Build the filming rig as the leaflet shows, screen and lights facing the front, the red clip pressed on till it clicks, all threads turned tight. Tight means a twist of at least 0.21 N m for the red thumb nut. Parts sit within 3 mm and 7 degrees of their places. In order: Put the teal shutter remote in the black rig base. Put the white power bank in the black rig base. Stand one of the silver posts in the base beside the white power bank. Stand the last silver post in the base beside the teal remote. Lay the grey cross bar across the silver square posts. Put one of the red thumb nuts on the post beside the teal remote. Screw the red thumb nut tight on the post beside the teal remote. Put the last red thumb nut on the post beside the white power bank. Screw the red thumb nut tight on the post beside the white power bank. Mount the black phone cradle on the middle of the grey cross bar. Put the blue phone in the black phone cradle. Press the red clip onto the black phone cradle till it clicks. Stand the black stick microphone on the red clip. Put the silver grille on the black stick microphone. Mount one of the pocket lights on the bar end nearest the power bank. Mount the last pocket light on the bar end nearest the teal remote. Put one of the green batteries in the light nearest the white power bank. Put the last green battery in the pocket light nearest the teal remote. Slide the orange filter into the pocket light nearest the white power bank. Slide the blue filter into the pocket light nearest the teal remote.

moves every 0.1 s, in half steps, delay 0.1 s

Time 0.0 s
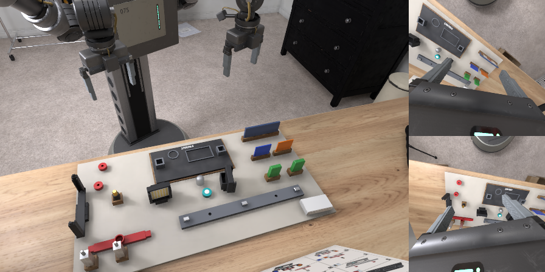C546 R438616405500600500578500563110e375541409 L531612431500600500578500563110e515547494

hold
R500496500 L500496500
R500484500e500484500 L500484500e500484500
R500468500e500466500 L500468500e503466501
R501452502e500454500 L501452502e500454500
R499442503e499450504 L501442502e491452499
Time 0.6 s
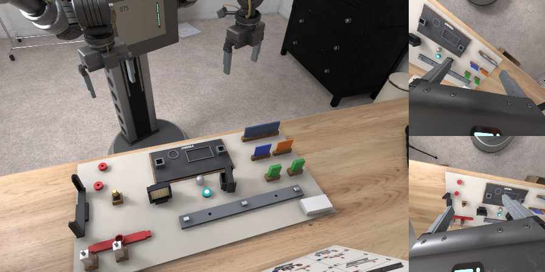C546 R438612405500600500578500563110e375535410 L531608431500600500578500563110e514541494

R501448502e499452503 L500446500e493454498
R500452500e500454500 L499452498e497454499
R500456500e502454499 L498456501e500454500
R500454500e500454500 L500456500e500456500
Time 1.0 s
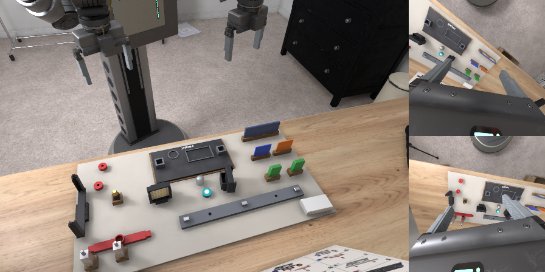C546 R438601405500600500578500563110e375525410 L531597431500600500577500563110e513532494

R500454500e500454500 L501454502e500456500
R500454500e500456500 L500454500e500456500
R500460500e499458498 L500460500e504456501
R500472500e500464494 L500472500e511462503
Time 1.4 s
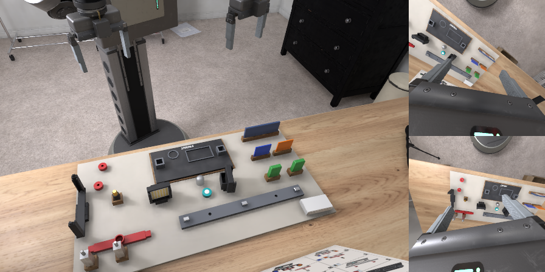C546 R438591405500600500578500563110e375516410 L531587431500600500578500563110e513523494

hold
R500498500
L500500500
hold
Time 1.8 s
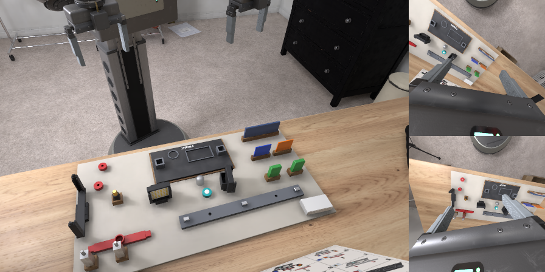C546 R438590405500600500578500563110e375514409 L531586431500600500578500563110e515520494

hold
hold
B500500505
B500500518
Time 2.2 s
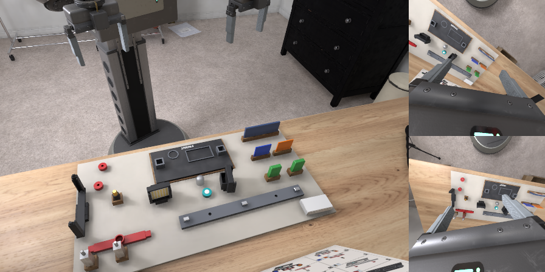C546 R438589405500600500577500563110e376514409 L531585431500600500577500563110e515520494

R503500501 L503500501 B500500536
L506500504 B500500551
R508498504 L508500506 B500500559
B500500558
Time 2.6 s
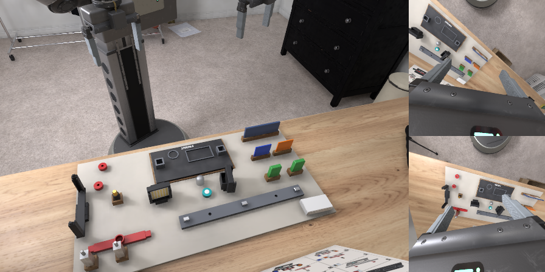C546 R457589409500600500568500574110e394514404 L546586448500600500568500574110e520520508

R501498502 B500500551
B500500537
B500500518
R495500497 L494498496 B504500504
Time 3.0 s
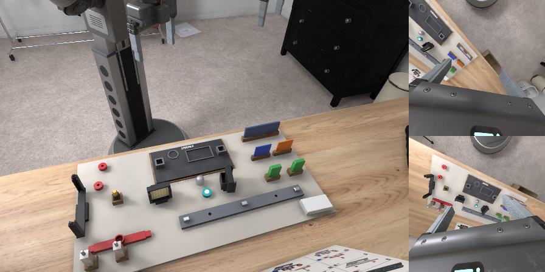C546 R471589414500600500559500581110e410514402 L555586464500600500559500581110e523520520

R494500496 B513500499
B526500499
B538500499
B547500500
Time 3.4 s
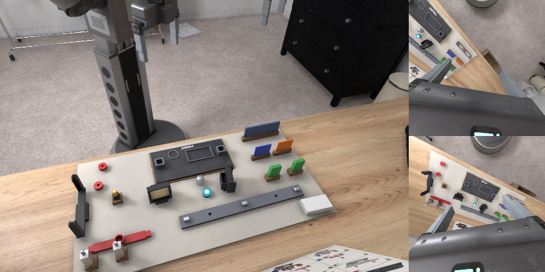C546 R478589408501600500559500581110e418514396 L562585458500600500559500581110e531520513

R509504497 B554500500
B559500500
B563500500
B563500500
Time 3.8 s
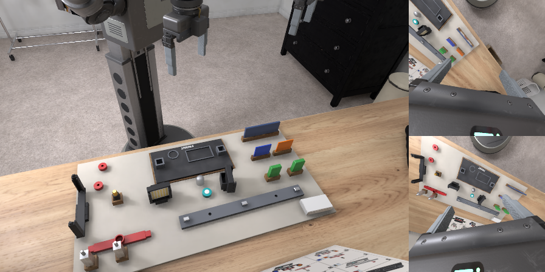C546 R497589395500600500559500581110e439514381 L581585444500600500559500581110e551520498

B561500500
B556500500
B549500500
B540500500
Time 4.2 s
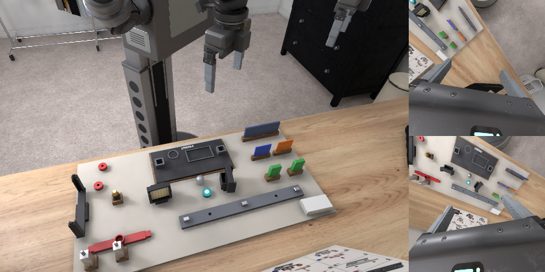C546 R521590378500600500559500581110e458514367 L605586427499600500559500581110e571520484

L491494505 B530500500
B517500500
B506500499
B500500492
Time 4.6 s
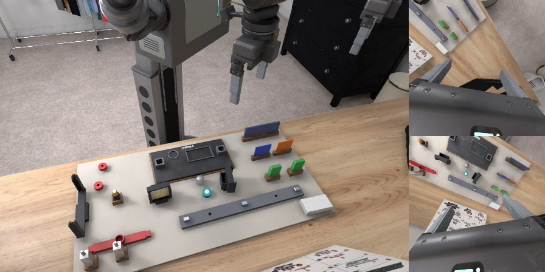C546 R527590372500600500559500581110e465514361 L611586422500600500559500581110e578520479

B499500480
L496498499 B500500466
R496502495 B500500455
L499502492 B500500446
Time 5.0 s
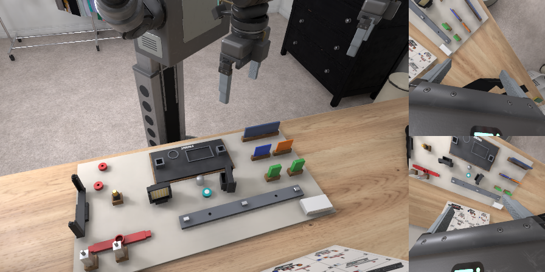C546 R517589370500600500565500576110e453514363 L605585413500600500565500576110e576520469

B500500438
B500500430
B500500427
R498498501 L498498501 B500500425
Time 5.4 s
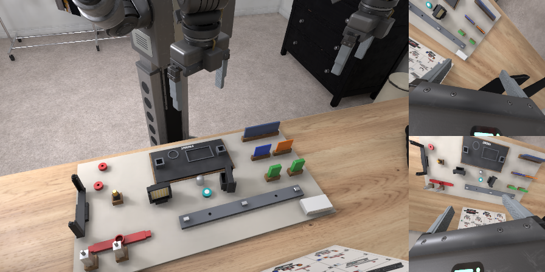C546 R491589364500600500578500562110e426514371 L586585389500600500578500562110e568520449

L499500498 B500500426
R500500500 B500500428
B500500431
B500500438
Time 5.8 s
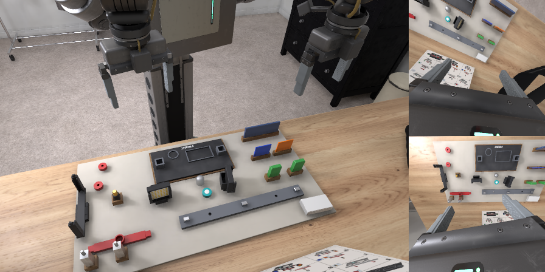C546 R461589364500600500590500543110e399514385 L559586367500600500590500543110e555520430

B500500447
B500500457
L504500501 B500500469
R504500501 B500500481
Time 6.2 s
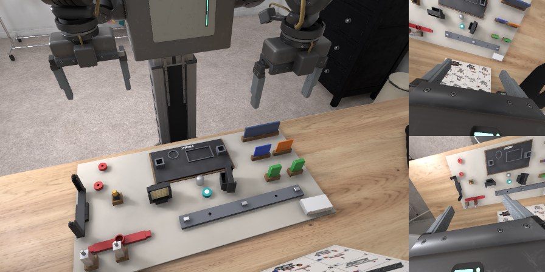C546 R441589368500600500596500529110e385514396 L538585356500600500596500529110e545520420

R506500500 L505500503
L505500503
hold
hold
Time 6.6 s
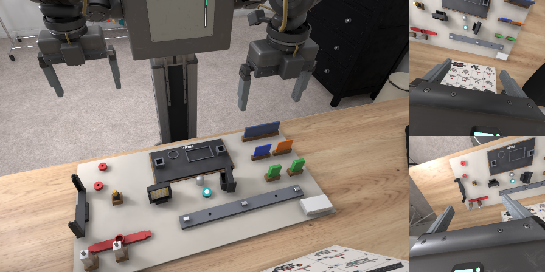C546 R439589369500600500596500527110e384514397 L535585355500600500596500527110e545520419

hold
R500498500500500500460 L500498500500500500460
R511490501500496500460e513484508 L506486500500506500460
R525488500500488500460e525474513 L515480501500512500460e496482514
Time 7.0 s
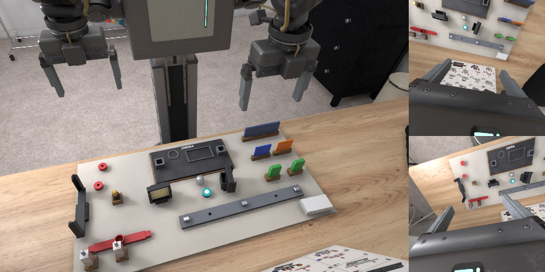C546 R440589368500600500596500528096e385513398 L536585355500600500597500526106e545520419

R542516501500480500460e536488494 L528500503500522500460e521484512
R555552501500476500468 L539532504500528500500
R563576498500474500500 L546556499500532500500
R563584494500472500500 L545566496500534500500
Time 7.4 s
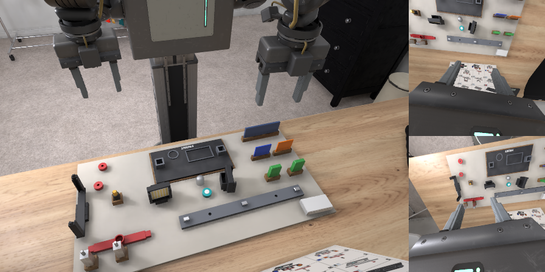C546 R450597369500600500591500542050e394514393 L543589356500600500600500508066e552519420

R561584494500472500500 L544568498500534500500
R561582499499472498500 L542564501500534500500
R559582501499474498500 L542564505500534500500e552534491
R561582501499474498500 L543564503500534500500e551540489
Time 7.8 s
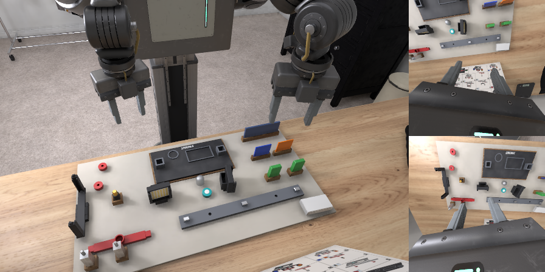C546 R461612368500600500582500557050e406523383 L551601355500600500599500486066e563524419

R561584499500472500500 L544566500500534500500e549542490
R562584496500472500500 L544566500500534500500e547542490
R560584497499472498500 L542564501500534500500e546546493
R559582499499474498500 L543562503500534500500e542546492
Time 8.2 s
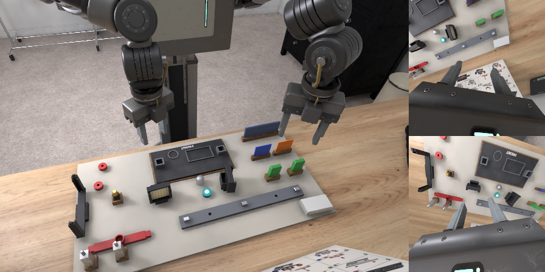C546 R473629367499600500569500572050e420533377 L559614355500600500593500463066e573533417

R559582499499474498500 L543564503500534500500e538546494
R561584499499472498500 L544564500500532500500e537546496
R561586499498472501500 L544566500500532500500e535548497
R561584499498472501500 L544566500500534500500e533550497
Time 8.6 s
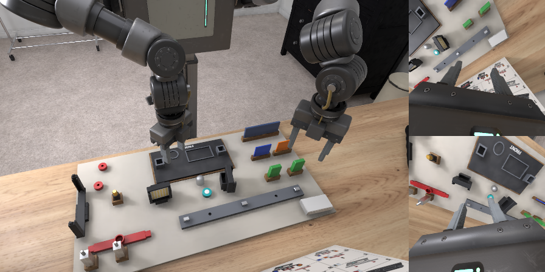C546 R487648367500600500552500585050e435545373 L569629355500600500580500440066e580543415

R561582499499472498500 L542566501500534500500e528550497
R561582499499474498500 L542564501499534498500e527552497
R558586497499474498500e565578506 L542564501497534499500e524552496
R554586497500476500500e555590507 L543564503500534500500e523554499
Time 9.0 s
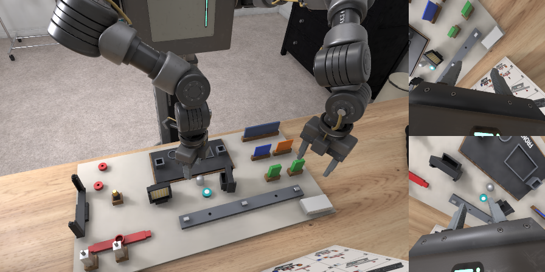C546 R498664366500600500537500593050e450559374 L577641355500600500565500424066e585553414

R544582498500480500500e542590507 L545564502500534500500e518552498
R532578500498486501500 L542564501500534500500e516554499
R517564501497492499500 L540564501500534500500e512554498
R506548500 L540566501499532498500e509558497
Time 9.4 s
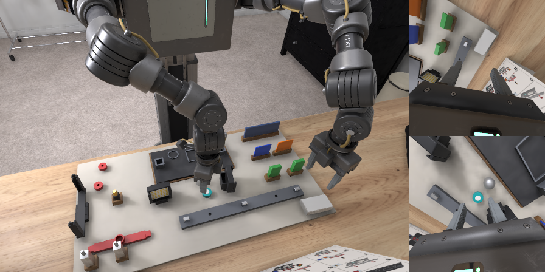C546 R507682366500600500524500597050e458575376 L587656356500600501542501409066e588564414

R502526499 L538574500497530499500
L534584499498526501500
L525588500500520500500e485574492
L515582501500512500500
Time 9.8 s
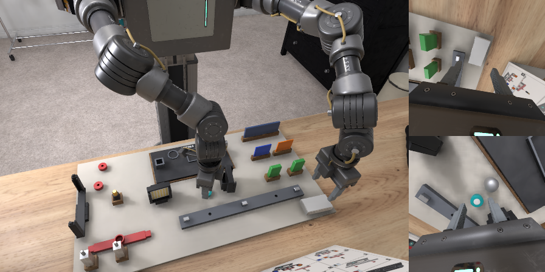C546 R507685366500600500524500597050e458578376 L594670356500600500526500403066e587578413

L504568501
L502550499499502498500e480546496
L500526500e487532498
L500510500
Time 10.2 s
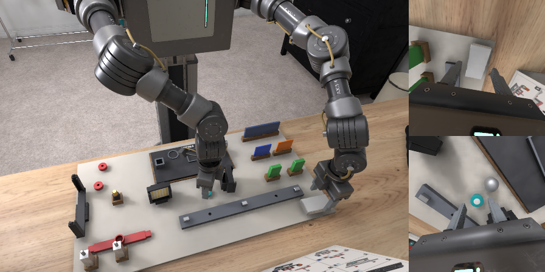C546 R507685366500600500524500597050e458578376 L595683356500600500522500402066e583588412

hold
hold
hold
hold
R498512501e497518499
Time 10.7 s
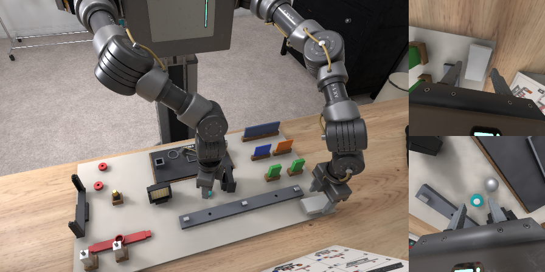C546 R507685366500600500524500597050e458578376 L595684356500600500522500402066e583588412

R498524501e497534499
R498528501e498536501
R500522500e501522502
hold
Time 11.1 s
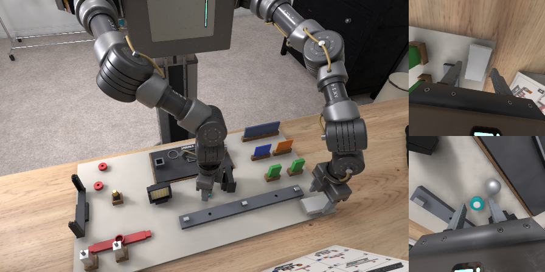C546 R507690366500600500524500597050e458583376 L595684355500600500522500402066e583588412

R500504500
hold
R500500500500500500474
hold
hold
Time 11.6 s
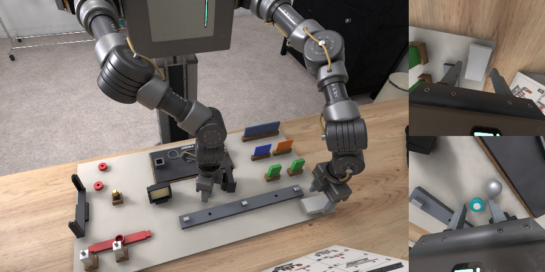C546 R507690366500600500524500597043e458584376 L595683356500600500522500402066e583588412

hold
hold
hold
R500488500
R499466503
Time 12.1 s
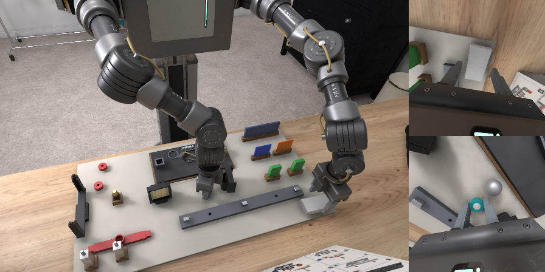C546 R507690366500600500524500597030e458583376 L595684355500600500522500402066e583588412

R489446512500494500500
R475440532500488500500
R456454553500480500500
R442476572500472500500e454466484
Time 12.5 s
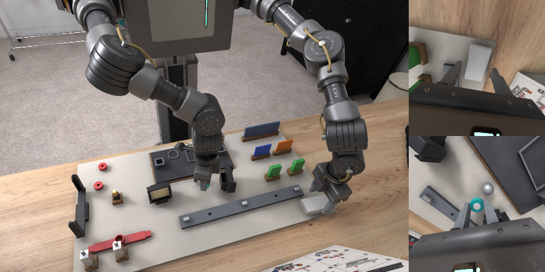C546 R501679373501600499514501599030e451574373 L595683356500600500522500402066e583588412

R433494584503468501500e460478486
R430502587503468501500e465486489
R432504586501468502500
R434506585500468500500
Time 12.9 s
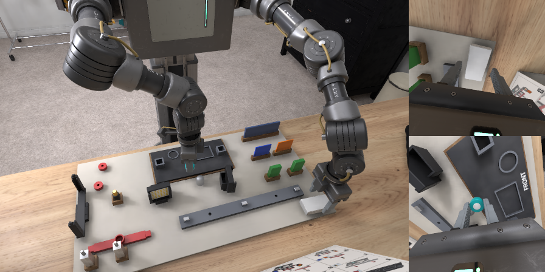C546 R489679389500600499494501600030e444571371 L595683356500600500522500403066e583588412

R437508578500470500500
R443512570503472501500
R458520552503478501500
R473528534500486500500
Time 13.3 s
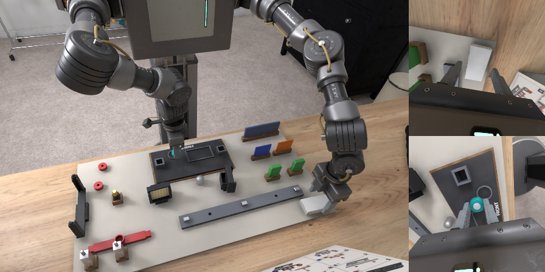C546 R477682404501600500474500596030e441575370 L595683356500600500522500402066e583588412

R487524517500494500500
hold
R500502500
R500500500
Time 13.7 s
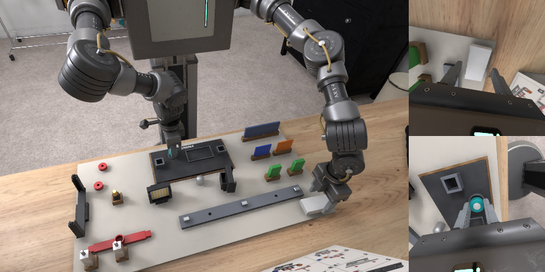C546 R476684405501600500472500596030e441578370 L595683356500600500522500402066e583588412

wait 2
R500502500
R500506500
R500510500
R500512500
R498512501
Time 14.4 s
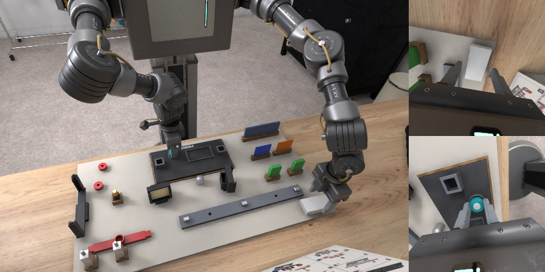C546 R476686405501600500472500596030e441580370 L595683356500600500522500402066e583588412

R500512500e494520500
R500512500e492524501
R500500500e500500500
hold
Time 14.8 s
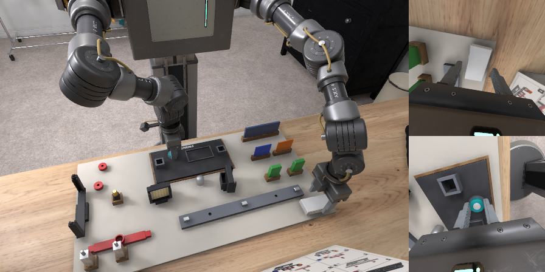C546 R476687405500600500472500596030e440582370 L595683356500600500522500402066e583588412

hold
hold
hold
hold
L500514500
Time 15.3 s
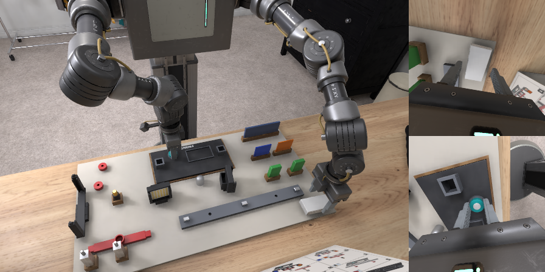C546 R476687405501600500472500596030e441581370 L595684355500600500522500403066e583588412

L498528501
L498532501
L500524500
L500512500
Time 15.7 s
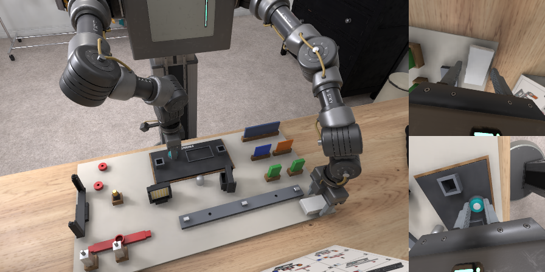C546 R476687405501600500472500596030e441581370 L595689355500600500522500402066e580593411

hold
hold
R500500500500500500514 L500500500500500500474
hold
hold
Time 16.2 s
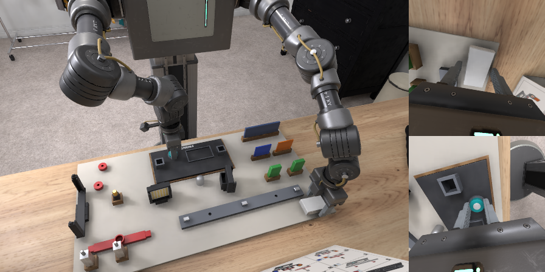C546 R476687405500600500472500596030e441581370 L595689356500600500522500402064e580594411

hold
hold
hold
R500496500 L498496501500500500492
R500476500 L495478504
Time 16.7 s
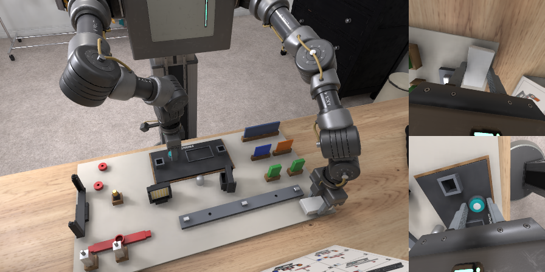C546 R476687405501600500472500596044e441581370 L595689356500600500522500402047e580594411

R498452494500500500494 L485456507500498500500
R492430477 L461438522
R484424457 L436434534
R477434430 L417438542
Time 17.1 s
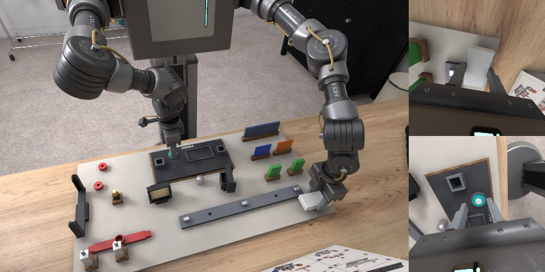C546 R475677402500600500472500596038e436570369 L589681358500600500523500403047e591583415

R470450411e427442495 L408448547500498500500
R466466399e425456498 L405458549
R468474397e435468501 L405464551
R468478397 L403470551503498501500e494478494
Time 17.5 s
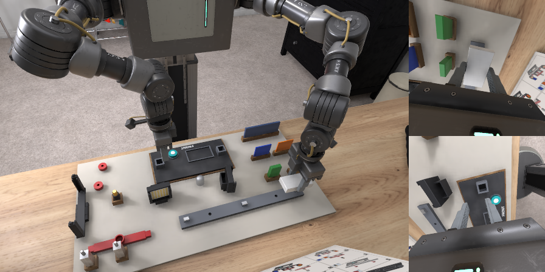C546 R468667381500600500472500596038e421560368 L569670369501600499524499403047e596577418

R468480397 L401476552e479468488
R465482396 L400486554e473474482
R465484396e465502501 L398494555503498501500e466492480
R466486393e470512499 L396498554e461504477
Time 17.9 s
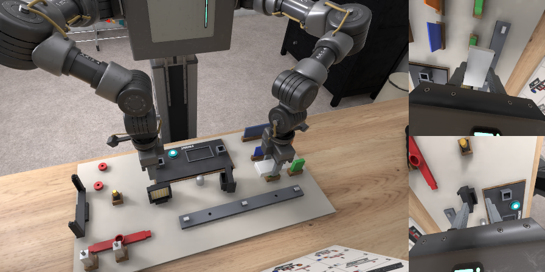C546 R461663360501600500472500596038e411558369 L549666380501600500525500403047e591572415

R467490395e485514499 L398500553501498502500e449496473
R467488395e493514498 L399504553500498500500e439488470
R465488396e501518497 L398508555e432498466
R466488398 L400518554e429518469
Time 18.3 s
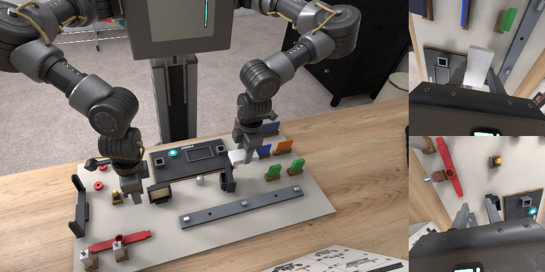C546 R454661338501600501472500596038e409561368 L528667391501600500526499404047e579572409

R468490399e528520495 L405526551500498500500e427530472
R473500406e538534494 L405534551501498502500e422536473
R478514423 L409536549
R485526448 L418538544
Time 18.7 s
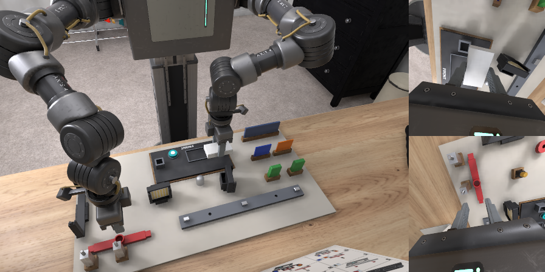C546 R448661319501600501472499596038e416567367 L509674401500600500527500404047e563579404

R491530473 L436538534500498500500
R497522492 L463540521
L484538509
L498524501
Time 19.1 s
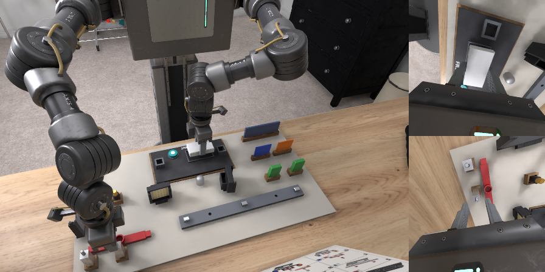C546 R447665316501600500472500596038e419571367 L500681406501600500528500404047e554587403

hold
R500500500
hold
hold
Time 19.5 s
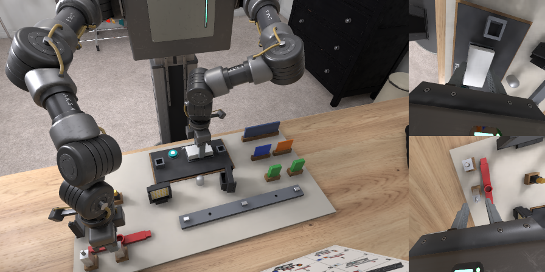C546 R447665316500600500472500596038e419571367 L500683406500600500528500404047e554588404

L501500502
L503504501
L503506501500502500500
L500508500
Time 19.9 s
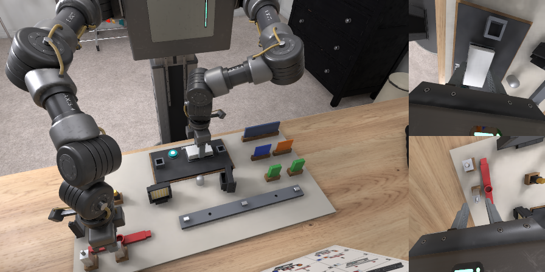C546 R447665316500600500472500596038e419571367 L500684406500600500528500404047e554588404

L500510500
L500512500
L501512502
L501510502
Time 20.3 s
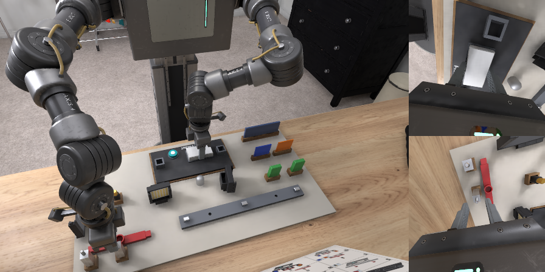C546 R447665316500600500472500596038e419571367 L500686406500600500527500404047e554590404

L500498500
hold
hold
hold
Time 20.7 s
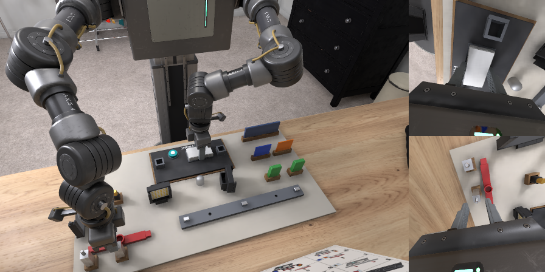C546 R447665316500600500472500596038e419571367 L500686406500600500527500404047e554590404

hold
hold
R502522499
R503544501e507544502
R503558501e511552503 L501500502
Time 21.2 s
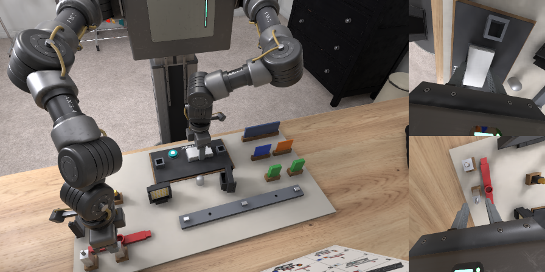C546 R447671316500600500472500596038e420575367 L500686406500600500527500404047e554590404

R500558500
R500546500
R501534502
R500516500
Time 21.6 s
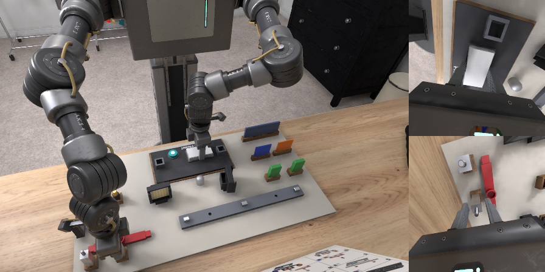C546 R447679316500600500472500596038e423583368 L500686406500600500527500404047e554590404

R500506500
hold
R501500502500500500474 L500500500500500500513
hold
hold
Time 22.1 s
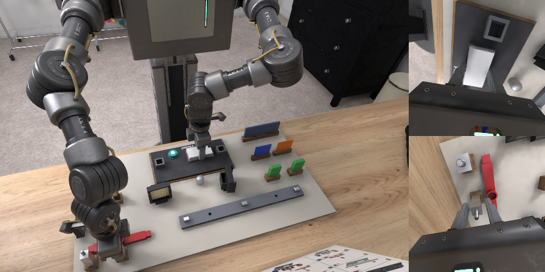C546 R447680316500600500472500596022e423583368 L500686406500600500527500404051e554590404

hold
R500496500 L500496500
R500476500 L500474500
R503452503500500500492 L505448496500500500493
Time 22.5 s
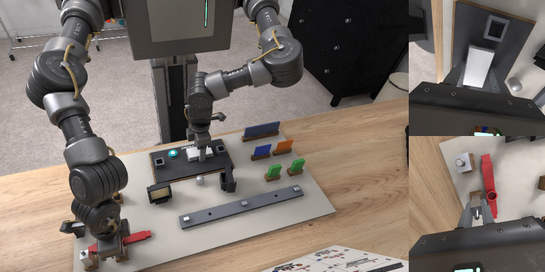C546 R447678316500600500472500596020e423582367 L500685406500600500527500404060e554589404

R516436522 L518426484e517424494
R532436544 L534416470
R549450566 L553426451
R562464578 L570442437e555436513
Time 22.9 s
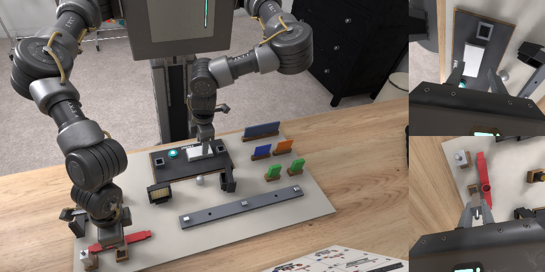C546 R453667324501600499472501596020e416572367 L506669400500600500527500404053e561574404

R569474587 L581456427e558444516
R569474587 L584464423500498500500
R567476587 L583470426
R568476589e526480502 L584470423
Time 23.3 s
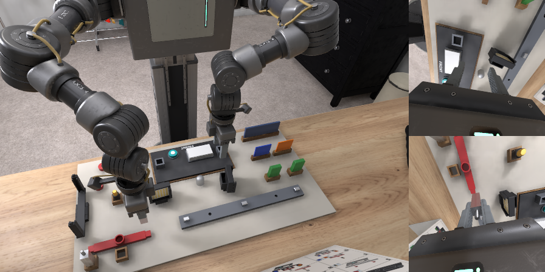C546 R465662339500600499472501596019e417569367 L521662387500600500528500404053e572565407

R568476589e537480503 L584470423
R567478587e548470505 L581476427
R569486587e552474506 L576488430
R568498589 L564504441
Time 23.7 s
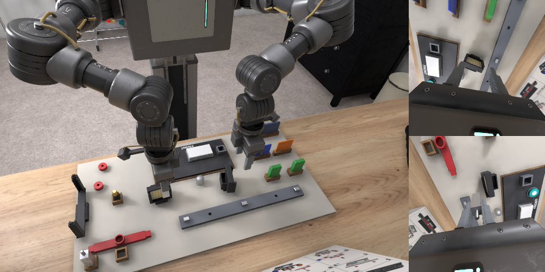C546 R481657359500600500472501596019e426563368 L539657370500600500528500404053e578562409

R568504589 L542522461
R568510589 L521532480
R567512587 L506524494
R567512587
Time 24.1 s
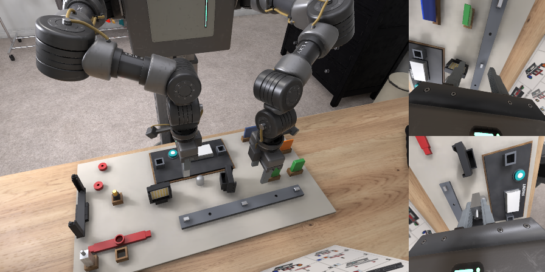C546 R495659377500600500472500596019e439566370 L545662364500600500528500404053e578566409

R568510589e587496528
R568512589e594486536
R570512588
R567514587
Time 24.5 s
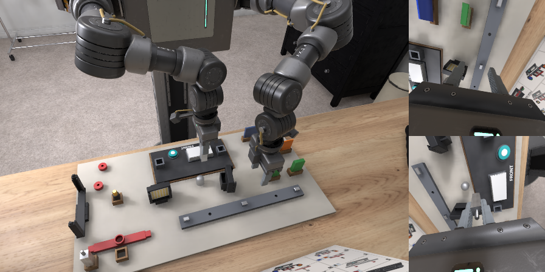C546 R507661392500600500472500596019e457566376 L545662364500600500528500404053e578566409

R560518577
R549524566
R534528544
R519530525
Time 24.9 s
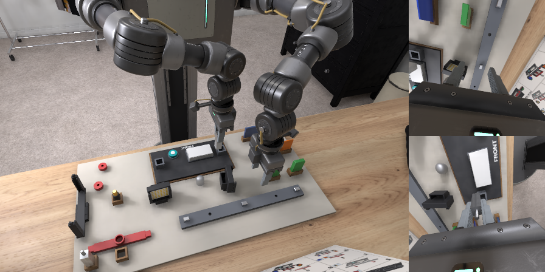C546 R519666408500600500472500596019e470571383 L545662364500600500528500404053e578566409

R508520510
hold
L500500500
hold
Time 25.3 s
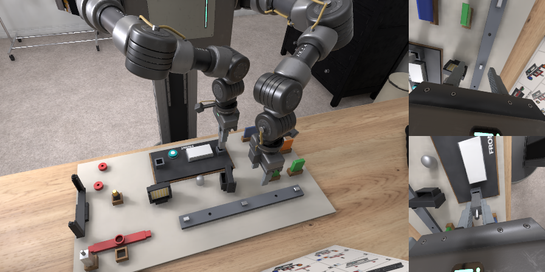C546 R520669409500600500472500596019e472573384 L545662364500600500528500404053e578566409

hold
R500500500
R500504500
R498508501
R498510501
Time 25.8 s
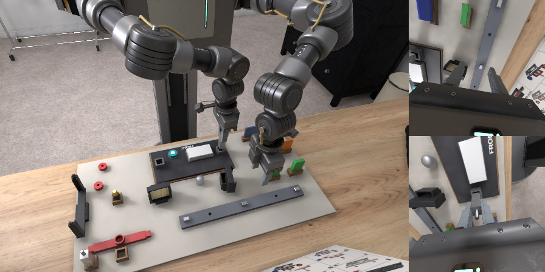C546 R520670409501600500472500596019e472574384 L545662364500600500528500404053e578566409

R500510500
R500510500
R500512500
R498512501
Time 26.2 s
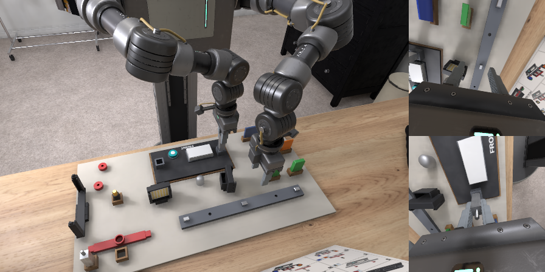C546 R520672409501600500472500596019e472576384 L545662364500600500528500404053e578566409

R500512500
R500510500
R500510500
R500512500
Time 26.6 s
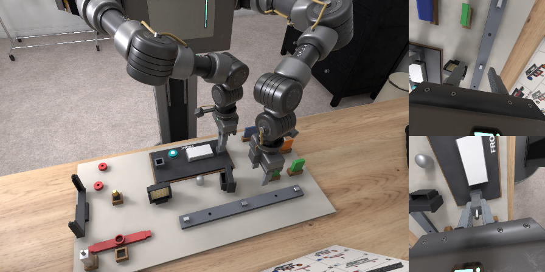C546 R520674409500600500472500596019e472578384 L545662364500600500528500404053e578566409

R500512500
R498512501
R498510501
R500510500
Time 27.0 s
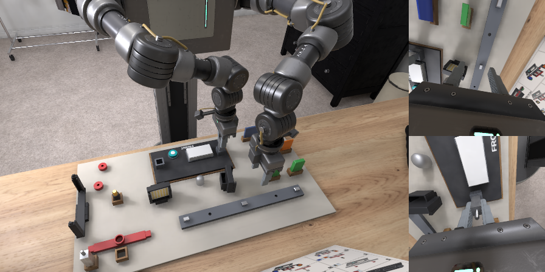C546 R520677409501600500472500596020e472579384 L545662364500600500528500404053e578566409

R500510500
R500500500
hold
hold
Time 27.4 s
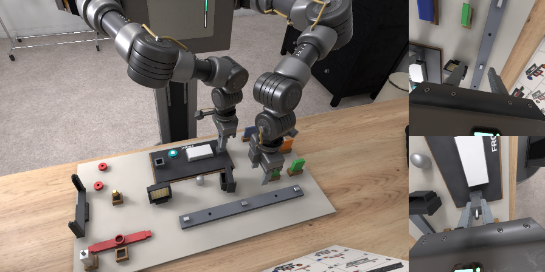C546 R520677409501600500472500596019e472579384 L545662364500600500528500404053e578566409

hold
hold
hold
R500500500500500500513
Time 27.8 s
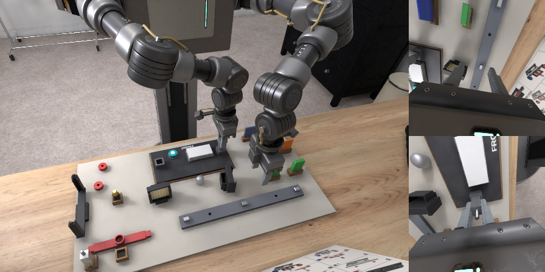C546 R520677409501600500472500596019e472579384 L545662364500600500528500404053e578566409

hold
hold
hold
hold
hold
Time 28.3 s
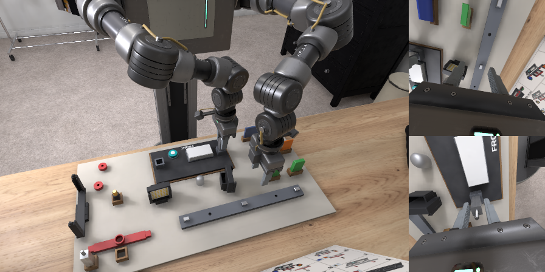C546 R520677409501600500472500596032e472579384 L545662364500600500528500404053e578566409

R498494501 L497500499
R498472501 L490498489
R497446497 L480504477
R489424487 L468536468
R474420473500500500506 L462568462
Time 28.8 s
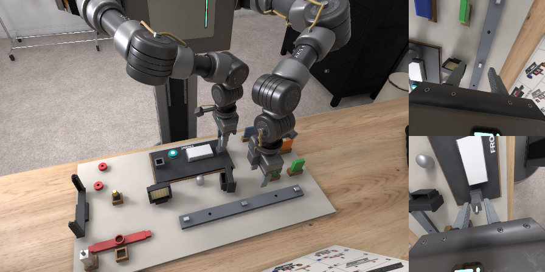C546 R520667408501600500472500596032e470573383 L542664360500600500528500404053e572569407

R451446447 L468580467
R431476426 L477576474
R421494415e408482457 L489564485
R418498412e405484462 L496548493
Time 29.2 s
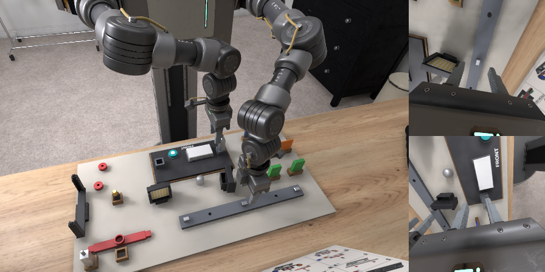C546 R507660395501600500472500596038e455566375 L536680355500600501528500404053e561581404

R419500415e407488468 L499524498
R422500417
R420500413
R418500412
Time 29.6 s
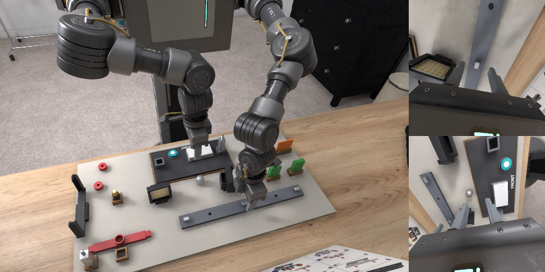C546 R493660380501600500472500596038e436564369 L536683355500600500528500404053e559583404

R418500413
R421500415
R423498414e432490498
R421498415e437492500
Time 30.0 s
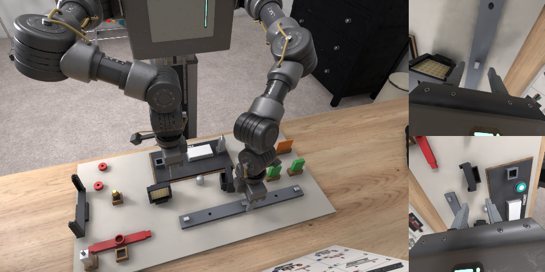C546 R476660362501600500472500596038e420563368 L536683355500600500528500404053e560583404

R421498415e444492502
R421500415e448496503
R421500415e459498503
R421500415e467502503
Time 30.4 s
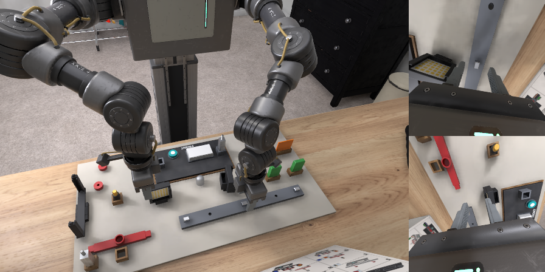C546 R458660342501600500472500596038e409563368 L536683355500600500528500404053e560583404

R421500415e473502503
R421500415
R421500415
R425500415e503524497
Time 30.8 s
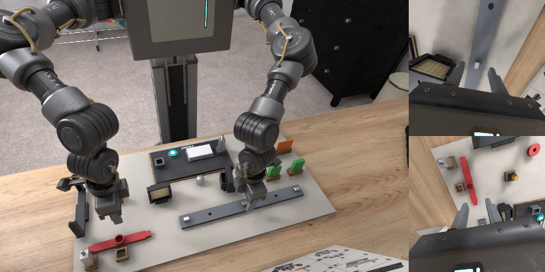C546 R443660327501600501472500596038e406564369 L536683355500600500528500404053e560583404

R432506424e515532495
R441516436e525540494
R458524455e528542495
R477528476e520538497
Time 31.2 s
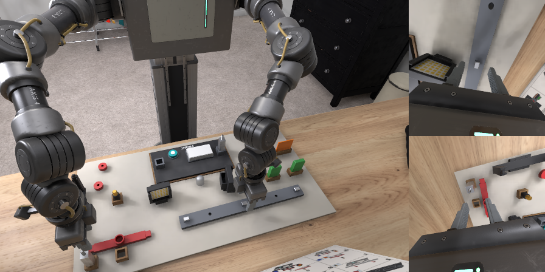C546 R429663312501600501472500596038e410571367 L536683355500600500528500404053e560583404

R492518490
hold
L501498502
hold
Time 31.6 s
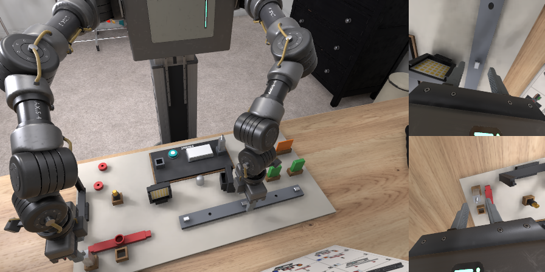C546 R428665310501600500472500596038e412574367 L536683355500600500528500404053e560583404

R500500500
R500514500
R503536501
R503554501
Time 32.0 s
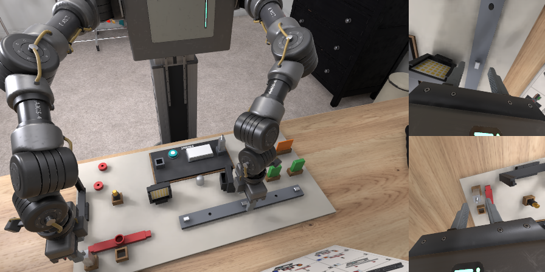C546 R428668310501600500472500596038e412577367 L536683355500600500528500404053e560583404

R502560499
R500552500
R500540500
R500524500498500501500
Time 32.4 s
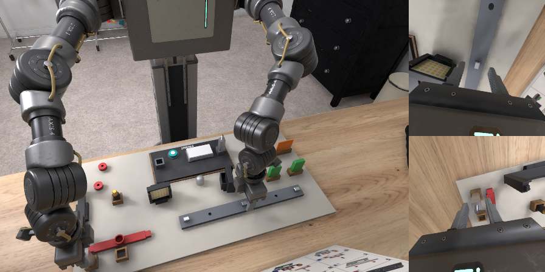C546 R428678310501600500472500596038e416585368 L536683355500600500528500404053e560583404

hold
hold
R498498501500500500474
hold
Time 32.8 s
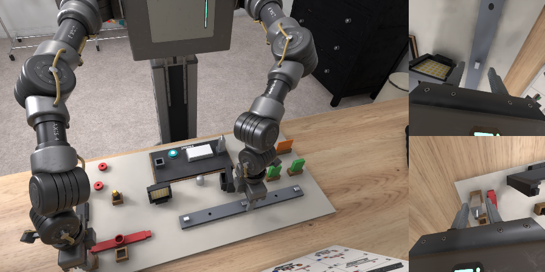C546 R428680310500600500472501596038e416586368 L536683355500600500528500404053e560583404

R500500500
hold
hold
hold
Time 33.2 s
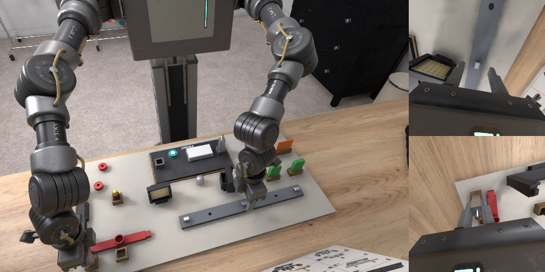C546 R428680310500600500472500596020e416586368 L536683355500600500528500404053e560583404

R501500502500500500492
R501486502
R501464502
R503436509
R512416523
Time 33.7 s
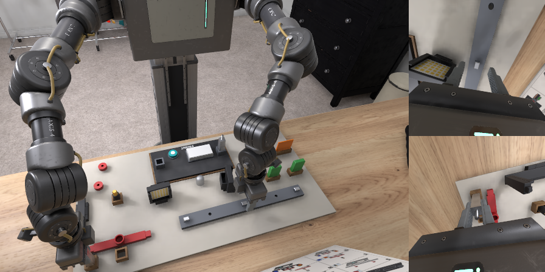C546 R429671312500600500472500596019e413580367 L536683355500600500528500404053e560583404

R521426550
R532456576
R539482592e442468511
R544494599
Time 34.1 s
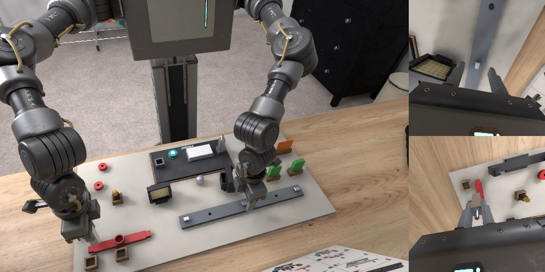C546 R435663327500600499472501596019e399570369 L536682355500600500528500404053e560583404

R544500601
R545500603
R545498603
R546498601
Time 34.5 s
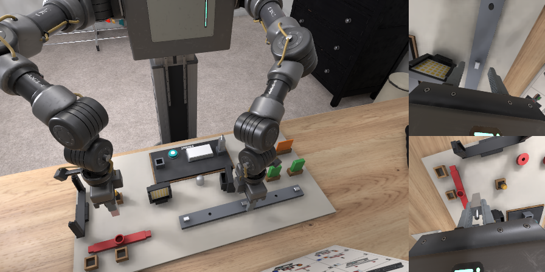C546 R443663345500600499472501596019e394569370 L536683355500600500528500404053e560583404

R544500601
R547500602e522498495
R545500603
R545498603
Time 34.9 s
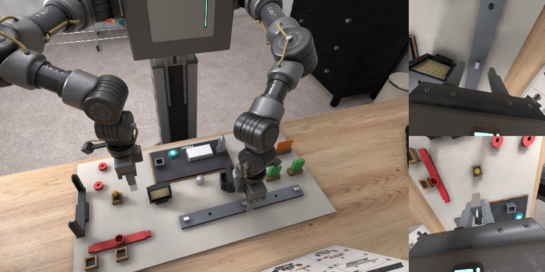C546 R454663368500600499472501596019e397569370 L536683355500600500528500404053e560583404

R544498601e556488492
R544500599e569482492
R539508590e567496492
R535518579e563516494
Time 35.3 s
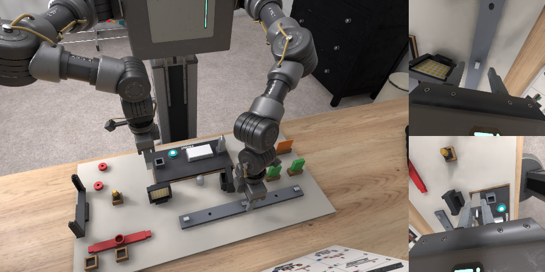C546 R463664387500600499472501596019e410567368 L536683355500600500528500404053e560583404

R525528555e554526497
R515532533
R505526515
R501514504
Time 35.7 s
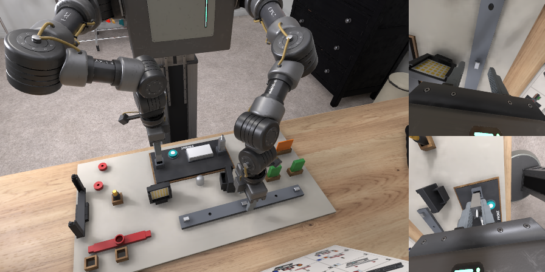C546 R465669393500600500472500596019e418573367 L536683355500600500528500404053e560583404

R500502500
hold
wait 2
R500502500
R498506501
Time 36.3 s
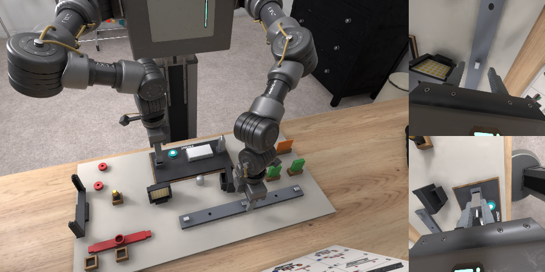C546 R465670393500600500472500596019e418573367 L536683355500600500528500404053e560583404

R498510501
R500510500
R500512500
R500512500
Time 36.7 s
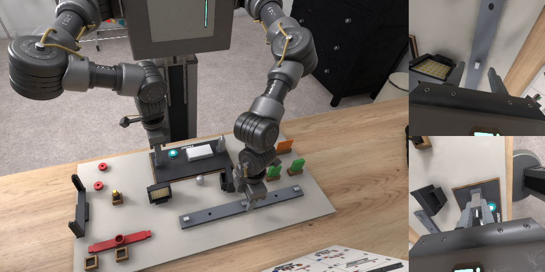C546 R465672393500600500472500596019e418575367 L536683355500600500528500404053e560583404

R500512500
R500510500
R501510502
R501512502
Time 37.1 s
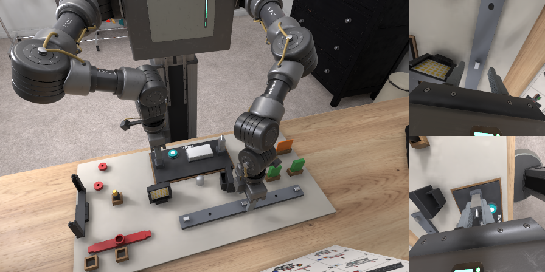C546 R465674393500600500472500596019e418577367 L536683355500600500528500404053e560583404

R500512500
R500512500
R500510500
R500510500
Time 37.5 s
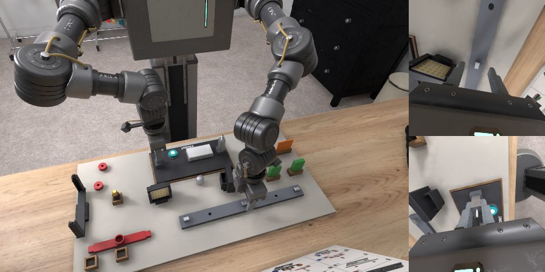C546 R465677393500600500472500596020e418580367 L536683355500600500528500404053e560583404

R500510500
R500512500
R500500500
hold
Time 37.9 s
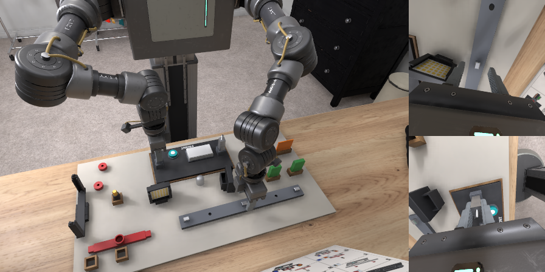C546 R465677393500600500472500596019e418580367 L536683355500600500528500404053e560583404

hold
hold
hold
hold
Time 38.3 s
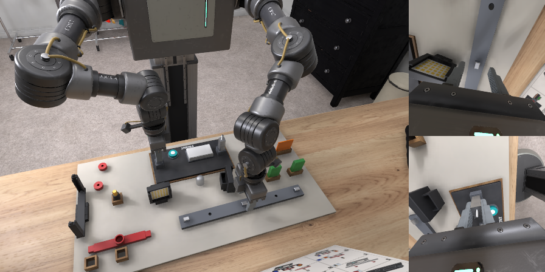C546 R465677393500600500472500596019e418580367 L536682355500600500528500404053e560583404

L500514500
L500526500
L499534503
L500532500
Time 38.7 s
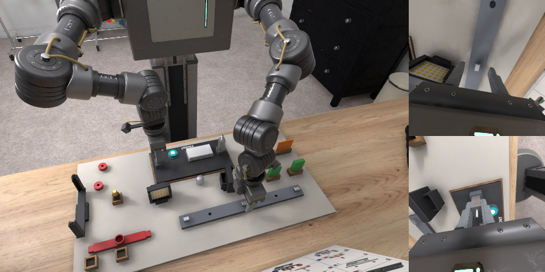C546 R465677393500600500472500596019e418580367 L536687355500600500528500404053e558587404

L500526500
L500520500
L500510500
hold
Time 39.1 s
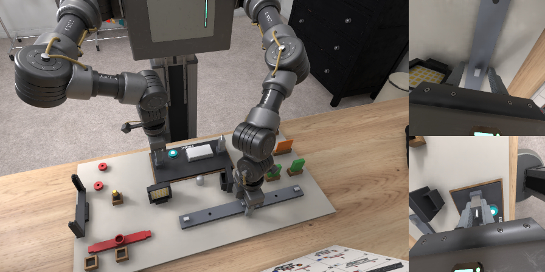C546 R465677393500600500472500596019e418580367 L536691355500600500528500404053e557590404

hold
R500500500500500500513 L500500500500500500479
hold
hold
hold
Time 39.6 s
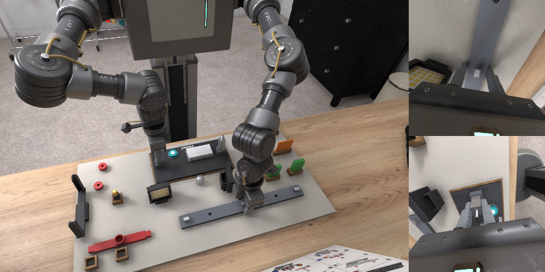C546 R465677393500600500472500596033e418580367 L536691355500600500528500404040e557590404

R501496502
R499478503 L501500502500500500492
R498454501 L501496502
R494430496500496500500 L499476503
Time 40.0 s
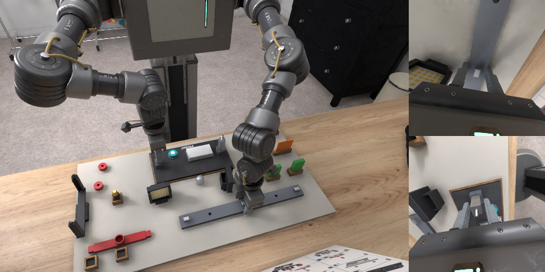C546 R465674393500600500472500596032e417576367 L536691355500600500528500404039e557590404

R484420491500492500515 L499452503
R458434476500482500500 L493424504
R435458463500472500500 L487408513
R421478453502466499500e398474517 L471410527
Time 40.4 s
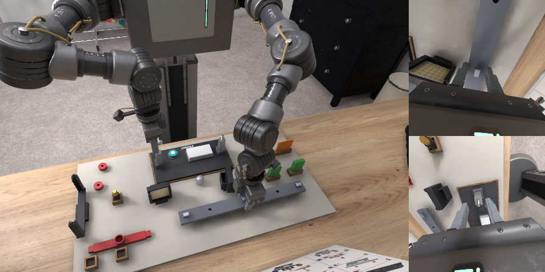C546 R458659388501600500461501592047e406566368 L535678356500600500528500404039e562580404

R418486449500464500500 L456426544e521438506
R420488451500464500500 L439450563
R418488451500462500500 L432466573
R419490453500462500500 L425478580
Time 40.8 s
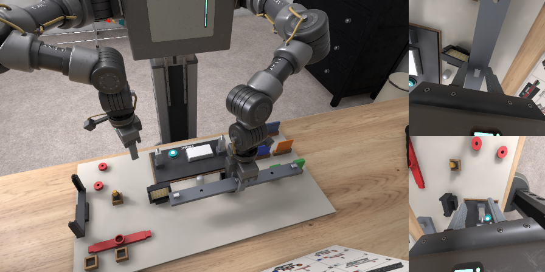C546 R443657379501600500441500581047e385563374 L526667366501600500529499404039e565571405

R418490451498464501500 L425478578
R420492451498464501500 L423478578e471484495
R423494452498464501500 L427478577e460468494
R431500458500468500500 L427478577e454468494
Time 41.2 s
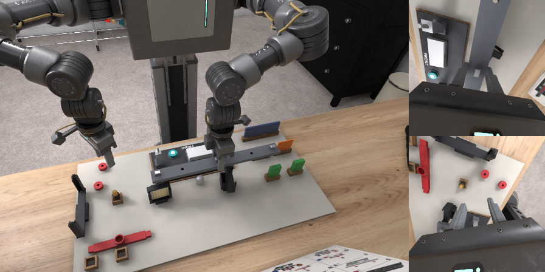C546 R425655368501600500421501561047e370562381 L509663384500600499529499404039e560568404

R440506465500472500500 L429480577e448484494
R460518475499480503500 L433486571e448494494
R478526486499490503500 L446496558
R494518494498496501500 L461510541
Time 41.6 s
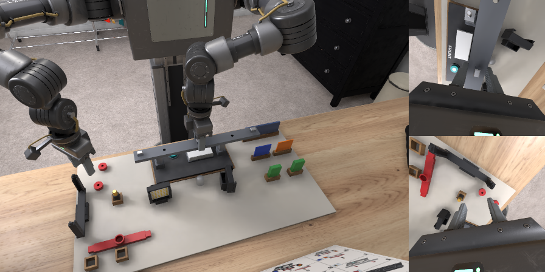C546 R416658363500600500413500549047e365564384 L497660396501600500528499404039e550566403

L477520527
L490516514
R501500502500500500500
L500498500
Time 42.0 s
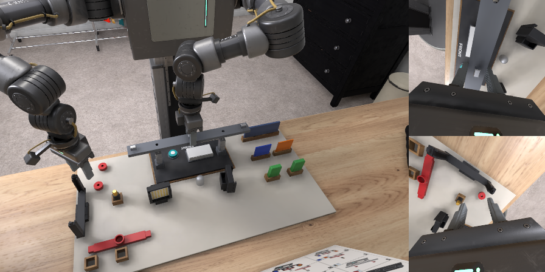C546 R415659363501600500412501548047e364565384 L493663401500600500528500404039e547568402

R500500500
hold
L500500500
L502502499500502500500
L502506499
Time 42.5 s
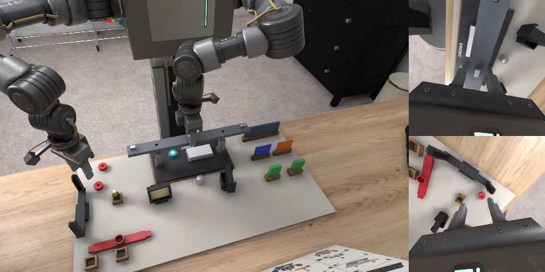C546 R415659363501600500412501548047e364565384 L493663401500600500528500404039e547569402

L502508499
L500510500
L500510500
L500510500
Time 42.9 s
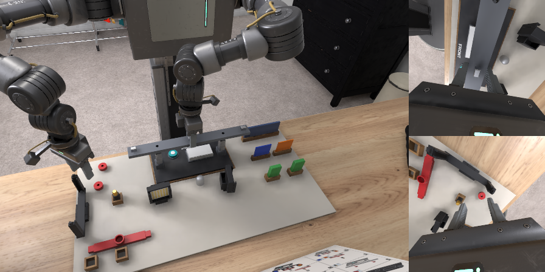C546 R415659363501600500412501548047e364565384 L493665401500600500527500404039e547570402

L500510500
L501512502
L501512502
L501510502
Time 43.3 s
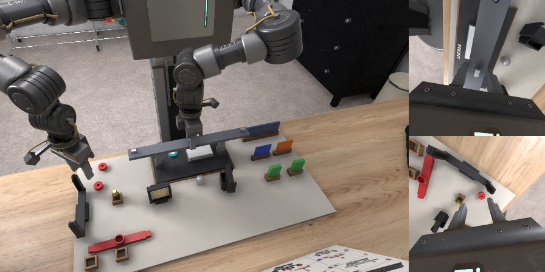C546 R415659363501600500412501548047e364565384 L493668401500600500527500404039e547572402

L500510500
L500510500
L500510500
L500512500
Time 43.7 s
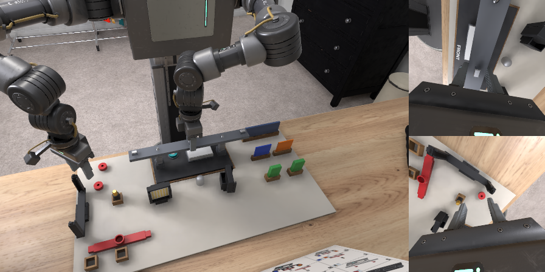C546 R415659363501600500412501548047e364565384 L493669401500600500527500404039e547574402

L500498500
hold
hold
hold
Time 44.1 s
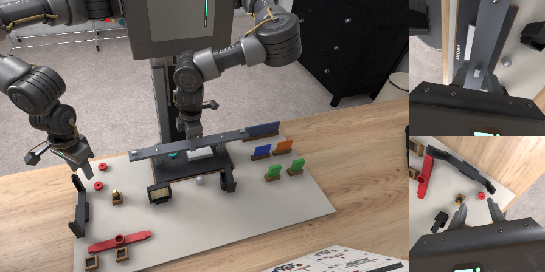C546 R415659363501600500412500548047e364565384 L493669401500600500527500404039e547574402

hold
hold
L500500500500500500513
hold
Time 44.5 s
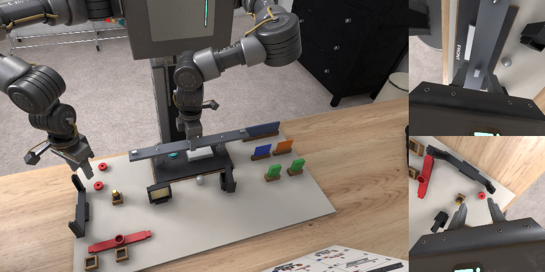C546 R415659363501600500412501548047e364565384 L493669401500600500527500404040e547574402

hold
hold
R501502504 L500494500
R503506516 L500472500
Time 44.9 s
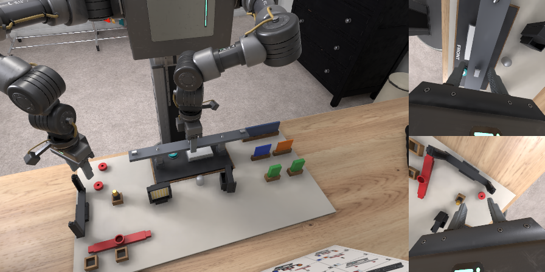C546 R415659363501600500412501548047e364565384 L493669401500600500527500404052e547573402

R503522527 L505448503500500500473
R502556531 L520426508e517424507
R503586528 L539420515e538408513
R504594524 L567436524e563428517
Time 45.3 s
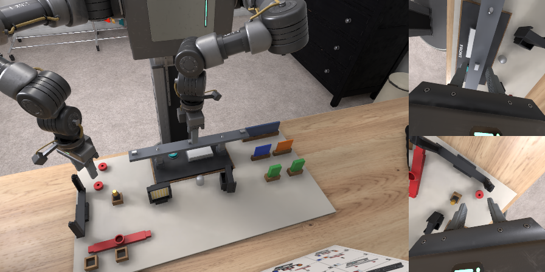C546 R416672369500600500412500548047e365571384 L498654403500600499527499404025e551560403

R504582518 L589464532e585462520
R504562511 L601488536
R503546508 L606500539
R501522502 L604504539
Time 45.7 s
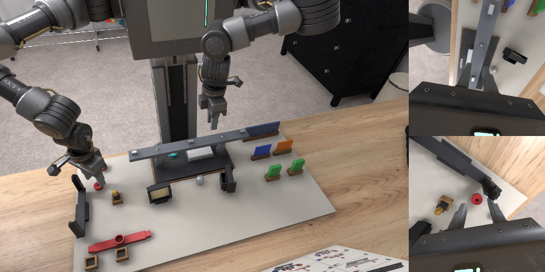C546 R416684371500600500412500548047e367580382 L516651409500600500527500404025e570555408

L604504539
L606506539e602500546
L605506537e596498552
L603504537
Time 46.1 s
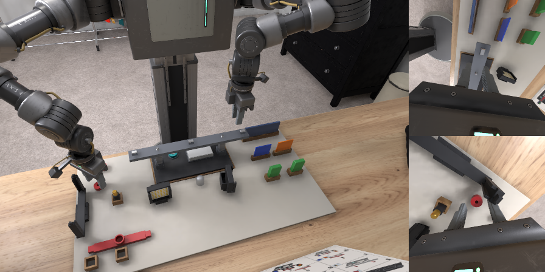C546 R416684371501600500412501548047e367580382 L539653417500600500527500404025e591556417

L603504537
L603504537
L603504537
R501500502 L603506537
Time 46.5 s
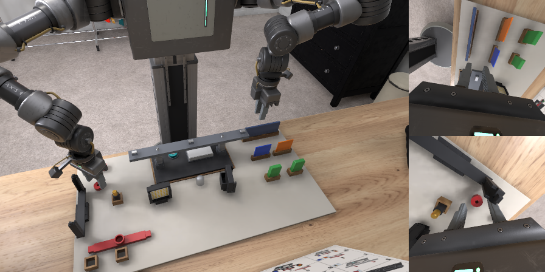C546 R416684371501600500412501548047e367580382 L560654425500600500527500404025e612558433

L598510535e579512598
L584520531e560518585
L565528525
L539536515
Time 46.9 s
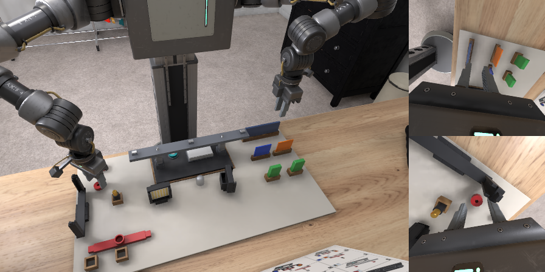C546 R416684371501600500412501548047e367580382 L575657430500600500527500404025e626562451

L519534506
L507520502
L502506499
hold
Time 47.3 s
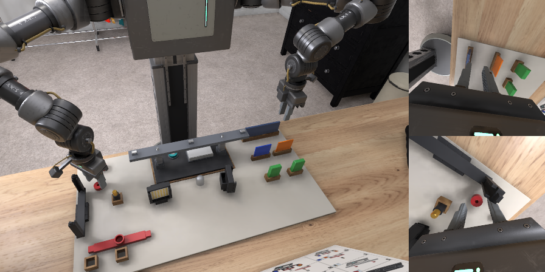C546 R416685371501600500412501548047e367580382 L578662431500600500527500404025e627565453

hold
R500514500
R502528499
R499532498
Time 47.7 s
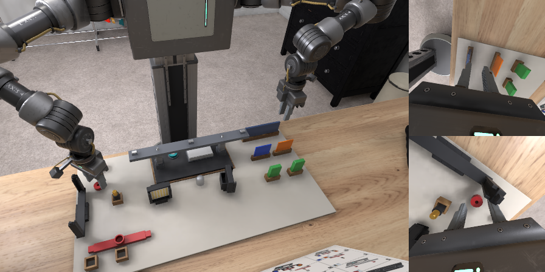C546 R417688371501600500412500548047e368582382 L578662431500600500527500404025e627565453

R500524500
R500512500
hold
hold
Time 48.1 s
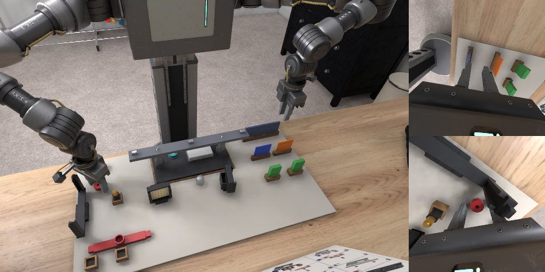C546 R417690371501600500412501548047e368584382 L578662431500600500527500404025e627565453

R498500501500500500474
hold
hold
hold
hold
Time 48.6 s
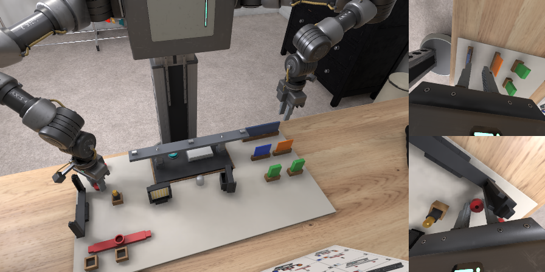C546 R416690371501600500412501548029e368584382 L578662431500600500527500404025e627565453

hold
R500496500500500500492
R503478501500498500500
R507456502500494500500
R515440508500486500500e501458496
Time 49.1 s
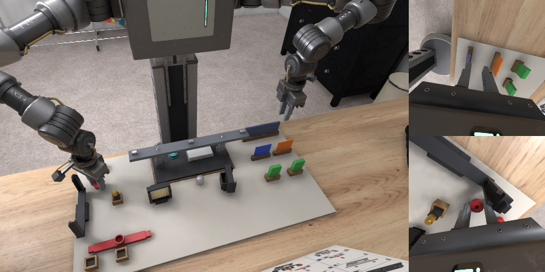C546 R417685371501600500411501546029e367582382 L578662431500600500527500404025e627565453

R525434513500478500500
R532440515500470500500
R537450517501466502500
R537458517501464502500
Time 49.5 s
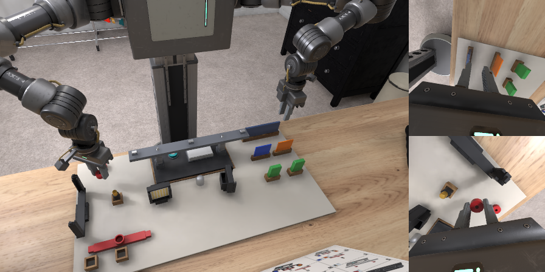C546 R423674374500600500404501529029e370574380 L578662431500600500527500404025e627565453

R539460516500464500500
R540460518500464500500
R540460518500464500500
R540462518500464500500
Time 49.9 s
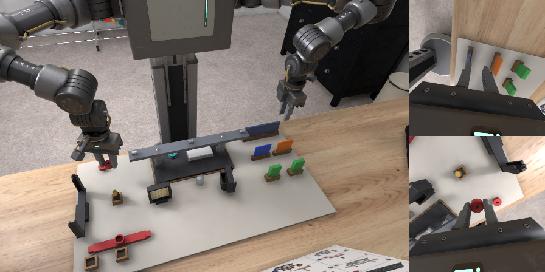C546 R431666378500600499400500503029e377569377 L578662431500600500527500404025e627565453

R538462519500464500500
R540464518500464500500e542468486
R540470518502464499500e544468487
R540480520502462499500e544480487
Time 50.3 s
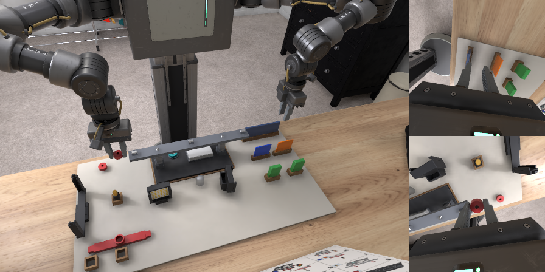C546 R439659381500600500402500478029e385563374 L578662431500600500527500404025e627565453

R542490518500462500500
R542494518500462500500
R542496520500462500500
R542496520500462500500
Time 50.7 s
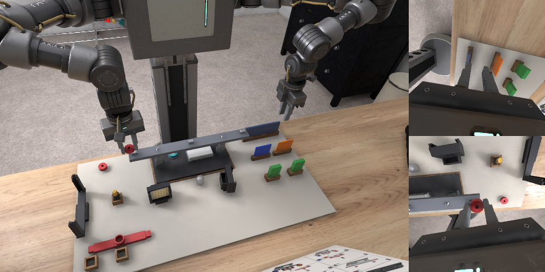C546 R447657385500600500412500453029e395561371 L578662431500600500527500404025e627565453

R542496520500460500500
R540496520500460500504
R540498520500462500500
R542498518501462497500
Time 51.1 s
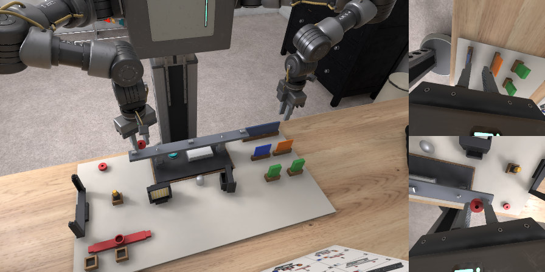C546 R456657389500600500429500430028e405561369 L578662431500600500527500404025e627565453

R542498518501462497500
R537504515500466500500
R530512515498472501500e550504498
R520522510500482500500
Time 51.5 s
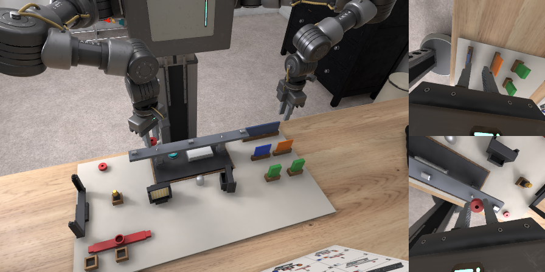C546 R464658392500600500448500415028e415562368 L578662431500600500527500404025e627565453

R511526507500490500500
R505520503
R502508499499498498500
hold
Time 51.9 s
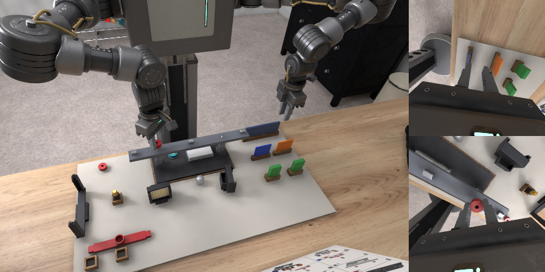C546 R465661393501600500452500412028e417565367 L578662431500600500527500404025e627565453

hold
hold
R498502501
R497506499
R497510499
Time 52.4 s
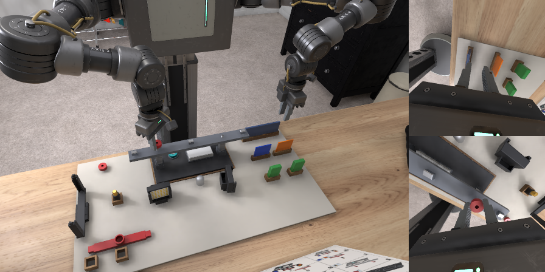C546 R465662393501600500452500412028e417565367 L578662431500600500527500404025e627565453

R500512500
R500512500
R500510500
R500510500
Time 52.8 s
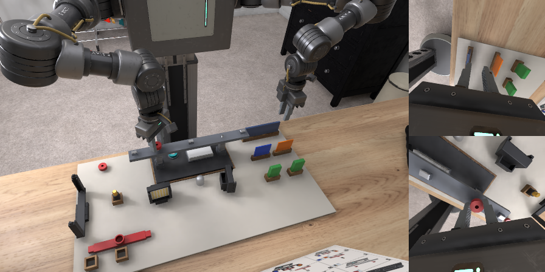C546 R465664393501600500452500412028e417568367 L578662431500600500527500404025e627565453

R500512500
R500512500
R500500500
hold
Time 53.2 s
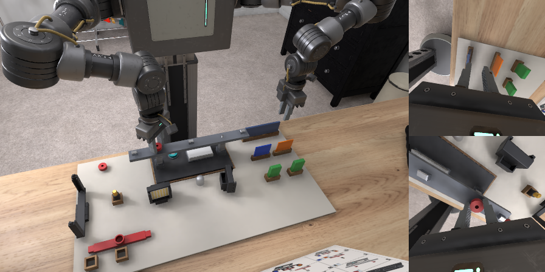C546 R465665393501600500452500412028e417568367 L578662431500600500527500404025e627565453

hold
hold
hold
hold
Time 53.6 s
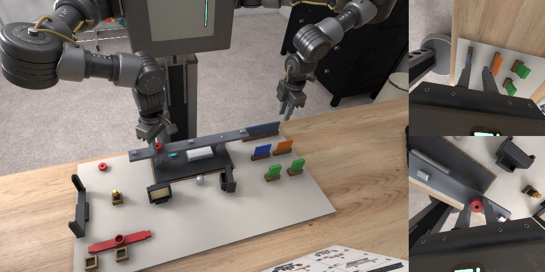C546 R465665393501600500452500412028e417568367 L578662431500600500527500404025e627565453

R498500501500524500490
R498500501500552500500
R498500501500584500500
R500500500500606500500
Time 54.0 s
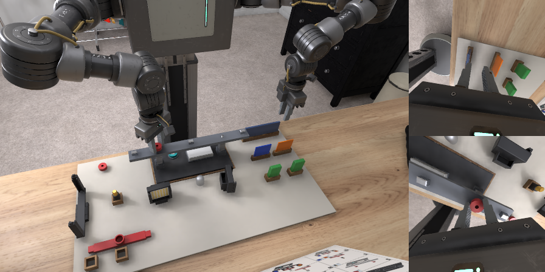C546 R465665393501600500426501433028e417569367 L578662431500600500527500404025e627565453

R500500500500616500500e502500499
R500500500500616500500
R500500500500616500500
R500500500500618500500
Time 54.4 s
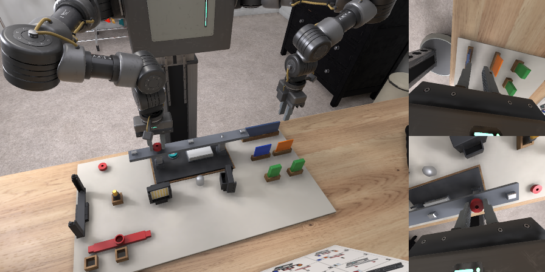C546 R465665393501600499400501497028e417570367 L578662431500600500527500404025e627565453

R500500500499618498500e500504500
R500500500499618498500
R500500500499618498500
R500500500499620498500e500500500
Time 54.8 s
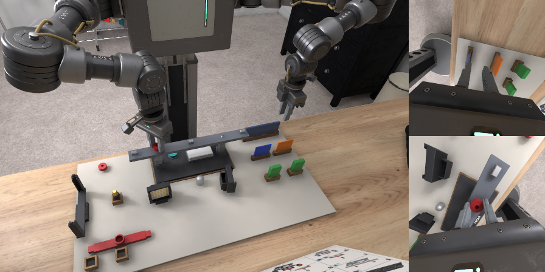C546 R465665393500600499430501572028e417571367 L578662431500600500527500404025e627565453

R499500498499618498500
R499500498499616498500e500492500
R500500500499612498500e509478501
R500500500499602498500
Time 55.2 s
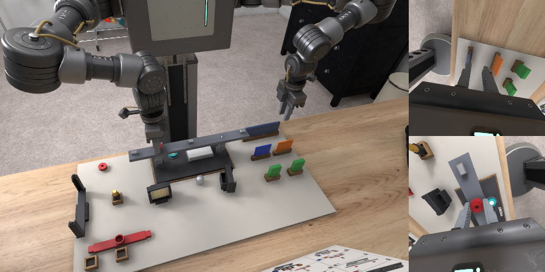C546 R465665393500600499515501599028e417569367 L578662431500600500527500404025e627565453

R499500498500588500500
R499500498500570500500
R500500500500542500500
R500500500
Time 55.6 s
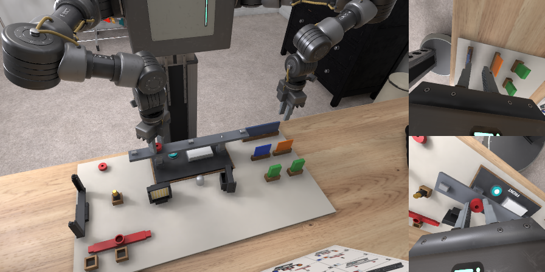C546 R465665393500600500558500582028e417569367 L578662431500600500527500404025e627565453

hold
hold
R500500500500476500513
R500500500500446500500e504490501
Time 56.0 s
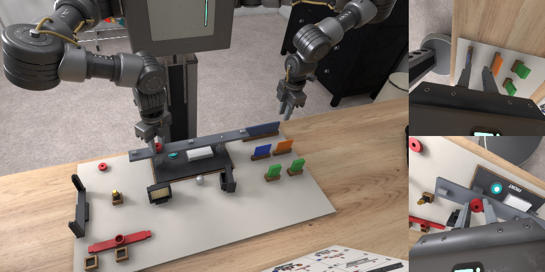C546 R465665393500600500556500583028e418569367 L578662431500600500527500404025e627565453

R500500500498416501500
R500500500498396501500
R500500500500384500500
R500500500500382500500
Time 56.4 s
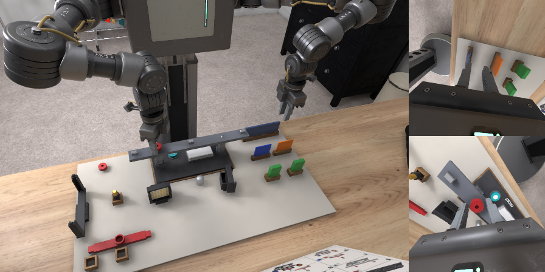C546 R465665393500600499492501600041e418568367 L578662431500600500527500404025e627565453

R500500500500382500500e500494500
R500500500500382500500
R500500500500382500500
R500500500498380501500e504490501
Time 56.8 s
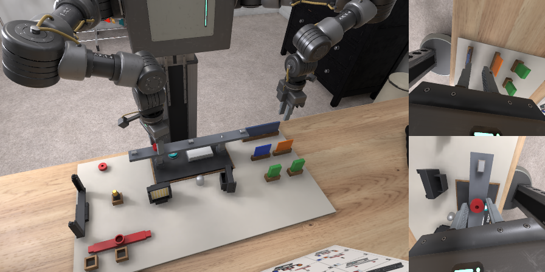C546 R465665393500600499428501569041e418567367 L578662431500600500527500404025e627565453

R500500500498382501500
R500498500500382500500
R498500501500382500500
R500500500500382500500
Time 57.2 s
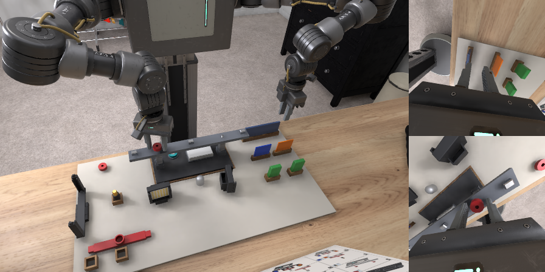C546 R465665393501600499401501483041e418566367 L578662431500600500527500404025e627565453

R500500500500382500500e503494501
R500500500500382500500
R500500500500382500500
R501500502500382500500e504492501
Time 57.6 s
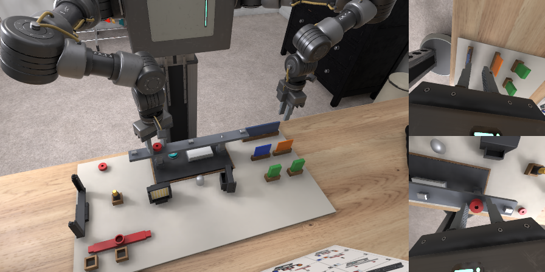C546 R465665393501600500447501415041e418565367 L578662431500600500527500404025e627565453

R500500500498382501500
R498498501498382501500
R498498501500382500500
R500500500500382500500e500494500
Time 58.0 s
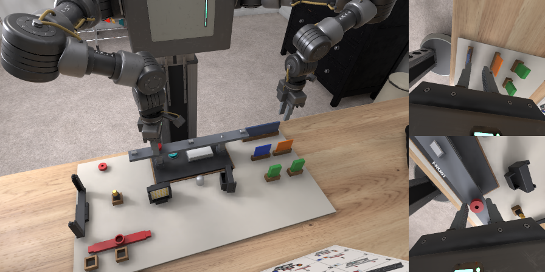C546 R465665393500600500526500403041e419564368 L578662431500600500527500404025e627565453

R500500500500382500500
R500500500500382500500
R500500500500382500500e507492502
R500500500500386500500
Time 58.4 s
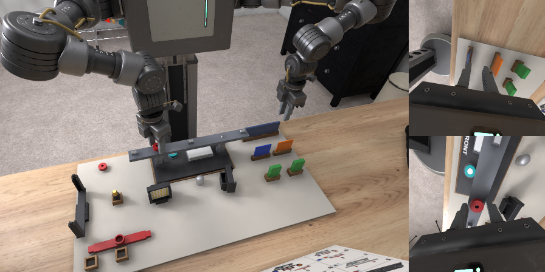C546 R465665393500600500589500454041e420563368 L578662431500600500527500404025e627565453

R500500500500412500500
R500500500500440500500
R500500500500458500500
R500500500500470500460
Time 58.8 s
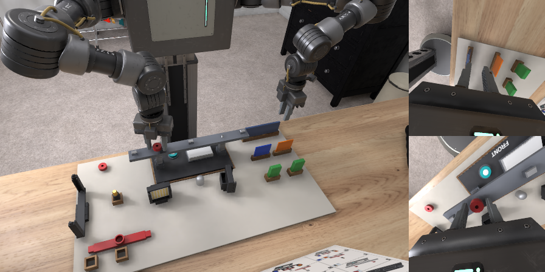C546 R465665393500600500600500498041e420562368 L578662431500600500527500404025e627565453

R500500500500502500500
R500500500500542500500
R498500501500582500500
R498500501500606500500e503500501
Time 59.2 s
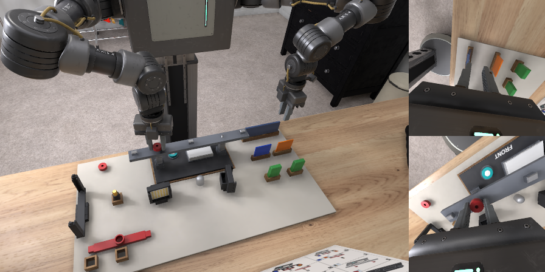C546 R465665393500600500599500488029e420563368 L578662431500600500527500404025e627565453

R500500500500616500500
R500500500500618500500
R500500500500618500500
R500500500500618500500
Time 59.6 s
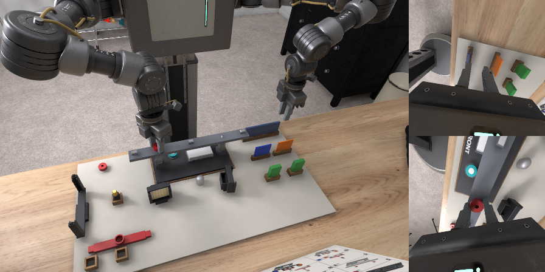C546 R465665393500600500560500420029e419564368 L578662431500600500527500404025e627565453

R500500500502618499500e498502501
R500500500502618499500
R500500500500620500500
R500500500499618498500
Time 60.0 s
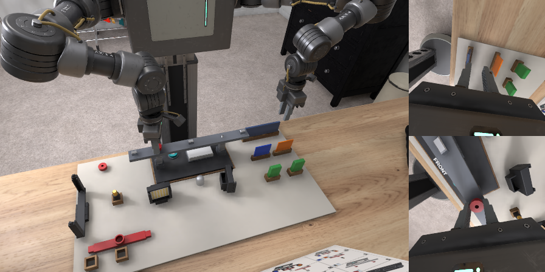C546 R465665393500600500471500404029e419565367 L578662431500600500527500404025e627565453

R500500500499618498500e498506501
R500500500499618498500
R502500499500620500500
R502500499500620500500e502500499
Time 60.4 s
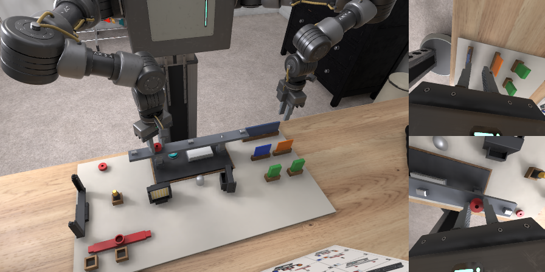C546 R465665393501600500415501448029e418566367 L578662431500600500527500404025e627565453

R500500500499618498500
R500500500499618498500
R499500498499618498500
R499500498500618500500e500502500
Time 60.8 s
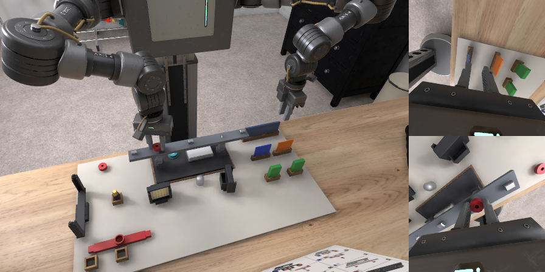C546 R465665393501600500407501537029e418567367 L578662431500600500527500404025e627565453

R499500498500620500500
R499500498498618501500
R500500500498618501500e506502500
R499500498498618501500
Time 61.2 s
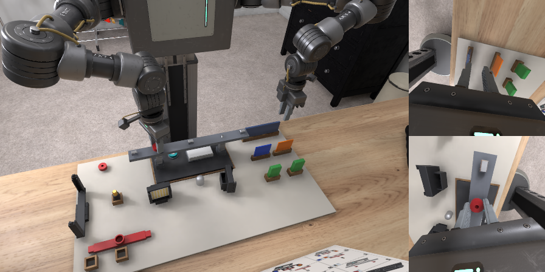C546 R465665393500600500456500590029e418568367 L578662431500600500527500404025e627565453

R499500498500618500500
R499500498500614500500e503502501
R499500498498586501500
R498500501498560501500
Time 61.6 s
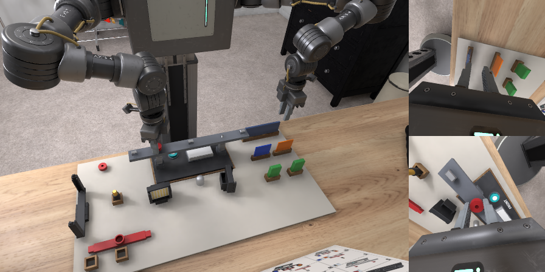C546 R465665393500600500533500594029e418568367 L578662431500600500527500404025e627565453

R498500501498542501500
R497500499498536501500
R499500498498522501500
R499500498498510501500
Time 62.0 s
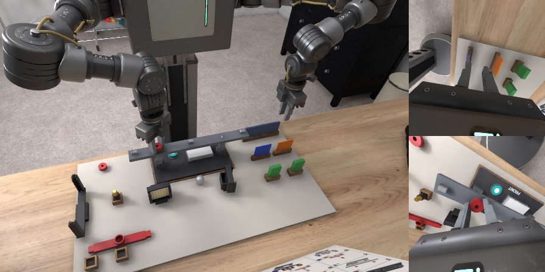C546 R465665393500600500559500580029e417569367 L578662431500600500527500404025e627565453

hold
hold
R499500498498474501512
R499500498498446501500
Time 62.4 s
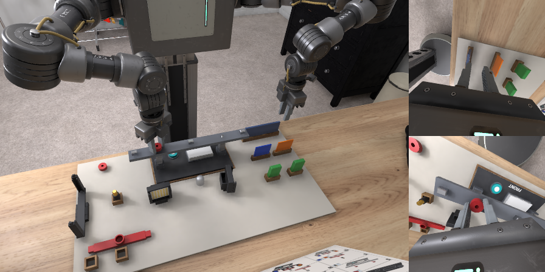C546 R465665393500600500557500582029e418569367 L578662431500600500527500404025e627565453

R500500500498414501500
R500500500498394501500e509492501
R500500500500386500500
R500498500500384500500
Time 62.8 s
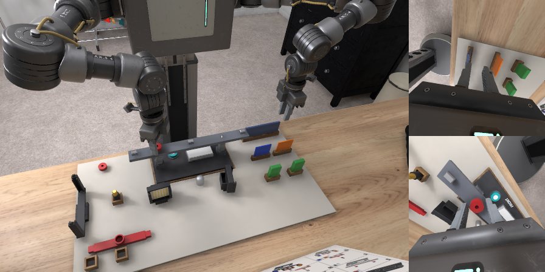C546 R465665393500600499491501600041e418568367 L578662431500600500527500404025e627565453

R498500501498382501500e504492501
R498500501498382501500
R500500500500382500500
R502500499500382500500
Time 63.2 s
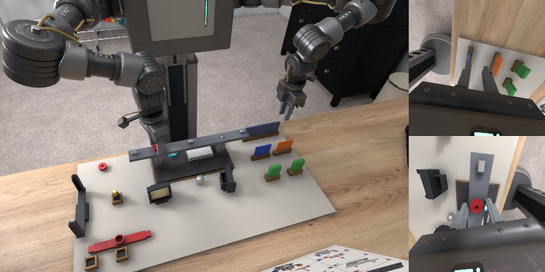C546 R465665393500600499421501561041e418567367 L578662431500600500527500404025e627565453

R500500500500380500500e503492501
R500500500500382500500
R500498500498382501500
R501500502500382500500
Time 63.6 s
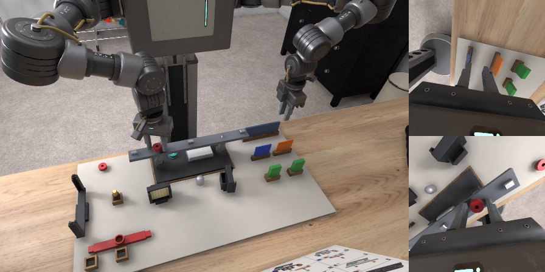C546 R465665393501600499401501483041e418566367 L578662431500600500527500404025e627565453

R500500500500380500500
R500500500500382500500e500492500
R500500500500382500500
R501500502500382500500
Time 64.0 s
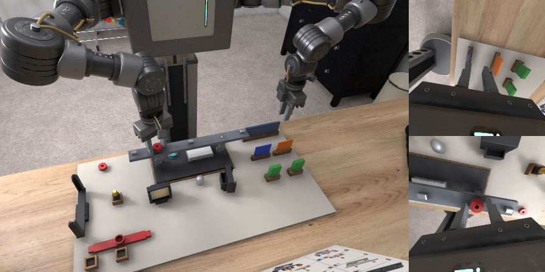C546 R465665393501600500446501416041e419565367 L578662431500600500527500404025e627565453

R498500501500382500500
R498500501500380500500e500492500
R498500501500380500500
R500498500498382501500
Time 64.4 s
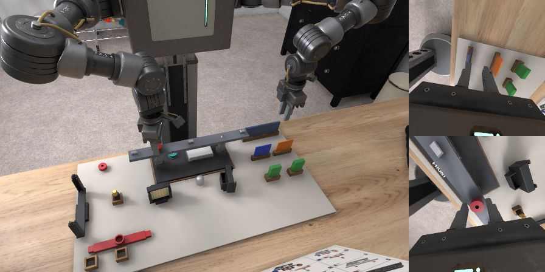C546 R465665393500600501527500404041e419564368 L578662431500600500527500404025e627565453

R500498500498384501500
R500500500500382500500e504492501
R500500500500380500500
R500500500500386500500
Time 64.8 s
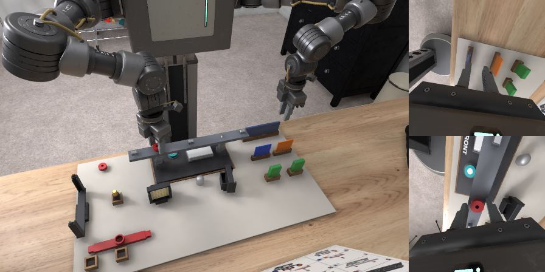C546 R465665393500600500589500454041e420563368 L578662431500600500527500404025e627565453

R498500501500414500500
R500500500500442500500
R500500500500458500500e507490502
R500500500500470500460
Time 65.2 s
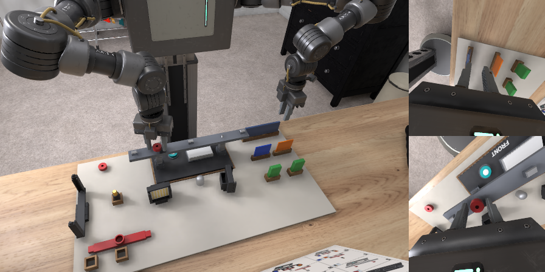C546 R465665393500600500600500498041e420562368 L578662431500600500527500404025e627565453

R500500500500502500500
R500500500500542500500
R500500500500582500500
R500500500500606500500
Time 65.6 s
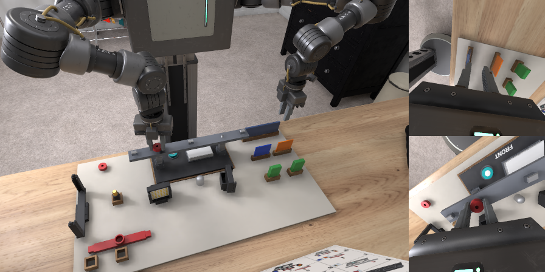C546 R465665393500600500599500488027e420563368 L578662431500600500527500404025e627565453

R500500500500616500500
R500500500500618500500e493504498
R500500500500620500500
R500500500500618500500
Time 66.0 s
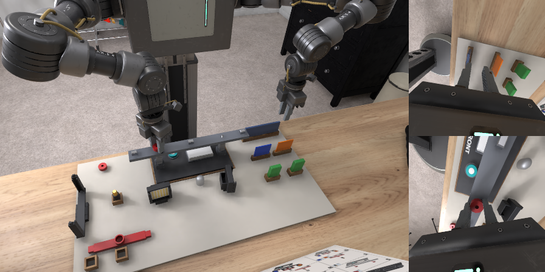C546 R465665393500600500551500414027e420564368 L578662431500600500527500404025e627566453

R500500500499618498500e496504499
R500500500499618498500
R500500500499618498500
R500500500500618500500e497502499
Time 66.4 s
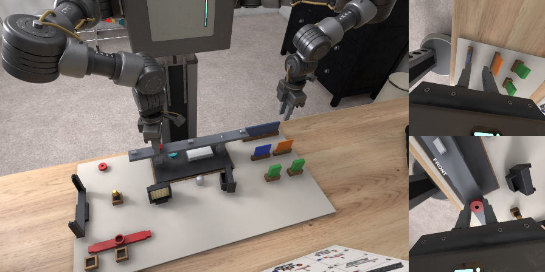C546 R465665393500600500471500404027e419565367 L578662431500600500527500404025e627565453

R500500500501618497500
R500500500499618498500
R500500500499620498500
R500500500500618500500e504500501
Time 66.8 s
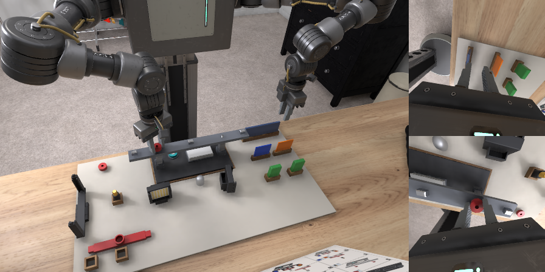C546 R465665393501600500415501448027e418567367 L578662431500600500527500404025e627565453

R500500500500618500500
R500500500500618500500
R500500500500618500500
R499500498499620498500e503502501
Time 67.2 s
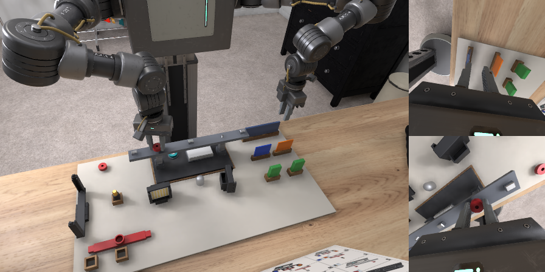C546 R465665393500600499408501538027e418567367 L578662431500600500527500404025e627565453

R499500498499618498500
R500500500500618500500
R500500500500618500500
R500500500500618500500e507502502
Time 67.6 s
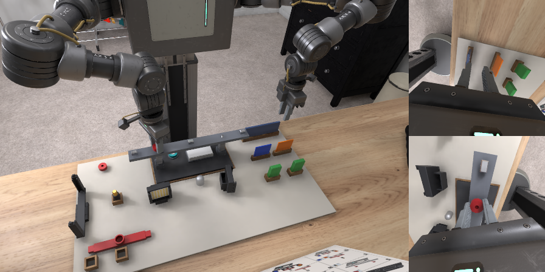C546 R465665393500600500466500594027e418568367 L578662431500600500527500404025e627565453

R499500498500618500500
R499500498500614500500
R500500500498588501500
R500500500498558501500
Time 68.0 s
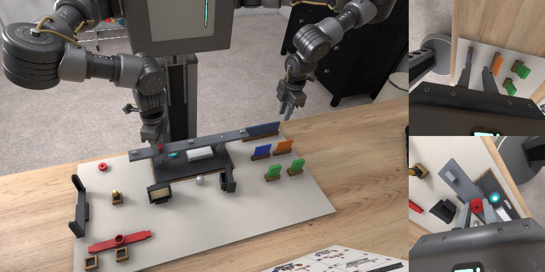C546 R465666393500600500539500592027e418569367 L578662431500600500527500404025e627565453

R500500500498542501500
R499500498500536500500
R499500498500524500500
hold
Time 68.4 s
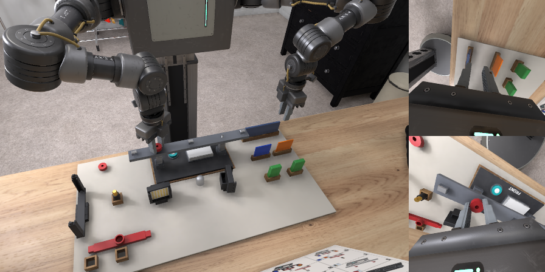C546 R465666393500600500561500580027e417570367 L578662431500600500527500404025e627565453

hold
hold
R500500500498474501514e506494500
R500500500498446501500
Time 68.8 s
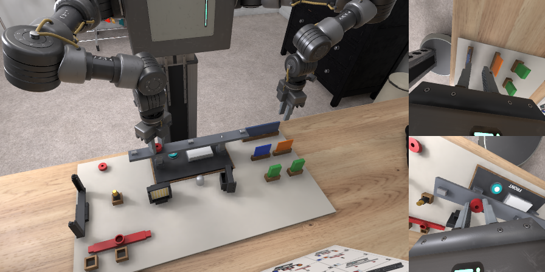C546 R465666393500600500560500580027e418569367 L578662431500600500527500404025e627565453

R500500500498414501500
R500500500500394500500e504490501
R500500500500384500500
R500500500500382500500
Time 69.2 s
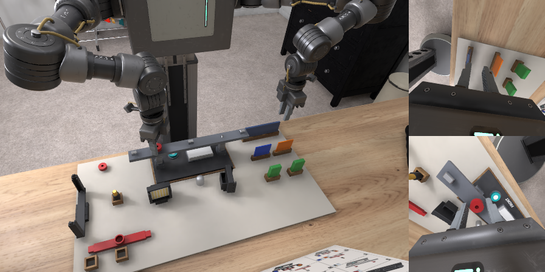C546 R465665393500600499502501600041e418568367 L578662431500600500527500404025e627565453

R500500500498382501500
R500500500498382501500
R500500500500382500500e503492501
R500500500500382500500
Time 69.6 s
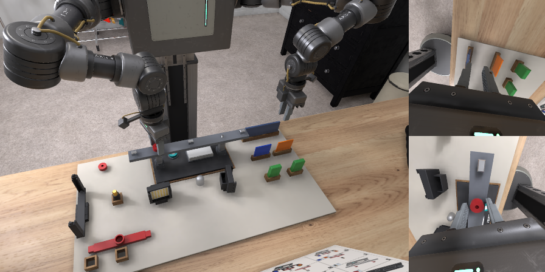C546 R465666393500600499421501561041e418567367 L578662431500600500527500404025e627565453

R500498500500382500500
R498498501500384500500
R500500500500382500500e503496501
R500500500498382501500
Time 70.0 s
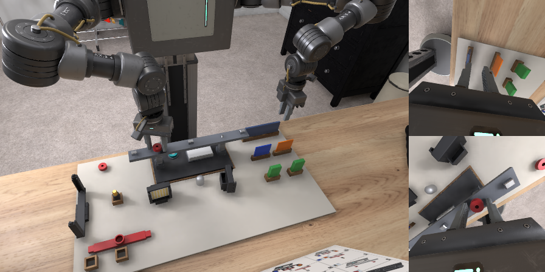C546 R465665393501600500400501493041e418567367 L578662431500600500527500404025e627565453

R500500500498382501500
R501500502500382500500e500494500
R500500500500382500500
R500500500500382500500
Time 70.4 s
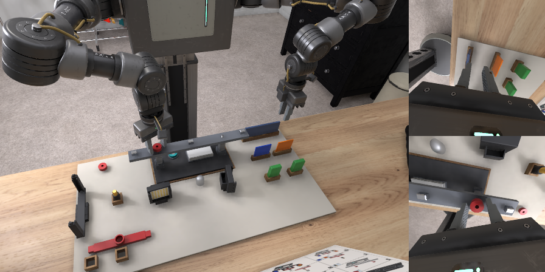C546 R465666393501600500446500416041e419565367 L578662431500600500527500404025e627565453

R498500501500382500500e503494501
R498500501500382500500
R500498500500382500500
R500500500500382500500
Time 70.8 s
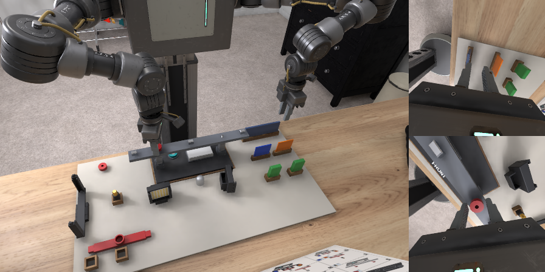C546 R465666393501600500515500401041e419565368 L578662431500600500527500404025e627565453

R500500500500380500500e504492501
R500500500500382500500
R500498500498382501500
R498500501498388501500
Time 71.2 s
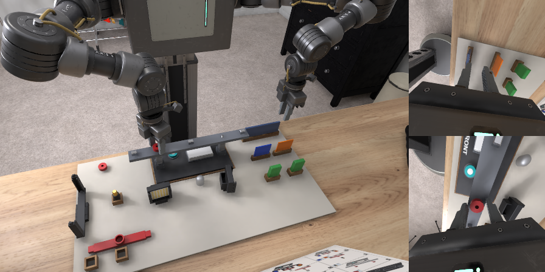C546 R465665393500600500584500445041e420563368 L578662431500600500527500404025e627565453

R498500501500414500500e509492503
R500500500500442500500
R500500500500458500500
R500500500500468500460
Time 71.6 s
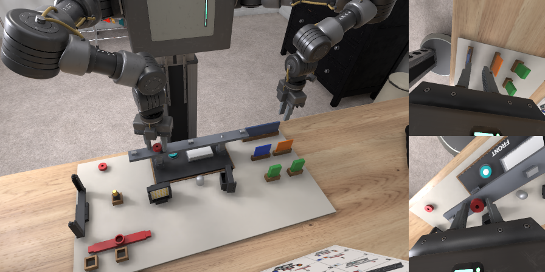C546 R465666393500600500600500501041e421562368 L578662431500600500527500404025e627565453

R500500500500502500500
R500500500500544500500
R500500500500582500500
R500500500500606500500
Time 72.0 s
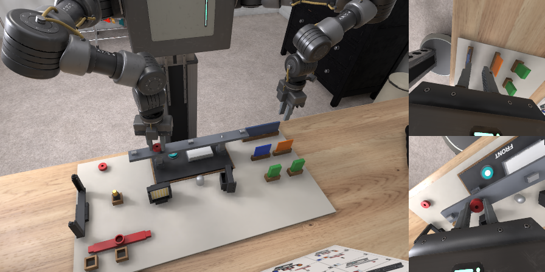C546 R465666393500600500598500478028e420563368 L578662431500600500527500404025e627565453

R500500500500616500500e493504498
R500500500500618500500
R500500500500618500500
R500500500499618498500e496502499
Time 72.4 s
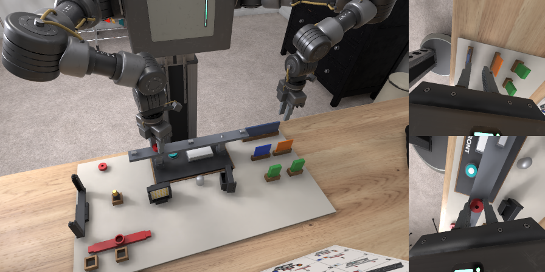C546 R465666393500600500551500414028e420565368 L578662431500600500527500404025e627566453

R500500500499618498500
R500500500499620498500
R500500500500620500500
R500500500499618498500e496502499
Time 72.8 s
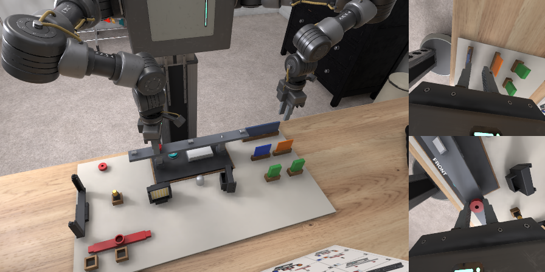C546 R465666393500600500481500402028e419566367 L578662431500600500527500404025e627565453

R500500500499618498500
R500500500500618500500
R500500500500618500500
R500500500500618500500e502500499
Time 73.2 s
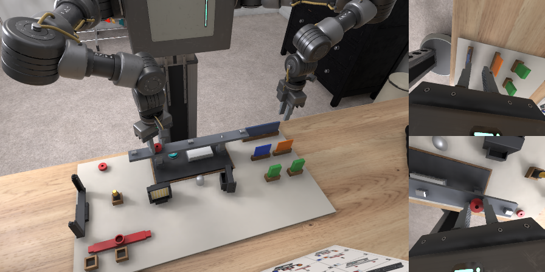C546 R465666393501600500410501457028e418567367 L578662431500600500527500404025e627565453

R500500500499620498500
R500500500500618500500
R500500500500618500500
R499500498500618500500e500502500
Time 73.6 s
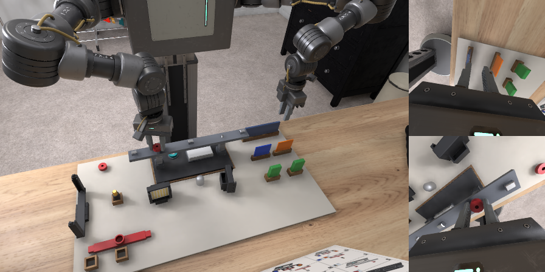C546 R465666393500600499408501538028e418568367 L578662431500600500527500404025e627565453

R499500498500618500500
R500500500500618500500
R500500500498618501500e504500499
R500500500498614501500
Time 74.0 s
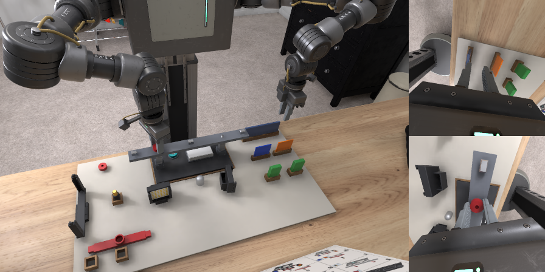C546 R465666393500600500456500590028e418568367 L578662431500600500527500404025e627565453

R499500498500596500500
R499500498500576500500
R499500498500564500500
R498500501498560501500
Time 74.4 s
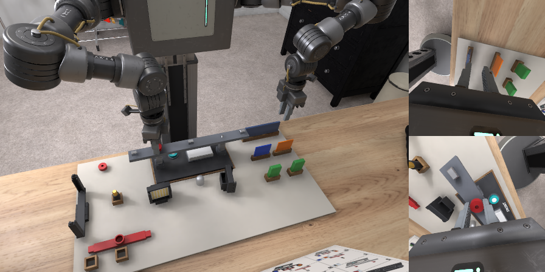C546 R465666393500600500523500597028e418569367 L578662431500600500527500404025e627565453

R498500501498558501500e502498499
R500500500498556501500
R499500498500542500500
R499500498500526500500
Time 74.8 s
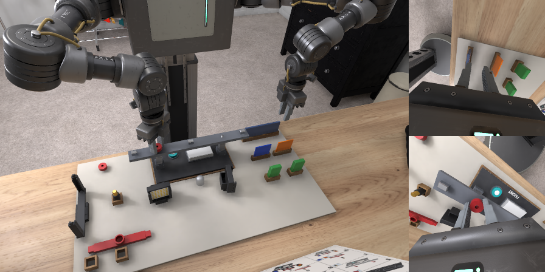C546 R465666393500600500554500584028e418569367 L578662431500600500527500404025e627565453

R500500500498512501500
hold
hold
hold
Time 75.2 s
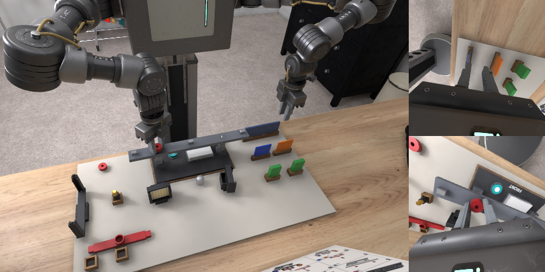C546 R465666393500600500561500580028e418570367 L578662431500600500527500404025e627565453

R499500498500476500513
R499500498500448500500
R500500500498416501500e506490500
R498500501498396501500
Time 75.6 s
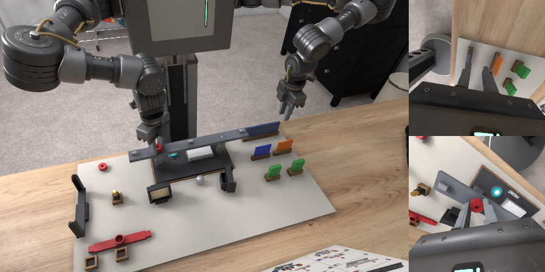C546 R465666393500600499522501597041e418569367 L578662431500600500527500404025e627565453

R500498500498384501500
R500500500498382501500
R500500500500382500500e503496501
R498500501501384502500
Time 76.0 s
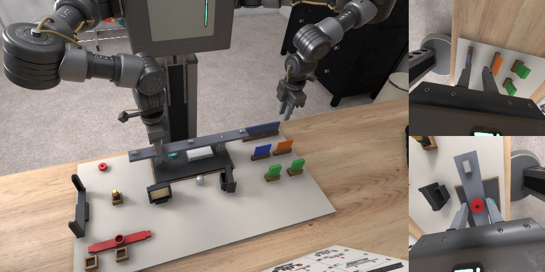C546 R465666393500600499444501583041e418568367 L578662431500600500527500404025e627565453

R500500500498384501500
R500500500500390500500e503496501
R500500500500408500500
R500498500500432500460
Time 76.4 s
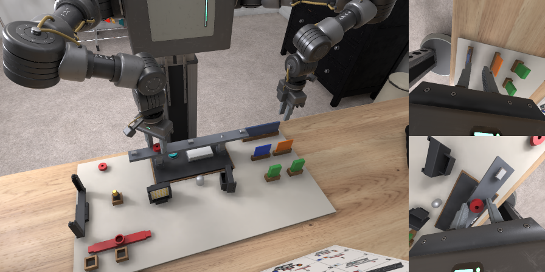C546 R465666393501600499404501526041e418567367 L578662431500600500527500404025e627565453

R500500500500482500500
R500500500500528500500
R500500500500554500500
R500500500500560500500e504498501
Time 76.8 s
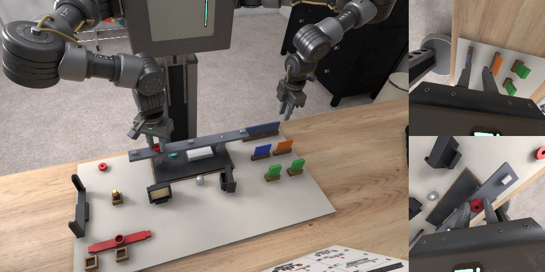C546 R465666393501600499408501538028e418568367 L578662431500600500527500404025e627565453

R500500500500560500500
R500500500500560500500
R500500500500562500500
R500500500500496500500
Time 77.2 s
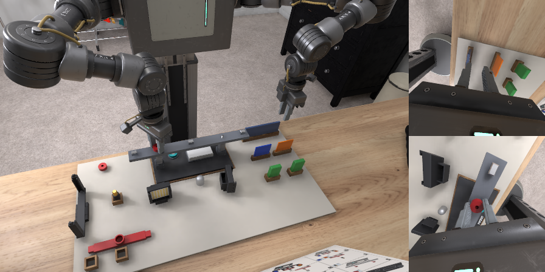C546 R465666393500600499430501571027e418568367 L578662431500600500527500404025e627565453

hold
hold
hold
hold
R500500500500502500500
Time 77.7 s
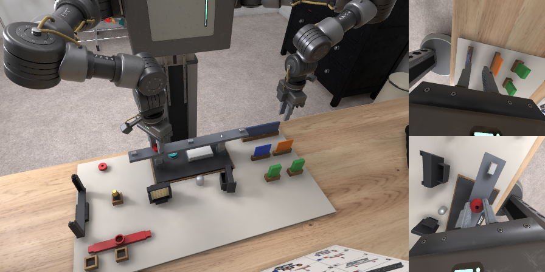C546 R465666392500600499423500564027e418568367 L578662431500600500527500404025e627565453

R500500500500508500500
R500500500500510500500
hold
hold
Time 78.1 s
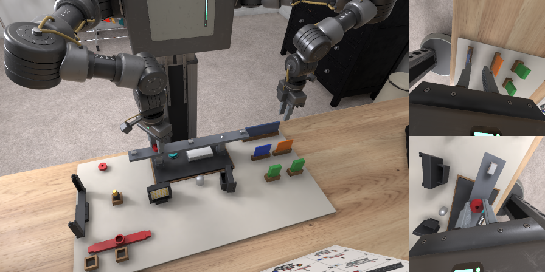C546 R465666393500600499425500566027e419568367 L578662431500600500527500404025e627565453

R500500500499504498515
hold
hold
hold
R500496500
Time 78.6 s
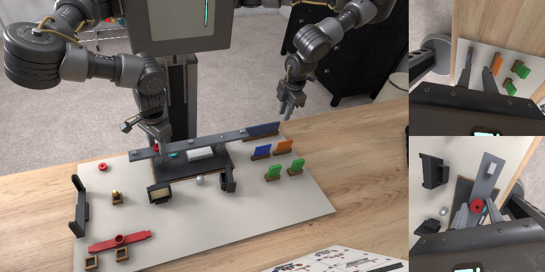C546 R465666393500600499426501567042e418568367 L578662431500600500527500404025e627565453

R498478501
R494460500500500500506
R466458499e464458506
R435470496
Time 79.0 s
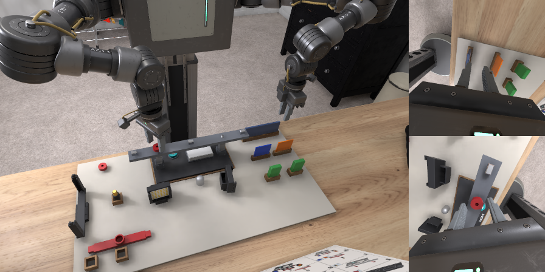C546 R463660392500600499426501567048e415563368 L578662431500600500527500404025e627565453

R410486494
R396498492
R395512495
R399522496
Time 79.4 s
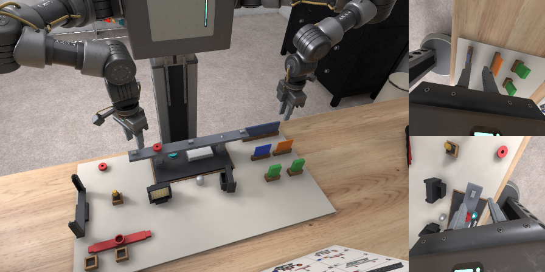C546 R443659391501600499426501567048e393562371 L578662431500600500527500404025e627565453

R406538496e395532533
R413552493e405538536
R418566494
R425572496
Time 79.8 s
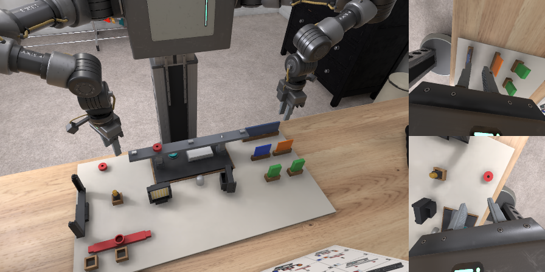C546 R425669390501600499426501567048e373570379 L578662431500600500527500404025e627565453

R438570498
R457562497
R474552498
R487540498
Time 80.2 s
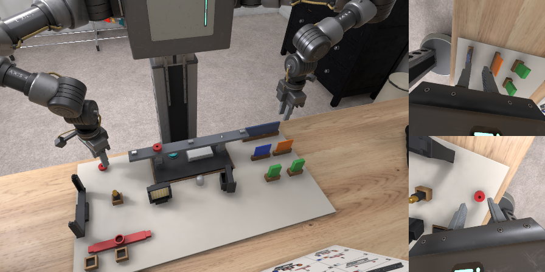C546 R415683390500600499426501567048e363580385 L578662431500600500527500404025e627565453

R496524499
hold
hold
hold
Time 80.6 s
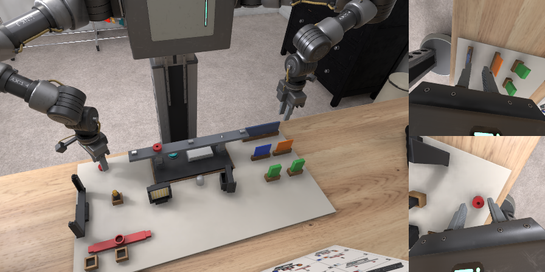C546 R415685390500600499426501567048e363582385 L578662431500600500527500404025e627565453

hold
R501512504502502499500
R503526508502506499500
R501530508e505528503
R499524504e500528506
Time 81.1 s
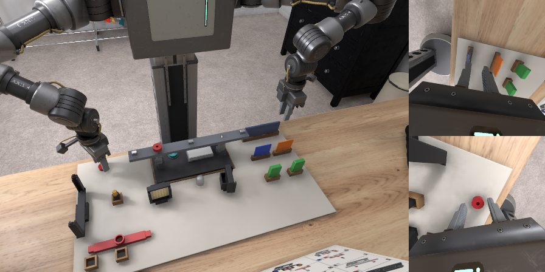C546 R415688391501600500428501569048e363585385 L578662431500600500527500404025e627565453

R500512500e497516505
Re499506503
R500500500
R500500500500500500474
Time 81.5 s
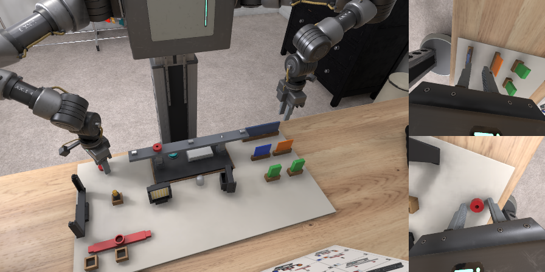C546 R415691391501600500428501569048e363587386 L578662431500600500527500404025e627565453

hold
hold
hold
hold
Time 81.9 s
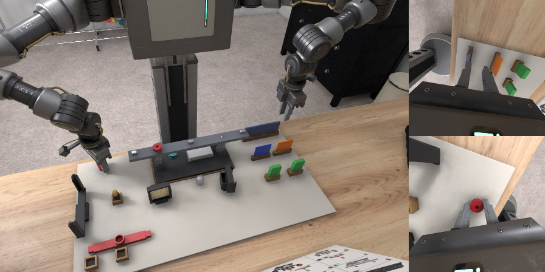C546 R415691391500600500428501569029e363588386 L578662431500600500527500404025e627565453

hold
R501496502500500500492
R505478503500496500500
R513456502500494500500
R528436503500486500500
R542428507500478500500
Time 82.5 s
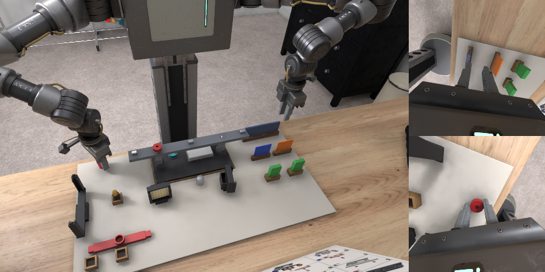C546 R417685391501600500426501567029e364583384 L578662431500600500527500404025e627565453

R554428509501474502500
R561430511501470502500
R563434511501470502500
R563438513500468500500e579448465
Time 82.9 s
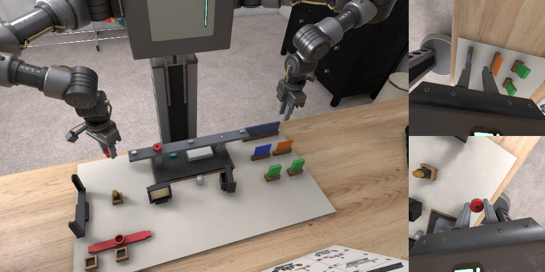C546 R428670393500600500414500551029e377574376 L578662431500600500527500404025e627565453

R568448513500466500500e584454468
R572460514500464500500e589462470
R577474514502462499500e593470475
R577486514502462499500e601464481
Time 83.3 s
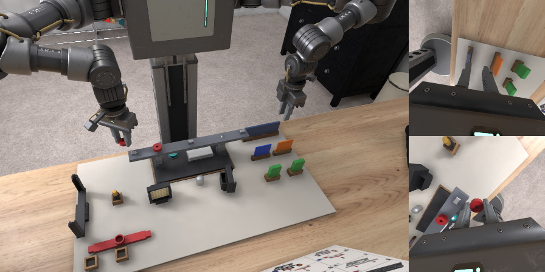C546 R442660395500600499404500529029e395566370 L578662431500600500527500404025e627565453

R577492514500462500500e602468485
R578492514500462500500
R578494514500462500500
R578494514499460498500
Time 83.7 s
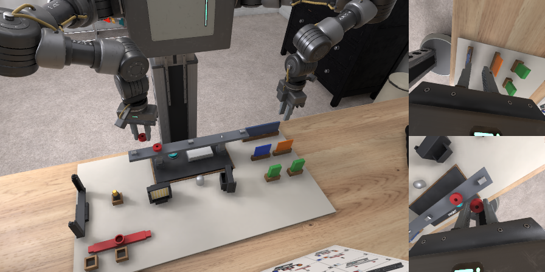C546 R457658398500600500400500503029e415562368 L578662431500600500527500404025e627565453

R578496514501460497500
R578496514502462499500
R577498514500462500500
R577498514499462498500
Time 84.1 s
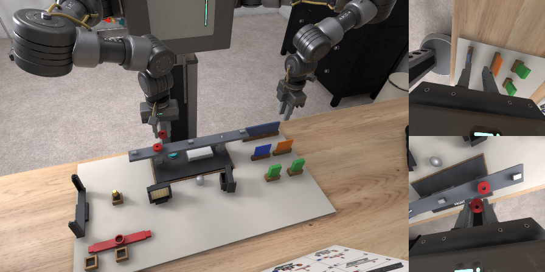C546 R475658401500600500404500472029e432562369 L578662431500600500527500404025e627565453

R577498516499460498500e575494517
R578498514500460500500
R578496514500462500500
R578496514500462500500
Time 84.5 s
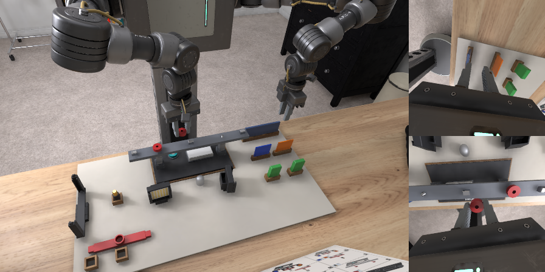C546 R489657404500600500414500449029e447561373 L578662431500600500527500404025e627565453

R577498514499462498500
R577498514499462498500
R578498514500462500500
R576500513500462500500
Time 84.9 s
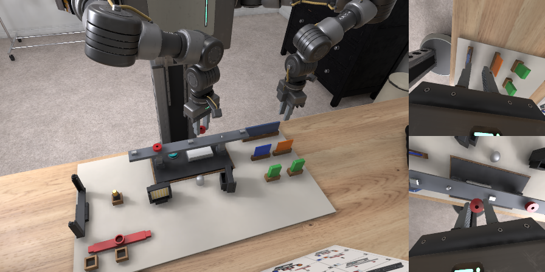C546 R505657406500600500431500428029e461561378 L578662431500600500527500404025e627565453

R570506513499466498500
R556512511499472498500
R538520506500480500500
R522524503500488500500
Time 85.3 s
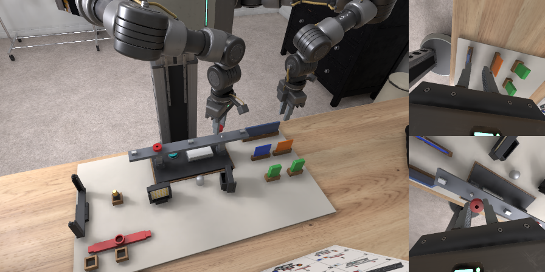C546 R519659409500600500450500413028e471563384 L578662431500600500527500404025e627565453

R509518501
R503506501499498498500
hold
hold
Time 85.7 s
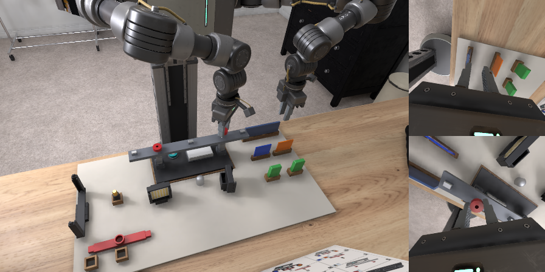C546 R521661409500600500452500412028e472564384 L578662431500600500527500404025e627565453

hold
R500502500
R497504499
R497508499
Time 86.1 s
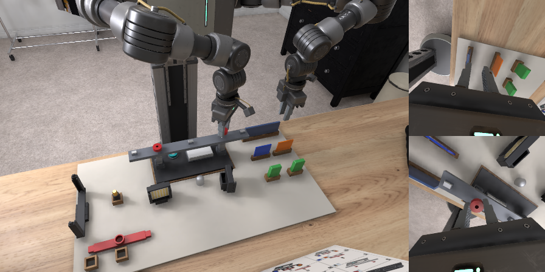C546 R520662409500600500452500412028e472564384 L578662431500600500527500404025e627565453

R497510499
R498512501
R500512500
R500512500
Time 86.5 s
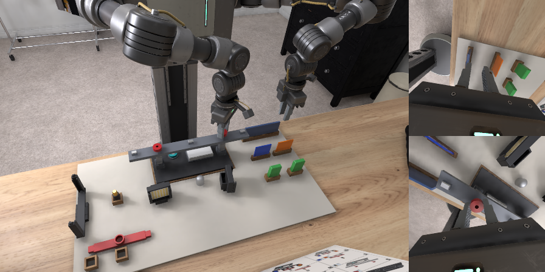C546 R520664409500600500452500412028e472566384 L578662431500600500527500404025e627565453

R500512500
R500512500
R500500500
hold
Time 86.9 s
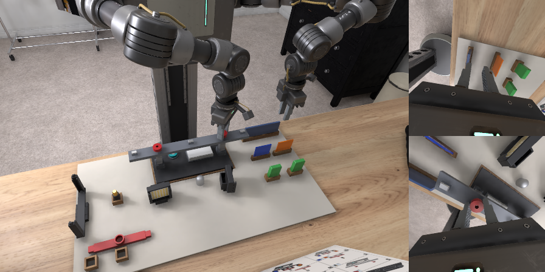C546 R520665409500600500452500412028e472567384 L578662431500600500527500404025e627565453

hold
hold
R500500500500500500500
hold
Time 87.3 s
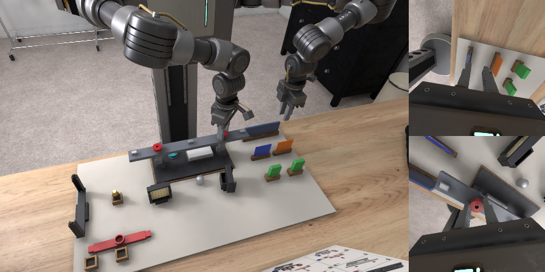C546 R520665409500600500452500412028e472567384 L578662431500600500527500404025e627565453

R500500500500510500490
R500500500500532500500
R499500498500562500500
R499500498500590500500
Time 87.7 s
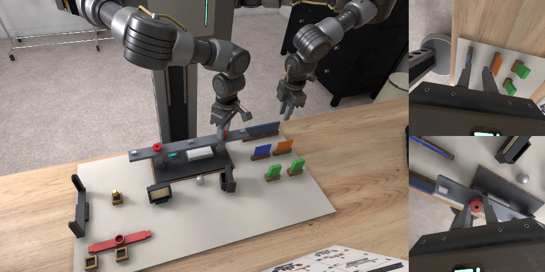C546 R520665409500600501428501430028e472569384 L578662431500600500527500404025e627565453

R500500500500608500500
R500500500500616500500e497508497
R500500500500616500500e500498500
R500500500500618500500e500502500 Le500500500
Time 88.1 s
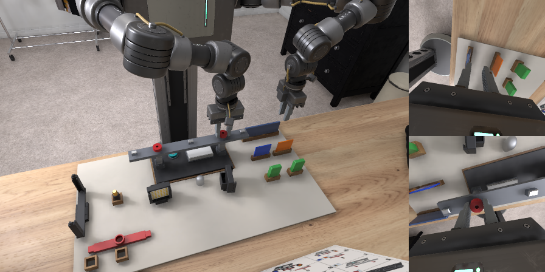C546 R520665409501600500400501504028e471571383 L578662431500600500527500404025e627566453

R500500500500618500500e500500500
R499500498500618500500
R499500498500618500500e500498500
R499500498500618500500e500498500
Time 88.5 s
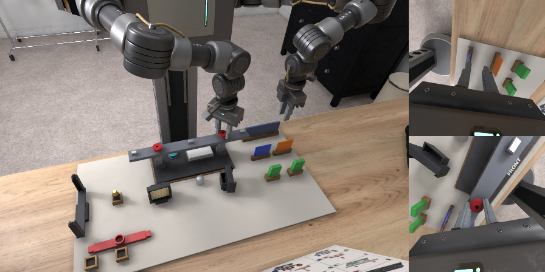C546 R520665409501600500427500569028e471572383 L578662431500600500527500404025e627565453

R500500500498620501500e505494503
R498500501498618501500e503496503 Le500502500
R497500499500610500500
R499500498500590500500e503492503
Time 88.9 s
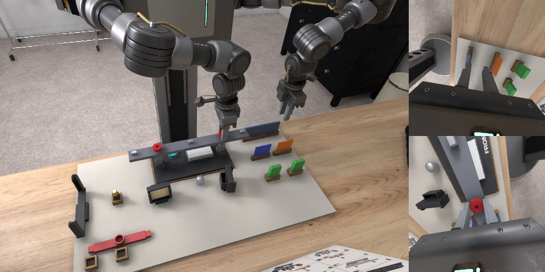C546 R520665409500600499500501600028e471572383 L578662431500600500527500404025e627566453

R499500498500572500500
R500500500498564501500e505496503
R498500501498554501500
R499500498500530500500
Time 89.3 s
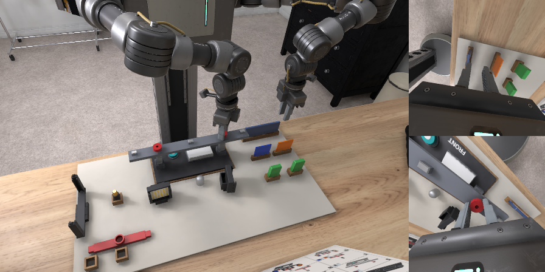C546 R520665409500600499545501589028e471572383 L578662431500600500527500404025e627566453

R499500498500510500500
hold
hold
R497500499498474501513
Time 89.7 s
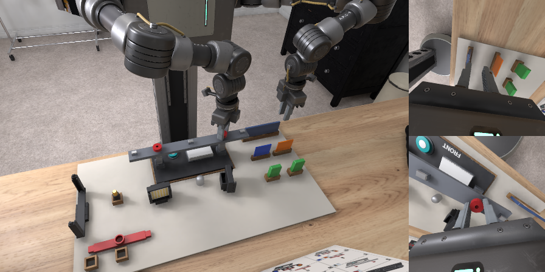C546 R520665409500600500549500587028e471572383 L578662431500600500527500404025e627566453

R497500499500446500500
R500500500500418500500
R500500500500396500500e509470508
R501500502500384500500
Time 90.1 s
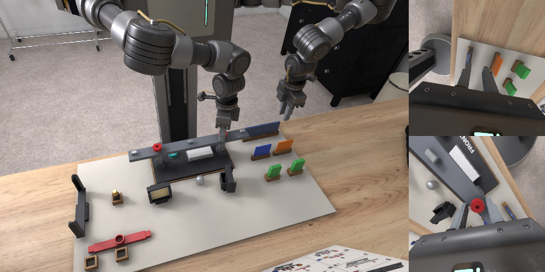C546 R520665408500600500488500599041e472569384 L578662431500600500527500404025e627566453

R501498502500382500500
R501500502500382500500
R500500500500380500500e508466510
R498500501500382500500
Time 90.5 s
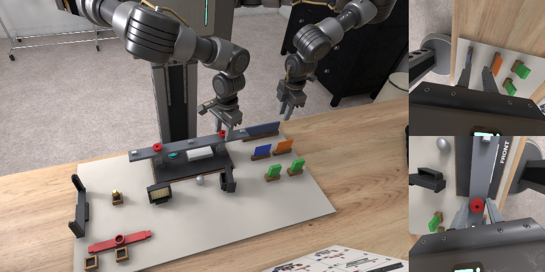C546 R520665409500600500419500558041e474563386 L578662431500600500527500404025e627566453

R500498500500380500500e504486505
R500498500500380500500
R500500500502382499500e497504497
R498500501500382500500
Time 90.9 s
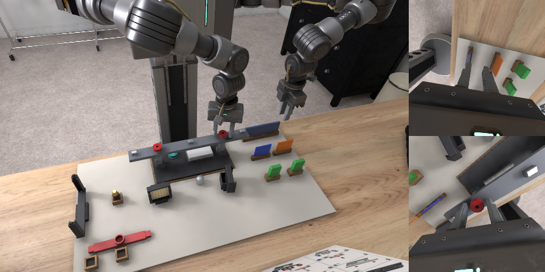C546 R520665409500600500401500489041e474560387 L578662431500600500527500404025e627566453

R498500501500382500500e494506494
R500500500500382500500
R500500500502380499500e497506497
R500500500500382500500
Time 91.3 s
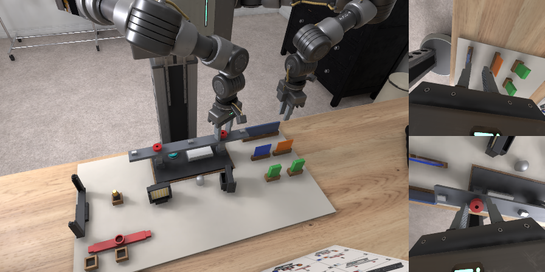C546 R520665409500600501450501413041e474561387 L578662431500600500527500404025e627566453

R500500500500382500500e499506498
R500498500500384500500
R500500500502382499500e497504497
R497500499500382500500e500500500
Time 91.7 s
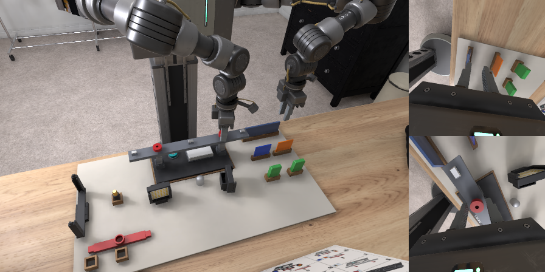C546 R520665409499600501530501405041e475560387 L578662431500600500527500404025e627566453

R498500501500382500500e497504497
R500498500500382500500
R500500500500382500500e500502500
R500500500500382500500
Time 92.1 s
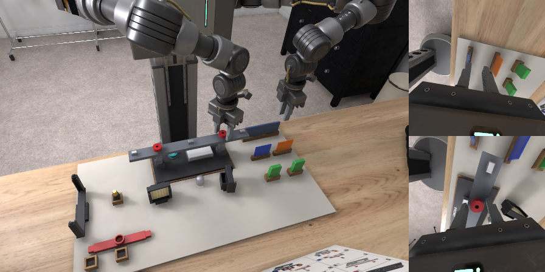C546 R520665409499600500590501457041e475560387 L578662431500600500527500404025e627566453

R500500500502386499500
R500500500500402500500
R498500501500426500500
R498500501500456500500
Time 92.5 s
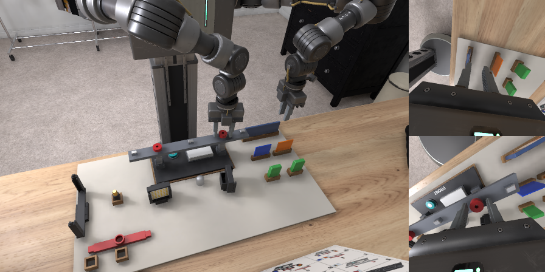C546 R520665409499600500598501519041e476557389 L578662431500600500527500404025e627566453

R499498498500486500460
R500500500500522500500
R500500500500552500500
R500500500500584500500
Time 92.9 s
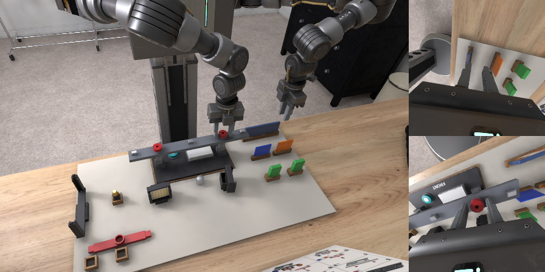C546 R520665409499600500600501498028e476558388 L578662431500600500527500404025e627566453

R500500500500604500500
R500500500500616500500
R500500500500618500500
R500500500500618500500
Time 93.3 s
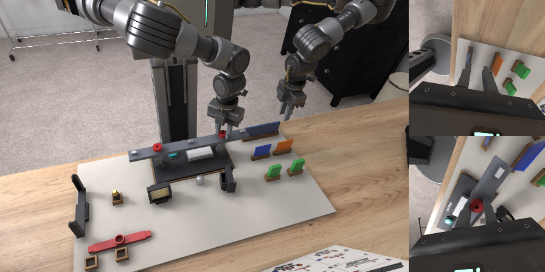C546 R520665409499600501568501426028e474564386 L578662431500600500527500404025e627566453

R500500500500618500500
R500500500500618500500
R500500500498618501500
R500500500498618501500e494522494 Le500502500
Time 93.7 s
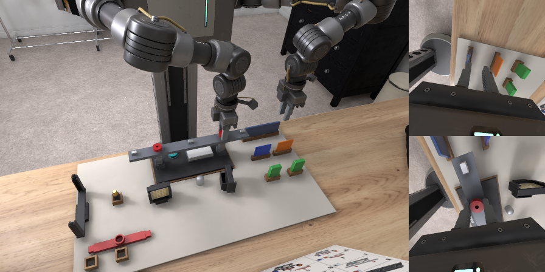C546 R520665409500600501502501400028e471570383 L578662431500600500527500404025e627566453

R500500500500620500500e497504497 Le500502500
R499500498500620500500
R500500500498618501500e503496501
R500500500498618501500
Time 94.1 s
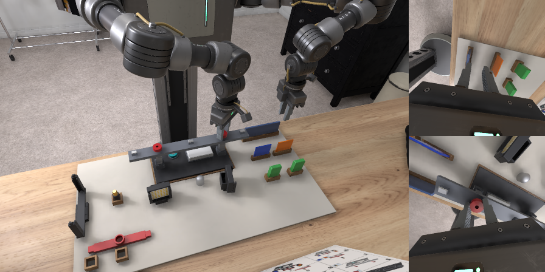C546 R520665409500600501427501431028e471572383 L578662431500600500527500404025e627566453

R499500498498618501500e500504500
R499500498500618500500e500496500 Le500500500
R499500498500618500500
R500500500500618500500e500500500
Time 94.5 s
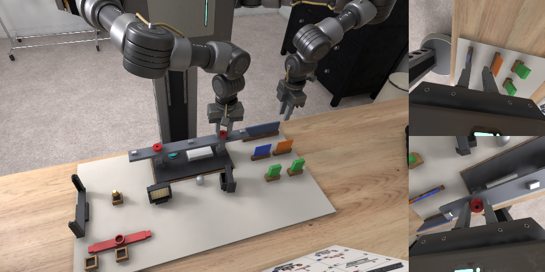C546 R520665409501600500400501508028e470572383 L578662431500600500527500404025e627566453

R498500501498618501500e503498501 Le500502500
R498500501498618501500e503500503
R499500498500616500500e503496501 Le500496500
R499500498500618500500
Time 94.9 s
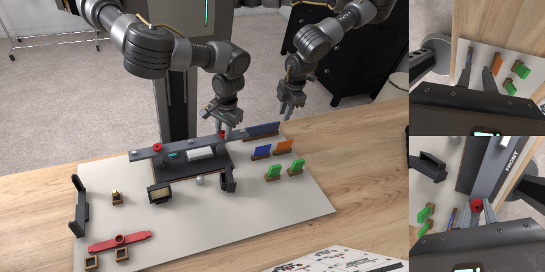C546 R520665409501600500438501578028e471572383 L578662431500600500527500404025e627566453

R499500498500618500500e503496503 Le500498500
R499500498500618500500e503498501 Le500496500
R500500500500614500500
R498500501498590501500e502504499
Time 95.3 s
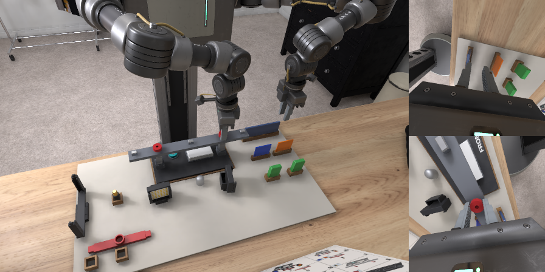C546 R520665409500600499514501599028e471573383 L578662431500600500527500404025e627565453

R498500501500560500500e503488501
R499500498500542500500
R499500498500536500500
R499500498500524500500
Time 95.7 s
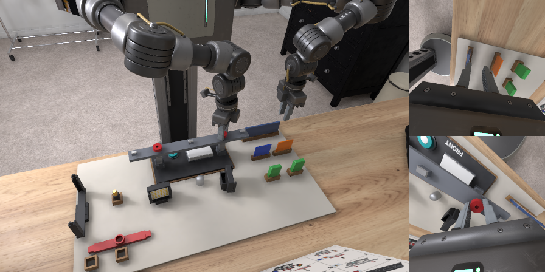C546 R520665409500600500548500587028e471572383 L578662431500600500527500404025e627565453

hold
hold
hold
R500500500498474501513
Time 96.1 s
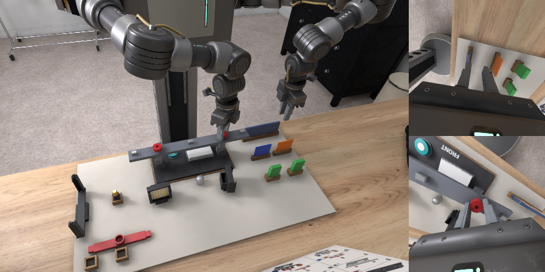C546 R520665409500600500552500585028e471573383 L578662431500600500527500404025e627565453

R500500500498446501500
R500500500500416500500e506476504
R498500501500396500500
R501498502500384500500
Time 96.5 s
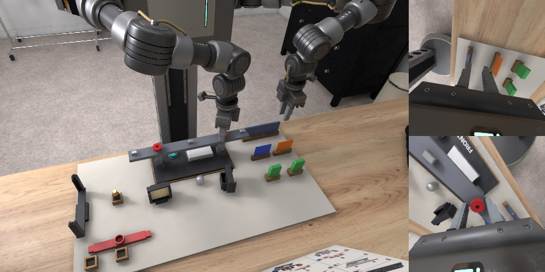C546 R520665408500600499502501600041e472569384 L578662431500600500527500404025e627565453

R501498502500382500500e509468509
R500500500500382500500
R500500500500382500500
R498500501500382500500e508470510
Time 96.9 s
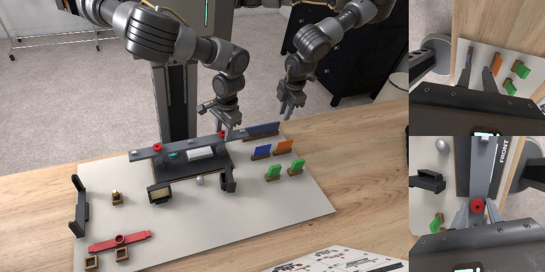C546 R520665409500600500428500569041e474563386 L578662431500600500527500404025e627565453

R500500500500382500500e504484505
R500498500500382500500
R501500502502382499500e497504497
R498500501500380500500
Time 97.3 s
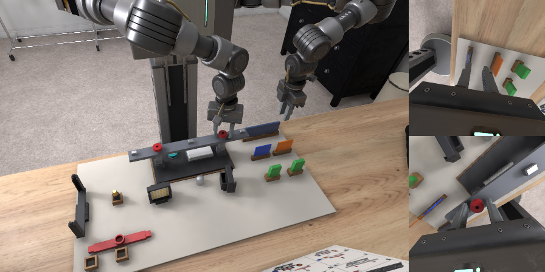C546 R520665409500600500402501482041e474561387 L578662431500600500527500404025e627565453

R498500501500384500500e496510495
R500498500500382500500
R500500500502384499500e497506497
R499500498500382500500
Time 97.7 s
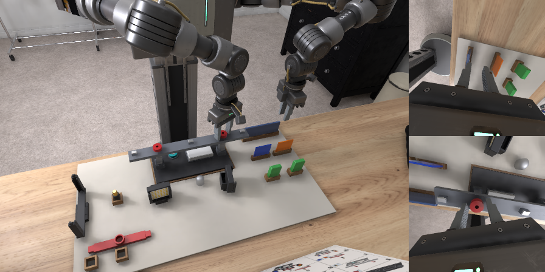C546 R520665409500600501438501421041e474561386 L578662431500600500527500404025e627565453

R500500500500382500500e497504497
R500498500500380500500
R498500501500382500500e499508498
R500500500500382500500
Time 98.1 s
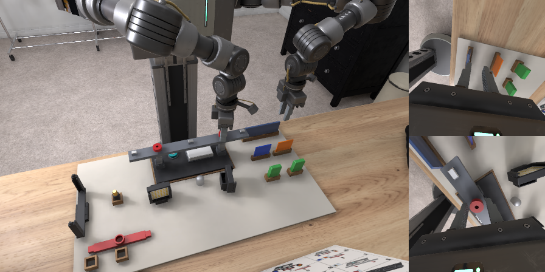C546 R520665409499600500526501403041e475561387 L578662431500600500527500404025e627565453

R500500500502382499500e497506497
R499500498500382500500
R498500501500380500500e497504497
R500498500500382500500
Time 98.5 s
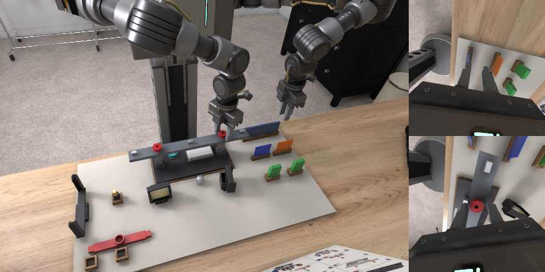C546 R520665409499600500589501454041e475561387 L578662431500600500527500404025e627565453

R500500500502386499500e499508498
R500500500500412500500
R498500501500440500500
R499500498500458500500
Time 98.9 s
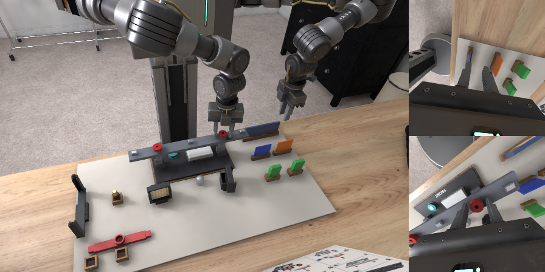C546 R520665409499600500600501505041e475561387 L578662431500600500527500404025e627565453

R500500500500468500460
R501500502500504500500
R498500501500542500500
R500500500500582500500
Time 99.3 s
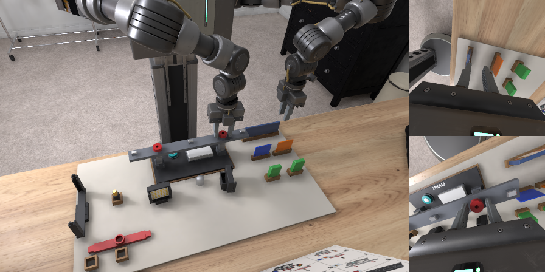C546 R520665409499600500600501499029e475561387 L578662431500600500527500404025e627565453

R500500500500606500500
R500500500500616500500
R498500501500618500500
R498500501500618500500
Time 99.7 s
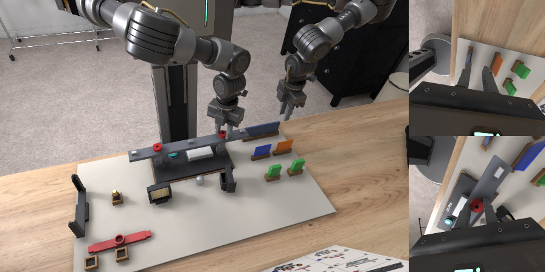C546 R520665409499600500575501434029e473567385 L578662431500600500527500404025e627565453

R500500500500618500500
R500500500500618500500
R500500500500618500500e494514496
R500500500500618500500e497504497
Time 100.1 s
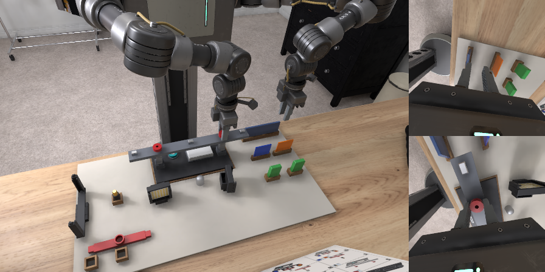C546 R520665409500600501492501400029e471572383 L578662431500600500527500404025e627565453

R500500500500618500500e500498500 Le500498500
R500500500500620500500e500498500 Le500500500
R500500500500620500500
R500500500500618500500e500498500 Le500500500
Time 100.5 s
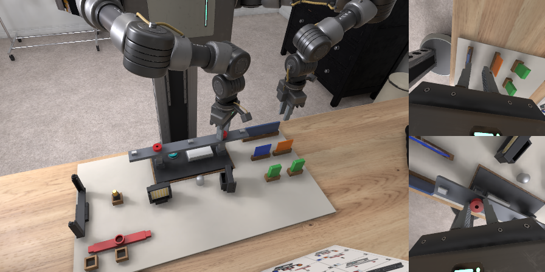C546 R520665409501600501427501432029e470573383 L578662431500600500527500404025e627565453

R499500498500618500500
R499500498500620500500e503498501 Le500498500
R499500498500618500500e503500501 Le500498500
R499500498498618501500e503502501
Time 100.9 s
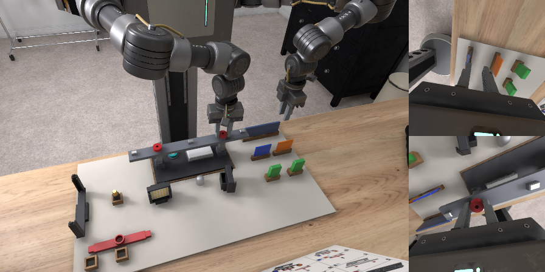C546 R520665409501600501400501507029e470572383 L578662431500600500527500404025e627565453

R500500500498618501500e504498501
R499500498498620501500
R499500498500618500500e503494503 Le500498500
R499500498500618500500e502496499
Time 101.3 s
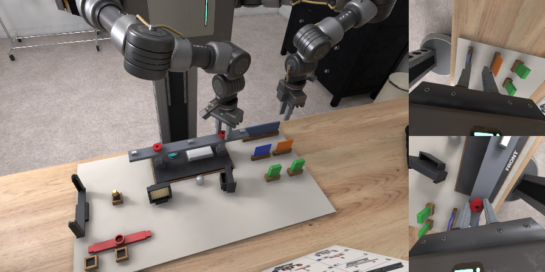C546 R520665409501600500438501579029e471573383 L578662431500600500527500404025e627565453

R497500499500618500500e503494503 Le500498500
R498500501498618501500e503500503
R497500499498614501500
R499500498500586500500
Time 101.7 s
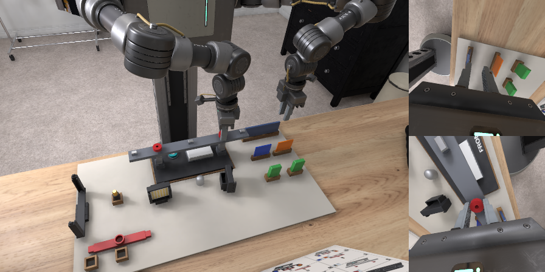C546 R520666409500600499523501597029e471573383 L578662431500600500527500404025e627565453

R499500498500558500500e501508497
R497500499500542500500
R498500501498536501500e505494503
R498500501498522501500
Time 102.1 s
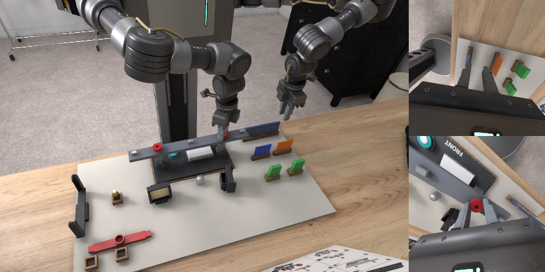C546 R520666409500600500549500587029e470574383 L578662431500600500527500404025e627565453

hold
R499500498
hold
hold
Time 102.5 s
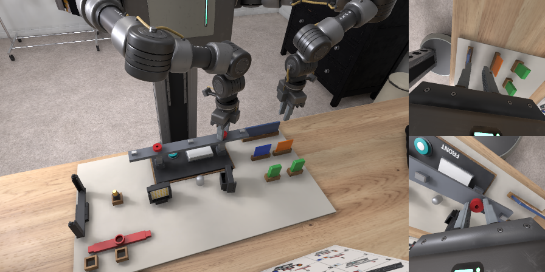C546 R520666409500600499552500586029e471574383 L578662431500600500527500404025e627565453

R497500499500476500512
R499500498500446500500
R500500500500416500500e509472508
R501500502500396500500
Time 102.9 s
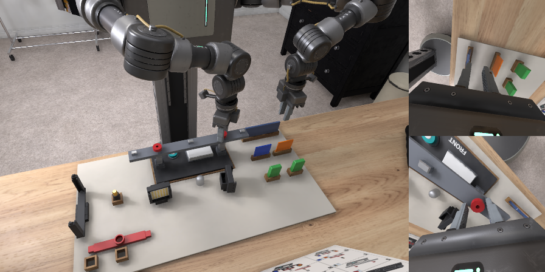C546 R520666408500600500521500598041e471572383 L578662431500600500527500404025e627565453

R501500502498386501500
R501500502500380500500
R500498500500380500500
R498500501500382500500e507468508
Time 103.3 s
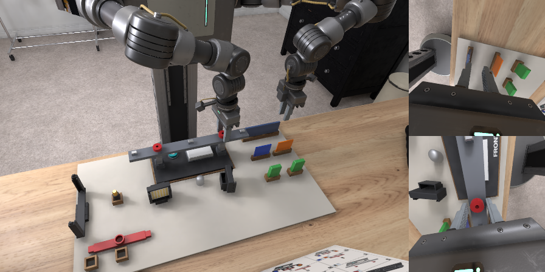C546 R520666409500600499443501582041e473566385 L578662431500600500527500404025e627565453

R498500501500382500500
R500498500500382500500
R500498500500382500500e501490502
R500500500500382500500
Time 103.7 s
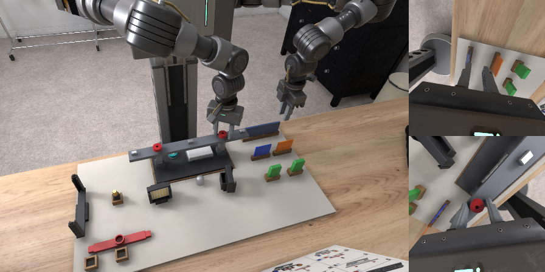C546 R520666409501600500400501503041e474561387 L578662431500600500527500404025e627565453

R500500500502382499500e497506497
R500500500500382500500
R498500501500384500500e497506497
R501500502500380500500
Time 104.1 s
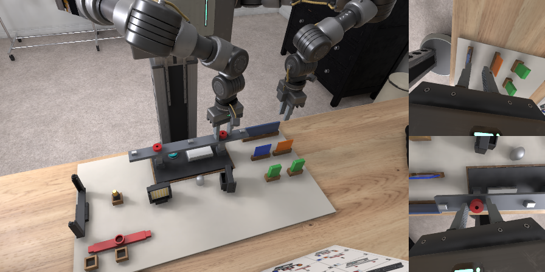C546 R520666409500600500423500436041e474561387 L578662431500600500527500404025e627565453

R500500500500382500500e497504497
R500498500500382500500e500498500
R498500501500380500500e497504497
R500500500500382500500e503502501
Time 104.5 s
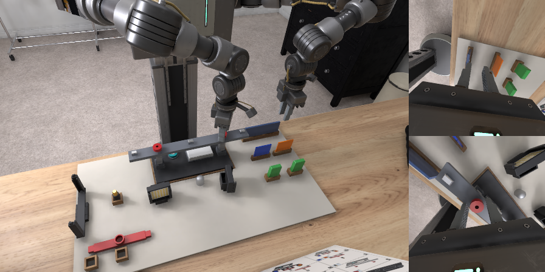C546 R520666409500600500506501400041e474561387 L578662431500600500527500404025e627565453

R500500500500382500500e499506498
R499500498500382500500
R497500499500382500500e500500500
R500498500500382500500
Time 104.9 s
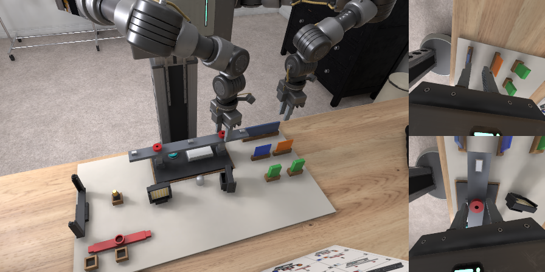C546 R520666409499600500570500429041e475561387 L578662431500600500527500404025e627565453

R501500502502380499500e500504500
R500500500500386500500
R498500501500414500500
R500498500500442500500
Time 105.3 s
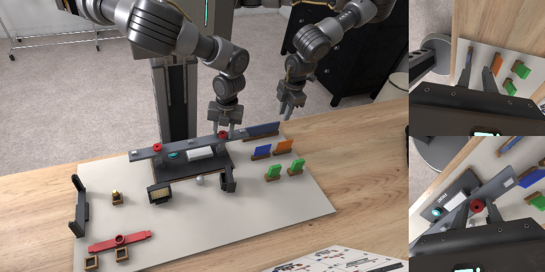C546 R520666409500600500600500497041e475560388 L578662431500600500527500404025e627565453

R500500500500458500500
R500500500500470500460
R498500501500504500500
R498500501500544500500
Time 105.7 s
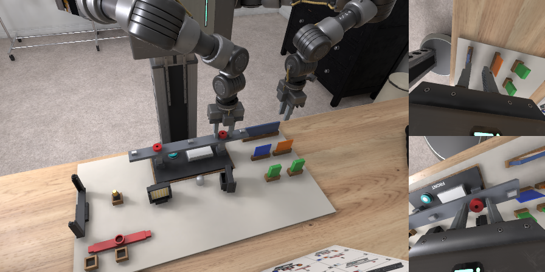C546 R520666409500600500599500510029e476559388 L578662431500600500527500404025e627565453

R498500501500582500500
R500500500500604500500
R500500500500616500500
R500500500500620500500
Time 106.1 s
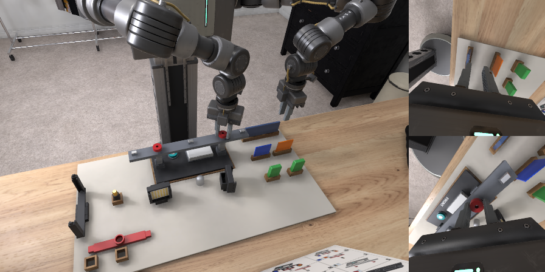C546 R520666409499600500587501451029e474564386 L578662431500600500527500404025e627565453

R500500500500620500500
R500500500500620500500
R500500500500616500500
R500500500500618500500
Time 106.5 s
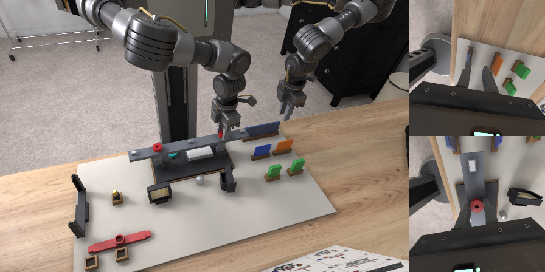C546 R520666409499600501512501401029e472570384 L578662431500600500527500404025e627565453

R500500500500620500500e494514494
R500500500500620500500e497502497
R500500500498618501500
R500500500498618501500e499502498
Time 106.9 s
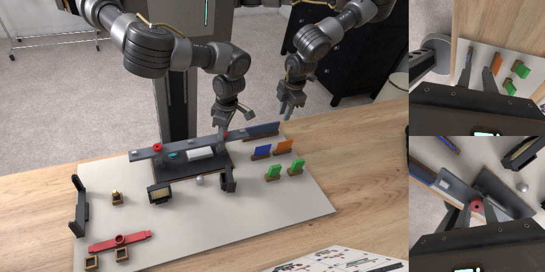C546 R520666409500600501442501418029e471573383 L578662431500600500527500404025e627565453

R499500498500618500500e497500497
R499500498500618500500e497498499
R499500498498618501500e502500499
R499500498498618501500e503502501 Le500498500
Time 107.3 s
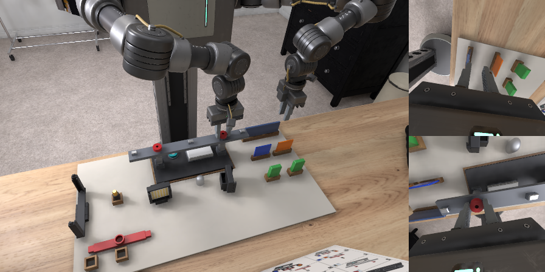C546 R520666409501600501400501497029e470573383 L578662431500600500527500404025e627565453

R499500498498620501500e503498501
R499500498498618501500e503502501
R499500498498618501500e505494503
R497500499498618501500e503498503 Le503506503
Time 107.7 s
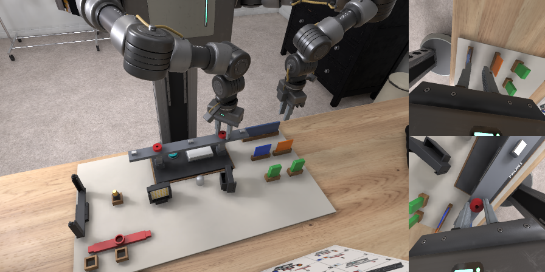C546 R520666409501600500431500572029e471573383 L578662431500600500527500404025e627564452

R497500499498618501500e503496503
R497500499500614500500e503496501 Le501506502
R497500499500596500500
R497500499500574500500
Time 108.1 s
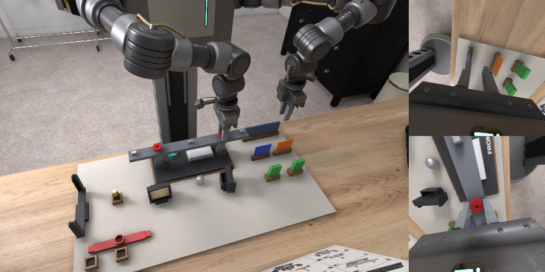C546 R520666409500600499496501600029e471573383 L578662431500600500527500404025e627566453

R497500499500562500500e505494503 Le501500502
R497500499500560500500
R497500499500560500500e500496500
R497500499500558500500
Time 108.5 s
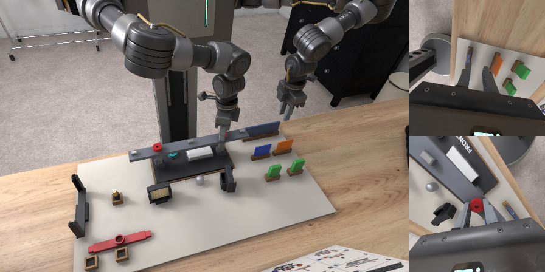C546 R520666409500600499533501595029e471573383 L578662431500600500527500404025e627566453

R497500499500540500500
R497500499500520500500
R498500501500508500500
R498500501500506500500
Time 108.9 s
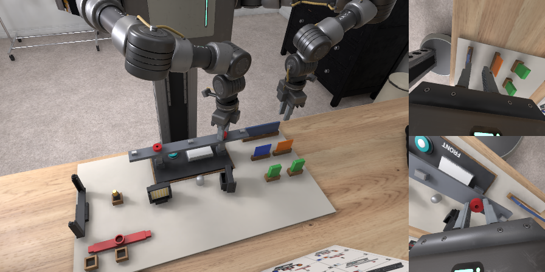C546 R520666409500600499550501587029e471574383 L578662431500600500527500404025e627566453

R498500501500506500500
R497500499500506500500
hold
hold
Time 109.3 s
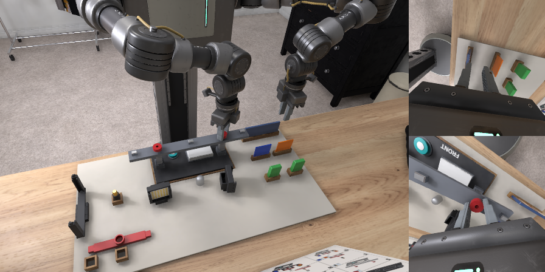C546 R520666409500600499552500585029e471574383 L578662431500600500527500404025e627566453

R497500499500476500513
R497500499500448500500
R500500500500416500500
R501500502500394500500e509474508
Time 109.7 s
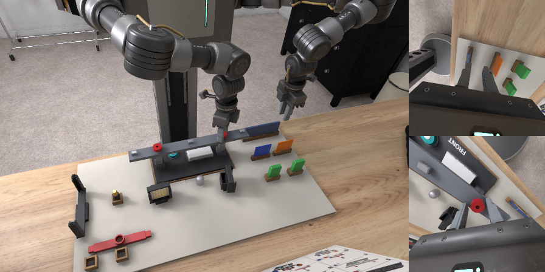C546 R520666409500600500513500599042e471572383 L578662431500600500527500404025e627566453

R501500502500384500500
R501498502500382500500e509466509
R500498500500382500500
R499500498500382500500
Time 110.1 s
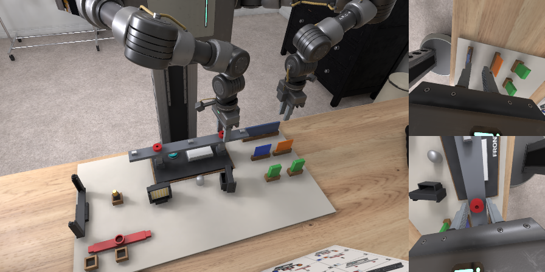C546 R520666409500600500443501582042e473566385 L578662431500600500527500404025e627566453

R498500501500386500500e507470508
R500500500500390500500
R500500500500406500500e500494500
R500500500500432500460
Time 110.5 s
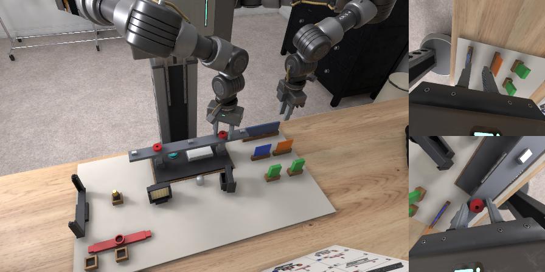C546 R520666409500600500401500515042e474562386 L578662431500600500527500404025e627565453

R500500500500482500500
R498500501500528500500
R500500500500554500500
R500500500500560500500
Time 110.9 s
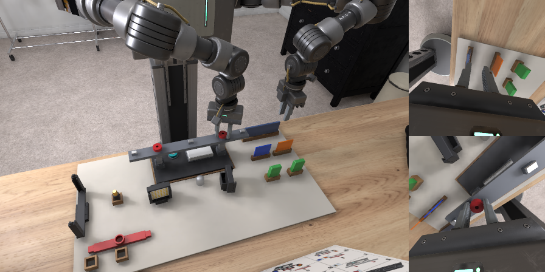C546 R520666409500600500404500527028e474564386 L578662431500600500527500404025e627565453

R500500500500562500500
R500500500500560500500
R500500500500496500500
hold
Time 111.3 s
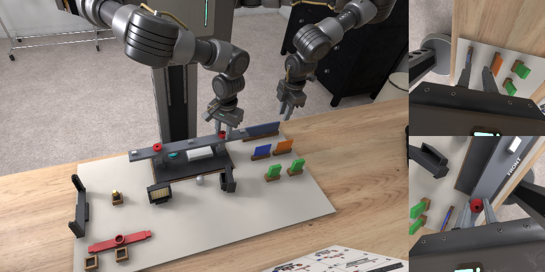C546 R520666409500600500412500547028e473566385 L578662431500600500527500404025e627565453

hold
hold
hold
R500500500500506500500
R500500500500512500500
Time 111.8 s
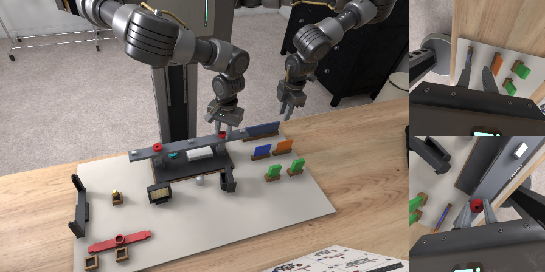C546 R520666409500600500411500545027e473566385 L578662431500600500527500404025e627565453

R500500500500514500500
hold
hold
R500500500500506500514
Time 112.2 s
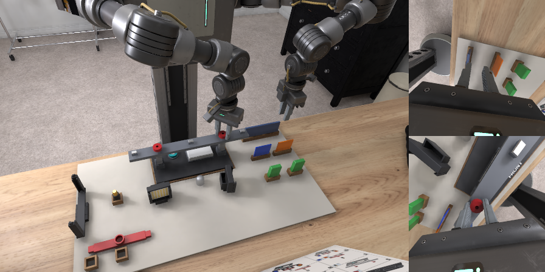C546 R520666409500600500413500548027e473566385 L578662431500600500527500404025e627565453

hold
hold
hold
hold
hold
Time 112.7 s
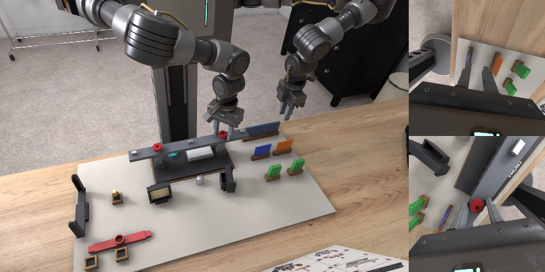C546 R520666409500600500413500550041e473566385 L578662431500600500527500404025e627565453

R498496501500500500500 L498498501
R498476501 L486496503
R495452497500498500513 L472496503
R482432489500496500500e474440492 L453510505
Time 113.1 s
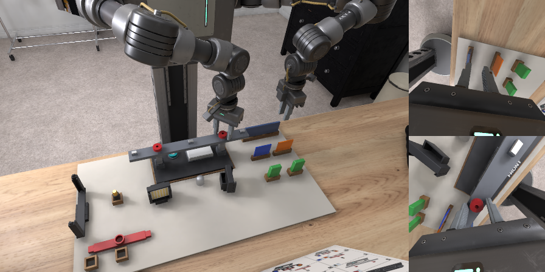C546 R520661409500600500413500550041e472563384 L575661431500600500527500404025e626565450

R461426479500492500500 L443526506
R437440464500488500500 L441536507
R416468452500482500500 L449536504
R406492445500480500500 L465532503
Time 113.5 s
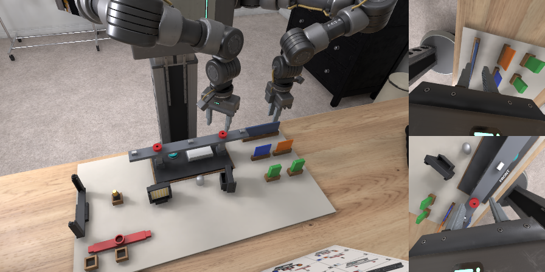C546 R511650404500600499410501544054e459552379 L566667433500600500527500404025e618571438

R404504446502480499500 L479526501
R406506445500480500500e403494467 L490516501
R406506447501480502500e405492475
R404506446501480502500e400494479
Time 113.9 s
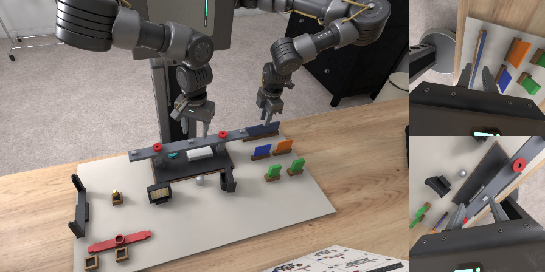C546 R489651391501600500404501529054e439551372 L562671433500600500527500404025e615575435

R404508446500480500500e395500482
R403508444500480500500e399500489
R404508446500480500500
R404508446500480500500
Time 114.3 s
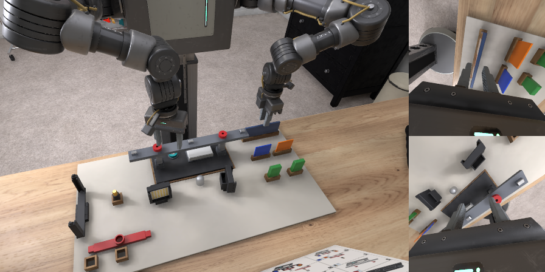C546 R472652381501600500401501517054e418551370 L562671433500600500527500404025e616574435

R404508446500480500500
R405506443498478501500
R406506445498478501500e413500516
R406508445500480500500
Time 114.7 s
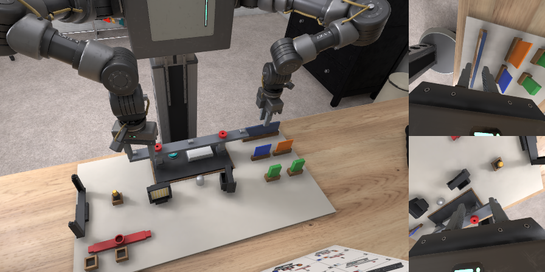C546 R450654369501600500400501500054e397552372 L562671433500600500527500404025e616575435

R406508445500480500500e410520522
R404506446500480500500e417524523
R404508446500480500500e424520525
R406508445498480501500e430526525
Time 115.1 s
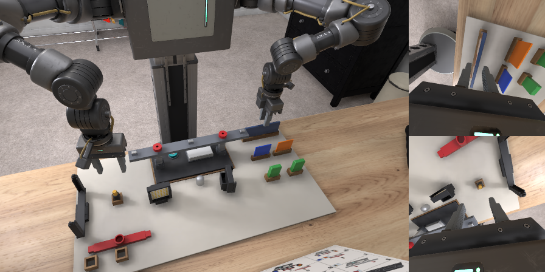C546 R433655359501600501401501488054e380556377 L562671433500600500527500404025e616575435

R409510448498480501500e441528524
R419516453498482501500
R432526461500484500500
R456532475
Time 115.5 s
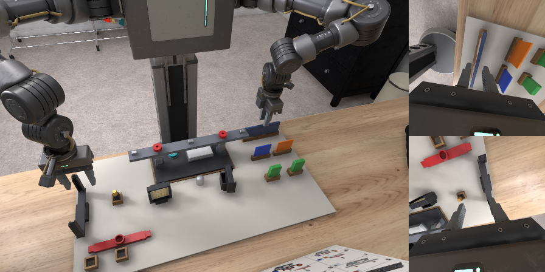C546 R413659348501600501404501474054e370561381 L562671433500600500527500404025e616575435

R477532487499496503500e490530501
R492522496499498503500e494526500
R497508499
hold
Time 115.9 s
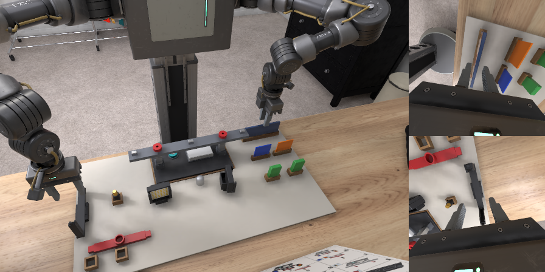C546 R410664347500600500404501472054e369565381 L562671433500600500527500404025e616575435

hold
hold
R501520502
R499542504
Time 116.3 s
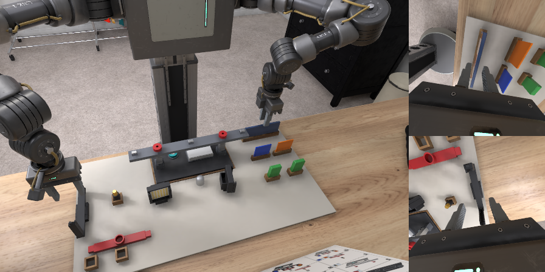C546 R410664347500600500404500472054e369566381 L562671433500600500527500404025e616575435

R499560504500502500500
R501566502 L500500500
R500570500
R500570500
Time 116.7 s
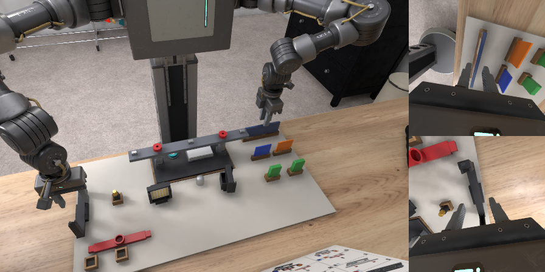C546 R410678347500600500404500473054e371574379 L562671433500600500527500404025e616575435

R500562500
R500554500498500501500
R500540500
R501530502e503528501
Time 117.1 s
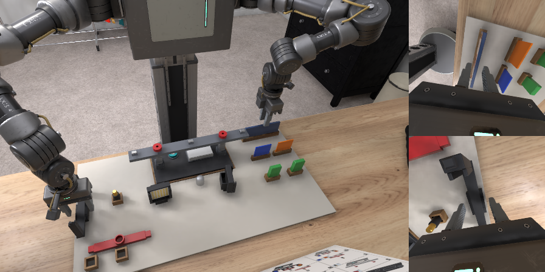C546 R410689347500600500404500473054e374581378 L562671433500600500527500404025e616575435

Re499518503
R498506501
hold
R500500500500500500474
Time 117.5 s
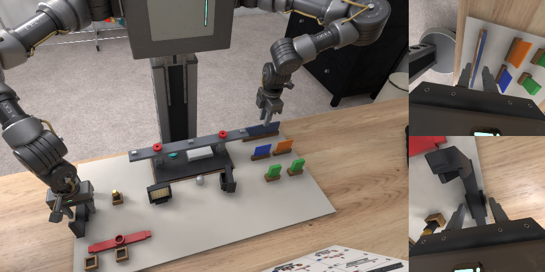C546 R410691347500600500404500473054e374583379 L562671433500600500527500404025e616575435

hold
hold
hold
hold
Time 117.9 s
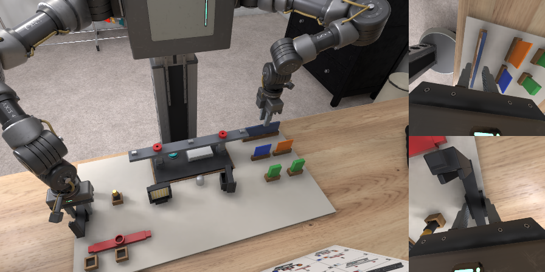C546 R410691347500600500404500473035e374583379 L562671433500600500527500404025e616575435

hold
R501496502500500500492
R503478503500502500500
R511456507500506500500
R527440518500514500500
R542434530500522500500
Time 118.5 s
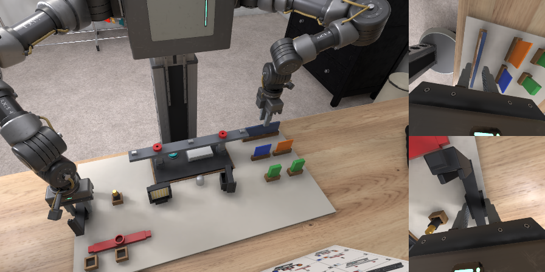C546 R413684349500600500403500477035e372580379 L562671433500600500527500404025e616575435

R556436536500530500500
R559444539502532499500
R562448540502534499500
R564450540500534500500
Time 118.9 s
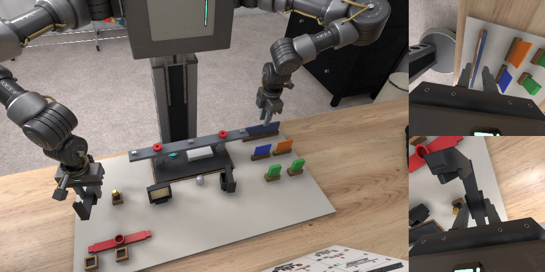C546 R423673355500600499400500496035e374575378 L562671433500600500527500404025e616575435

R565452542500536500500
R565456544503536501500
R568462545502536499500e552474480
R570470546500538500500e566462478
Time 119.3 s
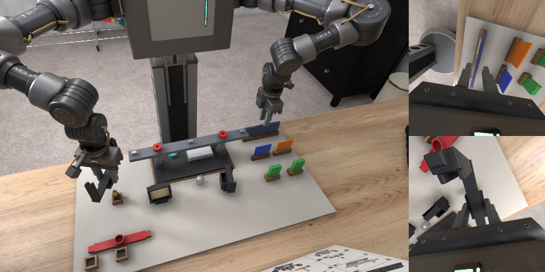C546 R436664364500600500402500521035e383570374 L562671433500600500527500404025e616575435

R568478547500538500500e569466479
R568482547502538499500
R568488547502538499500e573490484
R570488546502540499500e580474486
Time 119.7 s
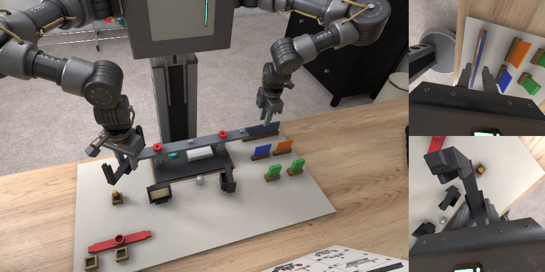C546 R452659374500600500413500549035e397565370 L562671433500600500527500404025e616575435

R570490546500540500500e585476489
R573490547500540500500e583488491
R571494550500538500500e582500494
R570494546500538500500e579502497
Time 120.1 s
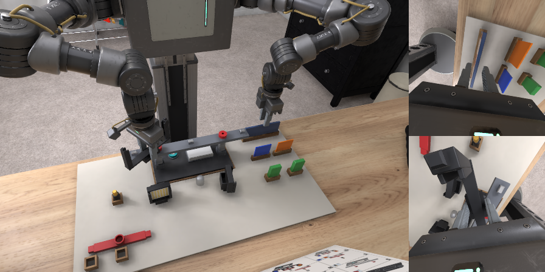C546 R466657384500600500429500571035e414562368 L562671433500600500527500404025e616575435

R570496546502540499500e585502503
R570496546502540499500
R573496547499538498500e585498509
R570498546499538498500e588484517
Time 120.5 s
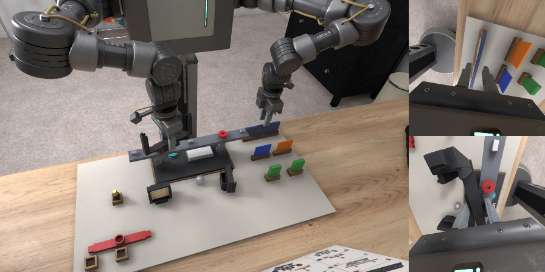C546 R481657393500600500451500587035e432563369 L562671433500600500527500404025e616575435

R562504540500534500500e583486521
R551512533500528500500e567502518
R535520524500520500500
R520526515500512500500
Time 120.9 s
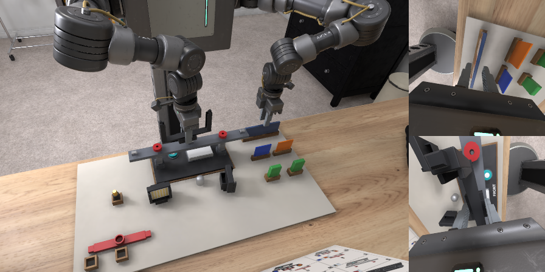C546 R491658400500600500468500595035e446562372 L562671433500600500527500404025e616574435

R506520506
hold
hold
hold
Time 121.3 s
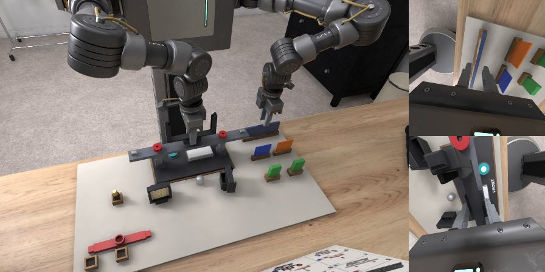C546 R493662401500600500472500596035e447565372 L562671433500600500527500404025e616575435

R500500500
R500504500
R498508501
R498510501
R497510499
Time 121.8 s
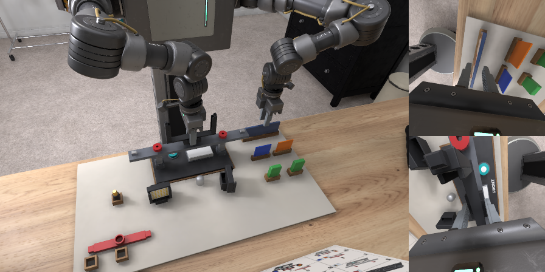C546 R493663401500600500472500596035e448566372 L562671433500600500527500404025e616575435

R500510500
R500512500
R500512500
R500512500
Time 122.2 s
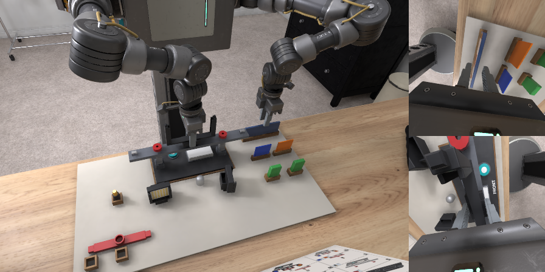C546 R493665401500600500472500596035e448568372 L562671433500600500527500404025e616575435

R500512500
R500512500
R500500500
hold
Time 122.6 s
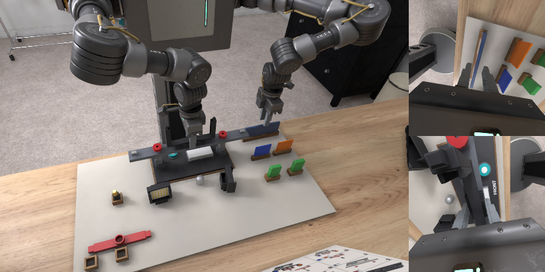C546 R493666401500600500472500596035e448569372 L562671433500600500527500404025e616575435

hold
hold
hold
hold
L500514500
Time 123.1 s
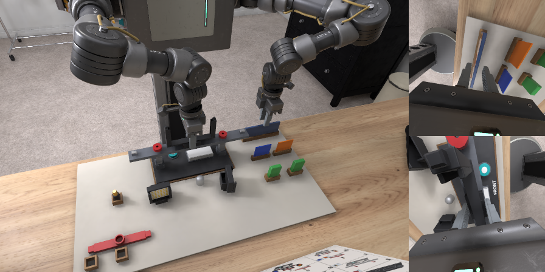C546 R493666401500600500472500596035e448569372 L562671433500600500527500404025e616575435

L498528501
L498534501
L500532500
L500526500
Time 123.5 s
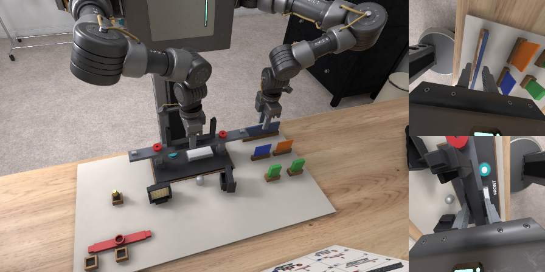C546 R493666401500600500472500596035e448569372 L562677433500600500527500404025e615580435

L500518500
L500510500
hold
hold
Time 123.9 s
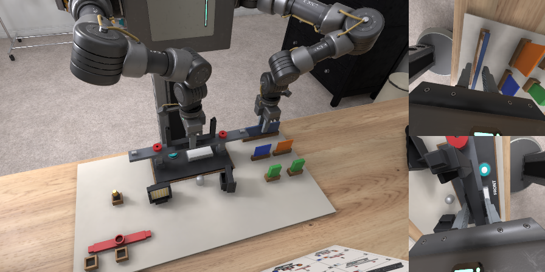C546 R493666401500600500472500596035e448569372 L562680433500600500527500404025e615582436

R500500500499502498513 L500500500500500500474
hold
R500500500500500500500
hold
hold
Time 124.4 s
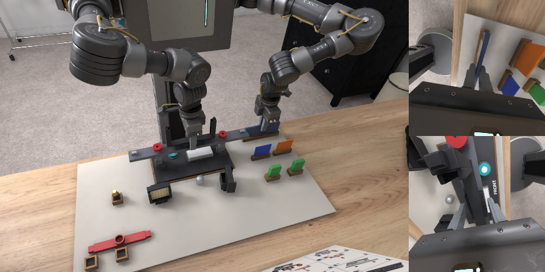C546 R493667401500600500472500596048e448569372 L562680433500600500528500404007e615582436

hold
R500496500 L500496500
R500474500 L498474501
R497448499500500500497 L496448499
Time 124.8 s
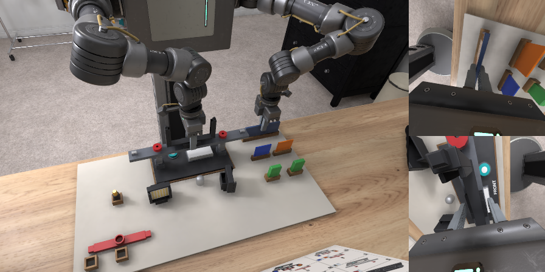C546 R493665401500600500472500596048e447568372 L562678433500600500528500404007e615581435

R494422494500496500500 L488420496
R489404485500490500500 L478402491e480412479
R480402471500482500500 L463396483e460402467
R472412459500476500500 L448402477e447400461
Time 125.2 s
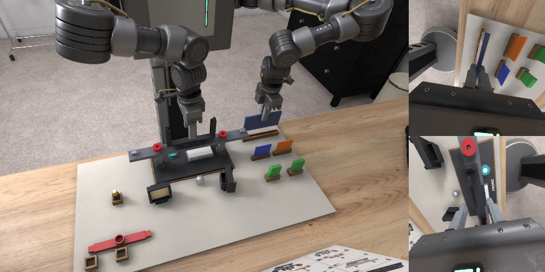C546 R491647398500600499466501594045e441553372 L558660431500600500527500404007e612565431

R466424450502470499500 L435408471e434402459
R465438444502468499500 L430414467e429408465
R463470441500464500500 L427418465e430414473
R460506437500462500500 L427418465e433418482
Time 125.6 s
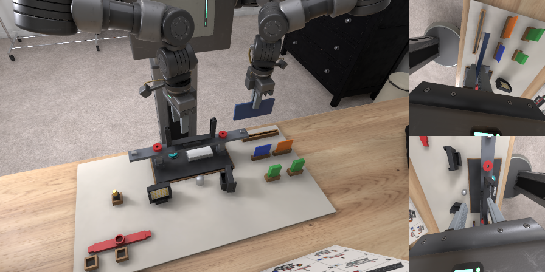C546 R483635385501600500443500582045e428544373 L542640424501600500528500404007e598546424

R459532436501462502500 L425418466
R459542436500462500500 L425420464
R460544437498462501500 L420430463
R458544438498462501500 L415440461
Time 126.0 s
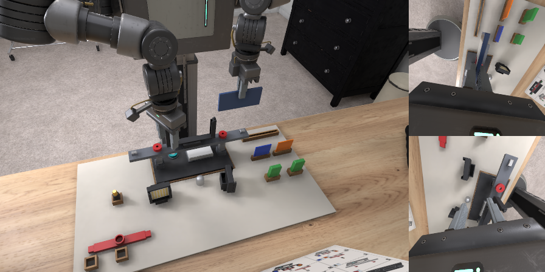C546 R474643372500600501423500564045e419549370 L526625417501600500527500404007e584532422

R459544436498462501500e468522494 L408462457
R460544437499462498500e469522496 L403482455
R459544436499462498500e473522496 L398496452
R460544437500462500500 L398502454
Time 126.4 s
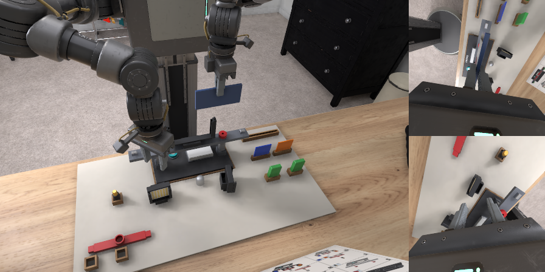C546 R467651361500600501410500544045e413554369 L509622409501600501527500404007e565529416

R460542437498462501500 L410514458498498501500e410512475
R461542439498462501500 L428524467e423520479
R463542439499462498500 L455532479e452524482
R462544437500462500500 L477534489e474526485
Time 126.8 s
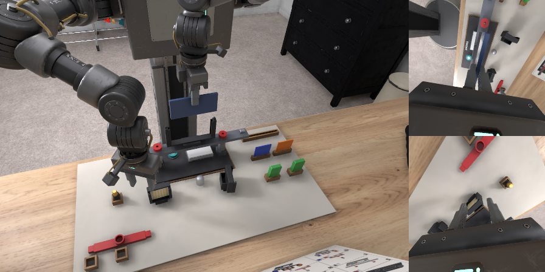C546 R459660348500600501402500519045e410559369 L493626402501600500528500404007e549533412

R460544437498462501500e491538497 L494524496e491518491
R462542437498462501500e492544496 Le499508496
R460544437500462500500e492550494
R461546439499464498500e501550497 L501500502
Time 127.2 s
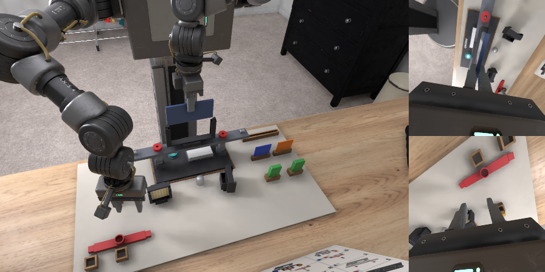C546 R449671333500600501401500489045e409568368 L492629401500600500528500404007e548535410

R465548446497468499500e503552497
R473548456498474501500e512550498
R482546472498482501500
R491542486500490500500
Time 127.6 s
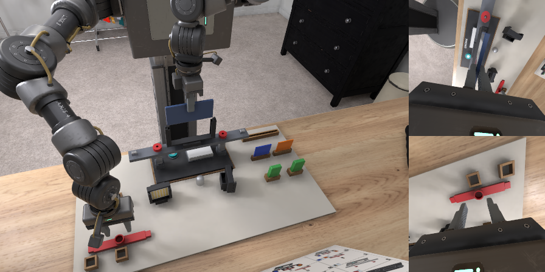C546 R444680326500600501404500473045e411578367 L492629401500600500528500404007e548535410

R498522494
hold
R500498500498500501500
hold
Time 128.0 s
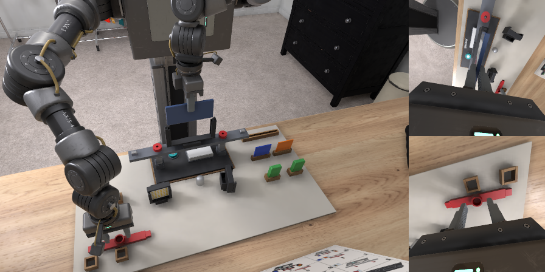C546 R444682325500600500404500472045e412580367 L492629401500600500528500404007e548535410

hold
L500500500
L500502500500502500500
L500506500
L500510500
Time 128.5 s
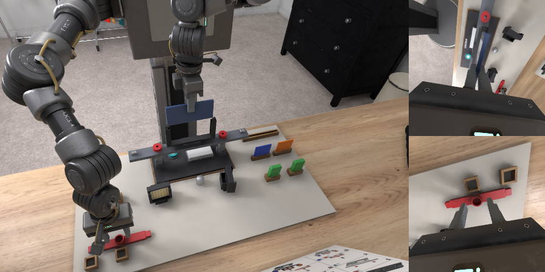C546 R444682325500600500404500472045e412580367 L492630401500600500527500404007e548536410

L501510502
L501510502
L500510500
L500512500
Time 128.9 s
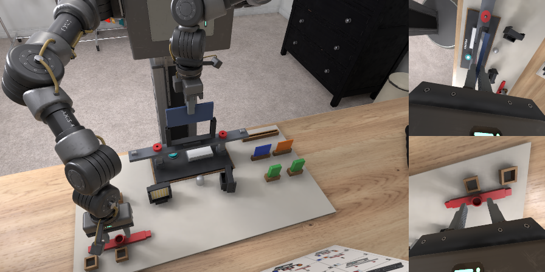C546 R444682325500600500404500472045e412580367 L492633401500600500527500404007e548537409

L500512500
L501510502
L501510502
L500510500
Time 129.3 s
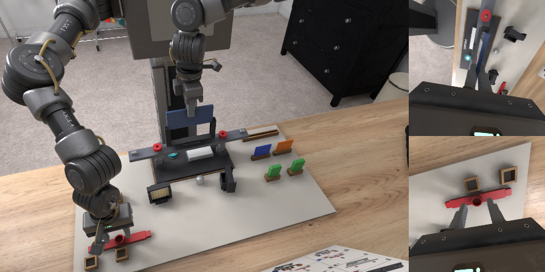C546 R444682325500600500404500472045e412580367 L493635401501600500527500404007e548539409

L500512500
L500510500
L500510500
L500510500
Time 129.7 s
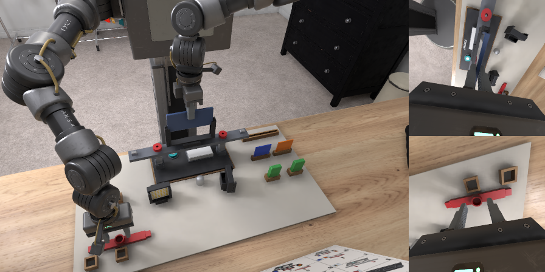C546 R444682325500600500404500472045e412580367 L492637401500600500527500404007e547541408

L501512502
L501512502
L500510500
L500510500
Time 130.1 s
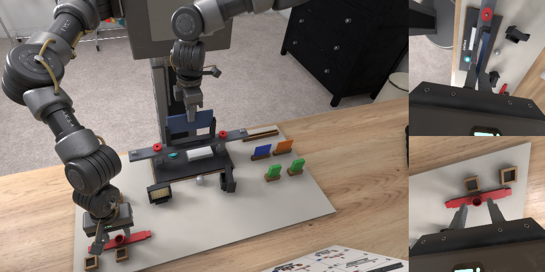C546 R444682325500600500404500472045e412580367 L493640401501600500527500404007e547543407

L500510500
L501512502
L501512502e497504499
L500510500e497504499
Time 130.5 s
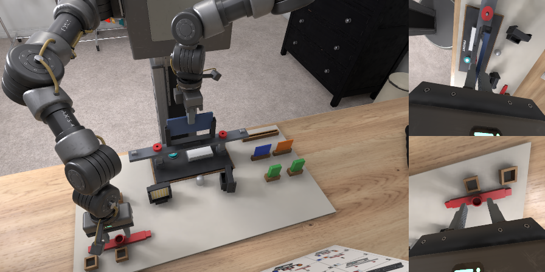C546 R444682325500600500404500472045e412580367 L493643401500600500527500404007e547545407

L500510500e499504498
L500510500e499510496
L500512500e499510496
L500510500e499506498
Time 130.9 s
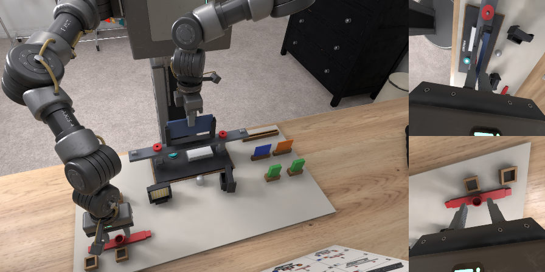C546 R444682325500600500404500472045e412580367 L493645401500600500527500404007e546547406

L501512502e499506498
L501510502e499508498
L501510502e499506498
L500510500
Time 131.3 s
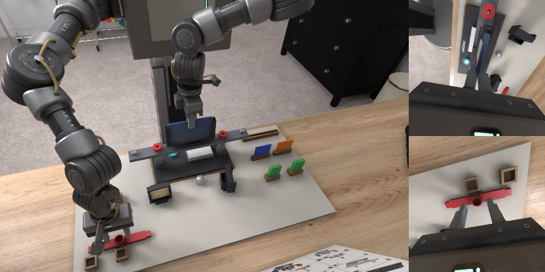C546 R444682325500600500404500472045e412580367 L493647401500600500527500404007e546548406

L500512500
L500512500
L500510500
L500510500
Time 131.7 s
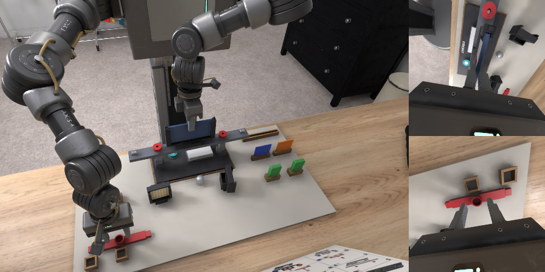C546 R444682325500600500404500472045e412580367 L493650401500600500527500404007e545550405

L501510502
L501510502
L500498500
hold
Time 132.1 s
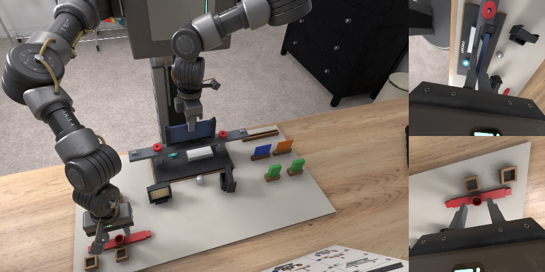C546 R444682325500600500404500472045e412580367 L493650401501600500527499404007e545550405

hold
hold
hold
hold
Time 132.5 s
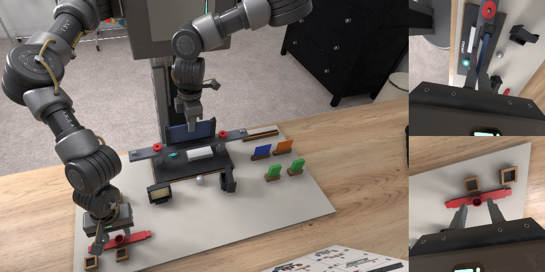C546 R444682325500600500404500472045e412580367 L493650401500600500527500404007e545550405

R500514500
R500528500
R501532502
R501524502
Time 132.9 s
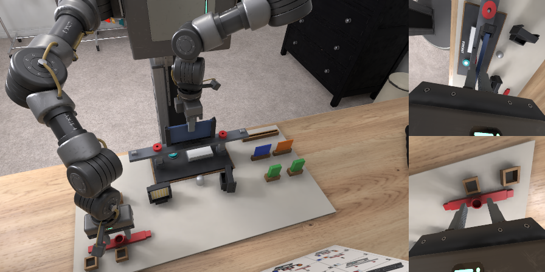C546 R444687325500600500404500472045e413583368 L493650401500600500527500404007e545550405

R500512500
hold
hold
R501500502500500500473 L501500502501500502513
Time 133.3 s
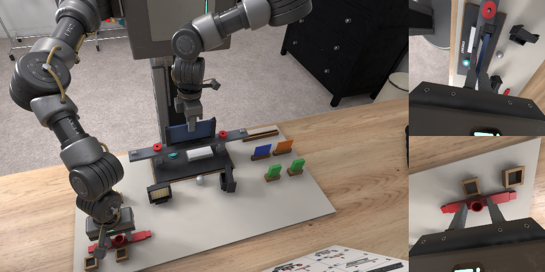C546 R444688325500600500404500472045e414584368 L493650401500600500527500404007e545550405

hold
hold
R500500500
hold
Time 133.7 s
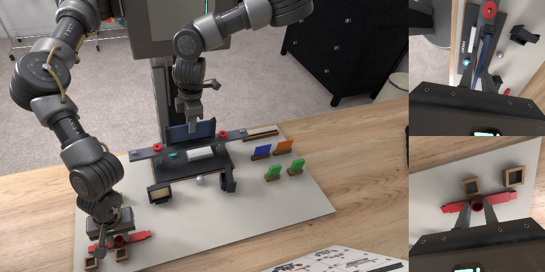C546 R444688325500600500404500472026e414584368 L493650401500600500527500404020e546550405

hold
L500496500
R500500500500500500492 L500478500
L500452500499502498516
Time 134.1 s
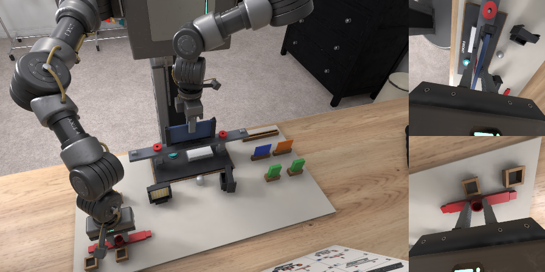C546 R444688325500600500404500472026e414584368 L493647401500600500527500404020e546549405

L506428498500506500500
L512418498500512500500
L526432496500520500500
L534456495500530500500
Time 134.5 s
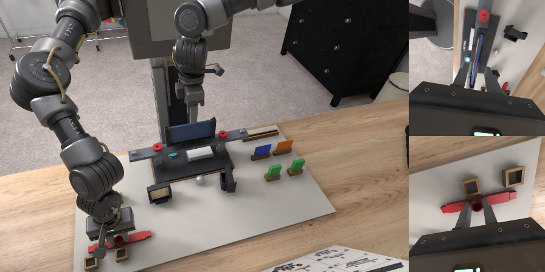C546 R444688325500600500404500472026e414584368 L495634401500600500519500402036e551538409

L540482493502536499500e532474515
R500496500 L542496492502538499500
R503476503 L542504492500538500500
R508452510 L542508492500538500500
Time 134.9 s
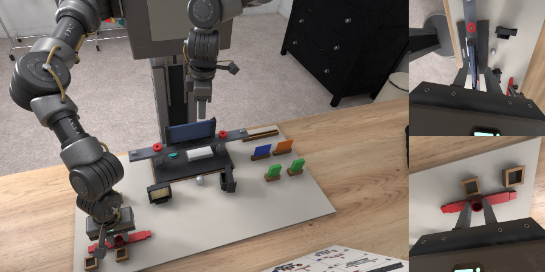C546 R444687326500600500404500472026e413583368 L503632399500600500493500400036e558535412

R520430529 L542510494500540500500
R532422552 L542510494500540500500
R544426570 L542510494500538500500
R550436580 L542514494499538498500
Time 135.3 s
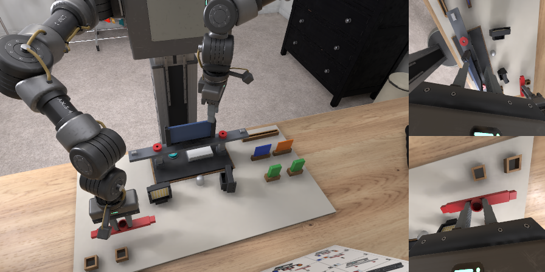C546 R450672335500600500404500472026e408572368 L512634398500600501466500406036e565536413

R554440585 L542518492499538498500
R554444585e507458502 L542522492500538500500
R554444585 L540524493500538500500
R554444585 L540526493498538501500e527508506
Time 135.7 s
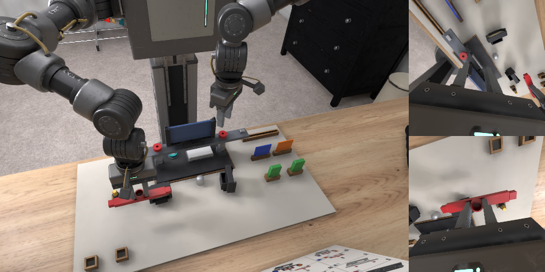C546 R462659354500600499404500472026e409564368 L521639396500600500439501421036e571538413

R556444587 L542526492498538501500
R554444587 L542526494500538500500
R556444585e546458506 L542526494500536500500
R556444587e557436513 L542526492500536500500
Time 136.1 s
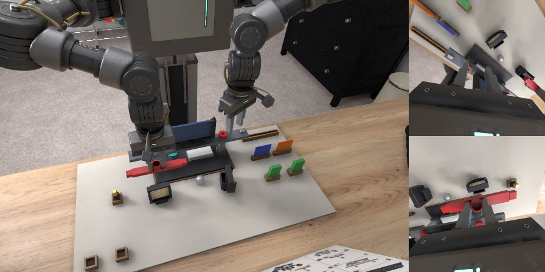C546 R472649369500600499404500472026e416556369 L529644395500600500423500437036e576540415

R556444587e565436516 L540526493500538500500
R554444587e563446519 L542526492500538500500
R554446587 L540524493500538500500
R554450585 L540526493500538500500
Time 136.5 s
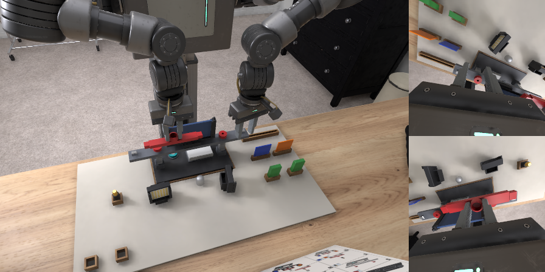C546 R485637388500600500404500472026e429545372 L538650393500600501407500463036e582543416

R552464580 L540528493500538500500
R544484570 L540528493498536501500
R530508547500500500500 L536532494497532499500e531536504
R515524525 L528536495499526498500
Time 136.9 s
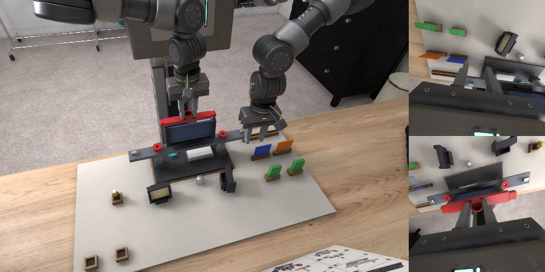C546 R492634400500600500404500472026e441542376 L545655392500600500401500484036e587548417

R503524508 L518538496500516500500
L508536497500508500500
L502522499500504500500
R501498502
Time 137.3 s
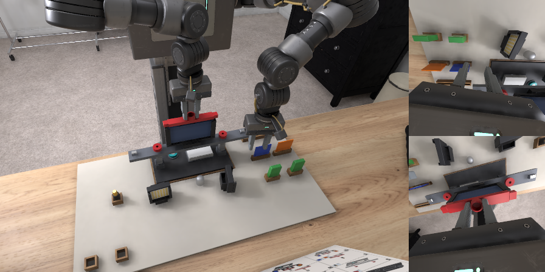C546 R493637401500600500404500472026e443544375 L547662391500600500400500492036e589554416

hold
L501500502
hold
R499502498
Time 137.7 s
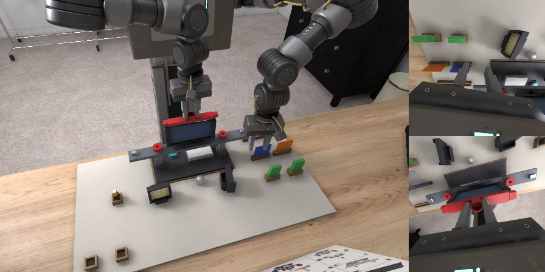C546 R493637401500600500404500472026e443544375 L548662391500600500400500492036e589554416

R498504501
R499508503500502500500
R499510503
R500510500
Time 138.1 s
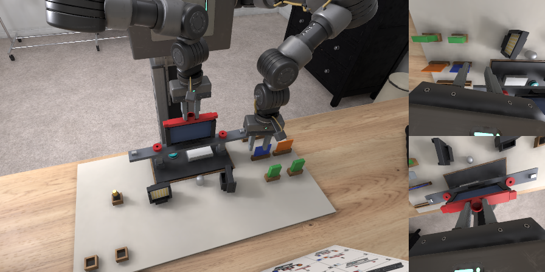C546 R493639401500600500404500473026e443545375 L548662391500600500400500492036e589554416

R500512500
R500512500
R500512500
R500500500
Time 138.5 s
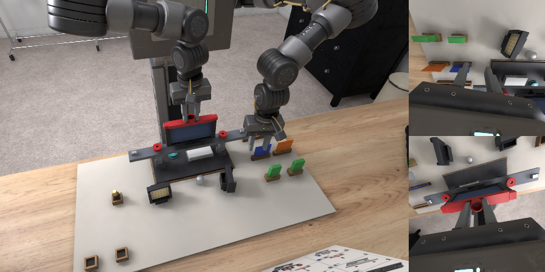C546 R493640401500600500404500473026e444546375 L547662391500600500400500492036e589554416

hold
hold
hold
hold
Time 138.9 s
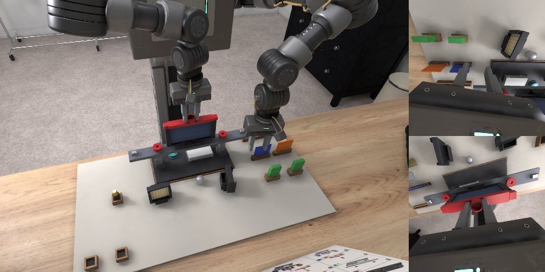C546 R493640401500600500404500473026e443546375 L547662391500600500400500492036e589554416

hold
R500502500
R500506500
R500510500
R500512500
R500514500
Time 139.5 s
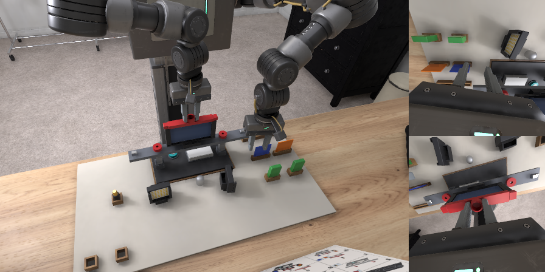C546 R493640401500600500404500473026e444547375 L547662391500600500400500492036e589554416

R500518500
R500518500
R500522500
R500524500
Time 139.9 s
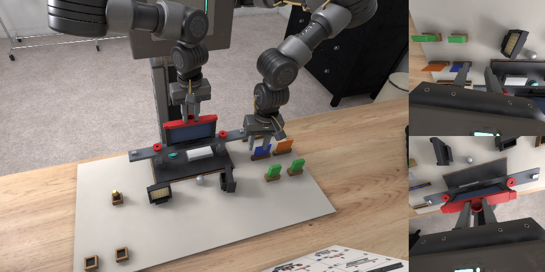C546 R493640401500600499404500473026e444547375 L547662391500600500400500492036e589554416

R502526499
R502526499
R501500497
hold
hold
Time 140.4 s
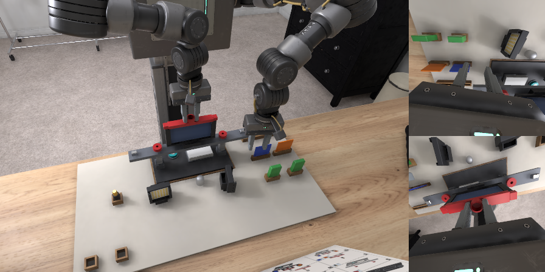C546 R493640401500600500404500473026e444547375 L548662391500600500400500492036e589554416

hold
hold
R501502502
R501502502500500500513
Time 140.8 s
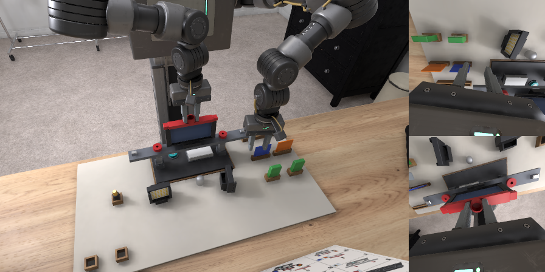C546 R493640401500600500404500473026e444547375 L547662391500600500400500492036e589554416

hold
hold
hold
R500494500
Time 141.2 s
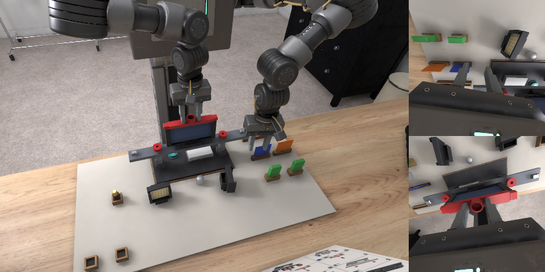C546 R493640401500600500404500473039e444547375 L547662391500600500400500492036e589554416

R500472500
R489458491500504500500
R462464475500514500500
R437484456500524500500e423480490
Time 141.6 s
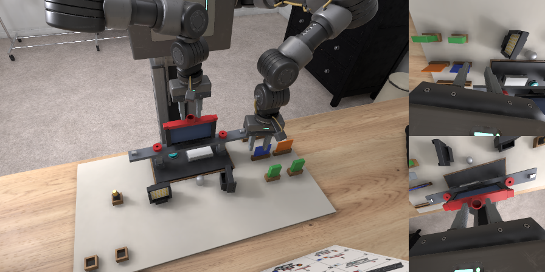C546 R491635400500600499403500475039e439543375 L548662391500600500400500492036e589554416

R422508444500528500500e415482491
R421526440500530500500e416502488
R424542443500530500500e417526484
R425552447500530500500e418542483
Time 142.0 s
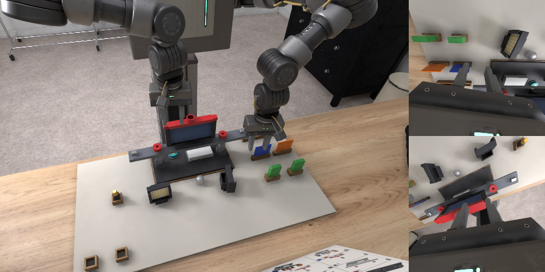C546 R474639388500600500400500498039e421543372 L547662391500600500400500492036e589554416

R425556447500528500500e422546486
R425558447500528500500
R427558446500528500500
R428558448500528500500
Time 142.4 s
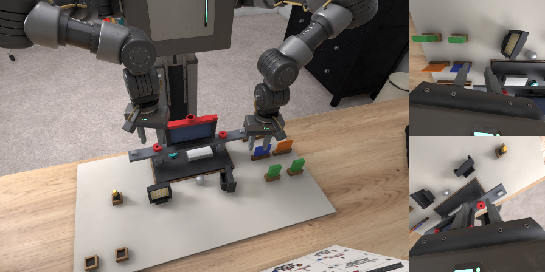C546 R461649378500600500401500515039e405553370 L547662391500600500400500492036e589554416

R430558448498528501500
R428558448498528501500
R430556448498526501500
R434556453500524500500
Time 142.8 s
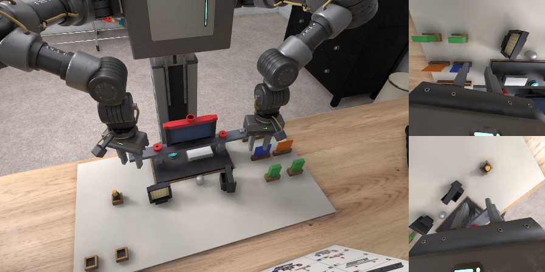C546 R444662366500600500407500536039e392563371 L548662391500600500400500492036e589554416

R444556460500522500500
R458552470498518501500
R475544481498510501500
R486532490
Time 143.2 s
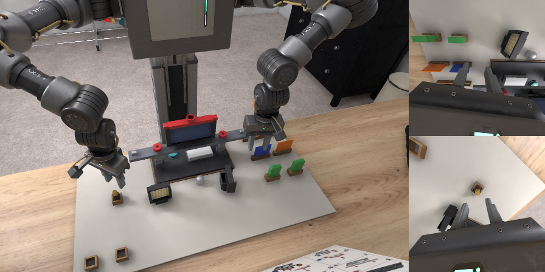C546 R436672360500600500412500547039e386570373 L547662391500600500400500492036e589554416

R495516497500502500500
hold
hold
hold
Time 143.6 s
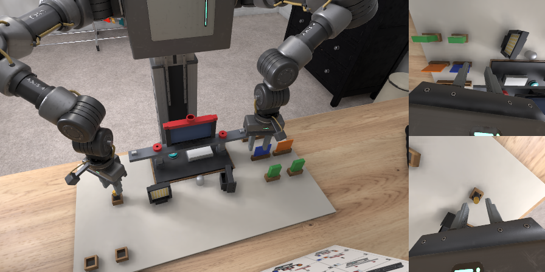C546 R434675359500600500413500548039e385572373 L547662391500600500400500492036e589554416

hold
R502516499
R502534499
R502544499
R500542500
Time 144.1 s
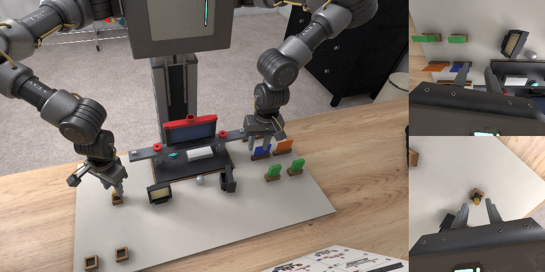C546 R435679359500600500412500548039e387576372 L547662391500600500400500492036e589554416

R500536500
R500526500
R500512500
hold
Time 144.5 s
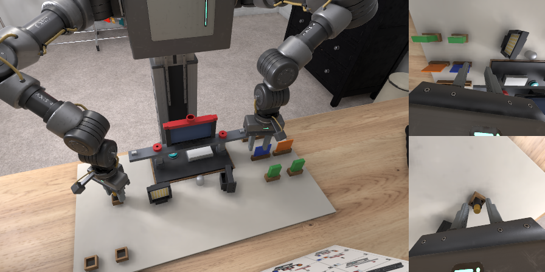C546 R435686359500600500412500548039e388580372 L547662391500600500400500492036e589554416

hold
R500500500500500500473
hold
hold
hold
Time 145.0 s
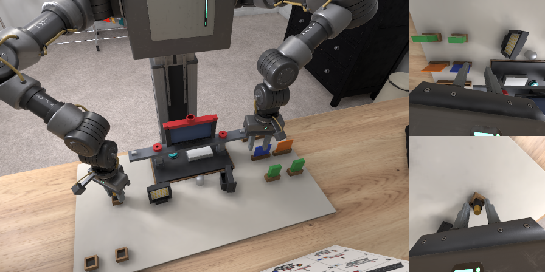C546 R435686359500600500412500548020e388580372 L547662391500600500400500492036e589554416

hold
hold
R500488500
R501466502500500500504
R506438504
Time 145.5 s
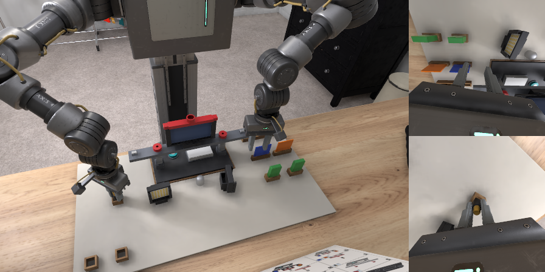C546 R435685359500600500412500548019e387578372 L547662391500600500400500492036e589554416

R511416509e494442502
R525406517e500434500
R539404529e518434498
R551414538
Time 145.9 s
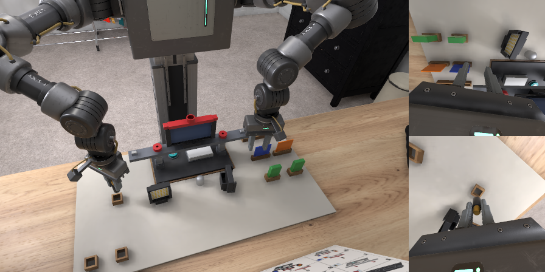C546 R439665362500600499412501548019e387566373 L547662391500600500400500492036e589554416

R561422543
R566428547
R567428549
R568430551
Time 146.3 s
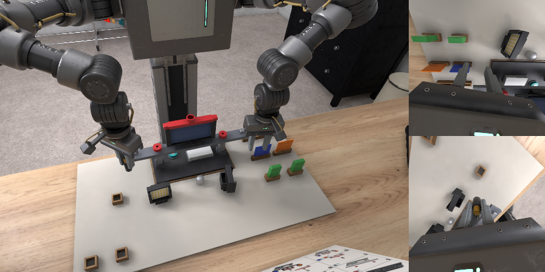C546 R451652370500600499412500548019e397556371 L547662391500600500400500492036e589554416

R570430551
R570432551e570438506
R569432549e571420516
R570434552e575422523
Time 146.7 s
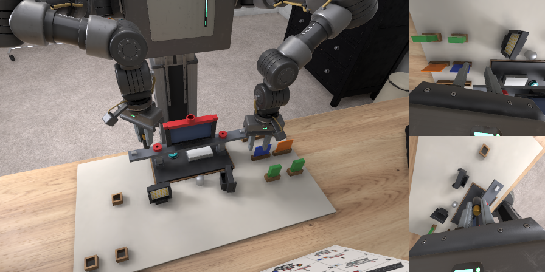C546 R466636382500600500412500548019e411543373 L547662391500600500400500492036e589554416

R573440556e575440523
R578450556e578456520
R580462558e583468521
R577480554e582482519
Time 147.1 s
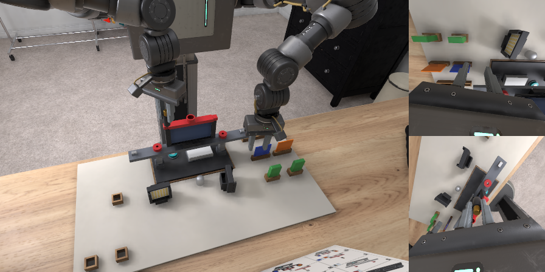C546 R480626391500600500412500548019e428532377 L548662391500600500400500492036e589554416

R570500551
R551516538 L500500500
R528530520
R511530507
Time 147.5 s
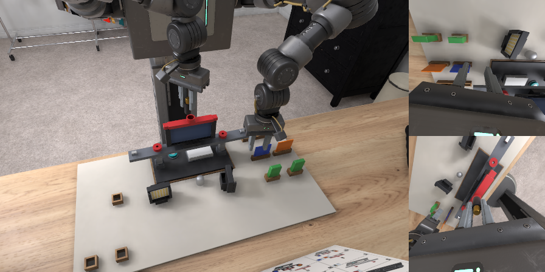C546 R493628401499600500412500548019e441534379 L548662391500600500400500492036e589554416

R500516500499500498500
R498504501
hold
hold
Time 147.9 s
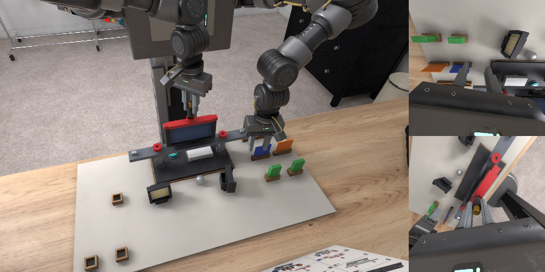C546 R493630401500600500412500548019e442536378 L547662391500600500400500492036e589554416

hold
R500502500
R498506501
R498510501
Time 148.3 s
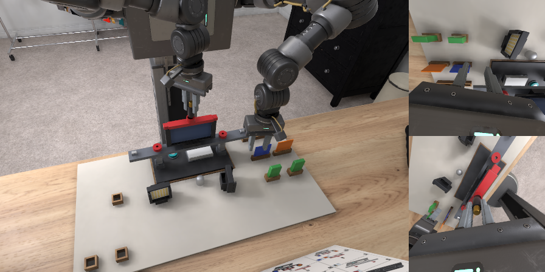C546 R493630401500600500412500548019e442536378 L548662391500600500400500492036e589554416

R498510501
R500512500
R501512502
R501512502
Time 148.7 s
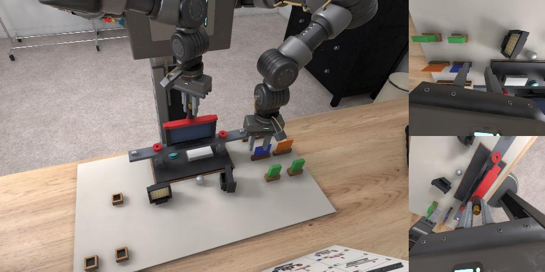C546 R493632401500600500412500548019e442538378 L548662391500600500400500492036e589554416

R500512500
R500512500
R500512500
R501510502
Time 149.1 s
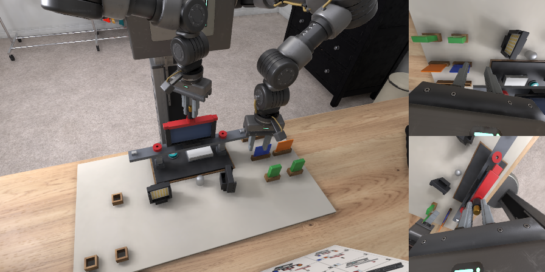C546 R493635401500600500412500548019e443540377 L547662391500600500400500492036e589554416

R500500500
hold
hold
hold
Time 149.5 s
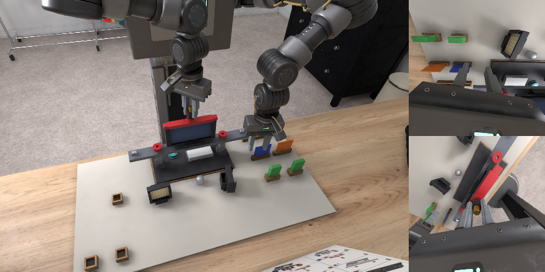C546 R493635401500600500412500548019e443540377 L548662391500600500400500492036e589554416

hold
hold
R500500500500500500513
hold
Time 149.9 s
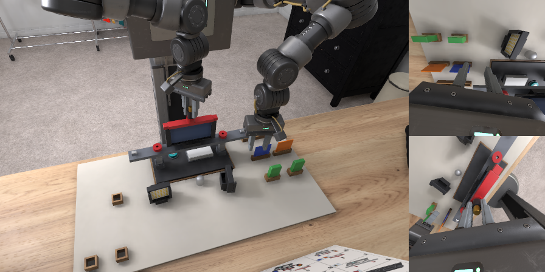C546 R493635401500600500412500548023e443540377 L548662391500600500400500492036e589554416

hold
hold
hold
R501484502
R500460500
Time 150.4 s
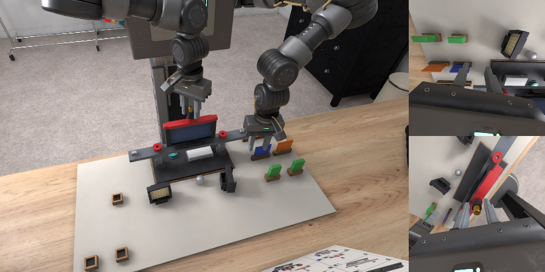C546 R493635401500600500412500548032e443539377 L548662391500600500400500492036e589554416

R505442490
R508438474500500500505
R516466453
R523508435
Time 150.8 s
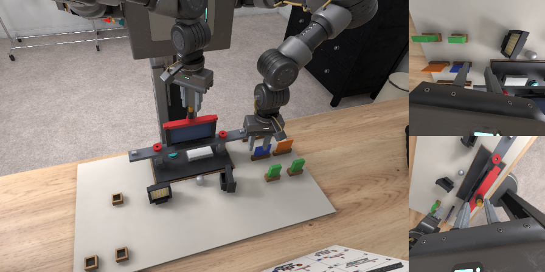C546 R494623398500600499412501548037e439532379 L548662391500600500400500492036e589554416

R524554433
R521582442e521554482
R516596454
R514598460
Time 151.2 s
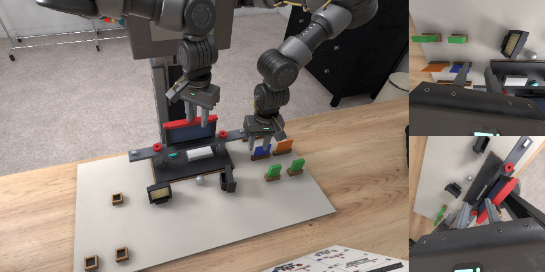C546 R499635385500600500412500548037e443543376 L548662391500600500400500492036e589554416

R511602469
R508608478
R506610485
R503608489
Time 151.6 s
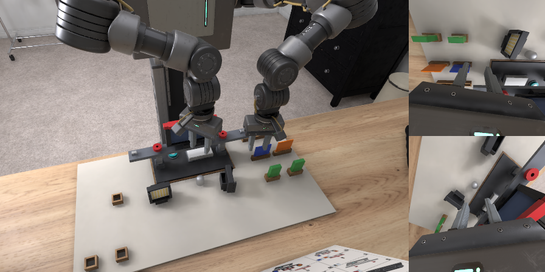C546 R501659379500600500412500548037e448559373 L548662391500600500400500492036e589554416

R502598493e516566497
R501586496
R503568495
R501552497
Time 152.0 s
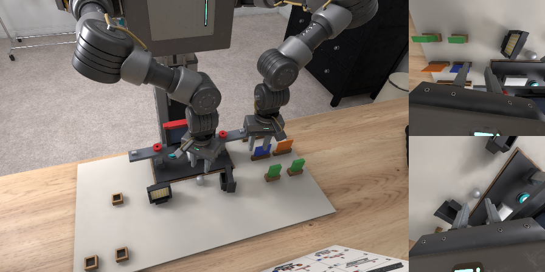C546 R501677377500600500412500548037e451572373 L548662391500600500400500492036e589554416

R500530500
R500512500
hold
hold
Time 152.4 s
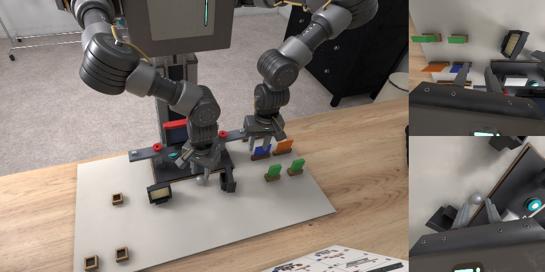C546 R501681377500600500412500548037e451575373 L548662391500600500400500492036e589554416

hold
R500514500
R498528501
R498536501
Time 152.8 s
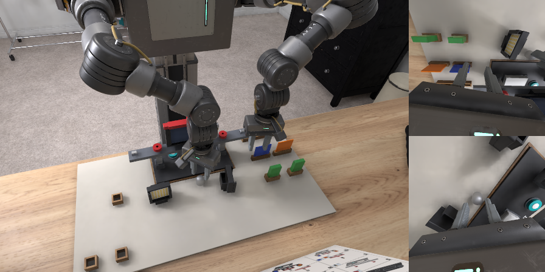C546 R501682377500600500412500548037e452577373 L548662391500600500400500492036e589554416

R500534500
R500528500
R501520502
R500510500
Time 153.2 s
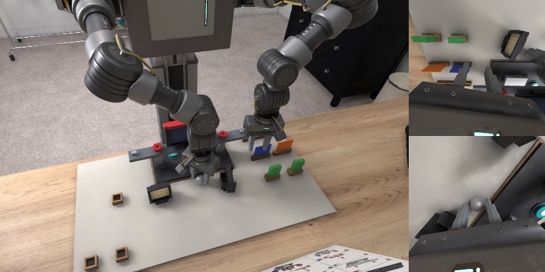C546 R501689377500600500412500548037e452582374 L548662391500600500400500492036e589554416

R500504500
hold
R500500500500500500483
hold
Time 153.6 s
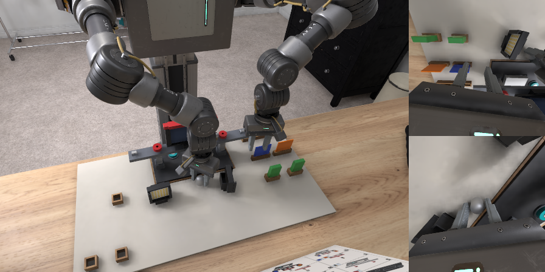C546 R501690377500600499412501548037e452582374 L548662391500600500400500492036e589554416

hold
hold
R501496502
R499476503
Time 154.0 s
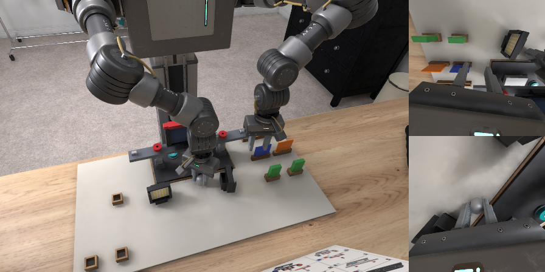C546 R501690377500600500412500548027e453582374 L548662391500600500400500492036e589554416

R499452503
R498424501500502500500e489440491
R499406503e485426492
R499394504500504500500e484418497
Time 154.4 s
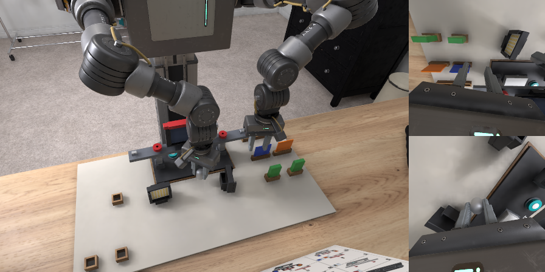C546 R501676377501600499413501549027e450572373 L548662391500600500400500492036e589554416

R498390507e484416501
R497390509503504501500
R497392509503506501500
R494396515500510500500
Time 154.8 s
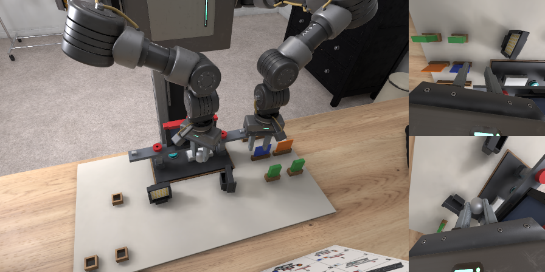C546 R500651379501600500415501552027e446555373 L548662391500600500400500492036e589554416

R491402522500514500500
R489408531501520502500
R487414538501524502500e484438516
R486420540500526500500e482442516
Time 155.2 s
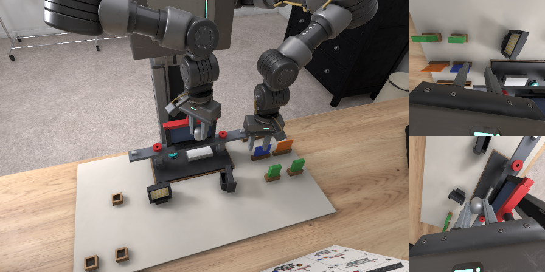C546 R498634385500600499422501563027e442542376 L547662391500600500400500492036e589554416

R485424543502528499500e480446517
R484434547503530501500e484446520
R483446550501532502500e488438527
R482466548500530500500e493454523
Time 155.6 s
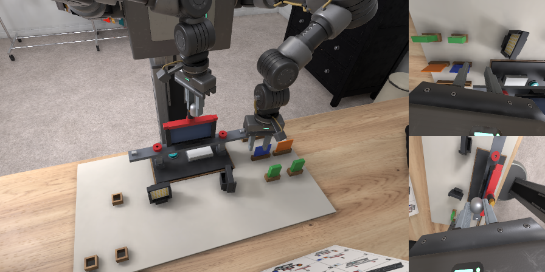C546 R495621394500600499437501577027e439530380 L547662391500600500400500492036e589554416

R485484543500526500500
R489508531502518499500
R495524516502510499500
R497522505
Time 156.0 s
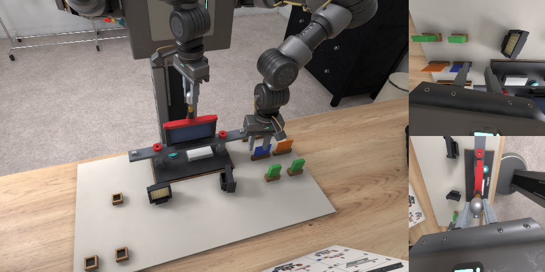C546 R493621401501600500448501585027e439529381 L547662391500600500400500492036e589554416

hold
hold
hold
hold
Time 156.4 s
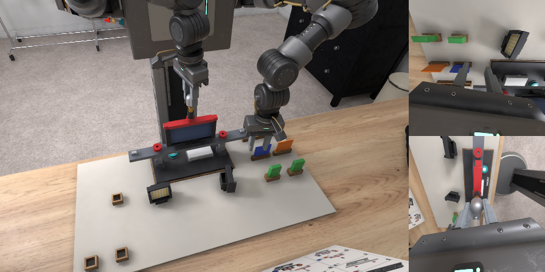C546 R493622401501600500448501585027e439530380 L548662391500600500400500492036e589554416

hold
R500504500
R500506500
R501510502
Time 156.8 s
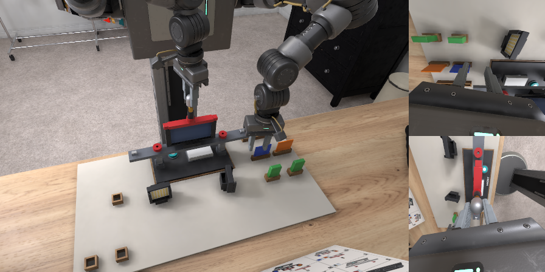C546 R493623401501600500448501585027e439530380 L548662391500600500400500492036e589554416

R500510500
R498512501
R498512501
R500512500
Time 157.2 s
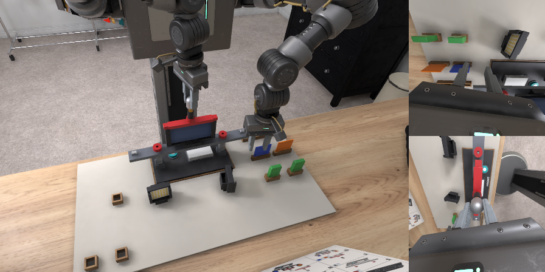C546 R493625401501600500448501585027e440532380 L548662391500600500400500492036e589554416

R500512500
R500512500
R501512502
R501512502
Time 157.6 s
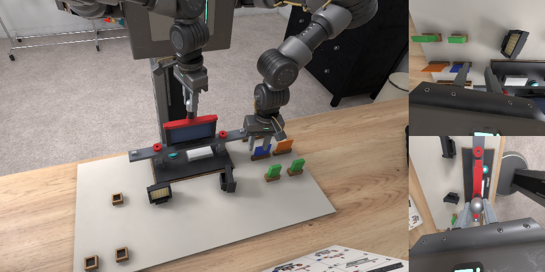C546 R493628401501600500448501585027e440534379 L548662391500600500400500492036e589554416

R500512500
R500512500
R500510500
R500500500
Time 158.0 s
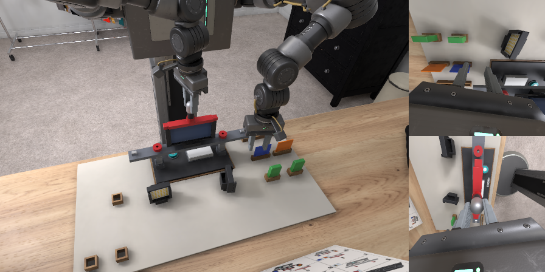C546 R493629401501600499448501585027e441535378 L547662391500600500400500492036e589554416

hold
hold
hold
hold
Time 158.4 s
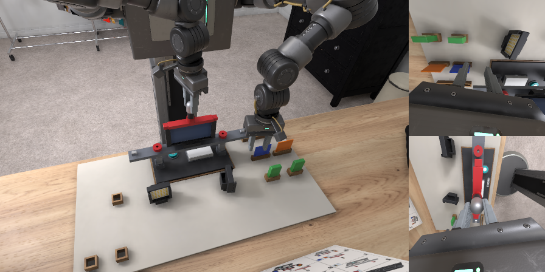C546 R493629401501600500448501585027e441535378 L548662391500600500400500492036e589554416

hold
R500500500500500500513
hold
hold
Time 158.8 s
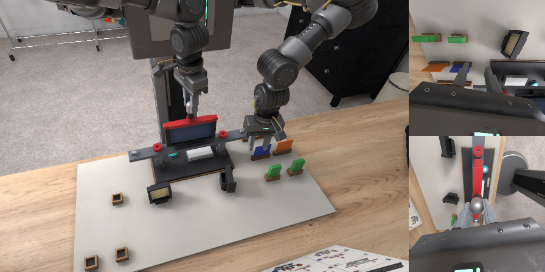C546 R493629401501600500448501585040e441535378 L548662391500600500400500492036e589554416

hold
R500498500 L498498501
R500480500 L492488494
R497458499 L480478485
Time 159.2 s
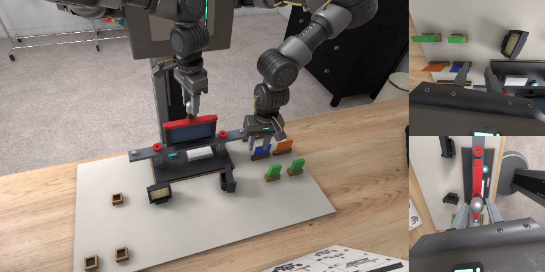C546 R493626401501600500448501585040e440534379 L547661390500600500400500492036e588554416

R488446483500504500500 L458484470
R475452462501506502496 L439502457
R464492442500510500500 L428520448
R458538432500510500500 L427530446
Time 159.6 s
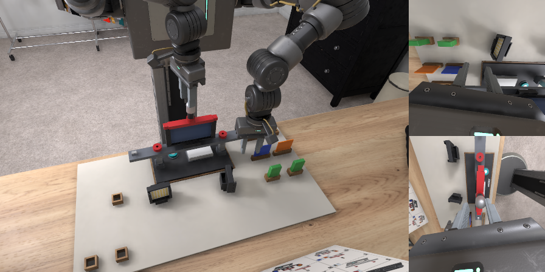C546 R488621393500600500452501588036e432530379 L535662382500600500400500492036e578555411

R460572431500510500500 L435536452
R464580436500510500500e467556471 L449536460
R466584444500510500500 L466534475
R466582444498510501500 L481530487
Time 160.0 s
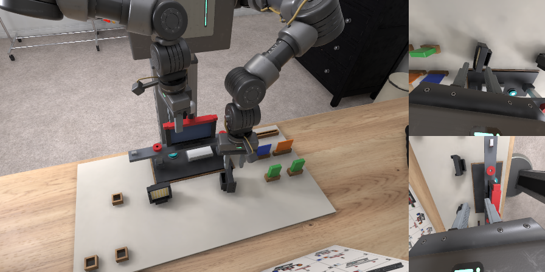C546 R480637380500600500459500591036e425541373 L525669375500600501400500492036e566563405

R466584444498508501500 L492520494
R466584442500508500500
R466584444500510500500
R467584446498510501500e481558487
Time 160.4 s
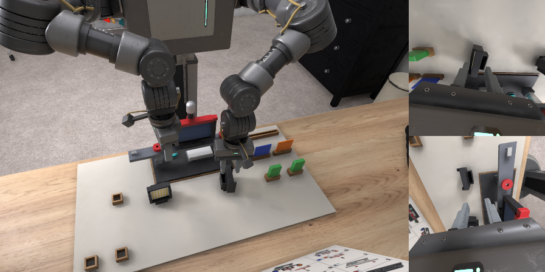C546 R474652370500600501464499593036e420555369 L524671374500600500400500492036e564565405

R470578455497508499500e482550491
R477570463
R485558475500504500500
R494544487
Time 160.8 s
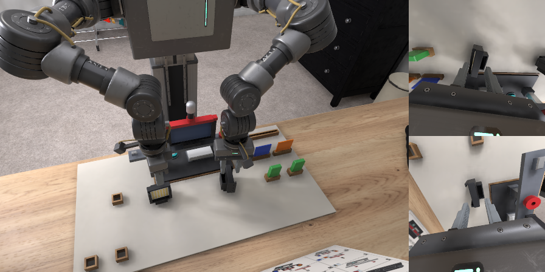C546 R469667362500600500468500595036e418565368 L524671374500600500400500492036e564565405

R499524496
hold
hold
hold
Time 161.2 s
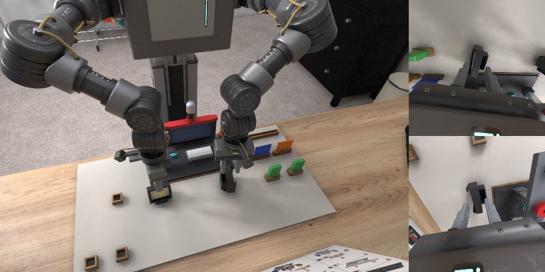C546 R469670361500600500468500595036e418567367 L524671374500600500400500492036e564565405

R500500500
L500508500
L501526502
L501540502e492526496
L501540502e492524496
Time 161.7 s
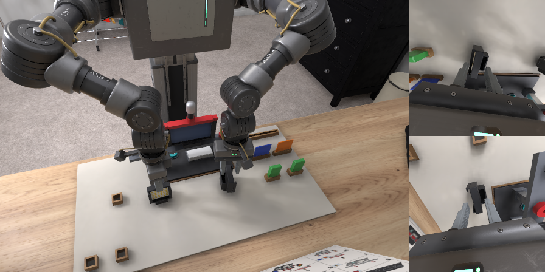C546 R469670361500600500468500595036e418567367 L524674375500600500400500492036e564568404

L500526500
L500512500
hold
hold
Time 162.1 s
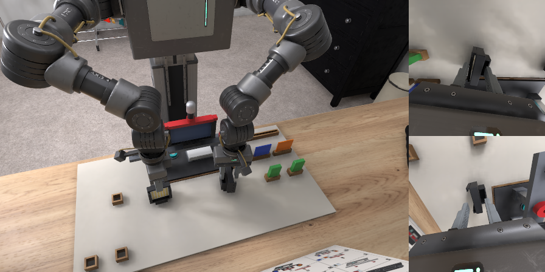C546 R469670361500600500468500595036e418567367 L525679374500600500400500492036e563570404

L500500500500500500474
hold
hold
hold
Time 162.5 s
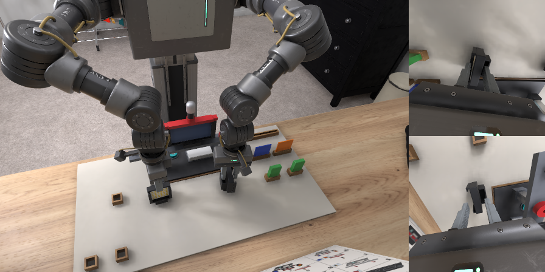C546 R469670361500600500468500595036e418567367 L525679374500600500400500492018e563570404

hold
hold
L501490502500498500493
L501470504500496500500
L503454509500488500500
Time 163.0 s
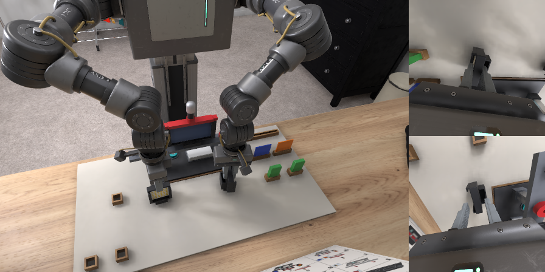C546 R469670361500600500468500595036e418567367 L525676375500600500400500491017e564569404

L506450517500478500500
L508454525500470500500
L510464528500466500500
L510470530500462500500
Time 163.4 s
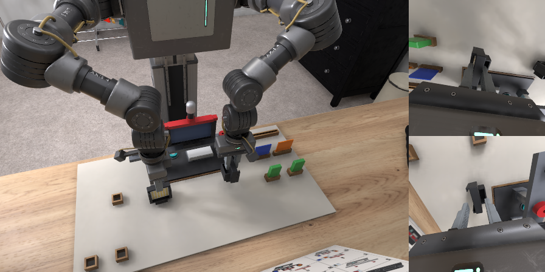C546 R469670361500600500468500595036e418567367 L526667379500600500404500472017e569563406

L510472530502462499500
L510472530502462499500
L508472531500462500500e527480512
L510472530500462500500e523480511
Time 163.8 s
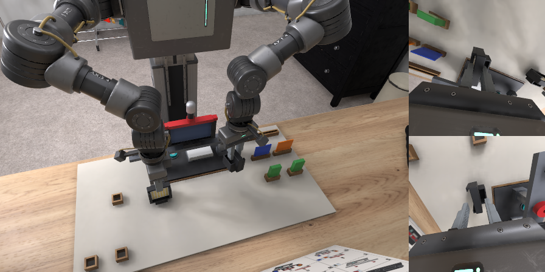C546 R469670361500600500468500595036e418567367 L528661386500600500417500444017e575560408

L510472530500462500500e525480513
L510474530500462500500
L510474530500462500500
L510472530503462501500
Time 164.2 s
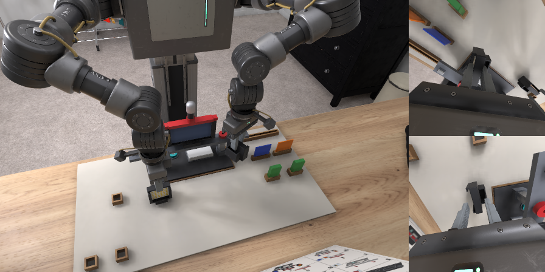C546 R469670361500600500468500595036e418567367 L531656392500600500435500424017e580557411

L508472531503462501500
L510474530500462500500
L510478530500464500500
L510478530500462500500
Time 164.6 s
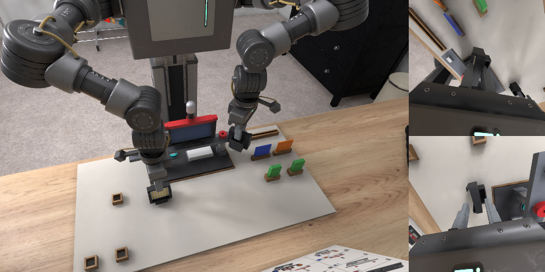C546 R469670361500600500468500595036e418567367 L533651398500600500457500410017e584554414

L508482531502462499500
L510484530502462499500e512484511
L511486532500462500500
L511486532500460500500
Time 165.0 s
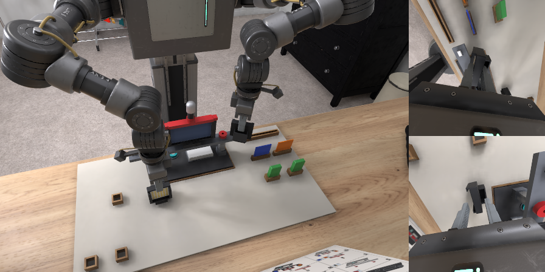C546 R469670361500600500468500595036e418567367 L535648404500600500480500402017e588551416

L510488530500460500500
L510490530500462500500
L510490530500462500500
L508492531500464500500
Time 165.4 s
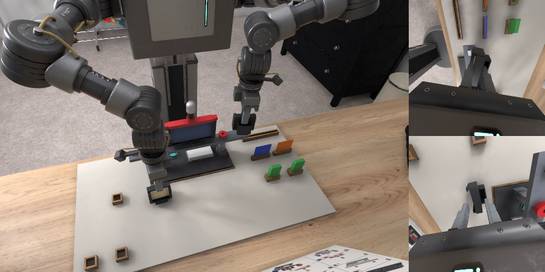C546 R469670361500600500468500595036e418567367 L537646410500600500507500400017e591550418

L507498527502466499500
L507510521502474499500
L504522513500484500500
L503524508500492500500
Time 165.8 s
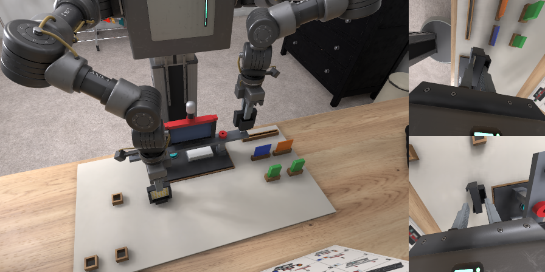C546 R469670361500600500468500595036e418567367 L538648414500600500527500404017e592552419

hold
hold
hold
hold
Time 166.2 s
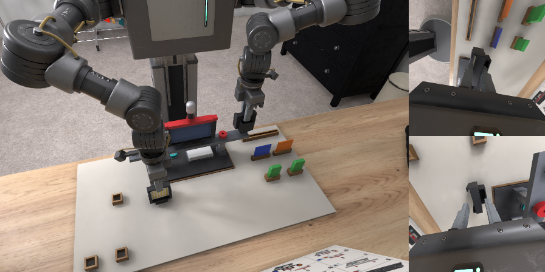C546 R469670361500600500468500595036e418567367 L538649415500600500528500404017e592553418

L500502500
L497506499
L498508501
L498510501
L500510500
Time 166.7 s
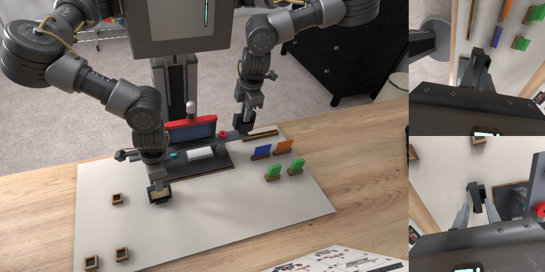C546 R469670361500600500468500595036e418567367 L538651415500600500528500404017e592555418

L500512500
L501512502
L501512502e492504496
L501512502
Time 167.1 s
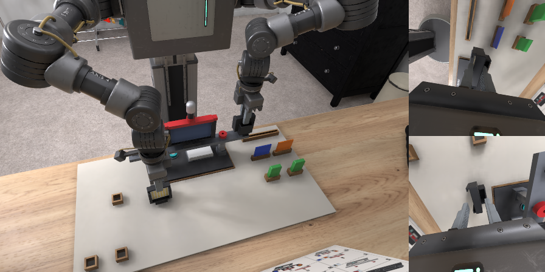C546 R469670361500600500468500595036e418567367 L538653414500600500528500404017e592557417

L500512500
L503510501
L500500500500500500500
hold
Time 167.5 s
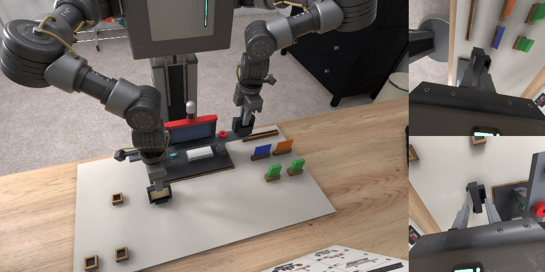C546 R469670361500600500468500595036e418567367 L538654415500600500527500404017e592557417

hold
hold
hold
hold
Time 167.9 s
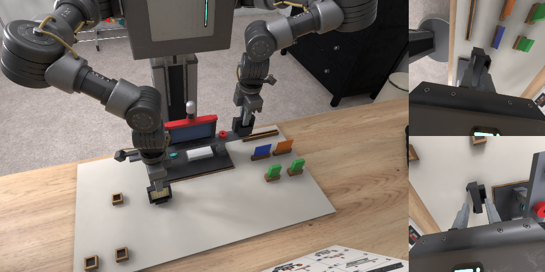C546 R469670361500600500468500595036e418567367 L538654414500600500527500404017e592557417

R500520500
R500538500
R500544500
R500534500
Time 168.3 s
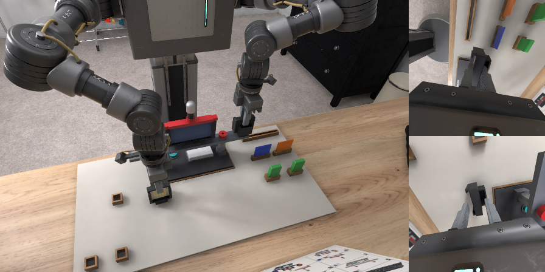C546 R469676361500600500468500595036e419572367 L538654414500600500527500404017e592557417

R500520500
hold
hold
R500498500500500500474 L501500502500500500513
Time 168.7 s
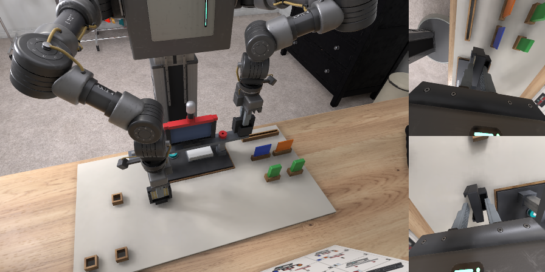C546 R469679361500600500468500595036e419574367 L538654414500600500527500404017e592557417

hold
hold
hold
hold
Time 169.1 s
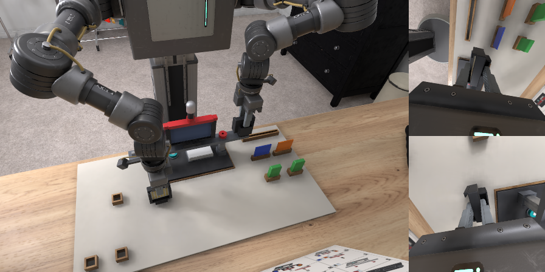C546 R469679361500600500468500595017e419574367 L538654415500600500527500404030e592557417

hold
R500496500 L500496500
R498478501500498500500 L502476499
R499458503500492500500 L506454498500500500503
R496452508500482500500 L523446488
R493458511500470500500 L545454477
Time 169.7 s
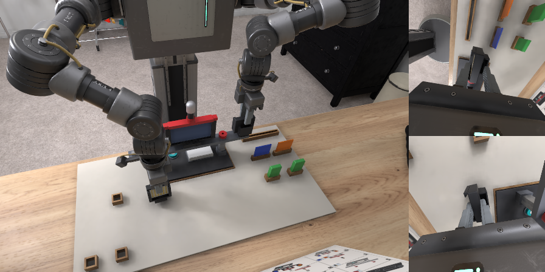C546 R469673361500600500465500594017e418569367 L539648414500600500527500404033e594551420

R491468511500464500500e492464503 L572480463
R493476511500462500500 L586508454
R493482511500460500500 L594532452
R491484509500460500500 L588546454
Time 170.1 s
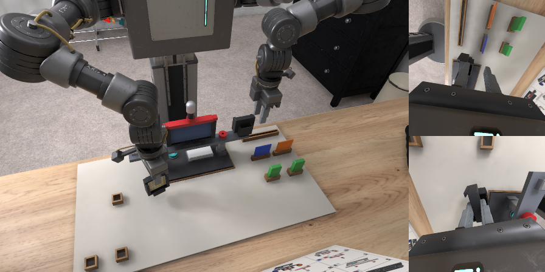C546 R467667364500600500442500582017e416563368 L553646406500600500527500404033e606552429

R489484512500462500500 L587552456e536536526
R489482512500462500500 L585554457e525534519
R489482512501460502500 L584554455
R491482511503460501500 L583554458
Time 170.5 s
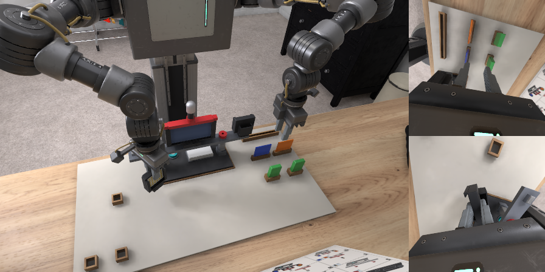C546 R465664366500600500422500563017e414559368 L571656397500600501527501404033e612560433

R491482511502462499500 L572556463
R489482512500462500500 L556554471
R489482512500462500500e493478504 L534548480
R489482512500460500500e496474506 L518540490
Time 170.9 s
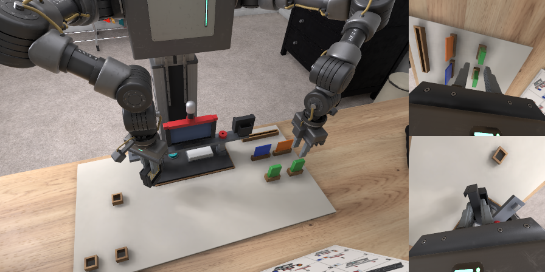C546 R463660368500600500408500538017e412555369 L585667390500600501527501404033e614567433

R489484512500460500500 L507522496
R491482511500460500500 L502508499
R492482513500460500500
R489482512500462500500
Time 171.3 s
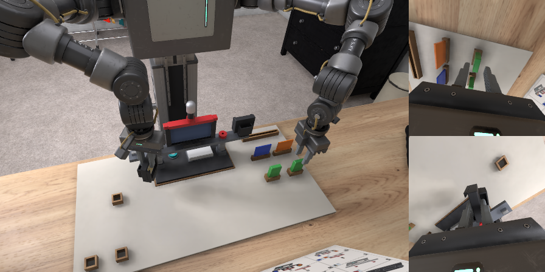C546 R461657371500600500401500511017e411551370 L586671389500600500527500404033e613569433

R489482512500462500500
R489484512502462499500
R491484511502460499500
R491484511500460500500e494480506
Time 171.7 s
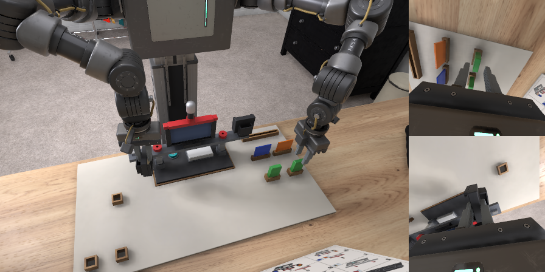C546 R459653373500600501401500484017e409548371 L586671389500600500527500404033e613569433

R491486511500460500500e496480506
R492486513500462500500e496482506
R489486512500462500500e489492504
R489488512500460500500e479506501
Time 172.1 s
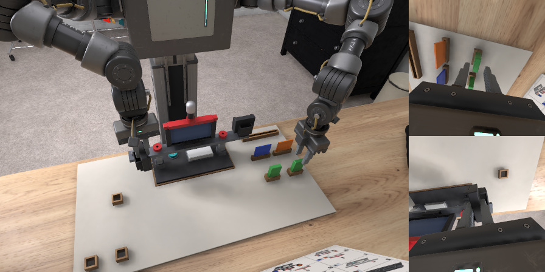C546 R457650376500600500411500454017e407545372 L586671389500600500527500404033e613569433

R489488512500460500500e481510500
R489490512500460500500e486500503
R491488511500462500500
R491488511500460500500
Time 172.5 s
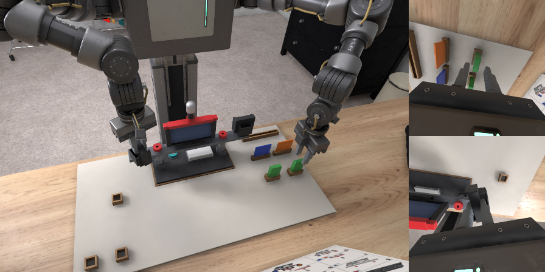C546 R455648378500600500426500433017e404545373 L586671389500600500527500404033e613569433

R491490511500460500500
R489492512500460500500
R489494512502462499500
R489494512502462499500
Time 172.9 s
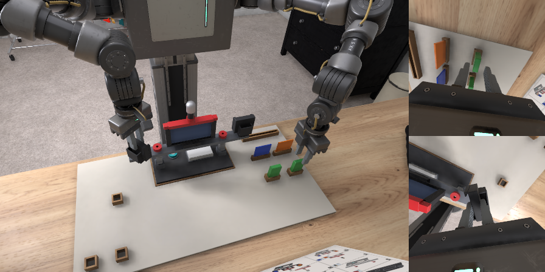C546 R453646381500600500450500413017e402544374 L586671389500600500527500404033e613569433

R491494511500460500500
R492494513500460500500e499488504
R492494513500460500500
R489496512500460500500
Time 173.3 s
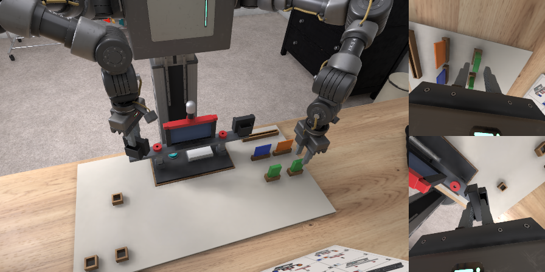C546 R451645383500600500477500403017e401542374 L586671389500600500527500404033e613569433

R489496512500462500500
R489494512500460500500
R489494512500460500500
R491496511500462500500
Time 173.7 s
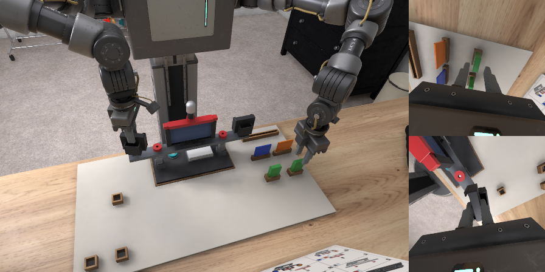C546 R449645385500600500505500400017e399542375 L586671389500600500527500404033e613569433

R491502511500466500500
R492510509500470500500
R494520506500480500500
R497526503500488500500e508516493
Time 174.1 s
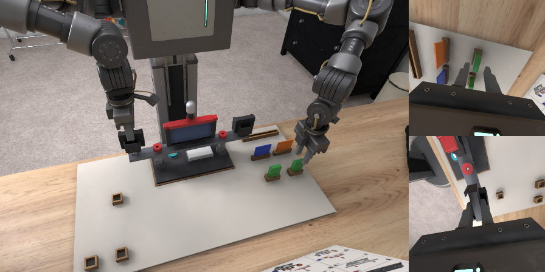C546 R448646387500600500524500403017e398544374 L586671389500600500527500404033e613569433

R499518503500494500500
hold
hold
hold
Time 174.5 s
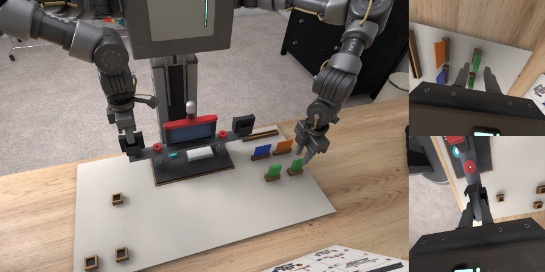C546 R447649388500600500528500404017e399545374 L586671389500600500527500404033e613569433

R500500500
hold
R500504500
R500508500
R500510500
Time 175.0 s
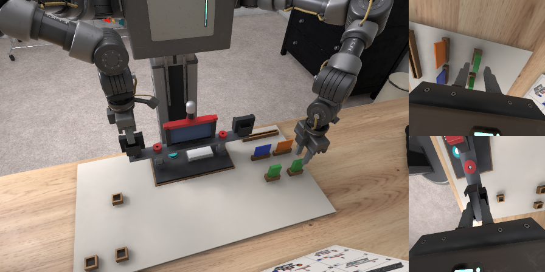C546 R447650387500600500528500404017e399546373 L586671389500600500527500404033e613569433

R500512500
R500512500
R500512500499500498500
R500512500
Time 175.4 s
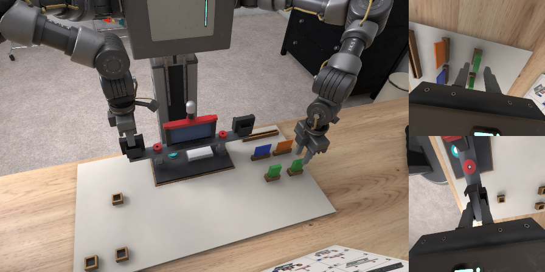C546 R447652387500600500528500404017e399548373 L586671389500600500527500404033e613569433

R501512502
R500500500
hold
hold
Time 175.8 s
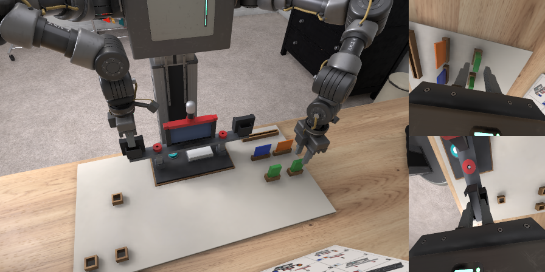C546 R447653387500600500528500404017e399549373 L586671389500600500527500404033e613569433

hold
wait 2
R501500502 L500516500
L500530500
L499534503
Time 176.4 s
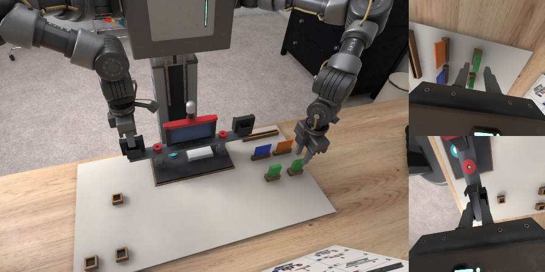C546 R447653387500600500528500404017e399549372 L586674389500600500528500404033e613571432

L501526502
hold
L500504500
hold
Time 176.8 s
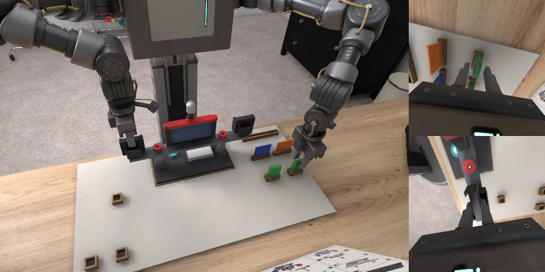C546 R447653387500600500528500404017e399549372 L586678389500600500527500404033e613573432

R500500500500500500513 L500500500500500500475
L500500500
hold
hold
hold
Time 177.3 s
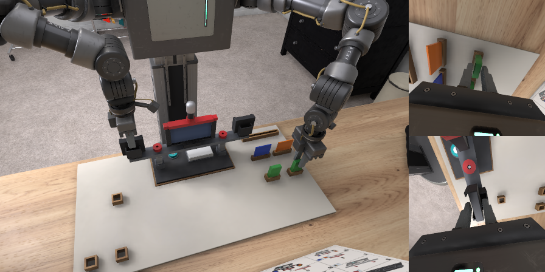C546 R447653387500600500528500404030e399549372 L586678389500600500527500404013e613574432

hold
R500488500 L500486500500500500495
R500466500 L498462501
R496442495500502500540 L492434503
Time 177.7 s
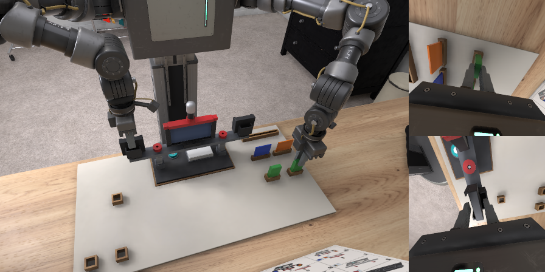C546 R447649387500600500528500404030e399546373 L586673389500600500527500404013e613572432

R487424487500508500540 L482412510
R473426475500516500540 L465402516e501434510
R459446459500526500540 L447406524e493434504
R448472446500534500531 L430416530
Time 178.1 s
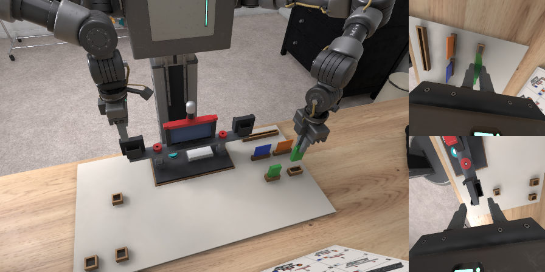C546 R441636381500600500515500401070e389537379 L578654393500600499528499404013e614560435

R444494441500538500500 L418428534
R444504441500538500500e439534512 L413436537
R444506441501536502500e449532511 L412438540
R444506441501536502500e460522511 L412436540
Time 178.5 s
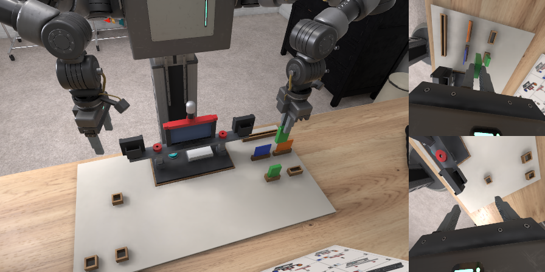C546 R431636370500600500492500400080e377542383 L563642399500600499527499404013e609550432

R444506441500538500500 L412436540e449434479
R444506441498538501500 L410438539e439422480
R445510442498536501500 L410440541e435428484
R449518448498532501500 L425468534
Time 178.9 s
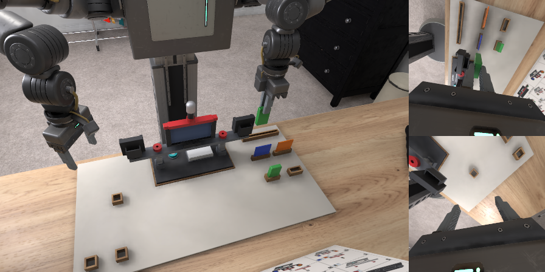C546 R418638357500600500463500407080e370545385 L543629408501600499527499404013e597536429

R458530457500528500500 L454520522
R473540469501520502500 L482556508
R489542480 L498560501
R499530492498502501500 L501538497
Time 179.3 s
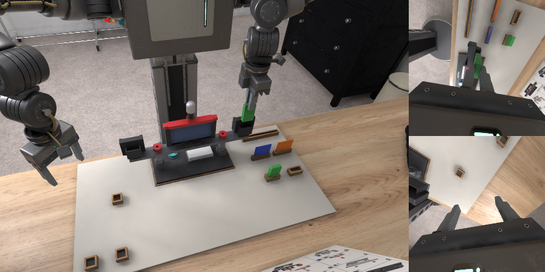C546 R413646351500600501453501412080e369550384 L540638410500600501528500404013e593541423

R500514500 L501518502
hold
hold
hold
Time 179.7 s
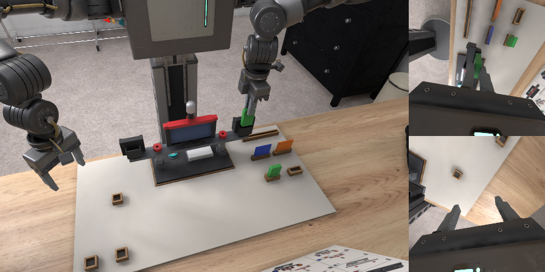C546 R413647352500600500453500412080e369551384 L539639410500600500527500404013e593543422

R502500499
hold
hold
L499502504500502500500
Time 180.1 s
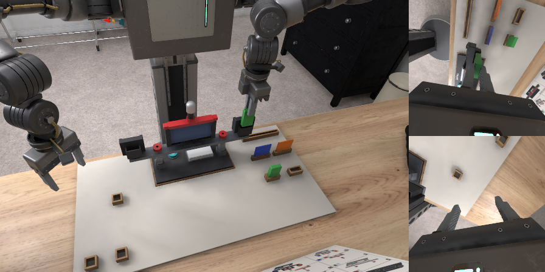C546 R413647352500600500453500412080e369551384 L540639410500600500527500404013e593543422

L499508504
L501512502
L500512500
L500510500
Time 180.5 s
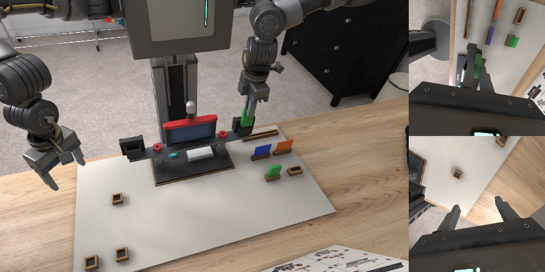C546 R413647352500600500453500412080e369551384 L540641411500600500527500404013e593545422

L500510500
L500512500
L500512500
L500512500
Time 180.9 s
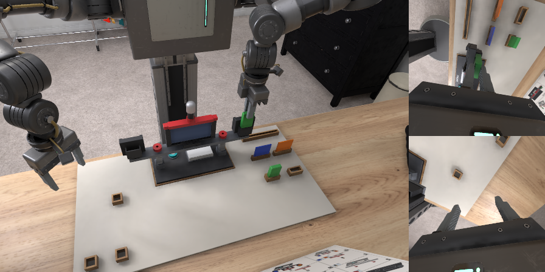C546 R413647352500600500453500412080e369551384 L540643411500600500527500404013e593547421

L500512500
L500512500
L501512502
L501512502
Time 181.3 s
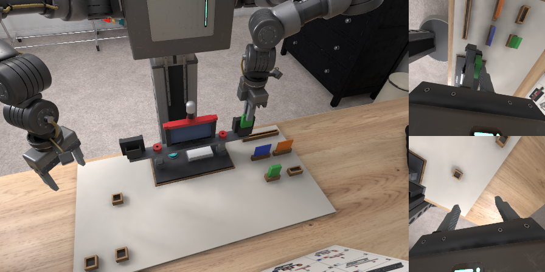C546 R413647352500600500453500412080e369551384 L540646411500600500527500404013e593549420

L500512500
L500510500
L500510500
L500512500
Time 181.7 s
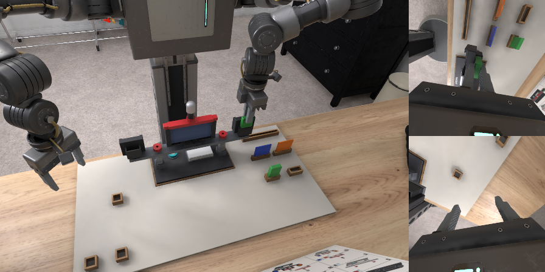C546 R413647352500600500453500412080e369551384 L540648411500600500527500404013e593550419

L500512500
L500500500
hold
hold
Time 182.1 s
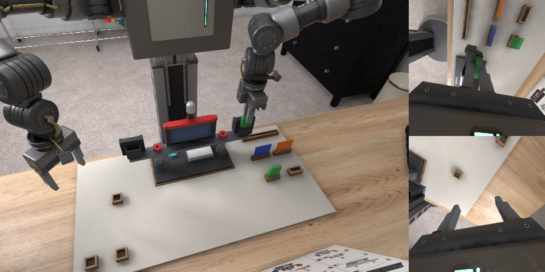C546 R413647351500600500453500412080e369551384 L540648410500600500527500404013e593551419

hold
hold
hold
L500500500500500500513
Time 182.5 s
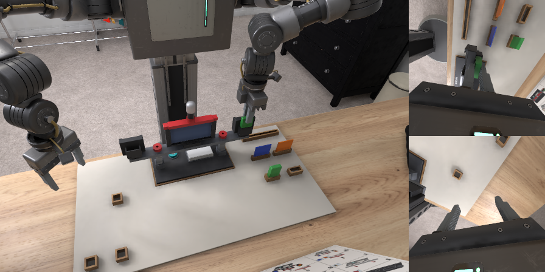C546 R413647352500600500453500412080e369551384 L540648411500600500527500404013e593551419

hold
hold
hold
L500492500
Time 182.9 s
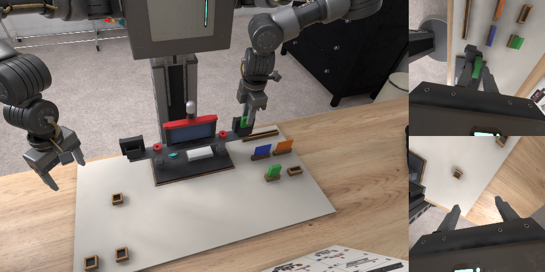C546 R413647352500600500453500412080e369551384 L540648411500600500527500404026e593551419

L502470499
L508450493500500500506
L525440475
L542454454
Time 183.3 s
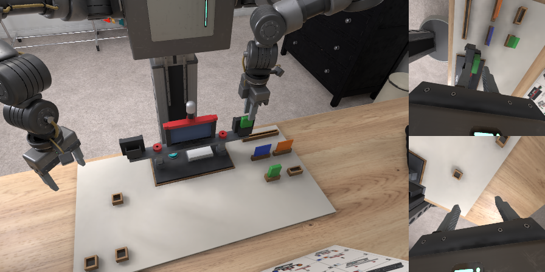C546 R413647352500600500453500412080e369551384 L543638407500600500527500404032e595544423

L556498439
L560544434e522534503
L560572434500498500500e517550494
L557580437
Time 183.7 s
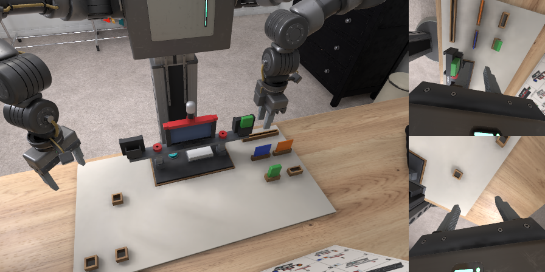C546 R413647351500600500453500412080e369551384 L554647394500600501527501404032e600549425

L552584442
L549586450
L539582459
L528578470
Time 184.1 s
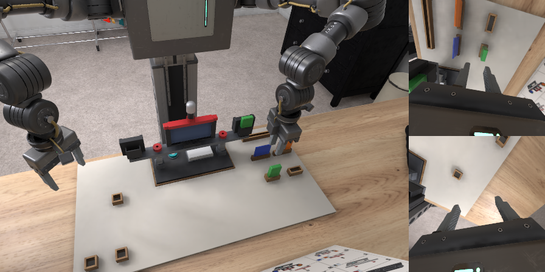C546 R413647352500600500453500412080e369551384 L563664384500600501527501404032e600562422

L513562483
L506546492e493530492
L501522497e497510497
hold
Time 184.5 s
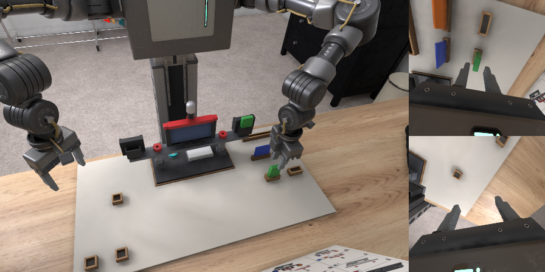C546 R413647352500600500453500412080e369551384 L565672383500600500527500404032e599568420

hold
hold
hold
R504500499 L503500501 B500500499
R505500496 B499500497
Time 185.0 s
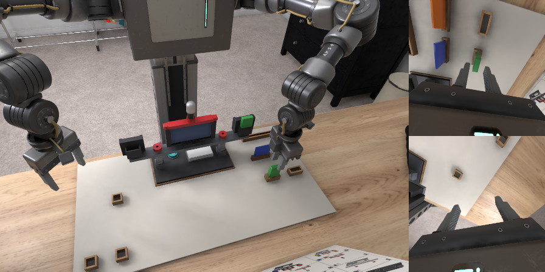C546 R414647351500600500453500412080e369552384 L565671383500600500527500404032e599568420

R508500493500498500500 L506500500500498500500 B497500494
R509500491 L508500499 B496500491
R513498487500498500500 L512500498500498500500 B495500489
R519498481500496500500 L515500499500496500500 B495500487
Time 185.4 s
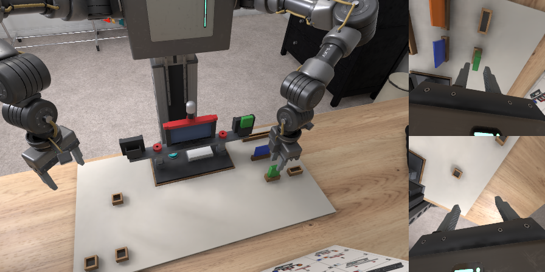C546 R412647352500600500452500413080e368552387 L563671382500600500526500403032e598568420

R526500477 L521500499500494500500 B494500485
R531500473500496500500 L525500500500494500500 B493500483
R535500472500494500500 L528500501500494500500 B491500481
R540498468500492500500 L531498504499494498500 B491500479
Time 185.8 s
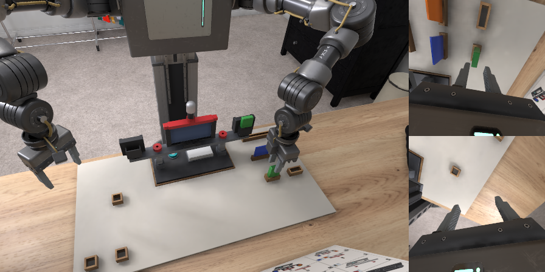C546 R409647353500600501450500413080e369551391 L561672380500600500525500403032e596569418

R542500467500492500500 L534498506499494498500 B491500478
R546500461498492501500 L538500506500492500500 B491500478
R552500459498492501500 L542502507500490500500 B490500477
R554498459500490500500e564498470 L545500508500490500500 B490500477
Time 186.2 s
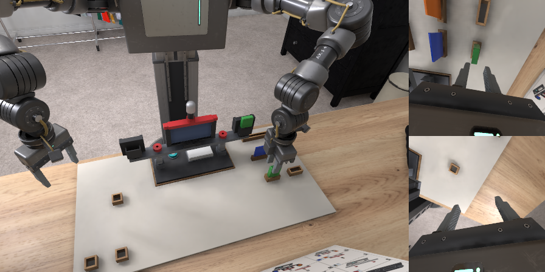C546 R408647354500600500449500414080e372552397 L560672379500600500524500403032e594569418

R552500461500490500500e563498473 L543498509500490500500 B490500477
R552500459499490498500e561498475 L544498511500490500500 B490500477
R554502459499490498500e561506475 L544502511500492500500 B490500478
R552500459500490500500 L543500509500492500500 B491500479
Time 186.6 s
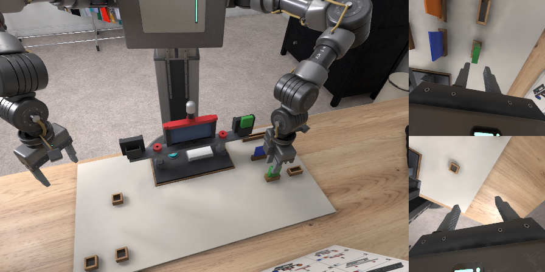C546 R407647354500600501450501414080e377552402 L559671380500600500523500403032e594568418

R552500461498490501500 L541500509500490500500 B492500481
R549498465498492501500 L540500512500490500500 B493500482
R546500468500492500500 L538500513500492500500 B493500484
R541500472500492500500 L535500511500494500500 B494500486
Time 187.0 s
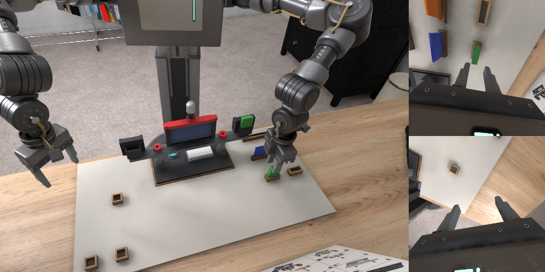C546 R408647354500600500450500413080e383554406 L560671380500600500524500403032e594568418

R538500475500494500500 L531500511500494500500 B495500489
R533498478498494501500 L527500510500494500500e515494512 B496500491
R530500484 L525500511500494500500 B497500494
R523500488500496500500 L518500509500496500500 B498500496
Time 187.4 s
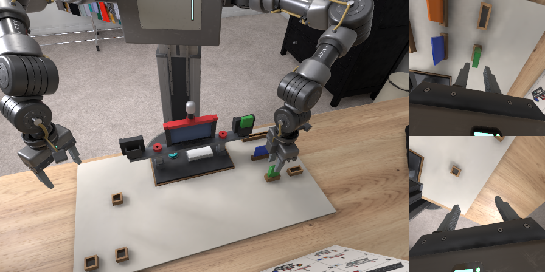C546 R411647353500600500451500413080e389555408 L562671381500600500526500403032e596568420

R518500492 L514500510500496500500
R513500494500498500500 L511500507
R511500496 L508498506500498500500
R506500498500498500500 L505498503
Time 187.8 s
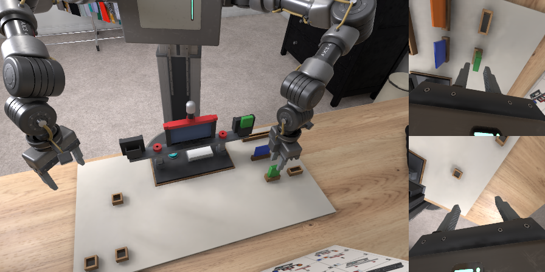C546 R414647352500600500452500412080e392556407 L564671383500600500527500404032e597568421

hold
hold
hold
L498516501
L497530499
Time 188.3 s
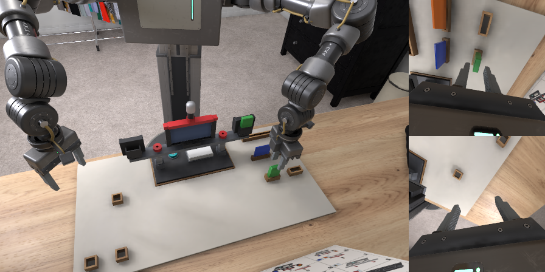C546 R414647352500600500453500412080e393556407 L565671383500600500528500404032e598568421

Re498500501 L498534501500498500500e499534498
L500524500e501530502
L501514502e504518501
Le502506499
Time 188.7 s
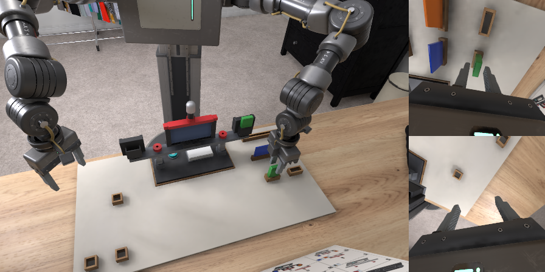C546 R414647352500600500453500412080e393556407 L564677383500600500528500404032e597573421

hold
L500500500500500500476
hold
hold
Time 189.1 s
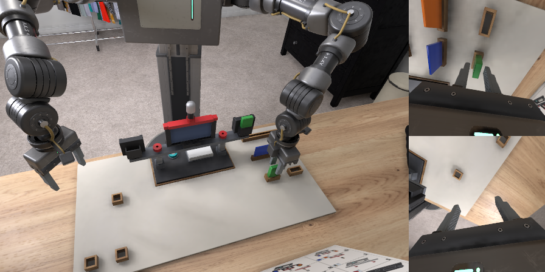C546 R414647352500600500453500412080e393556407 L564678383500600500528500404024e597574421

hold
hold
hold
L500494500
L499474498
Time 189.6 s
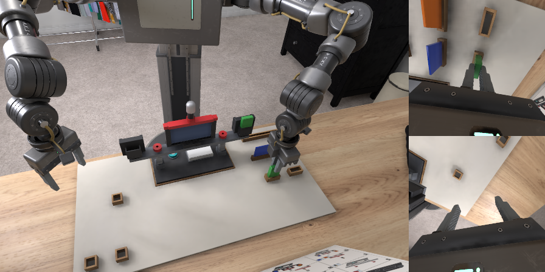C546 R414647352500600500453500412080e393556407 L564678383500600500528500404013e598573421

L496450499
L484424501
L466412501
L441414499
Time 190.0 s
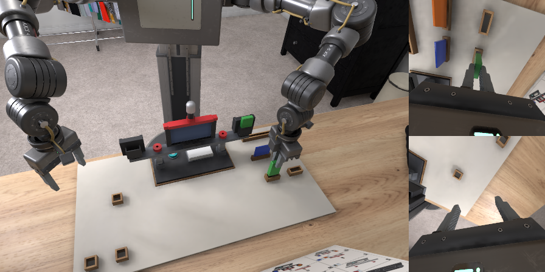C546 R414647352500600500453500412080e393556407 L561664383500600500529500404013e598566422

L418428500
L403444499e442460465
L394456499
L394462499
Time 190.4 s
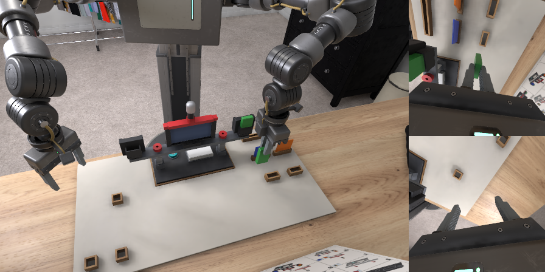C546 R414647352500600500453500412080e393556407 L546653383500600500528500404013e588558416

L392460500
L392460500e417464467
L392462500e408452472
L394464499e408460476
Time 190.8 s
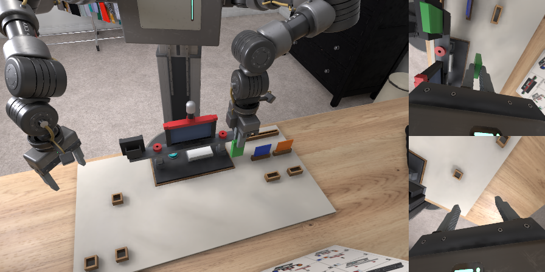C546 R414647352500600500453500412080e393556407 L521644383500600500529500404013e571551409

L392462498e411472479
L394464498e410480482
L392468500e407480487
L391472501
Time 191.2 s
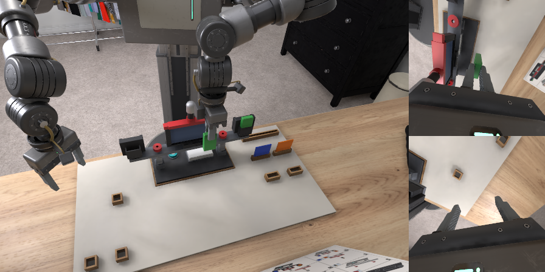C546 R414647352500600500453500412080e393556407 L502638383500600500529500404013e552546406

L390472499e396478499
L390474499e392472506
L390476499e392480511
L390478499e392492513
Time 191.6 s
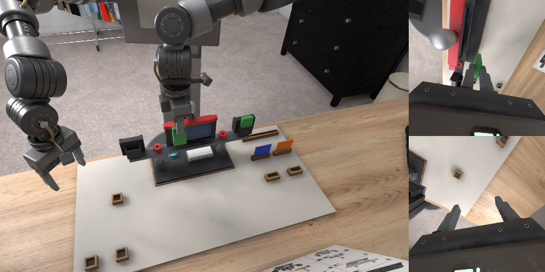C546 R414647352500600500453500412080e393556407 L480632383500600500529500404013e530542406

L388478499e390498518
L388480499e388502525
L397488501e392508530
L422518501
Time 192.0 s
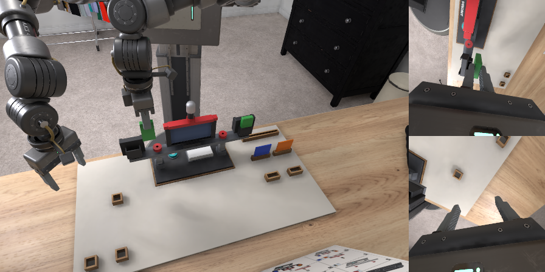C546 R414647352500600500453500412080e393556407 L457628383500600500528500404013e507542411

L456548500
L483558499
L497548497
L502526499
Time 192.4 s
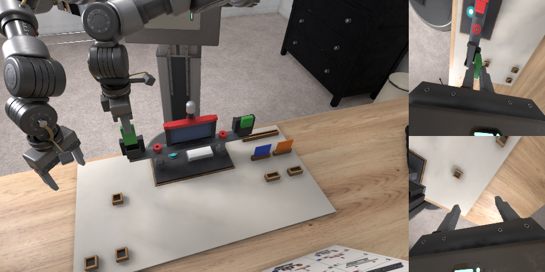C546 R413647352500600500453500412080e393556407 L448637383500600500528500404013e500550412

L501510502
hold
hold
hold
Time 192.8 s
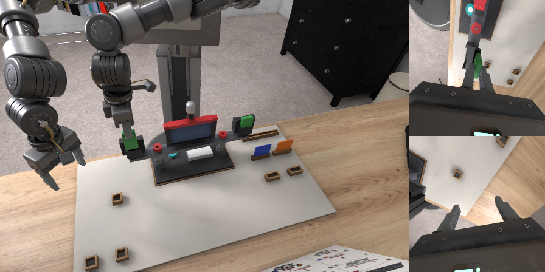C546 R413647352500600500453500412080e393556407 L448639383500600500528500404013e501551411

L501500502
L500502506
L500506506
L499510504
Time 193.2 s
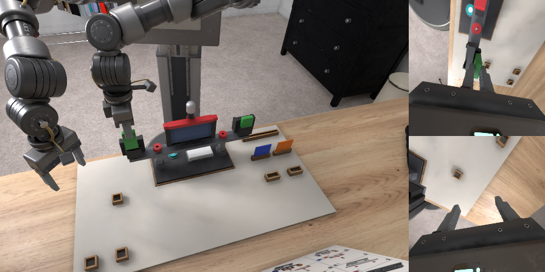C546 R414647352500600500453500412080e393556407 L448640383500600500528500404013e501551411

L501512502
L500512500
L500512500
L500512500
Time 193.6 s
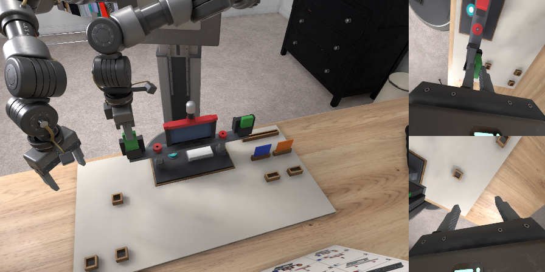C546 R414647352500600500453500412080e393556407 L448642383500600500528500404013e501553411

L500512500
L500512500
L501512502
L501510502
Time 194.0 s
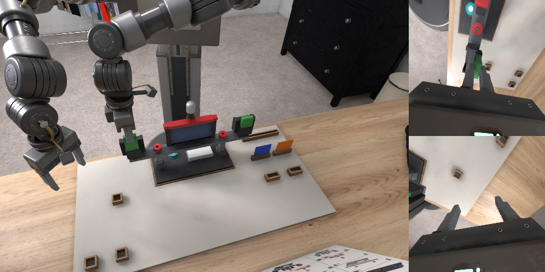C546 R414647352500600500453500412080e393556407 L448645383500600500528500404013e501555410

L500510500
L500512500
L500512500
L500512500
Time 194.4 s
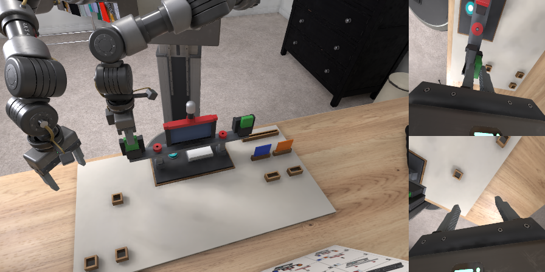C546 R414647352500600500453500412080e393556407 L448647384500600500528500404013e500556410

L500512500
L500510500
L501510502
hold
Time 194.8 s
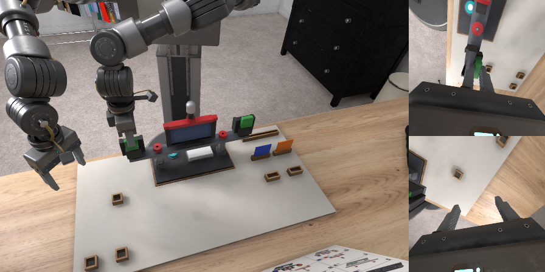C546 R414646352500600500453500412080e393556407 L448648383500600500528500404013e500557410

L499500498
L500500500
hold
hold
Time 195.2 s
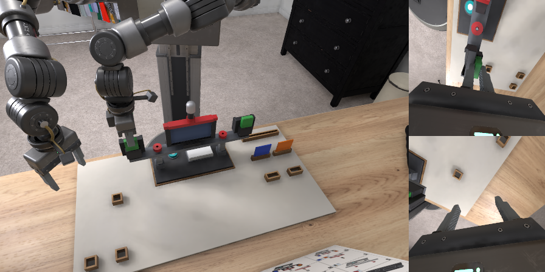C546 R414647351500600500453500412080e393556407 L448648383500600500528500404013e500557410

hold
hold
L500502500500500500513
hold
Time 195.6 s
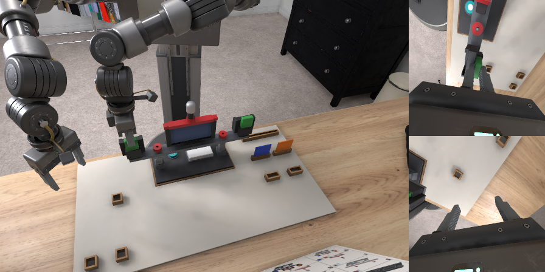C546 R414647352500600500453500412080e393556407 L448648383500600500528500404015e500557410

hold
hold
L501494502
L503474501
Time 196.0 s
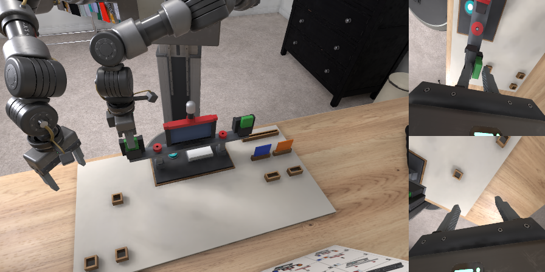C546 R414647352500600500453500412080e393556407 L448648383500600500528500404026e500557410

L505448503500500500496
L518424504
L539412508
L564414515
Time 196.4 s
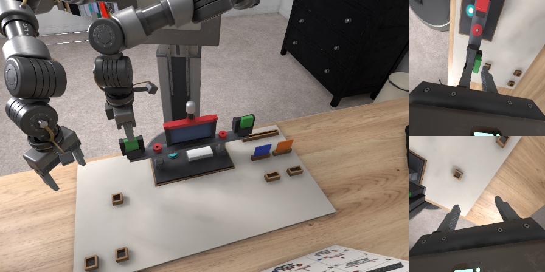C546 R413647352500600500453500412080e393556407 L450637384500600500528500404022e506548410

L584428518e592426499
L596442521e599428505
L602450523e604438508
L606452526
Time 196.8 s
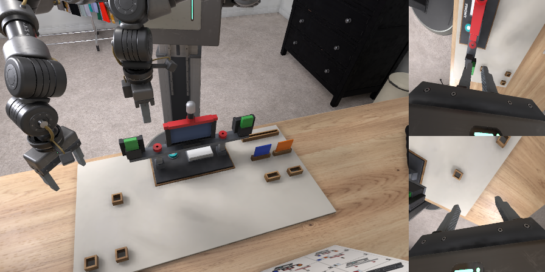C546 R414647352500600500453500412080e393556407 L470622388500600499528499404022e526534410

L605456524
L608468525
L609482525
L609500525e606492520
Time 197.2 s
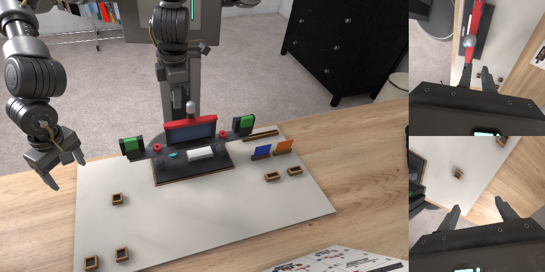C546 R414647352500600500453500412080e393556407 L492615393500600499528500404022e548528413

L609516525
L605534524
L603546525
L602550523
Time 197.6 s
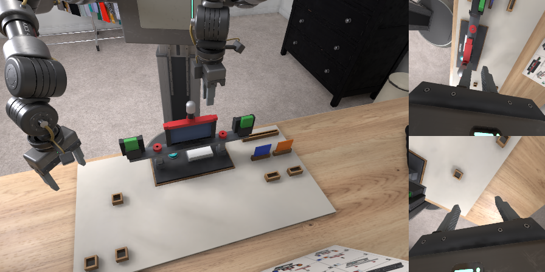C546 R414647352500600500453500412080e393556407 L511619397500600500528500404022e569532416

L602550523e589532525
L601550523e586532530
L601550523e585538535
L601552523e582544538
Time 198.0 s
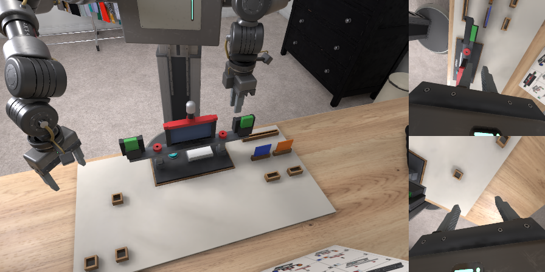C546 R414647352500600500453500412080e393556407 L534631402500600500528500404022e587539422

L598554522e577542542
L594558521e576548544
L594564521e575562547
L589568521e568568547
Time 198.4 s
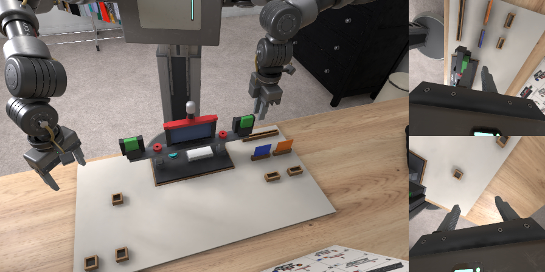C546 R414647352500600500453500412080e393556407 L554643406500600500528500404022e604550431

L587572520e561560549
L585574520
L580576518
L569574517
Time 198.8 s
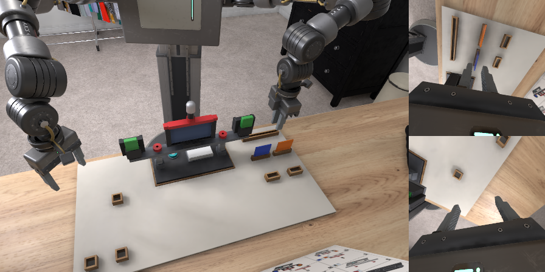C546 R414647352500600500453500412080e393556407 L571658410500600500528500404022e615561441

L555568513e528556535
L534556508e521550525
L518544504
L506526500
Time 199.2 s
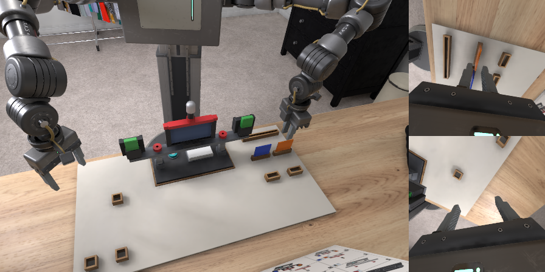C546 R414647352500600500453500412080e393556407 L579669412500600500528500404022e619571446

hold
hold
hold
hold
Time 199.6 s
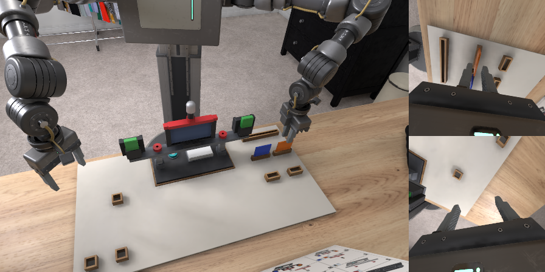C546 R414647352500600500453500412080e393556407 L579672412500600500528500404022e619572446

L500514500
L500528500
L500532500
L500524500
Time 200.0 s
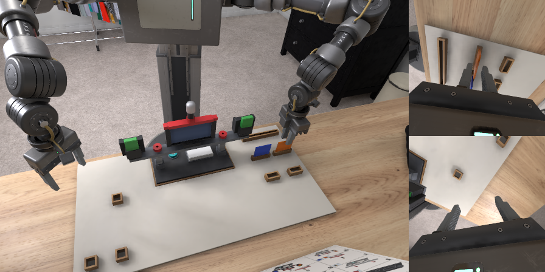C546 R414647352500600500453500412080e393556407 L579677412500600500528500404022e619574445

L500512500
hold
L498500501
L498500501500500500478
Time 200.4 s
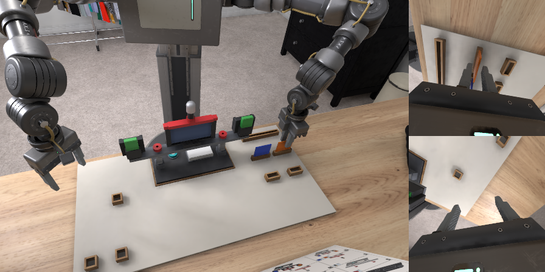C546 R414647352500600500453500412080e393556407 L579678412500600500528500404022e618575445

hold
hold
hold
L500496500
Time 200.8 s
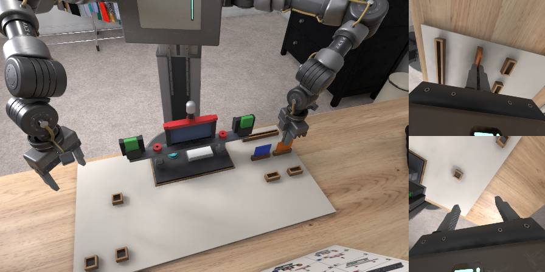C546 R414647352500600500453500412080e393556407 L579678412500600500528500404003e618575444

L500476500
L498454501
L492428501
L482412504
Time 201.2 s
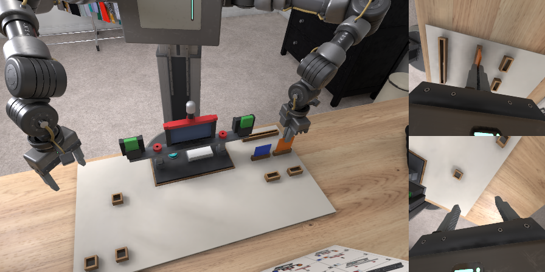C546 R414647352500600500453500412080e393556407 L579669412500600500528500404003e620571446

L470404504
L456406506e490446489
L447408505e478432478
L443410506e470426474
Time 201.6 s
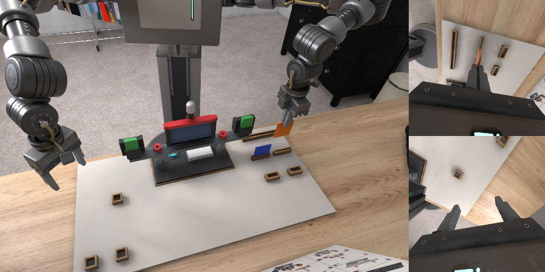C546 R414647352500600500453500412080e393556407 L569648413500600499528499404003e618560445

L441412507e466426475
L437412508e458418476
L434416510e454418477
L427424510e452426476
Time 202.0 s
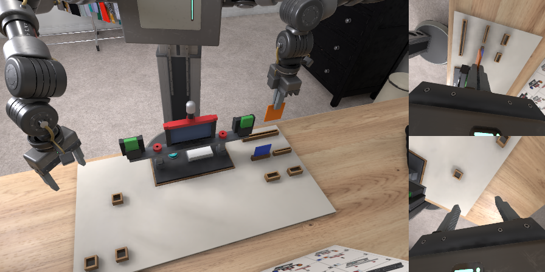C546 R414647352500600500453500412080e393556407 L558632415500600500528500404003e610544440

L417448511e441444463
L411474511e433460451
L420506508e435482446
L439530506
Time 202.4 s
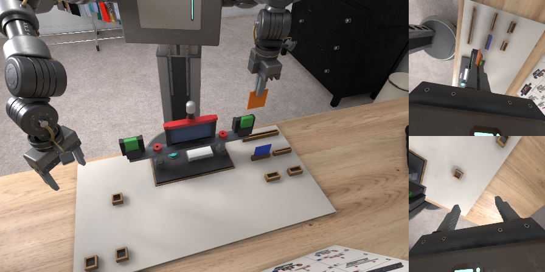C546 R413647352500600500453500412080e393556407 L540627417501600500528500404003e597535431

L466542505
L486540503
L498524501
L502508499
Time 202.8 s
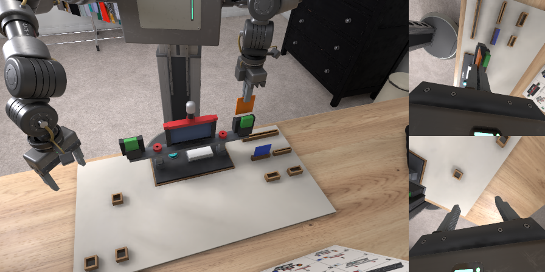C546 R414647352500600500453500412080e393556407 L537633417500600500528500404003e592539425

hold
hold
hold
L501502502
L501504502
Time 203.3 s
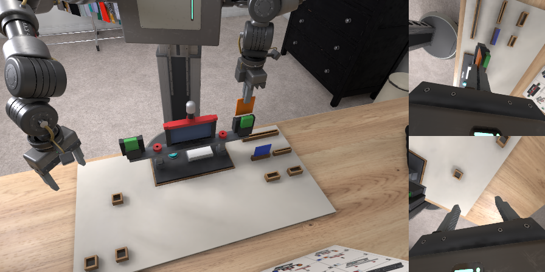C546 R414647352500600500453500412080e393556407 L537633417500600500528500404003e592540425

L501508502
L500510500
L500512500
L500512500
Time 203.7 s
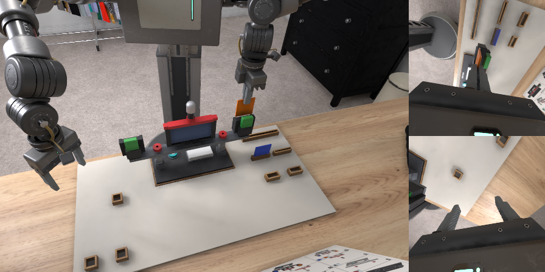C546 R414647352500600500453500412080e393556407 L537635417500600500528500404003e592541424

L500512500
L500510500
L500512500
L500514500
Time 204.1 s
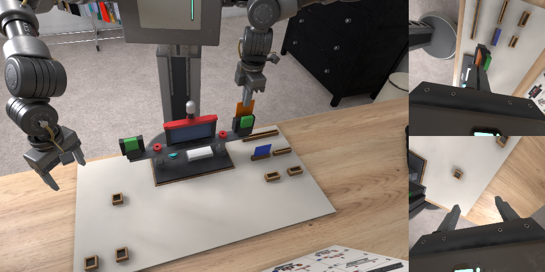C546 R414647352500600500453500412080e393556407 L537637417500600500528500404003e592543424

L500516500
L500516500
L500518500
L500518500
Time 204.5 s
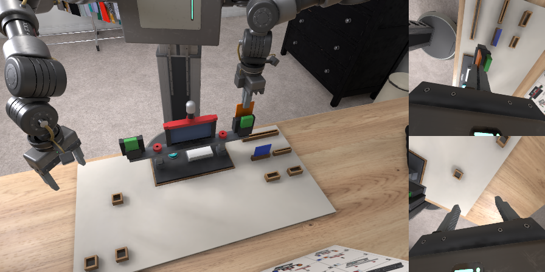C546 R414647352500600500453500412080e393556407 L537640417500600500528500404003e592545423

L500518500
L500518500
L500518500
L500518500
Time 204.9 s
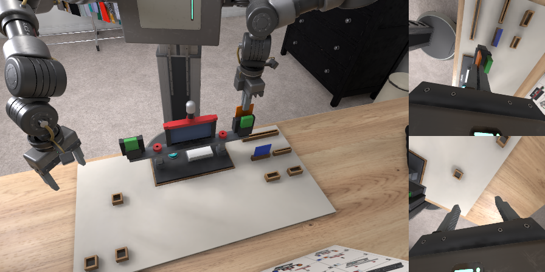C546 R414647352500600500453500412080e393556407 L537642417500600500528500404003e592547422

L500518500
L500518500
L500518500
L500520500
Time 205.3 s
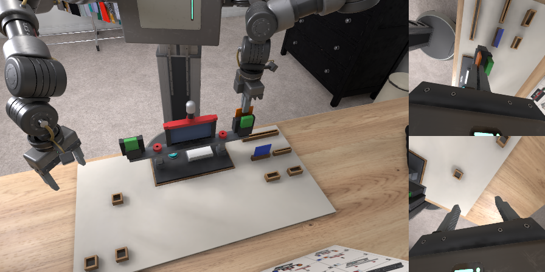C546 R414647352500600500453500412080e393556407 L537644417500600500528500404003e592549421

L500520500
L500518500
L500518500
L500518500
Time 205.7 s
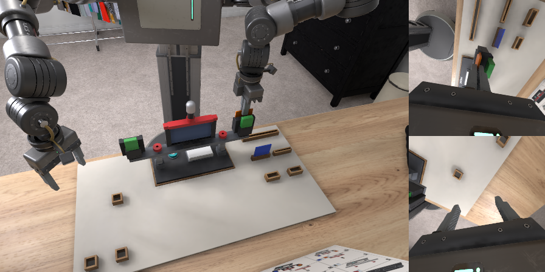C546 R414647352500600500453500412080e393556407 L537647417500600500528500404003e591551420

L500518500
L500516500
L500500500
hold
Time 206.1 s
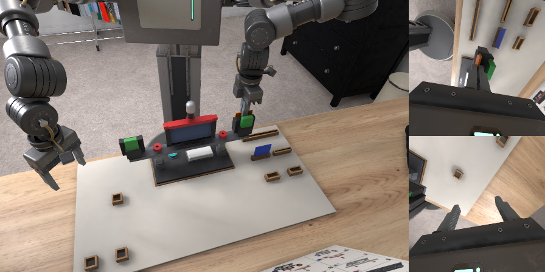C546 R413647352500600500453500412080e393556407 L537648417500600500528500404003e591552420

hold
hold
hold
hold
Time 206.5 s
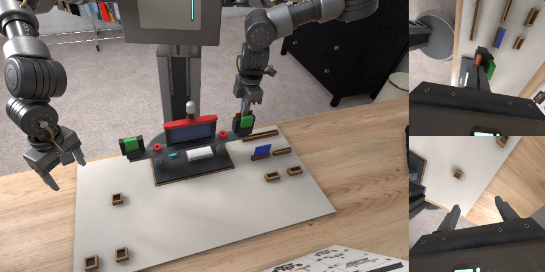C546 R414647352500600500453500412080e393556407 L537648417500600500528500404003e591552420

L500500500500500500510
hold
hold
hold
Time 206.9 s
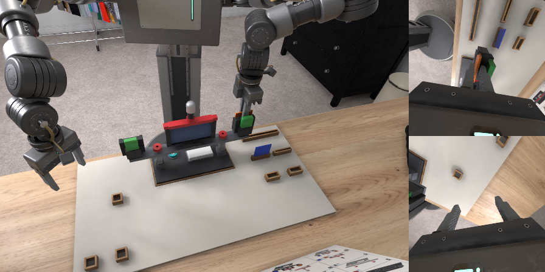C546 R414647352500600500453500412080e393556407 L537648417500600500528500404013e591552420

L500498500
L500482500
L504462499500500500509
L523456492
L547464482
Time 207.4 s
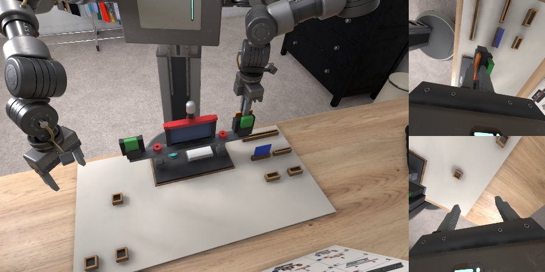C546 R413647352500600500453500412080e393556407 L539642417500600500528500404013e594547423

L567490473
L578518470
L571552472e543540528
L558574477e528548514
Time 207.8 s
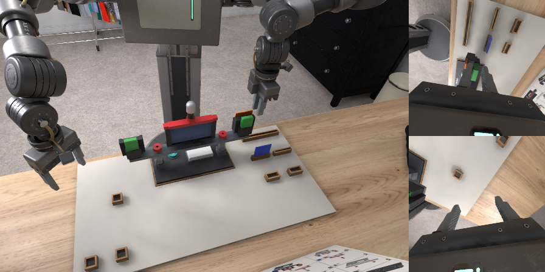C546 R414647352500600500453500412080e393556407 L551643412500600500528500404022e605552431

L542586482
L535588486
L528580489
L523572492e511558503
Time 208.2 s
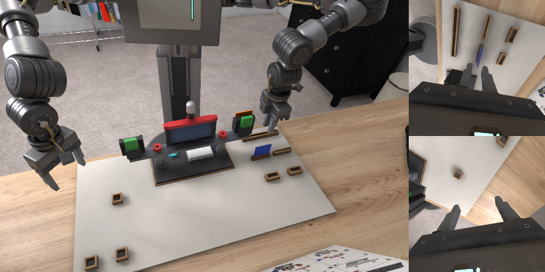C546 R413647352500600500453500412080e393556407 L560660408500600501528501404022e608563431

L513556496e507554502
L506542498e502538499
L500522500e499516498
L498508501e497504497
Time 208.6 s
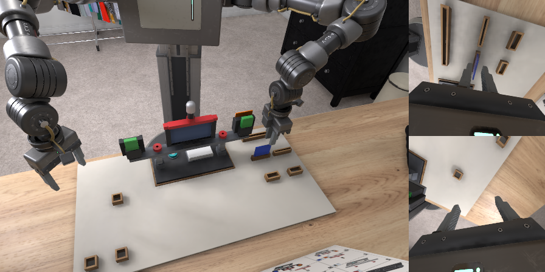C546 R414647352500600500453500412080e393556407 L563671407500600500528500404022e608571431

hold
hold
hold
L500516500
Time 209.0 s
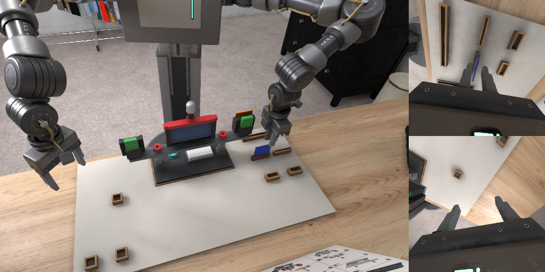C546 R414647352500600500453500412080e393556407 L562671407500600500528500404022e608571431

L500530500
L500532500
L499524498
L498514501
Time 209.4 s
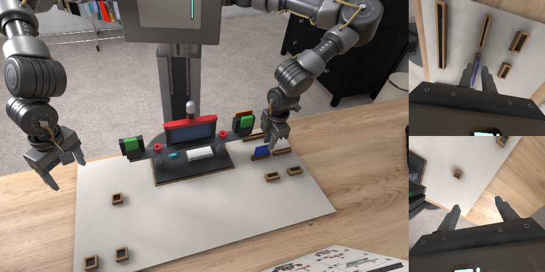C546 R414647352500600500453500412080e393556407 L562677407500600500528500404022e608574430

hold
hold
L500498500500500500478
hold
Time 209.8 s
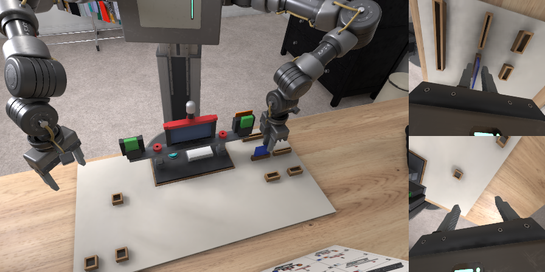C546 R414647352500600500453500412080e393556407 L562678407500600500528500404022e607575430

hold
L500500500
hold
hold
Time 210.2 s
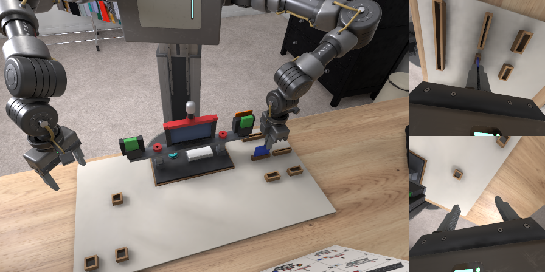C546 R414647352500600500453500412080e393556407 L562678407500600500528500404003e607575430

L500496500
L500476500
L498450501
L494422500
L487406498e499440504
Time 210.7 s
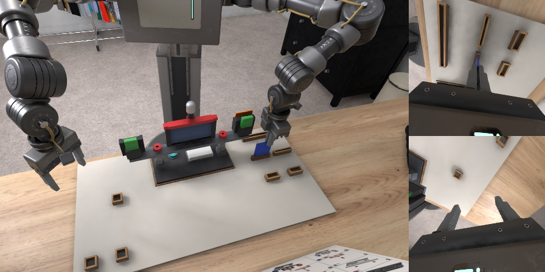C546 R414647352500600500453500412080e393556407 L562669407500600500528500404003e609570432

L473398496e488434496
L458398495e479434488
L445404493e465436478
L435412490e451424472
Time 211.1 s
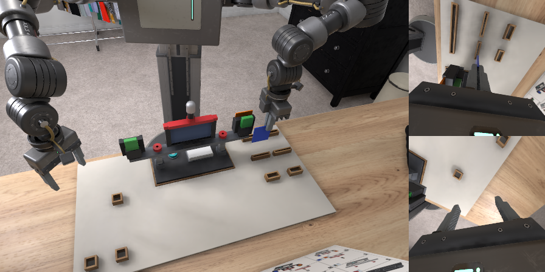C546 R414647352500600500453500412080e393556407 L554649406500600500528500404003e605557430

L427414489e437414470
L423416490
L421420491
L420422489
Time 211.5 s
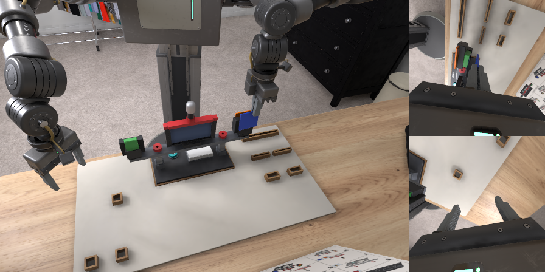C546 R414647352500600500453500412080e393556407 L537629404500600500528500404003e592541424

L420422489e427422489
L420424489e425420496
L420422489e426430499
L418424489
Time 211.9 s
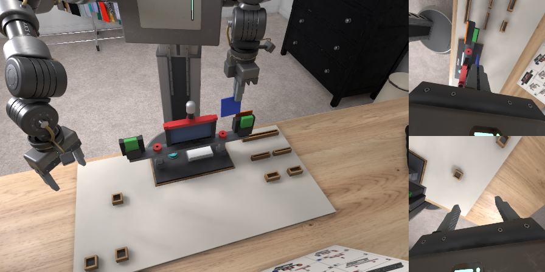C546 R414647352500600500453500412080e393556407 L523616402500600500528500404003e577527423

L415430486
L409440486
L400456485
L394474485
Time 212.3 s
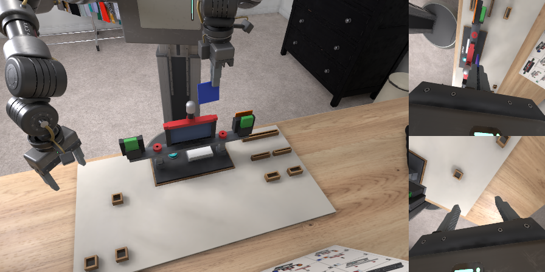C546 R414647352500600500453500412080e393556407 L502602399500600500528500404003e560519421

L394498485e399496481
L393518483e396508480
L398536484498500501500
L400548485
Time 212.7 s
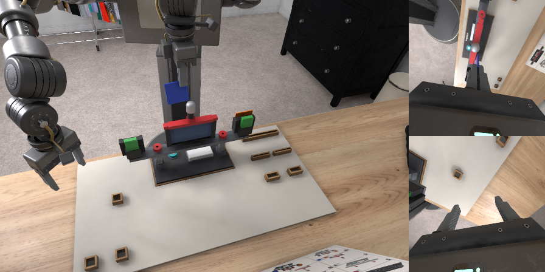C546 R414647352500600500453500412080e393556407 L483605396501600500528500404003e539520417

L404558486
L409562486
L411566487
L414566489
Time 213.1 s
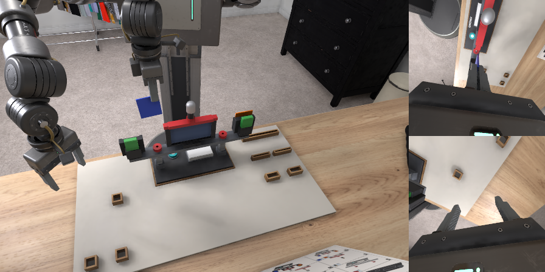C546 R414647352500600500453500412080e393556407 L461620393501600500528500404003e520530413

L427566489
L444562489
L464554493
L484542497
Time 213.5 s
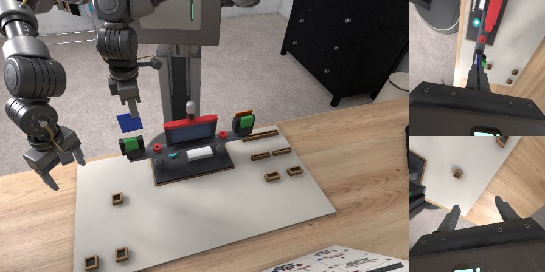C546 R413647352500600500453500412080e393556407 L451631391501600500528500404003e506541412

L496524499
hold
hold
L501500502
hold
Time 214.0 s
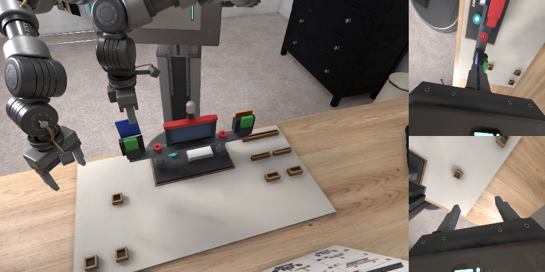C546 R414647352500600500453500412080e393556407 L450633391500600500528500404003e506543412

L500502500499498503500
L500502500499494509500
L500502500499494511500
L502500499500496506500
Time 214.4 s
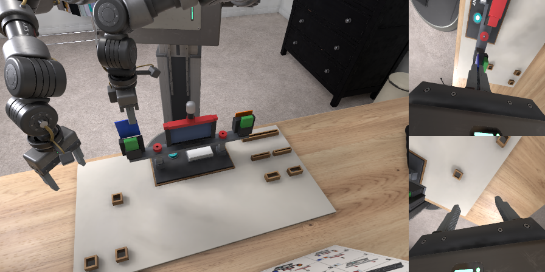C546 R413647352500600500453500412080e393556407 L450634391497600499531500405003e509544410

hold
hold
hold
hold
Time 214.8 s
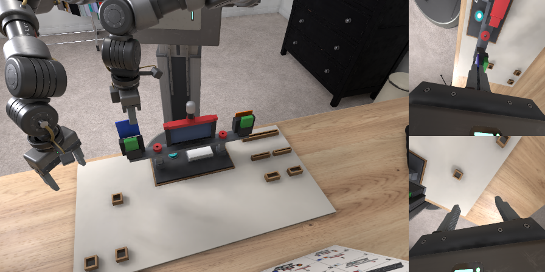C546 R413647352500600500453500412080e393556407 L450634391495600499532501405003e510544410

hold
L500502500
L498504501
L498508501
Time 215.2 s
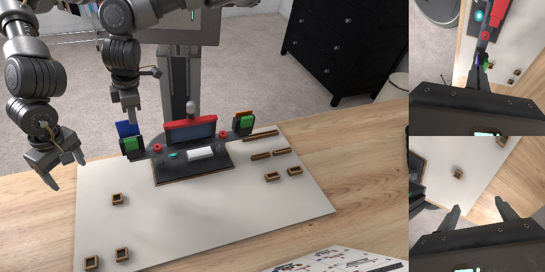C546 R414647352500600500453500412080e393556407 L450634391495600499532501405003e510544410

L500514500
L500518500
L499500498500500500500
L499500498501500497500
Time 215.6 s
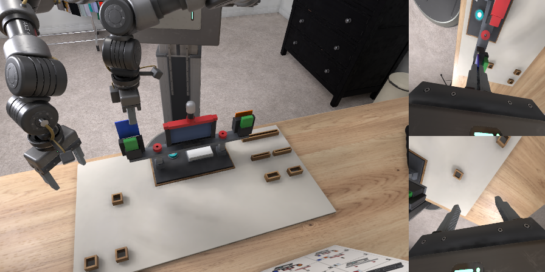C546 R414646352500600500453500412080e393556407 L450634391494600498532500405003e510544410

hold
hold
hold
hold
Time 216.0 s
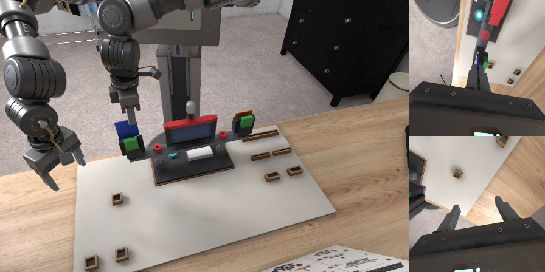C546 R413647352500600500453500412080e393556407 L450634391495600499532500405003e510544410

hold
hold
L501502502
L501504502
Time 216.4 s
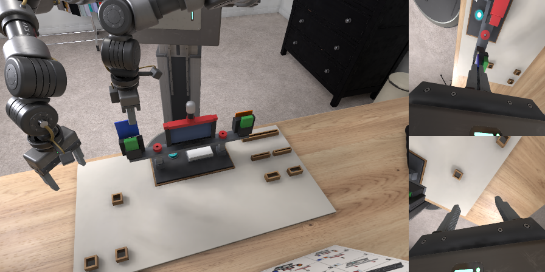C546 R414647352500600500453500412080e393556407 L450634391495600498532500405003e510544410

L501508502
L501514502
L501518502
L499500498500500500500
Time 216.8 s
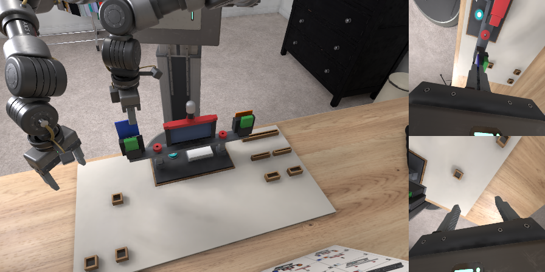C546 R414646352500600500453500412080e393556407 L450634391494600498532500405003e510544410

L499500498501500497500
hold
hold
L501502502500500500500
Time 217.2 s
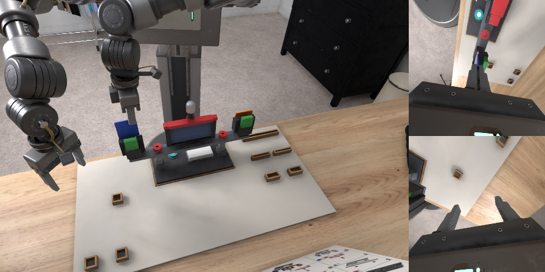C546 R413647352500600500453500412080e393556407 L450634391495600498532500405003e510544410

hold
L501502502502500499500
L501504502
L501506502
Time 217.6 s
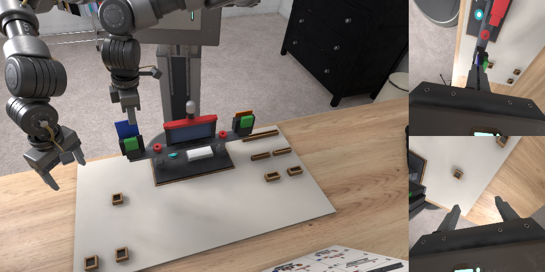C546 R414647352500600500453500412080e393556407 L450634391495600498532500405003e510544410

L501512502
L501516502
L501520502
L499502498500500500500
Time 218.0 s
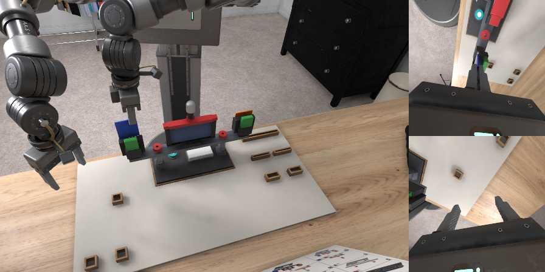C546 R414646352500600500453500412080e393556407 L450634391494600498532500405003e510545410

L499502498502500499500
hold
hold
hold
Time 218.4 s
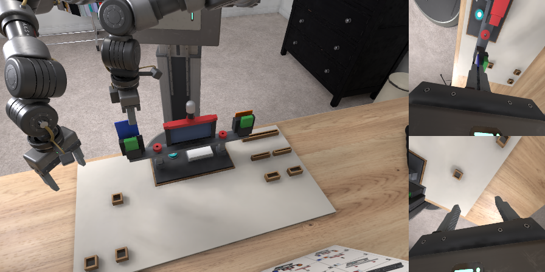C546 R414647352500600500453500412080e393556407 L450634391495600498532500405003e510545410

hold
L500502500
L500502500501500497500
L501504502
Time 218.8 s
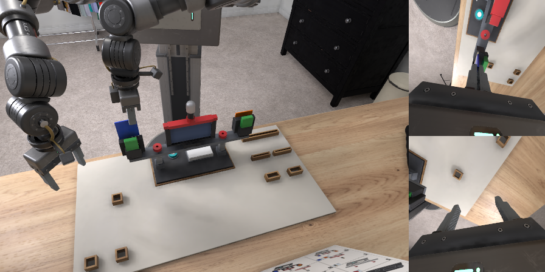C546 R414647352500600500453500412080e393556407 L450634391495600498532500405003e510545410

L501506502
L503510501
L503514501
L503520501
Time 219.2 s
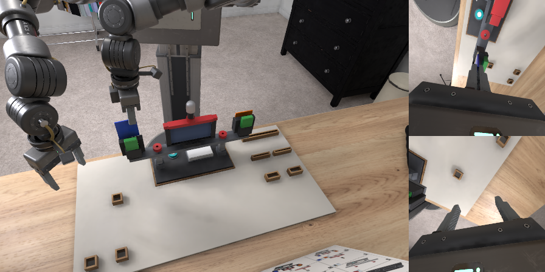C546 R414646352500600500453500412080e393556407 L450634391494600498532500405003e510545410

L499502498500500500500
L500500500502500499500
hold
hold
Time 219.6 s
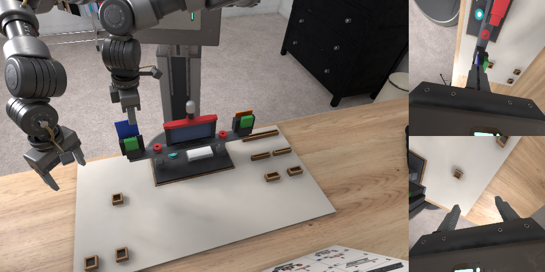C546 R414647351500600500453500412080e393556407 L450634391494600498532500405003e510545410

hold
hold
hold
L502504499501500497500
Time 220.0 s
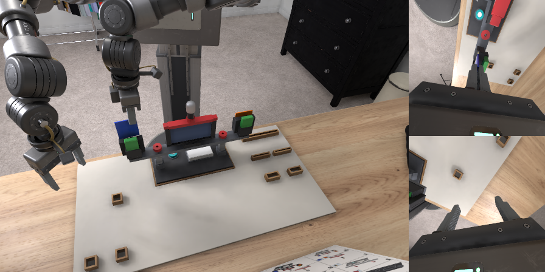C546 R414647352500600500453500412080e393556407 L450634391494600498532500405003e510545409

L502506499
L503510501
L503516501
L503520501
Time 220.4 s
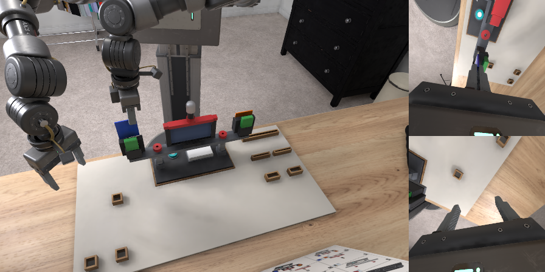C546 R414646352500600500453500412080e393556407 L450634391494600498532500405003e510545409

L499500498500500500500
L499500498501500497500
hold
hold
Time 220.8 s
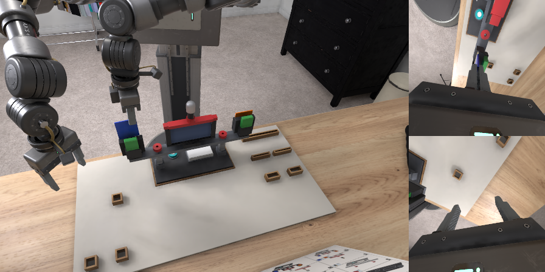C546 R414647351500600500453500412080e393556407 L450634391495600498532500405003e510545410

L503502501500500500500
L503502501
L503502501
L501504502501500497500
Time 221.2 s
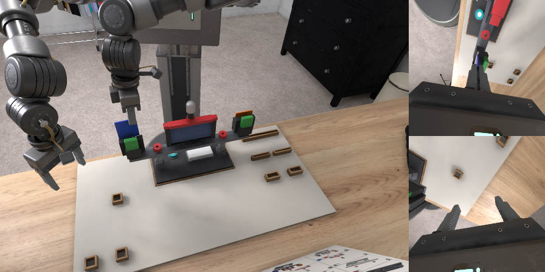C546 R414647352500600500453500412080e393556407 L450634391494600498532500405003e510545409

L501506502
L501510502
L503514501
L503520501
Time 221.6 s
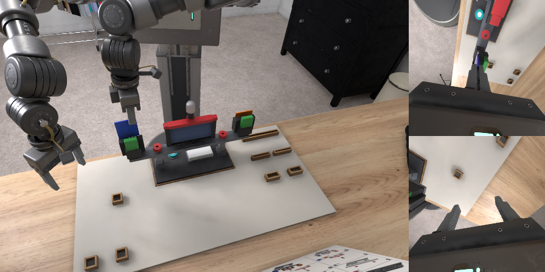C546 R414646352500600500453500412080e393556407 L450634391495600498533500405003e510545409

L499500498500500500500
L499500498501500497500
hold
hold
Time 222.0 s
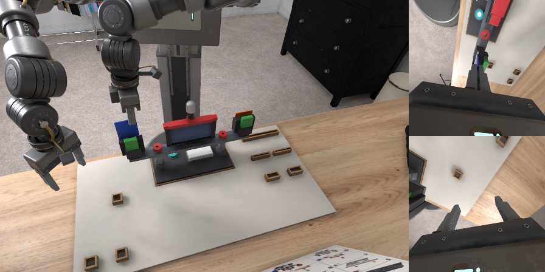C546 R414647351500600500453500412080e393556407 L450634391495600498533500405003e510545410

L503502501500500500500
hold
L503502501
L503498503502504499500
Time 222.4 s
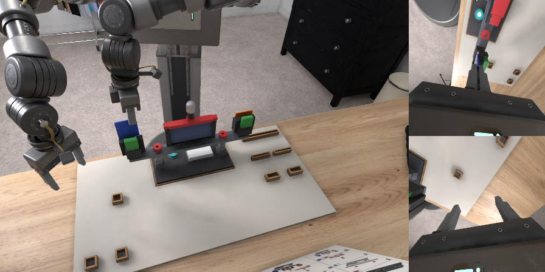C546 R414647352500600500453500412080e393556407 L450634391494600498533500405003e510545409

L504494505500508500500
hold
hold
hold
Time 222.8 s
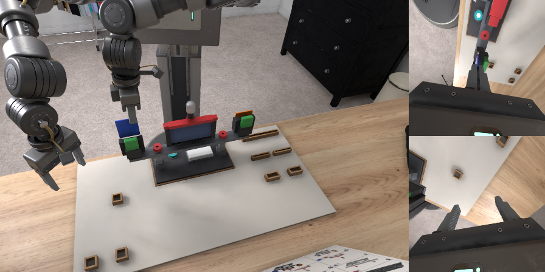C546 R414647352500600500453500412080e393556407 L451633392494600498529500404003e511544409

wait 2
L501504502
L501508502
L500510500
L500512500
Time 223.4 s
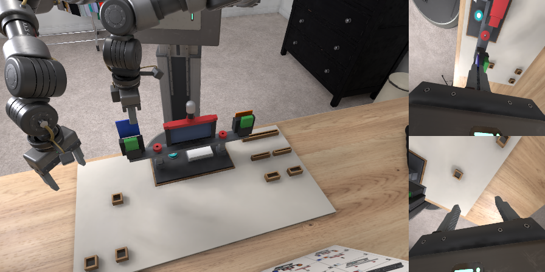C546 R414647352500600500453500412080e393556407 L451635392494600498529500404003e511545409

L500512500500502500500
L500512500
L500512500
L501514502
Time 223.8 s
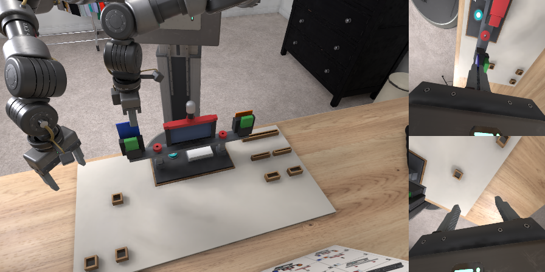C546 R414647352500600500453500412080e393556407 L451637392494600498529500404003e511547409

L501514502
L500516500
L500518500
L500518500
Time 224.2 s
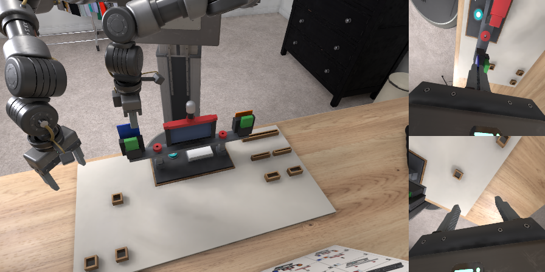C546 R414647352500600500453500412080e393556407 L451640392494600498529500404003e511549408

L500516500
L500516500
L500518500
L500518500
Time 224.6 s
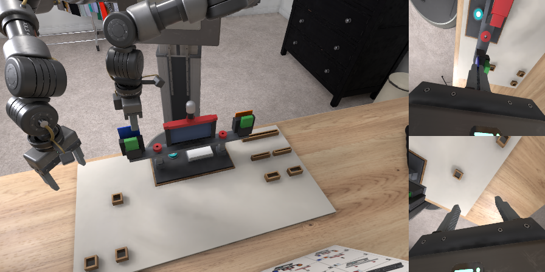C546 R414647352500600500453500412080e393556407 L451642392494600498528500404003e511550408

L500518500
L500518500
L500518500
L500516500
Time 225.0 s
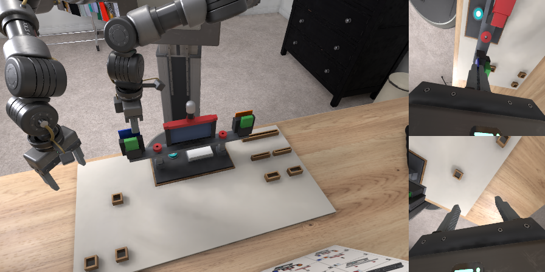C546 R414647352500600500453500412080e393556407 L451644392494600498528500404003e510552407

L500516500
L500518500
L500518500
L500518500
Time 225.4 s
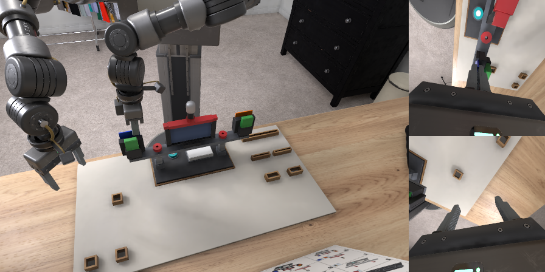C546 R414647352500600500453500412080e393556407 L451647392494600498528500404003e510554407

L500518500
L500516500
L500500500
hold
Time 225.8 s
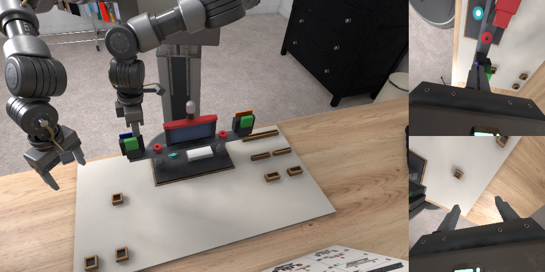C546 R414646352500600500453500412080e393556407 L451648392494600498528500404003e510555407

hold
hold
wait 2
L500500500500500500510
hold
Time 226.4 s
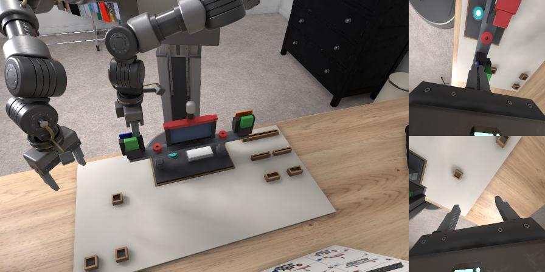C546 R414647352500600500453500412080e393556407 L451648392494600498528500404003e510555407

hold
hold
hold
L503484501
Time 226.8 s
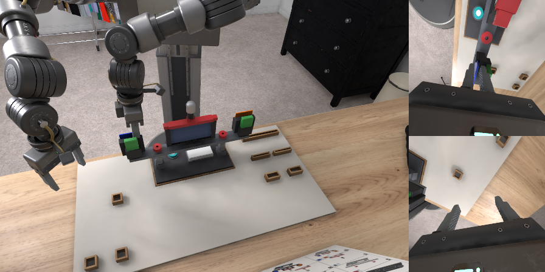C546 R414647352500600500453500412080e393556407 L451648392494600498528500404013e510555407

L504460501500500500540
L517436494500500500540
L536424488500500500540
L564436478501500497539
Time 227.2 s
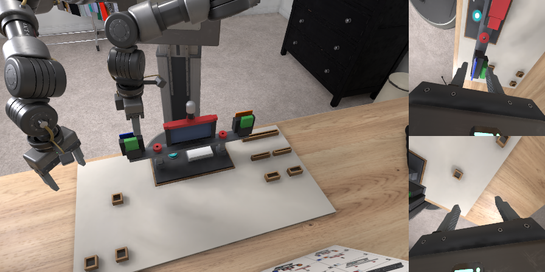C546 R413647352500600500453500412080e393556407 L456635390494600498528500404063e514547407

L589462468
L604484463501500497500e582478494
L607496462501500497500e583484496
L607502462e579492497
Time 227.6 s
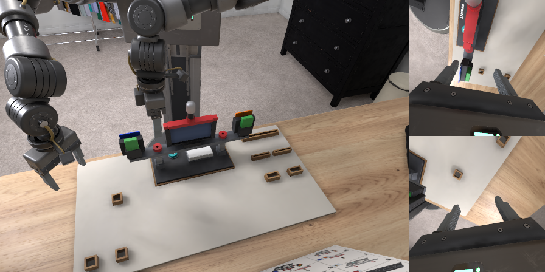C546 R414647351500600500453500412080e393556407 L473631383496600499528500404080e531542406

L606504463501500497500
L606506463501500496500
L607506462
L606508463
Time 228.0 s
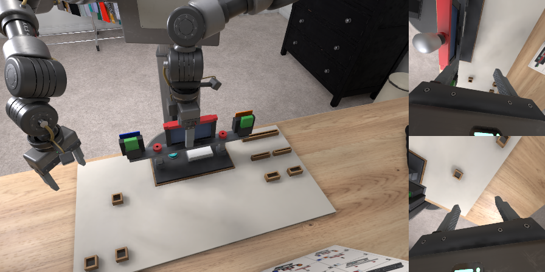C546 R414647352500600500453500412080e393556407 L498633374498600499528500404080e546542406

L606508463501498496500e560500509
L594516466e547504508
L579526471e539512504
L553536482
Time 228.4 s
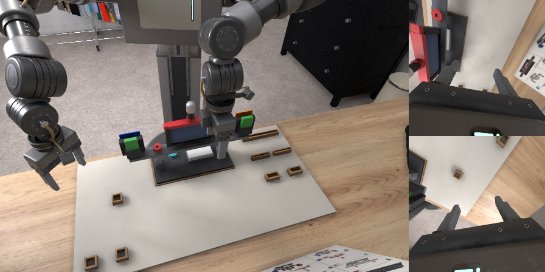C546 R414647352500600500453500412080e393556407 L516637368500600500529500404080e557544407

L530540490
L511528496
hold
L498500501
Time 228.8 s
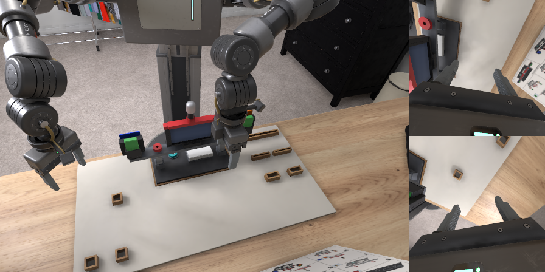C546 R414647351500600500453500412080e393556407 L518642367500600500529500404080e559547407

hold
hold
hold
hold
hold
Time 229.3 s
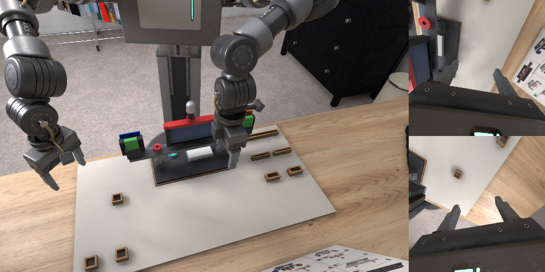C546 R414647352500600500453500412080e393556407 L518642367500600500529500404080e559547407

hold
L500500500
hold
hold
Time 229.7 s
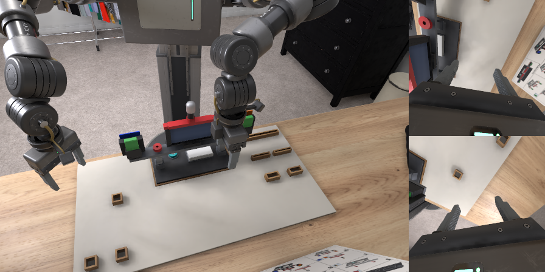C546 R414647352500600500453500412080e393556407 L518641367500600500529500404080e559547407

hold
hold
hold
hold
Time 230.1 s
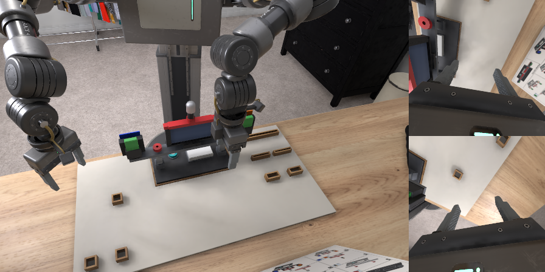C546 R414647352500600500453500412080e393556407 L518642367500600500529500404080e559547407

done
